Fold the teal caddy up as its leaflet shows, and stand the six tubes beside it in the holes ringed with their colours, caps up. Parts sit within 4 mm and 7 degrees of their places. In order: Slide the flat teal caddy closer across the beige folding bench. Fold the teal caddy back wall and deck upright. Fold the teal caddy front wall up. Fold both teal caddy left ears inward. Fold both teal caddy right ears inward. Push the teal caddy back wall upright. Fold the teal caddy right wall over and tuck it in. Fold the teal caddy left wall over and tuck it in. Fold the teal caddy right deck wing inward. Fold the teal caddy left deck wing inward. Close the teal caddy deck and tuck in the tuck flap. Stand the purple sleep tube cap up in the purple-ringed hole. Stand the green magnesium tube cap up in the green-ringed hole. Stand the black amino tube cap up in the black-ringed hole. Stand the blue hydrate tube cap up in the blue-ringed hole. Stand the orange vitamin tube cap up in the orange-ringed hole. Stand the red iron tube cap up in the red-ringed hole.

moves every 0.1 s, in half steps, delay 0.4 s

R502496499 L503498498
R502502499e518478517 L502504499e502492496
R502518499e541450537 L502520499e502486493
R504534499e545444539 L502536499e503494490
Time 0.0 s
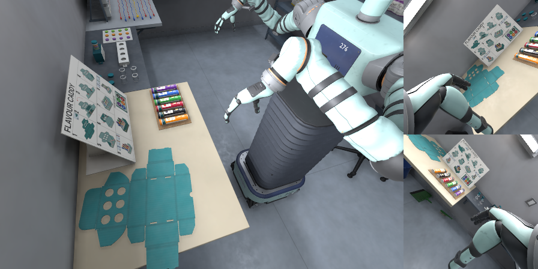C554 R538630516500600500404500471081t513490603i518589604m503590605e617629533 L531608344500600500596500529081t513510603i518411604m503410605e598583294

R502544499500500500500e536458528 L500544497e500508490
R500546497e526468518 L500546497502500499500e500514493
R502542499e520478510 L502542499e498514494
R504532499e516484505 L504530499e498510494
R504514499e512480503 L507512500500500503500e499502496
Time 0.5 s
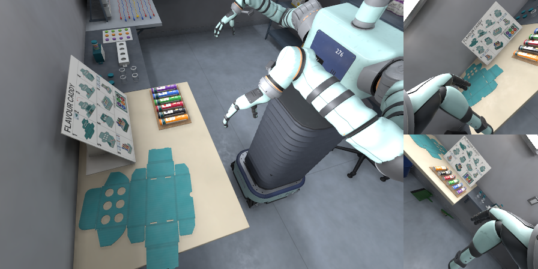C554 R538636516501600500404501471081t513490603i518589604m503590605e624621539 L531614344500600500596500529081t513510603i518411604m503410605e599582293

R504500499e507480502 L507496500e501492502
Re503492500 L504492499500500500500e500494503
hold
hold
hold
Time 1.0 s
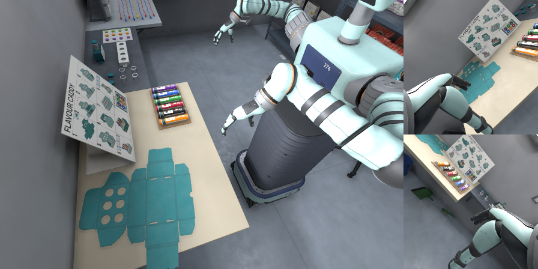C554 R537646516501600500404501471081t513490603i518589604m503590605e629614542 L531624344500600500596500529081t513510603i518411604m503410605e598585291

B501503500
B506512501
B512525501
R502492489501500502500 B516536501
B520545502
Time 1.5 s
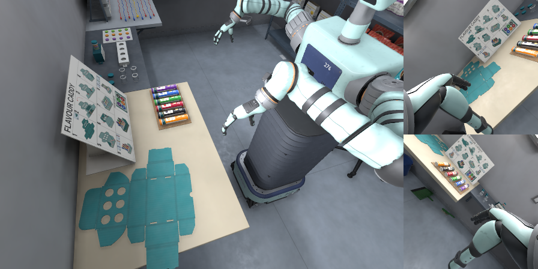C554 R538645516500600500404500471081t513490603i518589604m503590605e629613542 L531623344500600500596500529081t513510603i518411604m503410605e599584291

B523551502
B524553502
B524551502
B521546502
B517539502
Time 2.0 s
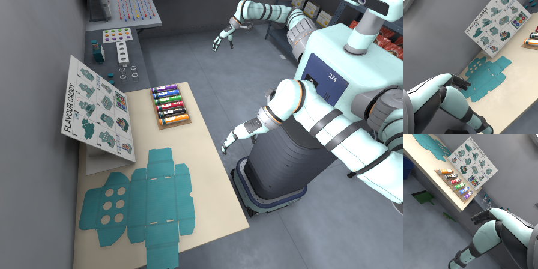C554 R535645495500600500404500470081t513490603i518589604m503590605e627613525 L529623323500600500595500530081t513510603i518411604m503410605e598584273

B512528502
B507515501
hold
hold
hold
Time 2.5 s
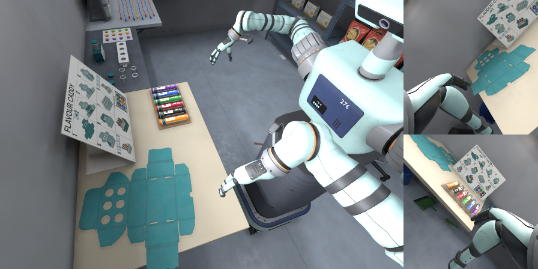C554 R530645469500600500405500470081t513490603i518589604m503590605e623613496 L526623297500600500595500530081t513510603i518411604m503410605e594584245

hold
hold
hold
hold
hold
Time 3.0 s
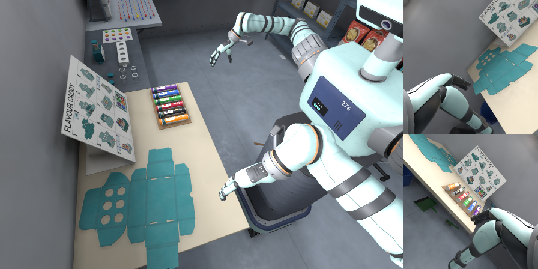C554 R530645466500600499405500470081t513490603i518589604m503590605e622613492 L526622294500600500595500530081t513510603i518411604m503410605e594584241

hold
Lt500503499i500496498m500498499
Lt500510495i500489494m500493496
Lt498515491i500484490m500487492
Lt500517488i500482488m500486491
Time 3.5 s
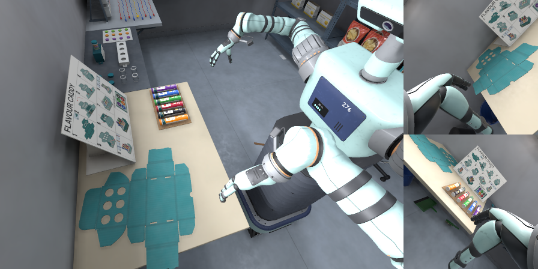C554 R530645465500600500405500470081t513490603i518589604m503590605e622613492 L526623293500600500595500530081t513510603i518411604m503410605e594584241

Lt500512490i500486490m500486490
Li500490492m500490492
Li500493494
Lt500502498i500495495
Li500496496
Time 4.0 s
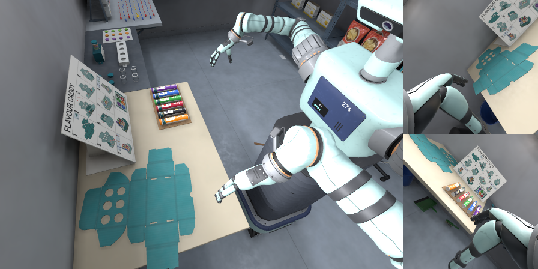C554 R530645465500600500405500470081t513490603i518589604m503590605e622613492 L526623293500600500595500530081t512526594i518397597m503397597e594584241

Rt500498500i500502499m500501500 Li500497496
Rt500493497i500509496m500505498 Li501497496
Rt500486492i500515491m500513492 Li501497496
Rt499483489i500517489m500518488 Li501497496
Rt500485488i500515488m500513490 Li500497496
Rm500510492 Li500497496
Li500497496
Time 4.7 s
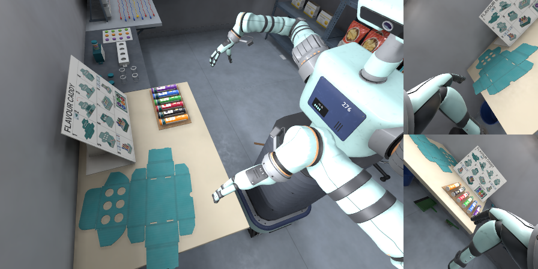C554 R530645465500600500405500470081t512487602i518590604m503591605e622613492 L526623293500600500595500530081t512531589i517391593m503390591e594584241

Li500497496
Li500497496
Li500498496
hold
hold
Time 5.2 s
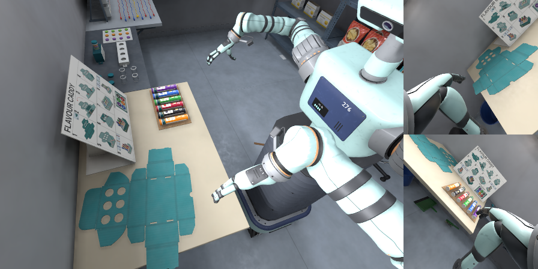C554 R530645465500600500405500470081t513469589i518609591m503609592e622613492 L526623293500600500595500530081t512531589i518390592m503389591e594584241

Li500501500
B503501500
B510502500
Li500501500 B515503500
B512502500
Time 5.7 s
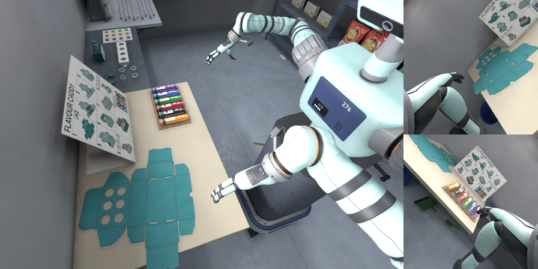C554 R530645465500600500405500470081t513469589i518610590m503610591e622613492 L526623293500600500595500530081t512531589i518388589m503389591e594584241

hold
hold
hold
hold
hold
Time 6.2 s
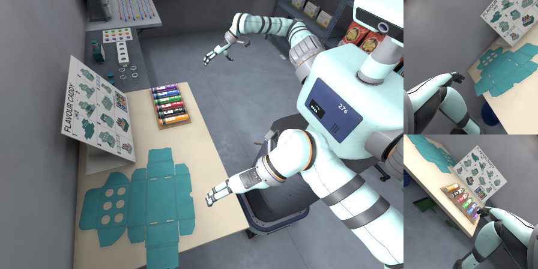C554 R525645463500600500405500470081t513469589i518610590m503610591e617613490 L521623291500600500595500530081t512531589i518390590m503389591e590584238

hold
hold
hold
hold
hold
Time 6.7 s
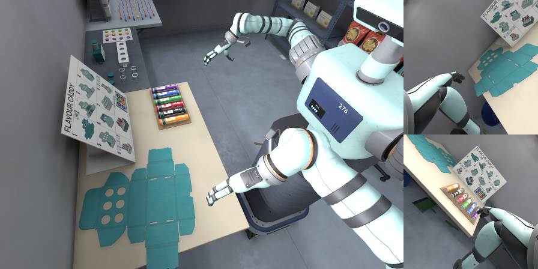C554 R526645463500600500405500470081t513469589i518610590m503610591e617613489 L522622291500600500595500530081t513531589i518390589m503389591e590584238

L499498498
L484498499501502502500
L462498499504504502500
L439500499504508502500
L416502496505510504500
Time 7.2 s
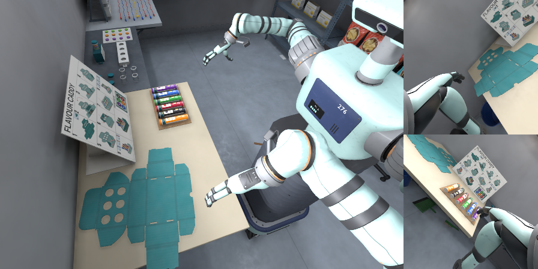C554 R526645463500600500405500470081t513469589i518610590m503610591e617613489 L522623291500600500595500530081t513531589i518390589m503389591e590584238

L402512489506510505500e455554527
L391526479506510508500e451566535
L390544471505510506500e453570541
L395566461501508504500e455572547
L411588455500506503500e462576549
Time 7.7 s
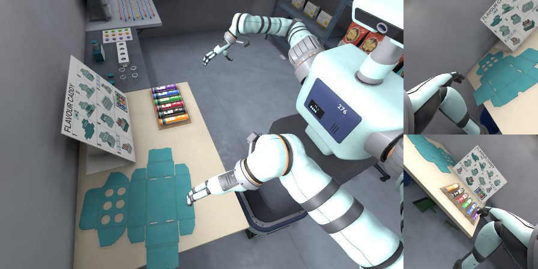C554 R526645463500600500405500470081t513469589i518610590m503610591e617613489 L508623291499600503597500525081t512532589i518390589m503389591e583588242

L431604452497504500500e470574550
L454614452493504498500e477570550
L475616461492504496500e484562545
L491604469492504493500e489550538
L502580476494502495500e493538530
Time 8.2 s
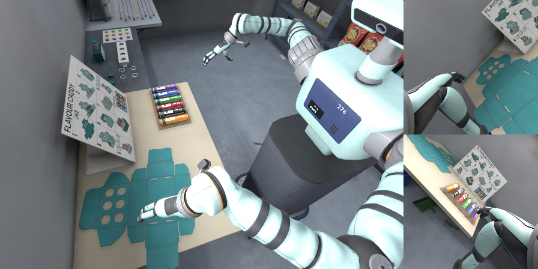C554 R525645463500600500405500470081t513469589i518610590m503610591e617613489 L479639282499600507599500517081t512532589i518390589m503389591e570607254

L505550486495502496500e497524520
L505520494
hold
hold
hold
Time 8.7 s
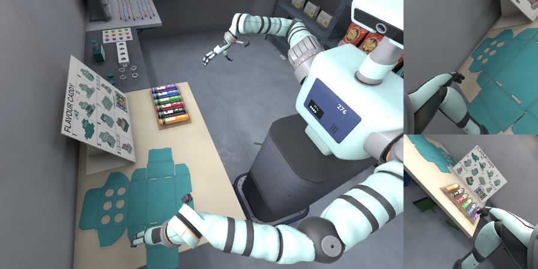C554 R525645463500600500405500470081t513469589i518610590m503610591e617613489 L472668272506600502599494513081t512532589i518390589m503389591e566622265

hold
hold
L504494499
hold
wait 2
Re493520498
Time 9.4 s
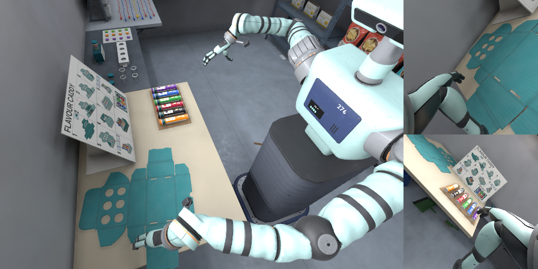C554 R526645463500600500405500470081t513469589i518610590m503610591e617613489 L472670272506600500599494513081t512532589i518390589m503389591e566623266

Re487552492
Re480568487
Re476564485
Re479554486 L504496499
hold
hold
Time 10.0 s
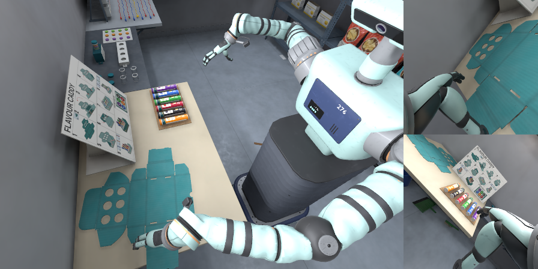C554 R526645463500600500405500470081t513469589i518610590m503610591e616619489 L472670272506600500599494513081t512532589i518390589m503389591e566623265

hold
R484500459502502499500
R466506418500504497500e438482514
R460506405500506497500e422478514
R460506405500506497500
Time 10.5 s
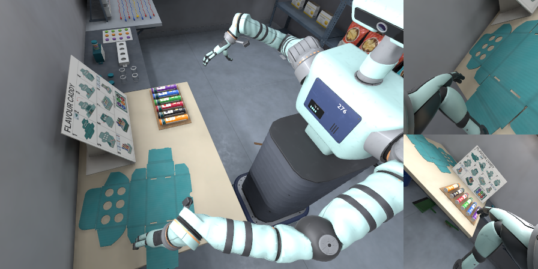C554 R525645463500600500405500470081t513469589i518610590m503610591e613630486 L472670272506600500599494513081t512532589i518390589m503389591e566623266

R460506405499504498500
R462506403499504498500
R462504403500504500500e394442493
R462504403500504500500e386434479
R461506406499504498500e386446466
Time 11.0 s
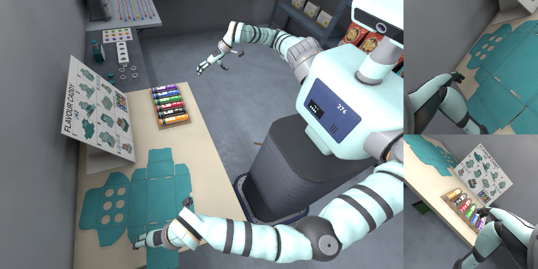C554 R517647444503600501404503473081t513469589i518610590m503610591e597624489 L472670272506600500599494513081t512532589i518390589m503389591e566623265

R461506412499506498500e393490455
R461502412497506500500e398540442
R461504406497504500500e400566428
R462506403499504498500e404564417
R461504402499504498500e414550410
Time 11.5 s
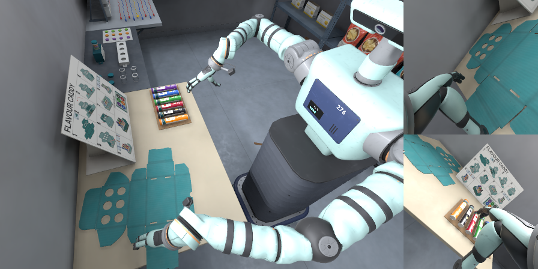C554 R506651418506600502403506477081t513469589i518610590m503610591e567608485 L472670272506600500599494513081t512532589i518390589m503389591e566624265

R462506401499504498500e425544404
R462506401499504498500
R459510406500504500500
R455514408500504500500
R450520415500504500500
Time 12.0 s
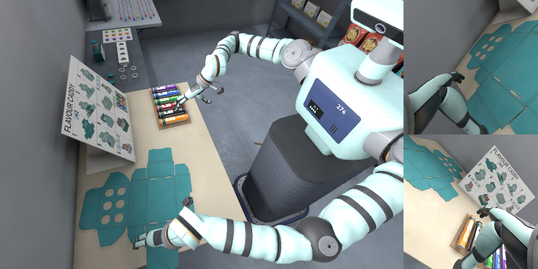C554 R494653393509600502402509483081t513469589i518610590m503610591e541620465 L472670272506600500599494513081t512532589i518390589m503389591e566623265

R444526422
R440532428
R440536430
R438538432
R440536435
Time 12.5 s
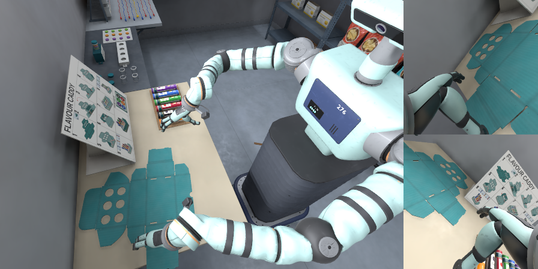C554 R482658368511599502402512487081t513469589i518610590m503610591e527627438 L472670272506600500599494513081t512532589i518390589m503389591e566623265

R463522458
hold
hold
hold
hold
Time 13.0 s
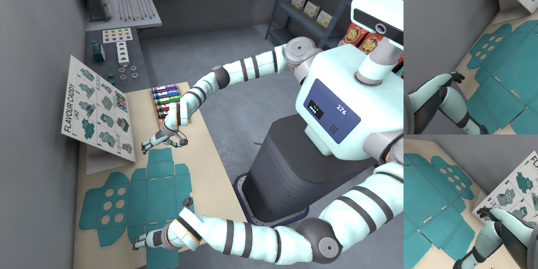C554 R464668348512599502402512487081t513469589i518610590m503610591e523629413 L472670272506600500599494513081t512532589i518390589m503389591e566623265

hold
R502496499
hold
R503494500
hold
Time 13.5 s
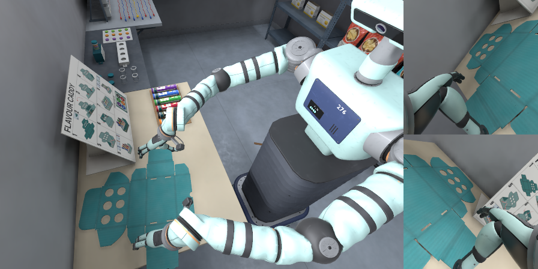C554 R463669346510599502401511487081t513469589i518610590m503610591e523629411 L472670272506600500599494513081t512532589i518390589m503389591e567623265

hold
hold
R502514499 L502512499
R500530500 L502530499503498500500
R500544500 L503544500
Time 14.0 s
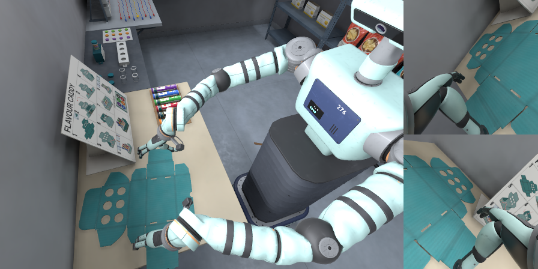C554 R463669346510599502401510487081t513469589i518610590m503610591e523629411 L472670272506600500599494513081t512532589i518390589m503389591e566623265

R502550499 L503548500
R503540500 L503540500498500501500
R504526502 L506526501
R504514502 L505512504
R506506501 L507504502
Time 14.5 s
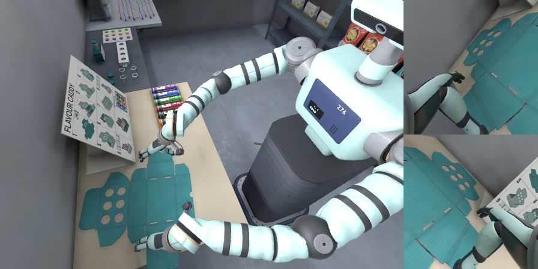C554 R462677346511599502401511487081t513469589i518610590m503610591e524631410 L472678271506600502599493514081t512532589i518390589m503389591e566625267

R514500505500498500500 L515500504
R526496511 L526496508500498500500
R539496515500496500500 L542496516500496500500
R552496519500494500500 L553496517500496500500
R556496520499494498500 L559496518502496499500
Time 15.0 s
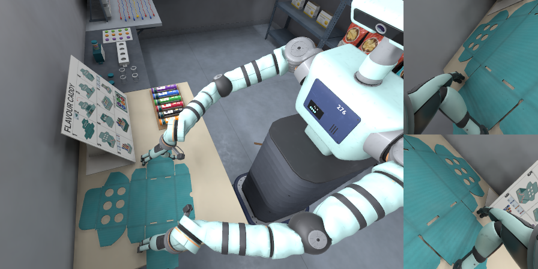C554 R463683346510599502401511487081t513469589i518610590m503610591e526634409 L472684271506600501599494514081t512532589i518390589m503389591e566628270

R556496520499494498500 L557496519502496499500
R556498520502494499500 L555498519502494499500e531510469
R556498520502494499500e511506537 L555498519e531508471
R555498519500492497500 L556498518502496499500e530510477
R553498520500492497500 L557496519502494499500
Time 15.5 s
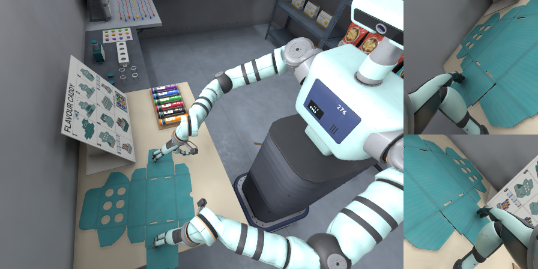C554 R475683351510599502402510482081t513469589i518610590m503610591e528639419 L485684275505600501598494517081t512532589i518390589m503389591e576634259

R554498522500494500500 L557498519
R556496520500494500500 L555498519499496498500
R556496520502494499500 L555498519499494498500
R552498519500494497500 L556498518
R544498515 L556498518502496499500
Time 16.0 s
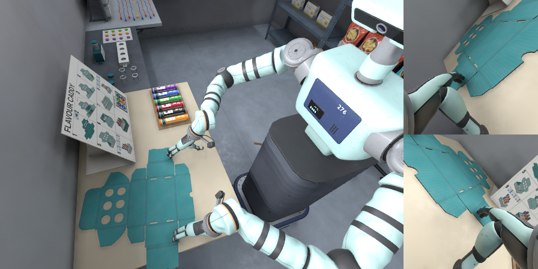C554 R489683356510599503404510476081t513469589i518610590m503610591e532641431 L500684281505600502597495522081t512532589i518390589m503389591e586637250

R531496511502496499500 L553496517502494499500
R514490505 L555498519500494497500
R501480502500500500500 L553498517
R496462501 L542498513499498498500
R497448500 L530496510500496500500
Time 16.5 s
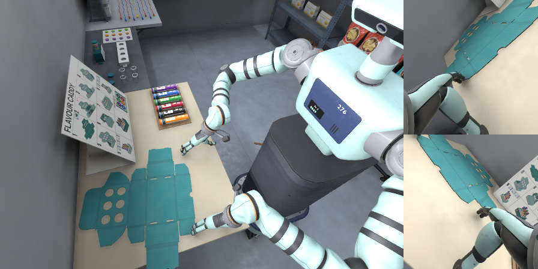C554 R502683361510599503405510471081t513469589i518610590m503610591e536643439 L513684285505600502597495526081t512532589i518390589m503389591e594640246

R500464500 L515490506
R501486502 L501480502
L497462500
L498448501
L500462500
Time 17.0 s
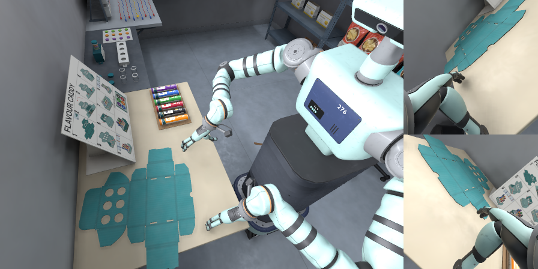C554 R503675361510599503405510471081t513469589i518610590m503610591e534640440 L525684289505600502595495530081t512532589i518390589m503389591e600642244

hold
hold
hold
hold
hold
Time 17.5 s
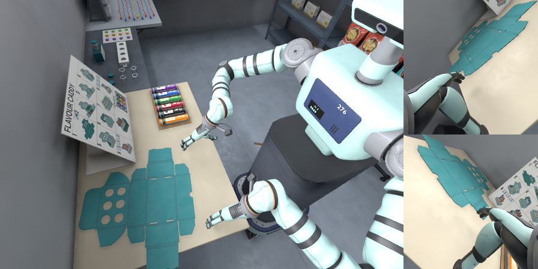C554 R503674361510599503405511471081t513469589i518610590m503610591e534639440 L525675289505600502595494530081t512532589i518390589m503389591e598639243

L500496503
hold
L501498502
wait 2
L463496488500504500500
R496496498 L422496474500508500500
R462498486500504500500 L407496467500508500500
R427498473500508500500 L406496469500508500500
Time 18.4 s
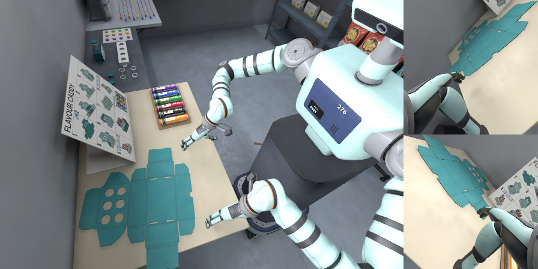C554 R503674361510599503405511471081t513469589i518610590m503610591e534639440 L525676289505600502595494530081t512532589i518390589m503389591e598639243

R412496466500510500500 L406496469498510501500
R410496468498512501500 L409496469500510503500
R410496468500512503500 L410496468500508503500
R413496468500510503500 L410494468498508504500
R414498470500510503500 L410498471498508504500
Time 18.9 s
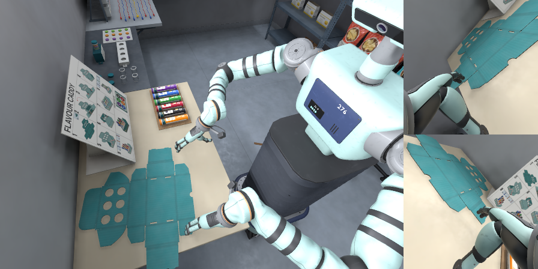C554 R494675358511599503404511473081t513469589i518610590m503610591e531638435 L506676283507600502597493524081t512532589i518390589m503389591e588636247

R421506472500510503500 L417504473500508503500
R448526481498506504500 L445524481
R477544493 L476544491497502502500
R494538499500502503500 L493538498
R501524502 L503524500
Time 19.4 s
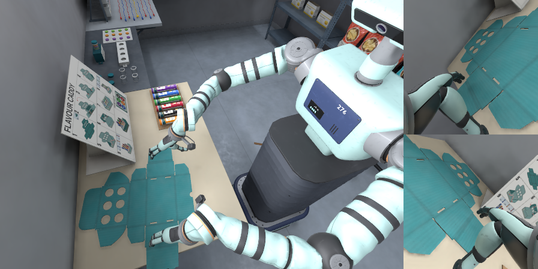C554 R469675349512599503402512484081t513469589i518610590m503610591e525634416 L480676274507600501598492516081t512532589i518390589m503389591e572629260

R503510500 L506512501
hold
hold
hold
R514500505500498500500 L515498506m500501501
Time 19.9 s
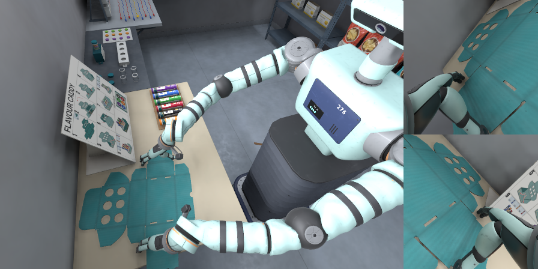C554 R461684346511599502402511487081t513469589i518610590m503610591e526634408 L471684271507600501599493513081t512532589i518390589m503389591e565628272

R527500509 L528498511502498499500
R542498516499496498500 L544498515502496499500
R553496520499494498500e507512545 L555498516500496500500m500502502e538520451
R557496522500494497500m501497502 L559498518502496499500m500503502
R556498520500494497500 L559496518500494497500
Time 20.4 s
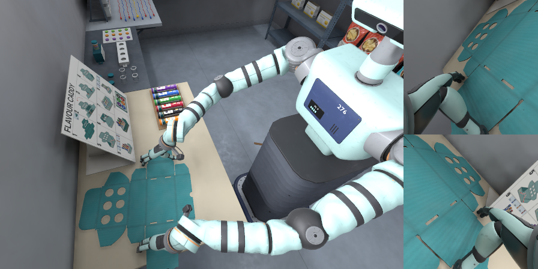C554 R462685346510599502401510487081t513469589i518610590m503611590e526635409 L472685271506600500599494513081t512532589i518390589m503388590e566629271

R554498522500494497500 L557498519500494497500m501503502
R554498522500494497500m500498501 L556498518500496497500
R554498522500494497500i500499501 L556498518500496497500m500501501
R556498520502494499500 L557500519503494498500m500501501
R555498519502492499500i500498501m499499501 L556500518
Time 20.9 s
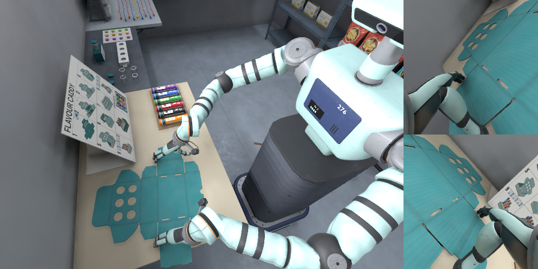C554 R475685351509600502402510481081t513469589i518611589m504611591e529639422 L485685276505600500598495518081t512532589i518390589m503389591e577635258

R553498520500492497500m499499500 L556498518500496497500
R554500522500494497500m499500500 L557498519500494497500i500501501
R553500520500494497500 L555500519500494497500
R542498516 L555500519500496497500m500501500
R531498511502498499500 L556500518500496497500
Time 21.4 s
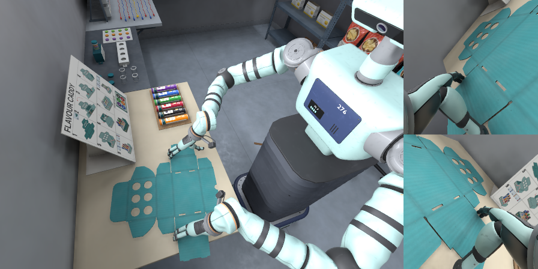C554 R490685357509600503404509475081t513469589i518611589m504610591e533643432 L500685281505600501597495522081t512532589i518389589m504389591e587639251

R515492506502498499500i500499501 L556500518500496497500e523504487
R501480502m501499500 L553498517500496497500
R496460498m501500500 L544498515500496497500
R497448500e479472499 L530498510
R500464500i500501500 L515492504m499501500
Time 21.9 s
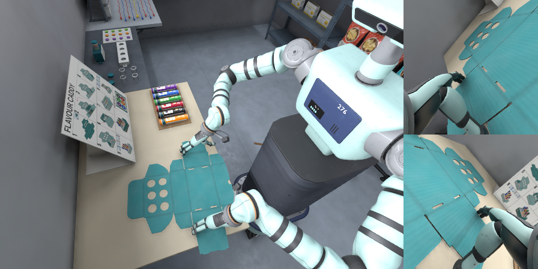C554 R502685361509600503405509471081t513469589i518610589m503611591e537644440 L515685286505600501596495527081t512532589i518389589m504389591e596643247

R501486502 L501482502
L498460501
L498448501m500499500
L500464500500498500500
L501486502
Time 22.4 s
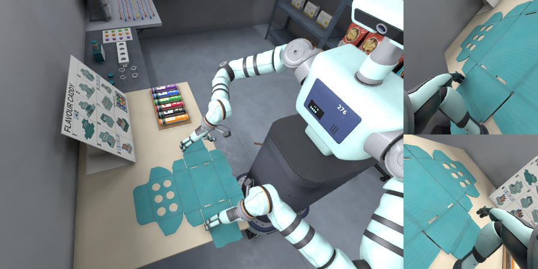C554 R501676361510599503405510470081t513469589i518610590m504610591e534640440 L525685289506600502596494529081t512532589i518390589m504390591e600643245

hold
hold
R519484463496500511500 L492488486515502504500t500497502i500502502m500503502
R538470424493498523500 L482480473529504508500t500492507i500508507m500509507
R542464410492498529500 L482478466533504510500t500488509i500512509m500512509
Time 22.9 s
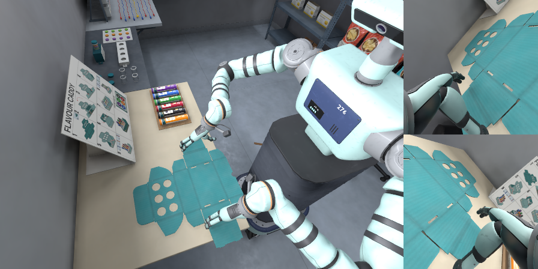C554 R501676361510599503405510470081t513469589i518610590m504611591e534640440 L524677289506600502595494530081t512532589i518390590m503389591e598640244

R542464410492500529500 L481478465536504511500t500490508i500513509m500512509
R544464412491500527500 L480480467536504511500t500493505i500513509m500512508
R545466413489498528500 L478480471536502511500i500512507m500512506
R543468415489498528500e508510414 L478478471534502512500t500497502i500512505m500513504
R541474419491498527500e508502418 L480478470533504510500t500495503i500513503m500512502
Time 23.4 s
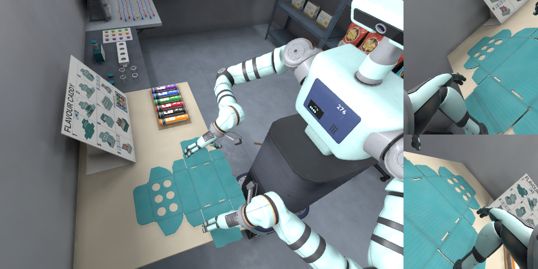C554 R507671348496600499405496469081t513469589i518610590m504611591e532643429 L520674285502598519596493526081t512525594i518396595m503396597e603638240

R535498431493498523500e510502434 L480480470533504510500t500493503i500510501m500511500
R527528447493498518500e511504454 L478480471536502511500t500492504i500511500m500512500
R514552472496498511500e507504482 L477480473536502511500t500488503i500511500m500512500
R505560494e504504502 L476482475533502510500t500489502i500511500m500512500
R501538504e501502504 L473488475533502510500t500489501i500512500m500512500
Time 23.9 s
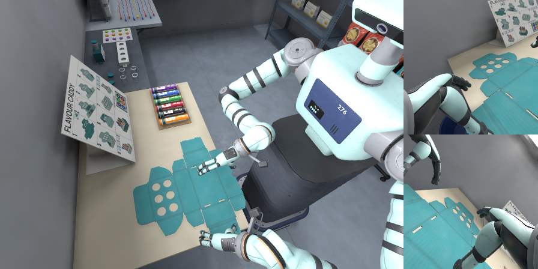C554 R518663323470595490410468470081t513469589i518610590m504611591e535648405 L514668277494586550598494521081t513517600i518416605m503415605e610638237

R501512504e498498501 L470496477533502510500t500489500i500511500m500512500
L461514482533502510500t500492499i500512500m500512500
L450532487532502509500t500491500i500513500m500512500
L442556499524500505500t500490500i500513500m500512500
L443566511515500504500t500489500i500507500m500506500
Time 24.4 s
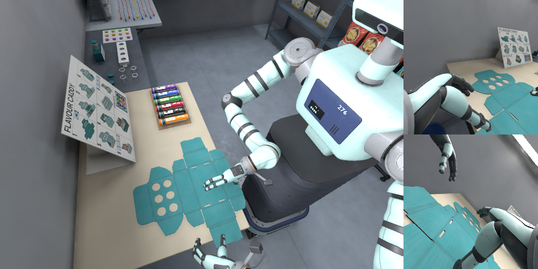C554 R521674315461591487414459471081t513469589i518610590m504611591e537649400 L507664270489564576599498517057t513501605i518432606m503432605e608642240

L468544514507500502500t500489500i500505500m500506500
L493512510t500488500
L502498503t500487500
Lt500493499i500502499
Lt501490497i500507497m501503498
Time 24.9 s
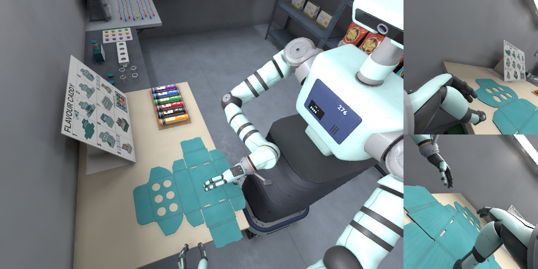C554 R521675315462591487413459470081t513469589i518610590m504611591e537649400 L493674267487541590599500514026t512488605i518450606m503449606e589647255

Lt500497500i500500499m501500500
Lt500496499i500501499m500501499
Lt501490497i499505498m500503499
R502496503 L502494503t502481492i499512495m500506497
R504496505 L504494505
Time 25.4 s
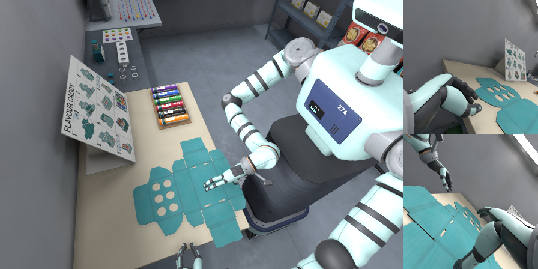C554 R521675315462591487413459470081t513469589i518610590m504611591e537649400 L491677268486541590599501515007t513473604i518454605m503453605e587647257

Lt501490496i500506497m500502499
Lt501500500i500501500m500498501
Lt500508503i501495502m500495502
Lt500507503i501494502m500495502
R501502502 Lt500505502
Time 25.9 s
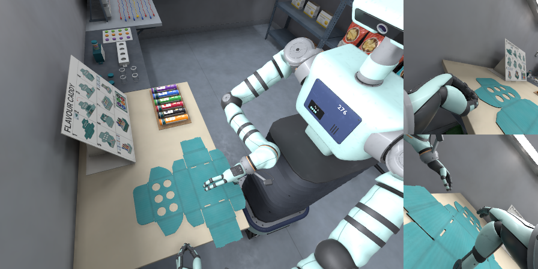C554 R521675316462591487413459470081t513469589i518610590m504611591e537649400 L491676268486541590599500515000t513464602i517457603m504457603e588647257

R501514502500502500500 Li500498501
R503520500
R506516501 Lt500499500i500501500
R504512502
R502510503
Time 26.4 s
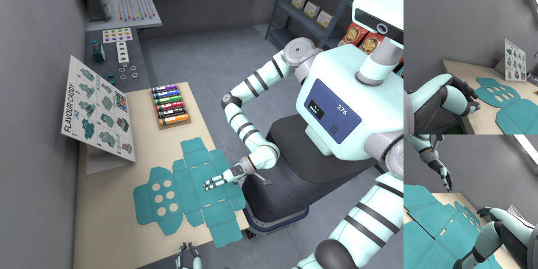C554 R521676316462591487413459471081t513469589i518610590m504611591e537650400 L491676268486541590599500515006t512470604i518451605m504453605e588647257

R502508503 L495498519
R501508502 L481502547
L471504575
L471504590
Rt501500501 L472502592500500500500
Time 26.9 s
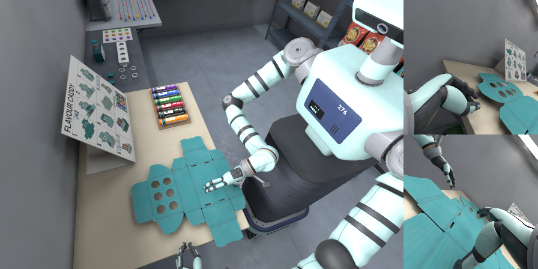C554 R522680316462592487413460471081t513468589i518610590m504611591e538651400 L491676269486541590599501515005t512469604i518452606m504452605e588647257

L474500588
R502494503t501501501 L481496567503500500500
R502484503t499501501e493492500 L494494532506500501500
R501474502 L503492508508500501500
R499466498t500500499 L507490500511498502500
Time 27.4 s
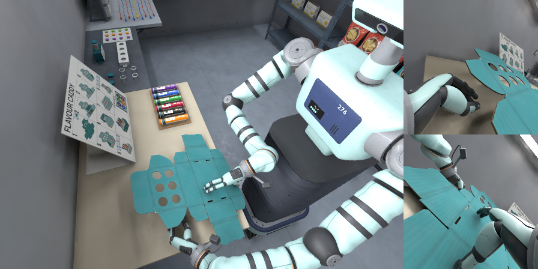C554 R522681316462592487413460471081t513468589i518610590m504611591e538651400 L483678290487541590599500514005t512469604i518452606m504452605e584650265

R507472502501500494500 L508488501512500503500
R526488508507500482500 L507488502512500503500
R536500511508500474500e515516496 L505490504511500502500
R540504513508500471500e516518495
R534514512509500473500
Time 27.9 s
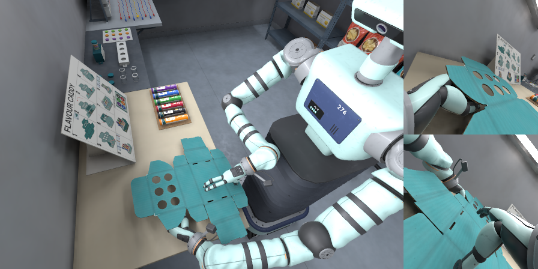C554 R521675316463592487413461471081t513469589i518610590m504611591e537650400 L482677296486534593599500515005t512469604i518452606m504452605e582651269

R526530508507500477500
R516540505507500482500
R508542504504500489500
R504540502502500493500
R502536503e495496506
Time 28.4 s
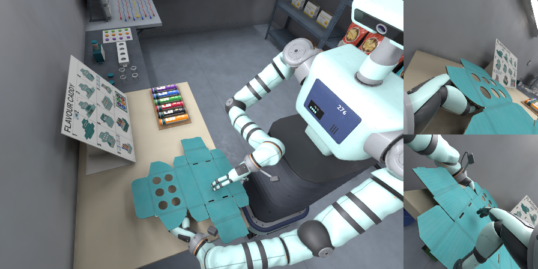C554 R531678318486599495406485469081t513469588i518610590m504611591e542655399 L482676296486528595599500514005t512469604i518452606m504452605e582652270

R502528503m500495503
R501520502i500496502m500493505 Lt503500500
Rm500491506 Lt503500501
Ri500494504m501489507 Lt504500501
Ri501493504m501488508
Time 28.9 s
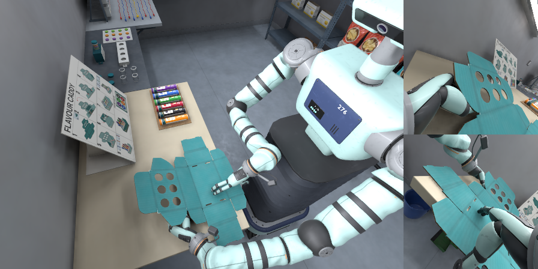C554 R533688319492600497405491469081t513469588i518613587m503616586e543657400 L483676296486527595599500514005t511469604i518452606m504452605e582652270

Ri501493506m501487509 L499492506504502499500t504499500
R502508503i501493505m501486509 L498490511513506500500
Ri501493506m501485510 L502484516518510501500t504498500
Ri501492505m501485509 L509474518516514501500
Ri501493505m502484509 L516470518510514500500
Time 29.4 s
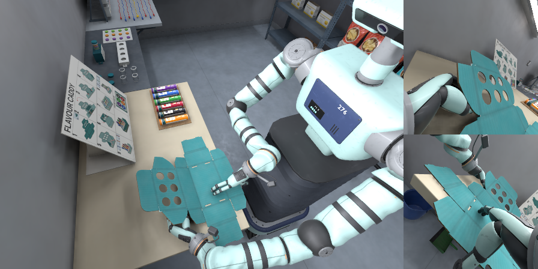C554 R532689319490599497406490469081t513469588i517613587m503616587e543657400 L482676296486527595599500514006t511470605i518452606m504452605e582652270

Ri501493505m502484509 L518472517507514500500t503500500
Ri501493505m502483509 L520476517503514500500
Rm502482509 L523476517494512499500
Rm502482509 L525480516487510500500t501502500
Rm502481509 L529486515487506500500e525508473
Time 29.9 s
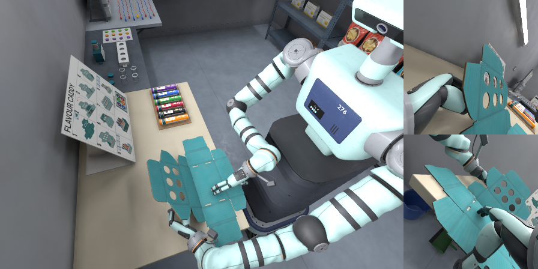C554 R532688319490599497406489469081t513469588i518611589m503614588e543657400 L485671300496513599600500504003t514468605i518452606m504452605e579650273

Ri500493505 L530488513488502501500t500503500e532512473
Rm502480510 L531492511488498501500t499503500
R504514502501498494500m501480510 L530494513486496501500t499503500
R504518502500498500500m501479510 L530498513486496501500t498503500
R504520502500498503500 L528502511484498502500
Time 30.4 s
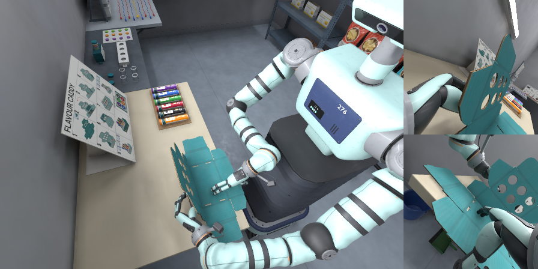C554 R532688319489599497406489469081t513469588i518610589m503614589e543656400 L491667304505521598600500495003t515467604i518452606m504452605e584652268

R504520502500500503500m502479509 L527504509481498502500t498503501
R504520502498500501500i500495504 L526506511480496500500
R504522502498498501500m501479508 L523510510480496500500
R504522502500498503500 L522510509480496500500
R503522500500500503500i500495503m502478508 L523506510477494500500
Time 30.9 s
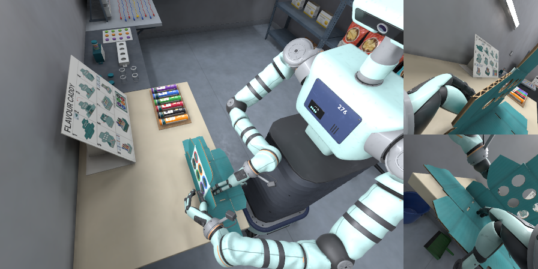C554 R532689319482598494407481469081t513469588i518609590m503612590e543657401 L499667307502535594600500498004t514469604i518452606m504452605e594656262

R503520500498500504500 L526504511476490498500
R501522502498498504500t500500501 L526506511476488498500t499502501
R498524501498498504500t501500501 L524510512476488498500
R498524501500500503500t501500501m501480507 L521510511479488499500
Ri500496502 L514510509483490498500t499505501
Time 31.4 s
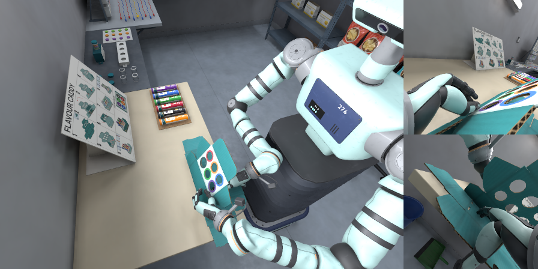C554 R531691318472596491409470470081t513469588i518609591m504611591e544658402 L505670309497554584600500503004t513469604i518452606m504452605e600655255

L510512507486492498500t499508502
R497522500500500497500t503500500i500497502 L508510507490494497500t498511503
Rm501481507 Lt498514503
Lt497515504
R496516501 Lt497517504
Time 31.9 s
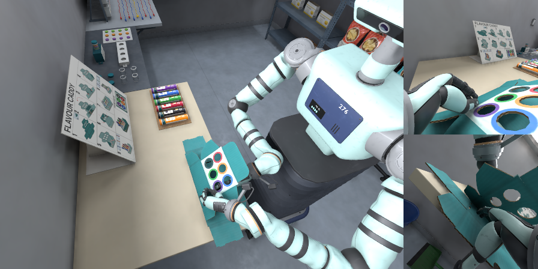C554 R531692318467594489411465471081t511469589i518609590m504610591e544658402 L510673311489569571599501515000t514462602i518452606m504452605e604654252

Lt497518504
Ri501498502 Lt497519504
Rm501482507 Lt497521504
Rt499500499 Lt497522504
Ri500498501m500482507 Lt496523504
L504506505t496524504
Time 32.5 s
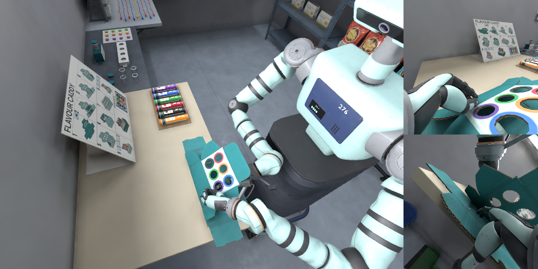C554 R531692318464593488412462471081t514469589i518609590m504610591e545658402 L511673311488571569599500517000t514462602i518452606m504452605e604655252

Rm500483507 Lt496525504
Lt496526504
Lt496527504
Ri501499501 Lt496528503
Rt499500501 Lt496529503
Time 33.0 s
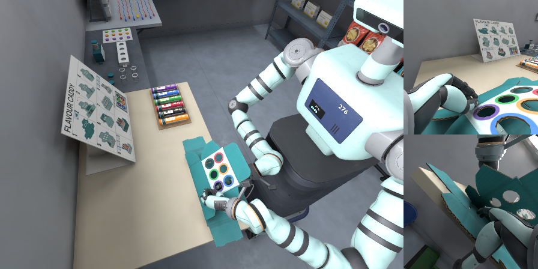C554 R531693318464593488412462471081t514469588i518609590m503610591e545658402 L511673311488571569599501517000t514463603i518452606m504452605e604655253

Lt496530503
Rt499500501 Lt495530503
Lt495531502
Rm500484507 Lt495531502
Rt499500500 Lt495532502
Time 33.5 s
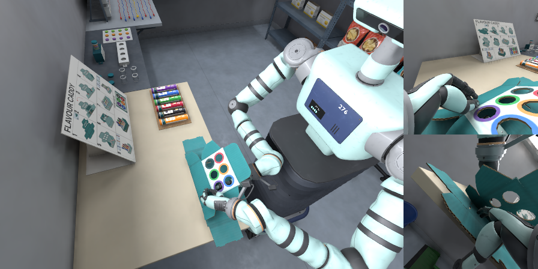C554 R531693318464593488412462471081t514469588i518610590m503610591e545659402 L510673311488571569599501517000t514465603i518452606m504452605e604655253

hold
hold
Rt500501500 Lt494530502
hold
Rt501501500m500484508
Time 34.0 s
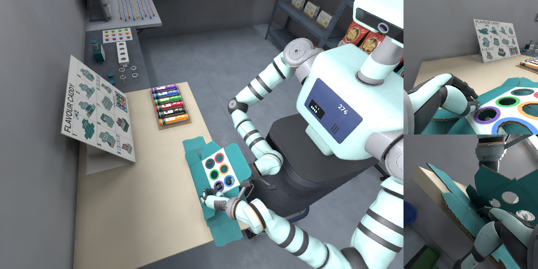C554 R531693318464593488412462471081t512468589i518610590m504610591e545658402 L510673311488571569599501517003t514468603i518452606m504452605e604655253

hold
Ri500499501 Lt493530502
Rm500484508
hold
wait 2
Lt493529502
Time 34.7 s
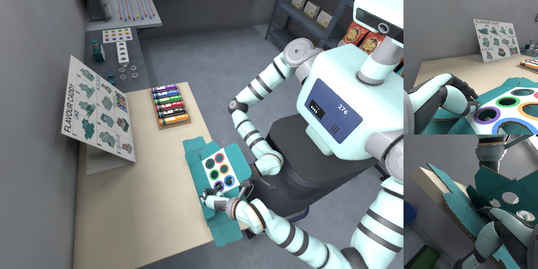C554 R531693318464592488412462471081t513469589i518610590m503611591e545659402 L510673311488571569599501517003t514468603i518452606m504452605e604655253

hold
Rt500500501
hold
Ri501498500m501484507 Lt493529502
Lt493528502
Lt493527502
hold
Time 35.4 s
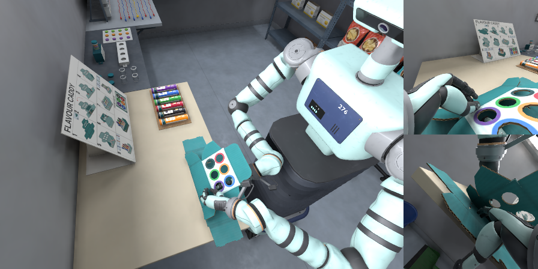C554 R531693318464592488412462471081t513469589i517610590m503611591e545659402 L510673311488571569599501517004t513468604i518452606m504452605e604655253

Rt500500499i500499501m500485507 Lt493526502
hold
Lt493526501
Ri500500502 Lt493526501
Lt493525501
hold
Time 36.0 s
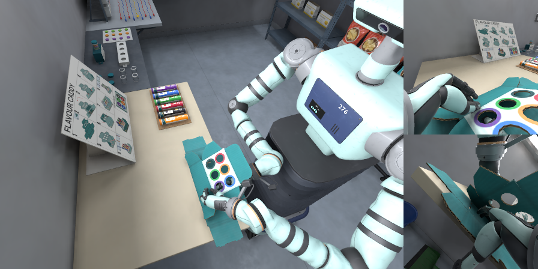C554 R531693318464593488412462471081t513469589i518610589m504611591e545658402 L510673311488571569599501517004t513469605i518452606m504452605e604655253

Rt499500500
hold
Ri501498501 Lt493524501
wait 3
Ri500498501 Lt493523502
Rt499501501
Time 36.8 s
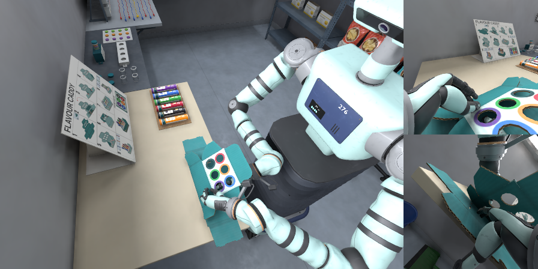C554 R531693318464593488412462471081t513469588i518611590m503611591e545658402 L511673311488571569599501517004t513469604i518452606m504452605e604655253

hold
Ri500498501 Lt492522502
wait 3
Lt493521502
hold
hold
Rt500500499
Lt493521503
hold
Lt493520503
Rt500500501m500485508
Rt501500501
Rt500500501i500498502
hold
Rt499500500
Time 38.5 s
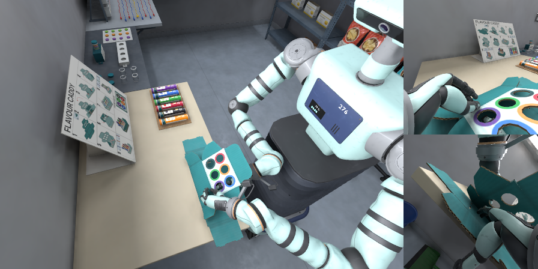C554 R531693318464593488412462471081t513469588i518610589m503611591e545659402 L511673311488571569599501517003t513468604i518452606m504452605e604655253

hold
Rm500485507
Lt493521501
hold
hold
Rt500501500 Lt493520502
Ri499498501
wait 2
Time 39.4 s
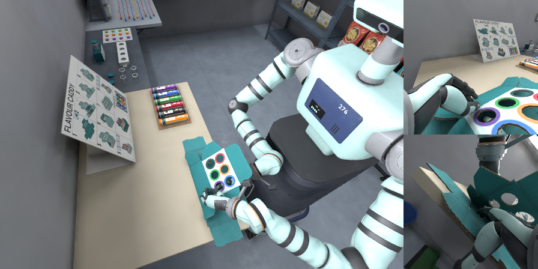C554 R531693318464593488412462471081t513468589i518610590m504611591e545658402 L511673311488571569599501517004t513468603i518452606m504452605e604655253

hold
Lt493519503
Rt500501501
Ri500498501
hold
Rt499501501i501498502
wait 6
Rt499500500
Ri500497501
hold
hold
hold
Ri500498502
hold
Rm501485506
hold
hold
Rt501500500
hold
hold
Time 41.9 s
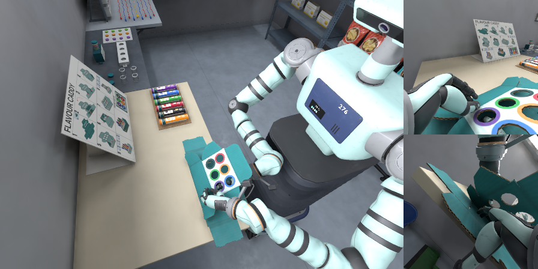C554 R531693318464593488412462471081t512469589i518610589m503611590e545658402 L511673311488571569599501517004t513468604i518452606m504452605e604655253

Rm500485507
L498504501504504499500
Rt499500500i500498502 L490498497513510500500
L485492494518514501500
L481492492523514500500
L478492491524512502500t496511501
L477490490524512502500t498506500
R496512501503500490500i500497502e490490500 L474490489524512502500t499501500
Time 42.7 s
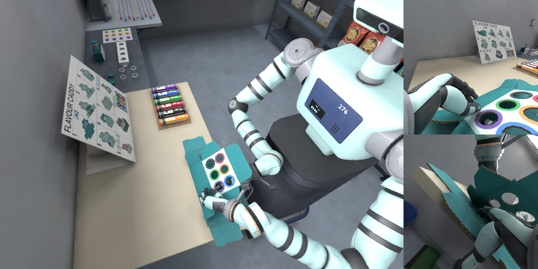C554 R531693318464593488412462471081t513469589i518610589m503611590e545658402 L509672311491567574599500512009t511473605i518452606m504452605e604654252

R496510501505500486500 L473494491523508500500t501497500
R497508502505500484500m501484508 L474500492523504500500t501493499
R500506503505500481500 L474502492521504501500t500489499
R500502503506500475500 L470506490523504500500t499485498
R500498503510500467500 L462514489524504499500t497484497
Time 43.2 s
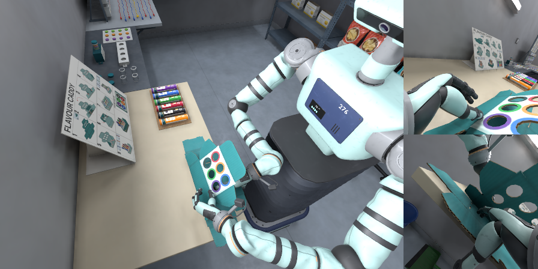C554 R531693318465593488412463471081t513469589i518610590m503611590e544658402 L504669309500549587600500500020t509485607i518452606m504452605e599653254

R502496503512500463500 L464512489523504500500t501492498
R502498503510498467500 L474508492516502501500
R501496502508498474500m500483508e492492496 L486504485507494500500
R501490502 L501502472500480500500t501500500
R502478506505500484500m500484508 L515500454497472500500
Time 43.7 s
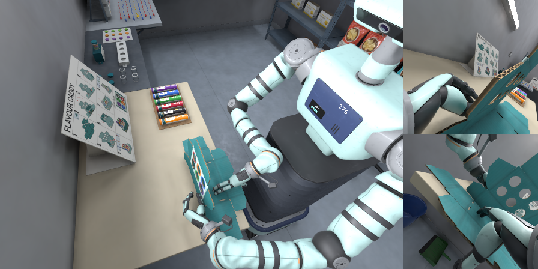C554 R532690319479598493407478470081t513469589i518610590m504611590e544657401 L496671306504528596600500495006t511471605i518452606m504452605e591655263

R500468513506500475500i500501499 L525496441498472501500
R495462516510500470500i500502498m500493503 L529496433501476502500
R493458518511502472500m500505498e494490489 L530500427503478500500
R495466514507500480500m500513494e493490490 L529500425503480500500
R498482507503500490500m500513494 L529500425504480502500
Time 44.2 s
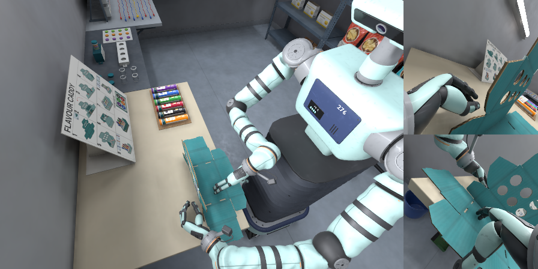C554 R532685319495600498405495468081t513469589i518608591m504600596e544657400 L494672297490524597600500510004t512469604i518452606m504452605e593657263

Rm500509495 L524500442504484502500
L512498476
L503498498
hold
hold
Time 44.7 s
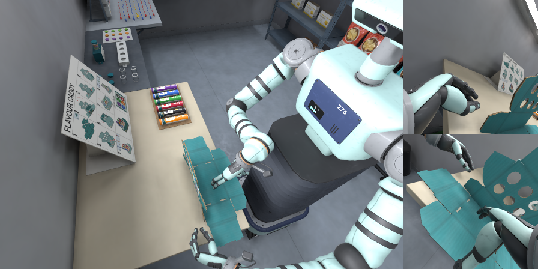C554 R532678322513599504406514469081t513469589i518610590m504608593e543656399 L501672276471521593595500530004t512469604i518452606m504452605e608659256

hold
hold
L501498502
hold
hold
R491492504503500488500e482482496 L546500518503502500500t500504500i500497499m500497500
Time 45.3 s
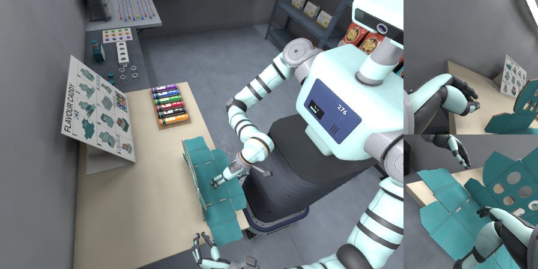C554 R532678322513599504406514469081t513469589i518610589m504610591e543656399 L502672274469521593595500531004t512469604i518452606m504452605e609660256

R481488505509500476500e466464495 L593500530506502501500t500509500i500492499m500491500
R480484503509500473500e470462490 L609500531507504502500t500514500i500486500m500486500
R480482503508502471500 L610502532507506502500t500517500i500482500m500484500
R478484504508502471500 L607502535508504501500t500519500i500481500m500483500
R478486504508502474500 L605502536508504501500t500519500i500481500m500481500e596506515
R478486504508502474500 L604504541510506503500t500520500i500482500m500481500e593504523
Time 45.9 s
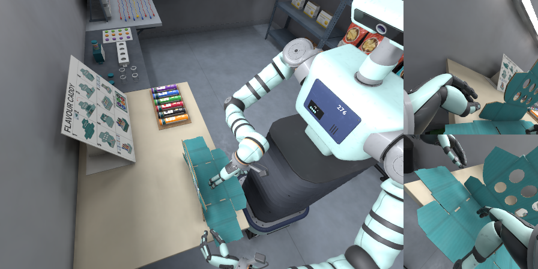C554 R529677323522597508408524470081t513469589i518610589m504610591e539652398 L512673277469519593595500531010t512472604i518450605m504449605e620662255

R481486505508500474500 L599508551510504503500t501518499i499485500m500481500
R488490504504500485500 L582512568511502504500t501519495i500483495m500481496
L568516586514502505500t500517492i500483492m500483493
R501496504500500500500 L560520595512500503500m500488494
L555522596512498503500
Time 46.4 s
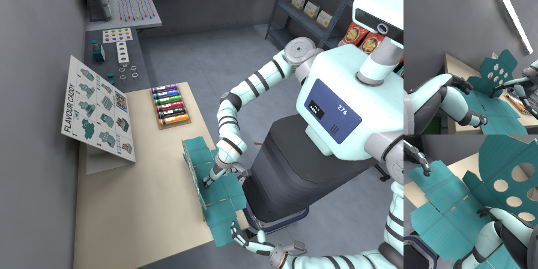C554 R524673323547587515417550474081t513469589i518610589m504610591e534644394 L541674287472512595596499528063t512498605i518422605m504423605e648665259

L549526594512498503500
L536534593511500504500
L501548584t500501500
R501498502 L471556567503500500500
L475536539
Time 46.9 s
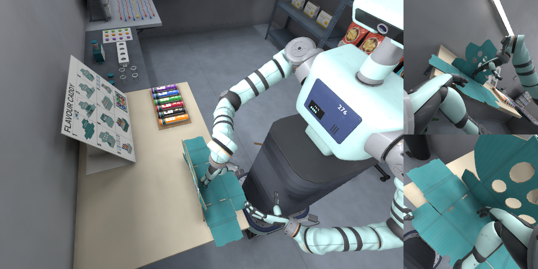C554 R523672324554583517421556475081t513469589i518610589m504610591e533641393 L559679310471501596596499529081t513520597i518401598m504400599e666669279

L492510513
hold
L503498500
hold
hold
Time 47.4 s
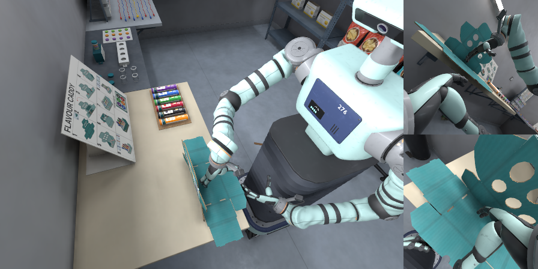C554 R522672324554583517421556475081t513469589i518610589m504610591e533641393 L559691329470494595595500530081t512521597i518400597m504400599e664674297

L500498500
L500498497
hold
hold
hold
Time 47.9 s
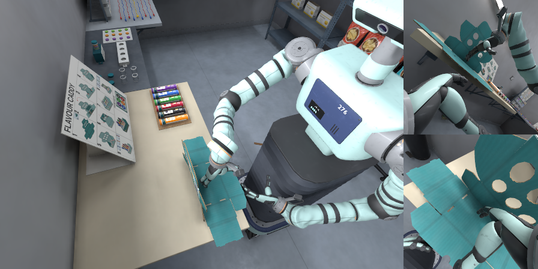C554 R523672324553583517421556475081t513469589i518610589m504610591e533641393 L559691329470495595595499530081t512521597i518400597m504400599e664674297

R501508502 L482496506e480506487
R501518502e504508502 L465496507
R503520500e501504504 L468496504
R501516502e501502504 L479492506
R502514503m500501500 L491480504494500499500
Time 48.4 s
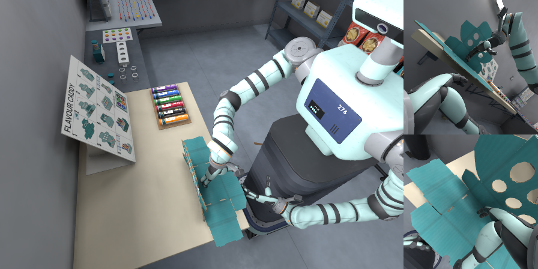C554 R523672324553583517421556475081t513469589i518610589m504610591e533641393 L558691329470495595595499530081t512521597i518400597m504400599e664674297

R504518502 L500470503489500496500
R504516502m499503501 L500464500486500495500
Rm500504501 L496462498484500495500
Rm500505501 L490462497481500495500
Ri500501500 L488462497478500494500
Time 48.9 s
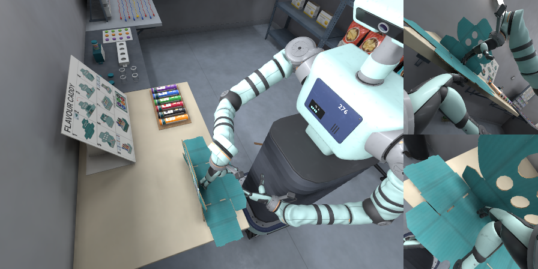C554 R522676324551584516420554475081t513469589i518610589m504608590e533642394 L552688330470498595595500530081t512521597i518400597m504400599e658675293

Rm500506501 L485462496476498495500
Rm500507500 L485466496476496495500
Ri501501500m501508500 L489480496485496496500i504499500
hold
Rm500508499 Li505498499
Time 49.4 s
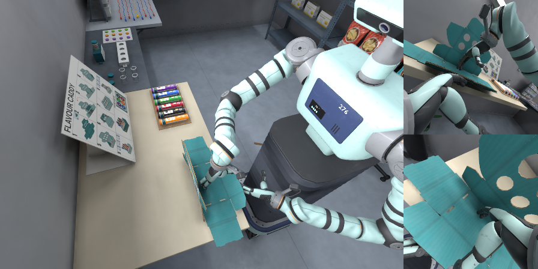C554 R522676323550585516419552475081t513469589i517610590m503607591e534643394 L551680329471516594595499530081t512521597i515400598m504400599e656672275

Rm500509499 Li505497499
L497496500498500501500t500498501i503501501m500503502
Rm500510498 L490492493494500499500t500492505i501507505m500509505
L480486487490498497500t500489506i501511506m500512506
L475484487488496497500t500490505i501511504m500512504
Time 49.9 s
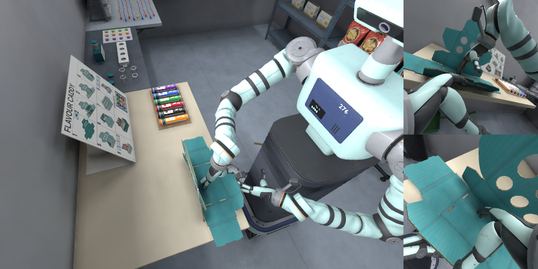C554 R523676323549586516418552474081t513469589i518611590m503608591e534643394 L549677328469525592595499532081t512521597i517402599m504400599e655673280

Rm501510497 L473484488485496496500t500493503i500513502m501511502
L473486491484496495500t500491502i500509501m501511500
Rm501511496 L474486492481496495500t500490501i500510500m501512500
L472486493480496493500t500492501i500512500m501512500
L470486493478496491500t500493500i500512500m501512500
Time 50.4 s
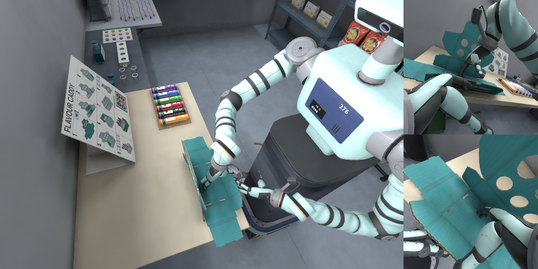C554 R523676323549586516418552474081t513469589i518611590m503609592e534643394 L545675326468532589594499534081t512511603i518414605m502414605e653674281

Rm501511495 L464488492477492493500t500490500i500512500m501512500
L459488489475490494500t500488500i500512500m501513500
L452492486472488493500t500488500i500512500m500513500e438502497
Rm501511495 L445496484470486493500t500489500i500512500m500512500e433498491
L446502478468488494500t500489500i500512500m500505500e435496497
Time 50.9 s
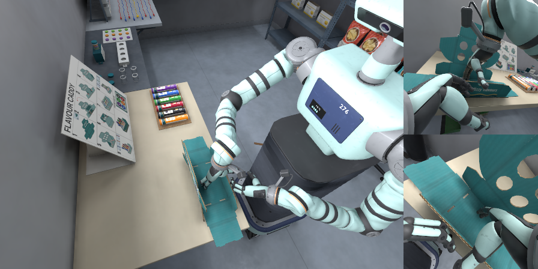C554 R523676323549586516418552475081t513469589i518611590m503610592e534643394 L539672323467550580592499539055t512500604i518431605m503434606e644677285

Rm500512495 L449508476470492493500t500489500i500505500m500503500e439492486
L457512477470496493500t500489500i500505500e448490481
L468514481471496495500t500488500m500498501e461490479
L479512489479496496500t501496499i500505499m500498501e475492487
Rm500512495 L486512491486498498500t502486495i499511496m500499500
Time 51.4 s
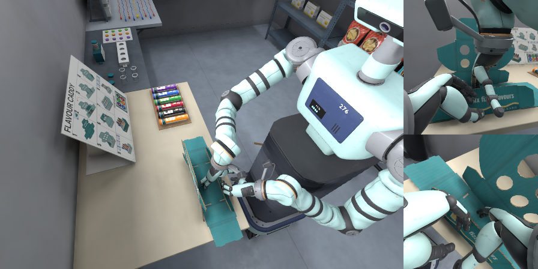C554 R523676324549586516418552475081t513469589i518611590m504610591e534643394 L526672318462571560587506548020t512483605i518449606m503453605e628678286

L486512495489498498500t503478490i499516492m500501499
L488514497490498497500t502482492i499512494m500499500
Rm500509496 L490512497495500496500t501491496i500506497m500496502
Lt500501500i499500500m499492504
Lt499508502i500496502m499490506
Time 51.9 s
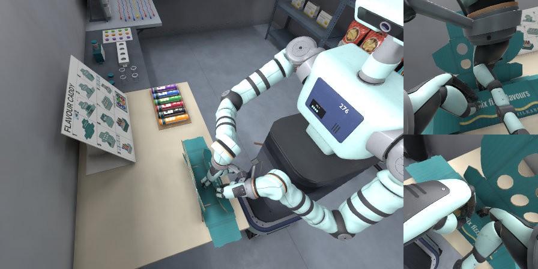C554 R523676324549586516418552474081t513469589i518611590m504612590e534643394 L520675314463583542586514549000t513468603i517457604m504461601e618675282

Rm499508497
hold
Rm499507497 L494512495t500497499i500501499m500493504
Lt501489497i500505498m500495503
Rm499506498 Lt502485495i500508496m500496502
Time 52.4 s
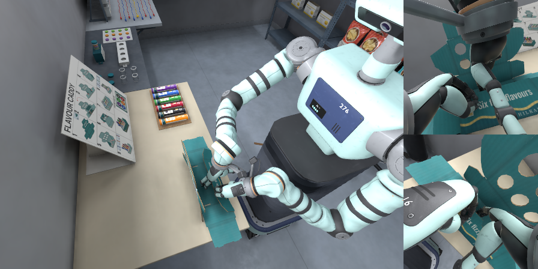C554 R523676324549586516418552474081t513469589i518611590m504613590e534643394 L519675314463585539586515549000t513469602i517457604m504463600e616675283

Lt502486495i499508496
Lt501495498i500502499m499493503
Rm499506499 Lt499504501i500496501m499490505
Lt499506501i501495502
Rm499505499 L495510496
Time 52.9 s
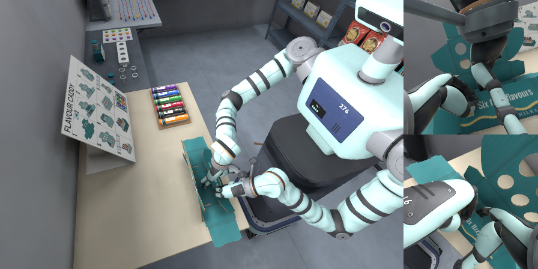C554 R523676324549586516418552474081t513469589i518611590m504612590e534643394 L519675314463585539586515549000t513466602i518459603m504463600e617675283

Lt499501501i500499501m499491505
Rm498505499 L500502497509500498500t500493498i500504499m500493504
L507492500517502500500t502484495i499509496m500495503
Rm498505500 L516486505525504503500t502485494m500496502
L525484513531506504500t501492497i500504498m500496502
L534488522534506505500t500503500i501498500m500495502
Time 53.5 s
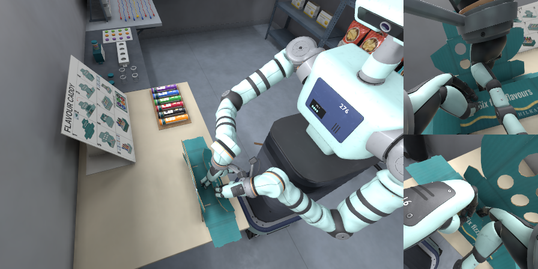C554 R523676324549586516418552474081t513469589i518611590m504612590e534643394 L519675314463585539586515549000t513471603i518456604m504463600e616675283

L538494524535506506500t500508502i501496502m499495503
L533498517529508505500t500507502i500496501
Rm499507499 L524500509521510504500t500502501i500499501m500498501
L519502505518510504500t501493498i499505498m500502499
L519504505518510504500t502487496i499509497m500504498
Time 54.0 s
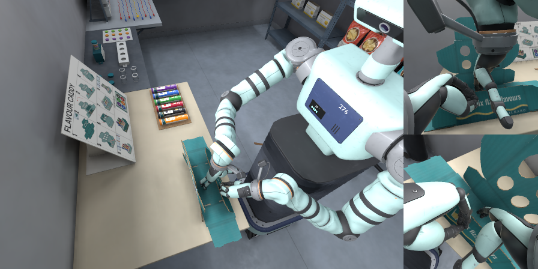C554 R523676323549586516418552474081t513469589i518611590m503610591e534643394 L525672317462572558587506549000t513465602i518458603m504458603e624676282

Rm500507499 L522508509521510504500t502488496i499508496
L524512509522510506500t501492497m500502499
L526512508518508507500t500501500i500500499m500498501
L526510508511504504500t500508502i501496502m500496502
Rm500508498 L516506505506502501500
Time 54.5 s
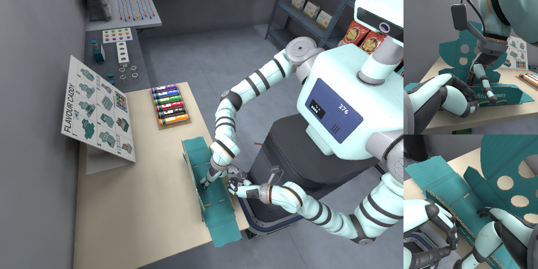C554 R523676323549586516418552474081t513469589i518611590m503610591e534643394 L532671321464558573590501543000t513468602i517457604m504455604e635676279

Lt500506502i501495502m500496501
L498498501t500497500i500500499m500499500
Lt501490498i499505498m500502499
Lt502485495i499509496m500504498
Lt502487495m500504498
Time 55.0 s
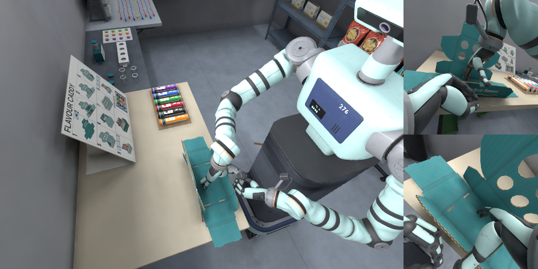C554 R523676323549586516418552474081t513469589i518611590m503610591e534643394 L539674323467544583593500537000t513468602i518455604m503455604e644674276

L496500501t500504502i500496501m500497501
Lt500506503i500495502
hold
Li500498501
hold
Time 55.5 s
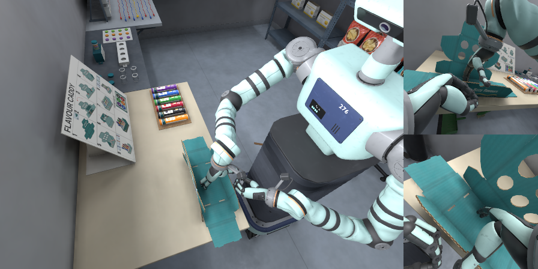C554 R523676323549586516418552474081t513469589i518611590m503611591e534643394 L539674323467544584593500537000t513463602i518457604m503456603e644674276

hold
L493504498506504501500
Rm500508497 L487504492510506503500
L479496489497502500500
L472484489484496495500
L467480493477492493500
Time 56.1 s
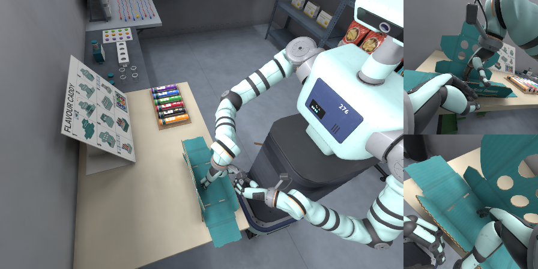C554 R523676323549586516418552474081t513469589i518611590m503611591e534643394 L539674323467544584593500537005t513470605i518452606m503452605e644674276

L465484494473488491500
L461488492471486492500
L457494490470486493500
L458502484468488494500m500498501
L462506483468492494500
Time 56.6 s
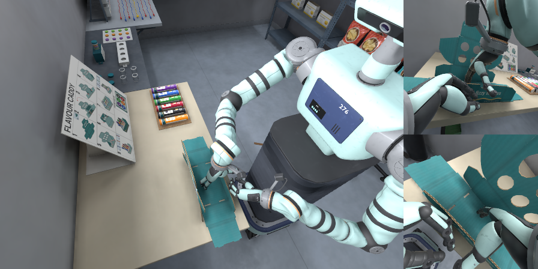C554 R523676323549586516418552474081t513469589i518611590m503611590e534643394 L533672321468550580593500537005t513470605i518452606m503453605e636674274

Rm499508498 L467512483469494496500
L471516485472494496500
L480514490478496497500m500496502
L485512494483498498500m500491504
Rm499506499 L485514494488498497500m499489505
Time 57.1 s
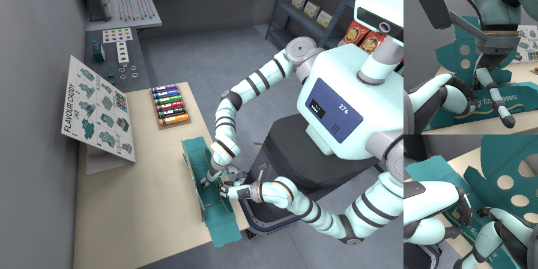C554 R523676323549586516418552474081t513469589i518611590m504611590e534643394 L524672317464571561588506546004t513470605i518452606m503454605e622675279

L485516494492498496500m499487505
Rm499503501 L489514496m499485505
L492512496499500498500m499484506
Rm498502502 Li500497501m498482506
Rm498500502 Lm498482506
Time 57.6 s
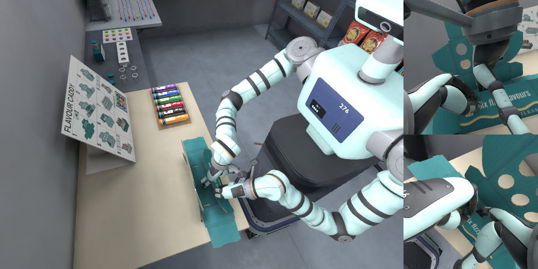C554 R523676324549586516418552474081t513469589i518611590m504614589e534643394 L519675314463583542587514547001t513470605i518453605m504460602e616675281

Lm498480506
Rm498499503 Li501497501m498480506
Rm498498503 Lm498479507
Rm497497504 Lm497479507
Rm497496504 Lm497478507
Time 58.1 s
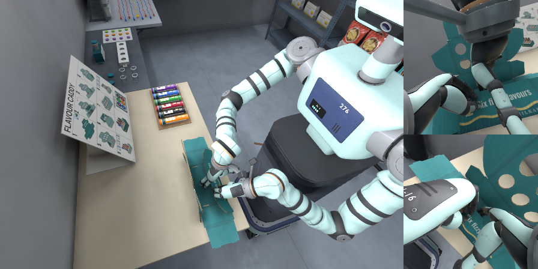C554 R523676324549586516418551474081t513469589i518611590m504615589e534643394 L518675314463584539587516548002t513470605i517453605m504458603e616675281

Rm497495504 Lm497477507
Rm497494505
Rm497494505 Lm497476507
Rm497493506 Lm497475507
Li499499500m497474507
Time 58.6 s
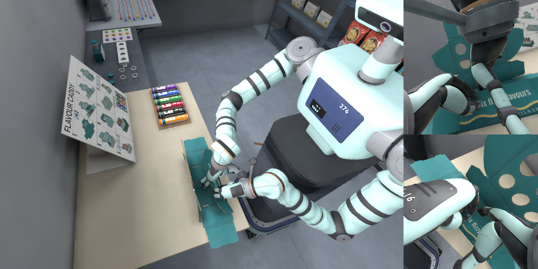C554 R523676324549586516418551474081t513469589i518611590m504615589e534643394 L518675314463584539587516548003t513470605i518452606m504456603e616675281

Rm497492506 Lm497473507
Rm497491507 Lm498472507
Lm498471507
Rm496490507
Rm496489507 Lm498470507
Li500501500
Rm496488508 Lm498469507
Rm496488508 Lm497468507
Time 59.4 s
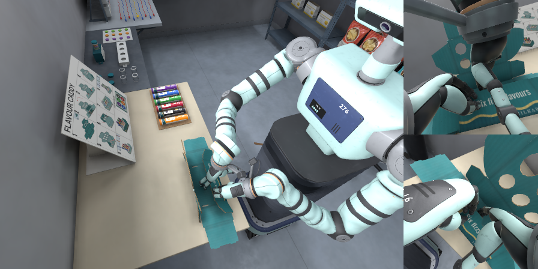C554 R523676323549586516418551474081t513469589i518611590m504614589e534643394 L518675314464584539587515548004t513470605i517451606m504456603e616675281

Rm496487508
Lm497467507
Rm496486509 Lm497467507
Rm497486509 Lm497466507
Rm497485509 Lm498465507
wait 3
Lm498466506
hold
hold
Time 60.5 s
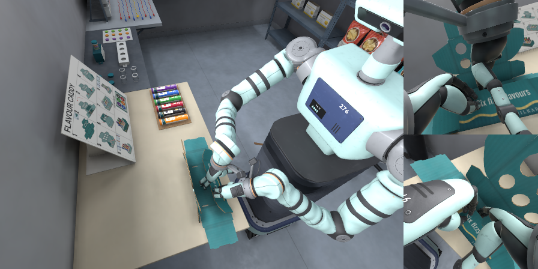C554 R522676323549586516418551474081t513469589i518611590m503610591e534643394 L519675314464584539587515548004t513470605i517452606m504453604e616675281

Rm499490507
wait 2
Rm499491506
hold
Lm497466506
hold
Rm499492506
Rm499492505
hold
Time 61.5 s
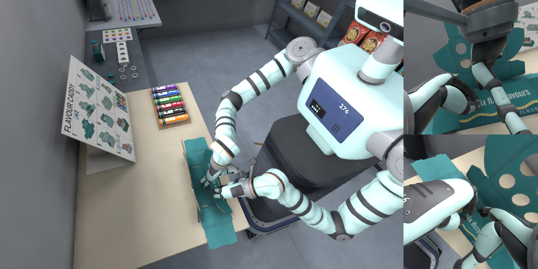C554 R522676324549586516418551474081t513469589i518611590m503609592e534643394 L519675314464584539587515548005t513470605i517452606m504453605e616675281

Rm499493505 Lm498467506
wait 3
Rm500493505
hold
hold
Rm500494505
hold
Lm498468505
hold
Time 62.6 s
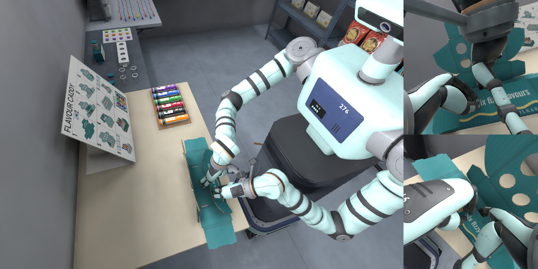C554 R522676324549586516418552474081t513469589i518611590m503610591e534643394 L519675314464585539587515548005t513470605i517452606m503452606e616675281

hold
Lm498470505
hold
Lm498471505
hold
Lm498472505
hold
hold
hold
Lm499473506
hold
Lm499474506
Lm498474505
hold
Lm498475505
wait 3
Lm498476505
hold
hold
L499502498509502498500m498477505
L506492501517504500500e511500484
L514488505524504502500
Rm499495506 L522486513531506504500m499484502
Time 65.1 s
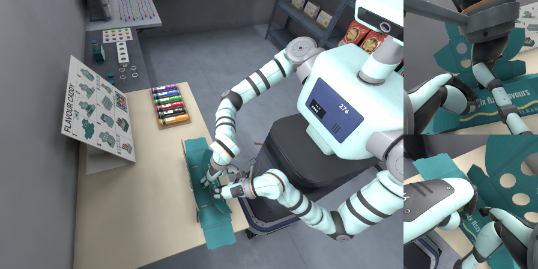C554 R522676324549586516418552474081t513469589i518611590m503611591e534643394 L518675314464585539586515548006t513470605i517452606m503451606e616675281

L533490520535506506500m500491501
Rm500497505 L538492524535508506500m501499500
Rm500498504 L535496519529510505500m501506499
Rm500498504 L527500509522510503500m501510498
Rm500498504 L523502507520510503500m500511497
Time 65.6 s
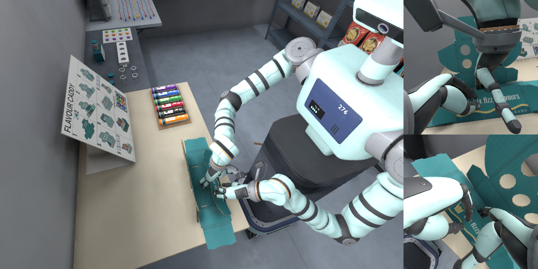C554 R522676323549586516418552474081t513469589i518611590m503608591e533643394 L523672316464574556588508547014t513470605i517452606m502434610e620675279

L523502507518510504500m500511497
Rm500499503 L523506507521510504500m500510497
L525512506522510506500
L528512507518506507500
Rm500500503 L529510508511504504500
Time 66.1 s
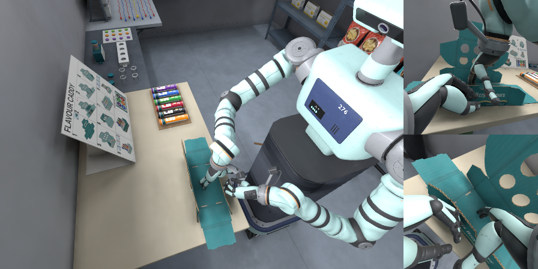C554 R522676323549586516418551474081t513469589i518611590m503609592e533643394 L531671320466558574591501541009t513470605i517452606m503443608e632675276

L518506507506502501500
Rm501500502
Rm501500502
L500498500
Rm501501502 L502498493t500502500i500498500m500498500
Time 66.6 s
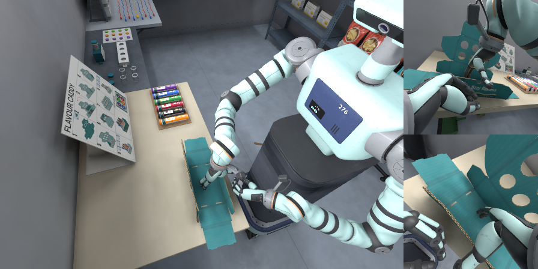C554 R522676323549586516418551474081t513469589i518611590m503609592e533643394 L538674322469544584594500535005t513469605i517452606m503452605e642674273

L513502460493496498500t500508500i500492500m500492500
L524506426489490496500t500513500i500487500m500487500
Rm500502502 L531508411488488494500t500517500i500483500m500485500
L525510411485488494500t500519500i500482500m500483500
L501510422486490495500t500519500i500481500m500481500
Rm501502502 L472510436490492497500t500520500i500481500m500480500
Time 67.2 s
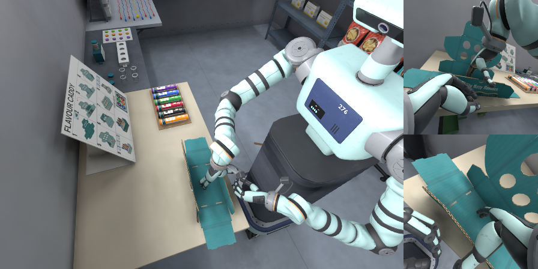C554 R522676323549586516418551474081t513469589i518611590m504609591e533643394 L540674318468546583593500536009t513471605i517450606m503449605e644672270

L445510461495496496500t500519498i500483498m500481499
L428510484t500519495i500483495m501481496
L421506492t500517493i500482492m501483494
Rm501503501 L422504494t499518490i500481489m500483490
L427504493t498517488i500483488m500486490
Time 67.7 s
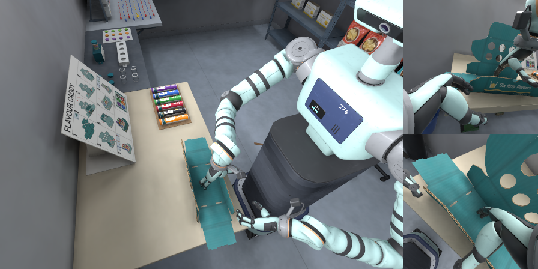C554 R522676323549586516418551475081t513469589i518611590m503610591e533643394 L542678295462556574589500545062t513498605i517423606m503423606e650665259

L431502495498504501500t500511491m500488491
L443500501498512501500t501506494
Rm502504501 L456498505500520500500t501502497
L474498512500528500500t501501498
L486498515500530500500
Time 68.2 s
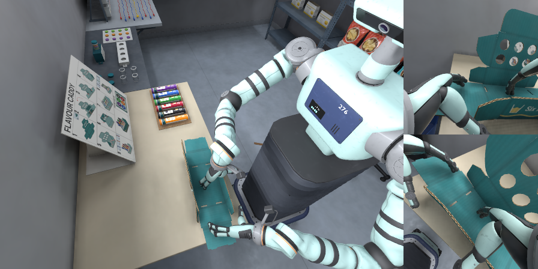C554 R522676323549586516418551475081t513469589i518611590m503610591e533643394 L521680292463557573589499545081t512525596i517396595m503397597e630665257

L494498509500518500500
Rm502504500
hold
L500498503i501500500
L500498503500502500500m500503502
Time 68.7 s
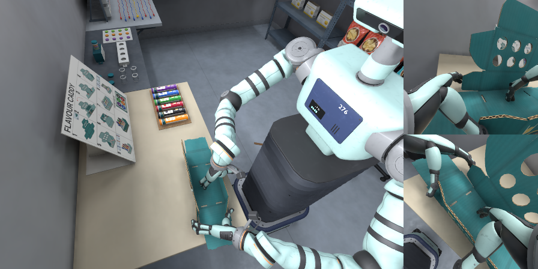C554 R522676323549586516418551475081t513469589i518611590m503610591e533643394 L512680294479557579597500526081t513531589i517390590m504390591e616658250

Rm502505500 L505498496508504504500m500508507
L508496491514502509500m500512509
L508494491510500507500m500512508
L508492494m500513508
L508492497502502499500t500500501m500507504
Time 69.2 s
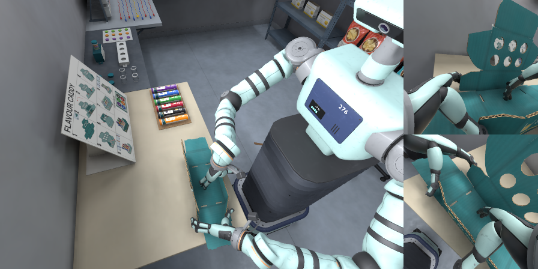C554 R522676323549586516418551475081t513469589i518611590m503610591e533643394 L512680294481557580597500523081t512531588i517390589m504390591e615657250

L504494499500502497500t500491507i499507504m500502499
L501496502502500496500t500480512i499514508m500505499
L499496506501500494500t501471514i499520509m500509499
L497498510501500494500t501474511i499516507m500509501
L497498512t502478507i500515505m500511502
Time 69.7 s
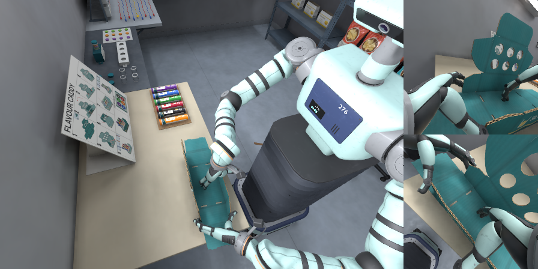C554 R522676323549586516418552475081t513469589i518611590m503610591e533643394 L514678292480550584598503522081t513531588i518390590m503405603e618658250

Rm502506500 L498498514500500497500t501484504i500512504m500512503
L495498516501500494500t501483502i500516505m500516504
L495498519t500479500i500519506m500520500
L494498522500500497500t500479500i500519506m500517499
L493498528500500497500t502481496i500516501m500513498
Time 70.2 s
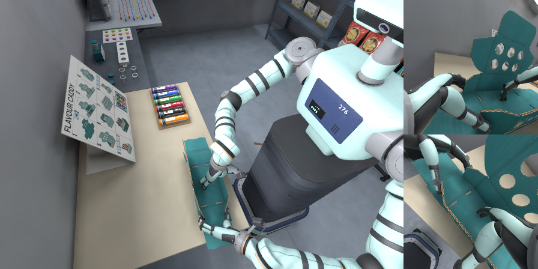C554 R522676323549586516418551475081t513469589i518611590m503610591e533643394 L515678293482550585598499521078t513503604i517411600m503413602e617657249

L491498532500500497500i501512498m500499500
L491498534t502496497i501507497m500494501
L491498534t500508500i501497499m500491501
L491498532t500513502i500492501m500493501
Rm502506499 L493500528t499516502i500490501m500494501
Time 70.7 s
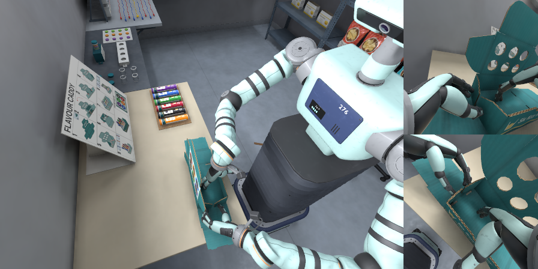C554 R522676323549586516418551475081t513469589i518611590m503610591e533643394 L514678298483550585598495522030t512478606i516433608m503438603e615657250

L494500522t500514501i500491500
L495500516
L497500510t500507500i500496500m500498500
Lt500505500m500498500
Lt500504500i500498500
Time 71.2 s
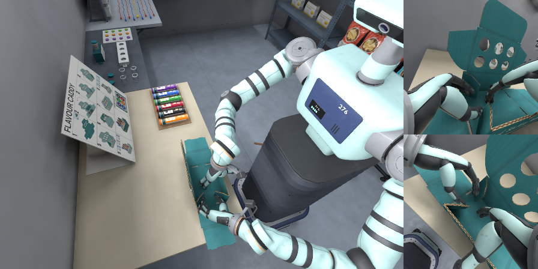C554 R522676323549586516418551475081t513469589i518611590m503610591e533643394 L512678306484550585597495522038t513482604i517433606m503429605e612659253

Lt500504500
Rm502506499 Li500499500
Lm500498500
hold
Lt499502500
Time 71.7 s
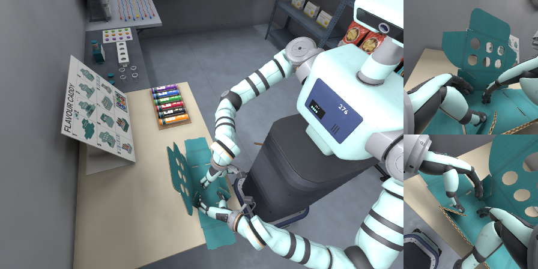C554 R522676323549586516418551475081t513469589i518611590m503611591e533643394 L511678308484550585597495522053t513492605i517427606m503427605e611659254

hold
L501498492t499503500i500499500
Rm503506498 L503498478t499504500i500498500m500497500
L507500462500500503500t500505500i500497500m500496500
L509502453499500506500i500497500e523496487
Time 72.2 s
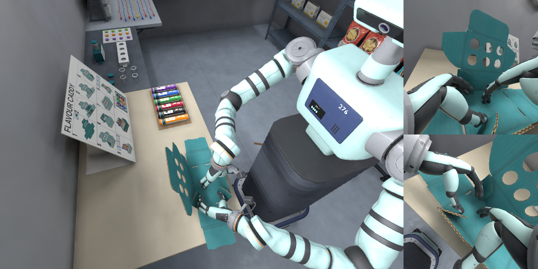C554 R522676323549586516418551475081t513469589i518611590m503611591e533643394 L511678308484550585597495522055t513494605i517426606m503426605e611659254

Rm502507499 L511502452498500507500t500504499i500497499e524500492
L509502458499500508500t500502500i500498500e521500494
L505502474499500506500i500499500
hold
Lt500499500i500501500
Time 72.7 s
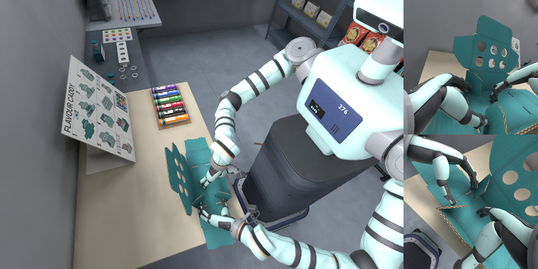C554 R522676324549586516418552475081t513469589i518611590m504610590e533643394 L513678302483550585598496522061t513497605i517424606m503423605e615658251

L498498501500500500500
hold
R502508503 L504490495496502501500t500497500i500504500m500505500
R502492503 L513466480490506503500t500492500i500509500m500510500
R504472502501502492500 L517452477481510505500t500489500i500512500m500512500
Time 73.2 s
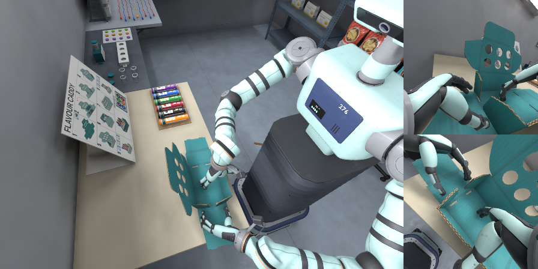C554 R522676323549586516418552475081t513469589i518611590m504611590e533643394 L514678294481550584598501522065t513500605i517422605m503422605e618658250

R503448498496508505500 L516458491473514508500t500489500i500511500m500510500
R505434504492514516500m499496501 L513464508470518510500t500496500i500505500m500505500
R504440522486516521500m498494501e483484533 L512468513469518509500t500497500i500503500m500503500
R499458538479518521500e494510552 L512472513469516509500t500497500
R496482548475518517500e508534567 L510474513469516509500t500496500i500504500m500502500
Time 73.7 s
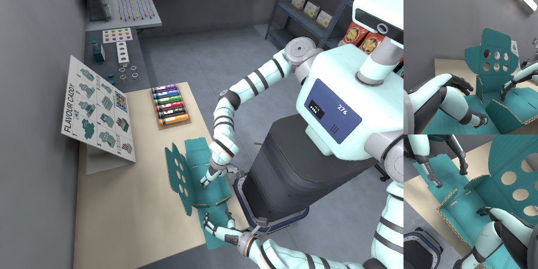C554 R522674323551584516419554476081t513469589i518611590m505617590e532641394 L516673290483557581598505518050t513493605i517430605m503430605e619653245

R496498554472516516500 L507474512468518507500t500499500i500501500m500501500
R494504555472516516500 L508476511468518507500t500499500
R497506555472518516500 L508476517469518509500
R497506555472518516500 L506478521467518510500
R497506555472516516500 L501482527469516509500
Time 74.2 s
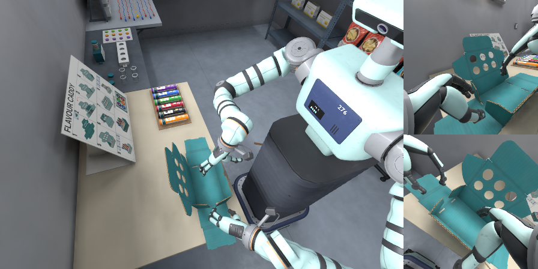C554 R522662328537593497408536482081t513469589i518611590m504611591e529639406 L519666291488575565599515501038t513486605i517436605m503436605e617645240

R498508554470516517500 L494488535469516509500
R494510552469516516500 L490492543469518509500
R492514549470516513500 L488494547469518509500
R489522546467514513500 L486496548469516509500
R485532536466510511500 L486498548469516509500
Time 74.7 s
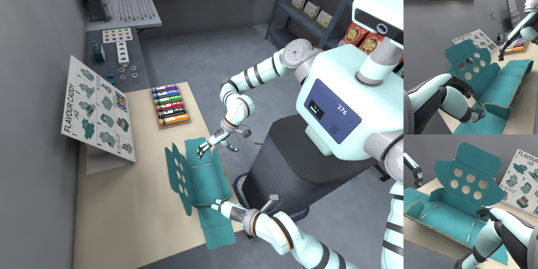C554 R519663343517592464402515491081t513469589i518611590m504611591e540653428 L521661296490592538595520477035t513485605i517437605m503437605e610639237

R480542530463508508500 L486498548467516510500
R474552522464506505500 L486498548467516510500
R478550514468502504500 L486500548468518507500
R489526508481500502500 L485504546468516507500
R497506502 L483518543470512503500
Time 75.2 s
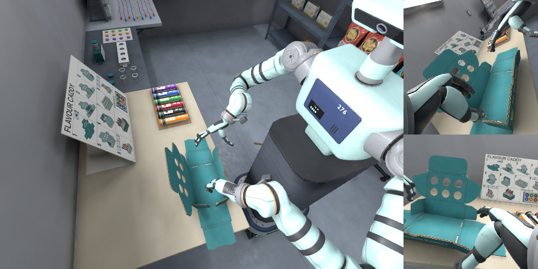C554 R516668354500577436400502502081t513469589i518611590m504611591e559660449 L517660307486598510588517456035t513485605i517437605m503437605e596637243

L482546536475506494500
L482570526481498485500
L483578520484494482500
L486566515488494484500
L495534506494496492500
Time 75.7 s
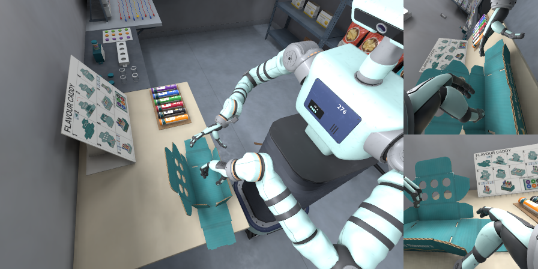C554 R511677357497562421400500504081t512469589i518611590m504611591e570661456 L511663319480596482579506440035t513485605i517437605m503437605e581635254

hold
hold
hold
L502498499500500500500
hold
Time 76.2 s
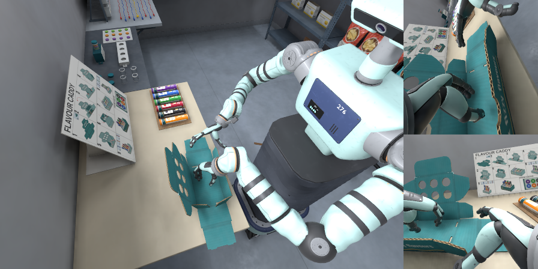C554 R511677357497561421400500504081t512469589i518611590m504611591e570662456 L507680324493595468581486443035t513485605i517437605m503437605e574638266

R502498499
R502498496 L503496500
hold
hold
R503498500
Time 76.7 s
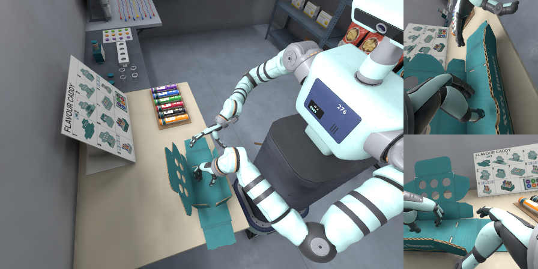C554 R511677357497561421400500504081t512469589i518611590m504611591e570662456 L507680324493595469581487443035t513485605i517437605m503437605e574639266

R500498500
R482508496496500501500 L503504500
R462520489491500502500 L502512499
R449516486493498500500 L502514499
R445504484496496501500 L503518498
R457500483500488500500 L502518496i501498501
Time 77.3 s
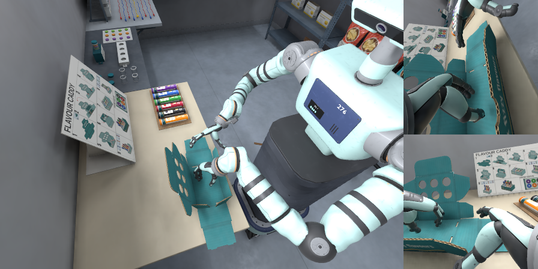C554 R510677357497561421400500504081t512469589i518611590m504611591e570662456 L507680324493595469581487443035t513485605i517437605m503437605e574639266

R474500479500478500500 L504518495i502497501
R487498480500474500500 Li502495501
R497496482500472500500t501500500e437438510
R502496489500480500500e456452508 Li502494502
R502496496i500499500e482480503 Li503493502
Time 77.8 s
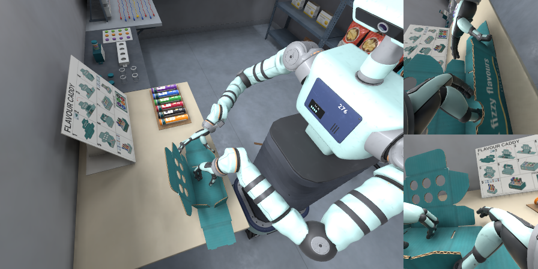C554 R498680353503557418400500496081t512469589i518611590m504611590e560659452 L507681325492595469581488442034t513485605i516440604m503437605e574640266

hold
Li503492502
Li504492502
Ri500499501 Li504491502
R503496500497500500500m500495504
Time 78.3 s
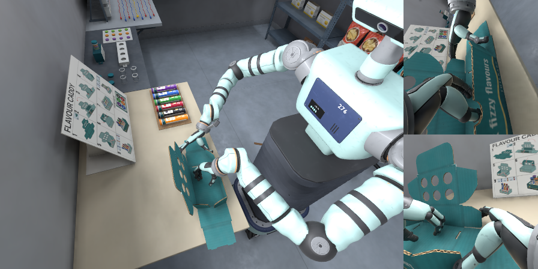C554 R498680350516557419402500480081t513469589i518611589m504611590e549648454 L507681325492595470581489442034t513485605i516440604m503437605e574640266

R509494508487498502500m500489508 Li504490503
R512494513484496502500m500488509
R512494513m500488509 Li504489502
R509494508m500488508 Li505489501
R506494505499500498500m500488506 Li505488501
R507494502500500497500t500507505i500495503m500497499
R503494498501500494500t500517511i499488507m500495499 Li505487501
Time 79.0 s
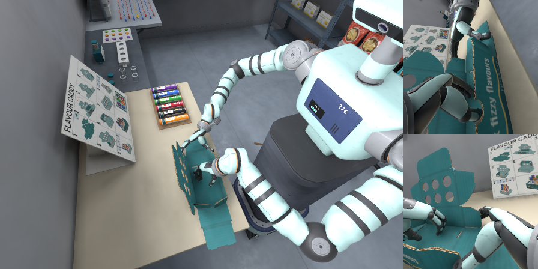C554 R500679351517551416402497479081t513469589i518610590m504603597e551647456 L507681324491595470581489443034t513485605i517439606m503437605e574640266

R502496493t500528514i499480509m500492499
R504496492500500497500t501527512i499483507m500491501
R504496489502500496500t501523508i500484506m500487502 Li504486501
R502496486501500494500t501518504i500484505m500483503
R502498483501500494500t501519502i500484505m500483503 Li504485500
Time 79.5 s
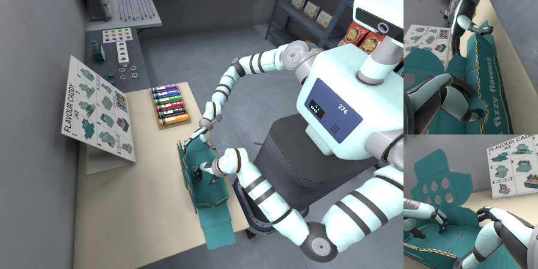C554 R501678353518550415402500479081t513474593i518605593m504593602e551646458 L507681324491595470581489443034t513485605i518439606m503437605e574640266

R503498480t501522500i500481506m501481499
R505496476t501520500i500484505m500485498 Li504484500
R505498471500500497500t502518496i501485500m500492498
R506498468m500503500
R507498467t501503497i501495497m500507501 Li504484501
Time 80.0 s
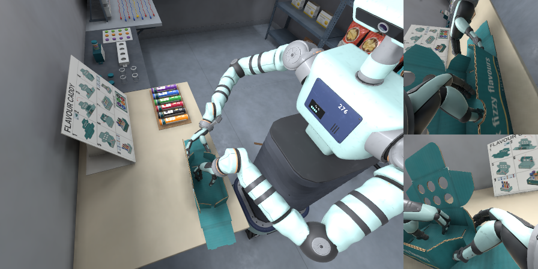C554 R502678350520550416402504479059t513505606i517579603m503575605e550647457 L507681324491595470581489443034t513485605i518439605m503437605e574640266

R506498468t500491500i500505499m500509501
R505498471t499486502i500509501m500507501 Li504484501
R505500476t499484502i500510501m500506501 Li504484501
R504500482t500487501i500507500 Li504483501
R502500486i500505500
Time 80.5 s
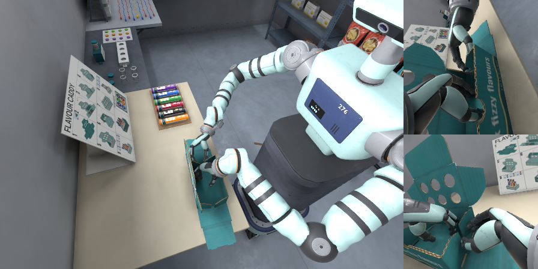C554 R504678343521550416402505479022t514528603i517560605m504565604e550651451 L507681324491595470581489443035t513485605i518438605m503437605e575640266

R500500487t500493500m501504500 Lm501499500
Rt500495500i501503500 Lm501498500
Rt500496500i500502500
R500498500t500497500m500502500 L502520499496502495500
Rt500497500 Li504483501
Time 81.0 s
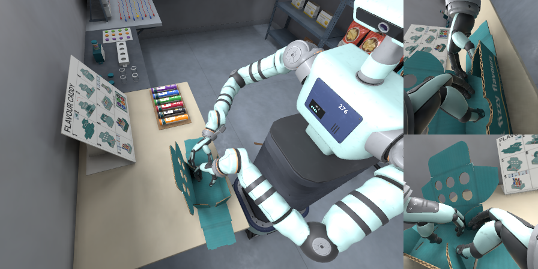C554 R505678338520550416402505480047t513511605i517570605m503571605e550655446 L507681324492595470581489443034t513485605i518437605m502438605e575640266

Ri500501500
hold
Li505482501
hold
hold
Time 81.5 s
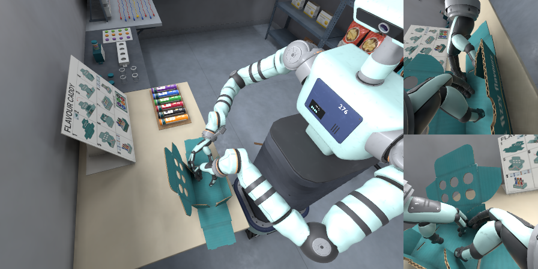C554 R505678337521550416402505479054t513507605i517574606m503573605e550655446 L507681324491595470581489442035t513485605i518437605m503436605e575640266

L502520499
hold
hold
Li504481500
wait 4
Li504480500
hold
hold
hold
Li504480499
R496500501
hold
hold
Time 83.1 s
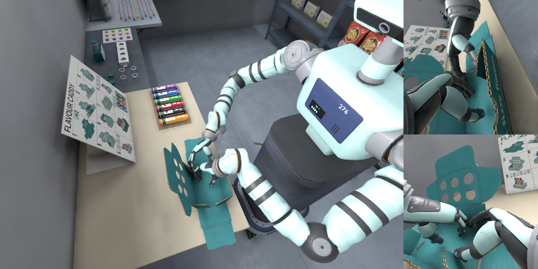C554 R505678337521550416402505479055t513506605i517574606m503574605e550655446 L507681324491595470581489442035t513485605i518437606m503436605e574639266

R496500515
R493500530t500498500i500501500m500502500
R490500543500500503500t500496500i500502500m500503500 Li504480500
R490502550498500507500i500503500m500503500
R491502547497500510500t500496500
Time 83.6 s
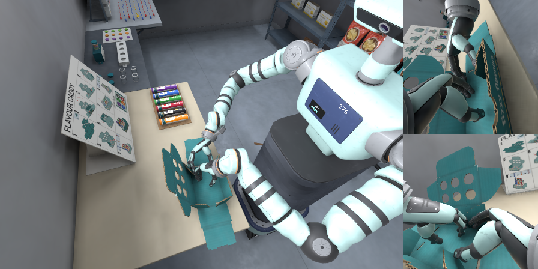C554 R505678337521550416402505479056t513506605i517574606m504574605e550655446 L507681324491595470581489442036t513485605i518437605m503436605e574640266

R491500537499500508500
R494500522
hold
hold
Li505479500
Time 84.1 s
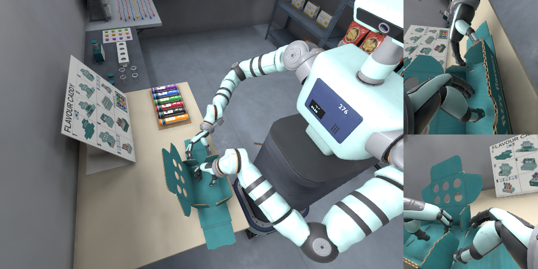C554 R502678349518550415402499479063t513502605i517577606m504577605e552650455 L507681324491595470581489442036t513485605i518437605m503436605e575640266

hold
Re508510497
Re526534488
Re543554477
Re553562467
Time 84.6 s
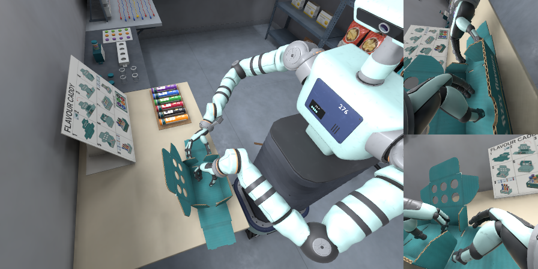C554 R502678351517551415402498479064t513501605i517577606m504577605e552649457 L507681324491595470581489442036t513485605i518437605m503436605e574640266

Re559568452
Re564570439
Re565566423 Li504480500
Re564558409
Re555546408
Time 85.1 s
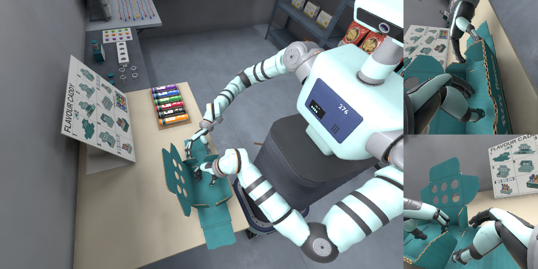C554 R502678351518550415402499479064t513501605i517577606m504577605e560659452 L507681324491595470581489442036t513485605i518437605m503436605e575639266

R500500500500500500500e532524443
hold
hold
R496500501497500500500t500499500i500502500m500501500
R496500501488496497500t500493500i500507500m500507500
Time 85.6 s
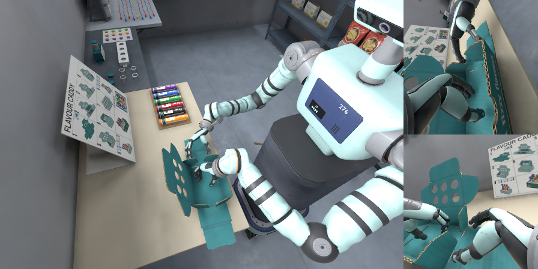C554 R502678351518550415402498479064t513501605i517577606m504577605e577675431 L507681324491595470581489442036t513485605i518437605m503436605e574639266

R494500502479494496500t500488498i500510499m500513500
R488496504485490496500t500485495i500515495m500517497
R484492505496488498500t500484493i500517492m500517494
R483494500500488500500t501482490i500519488m500515491
R484500492500488500500t498484489i500518488m500513491
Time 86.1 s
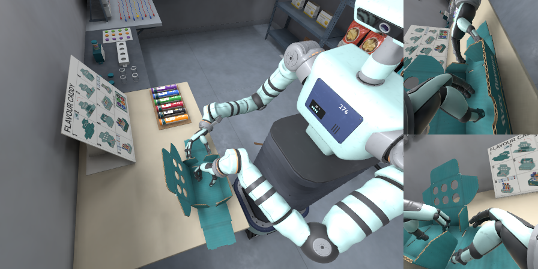C554 R502678351520545413403498477072t513497605i517582606m504581605e578676430 L507681324491595470581489442036t513485605i518437605m503436605e574639266

R487502482500490500500t499489491m500512491
R493502475500494500500t500495495
R504502469t501497497
R511502469
R513500475
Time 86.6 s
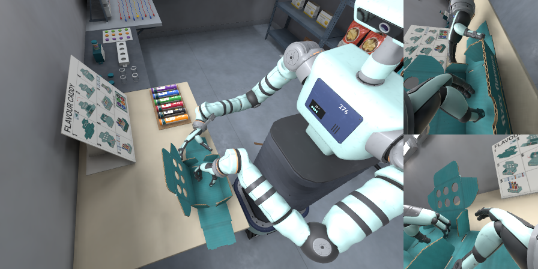C554 R499677350529541413406498467081t513475595i518604595m503602597e571673431 L507681324491595470581489442036t513485605i518437605m503436605e575639266

R514500482500504500500
R520500493
R527498499500504500500
R525498503
R518500504i500499500 Li504480500
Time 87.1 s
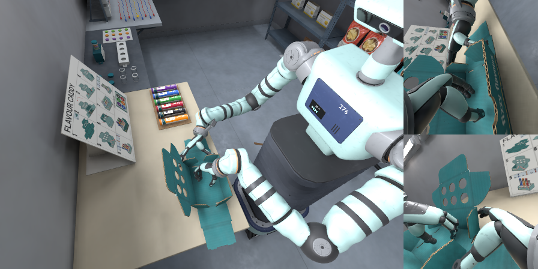C554 R501678342531541414406498465081t513469589i518610590m503611591e570673427 L507681324491595470581489442036t513485605i518437605m503436605e574639266

R510500503i500498501
R501500502
R490500500e494500492
R481500505
R480500523500506500500
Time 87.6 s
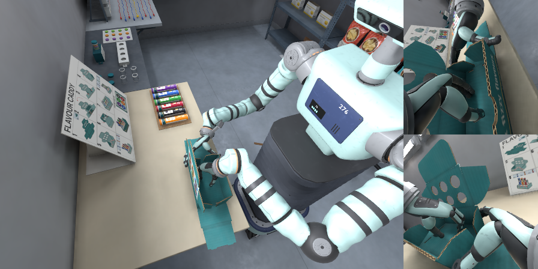C554 R506678342529541413405498468081t513468589i518611589m503611591e576675427 L507681324491595470581489442036t513485605i518437605m503436605e574639266

R485502539500512500500
R493502530
R497500512i500501500
hold
hold
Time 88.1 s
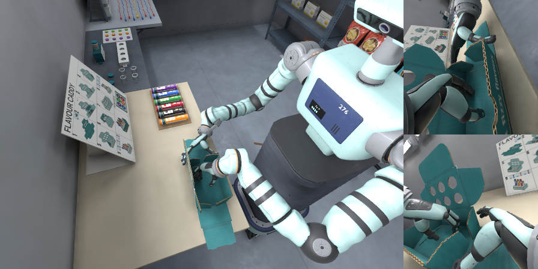C554 R503678345526541413405498470081t513468589i518610590m503611591e575675428 L507681324491595470581489442036t513485605i518437605m503436605e574640266

R515480536499504498500t500503502i500495503m500497502 L502506499t500496500i502493501m500503500
R534462572499510498500t500508507i500490508m500491507 L503488498499500498500t500495499i501500500m500501500
R564468572499520498500t500512509i500486510m500488509e596506537 L512450493506504508500t501483496i499511498m500505499
R593480560496530498500i500487509m500488509e642510508 L524412485516506518500t502473491i498523494m500508497
R604486551496536498500t500507504i500486508m500487508e660498496 L533412477523502520500t503470488i498524493m500511497
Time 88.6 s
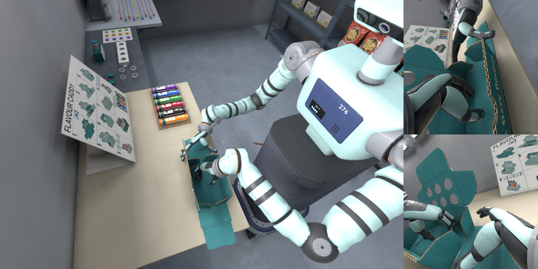C554 R503679348524541412404498472081t513468589i518611590m503611591e577675430 L507681324491595470581489442036t513485605i518437605m503436605e574640266

R603492550496534498500t500504502i500486506m500487506e656478504 L533434477525494516500t499507502i500498501m500499501e543506457
R586518548493528500500t500504502i500486504m500487503e636462514 L527466482527486509500t498519506i501489503m500496502
R565550546490522500500t500505503i500488502m500488501 L520494487530480503500i501490503
R539578538487510500500t499507504i500490500m500488500 L517504490530476500500m500498501
R519590528486502501500t499507504i500489500m500487501 L520504490529474498500
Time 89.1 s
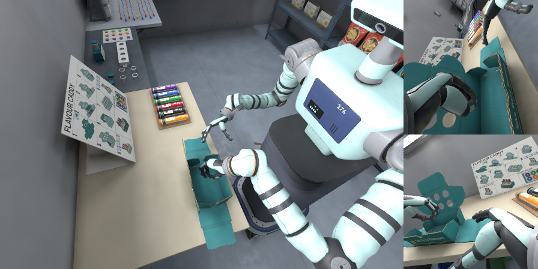C554 R523672367501539408400499498081t513481598i517593603m503595603e607676437 L512664321479596482580506440000t514459598i517452602m503446603e580637256

R506560521492502499500t500510503i500491500m500489500 L521504491527476499500i500499500
R501520512t500512502i500495500m500495500 L523504490528476501500
Rt500511501i500498500m500496500 L524502489528476501500t500501500
Rt500513500 L526504488528476501500
Rt500504500i500499500m500499500 L524504489530476500500
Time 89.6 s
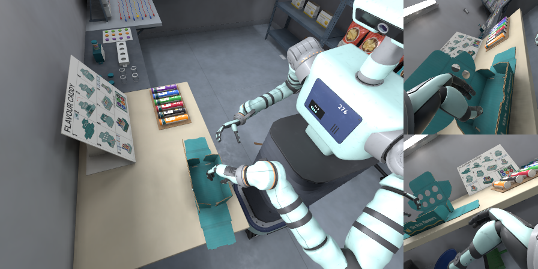C554 R535689377489529405401500512073t512489603i517574605m503575605e626665450 L518663318478597505590522462026t512479604i518442605m503441605e591644251

Rt500509500i500493499m500496499 L524504492530478500500
Rt500501500i501500500m500500499 L522506493528476501500
Rt500505500i500498500m500499500 L523504490528476501500
R503498500t500502500i500503501m500502501 L523504490527476499500
Ri500502500 L521504491527478499500
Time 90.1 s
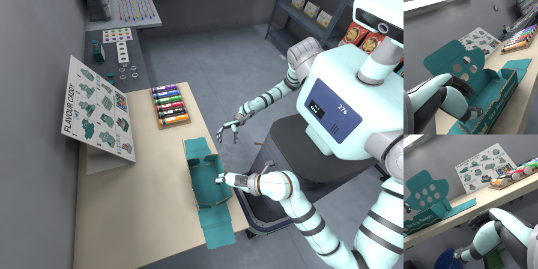C554 R535690378489529405401500512053t513504605i517570605m504570605e625664453 L524664316474593527595529491027t512480604i518441605m503441605e605653251

L515502496516486501500
hold
L501498502500500500500
hold
hold
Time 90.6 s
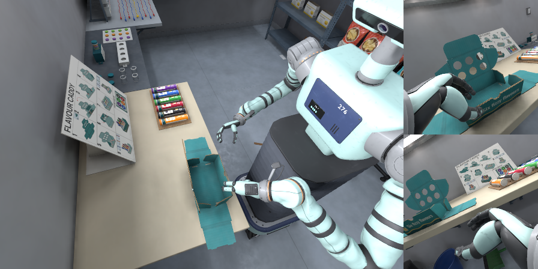C554 R535690378489529405401500512048t513509605i518569606m504570606e625664453 L529665314467584544594528519027t512480604i518441605m503441605e619662255

hold
hold
R504496499 L506496501
hold
hold
L496520511500500503500
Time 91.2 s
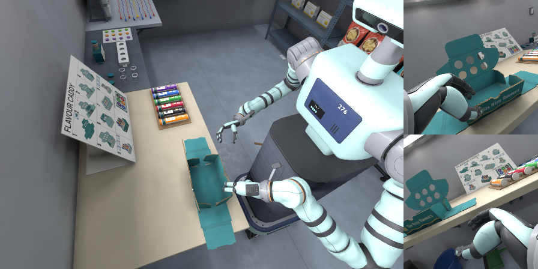C554 R535690378489529405401500512049t513509605i518570605m504570606e625664453 L529665314466583544594528520027t512480604i518441605m503441605e620663256

L489540521499500506500
L487540522499500506500
L489530518
L494516512
L499506506
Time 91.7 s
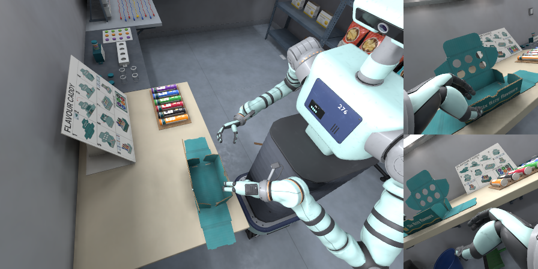C554 R535690377489529405401500512049t513509605i518570605m504570606e625664453 L529669315465583544594529520027t512480604i518441605m503441605e621664257

hold
hold
hold
L500498500
hold
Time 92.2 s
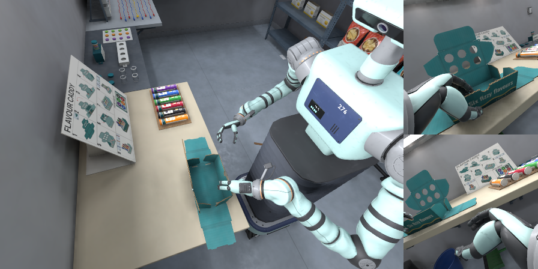C554 R535690378489529405401500512049t513509605i518570605m504570606e625664453 L526675319464582543593531520027t512480604i518441605m503441605e621668262

Lt500498500i500502500m500503500
L503496500t500496500i500504500m500505500
Lt500496500i500504500m500505500
Lt500496500i500504500m500505500
Lt500496500i500504500m500505500
Li500504500m500505500
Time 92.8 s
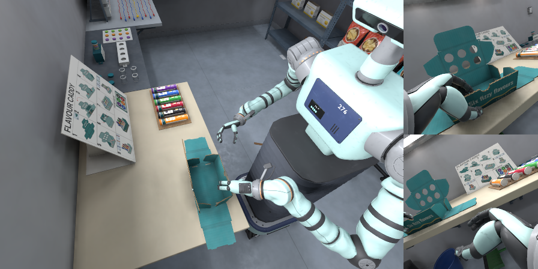C554 R535690378489529405401500512049t513509605i518570605m504570606e625664453 L526675319464582543593531520025t512480604i518442605m503442605e621668262

Lt500497500i500505500m500505500
Lt500496500i500505500m500505500
Li500505500m500505500
Lt500496500i500505500m500506500
Lt500496500i500505500
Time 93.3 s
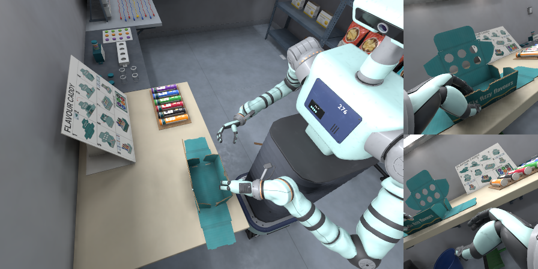C554 R535690378489529405401500512049t513509605i518570605m504570606e625664453 L526675319464582543593531520013t513474604i518448605m503450605e621668262

Lt500496500i500505500m500500499
Lt500499500m500501499
Lt501487495i499509496m501506497
Lt503474487i498517490m501511495
Lt505465479i498522486m501514493
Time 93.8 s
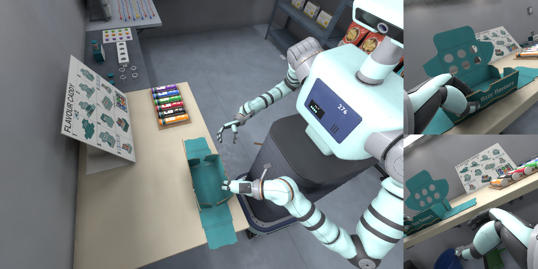C554 R535690378489529405401500512049t513509605i518570605m504570606e625664453 L526675319464582543593531520002t513470604i518454606m503456606e621668262

hold
Li498522487
Lm501513492
hold
hold
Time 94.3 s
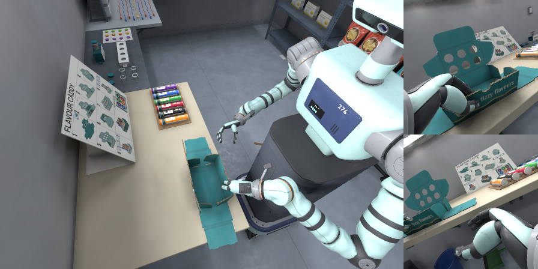C554 R535690378489529405401500512049t513509605i518570605m504570606e625664453 L526675319464582543593531520000t513467604i518458605m504458605e621668262

hold
L510494500500506500500
L517494500500512500500
L519494498500516500500
L519496498500516500500
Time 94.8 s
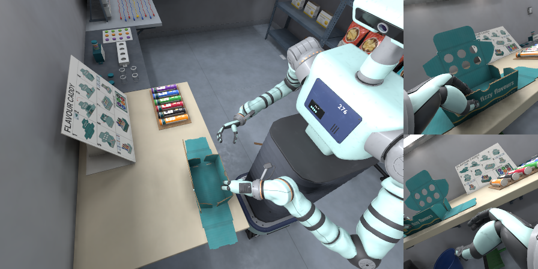C554 R535690378489529405401500512049t513509605i518570605m504570606e625664453 L526675319464582543593531520000t513467604i517457605m503458605e621668262

L519498498500516500500
L517498500500516500500
L511498502
L506500501
hold
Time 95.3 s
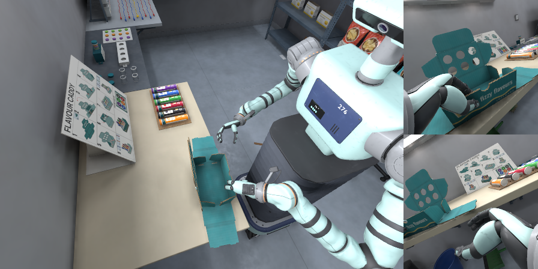C554 R535690378489529405401500512049t513509605i518570605m504570606e625664453 L530675319469583547595531508000t513466604i517457605m503458605e623664256

hold
hold
L502496499500502500500
hold
R496496501 L501498502
R486498501 L501502502
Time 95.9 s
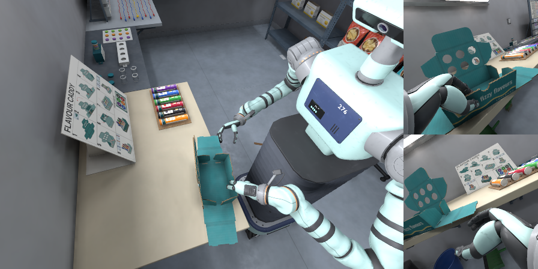C554 R535690378489529405401500512049t513509605i518570605m504570606e625664453 L532675319472582549595531503000t513466604i517457605m503458605e623661252

R476498498 L500504500
R470498497 L500508500
R473494498 L498510501
R484488499 L497512500t503468480m502513492
R494480499 L496512501501498494500
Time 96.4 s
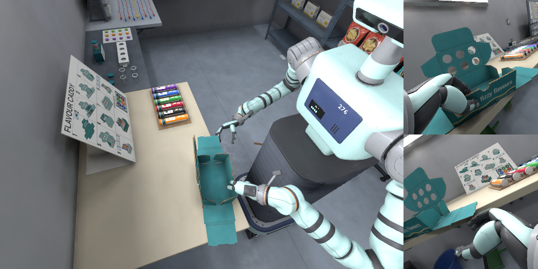C554 R533690377489529405401500512049t513509605i518570605m504570606e624665453 L532675319472582549595531502000t513466604i517457605m503458605e623660252

R498472501 L493510500502498486500
R497466500 L492510499500500480500
R496462498 L490510500500500477500
R493466498501498504500 L490510500501500479500
R492474493501494512500 L492510499501500482500
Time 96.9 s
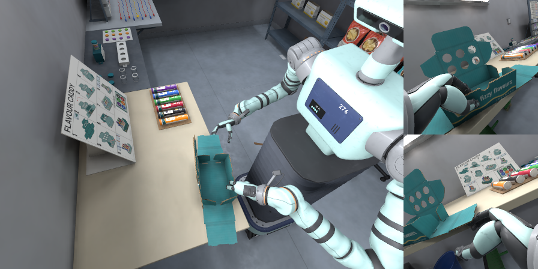C554 R529687377489529405401500512049t513509605i518570605m504570606e620668450 L532675319474582550596529503000t513466603i517457605m503458605e623660252

R492480493504490515500 L494510499499500486500
R492482493504490515500e474496522
R494480492505488519500e467492530
R493474490507484525500e451484547
R492472489507480530500e440480550
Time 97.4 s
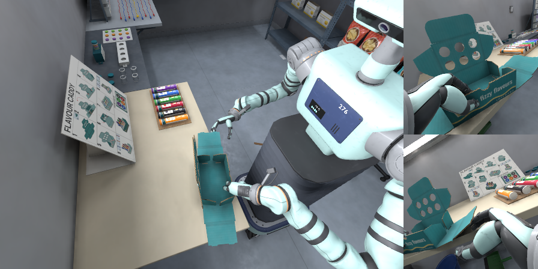C554 R527679376490530405401495509049t513509605i518570605m504570606e620668449 L530675319488585551599512503000t514466603i517457605m503458605e614656249

R490472487507480530500e447486533
R491470484507480530500e460498507
R491472482506480531500e470510490
R491474479506480531500i500502500e471516482
R490476477507480530500e469516479 Lt502468481i498522487
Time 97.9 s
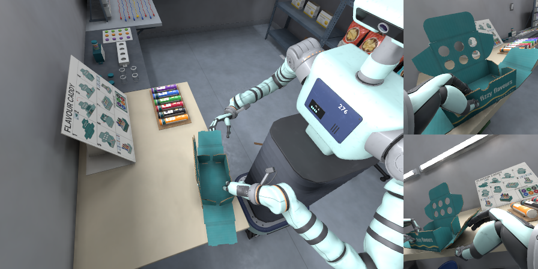C554 R526673374497534406404472493048t513509605i518569605m504570606e609665459 L530675319490585551599510503000t513466603i517457605m503458604e613655249

R493480480505484524500
R497490490i501502500
R500496497501498502500
hold
hold
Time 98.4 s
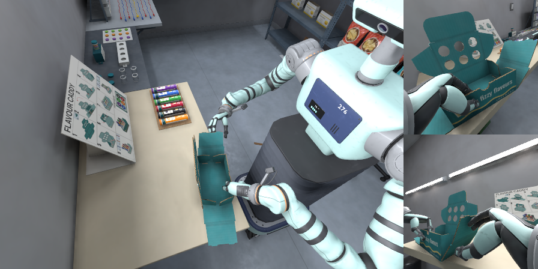C554 R523667369504540408419448474048t513509605i517569605m504570606e599667457 L530675319490585551599510503000t513466603i518457605m503458604e613655249

hold
Ri500501500
R499498498
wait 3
R499490486504492515500
R495482474508484527500
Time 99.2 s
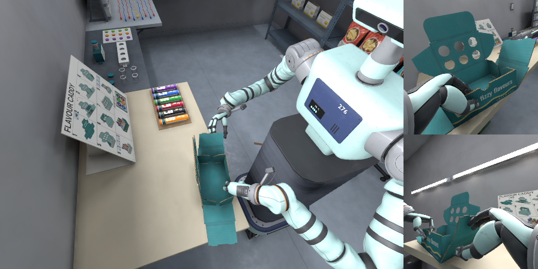C554 R523666368505541409420446472049t513509605i518570605m504570606e597668456 L530675319490585551599510503000t513466603i518457605m503458604e613655249

R493480470507482530500i500500501
R493482470507482530500
R493484468507480530500
R492488466507480530500
R492490463509480531500i500500499
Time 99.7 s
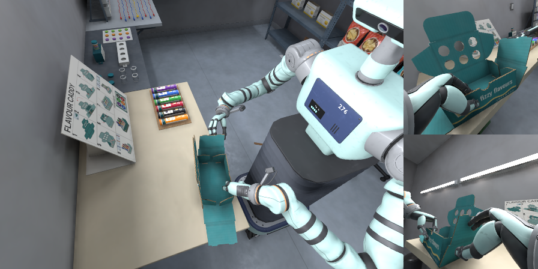C554 R522664365506545411430438464049t513509605i518570605m504570606e594669454 L530675319490585551599510503000t513466603i518457605m503458604e613655249

R492492463509480531500
R491496464509480528500
R491498464509480528500 Lt501469481m502514492
R489502466507480530500
R490506467509480531500
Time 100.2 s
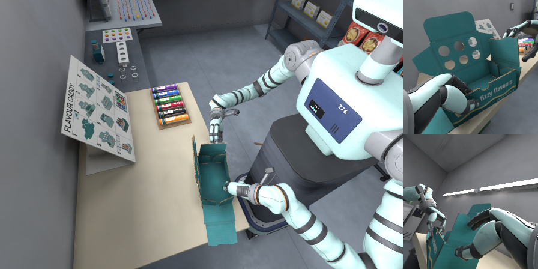C554 R520662355508553416460424449048t513509605i518569606m504570606e582670448 L530675318490585551599510503000t513466603i518457605m503458604e613655249

R492510476509482531500
R491510484511482527500
R492510486522488516500
R495512486533496507500
R498514487538500504500
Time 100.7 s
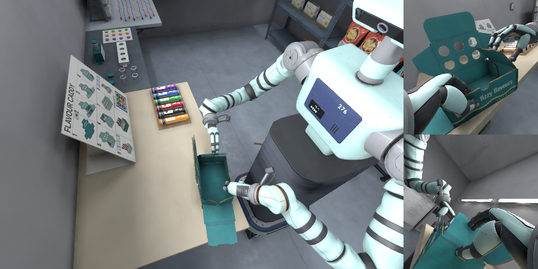C554 R517663347508561421490421439048t513509605i518570605m504569605e568669440 L530675319490585551599510503000t513466603i518457605m503458605e613655249

R500512487535502503500
R500506493521502501500
Rm499499499
R502500499503500500500
hold
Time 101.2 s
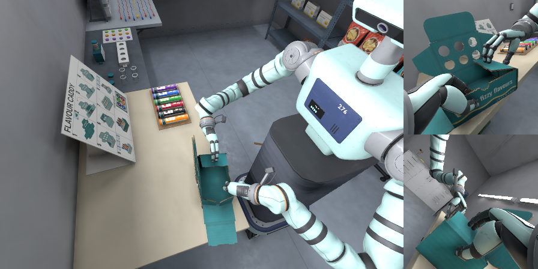C554 R515668344505580440507440420049t513509605i518570605m504571606e557663440 L530675319490585551599510503000t513466603i518457605m503458605e613655249

hold
L503504500t500476488i498517491m501511494
Rm500498501 L503498500t499491497i499506498m501504498
L501498502t500501500i500499500m499500500
Lt500501500i500499500m499499500
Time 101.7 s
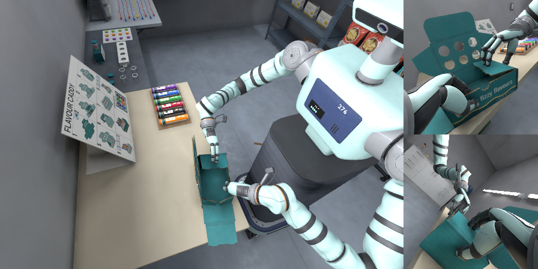C554 R515669343504584446507445417049t513509605i518570605m503571605e554661441 L530675318490585551599510503000t513466603i518457605m503458605e613655249

Lt500501500i500498500m499498500
L503496500t500501499i500498499m500498499
Rm501498500 L506480498t500505500i500494500m500492500
L509464496t500512500i500486500m500486500
L510460493t500516501i500480499m500483500
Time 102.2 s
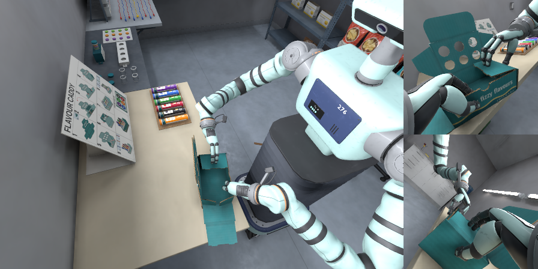C554 R515669343504584446507445417049t513509605i518570605m503570605e554661441 L530675318490586551599510503000t513469604i518455605m503457605e612655249

L507464492502500499500t500519501i500481500m500482500
Rt500501499 L502478483516500498500t500519500i500482500m500482500
L497490472529500495500t500520500i500484501m501481500
L495494466535498496500t500518499i500483500m501481500
L493496465535498496500t500519497i500483498m500481499
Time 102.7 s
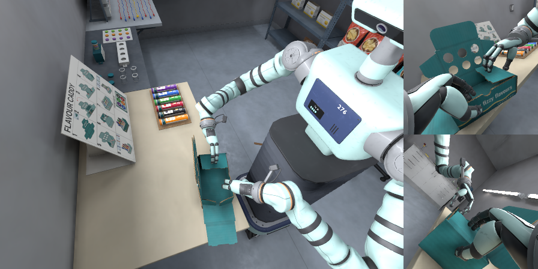C554 R515669343504584445507445417049t513509605i518570605m504570606e554661441 L531668317490585551599510503028t513481604i518439605m503441605e612653247

L493496465535500496500t500518494i500483494m500481496
L493496465535498496500t501519491i500483491m500484493
Rm500499499 L495498466535498496500t498518489i500483489m500485491
Rt500500501 L493498468535498496500t498513491i500484489m500486490
L490502467535498496500t500507493m500488491
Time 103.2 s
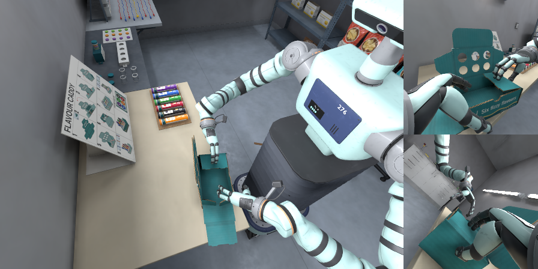C554 R515669343504584446507445417048t513509604i518570605m504570605e554661441 L530666310493568573600505506081t513509603i518413605m503413605e618649242

L488510471532498496500t501504496
L477534480526498498500t501502497
Rt500501500 L464558492519500498500
L464564512
Rm500498501 L470554530
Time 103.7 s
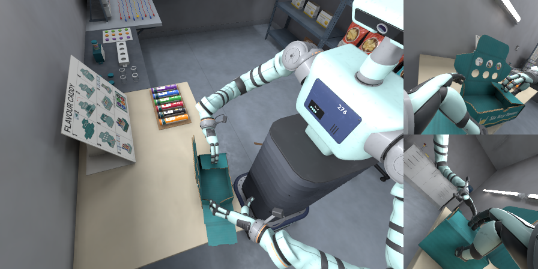C554 R515669343504584446507445416049t513508604i518570605m504570605e554661441 L527665301493541591600498508081t512530591i518391591m503391592e623649241

L482530536498498501500
L494510532
Rm499498500 L500502520
Rt500501500
hold
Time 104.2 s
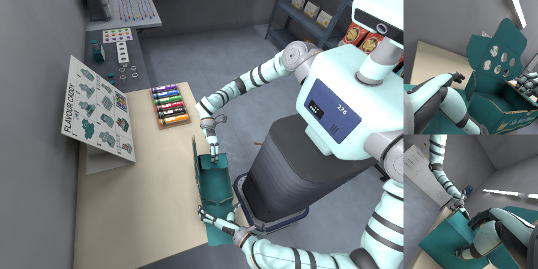C554 R515669343504584446507445416049t513509605i518570605m504570605e554660441 L518679303494530595600496507081t513531589i518390590m503389590e617660253

hold
L500496503t500496505i500505504m500505505
L499496506t500494505i500506504m500503502
Rm500499500 L501496504t500485510i499512507m500507503
Lt501473513i499519508m500510503
Lt501479510i499514506m500507502
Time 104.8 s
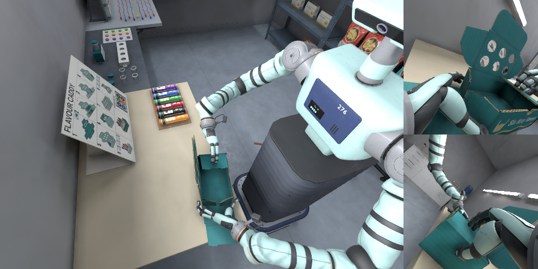C554 R515669343504584446507445417048t513509605i518570605m503570605e554661441 L518680306493531595600497508081t513531589i518390590m503389590e616661255

Rm501500500 Lt501487506i500508504m500503502
Rt500503500 Lt501492504i500507503m500500501
Li500506503m500501501
R502500499502500499500t501503500 Lt500499500i500503501m500500501
R502506496516500501500t501504500 Lt500502498i500501500m500498499
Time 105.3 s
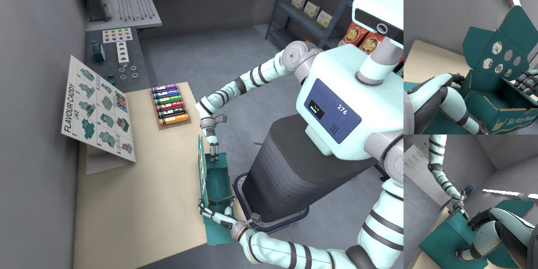C554 R515669343504584446507446416049t512507604i518570605m503569605e554660441 L518680307494531595600497508081t512522596i518399596m503398595e616661255

R502512493530500503500 Lt500504497i500499500
R501516492537500502500 Li500503503m500501501
R503522490540500503500m500499501 Lt501501500m500501502
R502532489542500503500 Lt501499501i500504503
R499520488538500504500m500499501e461472469 Li500502501
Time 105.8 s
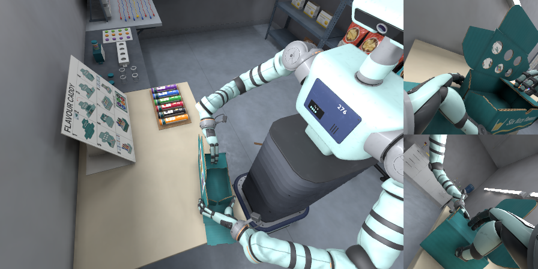C554 R515669343504586450507450414049t512509604i518570605m504570605e552659441 L518680307493531595600497508081t513521596i518398595m503397595e616661255

R502508496524500502500t500502500e479484479 Lt500499501
hold
hold
Lm500499500
Rt500501500i500496500
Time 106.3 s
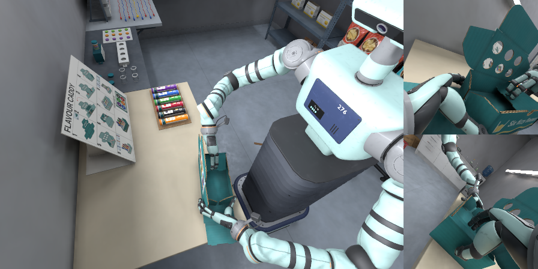C554 R515675342501598483508483402049t513509604i518570605m504570605e540650437 L517680307493531595600497508081t513525595i518399597m503397597e616661255

R503502500507500500500i500491500
R504506505516500501500i500499500 Lt500500499
R503508508514500502500t500508499i500497500m500498499 Li500501500
R502508509510500500500i500497500m500497500
R501506512t500507500m500497500
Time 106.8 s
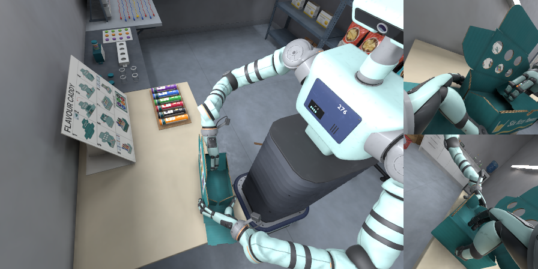C554 R515675342501599487508487401048t513509604i518569605m504570606e539649436 L518680307493531595600497508081t513525595i518398596m503396597e616661255

R501504512t500505500i500495500m500496500 Lt500499501
R501504512t500504500i500495499
R501504512t500504499i500494499m500496499 Lt500501500i500496498m500499498
R500502510t500505499i500494499m500496499
R500502507t500506499 Lt500502499m500498499
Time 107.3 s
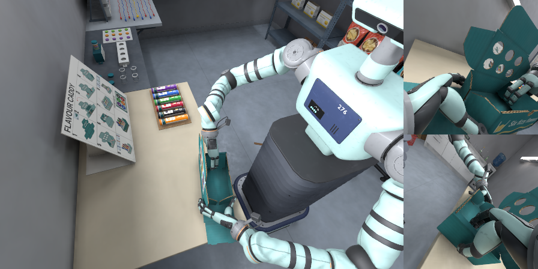C554 R515678344501600496508496400039t513515604i518566605m504567605e537647435 L518680307493531595600497508081t513525594i518399596m503396597e616661255

R501500504t500507500i500494500m500497500
Rt500507499i500494499m500497500 Lt500501499m500499500
R501498502t501508499i500493499m500497500
Rt501509498i500492498m500496499
Rt501509498i500492499m500496500
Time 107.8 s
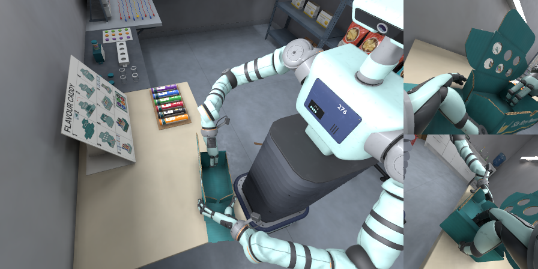C554 R515679347501600496508496400028t513520603i518561605m504562604e538647437 L518680307493531595600497508081t513526594i518395594m503394595e616661255

Rt501509497i499491498m500496499
Rt500509498i499492498m500496500
Rt500510497i499491497m500496499
Rt501510497i500491497m500496499
Rt501512496i500490497m500495499
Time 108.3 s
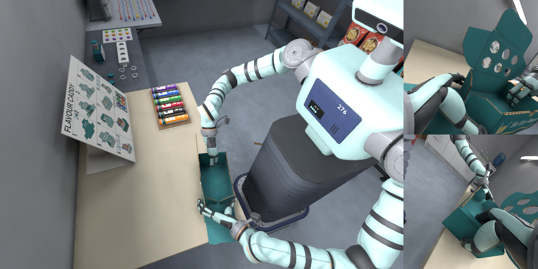C554 R515679347501600496508496400016t514528603i518555604m504557604e538647438 L518680307493531595600497508081t513527593i518395594m503394595e616661255

Rt502513496i500490497
R504496502t502513496i500490497m500496499
Rt502513495i500491497m500497499
Rt502514495i499489496m500496499
Rt502516494i499488496m500495499 Lt501499501
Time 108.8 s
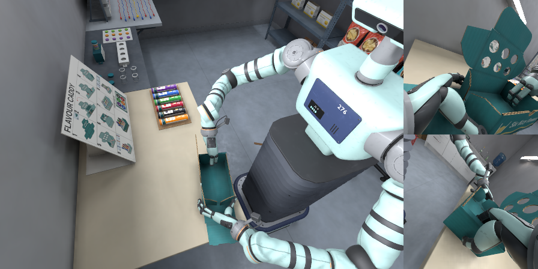C554 R515679347501600496508496400007t513531602i517550603m504552603e538647438 L518680307493531595600497508081t512527593i518395594m503394595e616661255

Rt502517493i499487495m500495498
R499496498t502519492i500486495m500494498 L501496502
R496496495501496502500t503521491i500485494m500493497 L502496499500498500500
R492496493501494502500t503522490i499485493 L499496496500494500500
R488496491500492500500t503524489i498484493m500492497 L498496494500490500500
R487496490500492500500t503525488i498483492 L498496491500490500500
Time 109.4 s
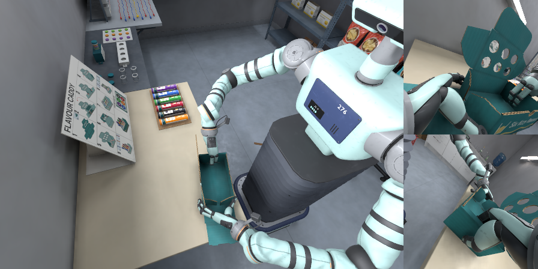C554 R515679347501600496508496400004t513532603i517549604m504550604e539647438 L518680307493531595600497508081t512527593i518395594m503394595e616661255

R486496488500490500500t504525487m501491496 L498498491500490500500
R487498490498492501500t504524488 L500498493500490500500
R490498493498494501500t504522490i503484493m501492496 L501498494500494500500
R493498498t504521490i503485493 L502498499500496500500
Rt504520491i503486494m500493497 Lt501500500
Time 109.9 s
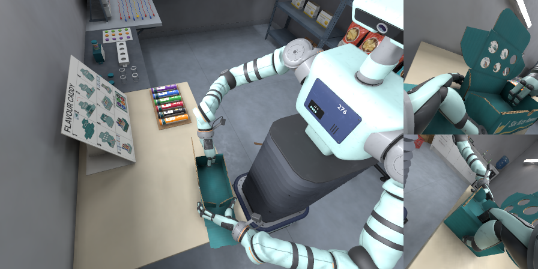C554 R512679345501600497514497401004t512532603i515548604m503549604e536646434 L517680305487531594599497514081t513527594i518395594m503394595e617661254

Rt503519492
Ri501487495
Rt502518493i500488495
Rt501509497i499494498m500497499
Rt500500499i499500500m500500499
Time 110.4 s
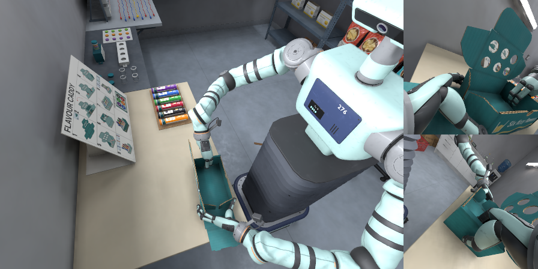C554 R509679343501600496518496402004t513532603i517548604m504549604e535646431 L516680304483531594598497519081t513527594i518395594m503394595e619661254

Rt500499500i499501500m500501500
Rt500499500i500502500m500502500
Rt500499500i500502500m500502500 Lt499500500
Rt500498500i500503500m500503500
Rt500490500i500509500m500509500
Rt500486500i501511500m500511500
Rt500488501m500509501
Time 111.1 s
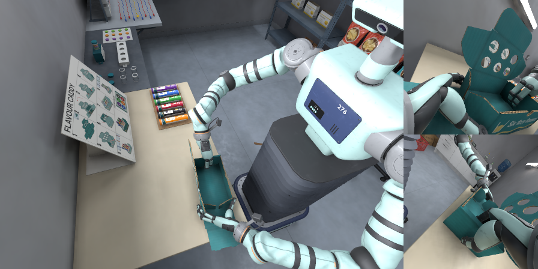C554 R509679343501600496518496402008t513529604i517550605m504550604e535646431 L516680304483531594598496519081t513527594i518395594m503394595e619661254

hold
Rm500502501
Ri500501500
R505482504497500500500
R510454507489500498500
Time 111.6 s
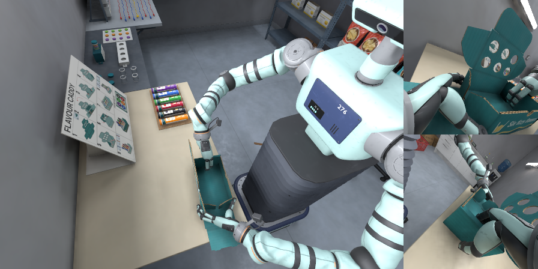C554 R509679343501600496518496402030t513518604i518561605m504561604e535646431 L516680304483531594598496519081t513527594i518395594m503394595e619661254

R510436510488500497500
R505432514
R499448518
R498478524
R499500521
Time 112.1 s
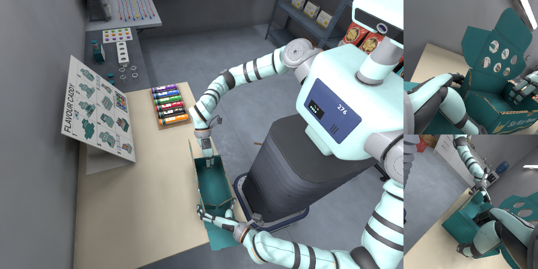C554 R510675344501600493518493402035t512515605i518563605m504563605e535645434 L516680304483531594598496519081t513527594i518395594m503394595e619661254

R500512513
R501518504
R501518502
R502522499m499502501 L500498500
R502524499i500501501m499503502
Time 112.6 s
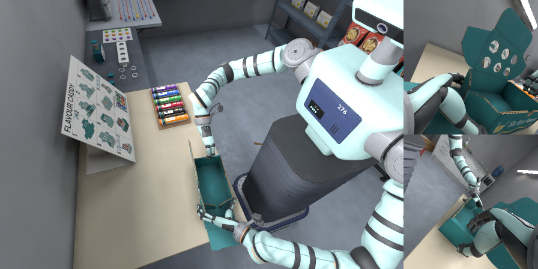C554 R510665348502599490518490402035t512515605i518563605m504563605e534640439 L516680304483531594598496519081t513527594i518395594m503394595e619661254

R500522500503500500500
Rm500504504
Rm500505504
R500518503i500502501m500506505
hold
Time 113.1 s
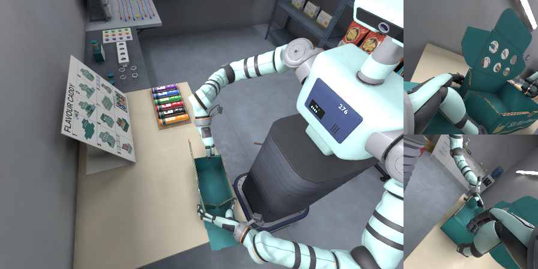C554 R510667348502599488518488402034t512515605i518562605m503561602e535641439 L517680304483531594598496519081t512527594i518394594m503394595e619661254

R499516506i500502501m499507506
R499514506i500502500
R499512506m499507505
R499508506m499507504
R500498503i500500499e499502496
R501496502i500499500m499506503e498500494
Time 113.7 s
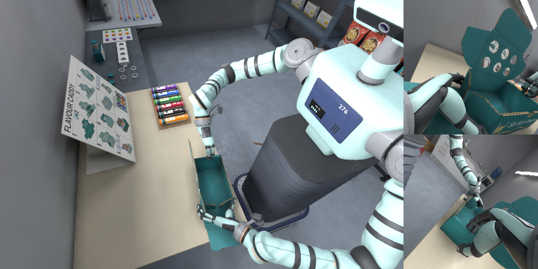C554 R510667349502599488518488402035t512515605i518563606m504562604e535642439 L517680304483531594598497519081t512527594i518394594m503394595e618661254

Ri500499500
Rm500504501 Lt501500500
Rm500503500
R502502499
Rm500502500
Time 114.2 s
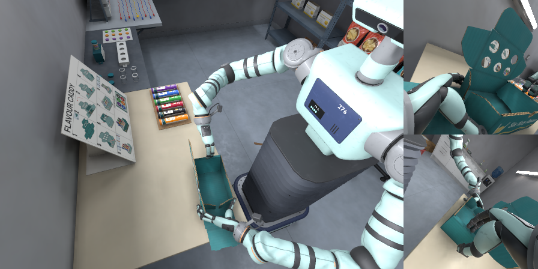C554 R510666349502599489518489402037t512515605i518564605m503565607e535641439 L516680304483531594598496519081t512527593i518395594m503394595e619661254

Rm500502500
Rm500502500
Rm500502499
Rm500501499
hold
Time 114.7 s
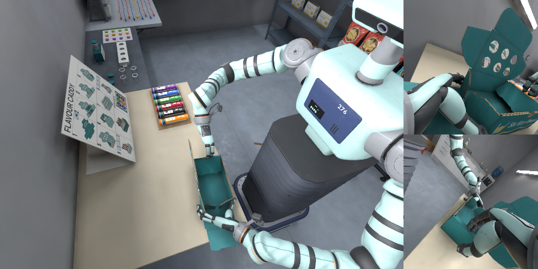C554 R510666349502599489518489402037t512515605i518563606m503565607e535641439 L516680304483531594598496519081t513527593i518395594m503394595e619661254

hold
R502504493493500498500
R502510483485500496500m500499500
R503520478483500498500
R504530472484500499500i500504500m500499500 Lt500500499
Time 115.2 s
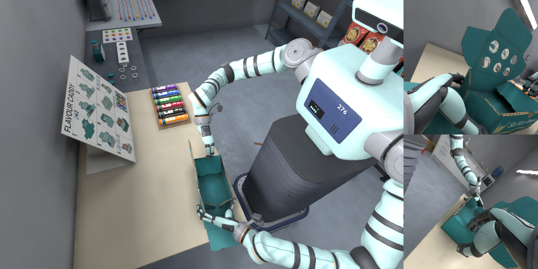C554 R510666349502599490518489402037t512515605i518563605m503565605e535641439 L516680304483531594598496519081t513527593i518395594m503394595e619661254

R499528473489500498500m500499500
R499530476494500499500i500501500
R499522486m500499501 Lt500499501
R501506494t500501500m500499501
R503498500
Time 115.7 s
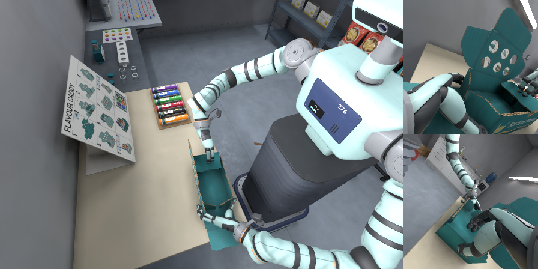C554 R510669344504597477518477404036t512515605i518563605m503564604e538647437 L516680304483531594598496519081t513527593i518395594m503394595e619661254

Ri500499500
Rm500499500
R501500502i500495500
R501506502506500501500
R501510504508500501500t500502500i500499500
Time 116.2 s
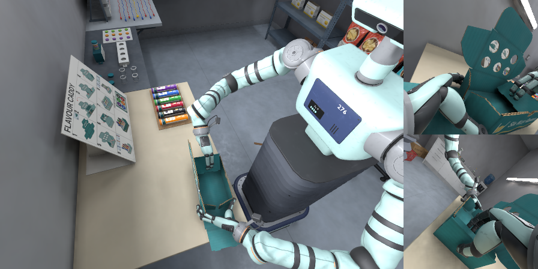C554 R510674341505597475518475405037t512514605i518564605m503564605e539650434 L516680304483531594598496519081t513527593i518395594m503394595e619661254

R500510507508500501500t501508499i500497499m500497499
R502508509508500501500t501509498i500497499m500496499
R500508510507500502500i500496499
R499506508t500505499i500496500m500497500
R500504507t500504499i500495499m500497499
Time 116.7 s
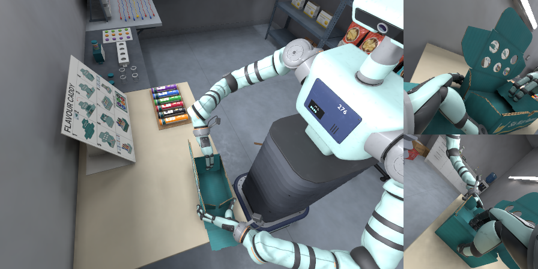C554 R510675341504598478518478404034t512515605i518561605m504563606e539650434 L516680304483531594598496519081t513527593i518395594m503394595e619661254

R502502506t500505499
R502500503t500506499i499495499m500497499
Rt500506499m500497500
Rt500507499i500495499m500497500
Rt501507499i500494499m500497500
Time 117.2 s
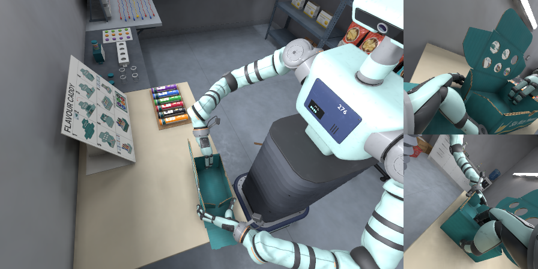C554 R509678343503598483518482403022t513524603i518558605m504559605e539649434 L516680304483531594598496519081t513527593i518395594m503394595e619661254

Rt501508498i500493498m500496499
Rt501509497i500492498m500495499
Rt501510497i500491498
Rt501511496m500496499
Rt501513496i499491497m500495499
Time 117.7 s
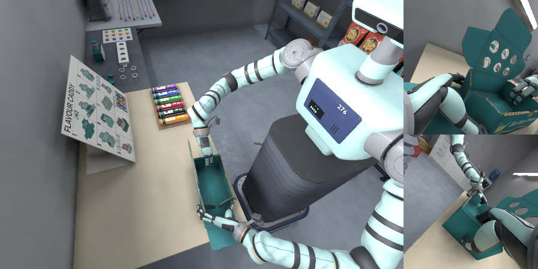C554 R510678344503598483518482403013t513529603i518554604m504555604e539649435 L516680304483531594598496519081t513527593i518395594m503394595e619661254

Rt501514495i499490497m500495499
Rt501515494i499489496m500494498
Rt502515494i500488496m500494498
Rt502516494m500494498
Rt502517493i499488496
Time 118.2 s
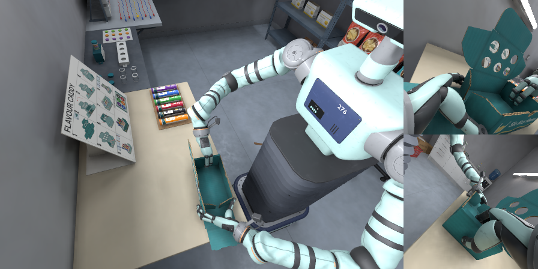C554 R510678344503598483518482403009t513531603i518551604m503552604e539649435 L516680304483531594598496519081t513527593i518395594m503394595e619661254

Rt502519492i499487495m501493498
R503498500506500501500t502520491i499485494m501492497
R502500499511500502500t503521490i499484493m501491496
R502500499515500504500t503523489m500491496
R502502499521500504500
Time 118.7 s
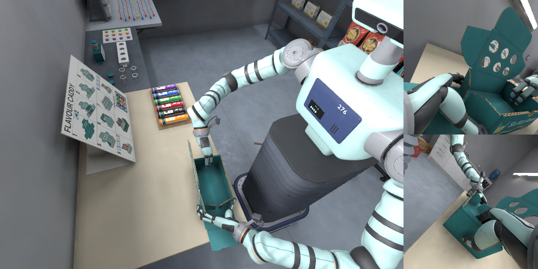C554 R510678344503598483518482403004t513533603i518549604m503550604e539649435 L516680304483531594598496519081t513527593i518395594m503394595e619661254

R500504497522500503500t503525487i500483492m500491496
R500506497522502503500
R500506500515502504500t504527486i501482492m501491496
R498504501t505528485
Rt505529484i502482492m500490496
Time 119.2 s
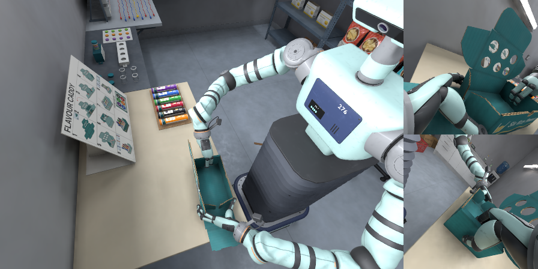C554 R510678343501600497519496402004t513533603i516548604m503549604e535646432 L516680304483531594598496519081t513527593i518395594m503394595e619661254

Rt504528484m500491496
Rt503527485i499484492
Rt503526486i500484493
Rt503526487m500492497
Ri499485493
Rt503525488
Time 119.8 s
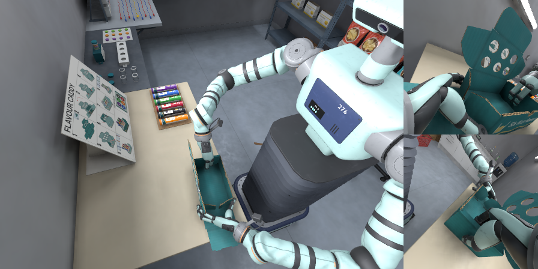C554 R510678343499600505518505402003t513532603i516548604m504548604e532643429 L516680304483531594598496519081t513527593i518395594m503394595e619661254

Ri500485494 L500498503
hold
hold
Rt503523488i498487494m500493497
Rt502522489i497489495m500494497 L501496502
Rt501514494i498493497m500496498
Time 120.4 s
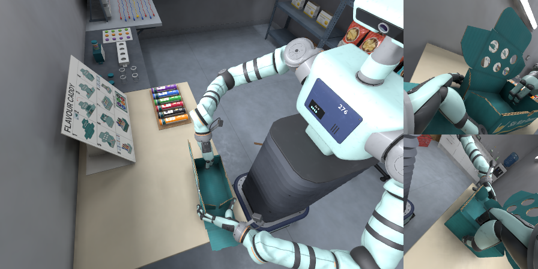C554 R510678343499600505518505402004t512532603i517548604m504548604e532643429 L516680304483531594598496519081t513527593i518395594m503394595e619661254

Rt500502500i501498500m500499500
Rt501499500i502500500m501500500
Rt501499500i501501500m500501500
Rt500498500i501502500m500502500
Rt500498500i501502500m500503500
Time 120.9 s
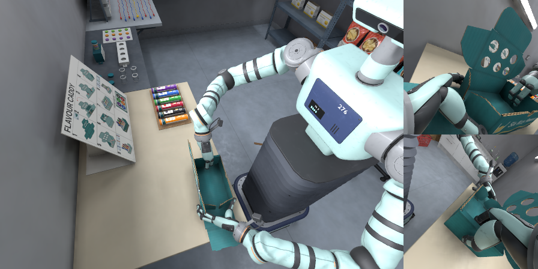C554 R510678343499600505518505402004t513532603i518548604m503549604e532643429 L516680304483531594598496519081t513527593i518395594m503394595e619661254

Rt500494500i501505500m500505500
Rt499494500i499506500m500506500
Rt499496501i498504501m500503501
hold
hold
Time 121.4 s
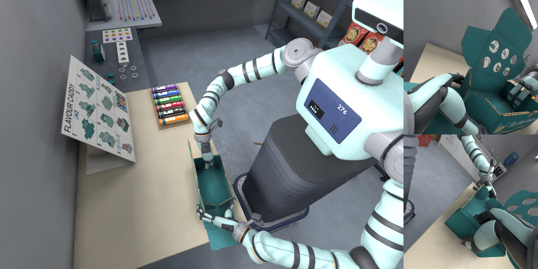C554 R509679343499600505518505402011t513528604i520551605m504552604e533643429 L516680304483531594598496519081t513527593i518395594m503394595e619661254

R503496500i499499500
R503494500
R501492502
R501492502
hold
hold
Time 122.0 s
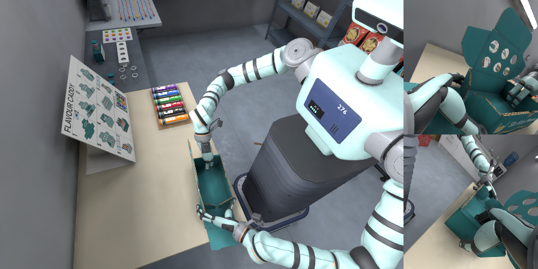C554 R510679343499600505518505402020t513523605i518555606m504555605e533643430 L516680304483531594598496519081t513527593i518395594m503394595e619661254

Rt500499500i500501500m500501500
Rt500494500i500507500m500506500
Rt500492500i500508500m500508500
hold
hold
hold
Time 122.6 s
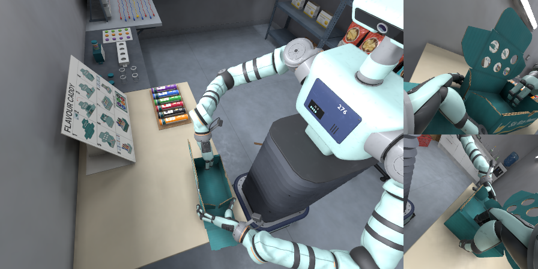C554 R509678343499600505518505402019t513523605i518555606m504555605e532642430 L516680304483531594598496519081t513527593i518395594m503394595e619661254

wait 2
R503496500
R504486502494500499500
R506476505485500496500
R508470507480498497500
R506468508480500497500
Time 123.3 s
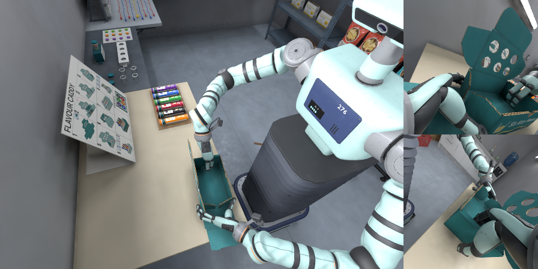C554 R510678343499600505518505402035t512516605i518563606m504563605e532642430 L516680304483531594598496519081t513527593i518395594m503394595e619661254

R506456511488500497500
R502442513e491482512
R499458518e494486512
R497486525500500500500
R497506520
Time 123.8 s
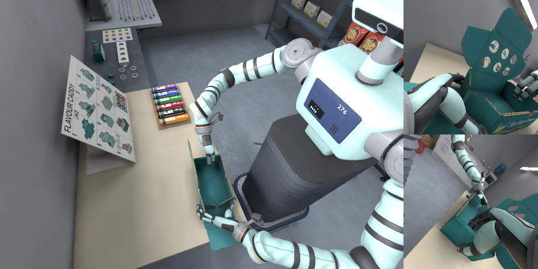C554 R511671344502600491518491402035t512516605i518563606m504563605e534644434 L516680304483531594598496519081t513527593i518395594m503394595e619661254

R500516510
R502518503
R503518500
R502520499
R500520500m500501502
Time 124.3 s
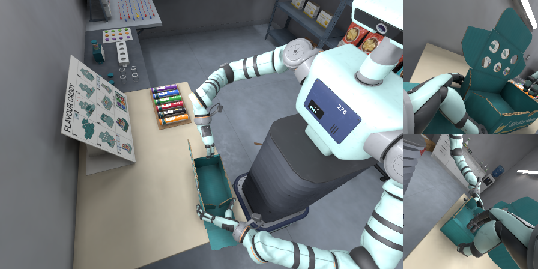C554 R510666349502599490518490402035t512516605i518563606m504563605e534641439 L516680304483531594598496519081t513527593i518395594m503394595e619661254

R501520502i500501500m500501503
R501518502m500502504
hold
R500518503i500501500m500503505
R499516506i500501500
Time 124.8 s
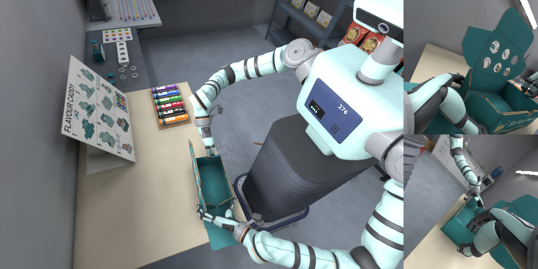C554 R510667348501599488518488402034t512516605i518562605m504562603e535643438 L516680304483531594598497519081t513527593i518395594m503394595e618661254

R500514507m500505506
R500514507i500499500
R499510506i500499500m500505505
R499502506
R501492504
R501492502
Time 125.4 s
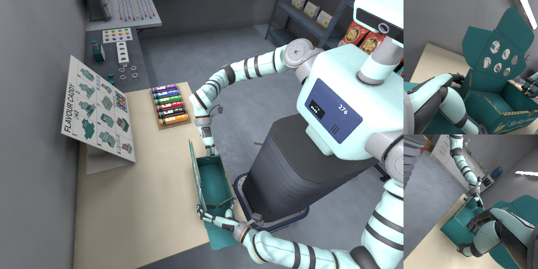C554 R510667349501599488518488402035t512515605i518564605m503562604e535643439 L516680304483531594598497519081t513527593i518395594m503394595e618661254

R503494500m499501500
Rm500497497
hold
hold
Rm500499499
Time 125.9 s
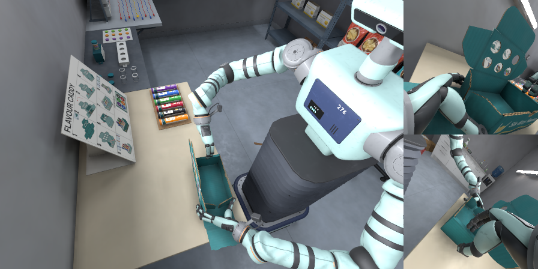C554 R510666349502599490518490402037t512515605i518563605m504567609e534641439 L516680304483531594598496519081t513527593i518395594m503394595e618661254

R500494500 Lt500504496i500496496m500496496
R500486500 Li500495496m500495496
R502484496501506502500 Lt500504496
R506488485508518507500
R507492477511528512500 L503496498
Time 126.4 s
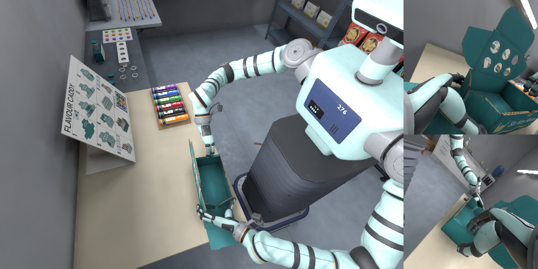C554 R510666350502600490518490402035t512515605i518563605m503563606e534641439 L516680304483531594598496519081t513527593i518395594m503394595e619661254

R507492472512532513500 L504496489
R507492472514534512500 L505494481
R507494472513532510500 L507492472
R507494472511532512500e486496458 L508490464
R507494472512534513500e485496451 L508490461
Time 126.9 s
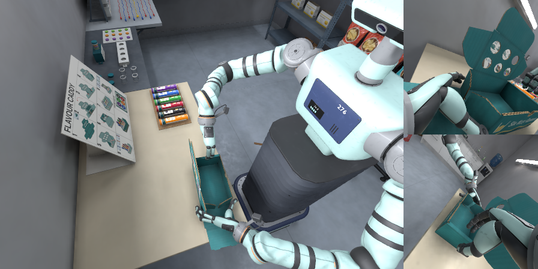C554 R510663346495600497503497400035t512515605i518563605m503563605e532638438 L516680303483531594598496519081t513531589i518390590m503389591e619661254

R507494472514534512500 L507490467
R507494472514532512500 L505494484
R505502474511530512500
R501526479510526510500
R498550487508518507500
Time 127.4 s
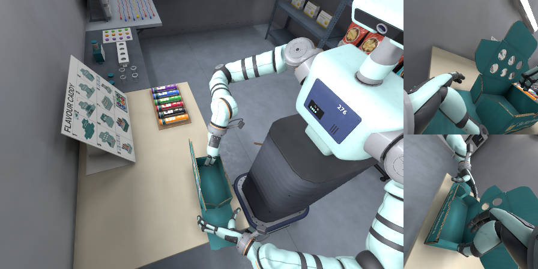C554 R511662339486598511474507404035t512515605i518563605m503563605e528636428 L518678295483531594598496519081t513531589i518390590m503389591e621660251

R494568492504508505500
R494572499
R497552502
R501528502
R502510503
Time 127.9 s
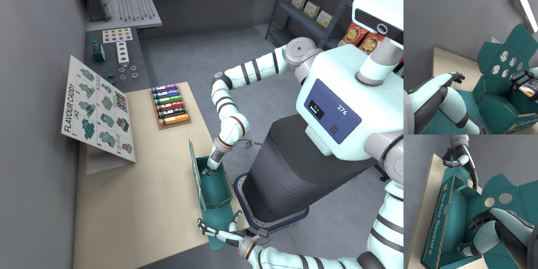C554 R511670333482595526449514415035t512515605i518563605m503563605e526635415 L518678293483531594598496519081t513531589i518390590m503389591e622659251

hold
hold
R500504503 L501496502493500498500t500499502i500503503m500503502
R498508501 L501496504488500497500t500493506i500509506m500508506
R500512503 L499496506488502497500t500489509i500514510m500513509
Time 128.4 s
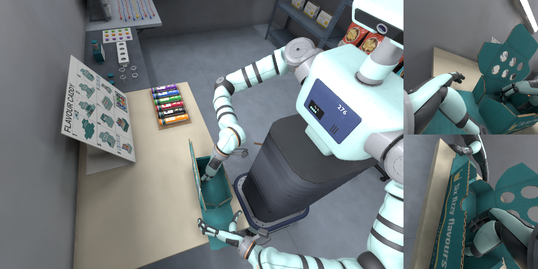C554 R510680333481595526448513415035t512515605i518563605m503563605e529641415 L518678293483531594598496519081t513531589i518390590m503389591e622659251

R501516504 L499496506488502497500t500489508i500514509m500512509
Ri501502501 L499496506486500495500i500512508m500512508
Ri502503501 L498496504486500495500t500496503i500512506m500512506e487472477
Ri502504502 L498496504486502495500t500496502i500513504m500513503
Ri502505502 L499494506488502497500t500495502i500513502m500513501
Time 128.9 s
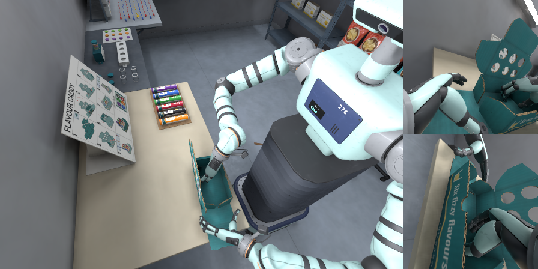C554 R510681332480595525448512415034t512515605i517561605m503563605e530642415 L518678293485538591598496518081t513524595i518400597m503398598e621656248

L498494507492500499500t500493504i500509501m500511501
Ri503506502 L499496508t500492503i500510500m500512500
L498498517t500490503i500506500m500512500
Ri503507502 L495498524t500490502i500505500m500505500
Ri503507501 L493496530t500488501i500505500m500505500
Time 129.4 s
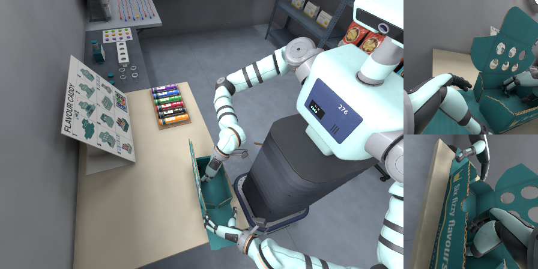C554 R510681332480595525448511415034t512515605i517560605m503563605e530642415 L518678294486549586598495519081t513515601i518419605m503417605e618650243

Ri503508501 L494496535t500486500
L494498532t501492501i500505500m500503500
Ri504509501 L494498532t503476500i500516499m500508499
Ri504510501 L497498525t504465494i500523496m500512498
Ri504510501 L496498515t503471494i500517496m500510498
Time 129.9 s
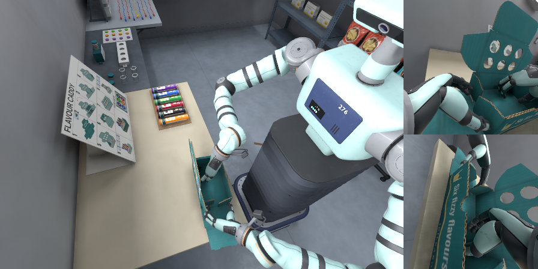C554 R510681332480595525448511415034t512515605i517560605m503563605e530642415 L517678299486550585598495519062t511503604i518428605m504429605e616650243

R501516504i503510501 L498498507t501486496i500503499m500502500
Lt499508501i500491502m500495501
Ri503511502 Lt499520505i500485504m500492502
Lt499521504i500487502m500492501
hold
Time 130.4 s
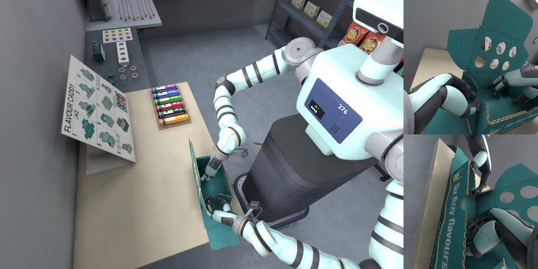C554 R510681332480595525448511415035t512515605i518562605m503563605e530642415 L516678305487550586598495519008t514465600i517450602m503441603e613652245

Ri503512502 Lm500498500
R501516504505500496500i503512501 Li500497500
Ri503513501 Lt500503500
Lt500503500i500497500m500499500
Ri503513501 Lt500504500
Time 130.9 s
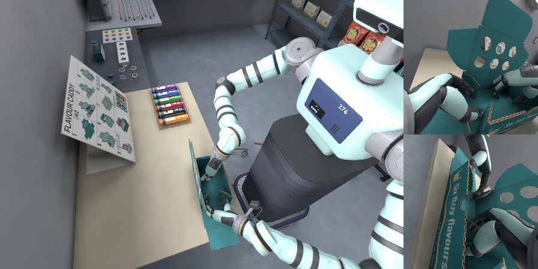C554 R510681332480595525448511415034t512515605i518561605m503563605e530642415 L516678305486550586598495519038t513484604i517435605m503432605e613652246

hold
Ri503514501
Li500498500
Lt500503500
Ri503515501
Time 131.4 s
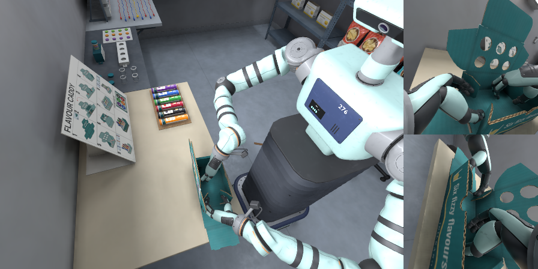C554 R510681332481595525448512415035t512515605i518562605m503563605e530642415 L516678305486550585598495519042t513486604i517433605m503431605e613652246

Ri503515500
hold
Ri503515500
Ri503515501
hold
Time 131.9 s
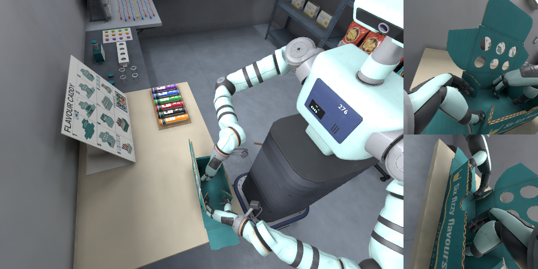C554 R510681332481595525448512415035t512515605i518562605m503563605e530642415 L516678305486550585598495519044t513488604i517433605m503431605e613652246

Ri503516501
hold
hold
hold
hold
hold
hold
Ri503517501
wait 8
Ri503518501
L499500498
Ri503518500
hold
hold
L500498493i500498500
L501498484t500503500i500497500m500499500
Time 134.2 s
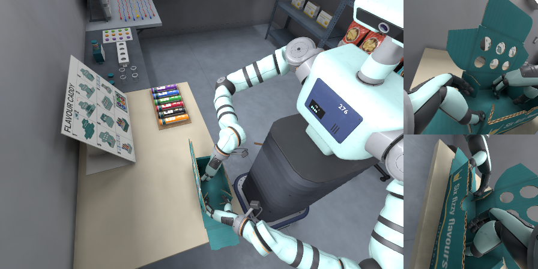C554 R510681332481595525448512415035t512515605i518562606m503563605e530642415 L516678305486550585598495519044t513488604i517433605m503431605e613652246

Ri503519500 L503500475t500504500i500496500m500498500
L506500468
L507498462t500503501
Ri504519499 L510498457500498500500
L525498453505488504500
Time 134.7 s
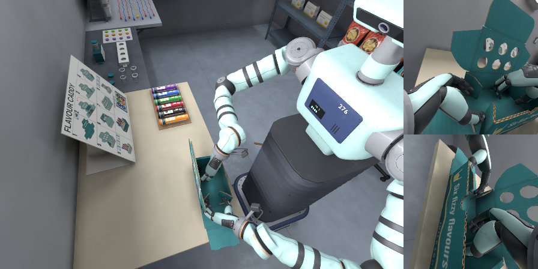C554 R510681332481595525448512415035t512515605i518562606m503563605e530642415 L516678303486550585598495519046t513489604i517431605m503430605e614651245

L541496451509478508500
L550494450511474512500
Ri503519500 L551496449513474510500
L557504439516484508500
L558510428519496508500
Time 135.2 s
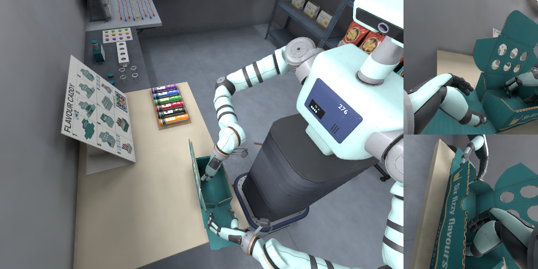C554 R510681332481595525448512415035t512515605i518563605m503563605e530642415 L520678293482549586597496523052t513493605i517429605m503429605e621649242

L549514425516500508500
Ri503519501 L532524433512500506500
R498516501 L516546458
L505562486503500500500
Ri504519500 L497550512
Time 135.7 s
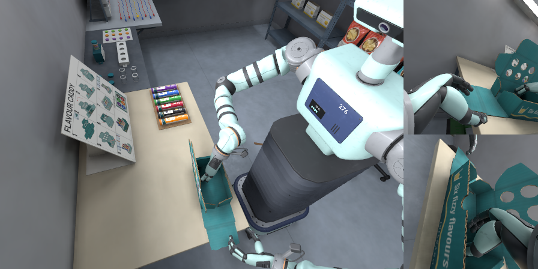C554 R510681333481595525448512415036t512515605i518564604m503563605e530642415 L536678274464534587592500538052t513493605i517429605m503429605e643653244

L493530530
L492512539
L491500542
L494498525
L496498508
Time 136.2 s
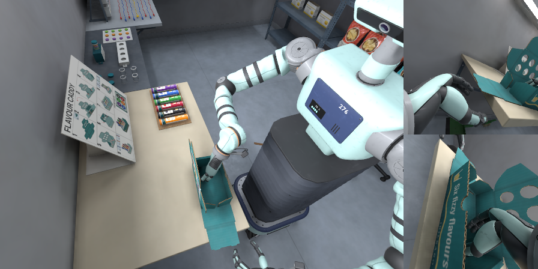C554 R510681332481595525448512415035t512515605i517563606m503563605e530642415 L539690269463529588592500538052t513493605i517429605m503429605e645662254

L498498501
hold
L499498498t500499499i500502500m500501500
L498486501t500498499i500503500
L499472506500498500500t500490499i500508500m500503500
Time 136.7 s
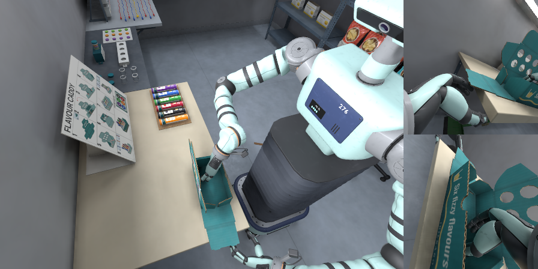C554 R510681332481595525448512415035t512515605i518563606m503563605e530642415 L537691275463529588592500538052t513493605i517429605m503429605e645664256

L499466508t500499500i500500501m500501500
L497462510
L493460510498504504500
Ri505520499 L490462510496508511500
L490472507492510513500i501499499
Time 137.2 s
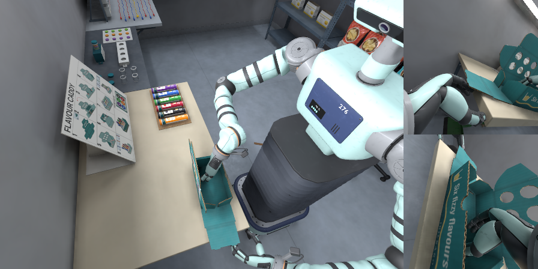C554 R510681332481595525448512415035t512515605i518563606m503563605e530642415 L538687276462530588592500539044t513488604i517433605m503431605e646662254

L491482504492512516500
L491482504489516521500
L489476506487518525500i501498500
L488474507485520526500
L486476508485520526500
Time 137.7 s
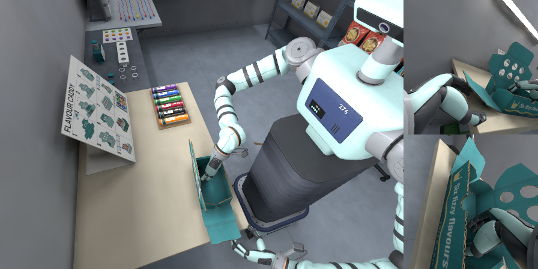C554 R510681333481595525448512415035t512515605i518563605m503563605e530642415 L536678279465531589594509534048t513491604i517431605m503431605e646660251

L484476512485520526500
Ri504519500 L484476515485520526500
L485478516485520526500
L485480516487518525500i500499500
L489486508491512514500
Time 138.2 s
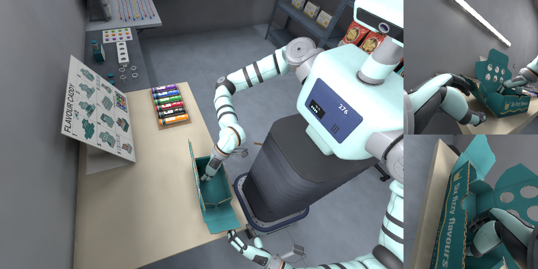C554 R510681333481595525448512415035t512515605i518563605m503563605e530642415 L534672281473536590593535514048t513491604i518430605m503431605e638664255

L497494502496504505500
hold
hold
Ri503520500 L492490509493508510500i500499501
L483482518487518522500
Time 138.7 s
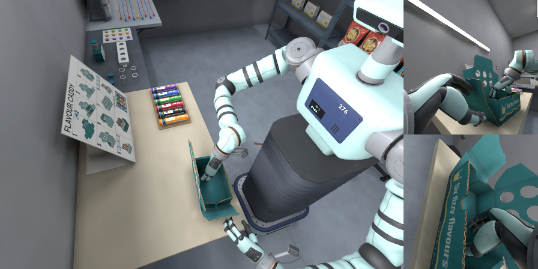C554 R510681332481595525448512415035t512515605i518563605m503563605e530642415 L531668284479541589584553495048t513491604i518430605m503431605e629665257

L480480523485520526500
L482480526485520526500
L483482528485520526500
L482486529485520526500
L480488530485520526500i500500499
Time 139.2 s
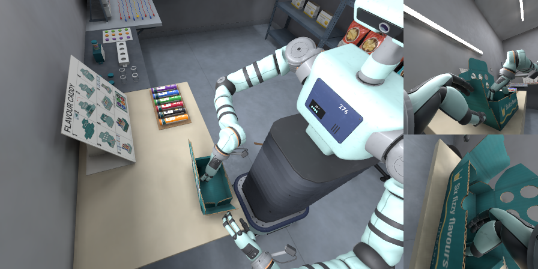C554 R510681333481595525448512415035t512515605i518563605m503563605e530642415 L529665286481545588577562485048t513491604i518430606m503431605e625665257

L479490531485520526500
L479494531485520526500
Ri504519501 L481498532483518528500
L480504530482518526500
Ri504519500 L481508527484520525500
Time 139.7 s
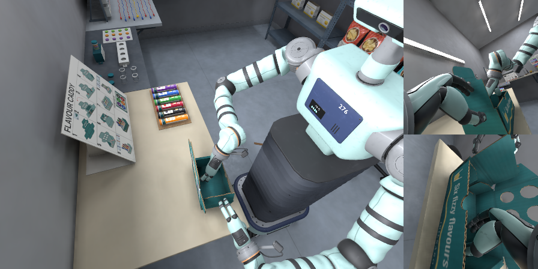C554 R510681332481595525448512415035t512515605i518563605m503563605e530642415 L524662294485553584553575462048t513491604i518430606m503431605e613663259

L483510520485520526500
L484510512483518523500
L487512510476512511500m500499501
L490514510466504498500m500499501
Ri504520499 L494514512462500493500m500499501
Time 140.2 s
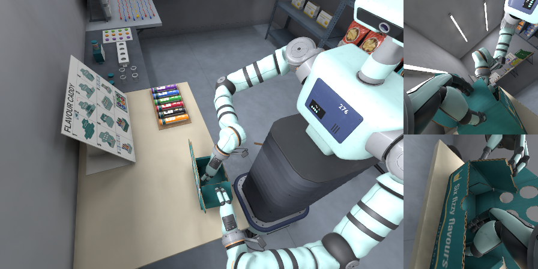C554 R510680332480595525448511415035t512515605i518563606m503563605e530642415 L519663302486561578524578442048t513491604i518430605m503431605e600660262

L496516511461498492500
L496516511461498492500
L497516512462500493500
L497516510462500493500
L497516510464500492500
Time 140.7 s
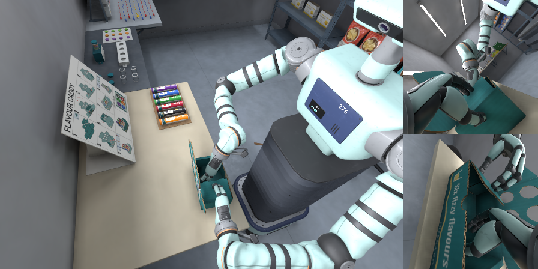C554 R510681332481595525448511415035t512515605i518563605m503563605e530642415 L517668305488580559515560421049t513491604i518430605m504430605e594656262

L496518508464500492500m499501500
L498518507465500494500
L498510504479500496500i500501500
hold
Lm500501500
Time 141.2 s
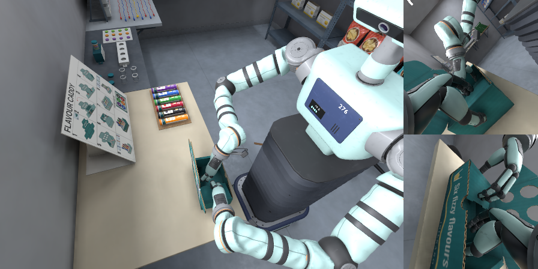C554 R510681333481595525448512415036t512515605i518564605m503563605e530642415 L516673306495596526519527405050t513492604i518430605m504429606e590650259

L499500498500500500500t500498500
L499502498t500499500i500503500m501501500
L499504496497500500500i500505500m501500500
Ri503518500 L500506493496500498500t500493500i500504500m501502499
L500506490t500492500i500504500m500503500
L500506487t500492500i500504500
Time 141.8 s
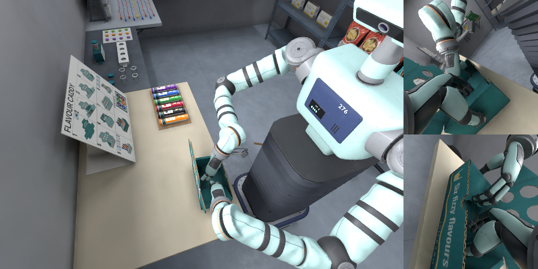C554 R510681333481595525448512415036t512515605i518564605m503563605e530642415 L516675307497599513519514403050t513492604i518430605m503429605e587648258

L502504486503500500500i500506500m500504500
L502504486t500495500i500506500
L502506486503500500500t500496499i500506499m500505499
L500506487506500501500t500496499i500506499
L500504490506500501500t500497499i500507499m500504499
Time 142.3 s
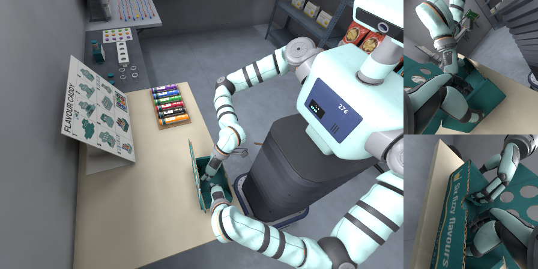C554 R510681333481595525448511415036t512515605i518564605m503563605e530642415 L516676305498599512519512403042t513486604i518432605m504431605e587647258

L501502492t500498500m500504500
Lt500497500i499506500m500504500
L500498497501500502500t500496500i499507500m500504500
Ri503517501 Lt500494499i499507499m500504499
Lt500493498i500509498m500505499
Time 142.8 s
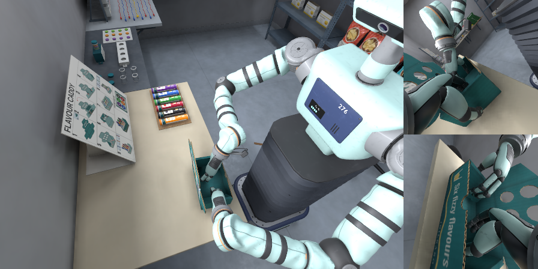C554 R510681333481595525448511415036t512515605i518564605m503563605e530642415 L517678302497599516519516403031t513480603i518437605m504436605e589649257

R499500498500500500500 Lt501493498i500509498m500505499
R499500498 Lt501494498i500509498m500505499
Ri502511499 Lt501492498i500508498
Ri501505499 Lt501491498i500508499m500503500
Ri501501499 Lt501489497i500509498m500504500
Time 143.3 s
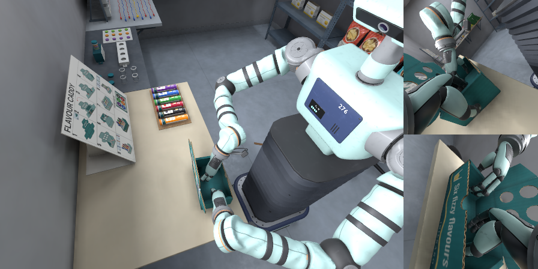C554 R510680333481595524449511415036t512515605i518565606m503563605e530642415 L517678302496599516519517403020t513473603i517442605m504441604e590649257

R502506503i500498499 Lt501488497i500510498
R502516503506500498500i500495499 L504500502t501486496i499511497m500505499
R504524505509502496500i500492500 Lt501484495i499512497m500506498
R503524508i501490500 L504500502502502499500t502483494i499513496m500507498
Ri502487501 Lt503482494i500514496
R499524508i502485500 Lt503481493i500515495m501508498
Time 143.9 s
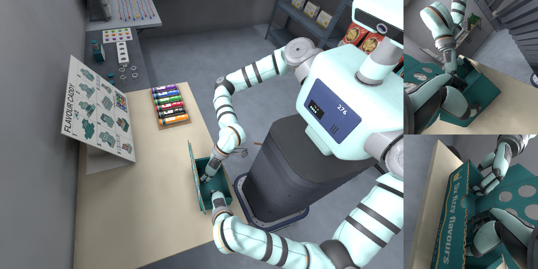C554 R510680332480595524448510415042t512515605i519576606m503563605e530642416 L516678301496599517519517403018t513474603i518444605m503443605e590649257

Ri502483500
Ri502481500 Lt503479491i500516494m501508497
Ri502480500
Ri502479499 Lt504478490i500518494m500509496
Ri502478499
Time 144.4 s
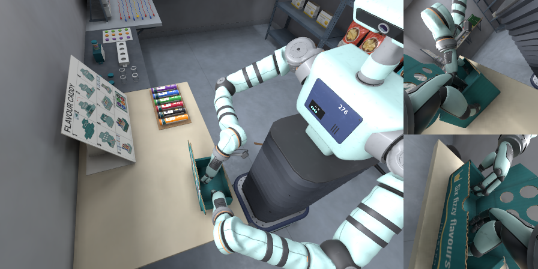C554 R510681331480595524448511415041t513515605i516575605m503563605e530642415 L517678302496598517519518403017t512473603i517444605m503443605e590649257

Ri502477498 Lt504476490i500519494
Ri502477497 Lt503476489i499520493m500510497
Ri502478497
Ri502482497 L500500500499498498500t503474488i498521492m501511496
L499500496t504473487
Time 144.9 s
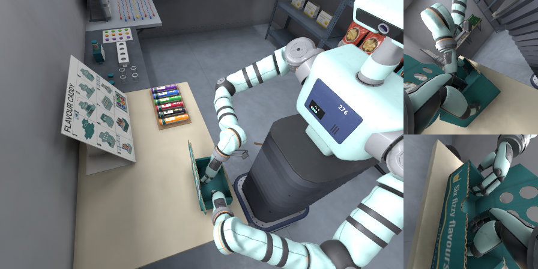C554 R510681331480595524448510415039t513515605i516570605m503563605e530642414 L517678302496598518519518403016t513472603i518444605m503443605e590649257

Ri501499500 Lt504472486i500522491
Ri502505502
Ri502509503 Lt504473486i501522491m500511496
Ri502513504 Lt504471484i500521491m500510496
Ri501517504m501501502 Li500519492m500509497
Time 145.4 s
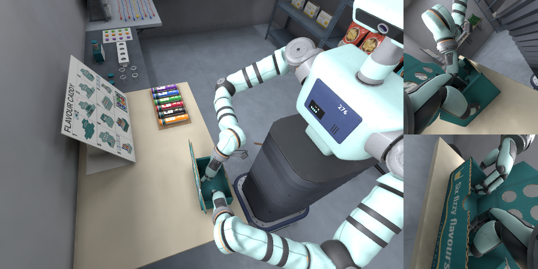C554 R510682332481595526448512416027t513515605i518546602m503564604e530642414 L517678302497598517519518403015t513471603i516444605m504444605e590649257

Ri501520504
Ri501523504
Ri501525504m501500502 Lt504472484i501520491m500509496
Ri501526504
Ri500528503
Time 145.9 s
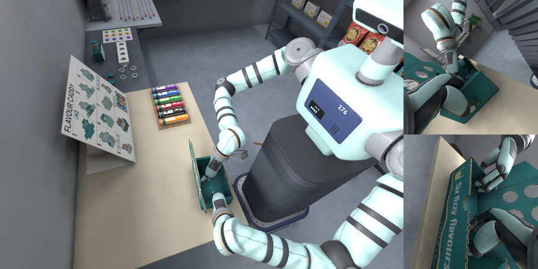C554 R510682332481595527448513416027t513515605i519546602m503563604e530642414 L517678301497598517519517403004t514466602i518451604m504450603e590649257

Ri500530502m501499501
Ri500531502m501499501 L500498503496500501500
Ri500532501 L502500503490500497500
Ri501533500m501499500 L502502506485500496500
Ri502534500 L502504506479500496500
Ri502535499 L501504504478500494500
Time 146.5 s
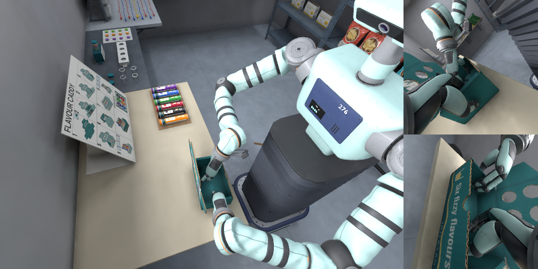C554 R511681332481595526448513416031t513515605i517553603m503564606e530642414 L517678301497599517519517403003t513467602i517451604m504450604e590649257

Ri502536498m500500499 L499506506478500494500
Ri503537497m499500499 L501508504485500496500t505472484i500518491
Ri503537497
Ri504537497m499501500
L503506500499502498500t504472484i499516492m500507497
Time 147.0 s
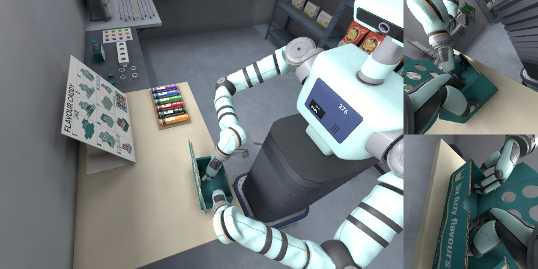C554 R511681332481595526448513415032t513515605i516557604m504563606e530642414 L517678301500600502520502402003t512467602i516452604m504451603e587646256

Ri505536497 L503506500
Ri505536497
R496520501i506536497 Lt505473486m500506498
Lt503487495i502507497m500503499
Ri506536497 L501502502t501500500i501500500m501500500
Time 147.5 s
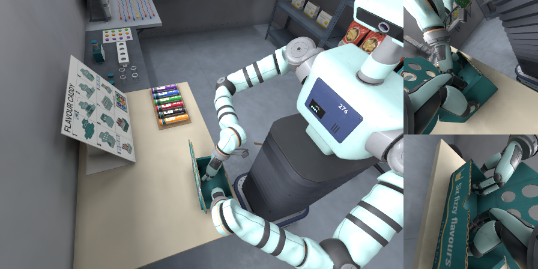C554 R511681333481595526448513415034t513515605i517559604m503563605e530642415 L517678302501600495520495402004t513468603i517452604m504452603e586644256

Lt501501500i500499500m500499500
L501500502500500500500t501501500i499498500m500498500
Ri506535496 Lt501501499i499497500m500497500
Ri506535496
Li500499500m500499500
hold
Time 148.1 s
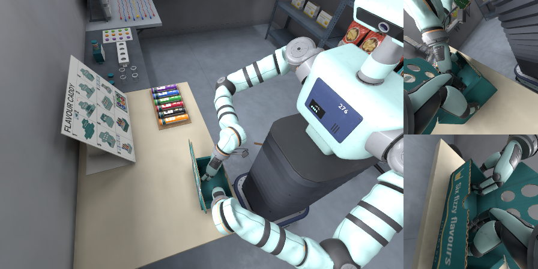C554 R511681333481595526448513415034t513515605i518560604m503563605e530642415 L518678302501600495519494402007t511471603i515452604m504451603e586644256

Lt501499500m500501500
hold
Lt502498499
L496500495
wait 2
L499488496508500501500t500501500i499499500m500499500
Ri505535496 L502476493518500504500t500510501i500490501m500491501
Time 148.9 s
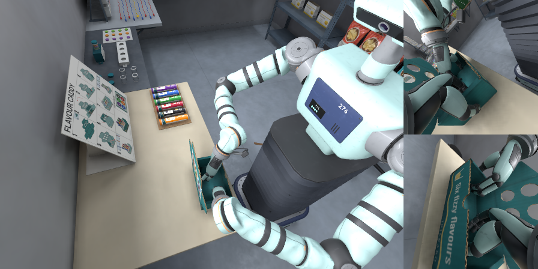C554 R511681333481595526448512415035t513515605i518561604m503563605e530642415 L518678302501600494519494402011t512473603i514450603m504449603e586644256

L505472494521500504500t500513502i502488501m500489501
L504470492520500503500t500511502i502489501m500490501
L502456489m500495501
L499446486504500499500t500502501i502497501
Ri505534496 L500466477
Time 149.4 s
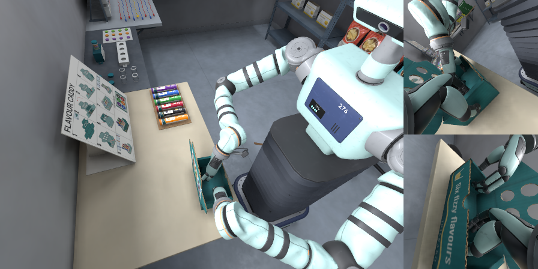C554 R511681333481595526448512415035t513515605i518561604m503563605e530642415 L519674302499600503519503402019t513476603i514446604m504445604e587644255

Ri505523496 L502494473
Rt500505499i502504500m500498499 L501510482i501500500
Rt501511498i501492501m500496499 L500520493
Rt501517496i501485500m500494498 L499522498
Rt501515496i501485500 L497518500
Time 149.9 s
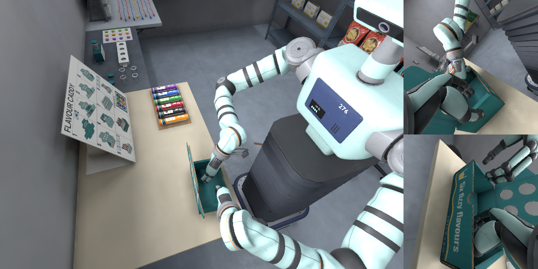C554 R511681332481595525448511415041t513516605i517575605m503563605e530642415 L520665298498599510519511402036t513485605i517437605m504437605e589641251

Rt499491501i501491501m500503501 L498510501
Rt499485503i501491501 L499504506
Ri502491501 L500502507
Ri502489501 L499500506
Ri503487501
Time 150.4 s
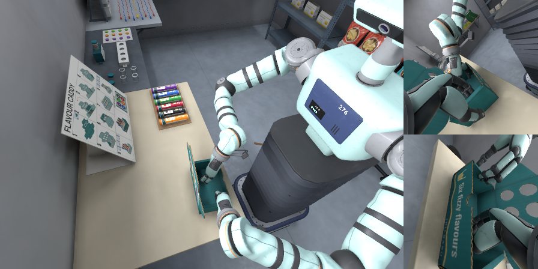C554 R510681331480595524448511415019t514532601i516569604m503558604e530642415 L520670296498599511519511403036t513485605i518437605m504437605e590643251

Ri503486500 L498498501
Ri503485500 L500496500
Ri503484499 L500494500
Ri503483499 L500494500
Ri503482498 L500490500
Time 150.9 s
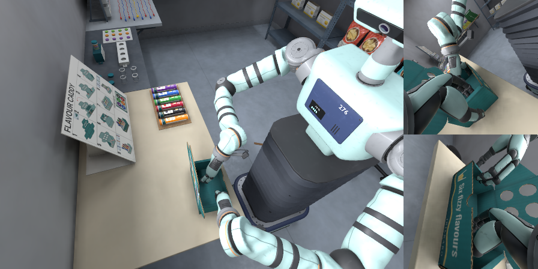C554 R510681331480595524448511415038t513516605i515570606m503563605e530642415 L520670297498599511519511402036t513485605i518437605m504437605e591643251

Ri503481498 L500480500
Ri502480497 L500474500
Ri502480497 L500482503
Ri502482497
L500498503
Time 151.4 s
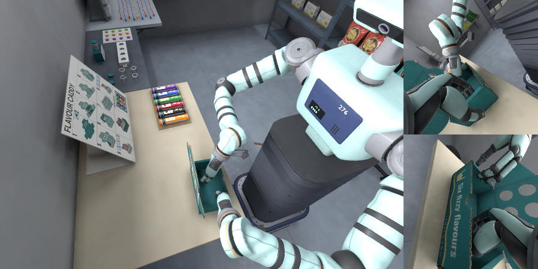C554 R510681331480595524448510415038t513515605i517569606m503563605e530642415 L520668296498599510519511402036t513485605i518437605m504437605e591642250

Ri501496500
Ri501504502
Ri502508503
Ri502511503 L501498504
Ri502514504m501500501 L502496506
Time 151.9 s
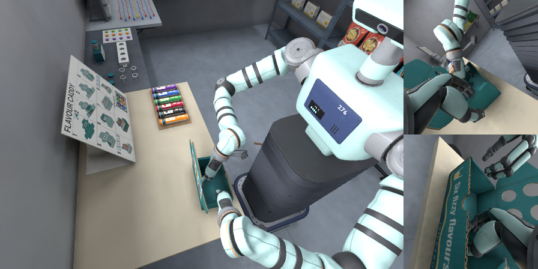C554 R510682332481595526448512416028t513515605i519548602m503563605e530642414 L520666296498599510519511402036t513485605i518437605m504437605e590641249

Ri502517504 L502496506
Ri501520504
Ri501522504m501499501
Ri501525504
R499512506t500499500i500528503
R498502504t500496500i500534502m501504501
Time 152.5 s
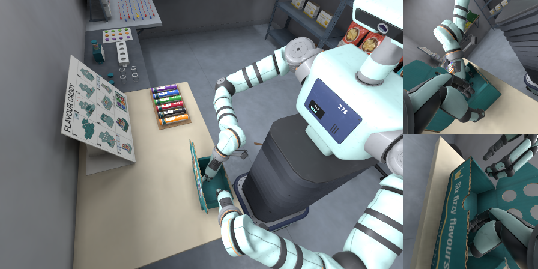C554 R510682332481595526448513416029t513515605i519549602m503564605e530642414 L520665296498599510519511402036t513485605i518437605m504437605e590641249

R497484502i499537500
R501450502502500499500i500534498m500504500
R511416504500498500500i500512498
R517410512492498499500i500488501m499500499
R517422522482500496500i500481502
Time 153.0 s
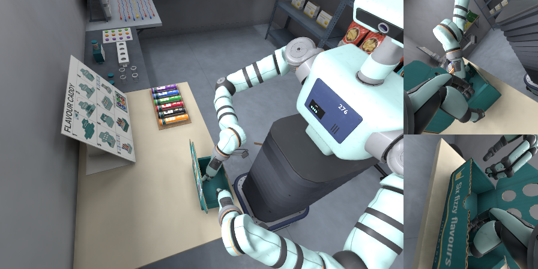C554 R511681333482595527448514416034t513514605i518557604m504564606e530642414 L520665297498599510519511402036t513485605i518437605m504437605e590641249

R511448532474500492500i500483502
R505472536470500490500i500491500 L502496506497498500500
R505484539467500490500 L501482524490490503500e494500505
R506486538466500491500 L501470542484480505500e489496506
R506486538466502491500 L501478544486472508500
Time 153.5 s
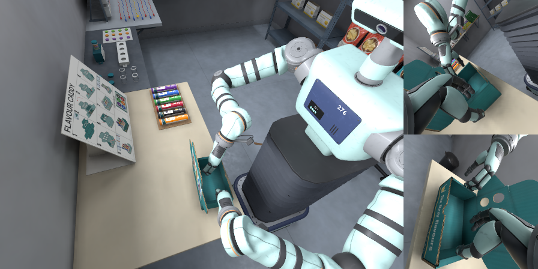C554 R512665334483596522449510415050t513511605i517581605m504568605e526635418 L520665296498599511519511402036t513485605i518437605m504437605e590641249

R505486536466502491500 L499492541491468512500
R503486533464500492500 L497502540494466515500
R499486528464500492500 L496504538494466515500
R494484525466500491500 L496504538494466515500
R491484522466500491500 L496504538494466515500e496528528
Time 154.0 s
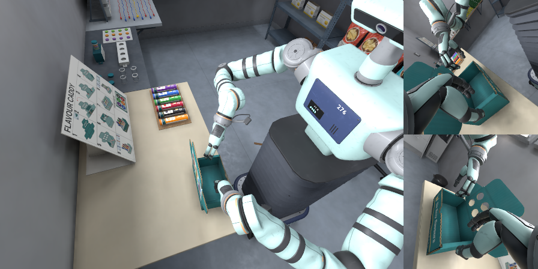C554 R514658344492599489449486415044t513511605i517567605m503568605e534640439 L520662303494600500533502406036t513485605i518437605m504437605e590640250

R488484517466500491500 L496504538494466515500e492530536
R481484512466502491500 L495508539492466513500
R478484507464502492500 L491528537488470504500
R477482503464500492500 L485550534485476494500
R474482502466500491500 L482568529482484486500
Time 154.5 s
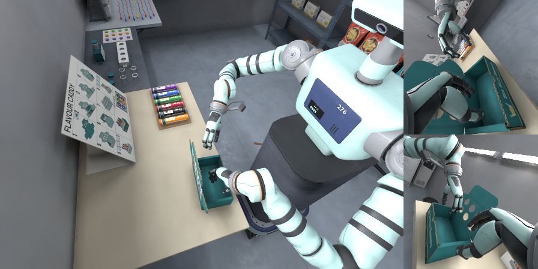C554 R513653350500590457446464424044t513511605i517567605m503568605e546645454 L518663313482598490562503421036t513485605i518437605m504437605e590646254

R474484502466502491500 L481572522482490483500
R476482501464502492500e518530484 L488546511489496488500
R476482501464502492500e519540473
R476480498466502491500e520546460
R474480495467500493500e519548448 L503496498500500500500
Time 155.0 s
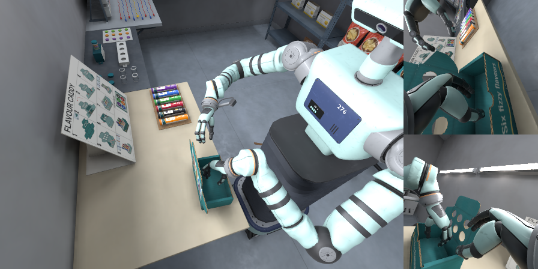C554 R508649351506573432443447437044t513511605i517567605m503568605e553649457 L514671322485596476579496438036t513485605i518437605m504437605e584652267

R464476485471500495500
R456472478475502494500
R471480482
R494492492497500500500
R504496499
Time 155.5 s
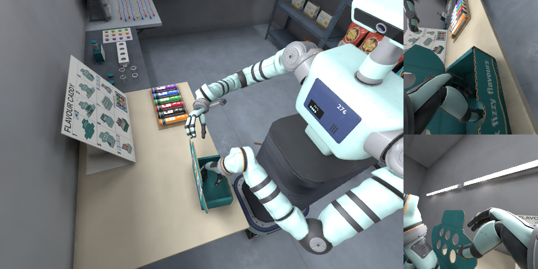C554 R499643351511544411437434460044t513511605i517567605m503568605e558659449 L512680324493595468580487442036t513485605i518437605m504437605e582652271

hold
hold
hold
R500498497 L503498498
L502498496
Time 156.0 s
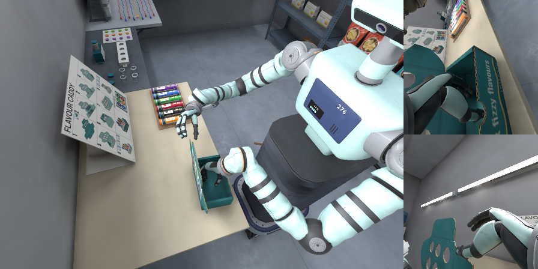C554 R493639348512533406434432468044t513511605i517567605m503568605e555662441 L512680324493595468580486442036t513485605i518437605m504437605e581652271

hold
hold
hold
R509494468497502502500 L500504497
R516492438495504504500 L499510496
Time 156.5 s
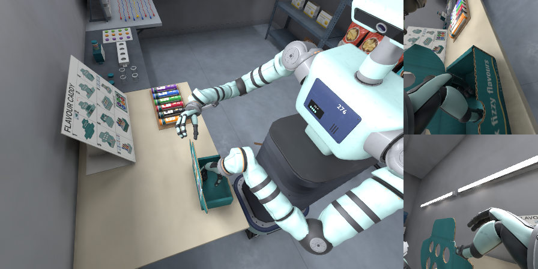C554 R493639348512533406434432468044t513511605i517567605m503568605e555662441 L512680324493595468580486442036t513485605i518437605m504437605e582652271

R517492430498502507500 L501510494
R514496436497500510500 L502514496
R512500463496500521500
R512502489494500532500 Li501498501
R508502501492500536500 L502512493
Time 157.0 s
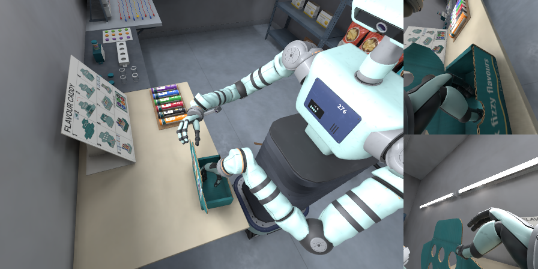C554 R495638339510531406435430470044t513511605i517567605m503568605e554663437 L512681324492595469580487441035t513485605i518438605m504437605e582652271

R508502501491498537500 Li501497502
R510502500492498536500 Li501496502
R510502500492498536500
R510502500492498536500 L502514493498500497500
R510502500492496536500 Li502495501
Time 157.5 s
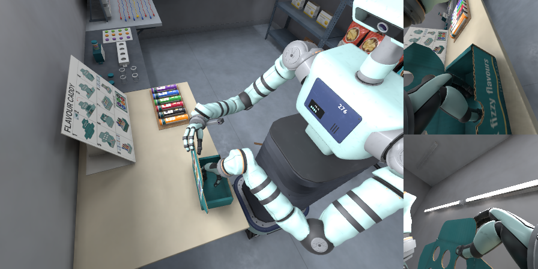C554 R497639333503527404456414474044t513511605i517567605m503568605e559669423 L512681324492595470580488441035t513485605i517439604m504437605e582652271

R514504502492496536500
R517504502492494536500i501499501 Li502494501
R516504501493494538500
R513506500493494538500
R511506502495492536500t497499499i501496500 Li502494502
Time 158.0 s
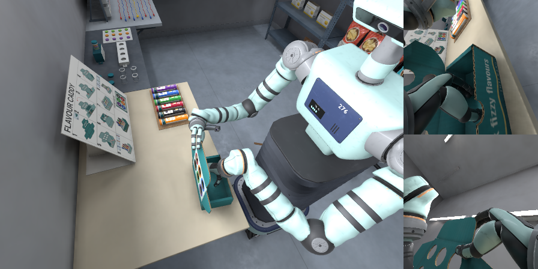C554 R500639333497519402490402481044t514511605i517568605m503568605e563672413 L512681324491595470580489441035t513485605i517439605m504437605e582652271

R510508500496492538500t496498499 Li502493502
R507510500498492537500t495498500i501495500
R506512501501492537500t494497500i501495500
R506514501502492539500t494496500i501495500
R504518502503492538500i501495500 Li502492500
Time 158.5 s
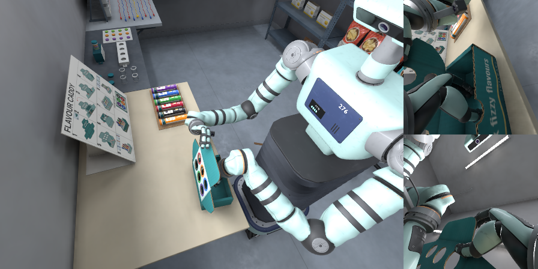C554 R504641334497512401525404488044t516513604i518570606m503568605e562671410 L512681324491595470580489441035t513485605i517438605m504437605e582652271

R497526502505496534500t495495500i501495500
R490536500507498525500t495495500i501494499
R486544498508504501500t496495500
R483546498509508478500t497495500 Li502492501
R489530498505506481500
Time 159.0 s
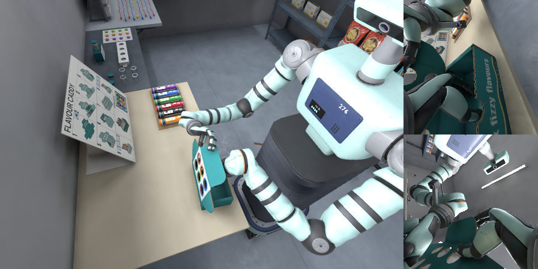C554 R506645335500511401557418491043t513513604i518569606m503568605e556667409 L512681324491595470580489441035t513485605i518438605m504437605e582652270

R496512501t499495500
hold
Rt500497500i499496500m501497500
R497500500t502503500i499497500m501498500
Rt502509500i499495500m500497500
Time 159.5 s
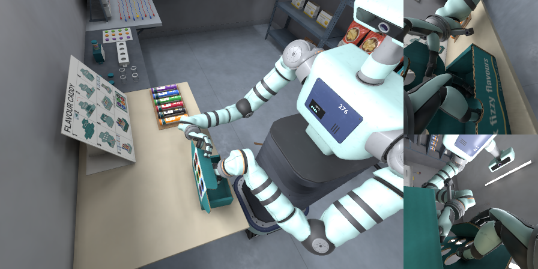C554 R504654335496515401554417485046t510510605i519567605m503570605e556667409 L512681323491595470580489441035t513485605i518437605m504437605e582652270

Rt503515498i500491499m500495499 Li502492502
Rt501500500i500501500m500498500
Li502491502
Ri500504500
hold
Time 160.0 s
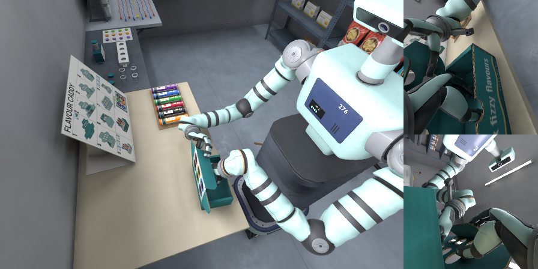C554 R503654335496515401554417485042t512513605i518566605m503569605e556667409 L512681323491595470580489441035t513485605i518437605m504437605e582652270

R498498501503498500500m500497499
R498484517500496510500 Li503490501
R498470537498494517500m500496499
R493468553497494512500i500498501
R491474557m500500501 Li502489500
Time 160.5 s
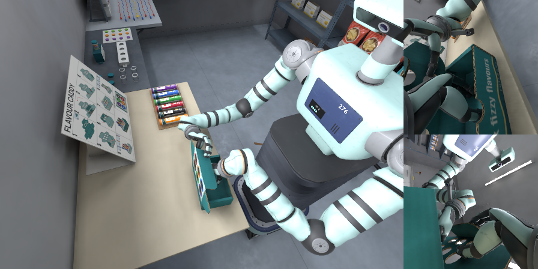C554 R503654335496515401554417485045t512512605i518569605m503570606e556667409 L512681324491595470580489441035t513485605i518438606m504437605e582652270

R493484538i500497500
Ri500499500
R500498500
L502514496
Li502489501
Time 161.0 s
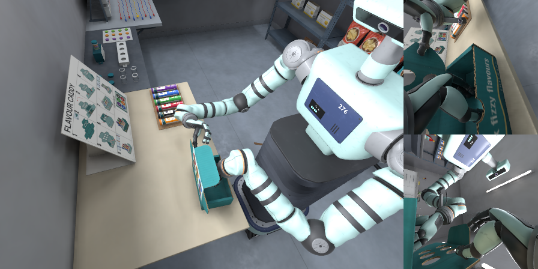C554 R502648345499513401562423489044t512511605i518569606m503567605e553665416 L512681323491595470580489441035t513485605i518438606m504437605e582652270

hold
R498500501
hold
Li501489501
hold
hold
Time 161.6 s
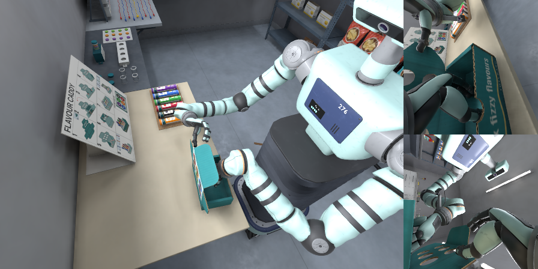C554 R502647347499513401562422489044t512511605i518568606m503567606e552665417 L512681323491595470580488441035t513485605i518437605m504437605e582652270

hold
Re501504482 Li502488501
Re505506471
R499498498
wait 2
R495500506501502484500t500498500i500501500m500502500
R490502513504506469500i500502500 Li501488502
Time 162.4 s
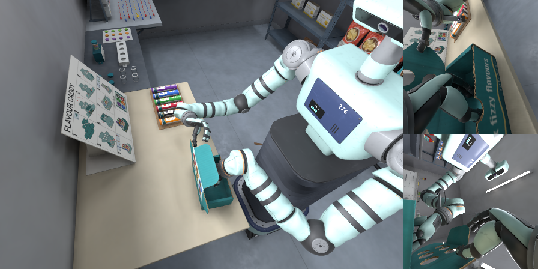C554 R502647347499513401562422489044t512511605i518568606m503567606e553666414 L512681323492595470580488441035t513485605i518437605m504437605e582652270

R489502516505506464500
R489500516503506465500
R489502516503508465500
R489502516505508464500 Li502487500
R491502514505506464500
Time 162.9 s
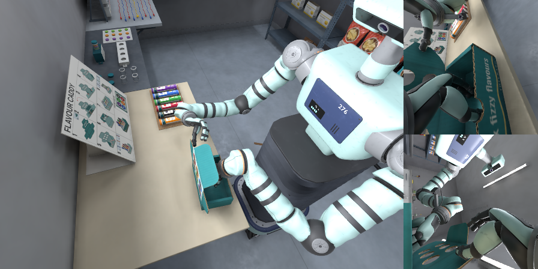C554 R501648348498515401552416486046t512510605i518568606m503568606e555667415 L512681323492595470580488441035t513485605i518437605m504437605e582652270

R488500514503506465500
R488500514503506465500 Li502487500
R489502516505506464500
R489502516505508464500
R490502513503508465500 Li502487500
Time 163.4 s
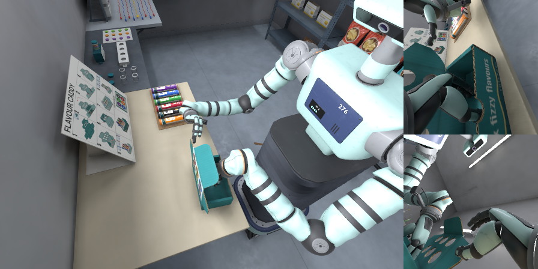C554 R498649353499520402519404480047t512510605i518570606m503569606e560670419 L512680324491595470580489441035t513485605i517437606m504437605e582652270

R488502514503506465500
R489502516503506465500
R488500514505506466500 Li502487501
R488500511506506465500
R489502508505508464500
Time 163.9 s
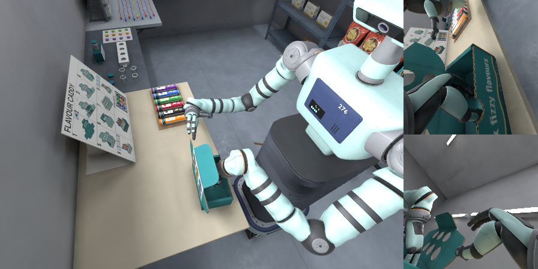C554 R495649357500525403484404475047t512510605i518570606m503569606e564672424 L512681323491595470580488441035t513485605i518437605m504437605e582652270

R486502505503508465500
R484504499503506465500
R483506498505506464500
R482506496506508465500
R482506493506508465500
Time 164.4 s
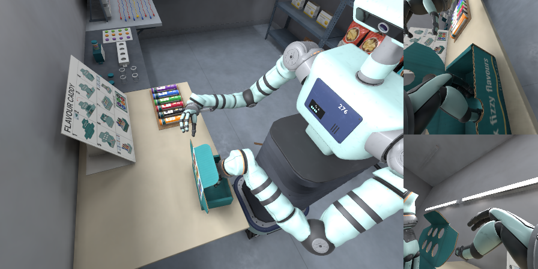C554 R492650361504529404451417473047t512510605i518570606m503569606e566671431 L512681323492595470580488441036t513485605i518437605m504437605e582652270

R481506492505506464500
R481504492503506465500
R482504493505508466500
R482506493506508465500
R482506493505506464500
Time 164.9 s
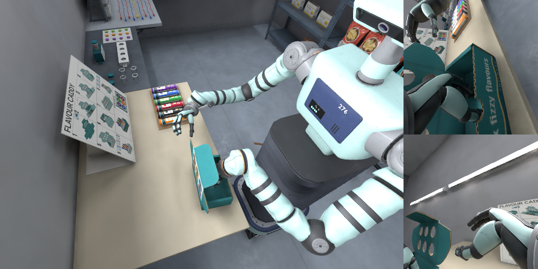C554 R487652360508532405425440473047t512510605i518570606m503569606e564667439 L512681323492595470580488441036t513485605i518437605m504437605e582652270

R482504493505506464500e467462523 Li502486501
R483504490505506464500e465460517
R485504481505506466500e463460511
R493504455505506474500e462472489
R504504436504504479500e468490471
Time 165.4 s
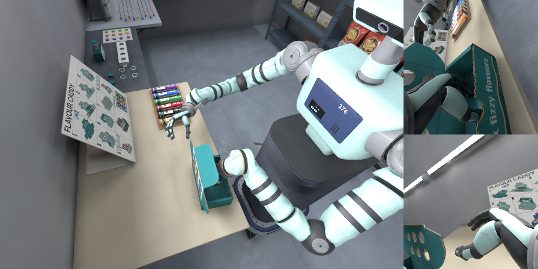C554 R482654358514532406407471477047t512510605i518570606m503569606e556658448 L512681323492595470580488441036t513485605i518437605m504437605e582652270

R523500457e493502488
R541498491
R549496505
R548498504t501499500
R544500492
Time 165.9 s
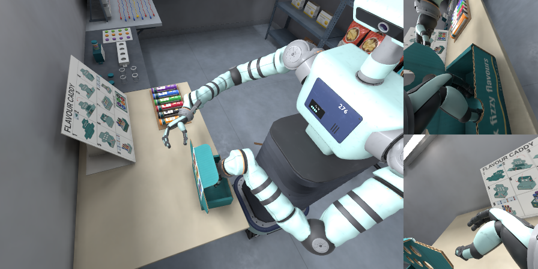C554 R480656349518531407402499481047t512510605i518570606m503569606e546651446 L512681323492595470580488441035t513485605i518437605m504437605e582652270

R538498481t501497500
R531498471t501496500
R525498463t502495500 Li502485501
R515498461t502494500
R507498460
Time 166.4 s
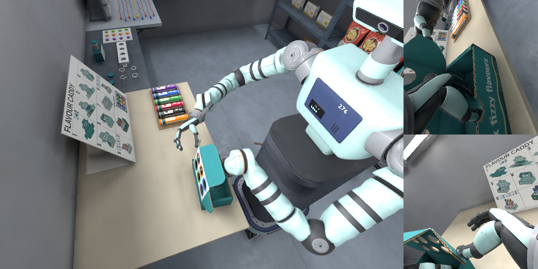C554 R492656348518531407402499481045t512512604i518570606m503569606e553655449 L512681324492595470580488441035t513485605i518437605m504437605e582652270

R500500460t502496500
R493500465
R494500479t501499500
hold
Rt500501500 Li502485500
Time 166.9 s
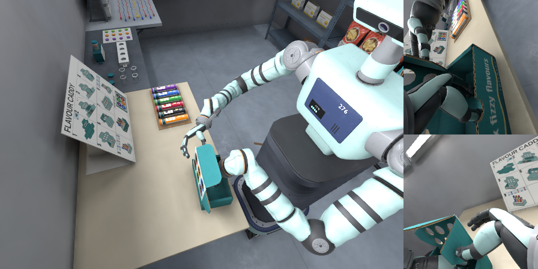C554 R498656339518531407402499481049t513508604i518570606m503569606e555661442 L512680323491595470580488441036t513485605i518437606m504437605e582652270

Rt500502500
R499498498t499501500i500498499m500497499
R498498491i500493499m500491499
R499500486i500489500m500488500
R498500484i500488500m500488500
R496498485i500488500m500488500
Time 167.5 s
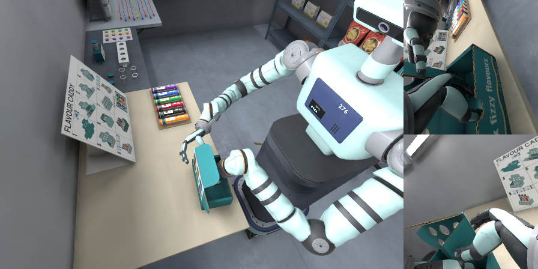C554 R497656334518531407402499481051t514506604i518570606m503569606e553662438 L512681323491595470580488441036t513485605i518437606m504437605e582652270

R497498490t500502500i500492500m500497500
R497500492t501509500i500499499m500501499
R498500494
R499498496t501511500i500499499m500498499
R499498496
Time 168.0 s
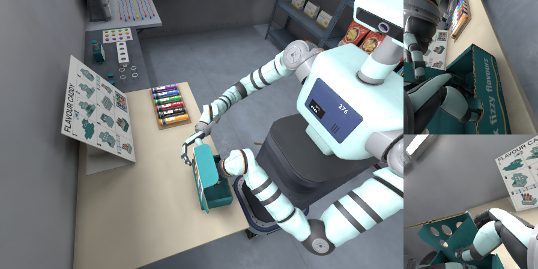C554 R497656331518531407402500481037t512506604i518556605m503555605e553662435 L512681323491595470580488441036t513485605i518437606m504437605e582652270

Ri500497500
Rt500506499i500497500m500497500
Ri500497500m500497500 Li502486500
Rt500505499i500497499m500497500
Rt500505499i500497499m500497500
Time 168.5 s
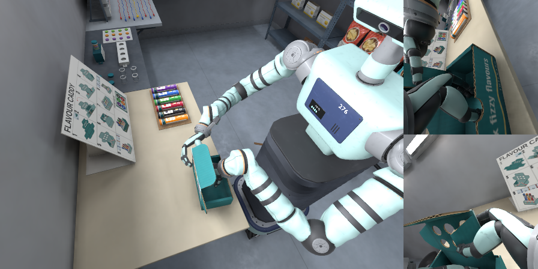C554 R497656330518531407402499481026t513515604i518553604m503553604e552663433 L512681323491595470580489441036t513485605i518437606m504437605e582652270

Rt500506499i500496499m500497500 Li502486500
Rt500507499i500496499
Rt500508499i499495499m500497499
Rt500508499i499494499m500496499
Rt501508499i499493499m500495499
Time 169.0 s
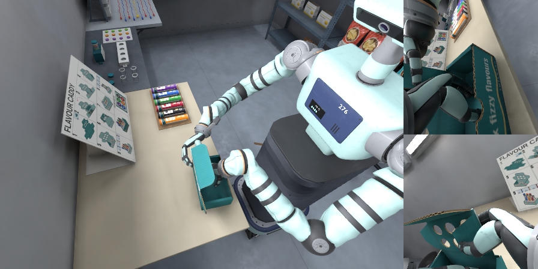C554 R497656330518531407402499481018t513519604i518550604m503549604e552663433 L512681323491595470580488441036t513485605i518436605m504437605e582652270

Rt501509498i500493498m501495499
Rt501510498i500492498m501494499
Rt501510497i500492497m501494498
Rt501512496i499491497m500494498
Rt501514495i499490496m500493497 Li502487501
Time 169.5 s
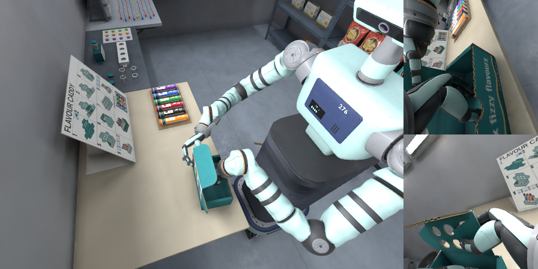C554 R497656330518531407402499481007t513525603i517545604m503546604e553663433 L512681323492595470580488441036t513485605i518436605m504437605e582652270

Rt501515495i499490496m500493497
Rt502517495i500489496m500492497
Rt501515495i500490496m500493497
Rt501512497i499493498m500495498
Rt500508498i498496498m501496498
Rt500506499i498498499m501497499
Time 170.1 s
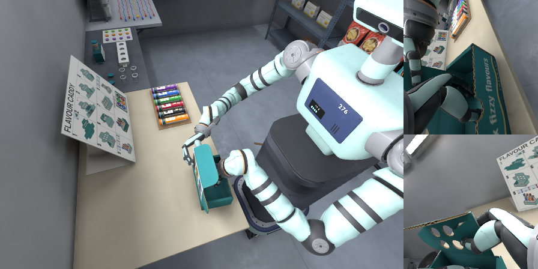C554 R497656330518531407402499481004t513526604i517542604m504543605e552663433 L512681323492595470580488441036t513485605i518436605m504437605e582652270

Rt500504499i500498499
Rt500503499i500499500m500498499
Rt500502500i500499500
Rt500501500i499500500
Rm500499499
Rt501501500
Ri501500500
Rm500499500 Li502487502
hold
Rt500500499
hold
Li502486500
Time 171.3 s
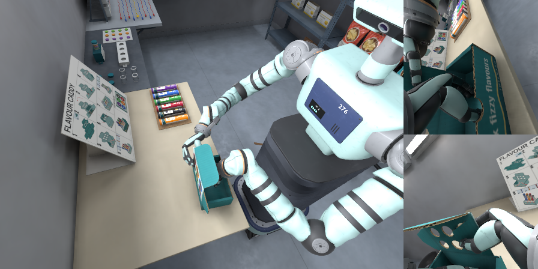C554 R497656330518531407402499481007t513524605i517543605m504543605e552663433 L512681323492595470580488441036t513485605i518437605m504437605e582652270

Rt500501500
Rt500506499i499498499m500498499 Li502486499
Rt501509498i499496498m500497498
hold
Rt501506499i500497499m500496499
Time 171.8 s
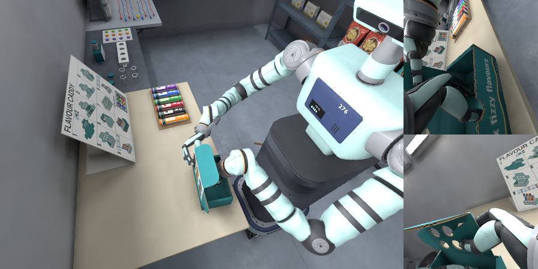C554 R497656330518531407402499481008t513523604i518544605m504543606e552663433 L512680324491595470580489441035t513485605i518437607m504437605e582652270

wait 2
R500500500t500504499i500498499m500497498 Lt500502500i502484500m500497500
R500500503t500501500i500499500m500499500 Lt500506500i502479499m500493500
R498498511t500499500i500501500m500501500 Li503477498
R496498521t500499500i500501500m500502500 Li503477498
R492500539t500498499i500502499m500502499 Li502477498
R494498558t500498500i500502500m500501499
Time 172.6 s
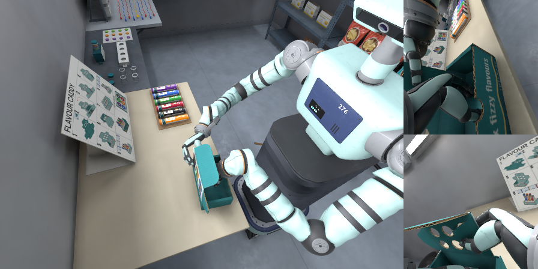C554 R497656330518531407402499481005t513525604i518543605m503543606e552663433 L512681323491595470580488441037t513486605i518436605m504436605e582652270

R502498572t500495500i500507500m500505499 Li502493500
R510496576501500502500t500489500i500516499m500517499 L504506495499500498500i501499501
R525498556512494509500t500488500i500519498m501516497 L512470489505502506500t500497500i500505502m500501500
R543498530522488516500t500493500i499516498m501512497 L521430479511506514500t500491499i499513502m500503500
R552496516525486519500t500499500i499505500m501503499 L532412473518506517500t501483497i498519501m500506499
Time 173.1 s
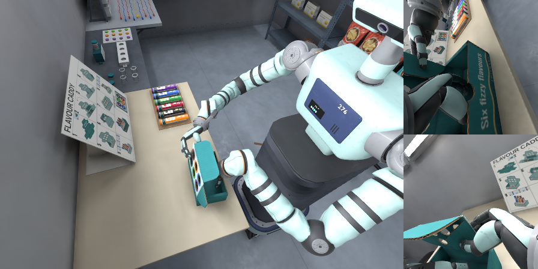C554 R495656340518531407402500481015t513521604i518548605m503550607e553660441 L512681323491595470580489441055t513491605i519417603m504430605e582652270

R554496514526486521500t500503500i500499501m500498500 L542420466524502512500t502477494i499521499m500508498
R554498514529484521500t500504500i500496501 L547448459528494504500t500508500i500499499m500497500
R551500514527484519500 L550476457531488494500t499514502i500498500m500495501
R548500514526486521500 L542488453532486489500m500495501e562512466
R547498512526486521500 L533490450532486489500t499509501i500499500m500498501e560510470
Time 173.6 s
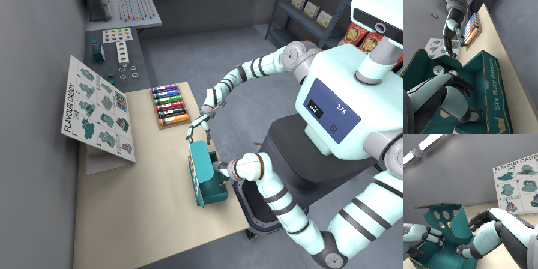C554 R504656352520548414404491473042t513512604i518567604m504565604e557653457 L516667319480596482578505437035t513480603i518430606m504434605e587651262

R542500503527484519500 L523490450533486490500t500504500m500499500
R537500492527484519500 L513492448533486490500
R530502483526486521500 L504492446530486490500
R522502476526486521500 L500492447530486490500
R518502471527486519500 L499492446533486490500
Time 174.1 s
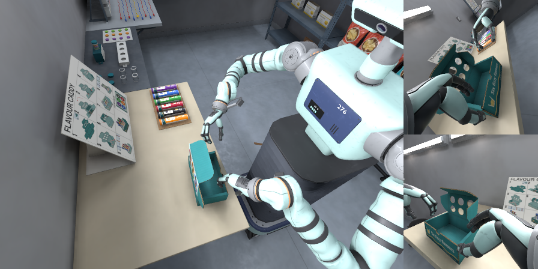C554 R518658357518571432412481457036t513515604i518563605m503563605e557647464 L527661308486599509585517450046t512490605i518431605m504431605e603653251

R517502467527486519500 L499492446533486490500
R515502464526486521500 L500492447531486491500
R515502464526486521500 L500494447531486491500e523504497
R516504465526486521500 L499494448531486491500e518506501
R513504465526486521500 L494492452531488491500e511504502
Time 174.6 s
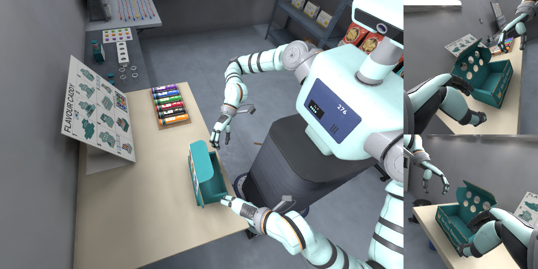C554 R524659351509589455423478440036t513515604i518563605m503563605e549644458 L528658294492592538592521468048t513491604i518430605m504430605e615652245

R512502463526486521500 L486494458530488490500
R507504462526486521500 L475496467530486490500
R494504459526486521500 L460496477531486491500
R480504457527486519500 L449498489531486491500
R459504453527486519500 L439498496530486490500
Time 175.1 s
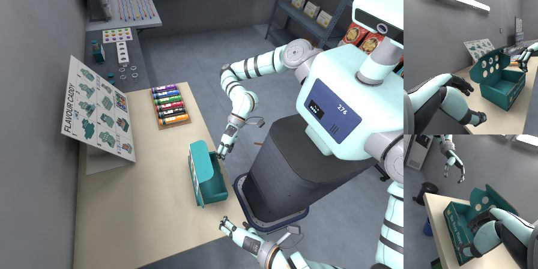C554 R527661342495598479436480425036t513515604i518563605m503563605e538644442 L527657280493577563597520487048t513491604i518430605m504430605e621652244

R445506451525488519500 L435498497530486490500
R451528455526494511500 L433498498531484491500
R465554461527500499500 L434500500531484491500
R479568469526504491500 L436500501531484491500
R487568477522506489500 L440498503527486492500
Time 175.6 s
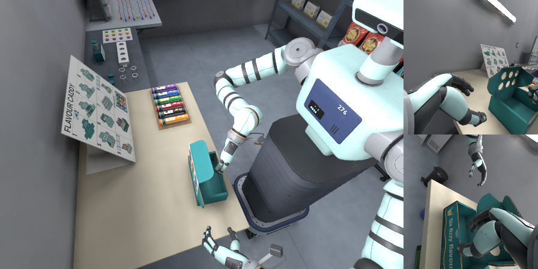C554 R520664330477597502450490414036t513515604i518563605m503563605e529640422 L513656275490555583599512504048t513491604i518430605m504430605e613653247

R496542488512506493500 L464498505516492495500
R500512497
L501494504
hold
hold
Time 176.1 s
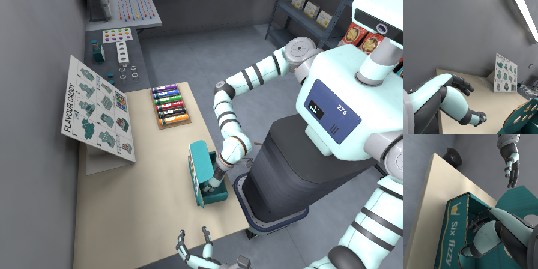C554 R512678321480595525450511414036t513515604i518563605m503563605e528638405 L496656274483532593598501518048t513491604i518430605m504430605e598652254

hold
hold
R502496503 L501496504
hold
hold
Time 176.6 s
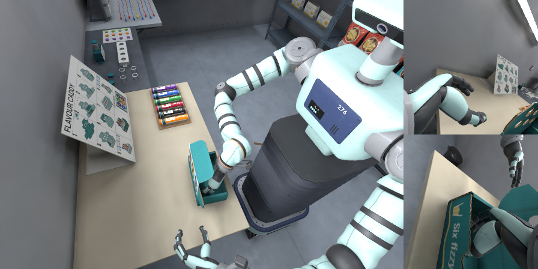C554 R512680321481595526449513415036t513515604i518563605m503563605e529639403 L495656275482530594598500519048t513491604i518430605m504430605e597652255

hold
R488498517499498498500 L493498520500498500500
R476500531 L486498538
R484504525499498498500 L487496540497498500500
R496508511 L488496537
R501510502 L486496548
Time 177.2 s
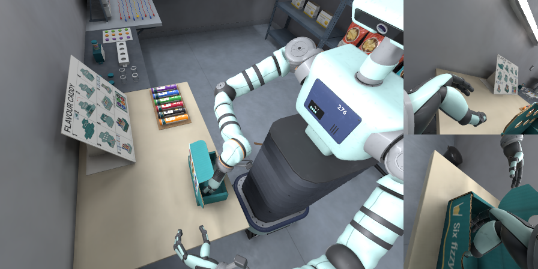C554 R512680321481595526449513415036t513515604i518563605m503563605e529639403 L494655275482530594598500519048t513491604i518430605m504430605e597652255

R501514502 L488496560
Ri501501501 L511498544
L538498524
L546498515e542524496
L545496516
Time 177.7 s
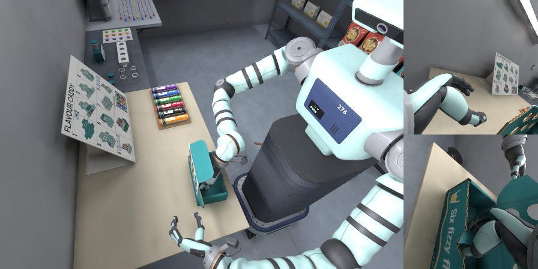C554 R509681324481595525450512414035t513515604i517562605m503563605e528639408 L490656286481531593598500520048t513491604i518430605m504430605e594653258

Ri502503501 L537496525500500500500
Ri502504502 L528498534
Ri502505502 L520498540t501504500
L510496543
R502514506i502506501 L500496543t502505500
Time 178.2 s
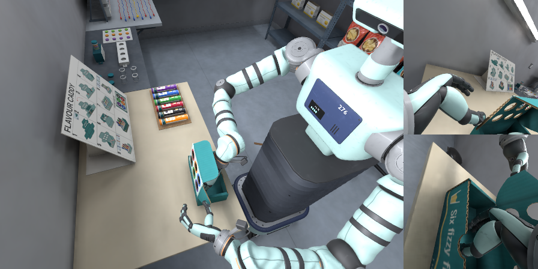C554 R509681324481595524450512414034t513515604i517561604m503563605e528639408 L499656293480531593598500521046t512489604i518430605m504430605e602658258

L492496539t502505501
Ri503506501 L484498535
Ri503507501 L480500530
L488498517
hold
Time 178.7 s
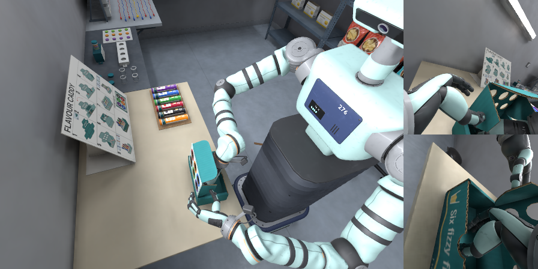C554 R509681324480595524450511414034t513515604i517561605m503563605e528639408 L503655303480531593598500521048t512490604i518430605m504430605e605661260

Ri503508502 L500498503t501499500
Lt500498500
Lt500502499i500503500m500503500
L496498508i500509500m500508500
Ri503509501 L492498513i500512500m500512500
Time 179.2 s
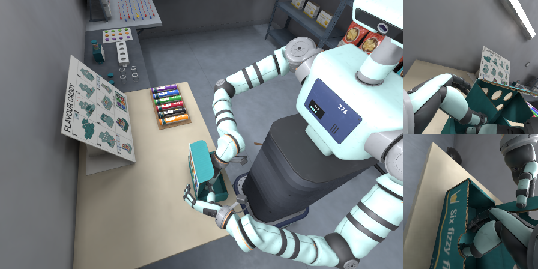C554 R509681324480595524450511414034t513515604i518562605m503563605e528639408 L500656309480531593598500521052t513494605i518430605m504430605e602661263

L492498513t500501500i500512500m500512500
L493498510i500512500m500512500
Ri503510500 L494498509t500496500i500505500m500504500
L496498508t500489500i500501499m500498499
L496498505
Ri503510501 L498498504t501488500i500502499m500501500
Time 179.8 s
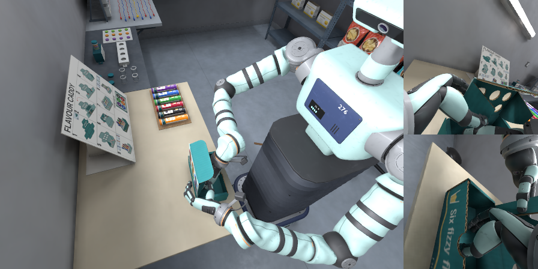C554 R509681324480595524450511414034t513515604i518562606m503563605e528639408 L499656311480531593598500521043t513496604i518441605m504441605e600661264

Lt500492500m500503500
L498498501t500494500i500503500
Ri502510502 Lt500494500i500504500m500504500
Lt500494499
Ri502511502 Lt500494499i500504500m500504500
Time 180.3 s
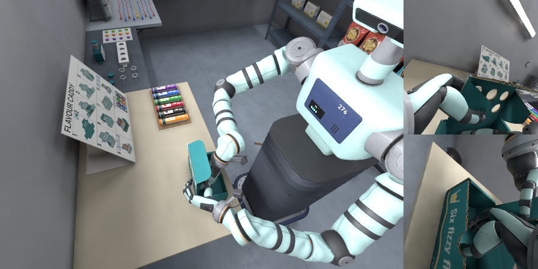C554 R509681324481595524450511414035t513515604i518563605m503563605e528639408 L498655313480531593598500521031t513488604i518446604m504443604e599661265

Lt500492499i500506499m500504500
Lt500492499i499507498m500504499
Lt500491499i499508498m500504499
Lt500491498i499508498m500504499
Lt501491498i500508498m500504499
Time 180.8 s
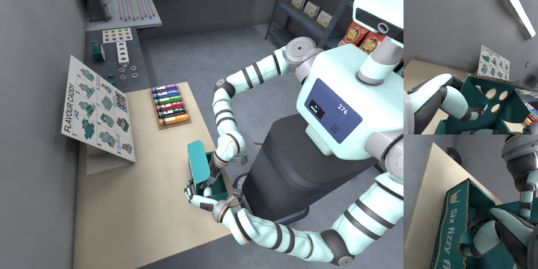C554 R509681324480595524450511414035t513515604i518562605m503563605e528639408 L497655313480531593598500521020t513482604i518450605m504449605e599661265

Ri503512500 Lt501491497i500508497m500505499
Lt501491498i500509497m500505499
Lt501490498i499509497
Lt501488497i499510497m500505499
Ri503512501 Lt501485496i499511496m500506498
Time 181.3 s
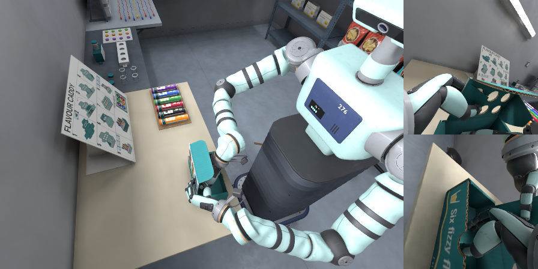C554 R509681324481595524450511414035t513515604i518562606m503563605e528639408 L497655313480531593598500521006t513474603i517456604m504454604e599661265

Lt501486496i499511496
Ri503513501 Lt501490497i498508497m501505498
L500500500t501492498i497506498m501503499
Lt500495499i499504498m501502499
L500500500t500496499m500502499
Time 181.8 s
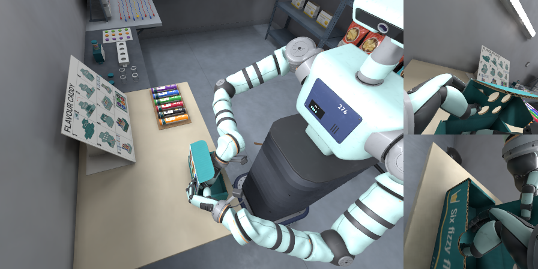C554 R509681324481595524450511414035t513515604i518563605m503563605e528639408 L497655313480531593598500521004t513474604i520459605m503457605e599661265

Lt500497499i500503499
Lt500498499i499502499
Lt500499500i500501500m500501500
Lt500499500i500500499m501500500
Lt500501500i500499500m500499500
Lt500501500i500498500m500498500
Lt500502500i500498500m500497500
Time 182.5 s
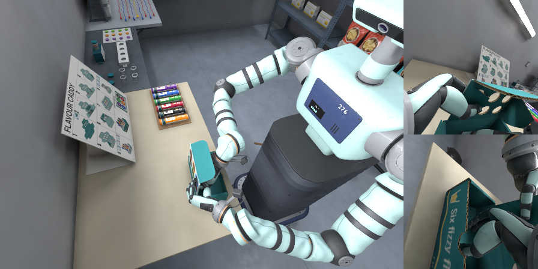C554 R509681325481595524450511414035t513515604i518563605m503563605e528639408 L497655313480531593598500521006t513476604i518458605m503457605e599661265

Lt500502500i500497500m500497500
Ri502514501 Lt500508500i500486500m500487500
Lt500514500i501478499m500486500
Lt500514499i500481499m500485500
Lt500511499i500491500
Ri503514501
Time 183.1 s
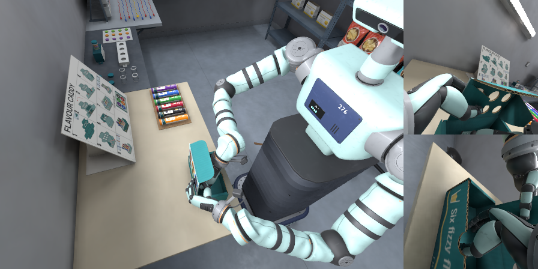C554 R509681325481595524450511414035t513515604i518563605m503563605e528639408 L498656313480531593598500521012t513479604i518455605m504454605e599661265

hold
Lt499500500i500501500
Ri503514501 Lt500498500
Lt500497501
Lt500496501
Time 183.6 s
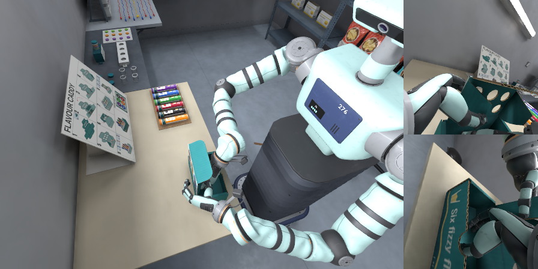C554 R509681325481595524450511414035t513515604i518563605m503563605e528639408 L498656313480531593598500521046t513495604i518435605m504437605e599661265

Ri503514501 Lt500495501
Lt500495500
Lt500495500
hold
hold
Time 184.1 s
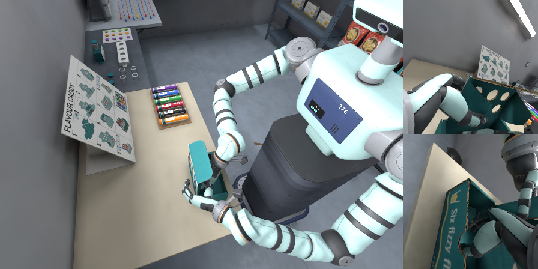C554 R509681325480595524450511414035t513515604i518563606m503563605e528639408 L498656313480531593598500521045t512494604i518436605m504437605e599661265

Lt500497500
hold
hold
hold
hold
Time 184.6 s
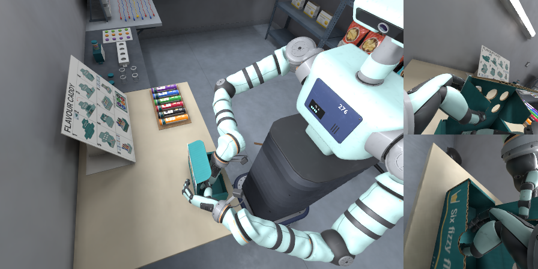C554 R509681325480595524450511414035t513515604i518563606m503563605e528639408 L498656313480531593598500521041t513490605i518436605m504437605e599661265

Ri504514500
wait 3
Ri503515500 L501498492
L502498483t499499500
L507498470
L512500453
L520500440
L529498433t500501500
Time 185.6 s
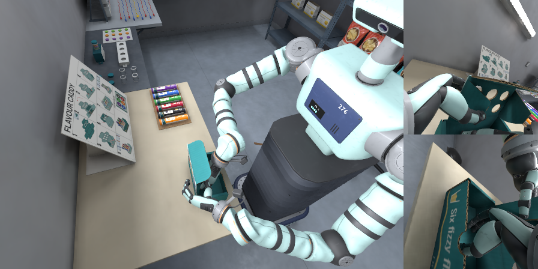C554 R509681325480595524450511414035t513515604i518563606m503563605e528639408 L498656312480532593598500521040t513489605i518436605m504437605e599661264

L528498444t501500500
L512498473t501498500
Lt500497500
L498498501t500496500
hold
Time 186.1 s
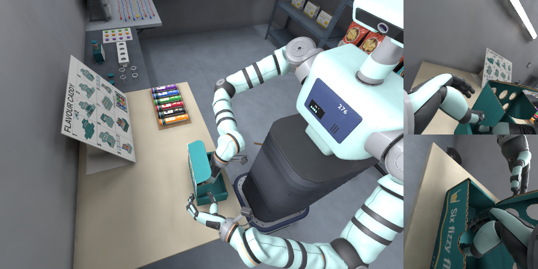C554 R509681325481595524450511414035t513515604i518563605m503563605e528639408 L502656299480532593598500521039t512488605i518436605m504437605e605660258

Ri502514500
Re520530493
Re543562487
R501514502504500499500e557576479
Ri503514501e565574473
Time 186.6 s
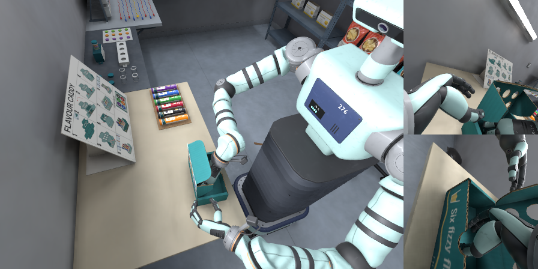C554 R509681325481595524450511414035t513515604i518563605m503563605e528639408 L504655295480531593598500521036t513485605i518436605m504437605e607659256

Re569568468
Ri503512501e558550471
Ri503511501
hold
Ri503510501
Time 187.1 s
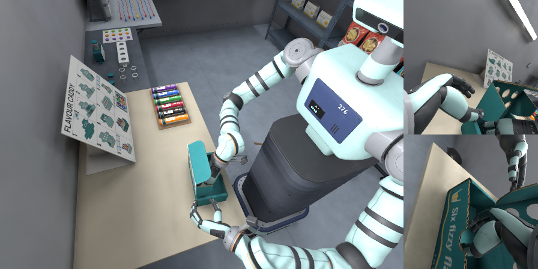C554 R509681324481595524450511414036t513515604i518566605m503563605e539653405 L504655295480531593598500521035t513484605i518436605m504437605e607659256

R500516503i503509500
R500514503i503509500 Lt500501500i500499500m500499500
R502486513497498502500 Lt500507500i500494500m500493500
R508444527486494508500i503508501 Lt500511500i500489500m500489500
R513420533482486513500i500497500 L502496503
R518424534485480516500i498491500
R520446530492476519500i498490499 L514496505499488498500e515510506
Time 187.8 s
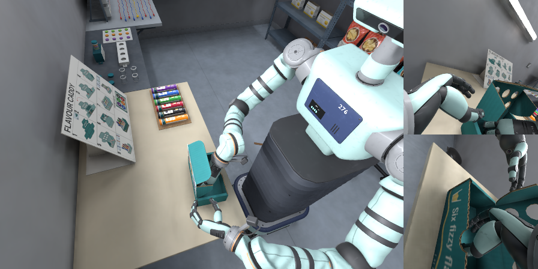C554 R509681325480595524450511414036t513515604i518566605m503563605e546659401 L504655295480531593598500521036t513485605i518436605m504437605e607659256

R519466525497472520500 L521496504496474498500
R517478522502470519500 L526494505496468498500
R514484522503470518500i499499500 L528492507496466498500
R516484521502470519500 L526492508496464498500
R517482522502470519500 L526492508496464498500
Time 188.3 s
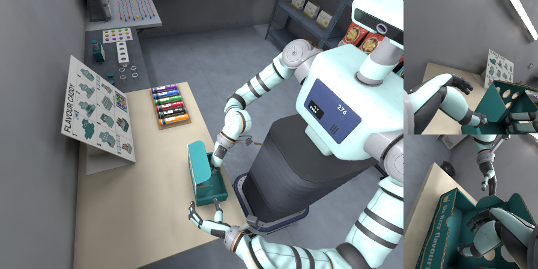C554 R511666331467594508461495408038t513515604i519568606m503563605e545660413 L504656295479532593598500522056t513495605i518426605m504426605e609660256

R515482524502470519500 L526492511496464498500
R510484523502470519500 L522494513498464497500
R503486520502470519500 L515496519498464497500
R497490520503470518500 L508496527496464498500e498528600
R489492518503470518500 L499496538496464498500e489518594
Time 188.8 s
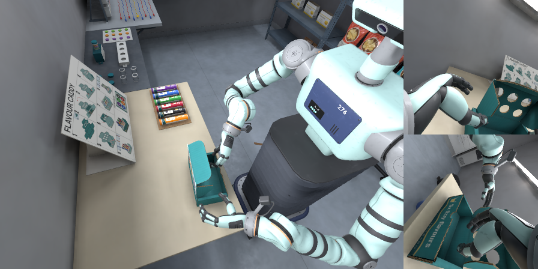C554 R515660336449586497490491401035t513515604i518563605m503563605e544658426 L510654296452536580586499552057t513495605i518425605m504426605e620669265

R480494517502470519500 L490498550495464496500e479510589
R473496518502468519500e499476541 L470498540496472498500e461498552
R468496517502468519500 L452498519499484498500e446488501
R454496509501476514500 L461498505499492498500e455488484
R443498501501484512500 L484498499e480494490
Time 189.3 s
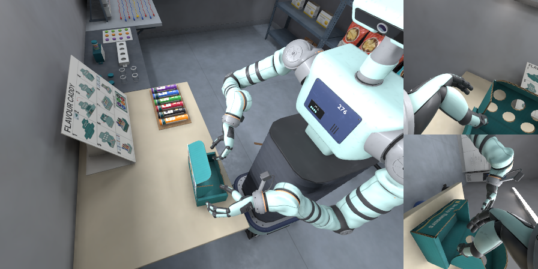C554 R515656342437575481523495403035t513515604i517563605m503563605e543652439 L513653301427539556560499580057t513495605i518425605m504426605e621678290

R459496499500490507500 Le495498496
hold
hold
R503498500
R502498499
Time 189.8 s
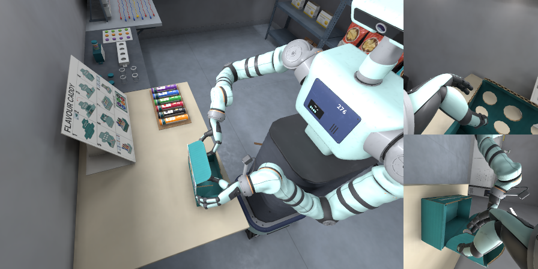C554 R504656345433566466546500411035t513515604i517563605m503563605e540644446 L504653306420541543547500588057t513495605i518425605m504426605e612676294

hold
hold
R505496496 L503496498
hold
R503498498
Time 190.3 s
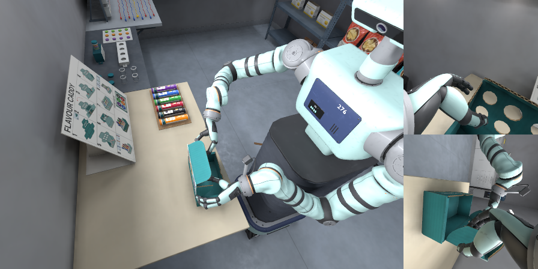C554 R501655345433565464548501412035t513515604i517563605m503563605e540644446 L505653306420541543547500588057t513495605i518425605m504426605e612676294

hold
hold
R501486502498498501500 L501498492e498498484
R501478504497498500500 L502496483e499496468
R503484510 L507496482501502502500e502496466
R504494515 L508496484e504496469
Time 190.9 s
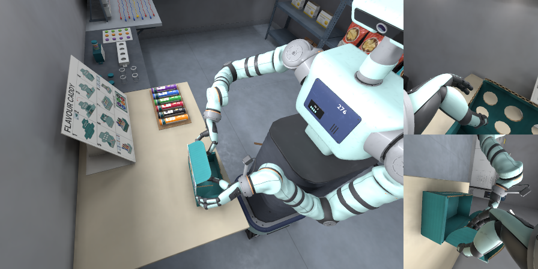C554 R501655344433565464548502412035t513515604i517563605m503563605e540644446 L505653306420541543547500588057t513495605i518425605m504426605e612676294

R502498519 L510498483500500500500e504496469
R500498517 L509498486e504494472
R501498514 L508498487e503496480
R500496513 L506496488e503498488
hold
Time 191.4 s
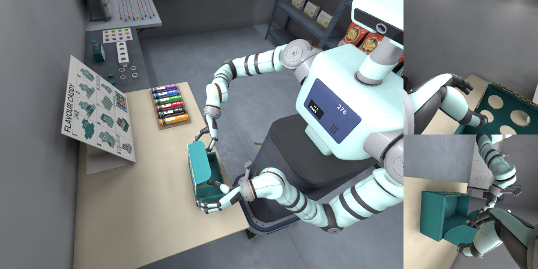C554 R501653346433564462549500413035t513515604i517563605m503563605e540642448 L505653303420541544548500588057t513495605i518425605m504426605e613675287

hold
hold
R503498498
R504498489 L499496508e493498498
R505496481 L495496516e489496498
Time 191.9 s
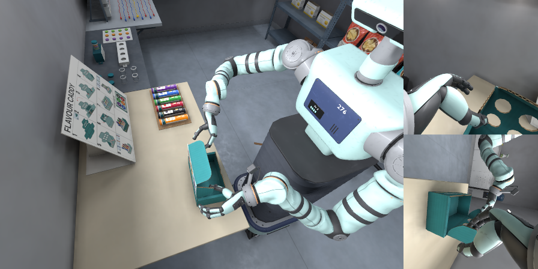C554 R500653350433564463549500413035t513515604i517563605m503563605e541641452 L507653299420541544548500588057t513495605i518425605m504426605e614675282

R503496475 L493498523e485496504
R503498475 L493498523e483496500
R502498483 L495498514e488496497
Le495498496
hold
hold
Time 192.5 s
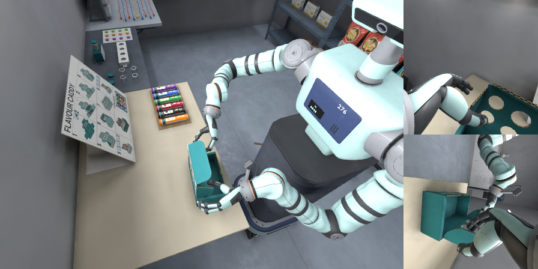C554 R501653346433564463549500413035t513515604i517563605m503563605e540642448 L505653303420541544548500588057t513495605i518425605m504426605e612674283

hold
L503498500
R501496502 L503496500
hold
L503496500
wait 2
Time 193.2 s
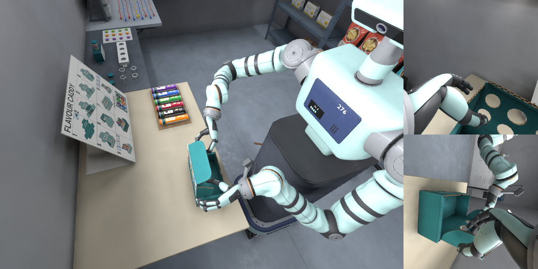C554 R501653344433564463549500413035t513515604i517563605m503563605e539642446 L504653304420541544548500588057t513495605i518425605m504426605e611674282

R509496496 L522496509
R517496492 L540494517e526508508
R517494490 L545494519e526506498
R512496486 L539496518e520504497
R508498487 L524498515e509502498
R506498491 L507498512e496498495
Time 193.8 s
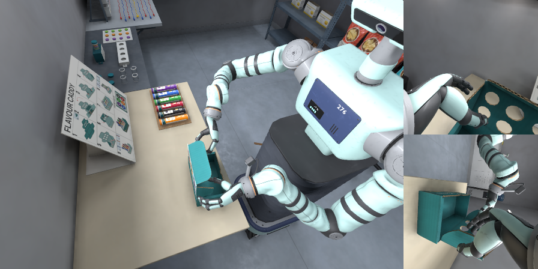C554 R502653344433564463549500413035t513515604i517563605m503563605e539642446 L507653306420541544548500588057t513495605i518425605m504426605e612674283

R504496492 L502498509
R504496495
L502496503
L503496500
R502496506 L502498493
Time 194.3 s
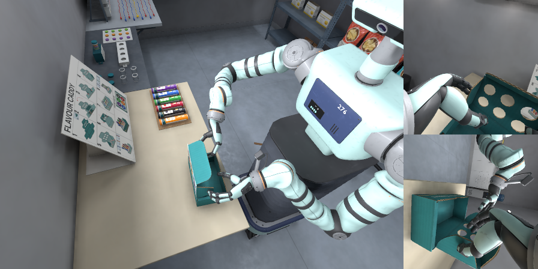C554 R504653341433564463549500413035t513515604i517563605m503563605e538644444 L514652310420541544548500588058t513495605i518425605m504426605e616675283

R500496513 L503498488e506502501
Le505502506
L503496498
hold
hold
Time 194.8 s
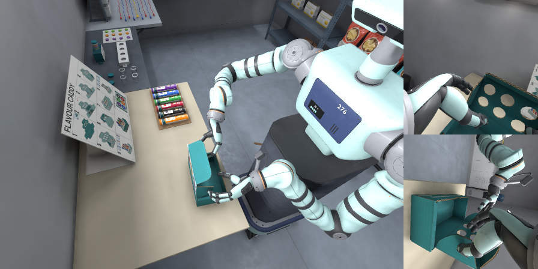C554 R504653342433564463549500413035t513515604i517563605m503563605e538644444 L514653309420541544548500588058t513495605i518425605m504426605e616675283

R521500511496500491500 L514480482494506495500t500495500i500507500m500506500
R540502523493500480500 L526462468486514488500t500489500i500512500m500511500
R530504520489498473500 L525458473480518483500t500491500i499506500m500503500
R512508513487498470500 L516462485475520481500t500500499i500501500m500501500e459478463
R501508512487498467500 L508466491475522481500t500498500i500503500m500503500e450474467
R500508510487498467500 L506466491477522480500t500493499i500506499m500504499e446472476
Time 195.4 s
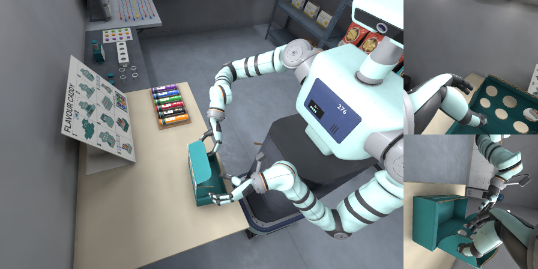C554 R506653343435566462549498413035t513515604i517563605m503563605e540643446 L515651307421543544550501587056t513495605i518426605m504427605e617675282

R501506512487498467500 L504466495476522478500t502477495i499516497m500509498
R504506512487498467500 L500468500474522479500t500498500i500501500m500502500
R504508512489498468500 L494470505475522481500
R501508512489498468500 L487472510477520480500
R500508510487498467500 L481472515477520480500
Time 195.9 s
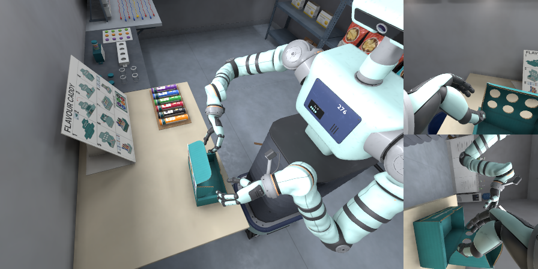C554 R510656347457577453546474415035t513515604i517563605m503563605e543643452 L520642303440565546566508575039t513487604i518436605m504434605e607669273

R501508512486500468500 L475474519477522480500
R503508510487500470500 L471476522477522480500
R503510510487498467500 L471476525475522481500
R503512510487498467500 L469476526475522481500e443436501
R499518508489498468500 L469478526475522481500e447422483
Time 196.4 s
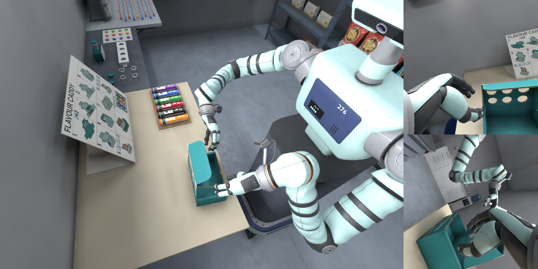C554 R511659350483580443535451420035t513515604i517563605m503563605e546646453 L517635304464585539582509557034t513484604i518437605m504437605e589659273

R488534504493498478500 L471478525477520480500e451410475
R479546499496500488500 L469480526477520480500e455408484
R485530496498500494500 L465486537478520481500e457418510
L463494551480520483500
L465514569487514490500
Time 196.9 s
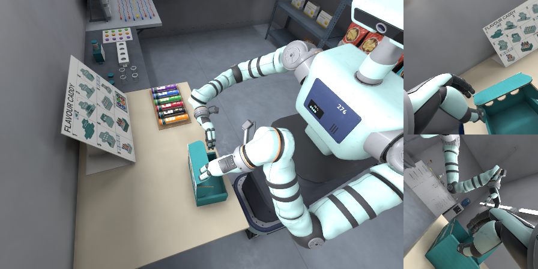C554 R511662353509574433518433428035t513515604i517563605m503563605e550651451 L509630311489597522593502537035t513484604i518437605m504437605e572642273

L469532579495506496500
L484526552
L498508517
hold
hold
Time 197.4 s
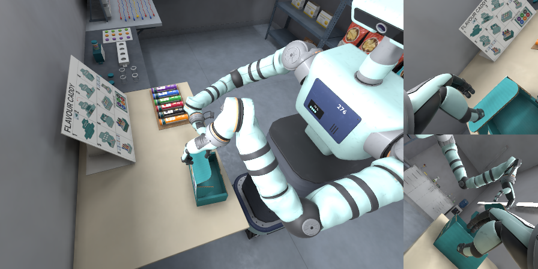C554 R508669353514572432514431429035t513515604i517563605m503563605e550654447 L499630322509600503597491521035t513484604i518437605m504437605e560623279

hold
hold
R503506500 L504508502498502501500
R504512499 L506518501
R504512499 L518522501
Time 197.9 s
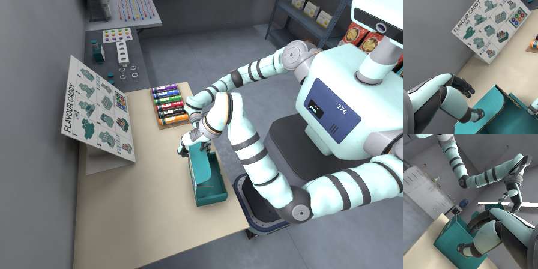C554 R508669353514572432514431429035t513515604i517563605m503563605e550654447 L496633329509600502598491520035t513484604i518437605m504437605e559624285

R503510498 L534528502
R503508498 L548534507
Rm500497501 L553540507501500502500
R502506496m501496501 L550546507498500514500e532558486
Ri501497500m501495501 L546550508493500528500
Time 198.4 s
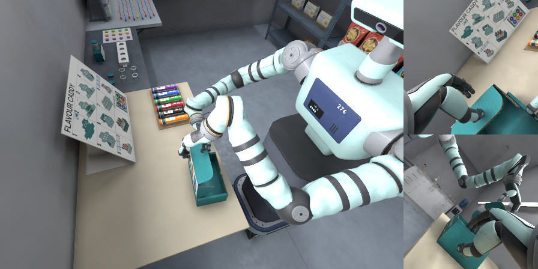C554 R508671353514572432514430430036t513515604i517563605m503564605e551655447 L497636330508600501598492519035t513484604i518437605m504437605e560627284

L535550506493500533500
Ri501496500m500493500 L521550501492500536500t500498500
Ri500496500 L512546499493500538500
Ri500496500m500493499 L506542498495500536500t500492499i500503500m500502500
Ri500496500m501492499 L504536499495500529500t500490499i500504500
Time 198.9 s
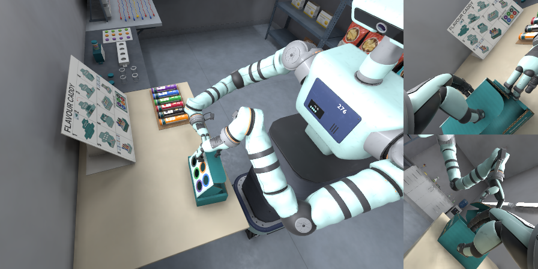C554 R508672353513571431514430430038t513515604i518565605m503567605e551655447 L510649332496600499598504519038t513486604i518436605m504436605e568640280

Ri500496500 L507530500496500521500
Rm501492499 L504518499
Ri500496499m500491499 Lt501493499m500502500
hold
Ri499496499m500491499 Lt501494499i500501500
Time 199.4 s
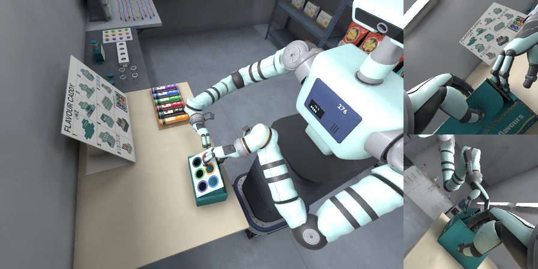C554 R508671353513571431514430430037t513515604i518564606m503566606e551655446 L513660333464593493591537518037t513486604i518437605m504436605e577648273

Rm500490498 L498502497500500497500t500497500m500501500
R503508498503500500500 L499502498502500483500t500499500i500501500e494494505
Ri500496500m501490498 L500500500505500471500t500501500i500499500m500499500
L501502502506500465500t500501500m500499500
Rm501489498 L501506502507500462500i500498500m500498500
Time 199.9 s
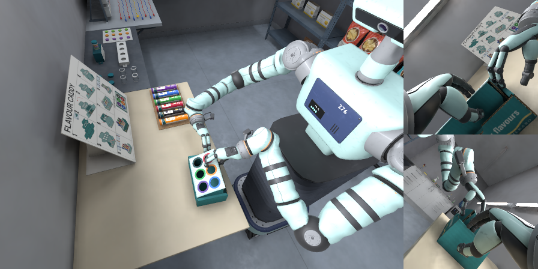C554 R508671353513571431514430430036t513515604i518563605m503565606e551655446 L514662333460591492589541518035t513485604i518438605m504436605e578649272

L500506500507500462500t500502500i500497500m500498500
R503508498 L497504500508500464500t500505500i500493500m500494500e483490518
L496502498507500470500t500507500i500490500m500492500
Rm500488498 L499502498505500474500t500505500m500491500
L499506498502500483500m500492500
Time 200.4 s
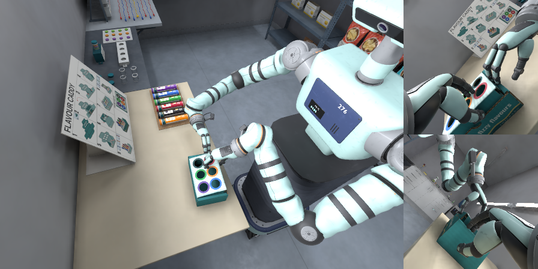C554 R508671353513571431514429431036t513515604i518563605m504565605e551655446 L515664333484599497597517519039t512487605i518437605m504434605e576649276

L499508498i500497500
Rm501488497 L502506499
L502502499
Lm500499501
Ri500497499m501487497 Li500499500m500500501
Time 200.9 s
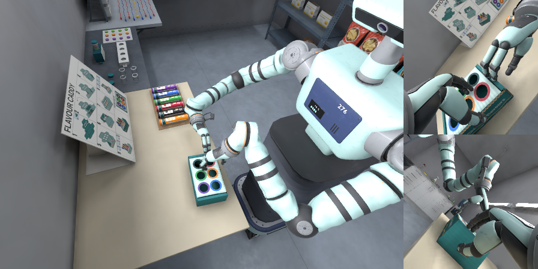C554 R508671353513571431514429431036t513515604i518563605m503565606e551655446 L515665334510599502598490519054t512493605i518428605m504425605e573647280

Lm500501501
Ri500498500
R504506499m500487497 L500498497m500501501
R504486502506502501500 L502476493501502502500i500500501m500502501
R508464507509506498500 L508454487501506504500i500501500
R512450516514514499500i500501500 L515452471504516512500i500502500m500502500
R518448524520522500500i500502500m500506501 L524458452505526519500
R521450527522524499500m500510502 L528464444506528521500m500501499
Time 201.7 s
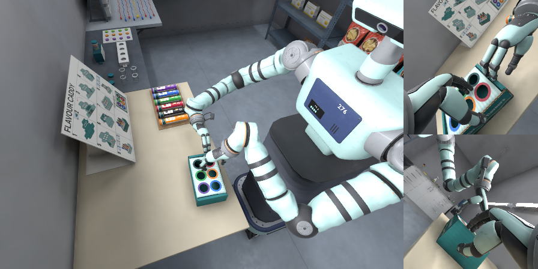C554 R508671353513571431514429430035t513515604i518563605m504564605e551655447 L515666333510599502598490519055t512493605i518426605m504425605e573647280

R521452527520524497500m500510502 L526470442506528521500
R518454527519526498500i500501500m500506501 L524472442505530519500
R516454528520526500500m500503501 L522472443505530519500
R518454527520524497500 L523472445506528521500
R518454527520524497500 L525472443504528522500
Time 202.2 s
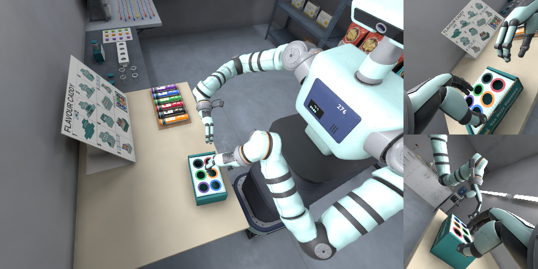C554 R511659359502582443500443418033t513516604i518562605m504559604e551644460 L519654323495600505600505499053t512493605i518428605m504428605e579647267

R519454525519524498500 L524472442506530521500
R518456524519524498500 L524472442506530521500e574504462
R509472516512514499500 L524472442506528521500e573504470
R504490505 L522474443506528521500e568498474
L520474444506530521500e561496478
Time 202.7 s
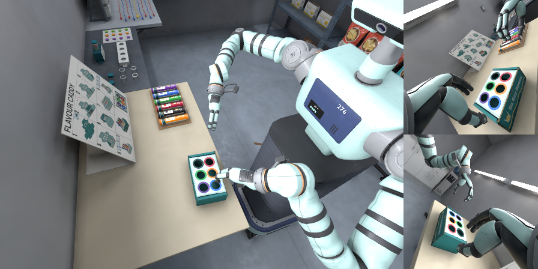C554 R515647368491591460478459411035t513515604i518563605m504563605e550618473 L525646307478597513593525472053t512493605i518428605m504428605e597648250

L521474449505528519500e549498485
L513482468502516513500e528500494
hold
hold
R501498502500502500500
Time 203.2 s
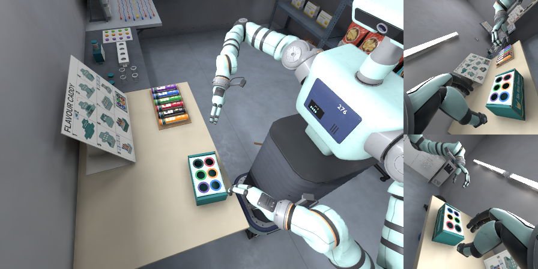C554 R517642371489594467470465411035t513515604i518563605m504563605e551609475 L530640293465590525576543451053t512493605i518428605m504428605e617647241

hold
L503498500
hold
Rt500497501i500504501m500496498
Rt500489501i498512501m500485489
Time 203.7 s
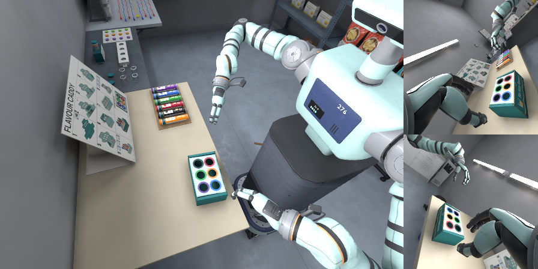C554 R517642371489594467469465411035t513515604i518563605m504563605e551609475 L531637289462588528570547447053t512493605i518428605m504428605e621647240

Rt500481500i496520500m501475473
Rt500478498i495520498m501478465
Rt500483498i497515497m501488469
Rm501496484
hold
Rm500500497
hold
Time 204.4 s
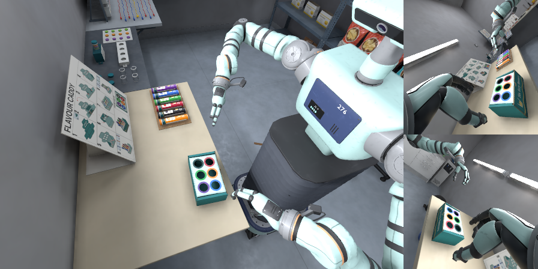C554 R517642371489594467469466411049t513499605i514582606m504540581e551609475 L531638289462588528570547447053t512493605i518428605m504428605e621647240

hold
Rm500500499 L503498498 B500498500
L504498492 B500497500
L504496492 B499496500
L504496489 B499494500
L505498486 B499492500
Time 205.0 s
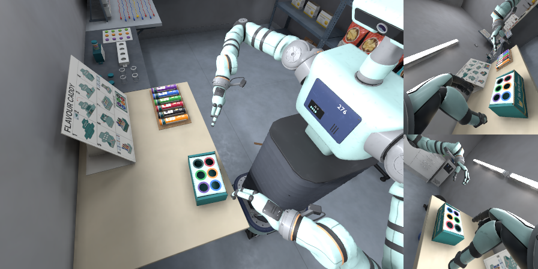C554 R517642371489594467469466411061t513490603i513589604m505537563e551609475 L531638289462588528570547447053t512493605i518428605m504428605e621647240

L505498484 B499491500
L505498481 B499490500
L507498480 B499488500
L506496478 B499487500
L506496475 B499487500
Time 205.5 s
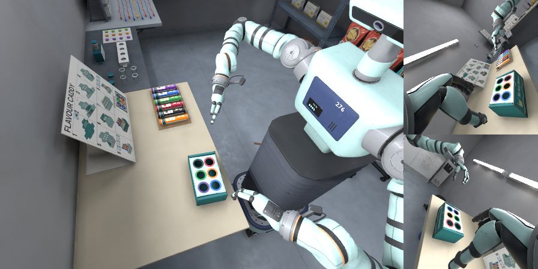C554 R516642374489594468469466411061t513490603i513589604m505536563e550609478 L531638289462588528570547447053t512493605i518428605m504428605e622647242

L507498472 B498486500
L508498471 B498485500
L508496471 B498485500
L508496471e507500500 B498484500
L507498470 B498484500
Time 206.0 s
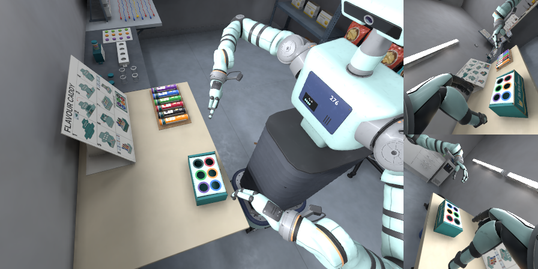C554 R515642381489594467469465411061t513490603i513589604m505536563e549609485 L531638289462588528570547447053t512493605i518428605m504428605e625645247

L507498470 B499484500
L509498468 B499484500
L507498470 B498484501
L508496471 B498484501
L508496471 B498485500
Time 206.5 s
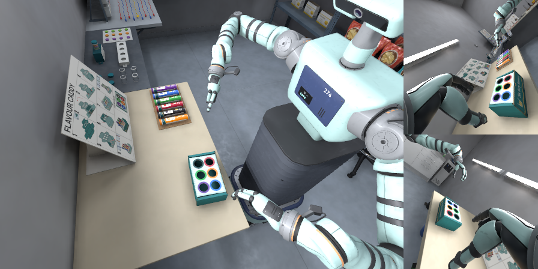C554 R513642389489594467469465411061t513490603i513589604m505536563e547609493 L531638289462588528570547447053t512493605i518428605m504428605e626645255

L507498472 B498486500
L508498474 B499486500
L508498474 B499487500
L506498478 B499489500
L505496481 B499490500
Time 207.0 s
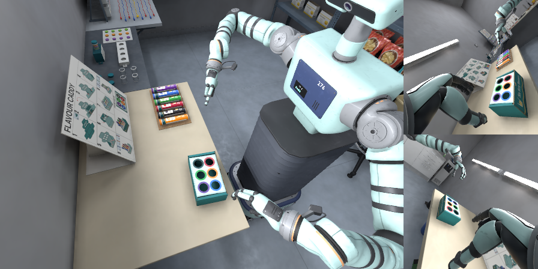C554 R511642398489594467469465411061t513490603i513589604m505536563e545609502 L531638289462588528570547447053t512493605i518428605m504428605e628643263

L505496481 B499490500
L506498485 B499492500
L504498489 B499494500
L504498489 B499495500
L504498492 B499496500
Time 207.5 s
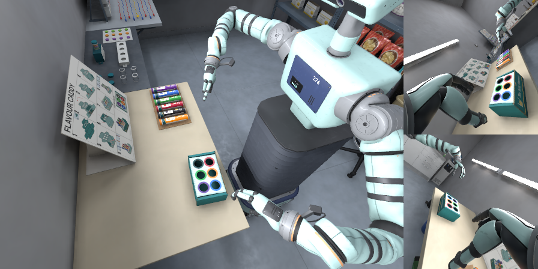C554 R510642404489594467469465411061t513490603i513589604m505536563e544609508 L531637289462588528570547447053t512493605i518428605m504428605e628642269

hold
L502496499
hold
hold
hold
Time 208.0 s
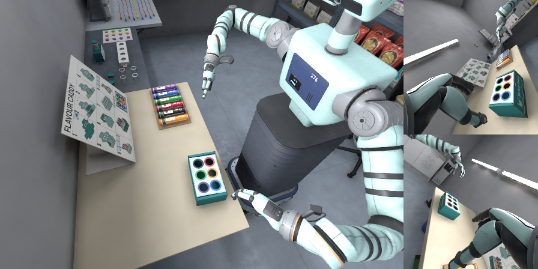C554 R509642407489594467469465411061t513490603i513589604m505536563e543609512 L532638289462588528570547447053t512493605i518428605m504428605e628641272

hold
R475506534507490510500t500503501i500491502
R450514566513482518500t500509501i500486501
R441516578514480522500t500511501i500484501
R439516579514478522500t500512500i500488500e518508511
R438516577514478522500t500511500i500488500
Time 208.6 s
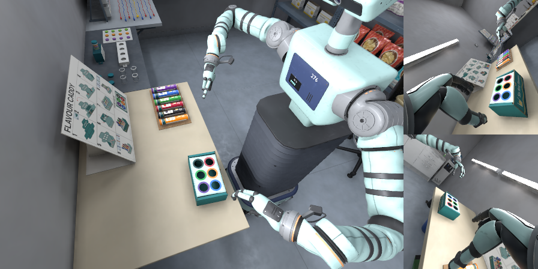C554 R509642407489594467469466411061t513490603i513589604m505536563e543609512 L531638289462588528570547447053t512493605i518428605m504428605e628641272

R440518576517478522500t500512500i500494500
R440518576517478522500t500511500i500495500
R441518578517480522500t500504500i500497500
R441518578517480522500t500503500
R440518576517478522500t500498500i499500500
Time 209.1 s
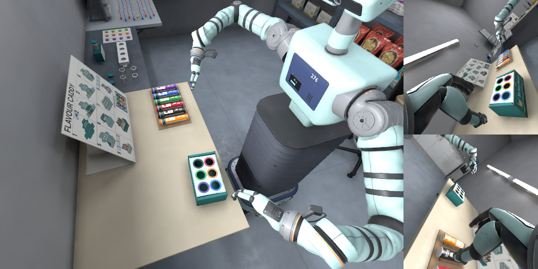C554 R493647427476594476493473404037t513503604i513570605m505536563e549607516 L532638289462588528570547447053t512493605i518428605m504428605e628641272

R437522573517480522500t500506499i500493499m500500499
R434526565516482521500t500502500i499500500m501500500
R427538540511486514500t500505500i500495500
R422550514507492510500t500500501i500503500m500500501
R422556494506498505500i500502500
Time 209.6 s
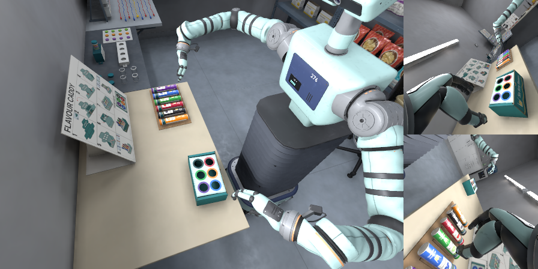C554 R477652446463591482515487402026t513512605i513564605m505536563e548614514 L532637289462588528570547447053t512493605i518428605m504428605e628641272

R430554480t500499500
R460534483
hold
R502496499
R503496500
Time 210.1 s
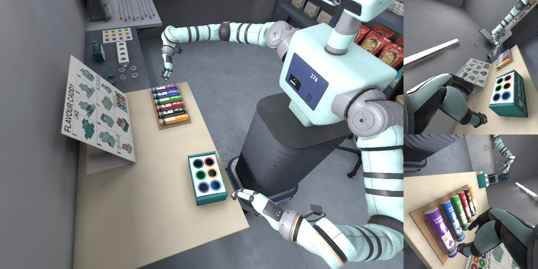C554 R454665457453587484530498405022t513515605i513563605m505536563e536625501 L531638289462588528570547447053t512493605i518428605m504428605e628641272

R500502500
R489522498501500502500
R479538496
R481538495
R486528495
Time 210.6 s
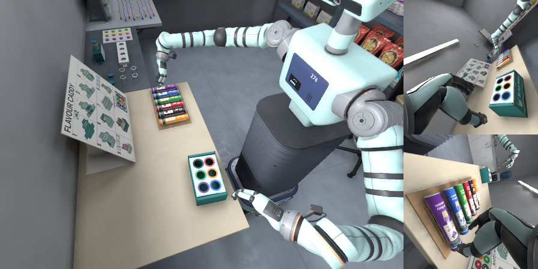C554 R449670455452587485529500404023t513515605i513564605m505536563e531628495 L532637289462588528570547447053t512493605i518428605m504428605e628641272

R492514496501502502500
R497506500
hold
hold
R502496499
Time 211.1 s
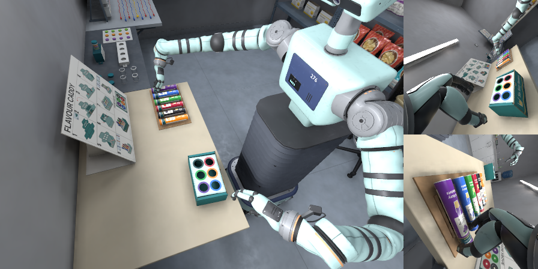C554 R444678454452587485530500404023t513515605i513564605m505536563e527631487 L531638289462588528570547447053t512493605i518428605m504428605e628641272

hold
Rt500504500i500497500
Rt500506500i500495500
hold
Rt500505500i500495500
Rt500504500i500495500
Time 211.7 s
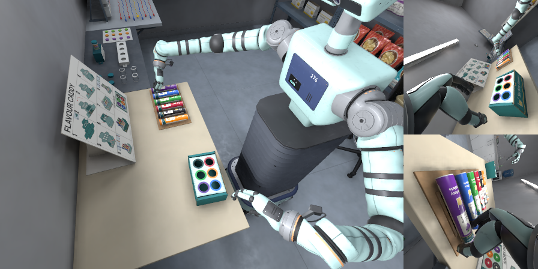C554 R443680454452586486529501404023t513515605i513564605m505536563e527631486 L531638289462588528570547447053t512493605i518428605m504428605e628641272

Rt500504500i500495500
Rt500502500i500498500m500500499
Rt500504499i501496499m500500498
Rm500500497
Rt500506499i500494499
Ri500494499m500500497
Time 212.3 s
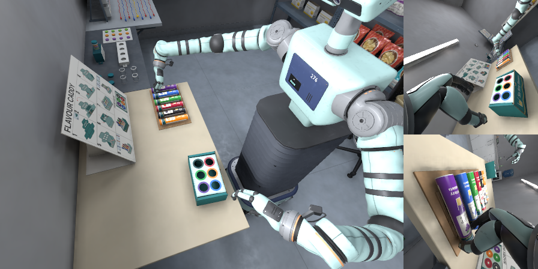C554 R443679454452586486529501404013t513521605i513558606m505536562e527631486 L532638289462588528570547447053t512493605i518428605m504428605e628641272

hold
R503494500
R503484500
R504470502
R511446504e505476524
R521424504e513466540
R536416511
R549414515
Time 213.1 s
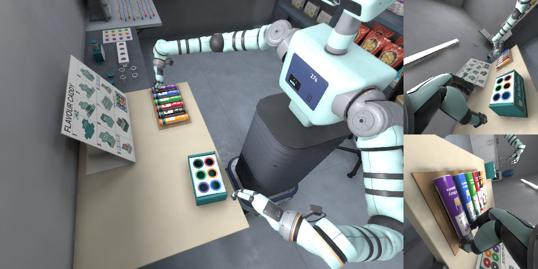C554 R443678454452586486529501404013t513522605i512558606m505536558e527631487 L531638289462588528570547447053t512493605i518428605m504428605e628641272

R560416517
R567424519
R569428521
R569430521
R567432519
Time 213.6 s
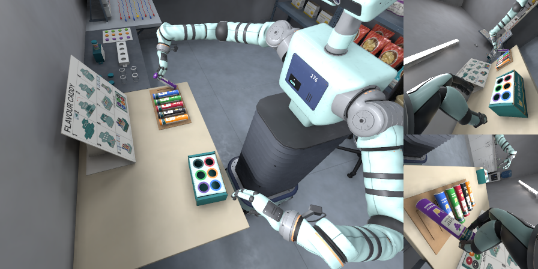C554 R452657457451586487528501404013t513522605i512558606m505536558e533622500 L531638289462588528570547447053t512493605i518428605m504428605e628641272

R558440516
R534462509
R512486503
hold
hold
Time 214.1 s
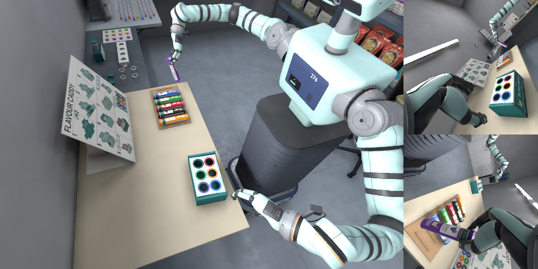C554 R470638462451586487528501404013t513522605i512558606m505536558e548608515 L532637289462588528570547447053t512493605i518428605m504428605e628641272

R511494459497494500500t500507498i501493498m500500499e491500494
R523490417494490499500t501513496i502487496
R526490402494488499500t502520494i503481494m500500498
R525492401493488498500t502521493i503481494m500500497
R523490402493488498500
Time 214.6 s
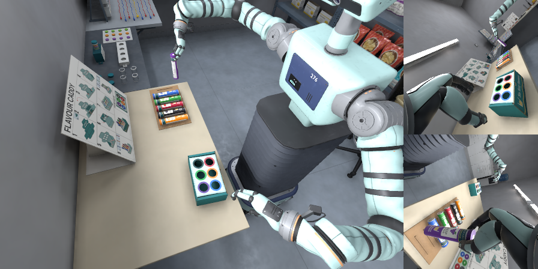C554 R472636462452586486529500404013t512522605i512558606m505536558e551603517 L531638289462588528570547447053t512493605i518428605m504428605e628641272

R523490402494488499500i503481494m500500498
R523492402493488500500t502519494m500501498
R525492401492488499500
R525490401492486499500
R523490402492486499500
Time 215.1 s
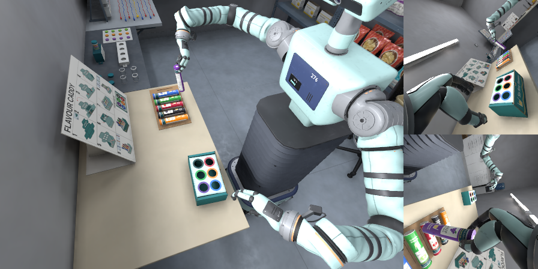C554 R479634435455586476539495408011t513523604i512557605m505536555e543608512 L531638289462588528570547447053t512493605i518428605m504428605e628641272

R523490402492488499500
R525492403493488500500
R526492402493488500500
R525490401493488498500
R523490402493488498500
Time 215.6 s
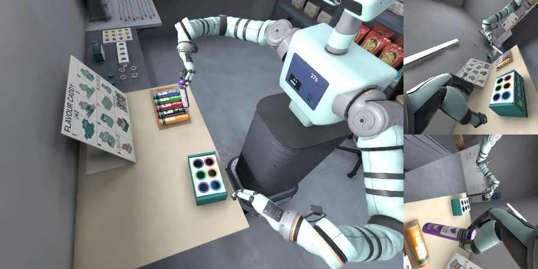C554 R485633407460585466550489414011t513523604i512557605m505537553e530615499 L531638289462588528570547447053t512493605i518428605m504428605e628641272

R523492402493488500500
R525492403493490500500
R525490403492490499500
R523490405492488499500
R522492403493488500500
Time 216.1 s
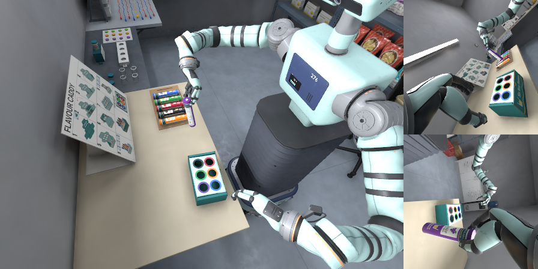C554 R491632379466584457559484421011t513523604i512557605m505537553e519619480 L531638289462588528570547447053t512493605i518428605m504428605e628641272

R522496403493490500500
R519498403494492499500
R515506404494494499500
R511514402
R507520404
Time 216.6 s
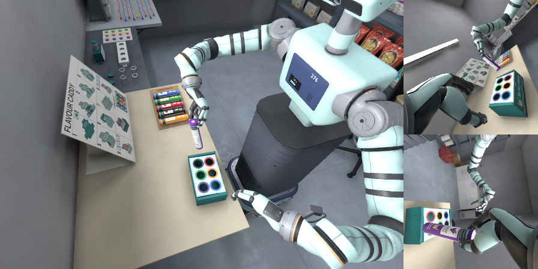C554 R497630352472581449568479429011t513523604i512557605m505537553e514622457 L532638289462588528570547447053t512493605i518428605m504428605e628641272

R506522412
R504512446
R502500483
hold
hold
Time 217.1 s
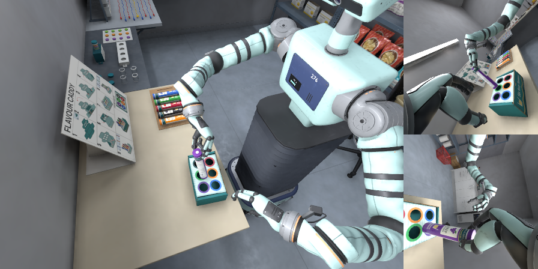C554 R500634324475580446570476433011t513523604i512557605m505537553e516622431 L532638289462588528570547447053t512493605i518428605m504428605e628641272

hold
hold
R504506502492502503500
R505512506486502505500
R503508508
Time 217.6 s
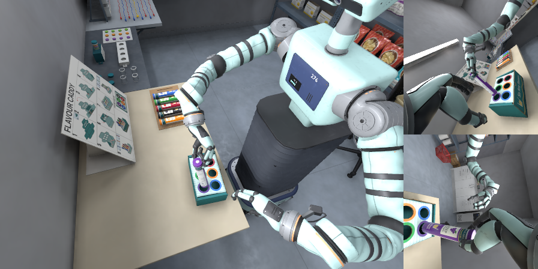C554 R500636319474580446570476432011t513523604i512557605m505537553e518621424 L532638289462588528570547447053t512493605i518428605m504428605e628641272

R502504503
R501504502
R501504504e500498503
R497500510
R494496512
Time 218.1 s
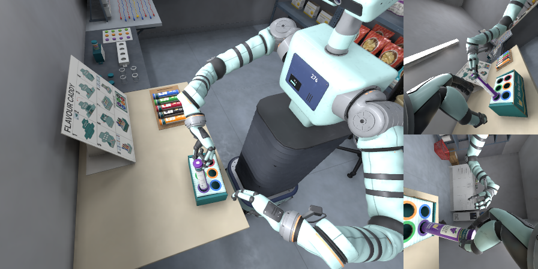C554 R500638320472576441570474433011t513523604i512557605m505537553e519626426 L532638289462588528570547447053t512493605i518428605m504428605e628641272

R506496501507502510500t500519494
R519496485517502520500
R531500474523500523500
R532504473521500521500
R521502484512500513500
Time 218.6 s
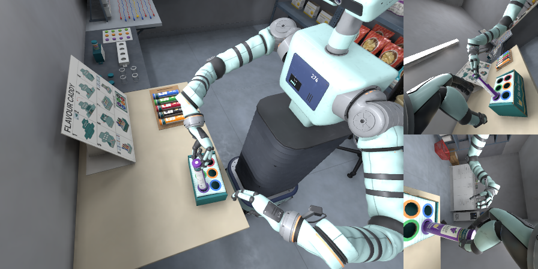C554 R499639321471576442570475433012t513523604i512557605m505537553e518626427 L532638289462588528570547447053t512493605i518428605m504428605e628641272

hold
hold
hold
hold
R504496502
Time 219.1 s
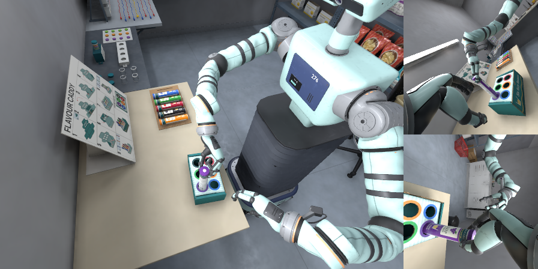C554 R505641315458578454572498431011t512523604i512557605m505537553e518618420 L532638288462588528570547447053t512493605i518428605m504428605e628641272

R504512502
R503542500
R503556500
R502550503500500500500
R502534503
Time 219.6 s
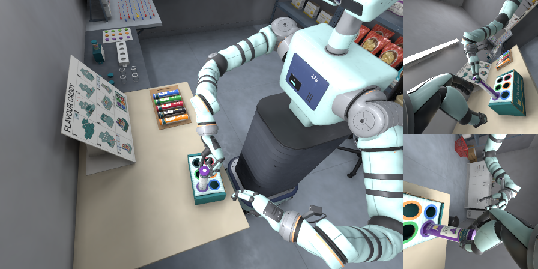C554 R505641315458578454572498431011t512523604i512557605m505537553e518618420 L532638289462588528570547447053t512493605i518428605m504428605e628641272

R502516503t503519494
R502504503
hold
hold
hold
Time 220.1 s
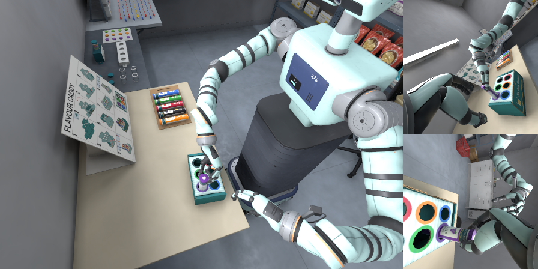C554 R505654315458578454572498431011t511523604i512557605m505537553e521625420 L531638289462588528570547447053t512493605i518428605m504428605e628641272

Rt502510498i502490498
Rt501500500i500499500
Rt500499500i500501500
Rt500499500i500502500
Rt500498500i500502500
Rt500498500i500502500
Rt501492500i500506500m500499503
Rt501494500i500504500m500499506
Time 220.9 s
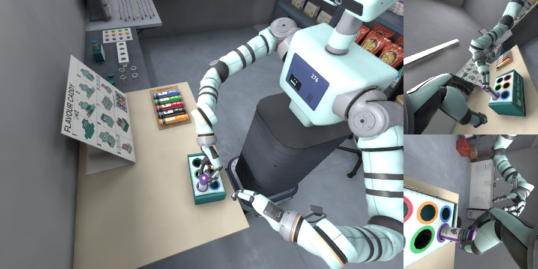C554 R505654315458578454572498431014t511521605i512559606m505537553e521625420 L532638289462588528570547447053t512493605i518428605m504428605e628641272

Rm500499506
Rt501499500m500500505
Rm500500504
Rt501500500
hold
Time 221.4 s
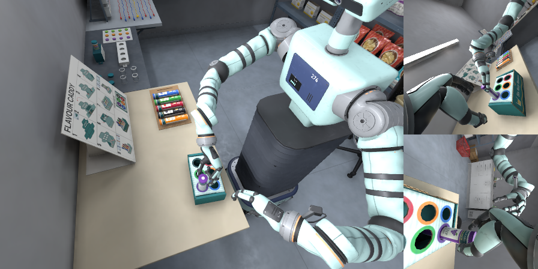C554 R505654315458578454572498431022t512515605i512564606m505536557e521626420 L532638289462588528570547447053t512493605i518428605m504428605e628641272

hold
R502494503
R504492505
R507478510
R512458516
R519438521
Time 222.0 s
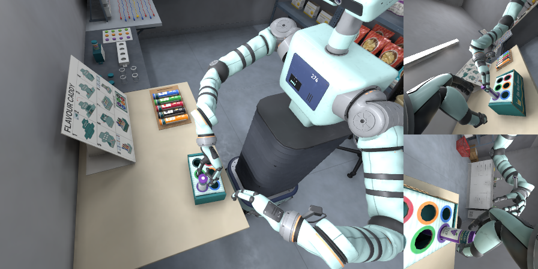C554 R505654315458578454572498431023t513515605i512564606m505536562e521626420 L532638289462588528570547447053t512493605i518428605m504428605e628641272

R524424525
R511438544502502499500
R488476577502508499500
R472506599502512496500
R467514605502512496500
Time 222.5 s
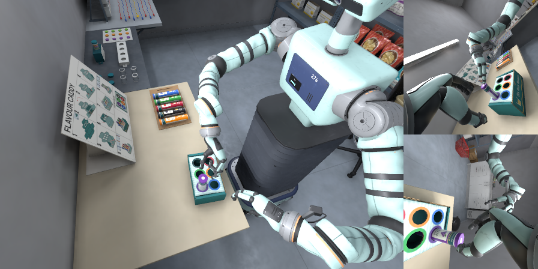C554 R508644318458578454572498430023t513515605i512564606m505536562e518622423 L532638289462588528570547447053t512493605i518428605m504428605e628641272

R467514605502512496500
R469514604503512498500
R469514601505512496500
R467514603505512496500
R467516605503512498500
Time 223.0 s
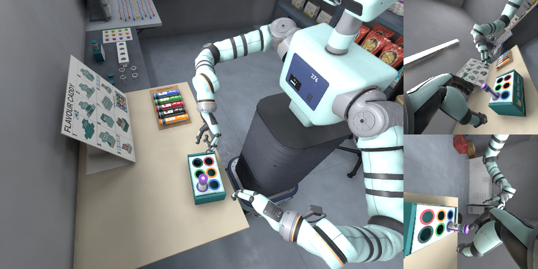C554 R504640338456579458566498425023t513515605i512564606m505536562e513620443 L531638289462588528570547447053t512493605i518428605m504428605e628641272

R467516605502512496500
R467516605504512495500
R469514604505514496500
R469514604503514498500
R467514603503512498500
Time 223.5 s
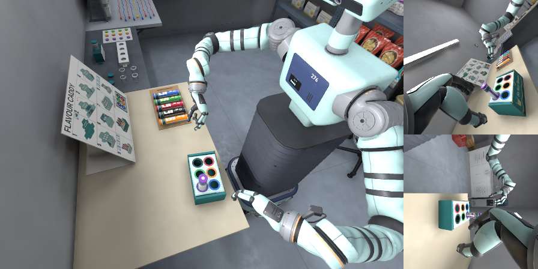C554 R494646369453582466556498417023t513515605i512564606m505536562e516622469 L532638289462588528570547447053t512493605i518428605m504428605e628641272

R467514603503512498500
R467514603502512496500
R469514604503512498500
R469514601503514498500
R466516601503514498500
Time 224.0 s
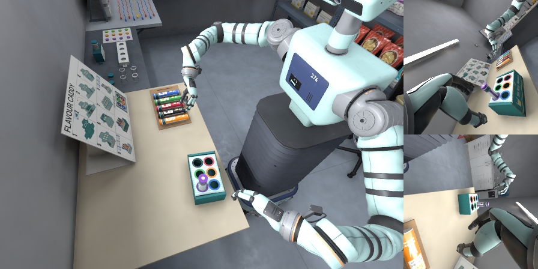C554 R485650398452584474546499411023t513515605i512564606m505536562e525620491 L532638289462588528570547447053t512493605i518428605m504428605e628641272

R465518599503512498500
R454526582503510498500
R439542552503508498500
R425556520502506499500
R420562493
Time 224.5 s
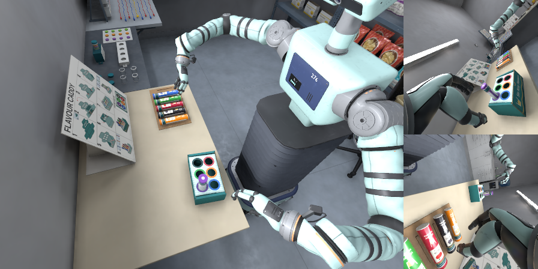C554 R475655426452586482535499406023t513515605i512564606m505536562e537616505 L532638289462588528570547447053t512493605i518428605m504428605e628641272

R441548482
R475520487
hold
hold
hold
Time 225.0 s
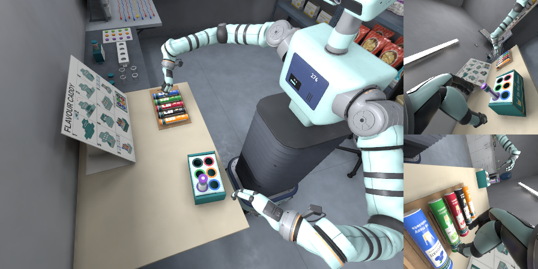C554 R456669435453587484530499405023t513515605i512564606m505536562e533625498 L531638289462588528570547447053t512493605i518428605m504428605e628641272

R488520491
R475542484501502502500
R476540485
R484528492
R493516498
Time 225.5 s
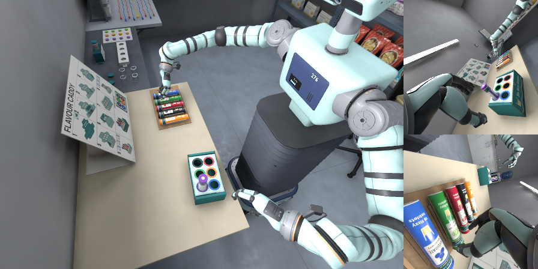C554 R455670434452587485530500404023t513515605i512564606m505536562e531627495 L532637289462588528570547447053t512493605i518428605m504428605e628641272

R498504501
R500500500500500500500i501500500
Re495494496
hold
hold
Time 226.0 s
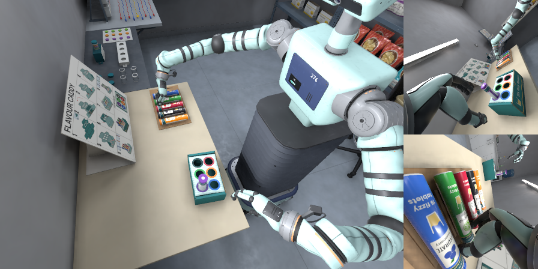C554 R449680431452586486529501404023t513515605i512564606m505536562e528632487 L531638289462588528570547447053t512493605i518428605m504428605e628641272

Rt500501500i500499500
Rt500505500i500494500
hold
R503496500t500505500i500494500
Rt500505500i500494500
Rt500504500i500494500
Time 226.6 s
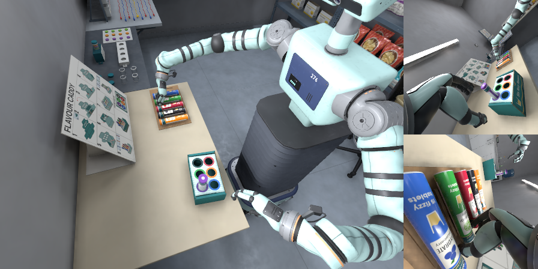C554 R449680431452587486529501404023t513515605i513564606m505536562e527631487 L531638289462588528570547447053t512493605i518428605m504428605e628641272

Rt500501499i500497499
Rt500504499i500495499m500500499
Rm500500498
Rt500507499i500495499m500500497
hold
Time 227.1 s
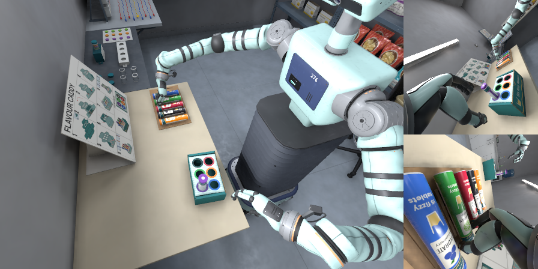C554 R449680431452586486529501404014t513520605i513557606m505536562e527631487 L532638289462588528570547447053t512493605i518428605m504428605e628641272

hold
Rm500500498
R501490502
R501478502
R508454501
R516432505
R530418510
R542414513
R555416516
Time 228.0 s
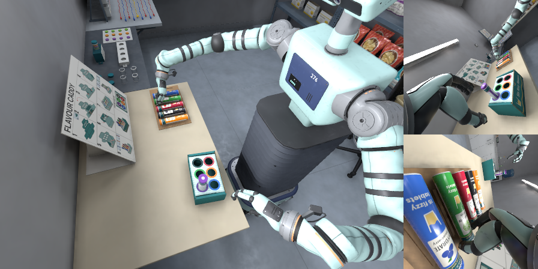C554 R449679431452586486529501404013t512520605i512556606m506536558e527630487 L531638289462588528570547447053t512493605i518428605m504428605e628641272

R565420519
R569426521
R569430521
R566432520e540434540
R563434520
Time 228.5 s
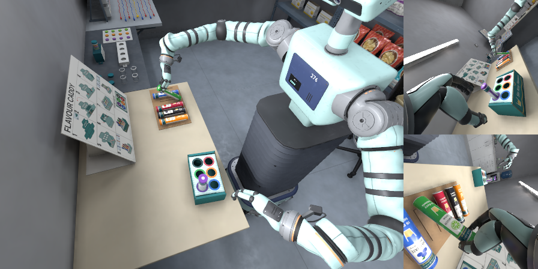C554 R458657434451586486528501404013t512521605i512556606m506536558e532619500 L532638289462588528570547447053t512493605i518428605m504428605e628641272

R545452513
R521478504
hold
hold
hold
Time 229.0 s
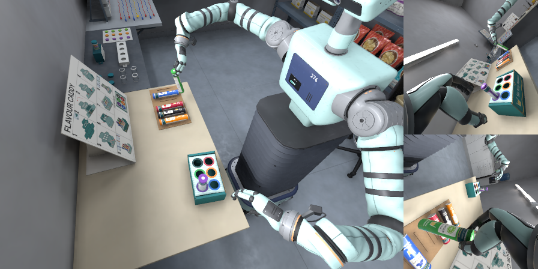C554 R476639439451586486528501404013t512521605i512556606m506536558e544601513 L531638289462588528570547447053t512493605i518428605m504428605e628641272

hold
hold
R505494504
hold
Ri501494498
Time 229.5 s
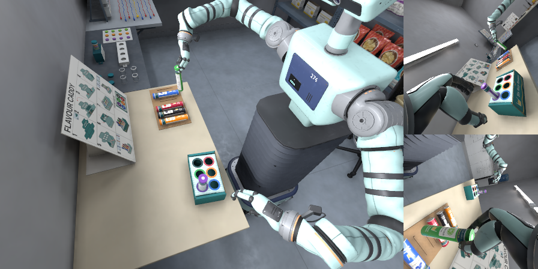C554 R478637440452587486529500404013t512521605i512556606m506536558e546599514 L531638289462588528570547447053t512493605i518428605m504428605e628641272

hold
hold
R511494459497492500500t499507499i501492499
R520490420493486498500t500513497i502487497
R521486406490486497500t501519495i503481494m500501498
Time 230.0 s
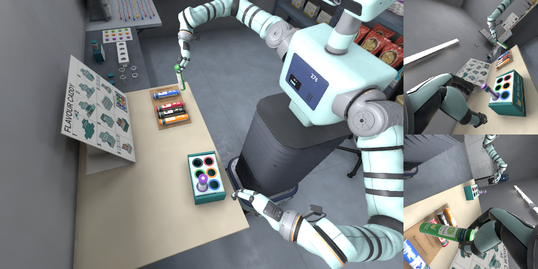C554 R478636440452586486529500404013t512521605i512556606m506536558e546598514 L531638289462588528570547447053t512493605i518428605m504428605e628641272

R522486403489484498500t502520494i503480493m500500498
R523486405489484498500t502521494i503480493m500500497
R523488407490486497500
R523488407490484497500m500500498
R523488407489484498500m500501498
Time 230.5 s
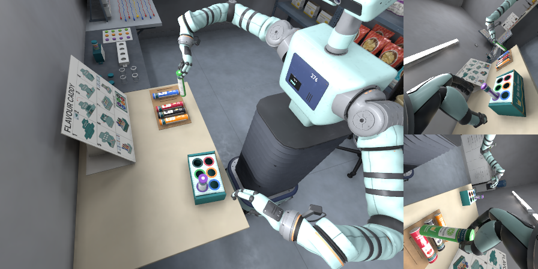C554 R481635426455587479536496407012t512521605i513555606m506536557e539604509 L531638289462588528570547447053t512493605i518428605m504428605e628641272

R521488406489484498500
R521486406490484497500
R521488406490486497500e463514428
R523488407489486498500
R523488407489484498500
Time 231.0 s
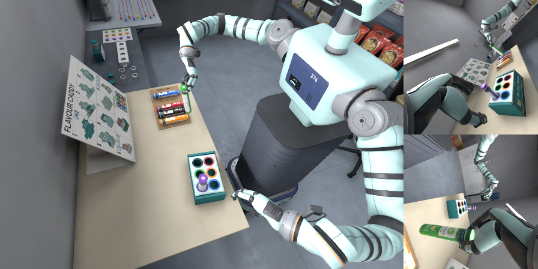C554 R487633399461585465550487414012t512522605i512555605m506537554e526613494 L531638289462588528570547447053t512493605i518428605m504428605e628641272

R521488409489484498500
R518492408490488497500
R517498407492490499500
R511506406494494499500
R507514407496498501500
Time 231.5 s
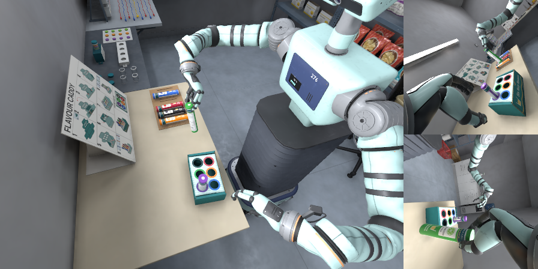C554 R493630371470582452562478424012t512522605i512555605m506537553e516617474 L532638289462588528570547447053t512493605i518428605m504428605e628641272

R503520408
R502520416498500501500
R500510450
R500502487
hold
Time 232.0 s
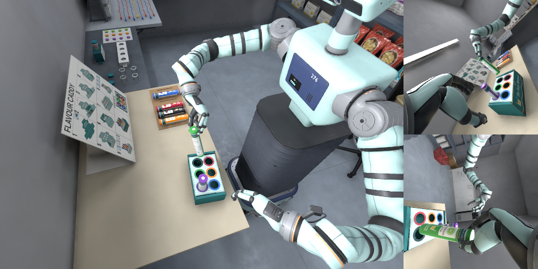C554 R497631344476580445568473431012t512522605i512555605m506537553e513620449 L532638289462588528570547447053t512493605i518428605m504428605e628641272

hold
hold
hold
hold
hold
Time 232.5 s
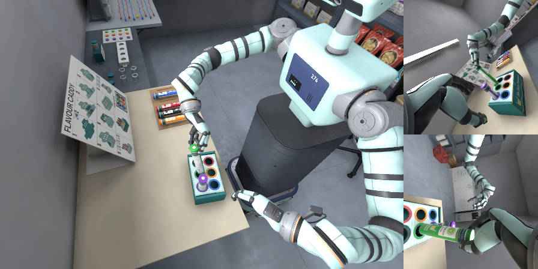C554 R497635332476580445568473432012t512522605i512555605m506537553e514621437 L532638289462588528570547447053t512493605i518428605m504428605e628641272

hold
hold
R501496504
R499496506
hold
hold
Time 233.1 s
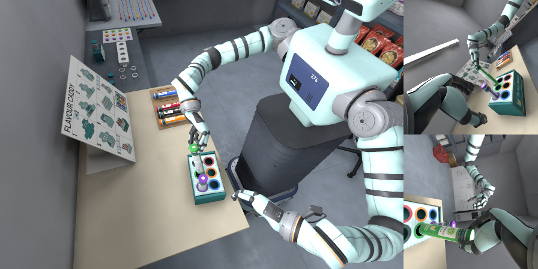C554 R497635332475579445568473432012t512522605i512555605m506537553e514621437 L532638289462588528570547447053t512493605i518428605m504428605e628641272

hold
R505506504493502500500
R505514504486502501500
R504512505488502501500
R502506503
R502504503
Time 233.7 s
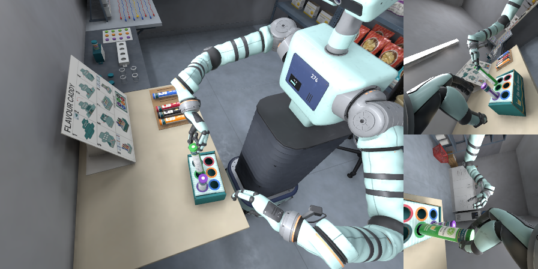C554 R497635332475579445568473432012t512522605i512555605m506537553e514621438 L532638289462588528570547447053t512493605i518428605m504428605e628641272

R501504504t503520494
R496502508
R493498510501500502500
R507496500510500510500e491474494
R521494484518500517500
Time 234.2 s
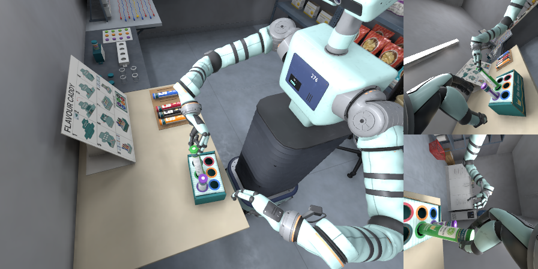C554 R497638332474575439567469433012t512522605i512555605m506537553e516627440 L532638289462588528570547447053t512493605i518428605m504428605e628641272

R531500474521500521500
R532504473521500521500
R521502484514500515500
hold
hold
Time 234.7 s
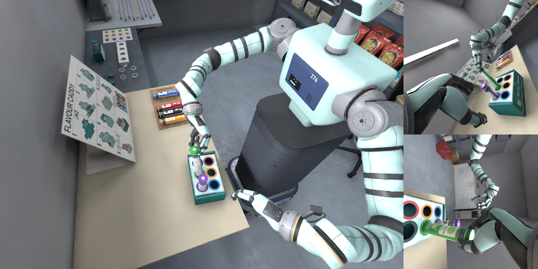C554 R498639331469577445569478431012t513521605i512555605m506537553e514622439 L531638289462588528570547447053t512493605i518428605m504428605e628641272

hold
R503526500
R503556498
R503556500
R502540503500500500500
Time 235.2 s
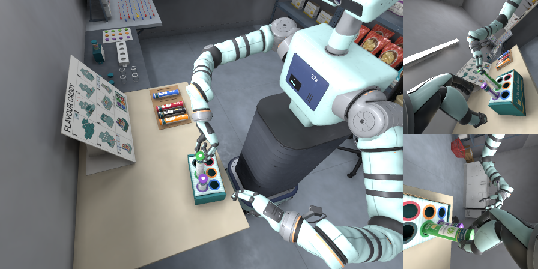C554 R502640327460579453570493429012t513521605i512555605m506537553e514617434 L532638289462588528570547447053t512493605i518428605m504428605e628641272

R502524503
R502510503
hold
hold
hold
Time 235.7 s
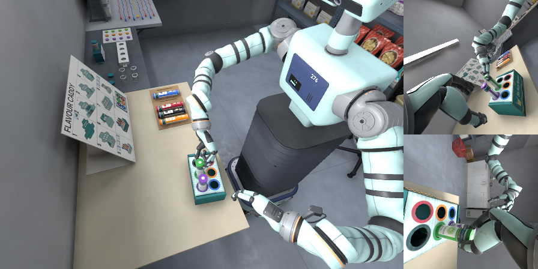C554 R502652327461579453571493429012t513521605i512555605m506537553e516624434 L532638289462588528570547447053t512493605i518428605m504428605e628641272

Rt501516495i502485495
Rt501505499i501495499
Rt500499500i500501500
Rt500498500i500501500
Rt500498500i500501500
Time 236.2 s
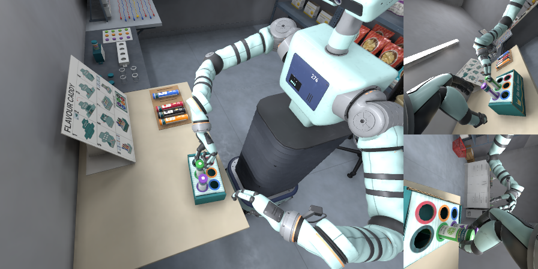C554 R502653327461579453570493429012t512522605i512555605m506537553e516625434 L532638289462588528570547447053t512493605i518428605m504428605e628641272

Rt500498500i500502500
Rt501495500i500506500m500500501
Rt501494500i500507500m500499505
Rt501496500i501505500m500500505
Rm500500505
Rm500500505
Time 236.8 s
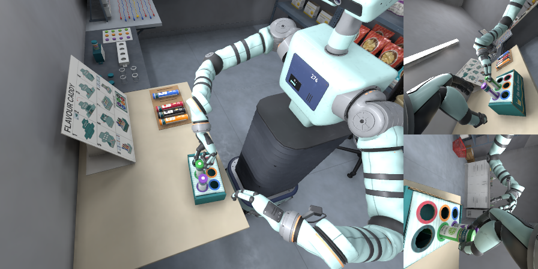C554 R502653327461579453570493429016t511519605i512558606m506537553e516625434 L532638289462588528570547447053t512493605i518428605m504428605e628641272

hold
Rm500500503
hold
hold
R504494505
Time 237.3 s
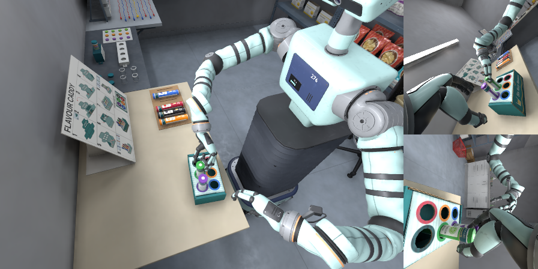C554 R502653327461579453570493429024t512514605i513565606m506537560e516625434 L532638289462588528570547447053t512493605i518428605m504428605e628641272

R505488506
R510468513
R515448519
R518432524
R519426531
R502458556502506499500
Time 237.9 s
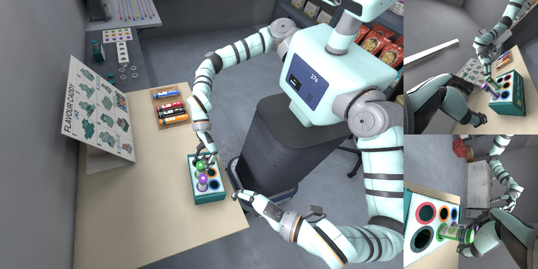C554 R502652328461579453570493429024t512514605i513565606m506537562e516625434 L532638289462588528570547447053t512493605i518428605m504428605e628641272

R482498582503512498500
R472516592505514496500
R470520593505516496500
R470522593505516496500
R470520593505514496500
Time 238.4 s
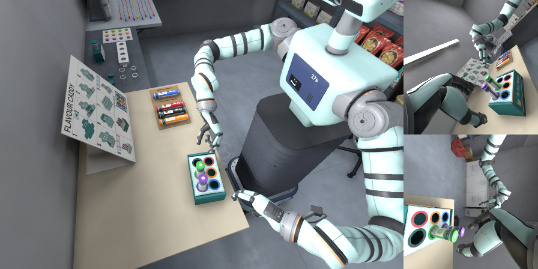C554 R505638338459579455568494427024t512514605i513565606m506537562e512617443 L532638289462588528570548447053t512493605i518428605m504428605e628641272

R470520593505514496500
R471520595505516496500
R471520595505516496500
R470520593505514496500
R471520590505514496500
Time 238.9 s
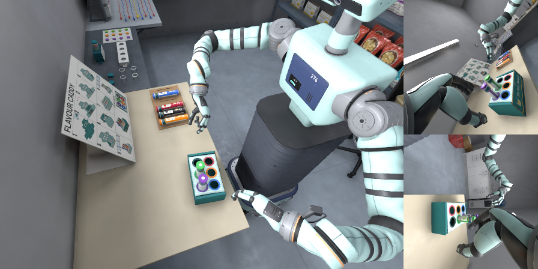C554 R497644361456582463558495418024t512514605i513565606m506537562e514618466 L532638289462588528570547447053t512493605i518428605m504428605e628641272

R471520590505516496500
R472520592506516498500
R471518590504514499500
R468522587503514498500
R460528580505514496500
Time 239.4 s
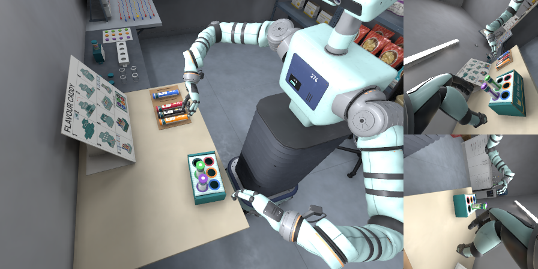C554 R487650389454585474544497410024t512514605i513565606m506537562e522617486 L532638289462588528570547447053t512493605i518428605m504428605e628641272

R446540551504512499500e503510500
R433550521503508500500
R428558497
R432554484
R461532485
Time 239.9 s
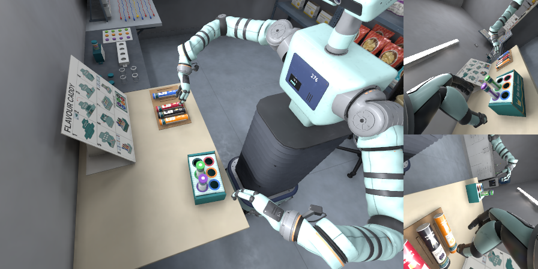C554 R477658413453587484531499405024t512514605i513565606m506537562e531615500 L532637289462588528570547447053t512493605i518428605m504428605e628641272

hold
hold
hold
hold
R500498500
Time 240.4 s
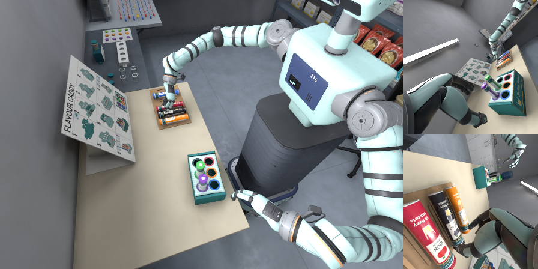C554 R461671412453587485529500404024t512514605i513565606m506537562e526624489 L531638289462588528570547447053t512493605i518428605m504428605e628641272

R499498498
R498498497
hold
hold
R492518493
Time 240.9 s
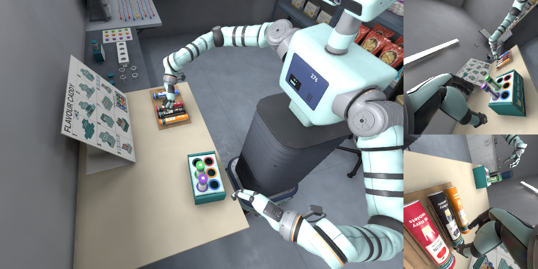C554 R461671412452587486529500404024t512514605i513565606m506537562e526624489 L532638289462588528570547447053t512493605i518428605m504428605e628641272

R480538487
R479538489
R484528492
R493514498
R498504501
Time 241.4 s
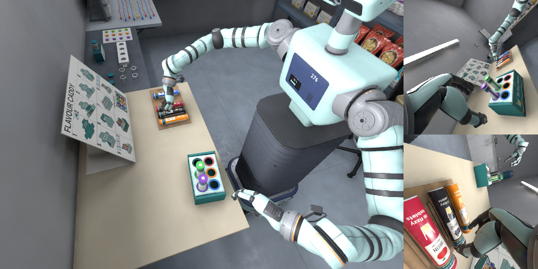C554 R459674410452587485529500404024t512514605i513565606m506537562e525626487 L532637289462588528570547447053t512493605i518428605m504428605e628641272

Ri499500500
hold
R500498500
Ri500500499
Rt500503500i500496500
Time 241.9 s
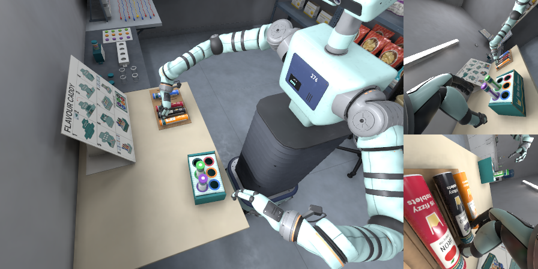C554 R456680409452587485529500404024t512514605i513564606m506537562e524630482 L532637289462588528570547447053t512493605i518428605m504428605e628641272

Rt500505500i500494500
Rt500505500i500496500
Rt500505500i500494500
Rt500505500i500494500
Rt500505500
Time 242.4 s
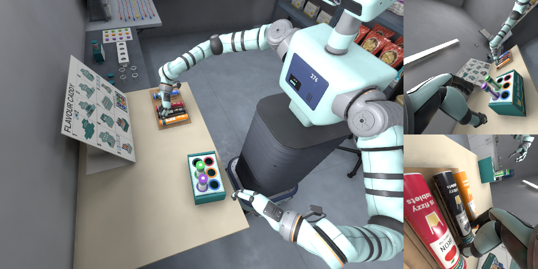C554 R456680408452587486529500404023t512515605i512563605m506537562e524630481 L531638289462588528570547447053t512493605i518428605m504428605e628641272

Rt500503499i500497499
Rt501504499i501496499m500500499
Rm500500497
Rt501507499i501494499
Rm500500497
hold
R503496500
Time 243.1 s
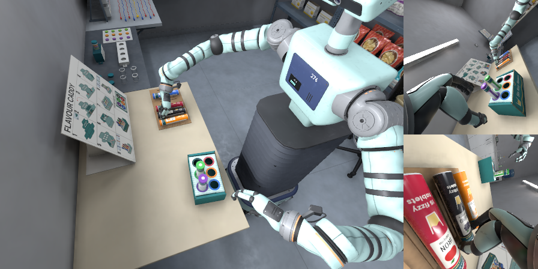C554 R456680408452587486529500404014t513520605i513556606m506537561e524630481 L531638289462588528570547447053t512493605i518428605m504428605e628641272

R503486500
R503470500
R511446504
R520424507
R536414511e503448538
R548414517
R559418518
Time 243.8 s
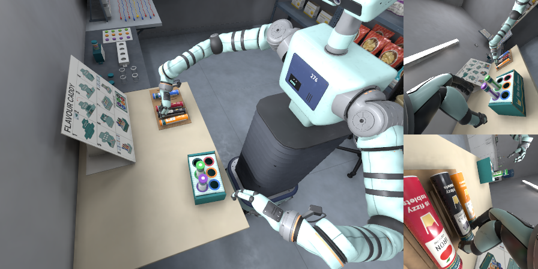C554 R456677408452587486529500404014t513521605i513556606m506537558e524629482 L531638289462588528570547447053t512493605i518428605m504428605e628641272

R566424520
R570428522
R570430522
R566432520
R558440516
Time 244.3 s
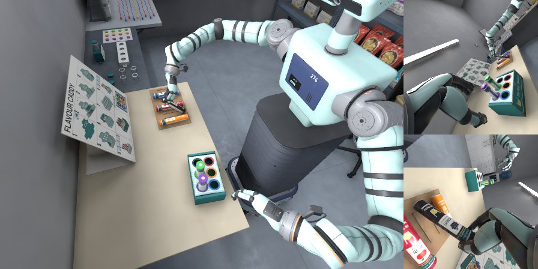C554 R466656412451586486529500404013t513521605i513556606m506537558e527615494 L532638289462588528570547447053t512493605i518428605m504428605e628641272

R534464509t499505499m500500499
R512488503
hold
hold
hold
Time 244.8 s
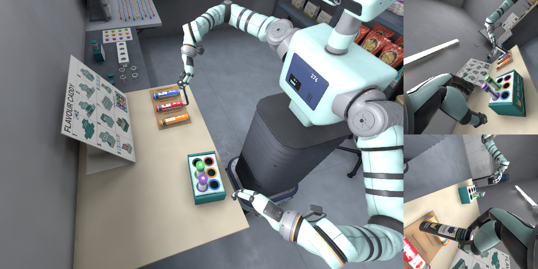C554 R484637417451586486529500404013t513521605i513556606m506537558e536601506 L532638289462588528570547447053t512493605i518428605m504428605e628641272

hold
R505494504
hold
R504496502
hold
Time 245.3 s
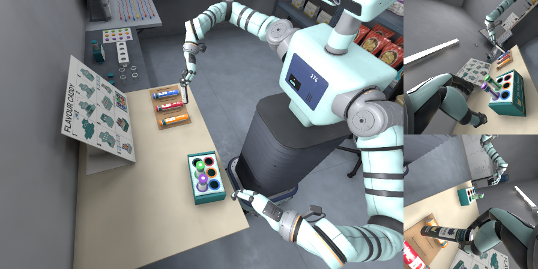C554 R485636417452587486529500404014t512521605i513556606m506537557e536600506 L531638289462588528570547447053t512493605i518428605m504428605e628641272

hold
R509490463493488498500
R516484422488478494500t501510498i502489497
R518484408485474494500t502516496i503483495m500500499
R517484410485474494500t502521494i503479493m500500498
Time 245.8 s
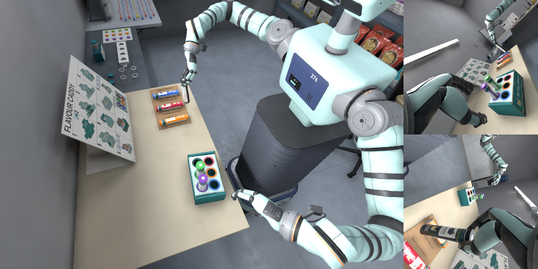C554 R486636418452587485529500404014t512521605i513556606m506537557e537600507 L531638289462588528570547447053t512493605i518428605m504428605e628641272

R518482411486476495500e454528437
R519480410485476496500m500500498e458526431
R519482410484474495500m500500498e460530425
R518484411485474494500
R517488410486478495500
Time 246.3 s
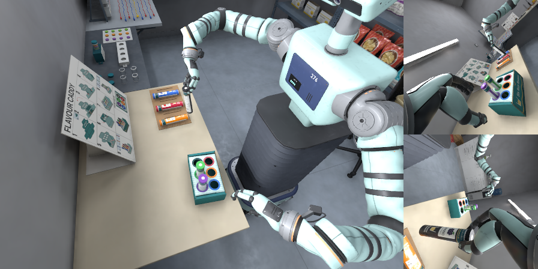C554 R489633398461587469546489412013t512521605i514555606m506537556e526608495 L531638289462588528570547447053t512493605i518428605m504428605e628641272

R513494408488484497500
R508504408492490499500m500501499
R507512410494494499500
R505518411
R503520418
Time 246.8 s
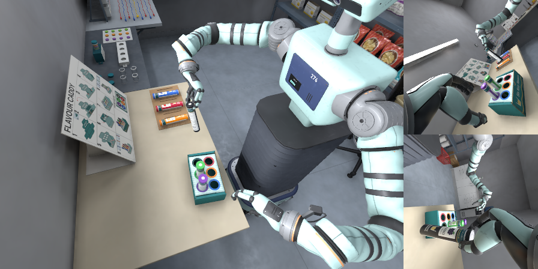C554 R494630372475583450564475427012t512521605i512555606m506537554e516615474 L531638289462588528570547447053t512493605i518428605m504428605e628641272

R501510452
R500500487
hold
hold
hold
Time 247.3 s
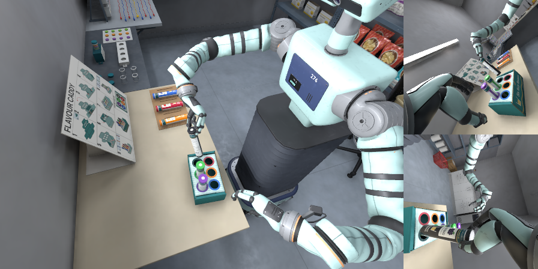C554 R496634346480581445568471433013t512521605i512555606m506538553e513619450 L532638289462588528570547447053t512493605i518428605m504428605e628641272

R501498502
hold
hold
hold
hold
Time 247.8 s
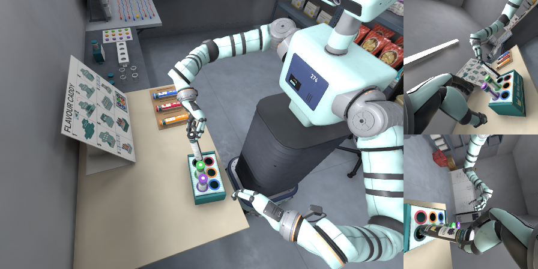C554 R495634344479581445568471432013t512521605i512555606m506538553e513619448 L532638289462588528570547447053t512493605i518428605m504428605e628641272

R501496504
R501496504
R501496504
hold
hold
R503506500498502504500e501502502
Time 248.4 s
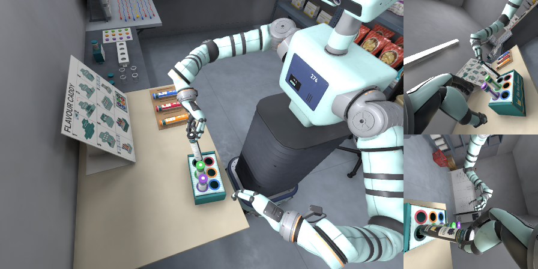C554 R495635344479581445568471432013t512521605i512555606m506538553e513620448 L532638289462588528570547447053t512493605i518428605m504428605e628641272

R503514498493502508500e504510505
R504512499495502506500e504514502
R504506502
R502504503
R499504506
R494502509
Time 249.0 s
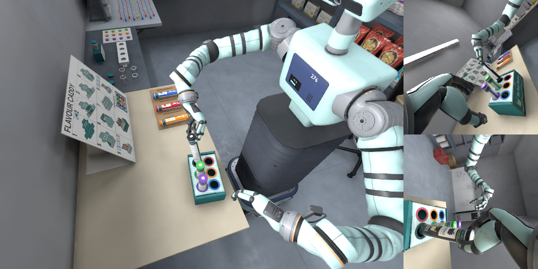C554 R495637343476579443568472432013t512521605i512555606m506538553e513620449 L532638289462588528570547447053t512493605i518428605m504428605e628641272

R494498509501500502500
R506496498509500508500
R521496484518500517500
R531500474523500523500
R532504473521500521500
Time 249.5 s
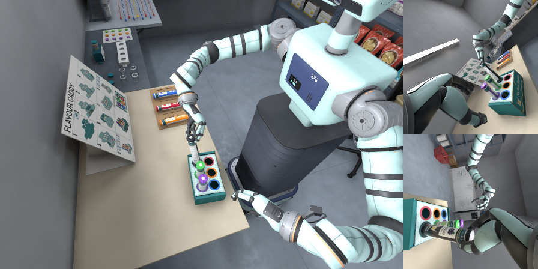C554 R495639344475579443568472432013t513521605i512555606m506538553e513622450 L532638289462588528570547447053t512493605i518428605m504428605e628641272

R521502484512500513500
hold
R502496503501500502500
hold
hold
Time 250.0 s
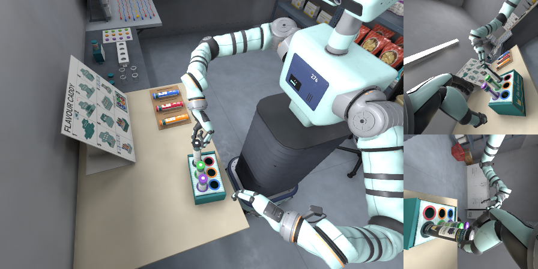C554 R500640339462582456571495429013t513521605i512555606m506538553e512614444 L532638288462588528570547447053t512493605i518428605m504428605e628641272

hold
hold
hold
hold
R501498502
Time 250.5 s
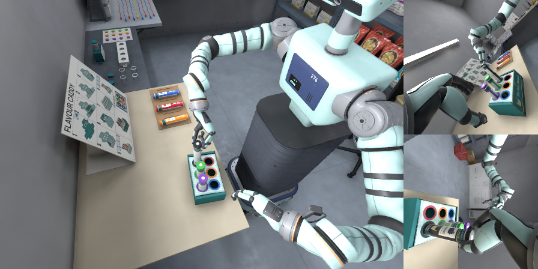C554 R500640339461582457571497429013t513521605i512555606m506538553e512613443 L532638289462588528570547447053t512493605i518428605m504428605e628641272

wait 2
R502496503
R502512503
R501542502
R503554500
R503548500
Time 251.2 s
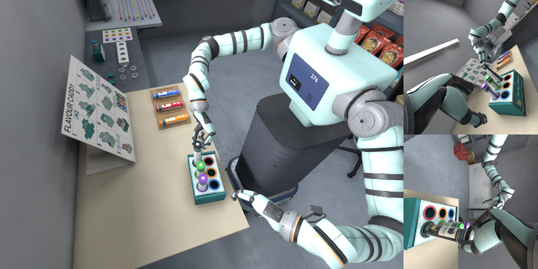C554 R500640338461582457571496429013t513521605i512555606m506538553e512613443 L532638289462588528570547447053t512493605i518428605m504428605e628641272

R502532503
R502516503
R502504503500500500500
hold
hold
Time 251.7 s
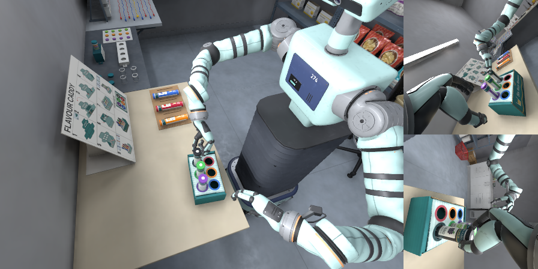C554 R500652338462582457571496429013t513521605i512555606m506538553e513620443 L531638289462588528570547447053t512493605i518428605m504428605e628641272

hold
Rt501511497i502490497
Rt501500500i500499500
Rt500499500i500501500
Rt500498500i500501500
Rt500498500i500502500
Rt500497500i500502500
Rt500493500i500508500m500499503
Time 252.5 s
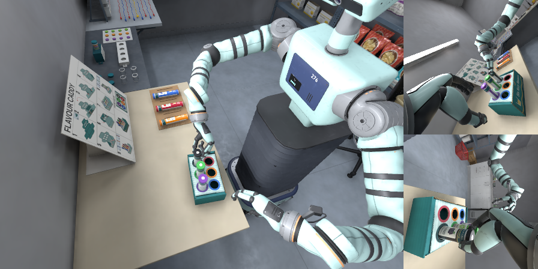C554 R500653338462582457571496429014t512520605i512556606m506538553e514621443 L532638289462588528570547447053t512493605i518428605m504428605e628641272

Rt500496500i500507500m500500505
Ri500505500
Rm499500505
Rm499499504
Rm500499504
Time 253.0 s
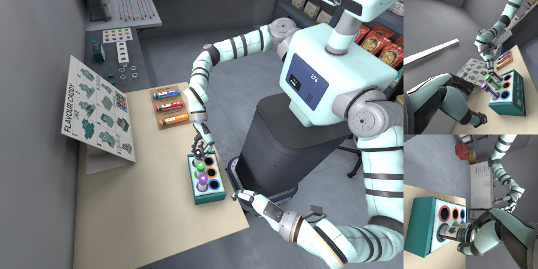C554 R500653338462582457571496429022t512515605i512561606m506537554e514621443 L532638289462588528570547447053t512493605i518428605m504428605e628641272

Rm500500502
Rm500500502
R502496503
R504492505
R506478508
R511458514
R517438520
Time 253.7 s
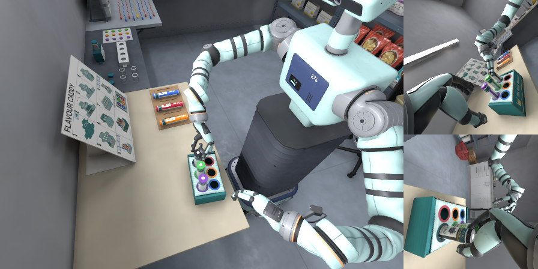C554 R500653338462582457571496429024t512514605i512565606m505537562e514621443 L532638289462588528570547447053t512493605i518428605m504428605e628641272

R523420523
R510436543502502499500e492456539
R487480575502508499500
R471508597500512497500
R466516604502512496500
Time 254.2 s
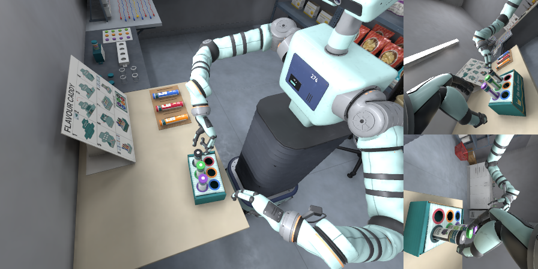C554 R502645341461582457570496429024t512514605i512565606m505537562e512616446 L532638289462588528570547447053t512493605i518428605m504428605e628641272

R466518604503512498500
R467518603503514498500
R469518601503514498500
R467520603503514498500
R466520604503514498500
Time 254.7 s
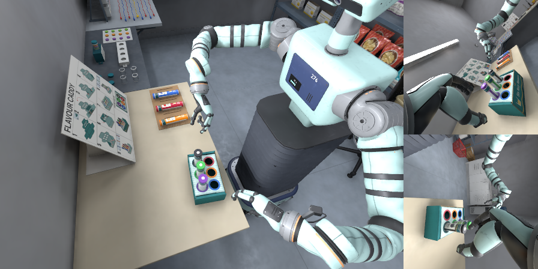C554 R498640361459583461565496424024t512514605i512565606m505537562e513612465 L531638289462588528570547447053t512493605i518428605m504428605e628641272

R467518603503512498500
R467518603503512498500
R466518601503514500500e540486555
R466518601503514500500
R468516600503514498500
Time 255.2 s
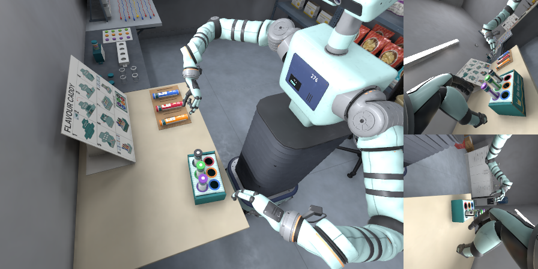C554 R489645389456584469554497416024t512514605i512565606m505537562e522612488 L532638289462588528570547447053t512493605i518428605m504428605e628641272

R468516600503514498500
R466518601504514499500
R466518601504514499500
R465520597502514499500
R455530579502512499500e504510502
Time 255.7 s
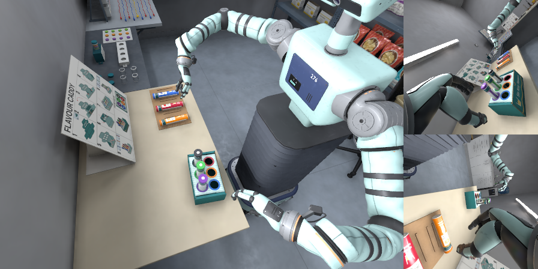C554 R479651417454585476543498410024t512514605i512565606m505537562e533609504 L532638289462588528570547447053t512493605i518428605m504428605e628641272

R437544550503508500500
R425556520503506500500
R418562492
R438548482
R475520487
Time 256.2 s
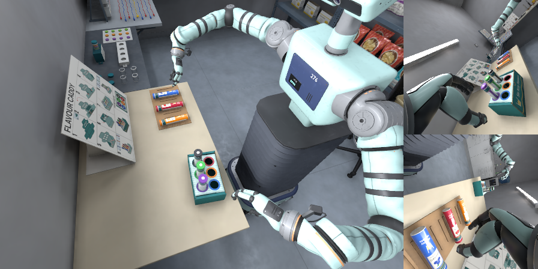C554 R468658444452586483532499405024t512514605i512565606m505537562e540609510 L532637289462588528570547447053t512493605i518428605m504428605e628641272

R498500494
R506496498501500502500
hold
R492510496
R477530490500502500500
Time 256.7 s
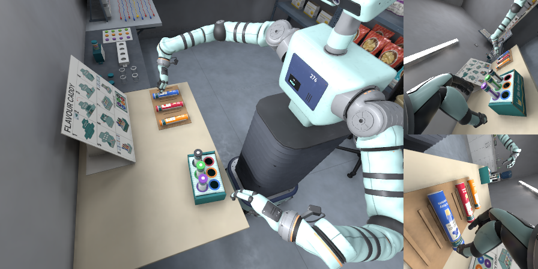C554 R451671444453587485529500404024t512514605i512565606m505537562e530621497 L531638289462588528570547447053t512493605i518428605m504428605e628641272

R473540488
R478534491
R488520494
R496508498
R500502500
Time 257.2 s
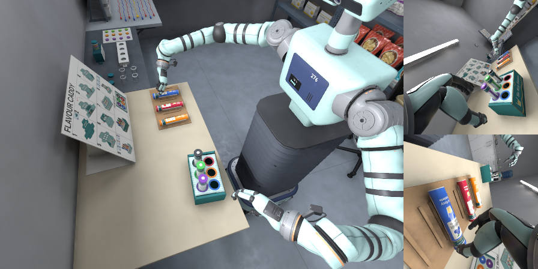C554 R449674443452587486529500404024t512514605i512565606m505537562e528623494 L532638289462588528570547447053t512493605i518428605m504428605e628641272

hold
hold
hold
hold
hold
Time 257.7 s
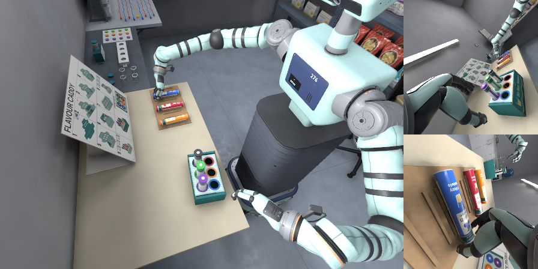C554 R445680442452587486529500404024t512514605i512565606m505537562e526627488 L532637289462588528570547447053t512493605i518428605m504428605e628641272

R502496499
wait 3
Rt500506500i500493500
hold
Ri500492500
Rt500505500i500492500
Rt501502499i501496499
Rt501505499i501494498m500500498
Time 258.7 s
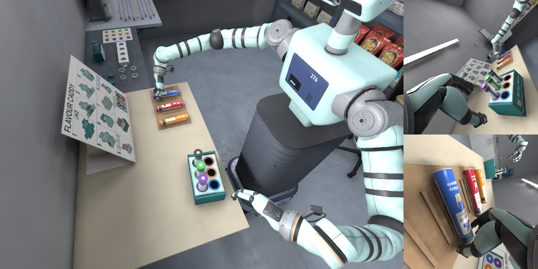C554 R445680442452587486528500404023t512515605i512564606m505537562e526627487 L531638289462588528570547447053t512493605i518428605m504428605e628641272

Rm500500497
Rt500508499i500493499
Rt500507499m500500497
hold
R503490500
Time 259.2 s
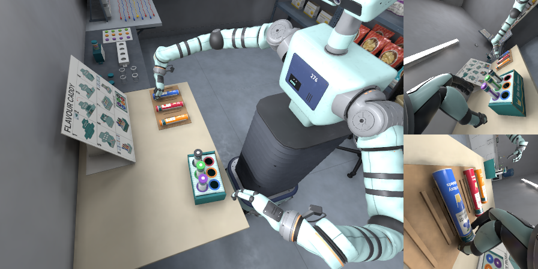C554 R445680442452587486528500404016t513518605i513557606m505537562e526627487 L532638289462588528570547447053t512493605i518428605m504428605e628641272

R503478500
R507458502
R515434504e507462530
R529418508e515450544
R542412513
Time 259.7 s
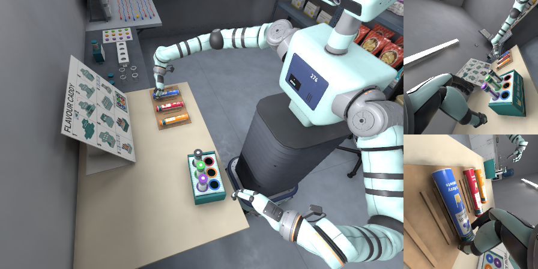C554 R445680442452587486528500404015t513519605i512557606m505537558e526626488 L531638289462588528570547447053t512493605i518428605m504428605e628641272

R555416516
R565422519
R567426519
R570428520
R567430519
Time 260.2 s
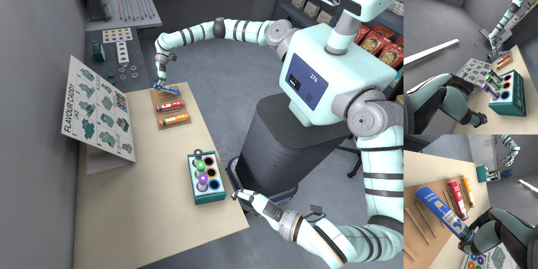C554 R450662443451586487528501404014t513520605i512555606m505537558e530616498 L531638289462588528570547447053t512493605i518428605m504428605e628641272

R563434517499500498500
R547450512
R522476506
hold
hold
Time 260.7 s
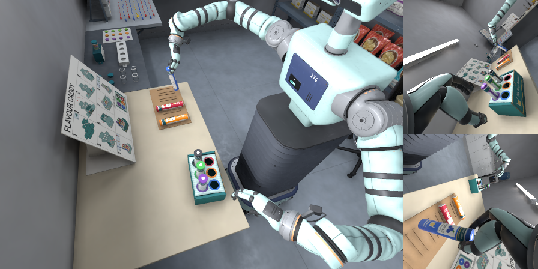C554 R468643449451586487528501404014t513520605i512555606m505537558e544599512 L531638289462588528570547447053t512493605i518428605m504428605e628641272

hold
hold
Rt499505499m500500499
R506496501
R504496502
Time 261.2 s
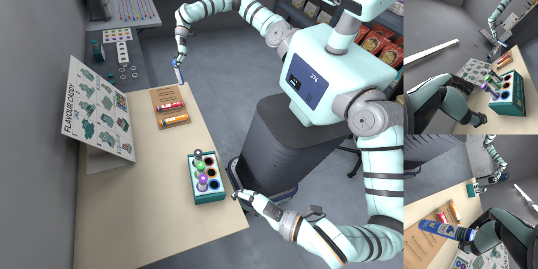C554 R474637450452587486528500404014t513520605i512555606m505537558e549593515 L531638289462588528570547447053t512493605i518428605m504428605e628641272

hold
hold
hold
R517494460496494501500t501510498i502490497e487502492
R530490420493490500500t501517496i503484495m500500499e475514487
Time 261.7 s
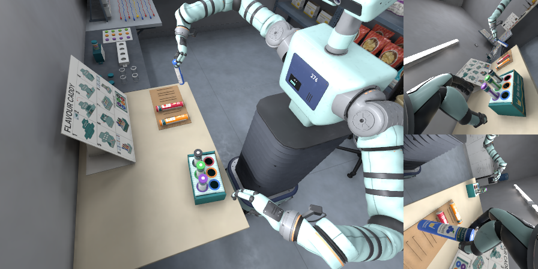C554 R474637450452587486528500404013t512520605i512555606m505537557e549593515 L532638289462588528570547447053t512493605i518428605m504428605e628641272

R534488406491488502500t502521494i504480493m500500498e471522485
R533490405490488500500i503481493
R533490405490488500500t502521494i502480493m500500498
R534490406490486500500t503520494m500500498
R534488409490486500500
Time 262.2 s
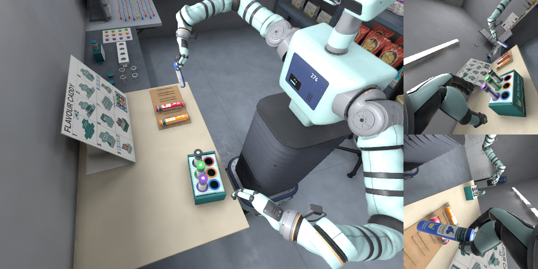C554 R477636442452586482532498405013t512520605i513554606m505537557e547593514 L532637289462588528570547447053t512493605i518428605m504428605e628641272

R533488407490488503500
R533490407490488503500m500501499
R534490406490488500500e454522449
R533490407490488500500
R533490407490488500500
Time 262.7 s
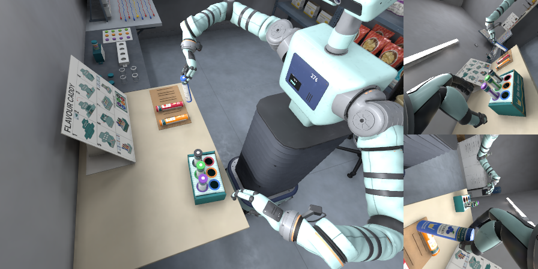C554 R485634417455584471542491410012t511521605i513554606m505537554e536601507 L531638289462588528570547447053t512493605i518428605m504428605e628641272

R533490407490488500500
R534490409491488502500
R532490410491488502500
R531490409488488501500
R531490409488488501500
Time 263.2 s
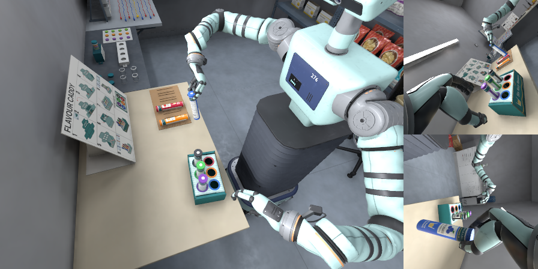C554 R495632388459581457553483417012t512521605i513554606m505538553e524608492 L531638289462588528570547447053t512493605i518428605m504428605e628641272

R531492409490488500500e476514418
R530496407491490502500
R524500406493492500500
R516506405494494499500
R510514407496496501500
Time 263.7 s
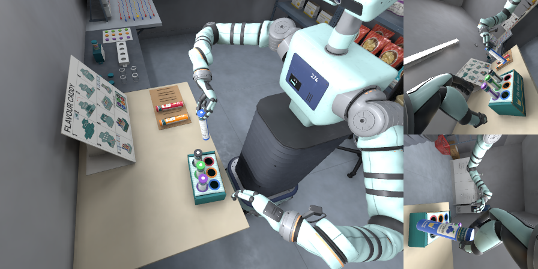C554 R504630361464576446562476426012t512521605i513554606m505538553e515613472 L532638289462588528570547447053t512493605i518428605m504428605e628641272

R504518406
R500522414
R500514450
R500502487
hold
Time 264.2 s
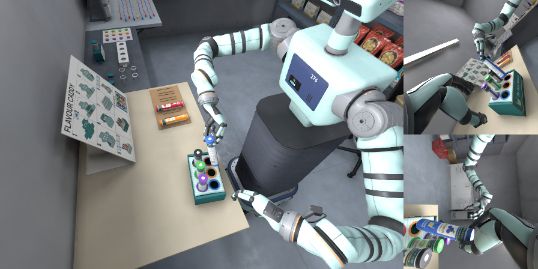C554 R510632334469573439568472432012t512521605i513554606m505538553e512617446 L532638289462588528570547447053t512493605i518428605m504428605e628641272

hold
hold
hold
hold
hold
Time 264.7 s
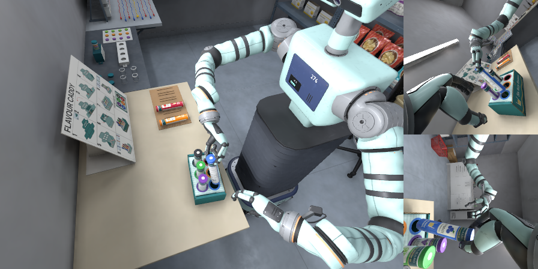C554 R510635321469573439568472432012t512521605i513554606m505538553e514619435 L532638289462588528570547447053t512493605i518428605m504428605e628641272

Rt504520494
hold
R501498504
R499498506
hold
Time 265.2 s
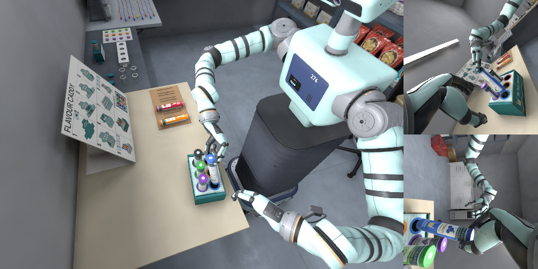C554 R510635321469573439568472432012t512521605i513554606m505538553e514619435 L532638289462588528570547447053t512493605i518428605m504428605e628641272

hold
hold
R502504503495502506500
R504512502488504511500
R504512502
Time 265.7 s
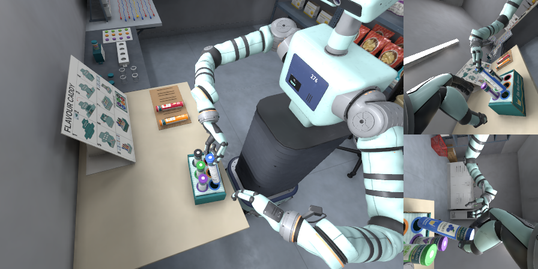C554 R509635322469573439568472432012t514521605i513554606m505538553e514619435 L532638289462588528570547447053t512493605i518428605m504428605e628641272

R502506503497502502500
R501504504t501520494
R501504504
R497502510
R496498511501500502500
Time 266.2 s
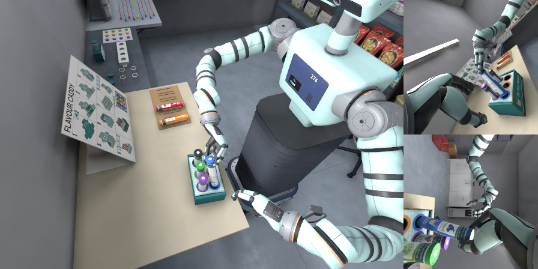C554 R509638322464568436568472432012t514521605i513554606m505538553e515622436 L532638289462588528570547447053t512493605i518428605m504428605e628641272

R506496498510500510500
R521496484519500518500
R531500474521500521500
R532504473521500521500t499520494
R521502484514500515500
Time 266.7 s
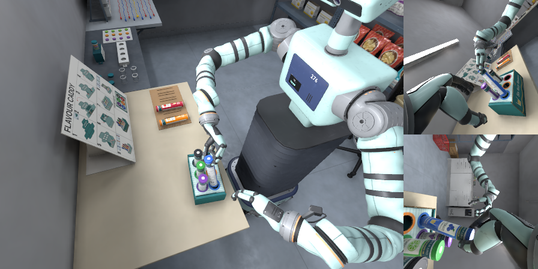C554 R508639323462568437568474431012t514521605i513554606m505538553e515623438 L532638289462588528570547447053t512493605i518428605m504428605e628641272

hold
hold
hold
R501524502
R503552500
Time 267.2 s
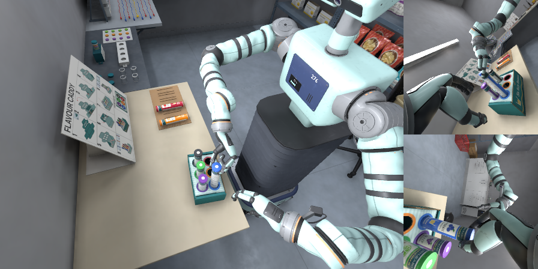C554 R514640317451570448571497429012t513521605i513554606m505538553e515614428 L532638288462588528570547447053t512493605i518428605m504428605e628641272

R503552500
R502542503
R502524503
R502508503t499518494i503482493
Rt500520493i504480492
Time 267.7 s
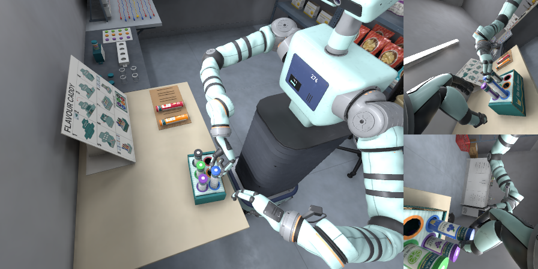C554 R514648317451570448571496429012t513521605i513554606m505538553e515618428 L532638289462588528570547447053t512493605i518428605m504428605e628641272

hold
Rt500520494
R500498503t500519494
hold
R501498504t500515496i501484495
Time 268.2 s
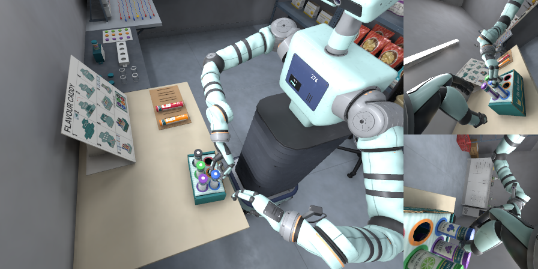C554 R514653317451570448571496429012t513522604i513555606m505538553e517622428 L532638289462588528570547447053t512493605i518428605m504428605e628641272

Rt500505499i500495499
Rt500499500i500501500
Rt500499500i500501500
Rt500498500i501501500
Rt500497500i501501500
Rt500494500i500505500m500500501
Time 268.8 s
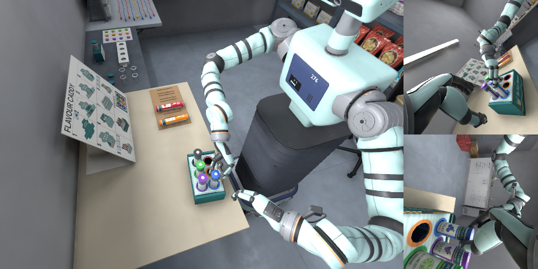C554 R514653317451570448571496429013t513522604i515556606m505538553e517622428 L532638289462588528570547447053t512493605i518428605m504428605e628641272

Rt500494500i499508499m500499505
Rt500496500i498506499m500500505
Ri498503499m500500505
Rm500500505
hold
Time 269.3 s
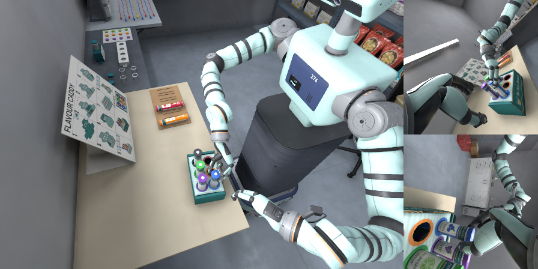C554 R514653317451570448571497429019t513517604i515560606m505538553e517622428 L532638289462588528570547447053t512493605i518428605m504428605e628641272

Rm500499503
R504494505
R505488506
R512470513
R519450521
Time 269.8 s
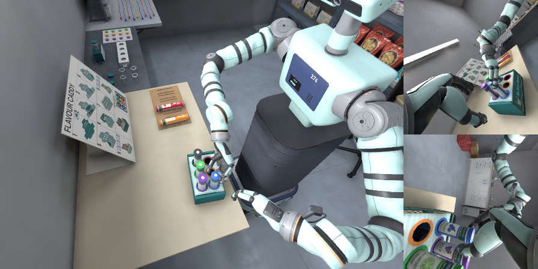C554 R514653317451570448571497429024t513514604i513564605m505537561e517622428 L532638289462588528570547447053t512493605i518428605m504428605e628641272

R523434527e486456518
R523430533e485452524
R500460556502506496500e487474545
R473500581505512494500e488498570
R461516590507514492500
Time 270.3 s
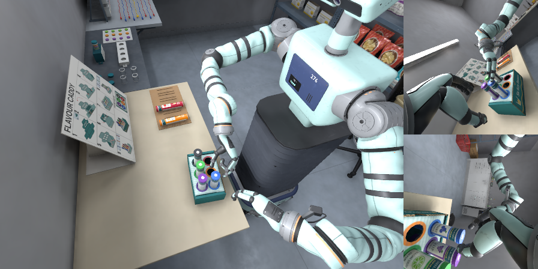C554 R517645320451570448570497429024t513514604i513564605m505536562e515619430 L532638289462588528570547447053t512493605i518428605m504428605e628641272

R459518591507514492500
R459518591505516494500
R461518590505516494500
R461520590507514492500
R461520590507514492500
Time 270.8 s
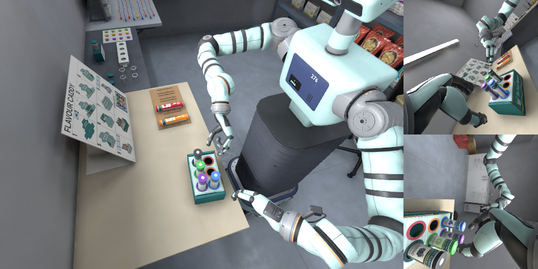C554 R512641339450574455564496423024t513514604i513565605m505536562e512613445 L531638289462588528570547447053t512493605i518428605m504428605e628641272

R459520591507516492500
R459518591507516492500
R459518591507516492500
R461518590505516494500
R461518590505516494500
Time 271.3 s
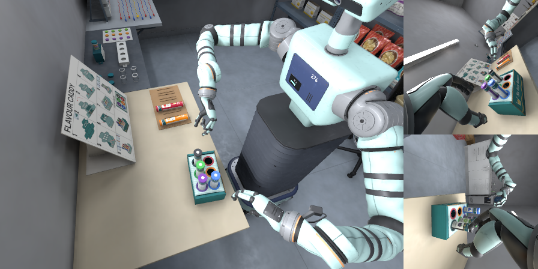C554 R501647363449579466552497415024t513514604i513565605m505536562e514613468 L532638289462588528570547447053t512493605i518428605m504428605e628641272

R459518589506514495500
R457522585506514495500
R452526576505514494500
R439538549505510494500
R429550522503506498500
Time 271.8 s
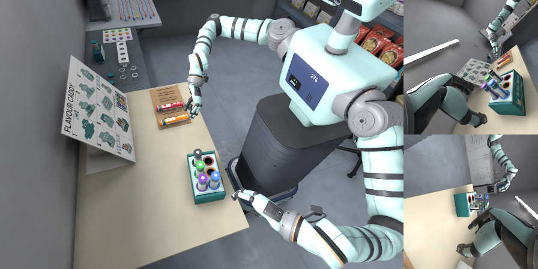C554 R489653389450584477538498408024t513514604i513565605m505536562e521610487 L532638289462588528570547447053t512493605i518428605m504428605e628641272

R425558497502504499500
R430554483
R460532487
R491508494
hold
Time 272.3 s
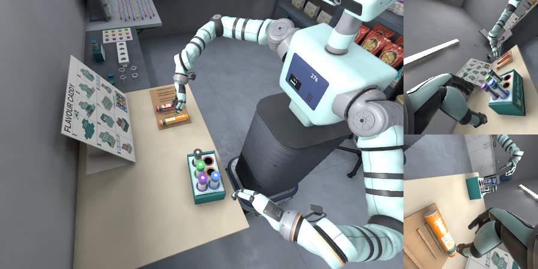C554 R472664402452587485530500405024t513514604i513565605m505536562e524612492 L532638289462588528570547447053t512493605i518428605m504428605e628641272

hold
hold
hold
R500498500
R500498497
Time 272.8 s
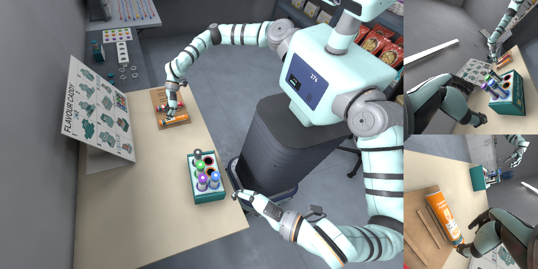C554 R465670400452587485529500404024t513514604i513565605m505536562e521619484 L532637289462588528570547447053t512493605i518428605m504428605e628641272

hold
hold
R492520493500496500500
R482540486500492500500
R482538486
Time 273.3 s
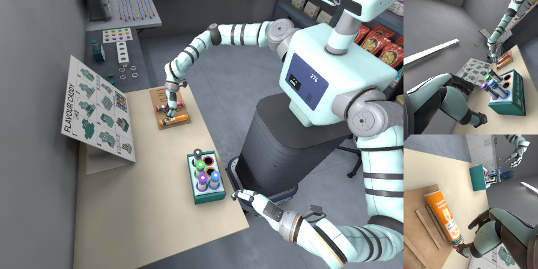C554 R464671399452587485529500404024t513514604i513565605m505536562e521619484 L531638289462588528570547447053t512493605i518428605m504428605e628641272

R487528492
R492516499500500503500
R497506500
hold
hold
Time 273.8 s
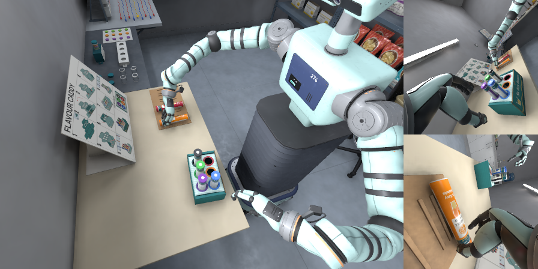C554 R461678397453587484533500406024t513514604i513565605m505536562e520624478 L531638289462588528570547447053t512493605i518428605m504428605e628641272

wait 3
R502496503
hold
R504496502
hold
hold
Rt500503500i500498500
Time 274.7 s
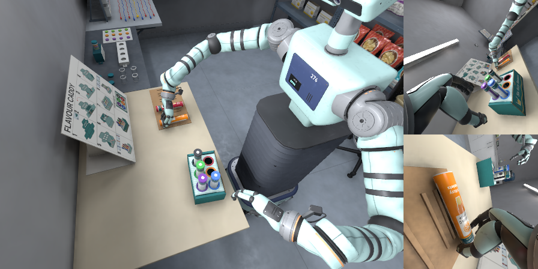C554 R460680397452586484533500406024t513514604i513565605m505536562e520626477 L532638289462588528570547447053t512493605i518428605m504428605e628641272

Rt500505500i500496500
hold
Rt500505500i500496500
Rt500504500i500496500
Rt500499500i500496500
Ri500496500
Ri500496500
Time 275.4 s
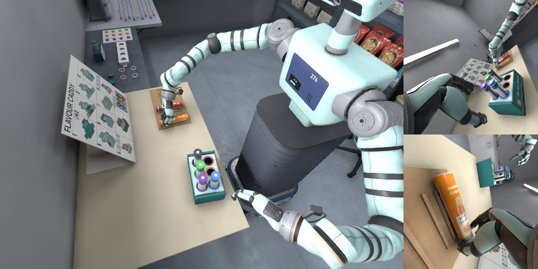C554 R460680397452586484533500406019t513518604i513561605m505536562e520626477 L532638289462588528570547447053t512493605i518428605m504428605e628641272

Ri500496500
Ri500496500
Rt500503500i500499500
Rt500506499i500497499m500500498
Rt500507499i500497499
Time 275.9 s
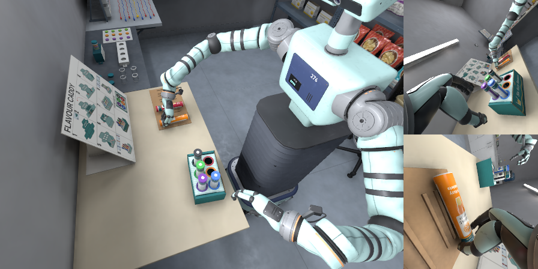C554 R460680397452586484533500406016t513518605i513556605m505536562e520626477 L532638289462588528570547447053t512493605i518428605m504428605e628641272

Ri500496499m500500497
hold
Rm500500498
R501494502m500500498
R501484502
R504470502
R511446504
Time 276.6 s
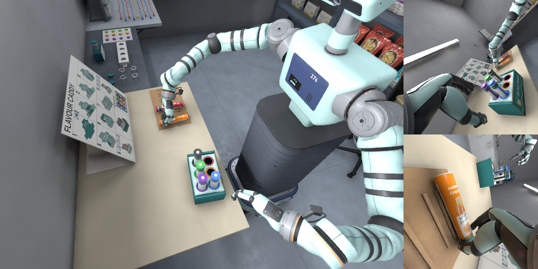C554 R460680397452586484533500406014t513519604i513555605m506536559e520626477 L532638289462588528570547447053t512493605i518428605m504428605e628641272

R520424507
R534416512e502444536
R548414517
R559418521
R565424523
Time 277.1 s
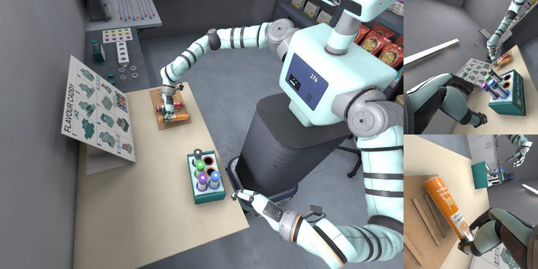C554 R461672397452586484533500405014t513519604i513555605m506536557e520623479 L531638289462588528570547447053t512493605i518428605m504428605e628641272

R568426524
R568428524
R564432522
R557440519
R534462512
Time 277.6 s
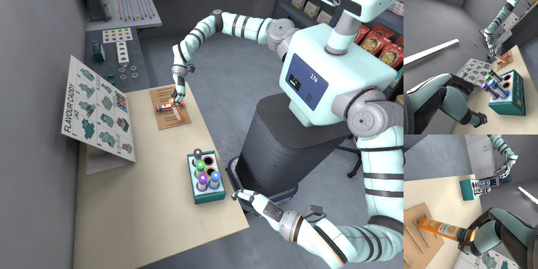C554 R476650402452586484532501405014t513519604i513555605m506536557e524607492 L532638289462588528570547447053t512493605i518428605m504428605e628641272

R512486503
hold
hold
R515490464495490496500t500506499i501493498
R532484426488480494500t500512497i502488496
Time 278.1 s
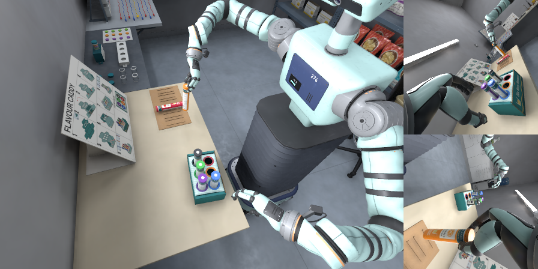C554 R489636407452586484533500405014t513519604i513555605m506536557e531596501 L532637289462588528570547447053t512493605i518428605m504428605e628641272

R536484412485476494500t501518495i503482493m500501498
R534484412484476495500t501520495i503482494m500500498e460524445
R534484412484478495500i503482494m500500497
R536484412485478494500
R535484413485476494500m500500498
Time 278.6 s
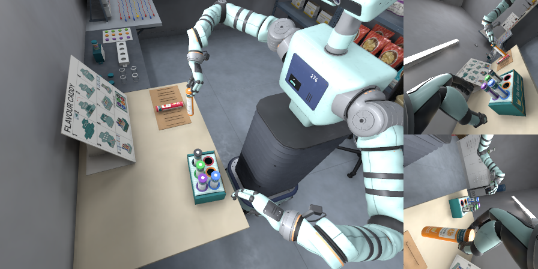C554 R493635396457587474542494409013t513520604i513554605m506536557e527598496 L532637289462588528570547447053t512493605i518428605m504428605e628641272

R532484413484476495500t502518495m500501498
R529488413485480496500
R525494411488484497500
R518504408493490498500
R510514407497494500500e489514410
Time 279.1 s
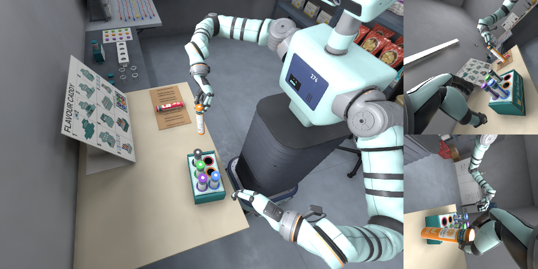C554 R502631370471584454560479423012t512521604i513554605m506537554e517606479 L532638289462588528570547447053t512493605i518428605m504428605e628641272

R505518408e497510410
R504520416e502512416
R503512450e503510450
Re501504484
hold
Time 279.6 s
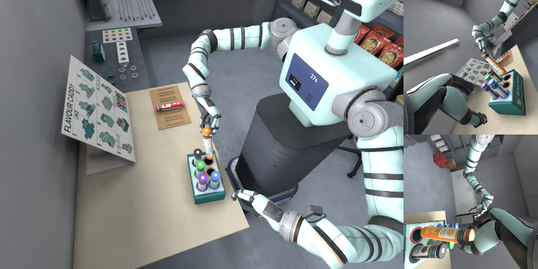C554 R507633343479581446568472432013t512520604i513554605m506538553e511612455 L532638289462588528570547447053t512493605i518428605m504428605e628641272

R500496507497502500500
hold
R501496502498500501500
hold
hold
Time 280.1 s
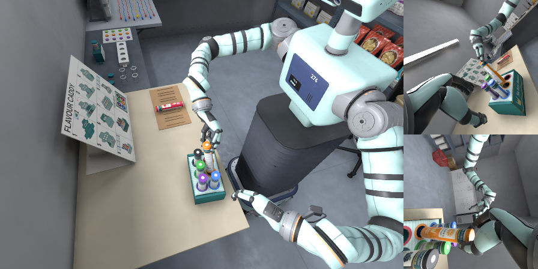C554 R508635334479581445568472432013t512520604i513554605m506538553e512614444 L532638289462588528570547447053t512493605i518428605m504428605e628641272

hold
hold
hold
R501498504
hold
R502496503
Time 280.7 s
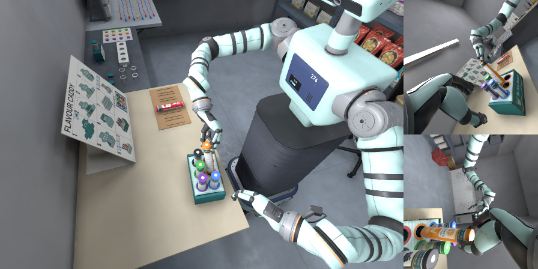C554 R507635334478580445568472432013t512520604i513554605m506538553e512614444 L532638289462588528570547447053t512493605i518428605m504428605e628641272

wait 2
R504506502500500497500
R506516501499500496500t503518494
R504516502
R501508504
R496502508
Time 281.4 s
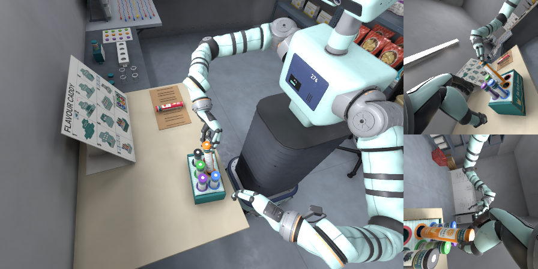C554 R507635334478580445568472432013t512520604i513554605m506538553e512614444 L532638289462588528570547447053t512493605i518428605m504428605e628641272

R493498510501500502500
R504496499509500508500
R521496484518500517500
R532500473521500521500
R534504472521500521500
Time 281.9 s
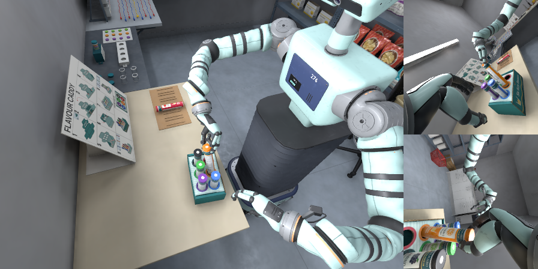C554 R507639334480581445567470432013t513521604i513554605m506538553e512617444 L532638289462588528570547447053t512493605i518428605m504428605e628641272

R521502484515500514500
hold
hold
Rt500518495
R502500503
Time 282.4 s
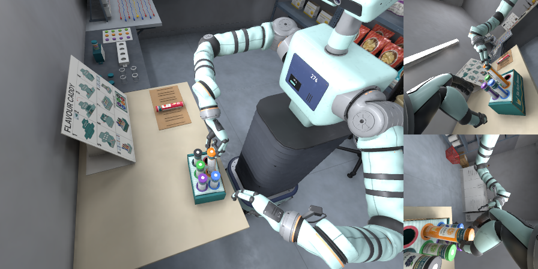C554 R512640330468584457570491429013t514521604i513554605m506538553e512607436 L532638289462588528570547447053t512493605i518428605m504428605e628641272

R504524499
R504548499e505528496
R501552502e504530499
R502542503
R502524503
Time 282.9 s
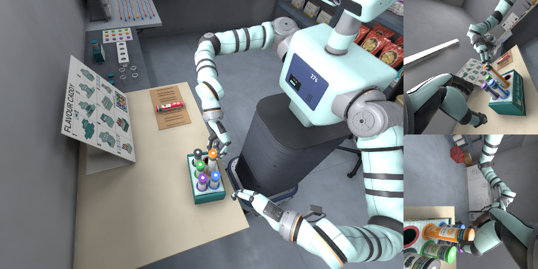C554 R512641329466585459570494429013t514521604i513554605m506538553e512606435 L531638289462588528570547447053t512493605i518428605m504428605e628641272

R502508503
R502502503
hold
hold
hold
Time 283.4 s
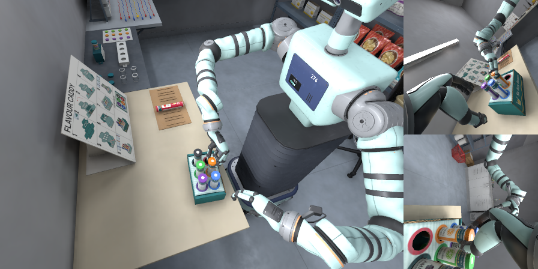C554 R513653329466585459570494429013t513521604i513554605m506538553e513613435 L531638289462588528570547447053t512493605i518428605m504428605e628641272

Rt500509498i501490497
Rt501500500i500499500
Rt500499500i500501500
Rt500499500i500502500
Rt500498500i500502500
Rt500497500i500502500
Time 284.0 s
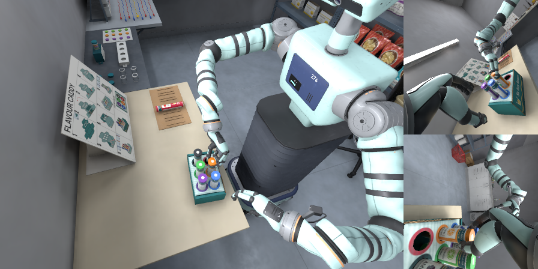C554 R513653329466585459570494429013t512520604i513555605m506538553e513613435 L532638289462588528570547447053t512493605i518428605m504428605e628641272

Rt501494500i501507500m500499504
Rt500496500i500506500m500499506
Rt500498500i500505500m500499507
Rm500500505
Rm500500504
hold
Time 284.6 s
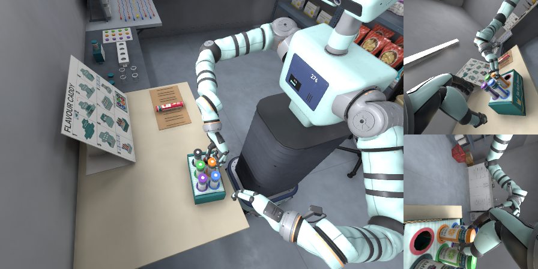C554 R513653329466585459570494429019t512516604i513559605m506537553e513613435 L532638289462588528570547447053t512493605i518428605m504428605e628641272

R502494503
R504492505
R506478508
R511458514
R516436521
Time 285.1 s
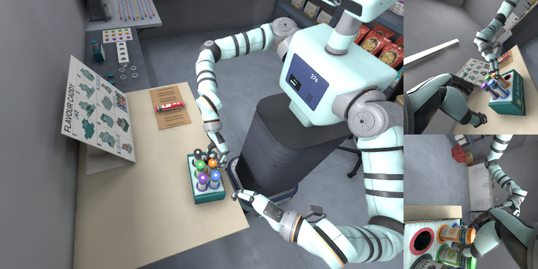C554 R513653329466585459570494429024t512514604i513564605m506536561e513613435 L532638289462588528570547447053t512493605i518428605m504428605e628641272

R518420524
R507436540500502500500
R484478568500508500500
R465510587502512499500
R460518593502514499500e503502583
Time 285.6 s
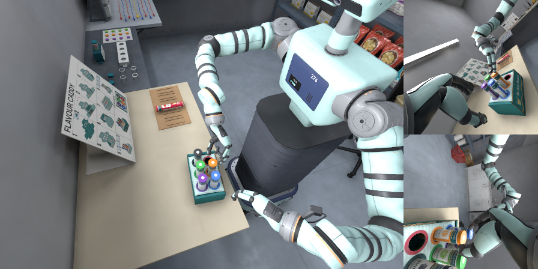C554 R515645332466585459570494429024t512514604i513564605m506536562e512608437 L532638289462588528570547447053t512493605i518428605m504428605e628641272

R460518593503514500500e508498584
R462518592504514499500
R462520592504512499500
R462520592503512500500
R460518593502514499500
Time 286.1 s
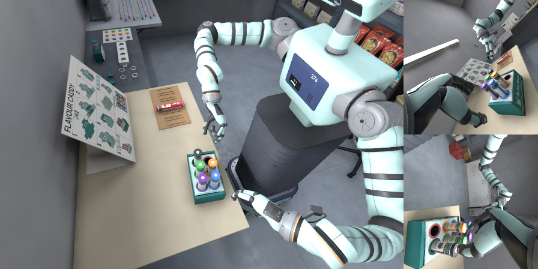C554 R509640350463585462564494424024t512514604i513564605m506536562e511603455 L531638289462588528570547447053t512493605i518428605m504428605e628641272

R460518593503514498500
R462518592503514500500
R463518591503514500500
R463518591503514500500
R461518590503514500500
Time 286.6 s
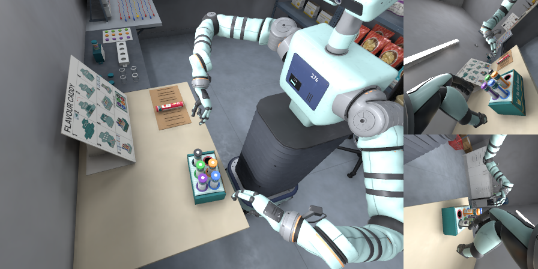C554 R498645375458586469554496416024t512514604i513564605m506536562e516604478 L532638289462588528570547447053t512493605i518428605m504428605e628641272

R461518590504514499500e533490543
R461516590504514499500e532488539
R459518589503514500500e530496533
R457522585503512500500e525502526
R447532565503510500500
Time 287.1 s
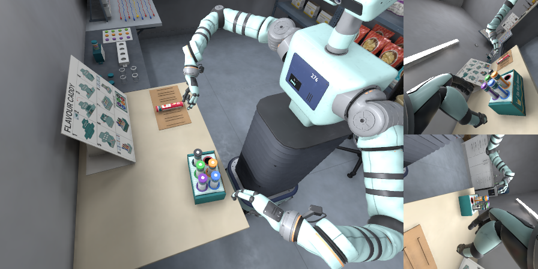C554 R487651400455586477542497409024t512514604i513564605m506536562e526604496 L532638289462588528570547447053t512493605i518428605m504428605e628641272

R435546537501508502500
R426554508
R425558487
R445544481503502500500
R477518490
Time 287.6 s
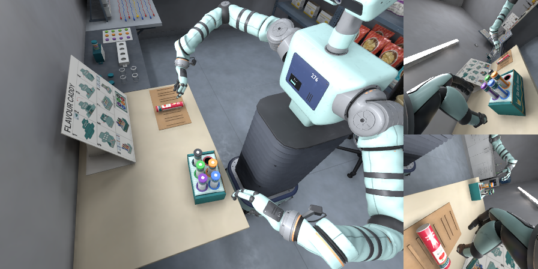C554 R474658423453587484532500405024t512514604i513564605m506536562e533604503 L532638289462588528570547447053t512493605i518428605m504428605e628641272

hold
R504496499
hold
R494510495498500501500
R480532487
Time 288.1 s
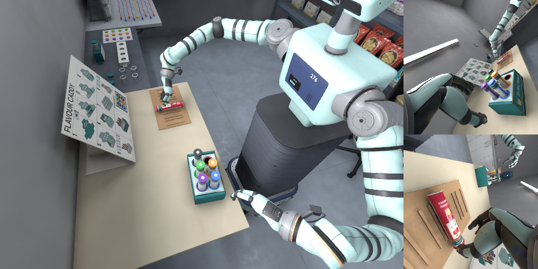C554 R458671422453587486529500404024t512514604i513564605m506536562e526615493 L531638289462588528570547447053t512493605i518428605m504428605e628641272

R475542487
R481536492
R489522496
R496508498
R498502501
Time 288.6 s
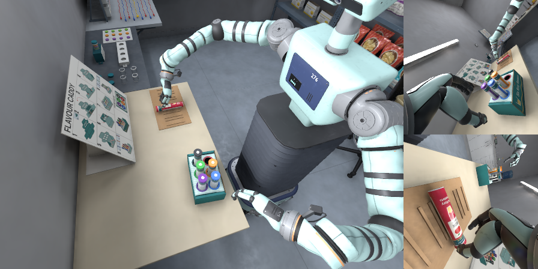C554 R456674421452587485529500404024t512514604i513564605m506536562e525618490 L532638289462588528570547447053t512493605i518428605m504428605e628641272

hold
hold
R502496499
hold
Rt500505500i500495500
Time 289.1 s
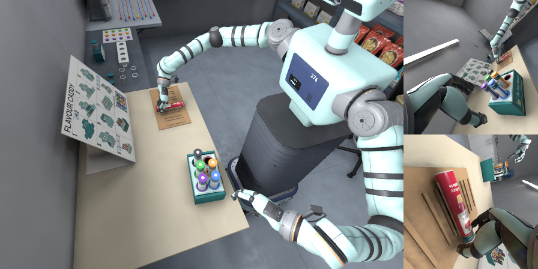C554 R452680420452587485529500404024t512514604i513564605m506536562e523623486 L532637289462588528570547447053t512493605i518428605m504428605e628641272

hold
Ri500495500
Rt500504500i500495500
Rt500503500i500495500
Rt500503500i500494500
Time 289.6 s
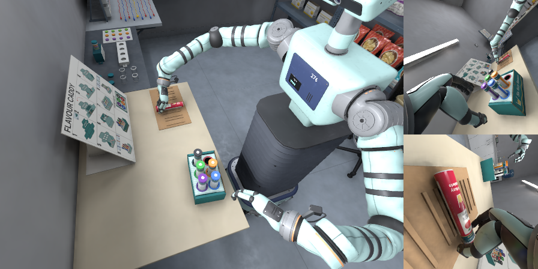C554 R452680419452587485529500404021t512516604i513562605m506536562e523623485 L532638289462588528570547447053t512493605i518428605m504428605e628641272

Rt500501500i500497499
Rt501503500i501496499m500500498
Rt501506499i501494499
Rm500500497
Rt500506499i500495499
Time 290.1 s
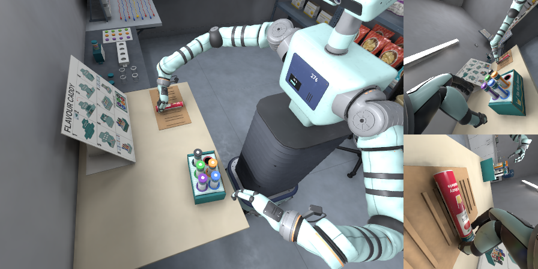C554 R452680419452587485529500404015t513519604i513557606m506536562e523623485 L532638289462588528570547447053t512493605i518428605m504428605e628641272

hold
R501490502t500505499m500500498
R501478502e497484502
R507458502
R516434505
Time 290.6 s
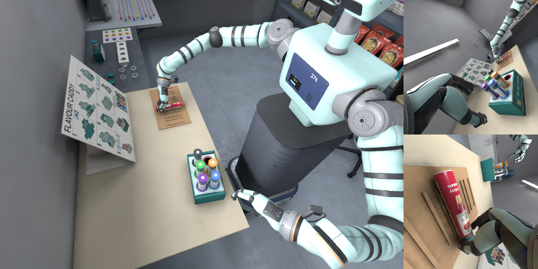C554 R452680419452587485529500404014t513520605i513556606m506536559e523623485 L532638289462588528570547447053t512493605i518428605m504428605e628641272

R529418508
R542414513
R553416517
R563422520e533440547
R569426521
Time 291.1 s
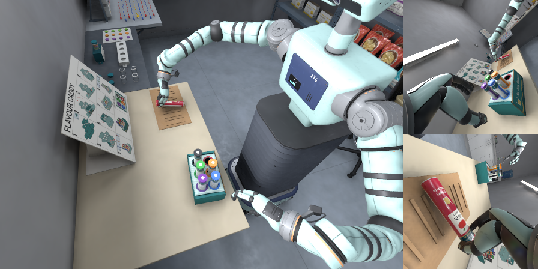C554 R454670420452586486529500404014t513520604i512555606m506536557e523617489 L531638289462588528570547447053t512493605i518428605m504428605e628641272

R570428520
R567430519
R562434518
R546450515
R523476507
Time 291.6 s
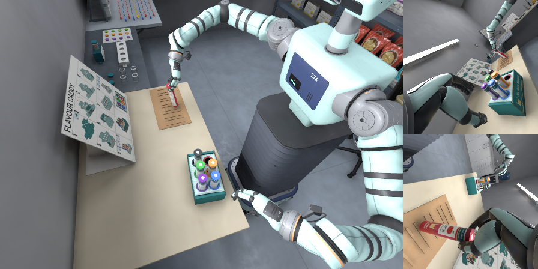C554 R470648425451586486529500404013t513520604i512555605m506536557e532601503 L532638289462588528570547447053t512493605i518428605m504428605e628641272

hold
R500498500500500500500
hold
hold
R518490464494490499500t500510498i502491498
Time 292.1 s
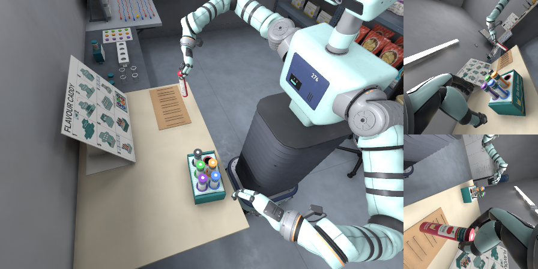C554 R482637428452586485529500404013t513520604i512555605m506536557e542590510 L532637289462588528570547447053t512493605i518428605m504428605e628641272

R533486425489482498500t501516496i503485495m500500499
R535486411486480498500t501520494i503481493m500500498e461520472
R535484411486480498500m500500497
R536484412486480498500
R538484414484478499500
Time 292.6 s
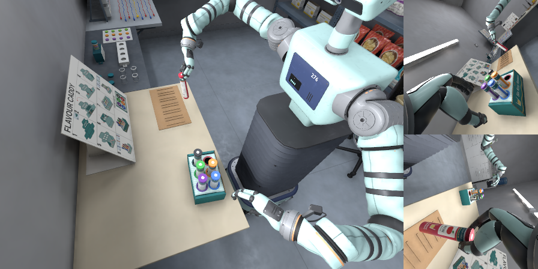C554 R484636423453586481534497406013t513520604i513555605m506536557e541591509 L532637289462588528570547447053t512493605i518428605m504428605e628641272

R538484414484478499500t502519494m500501498
R538484414486480498500
R535486413486480498500e459526443
R534488412486480498500e460526437
R532490410487482500500e462528431
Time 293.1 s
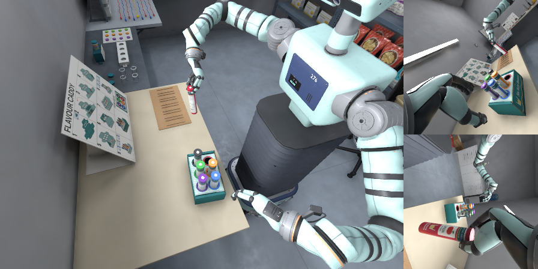C554 R493632397460583461551485416011t512521604i513554605m506537554e529598500 L531638289462588528570547447053t512493605i518428605m504428605e628641272

R527496409489484498500e466530425
R518504408492490499500e468524419
R511514409496496501500e473520415
R505520408e479518413
R503520415498500501500e486514418
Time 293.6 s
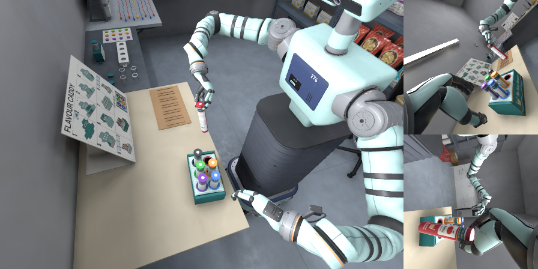C554 R502630374470579446564475428012t512522604i513554605m506538553e518605483 L531638289462588528570547447053t512493605i518428605m504428605e628641272

R503510450
R500500487
hold
hold
hold
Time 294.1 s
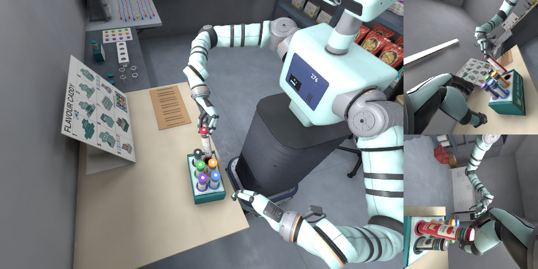C554 R505635346474577442568472432012t512522604i513554605m506538553e512610459 L531638289462588528570547447053t512493605i518428605m504428605e628641272

R501498502
hold
hold
R506508501494502502500
R507518500490502503500
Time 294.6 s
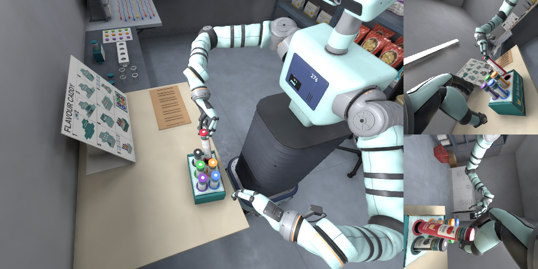C554 R505635346473577442568473432012t512522604i513554605m506538553e511610458 L532638289462588528570547447053t512493605i518428605m504428605e628641272

R506514501493502500500
R504506502
R502504503
R499504506
R494500509
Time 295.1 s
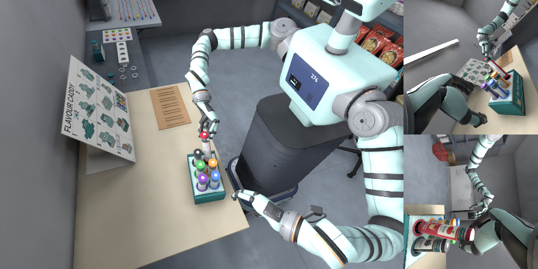C554 R505638345471574439568470433012t512522604i513554605m506538553e512613458 L532638289462588528570547447053t512493605i518428605m504428605e628641272

R494498509501500502500
R506496498509500508500
R521496484518500517500
R531500474521500521500
R532504473521500521500
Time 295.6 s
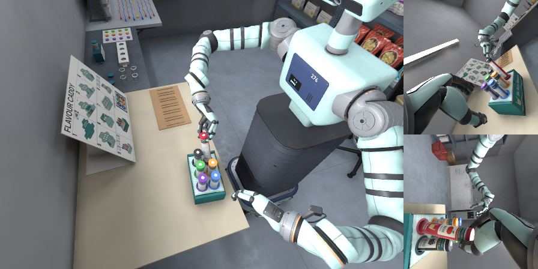C554 R505639346471574439567470432012t512522604i513554605m506538553e512615459 L532638289462588528570547447053t512493605i518428605m504428605e628641272

R521502484514500515500
hold
hold
hold
R503526500
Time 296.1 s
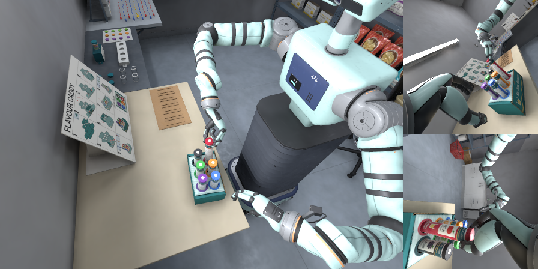C554 R510641341459577451571492430012t513522604i513554605m506538553e510603451 L532638288462588528570547447053t512493605i518428605m504428605e628641272

R504552499e501530492
R504552499
R501540502
R501524504
R504508505
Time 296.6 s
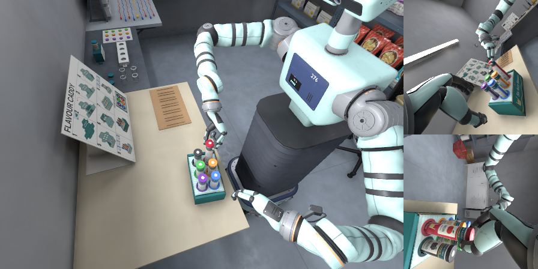C554 R510645340458577451571494430012t513522604i513554605m506538553e510604450 L532638289462588528570547447053t512493605i518428605m504428605e628641272

R504500502
hold
hold
hold
Rt501510498i501491498
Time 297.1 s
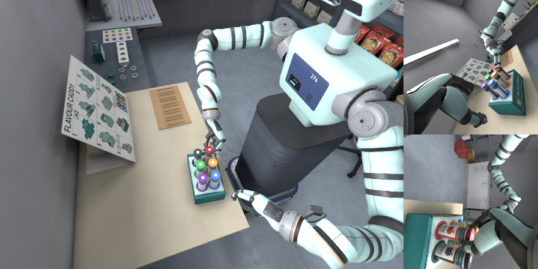C554 R510653340458577451571493430012t512522604i513554605m506538553e511609449 L532638289462588528570547447053t512493605i518428605m504428605e628641272

Rt501500500i500499500
Rt500499500i500501500
Rt500498500i500501500
Rt500498500i500501500
Rt500497500i500502500
Rt501494500i500508500m500499504
Rt501495500i500507500m500499506
Rt501497500m499499507
Rm499500505
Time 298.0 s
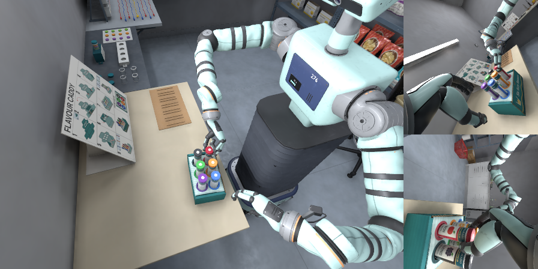C554 R510654340458577451571494429015t511519604i512557606m506538553e511609449 L532638289462588528570547447053t512493605i518428605m504428605e628641272

Rm500500504
hold
Rm500500502
hold
R502496503
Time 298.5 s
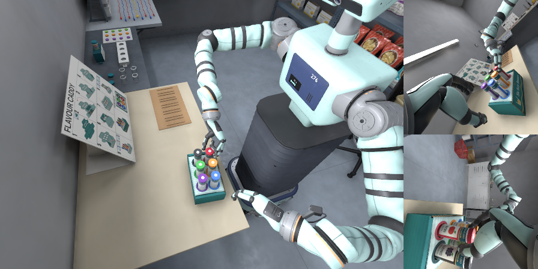C554 R510653340458577451571494429023t512514604i512564606m505536560e511609449 L532638289462588528570547447053t512493605i518428605m504428605e628641272

R504492505
R507478510
R512460516
R520440523
R523424527
R531430537
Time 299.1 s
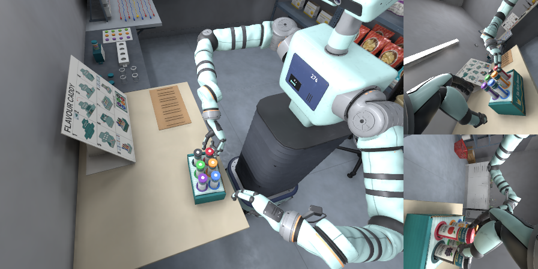C554 R511652341458577451571493429024t512514604i512564606m505536562e511609449 L532638289462588528570547447053t512493605i518428605m504428605e628641272

R542454556
R549470568
R550476573
R550478573
R550478570
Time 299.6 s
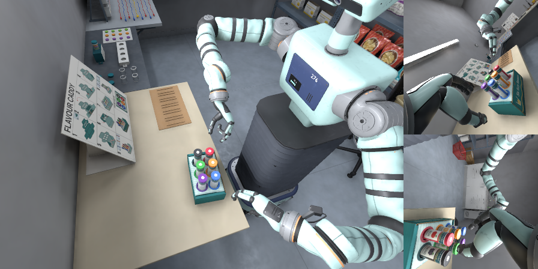C554 R517636348458577451570494429024t512514604i512564606m505536562e511598456 L532638289462588528570547447053t512493605i518428605m504428605e628641272

R541482554
R521490527
hold
hold
hold
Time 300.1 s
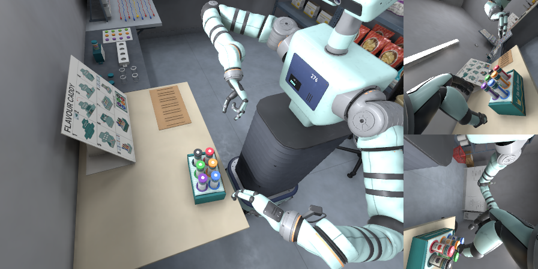C554 R530630367458576451570494429024t512514604i512564606m505536562e515592473 L532638289462588528570547447053t512493605i518428605m504428605e628641272

hold
hold
R503498500
hold
R501498502
hold
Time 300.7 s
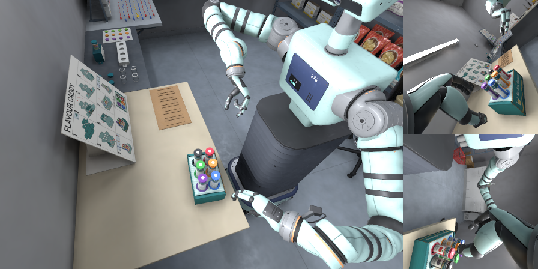C554 R531630369458577451571494429024t512514604i512564606m505536562e516591476 L531638289462588528570547447053t512493605i518428605m504428605e628641272

hold
hold
hold
hold
hold
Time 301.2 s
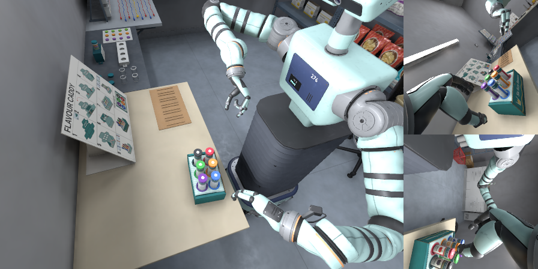C554 R531630369458577451571494429024t512514604i512564606m505536562e516591476 L532638289462588528570547447053t512493605i518428605m504428605e628641272

hold
hold
hold
hold
hold
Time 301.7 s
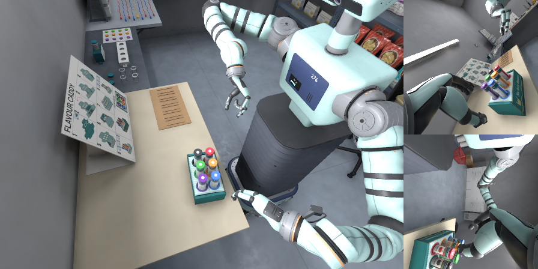C554 R531630369458577451571494429024t512514604i512564606m505536562e516591476 L532638289462588528570547447053t512493605i518428605m504428605e628641272

done
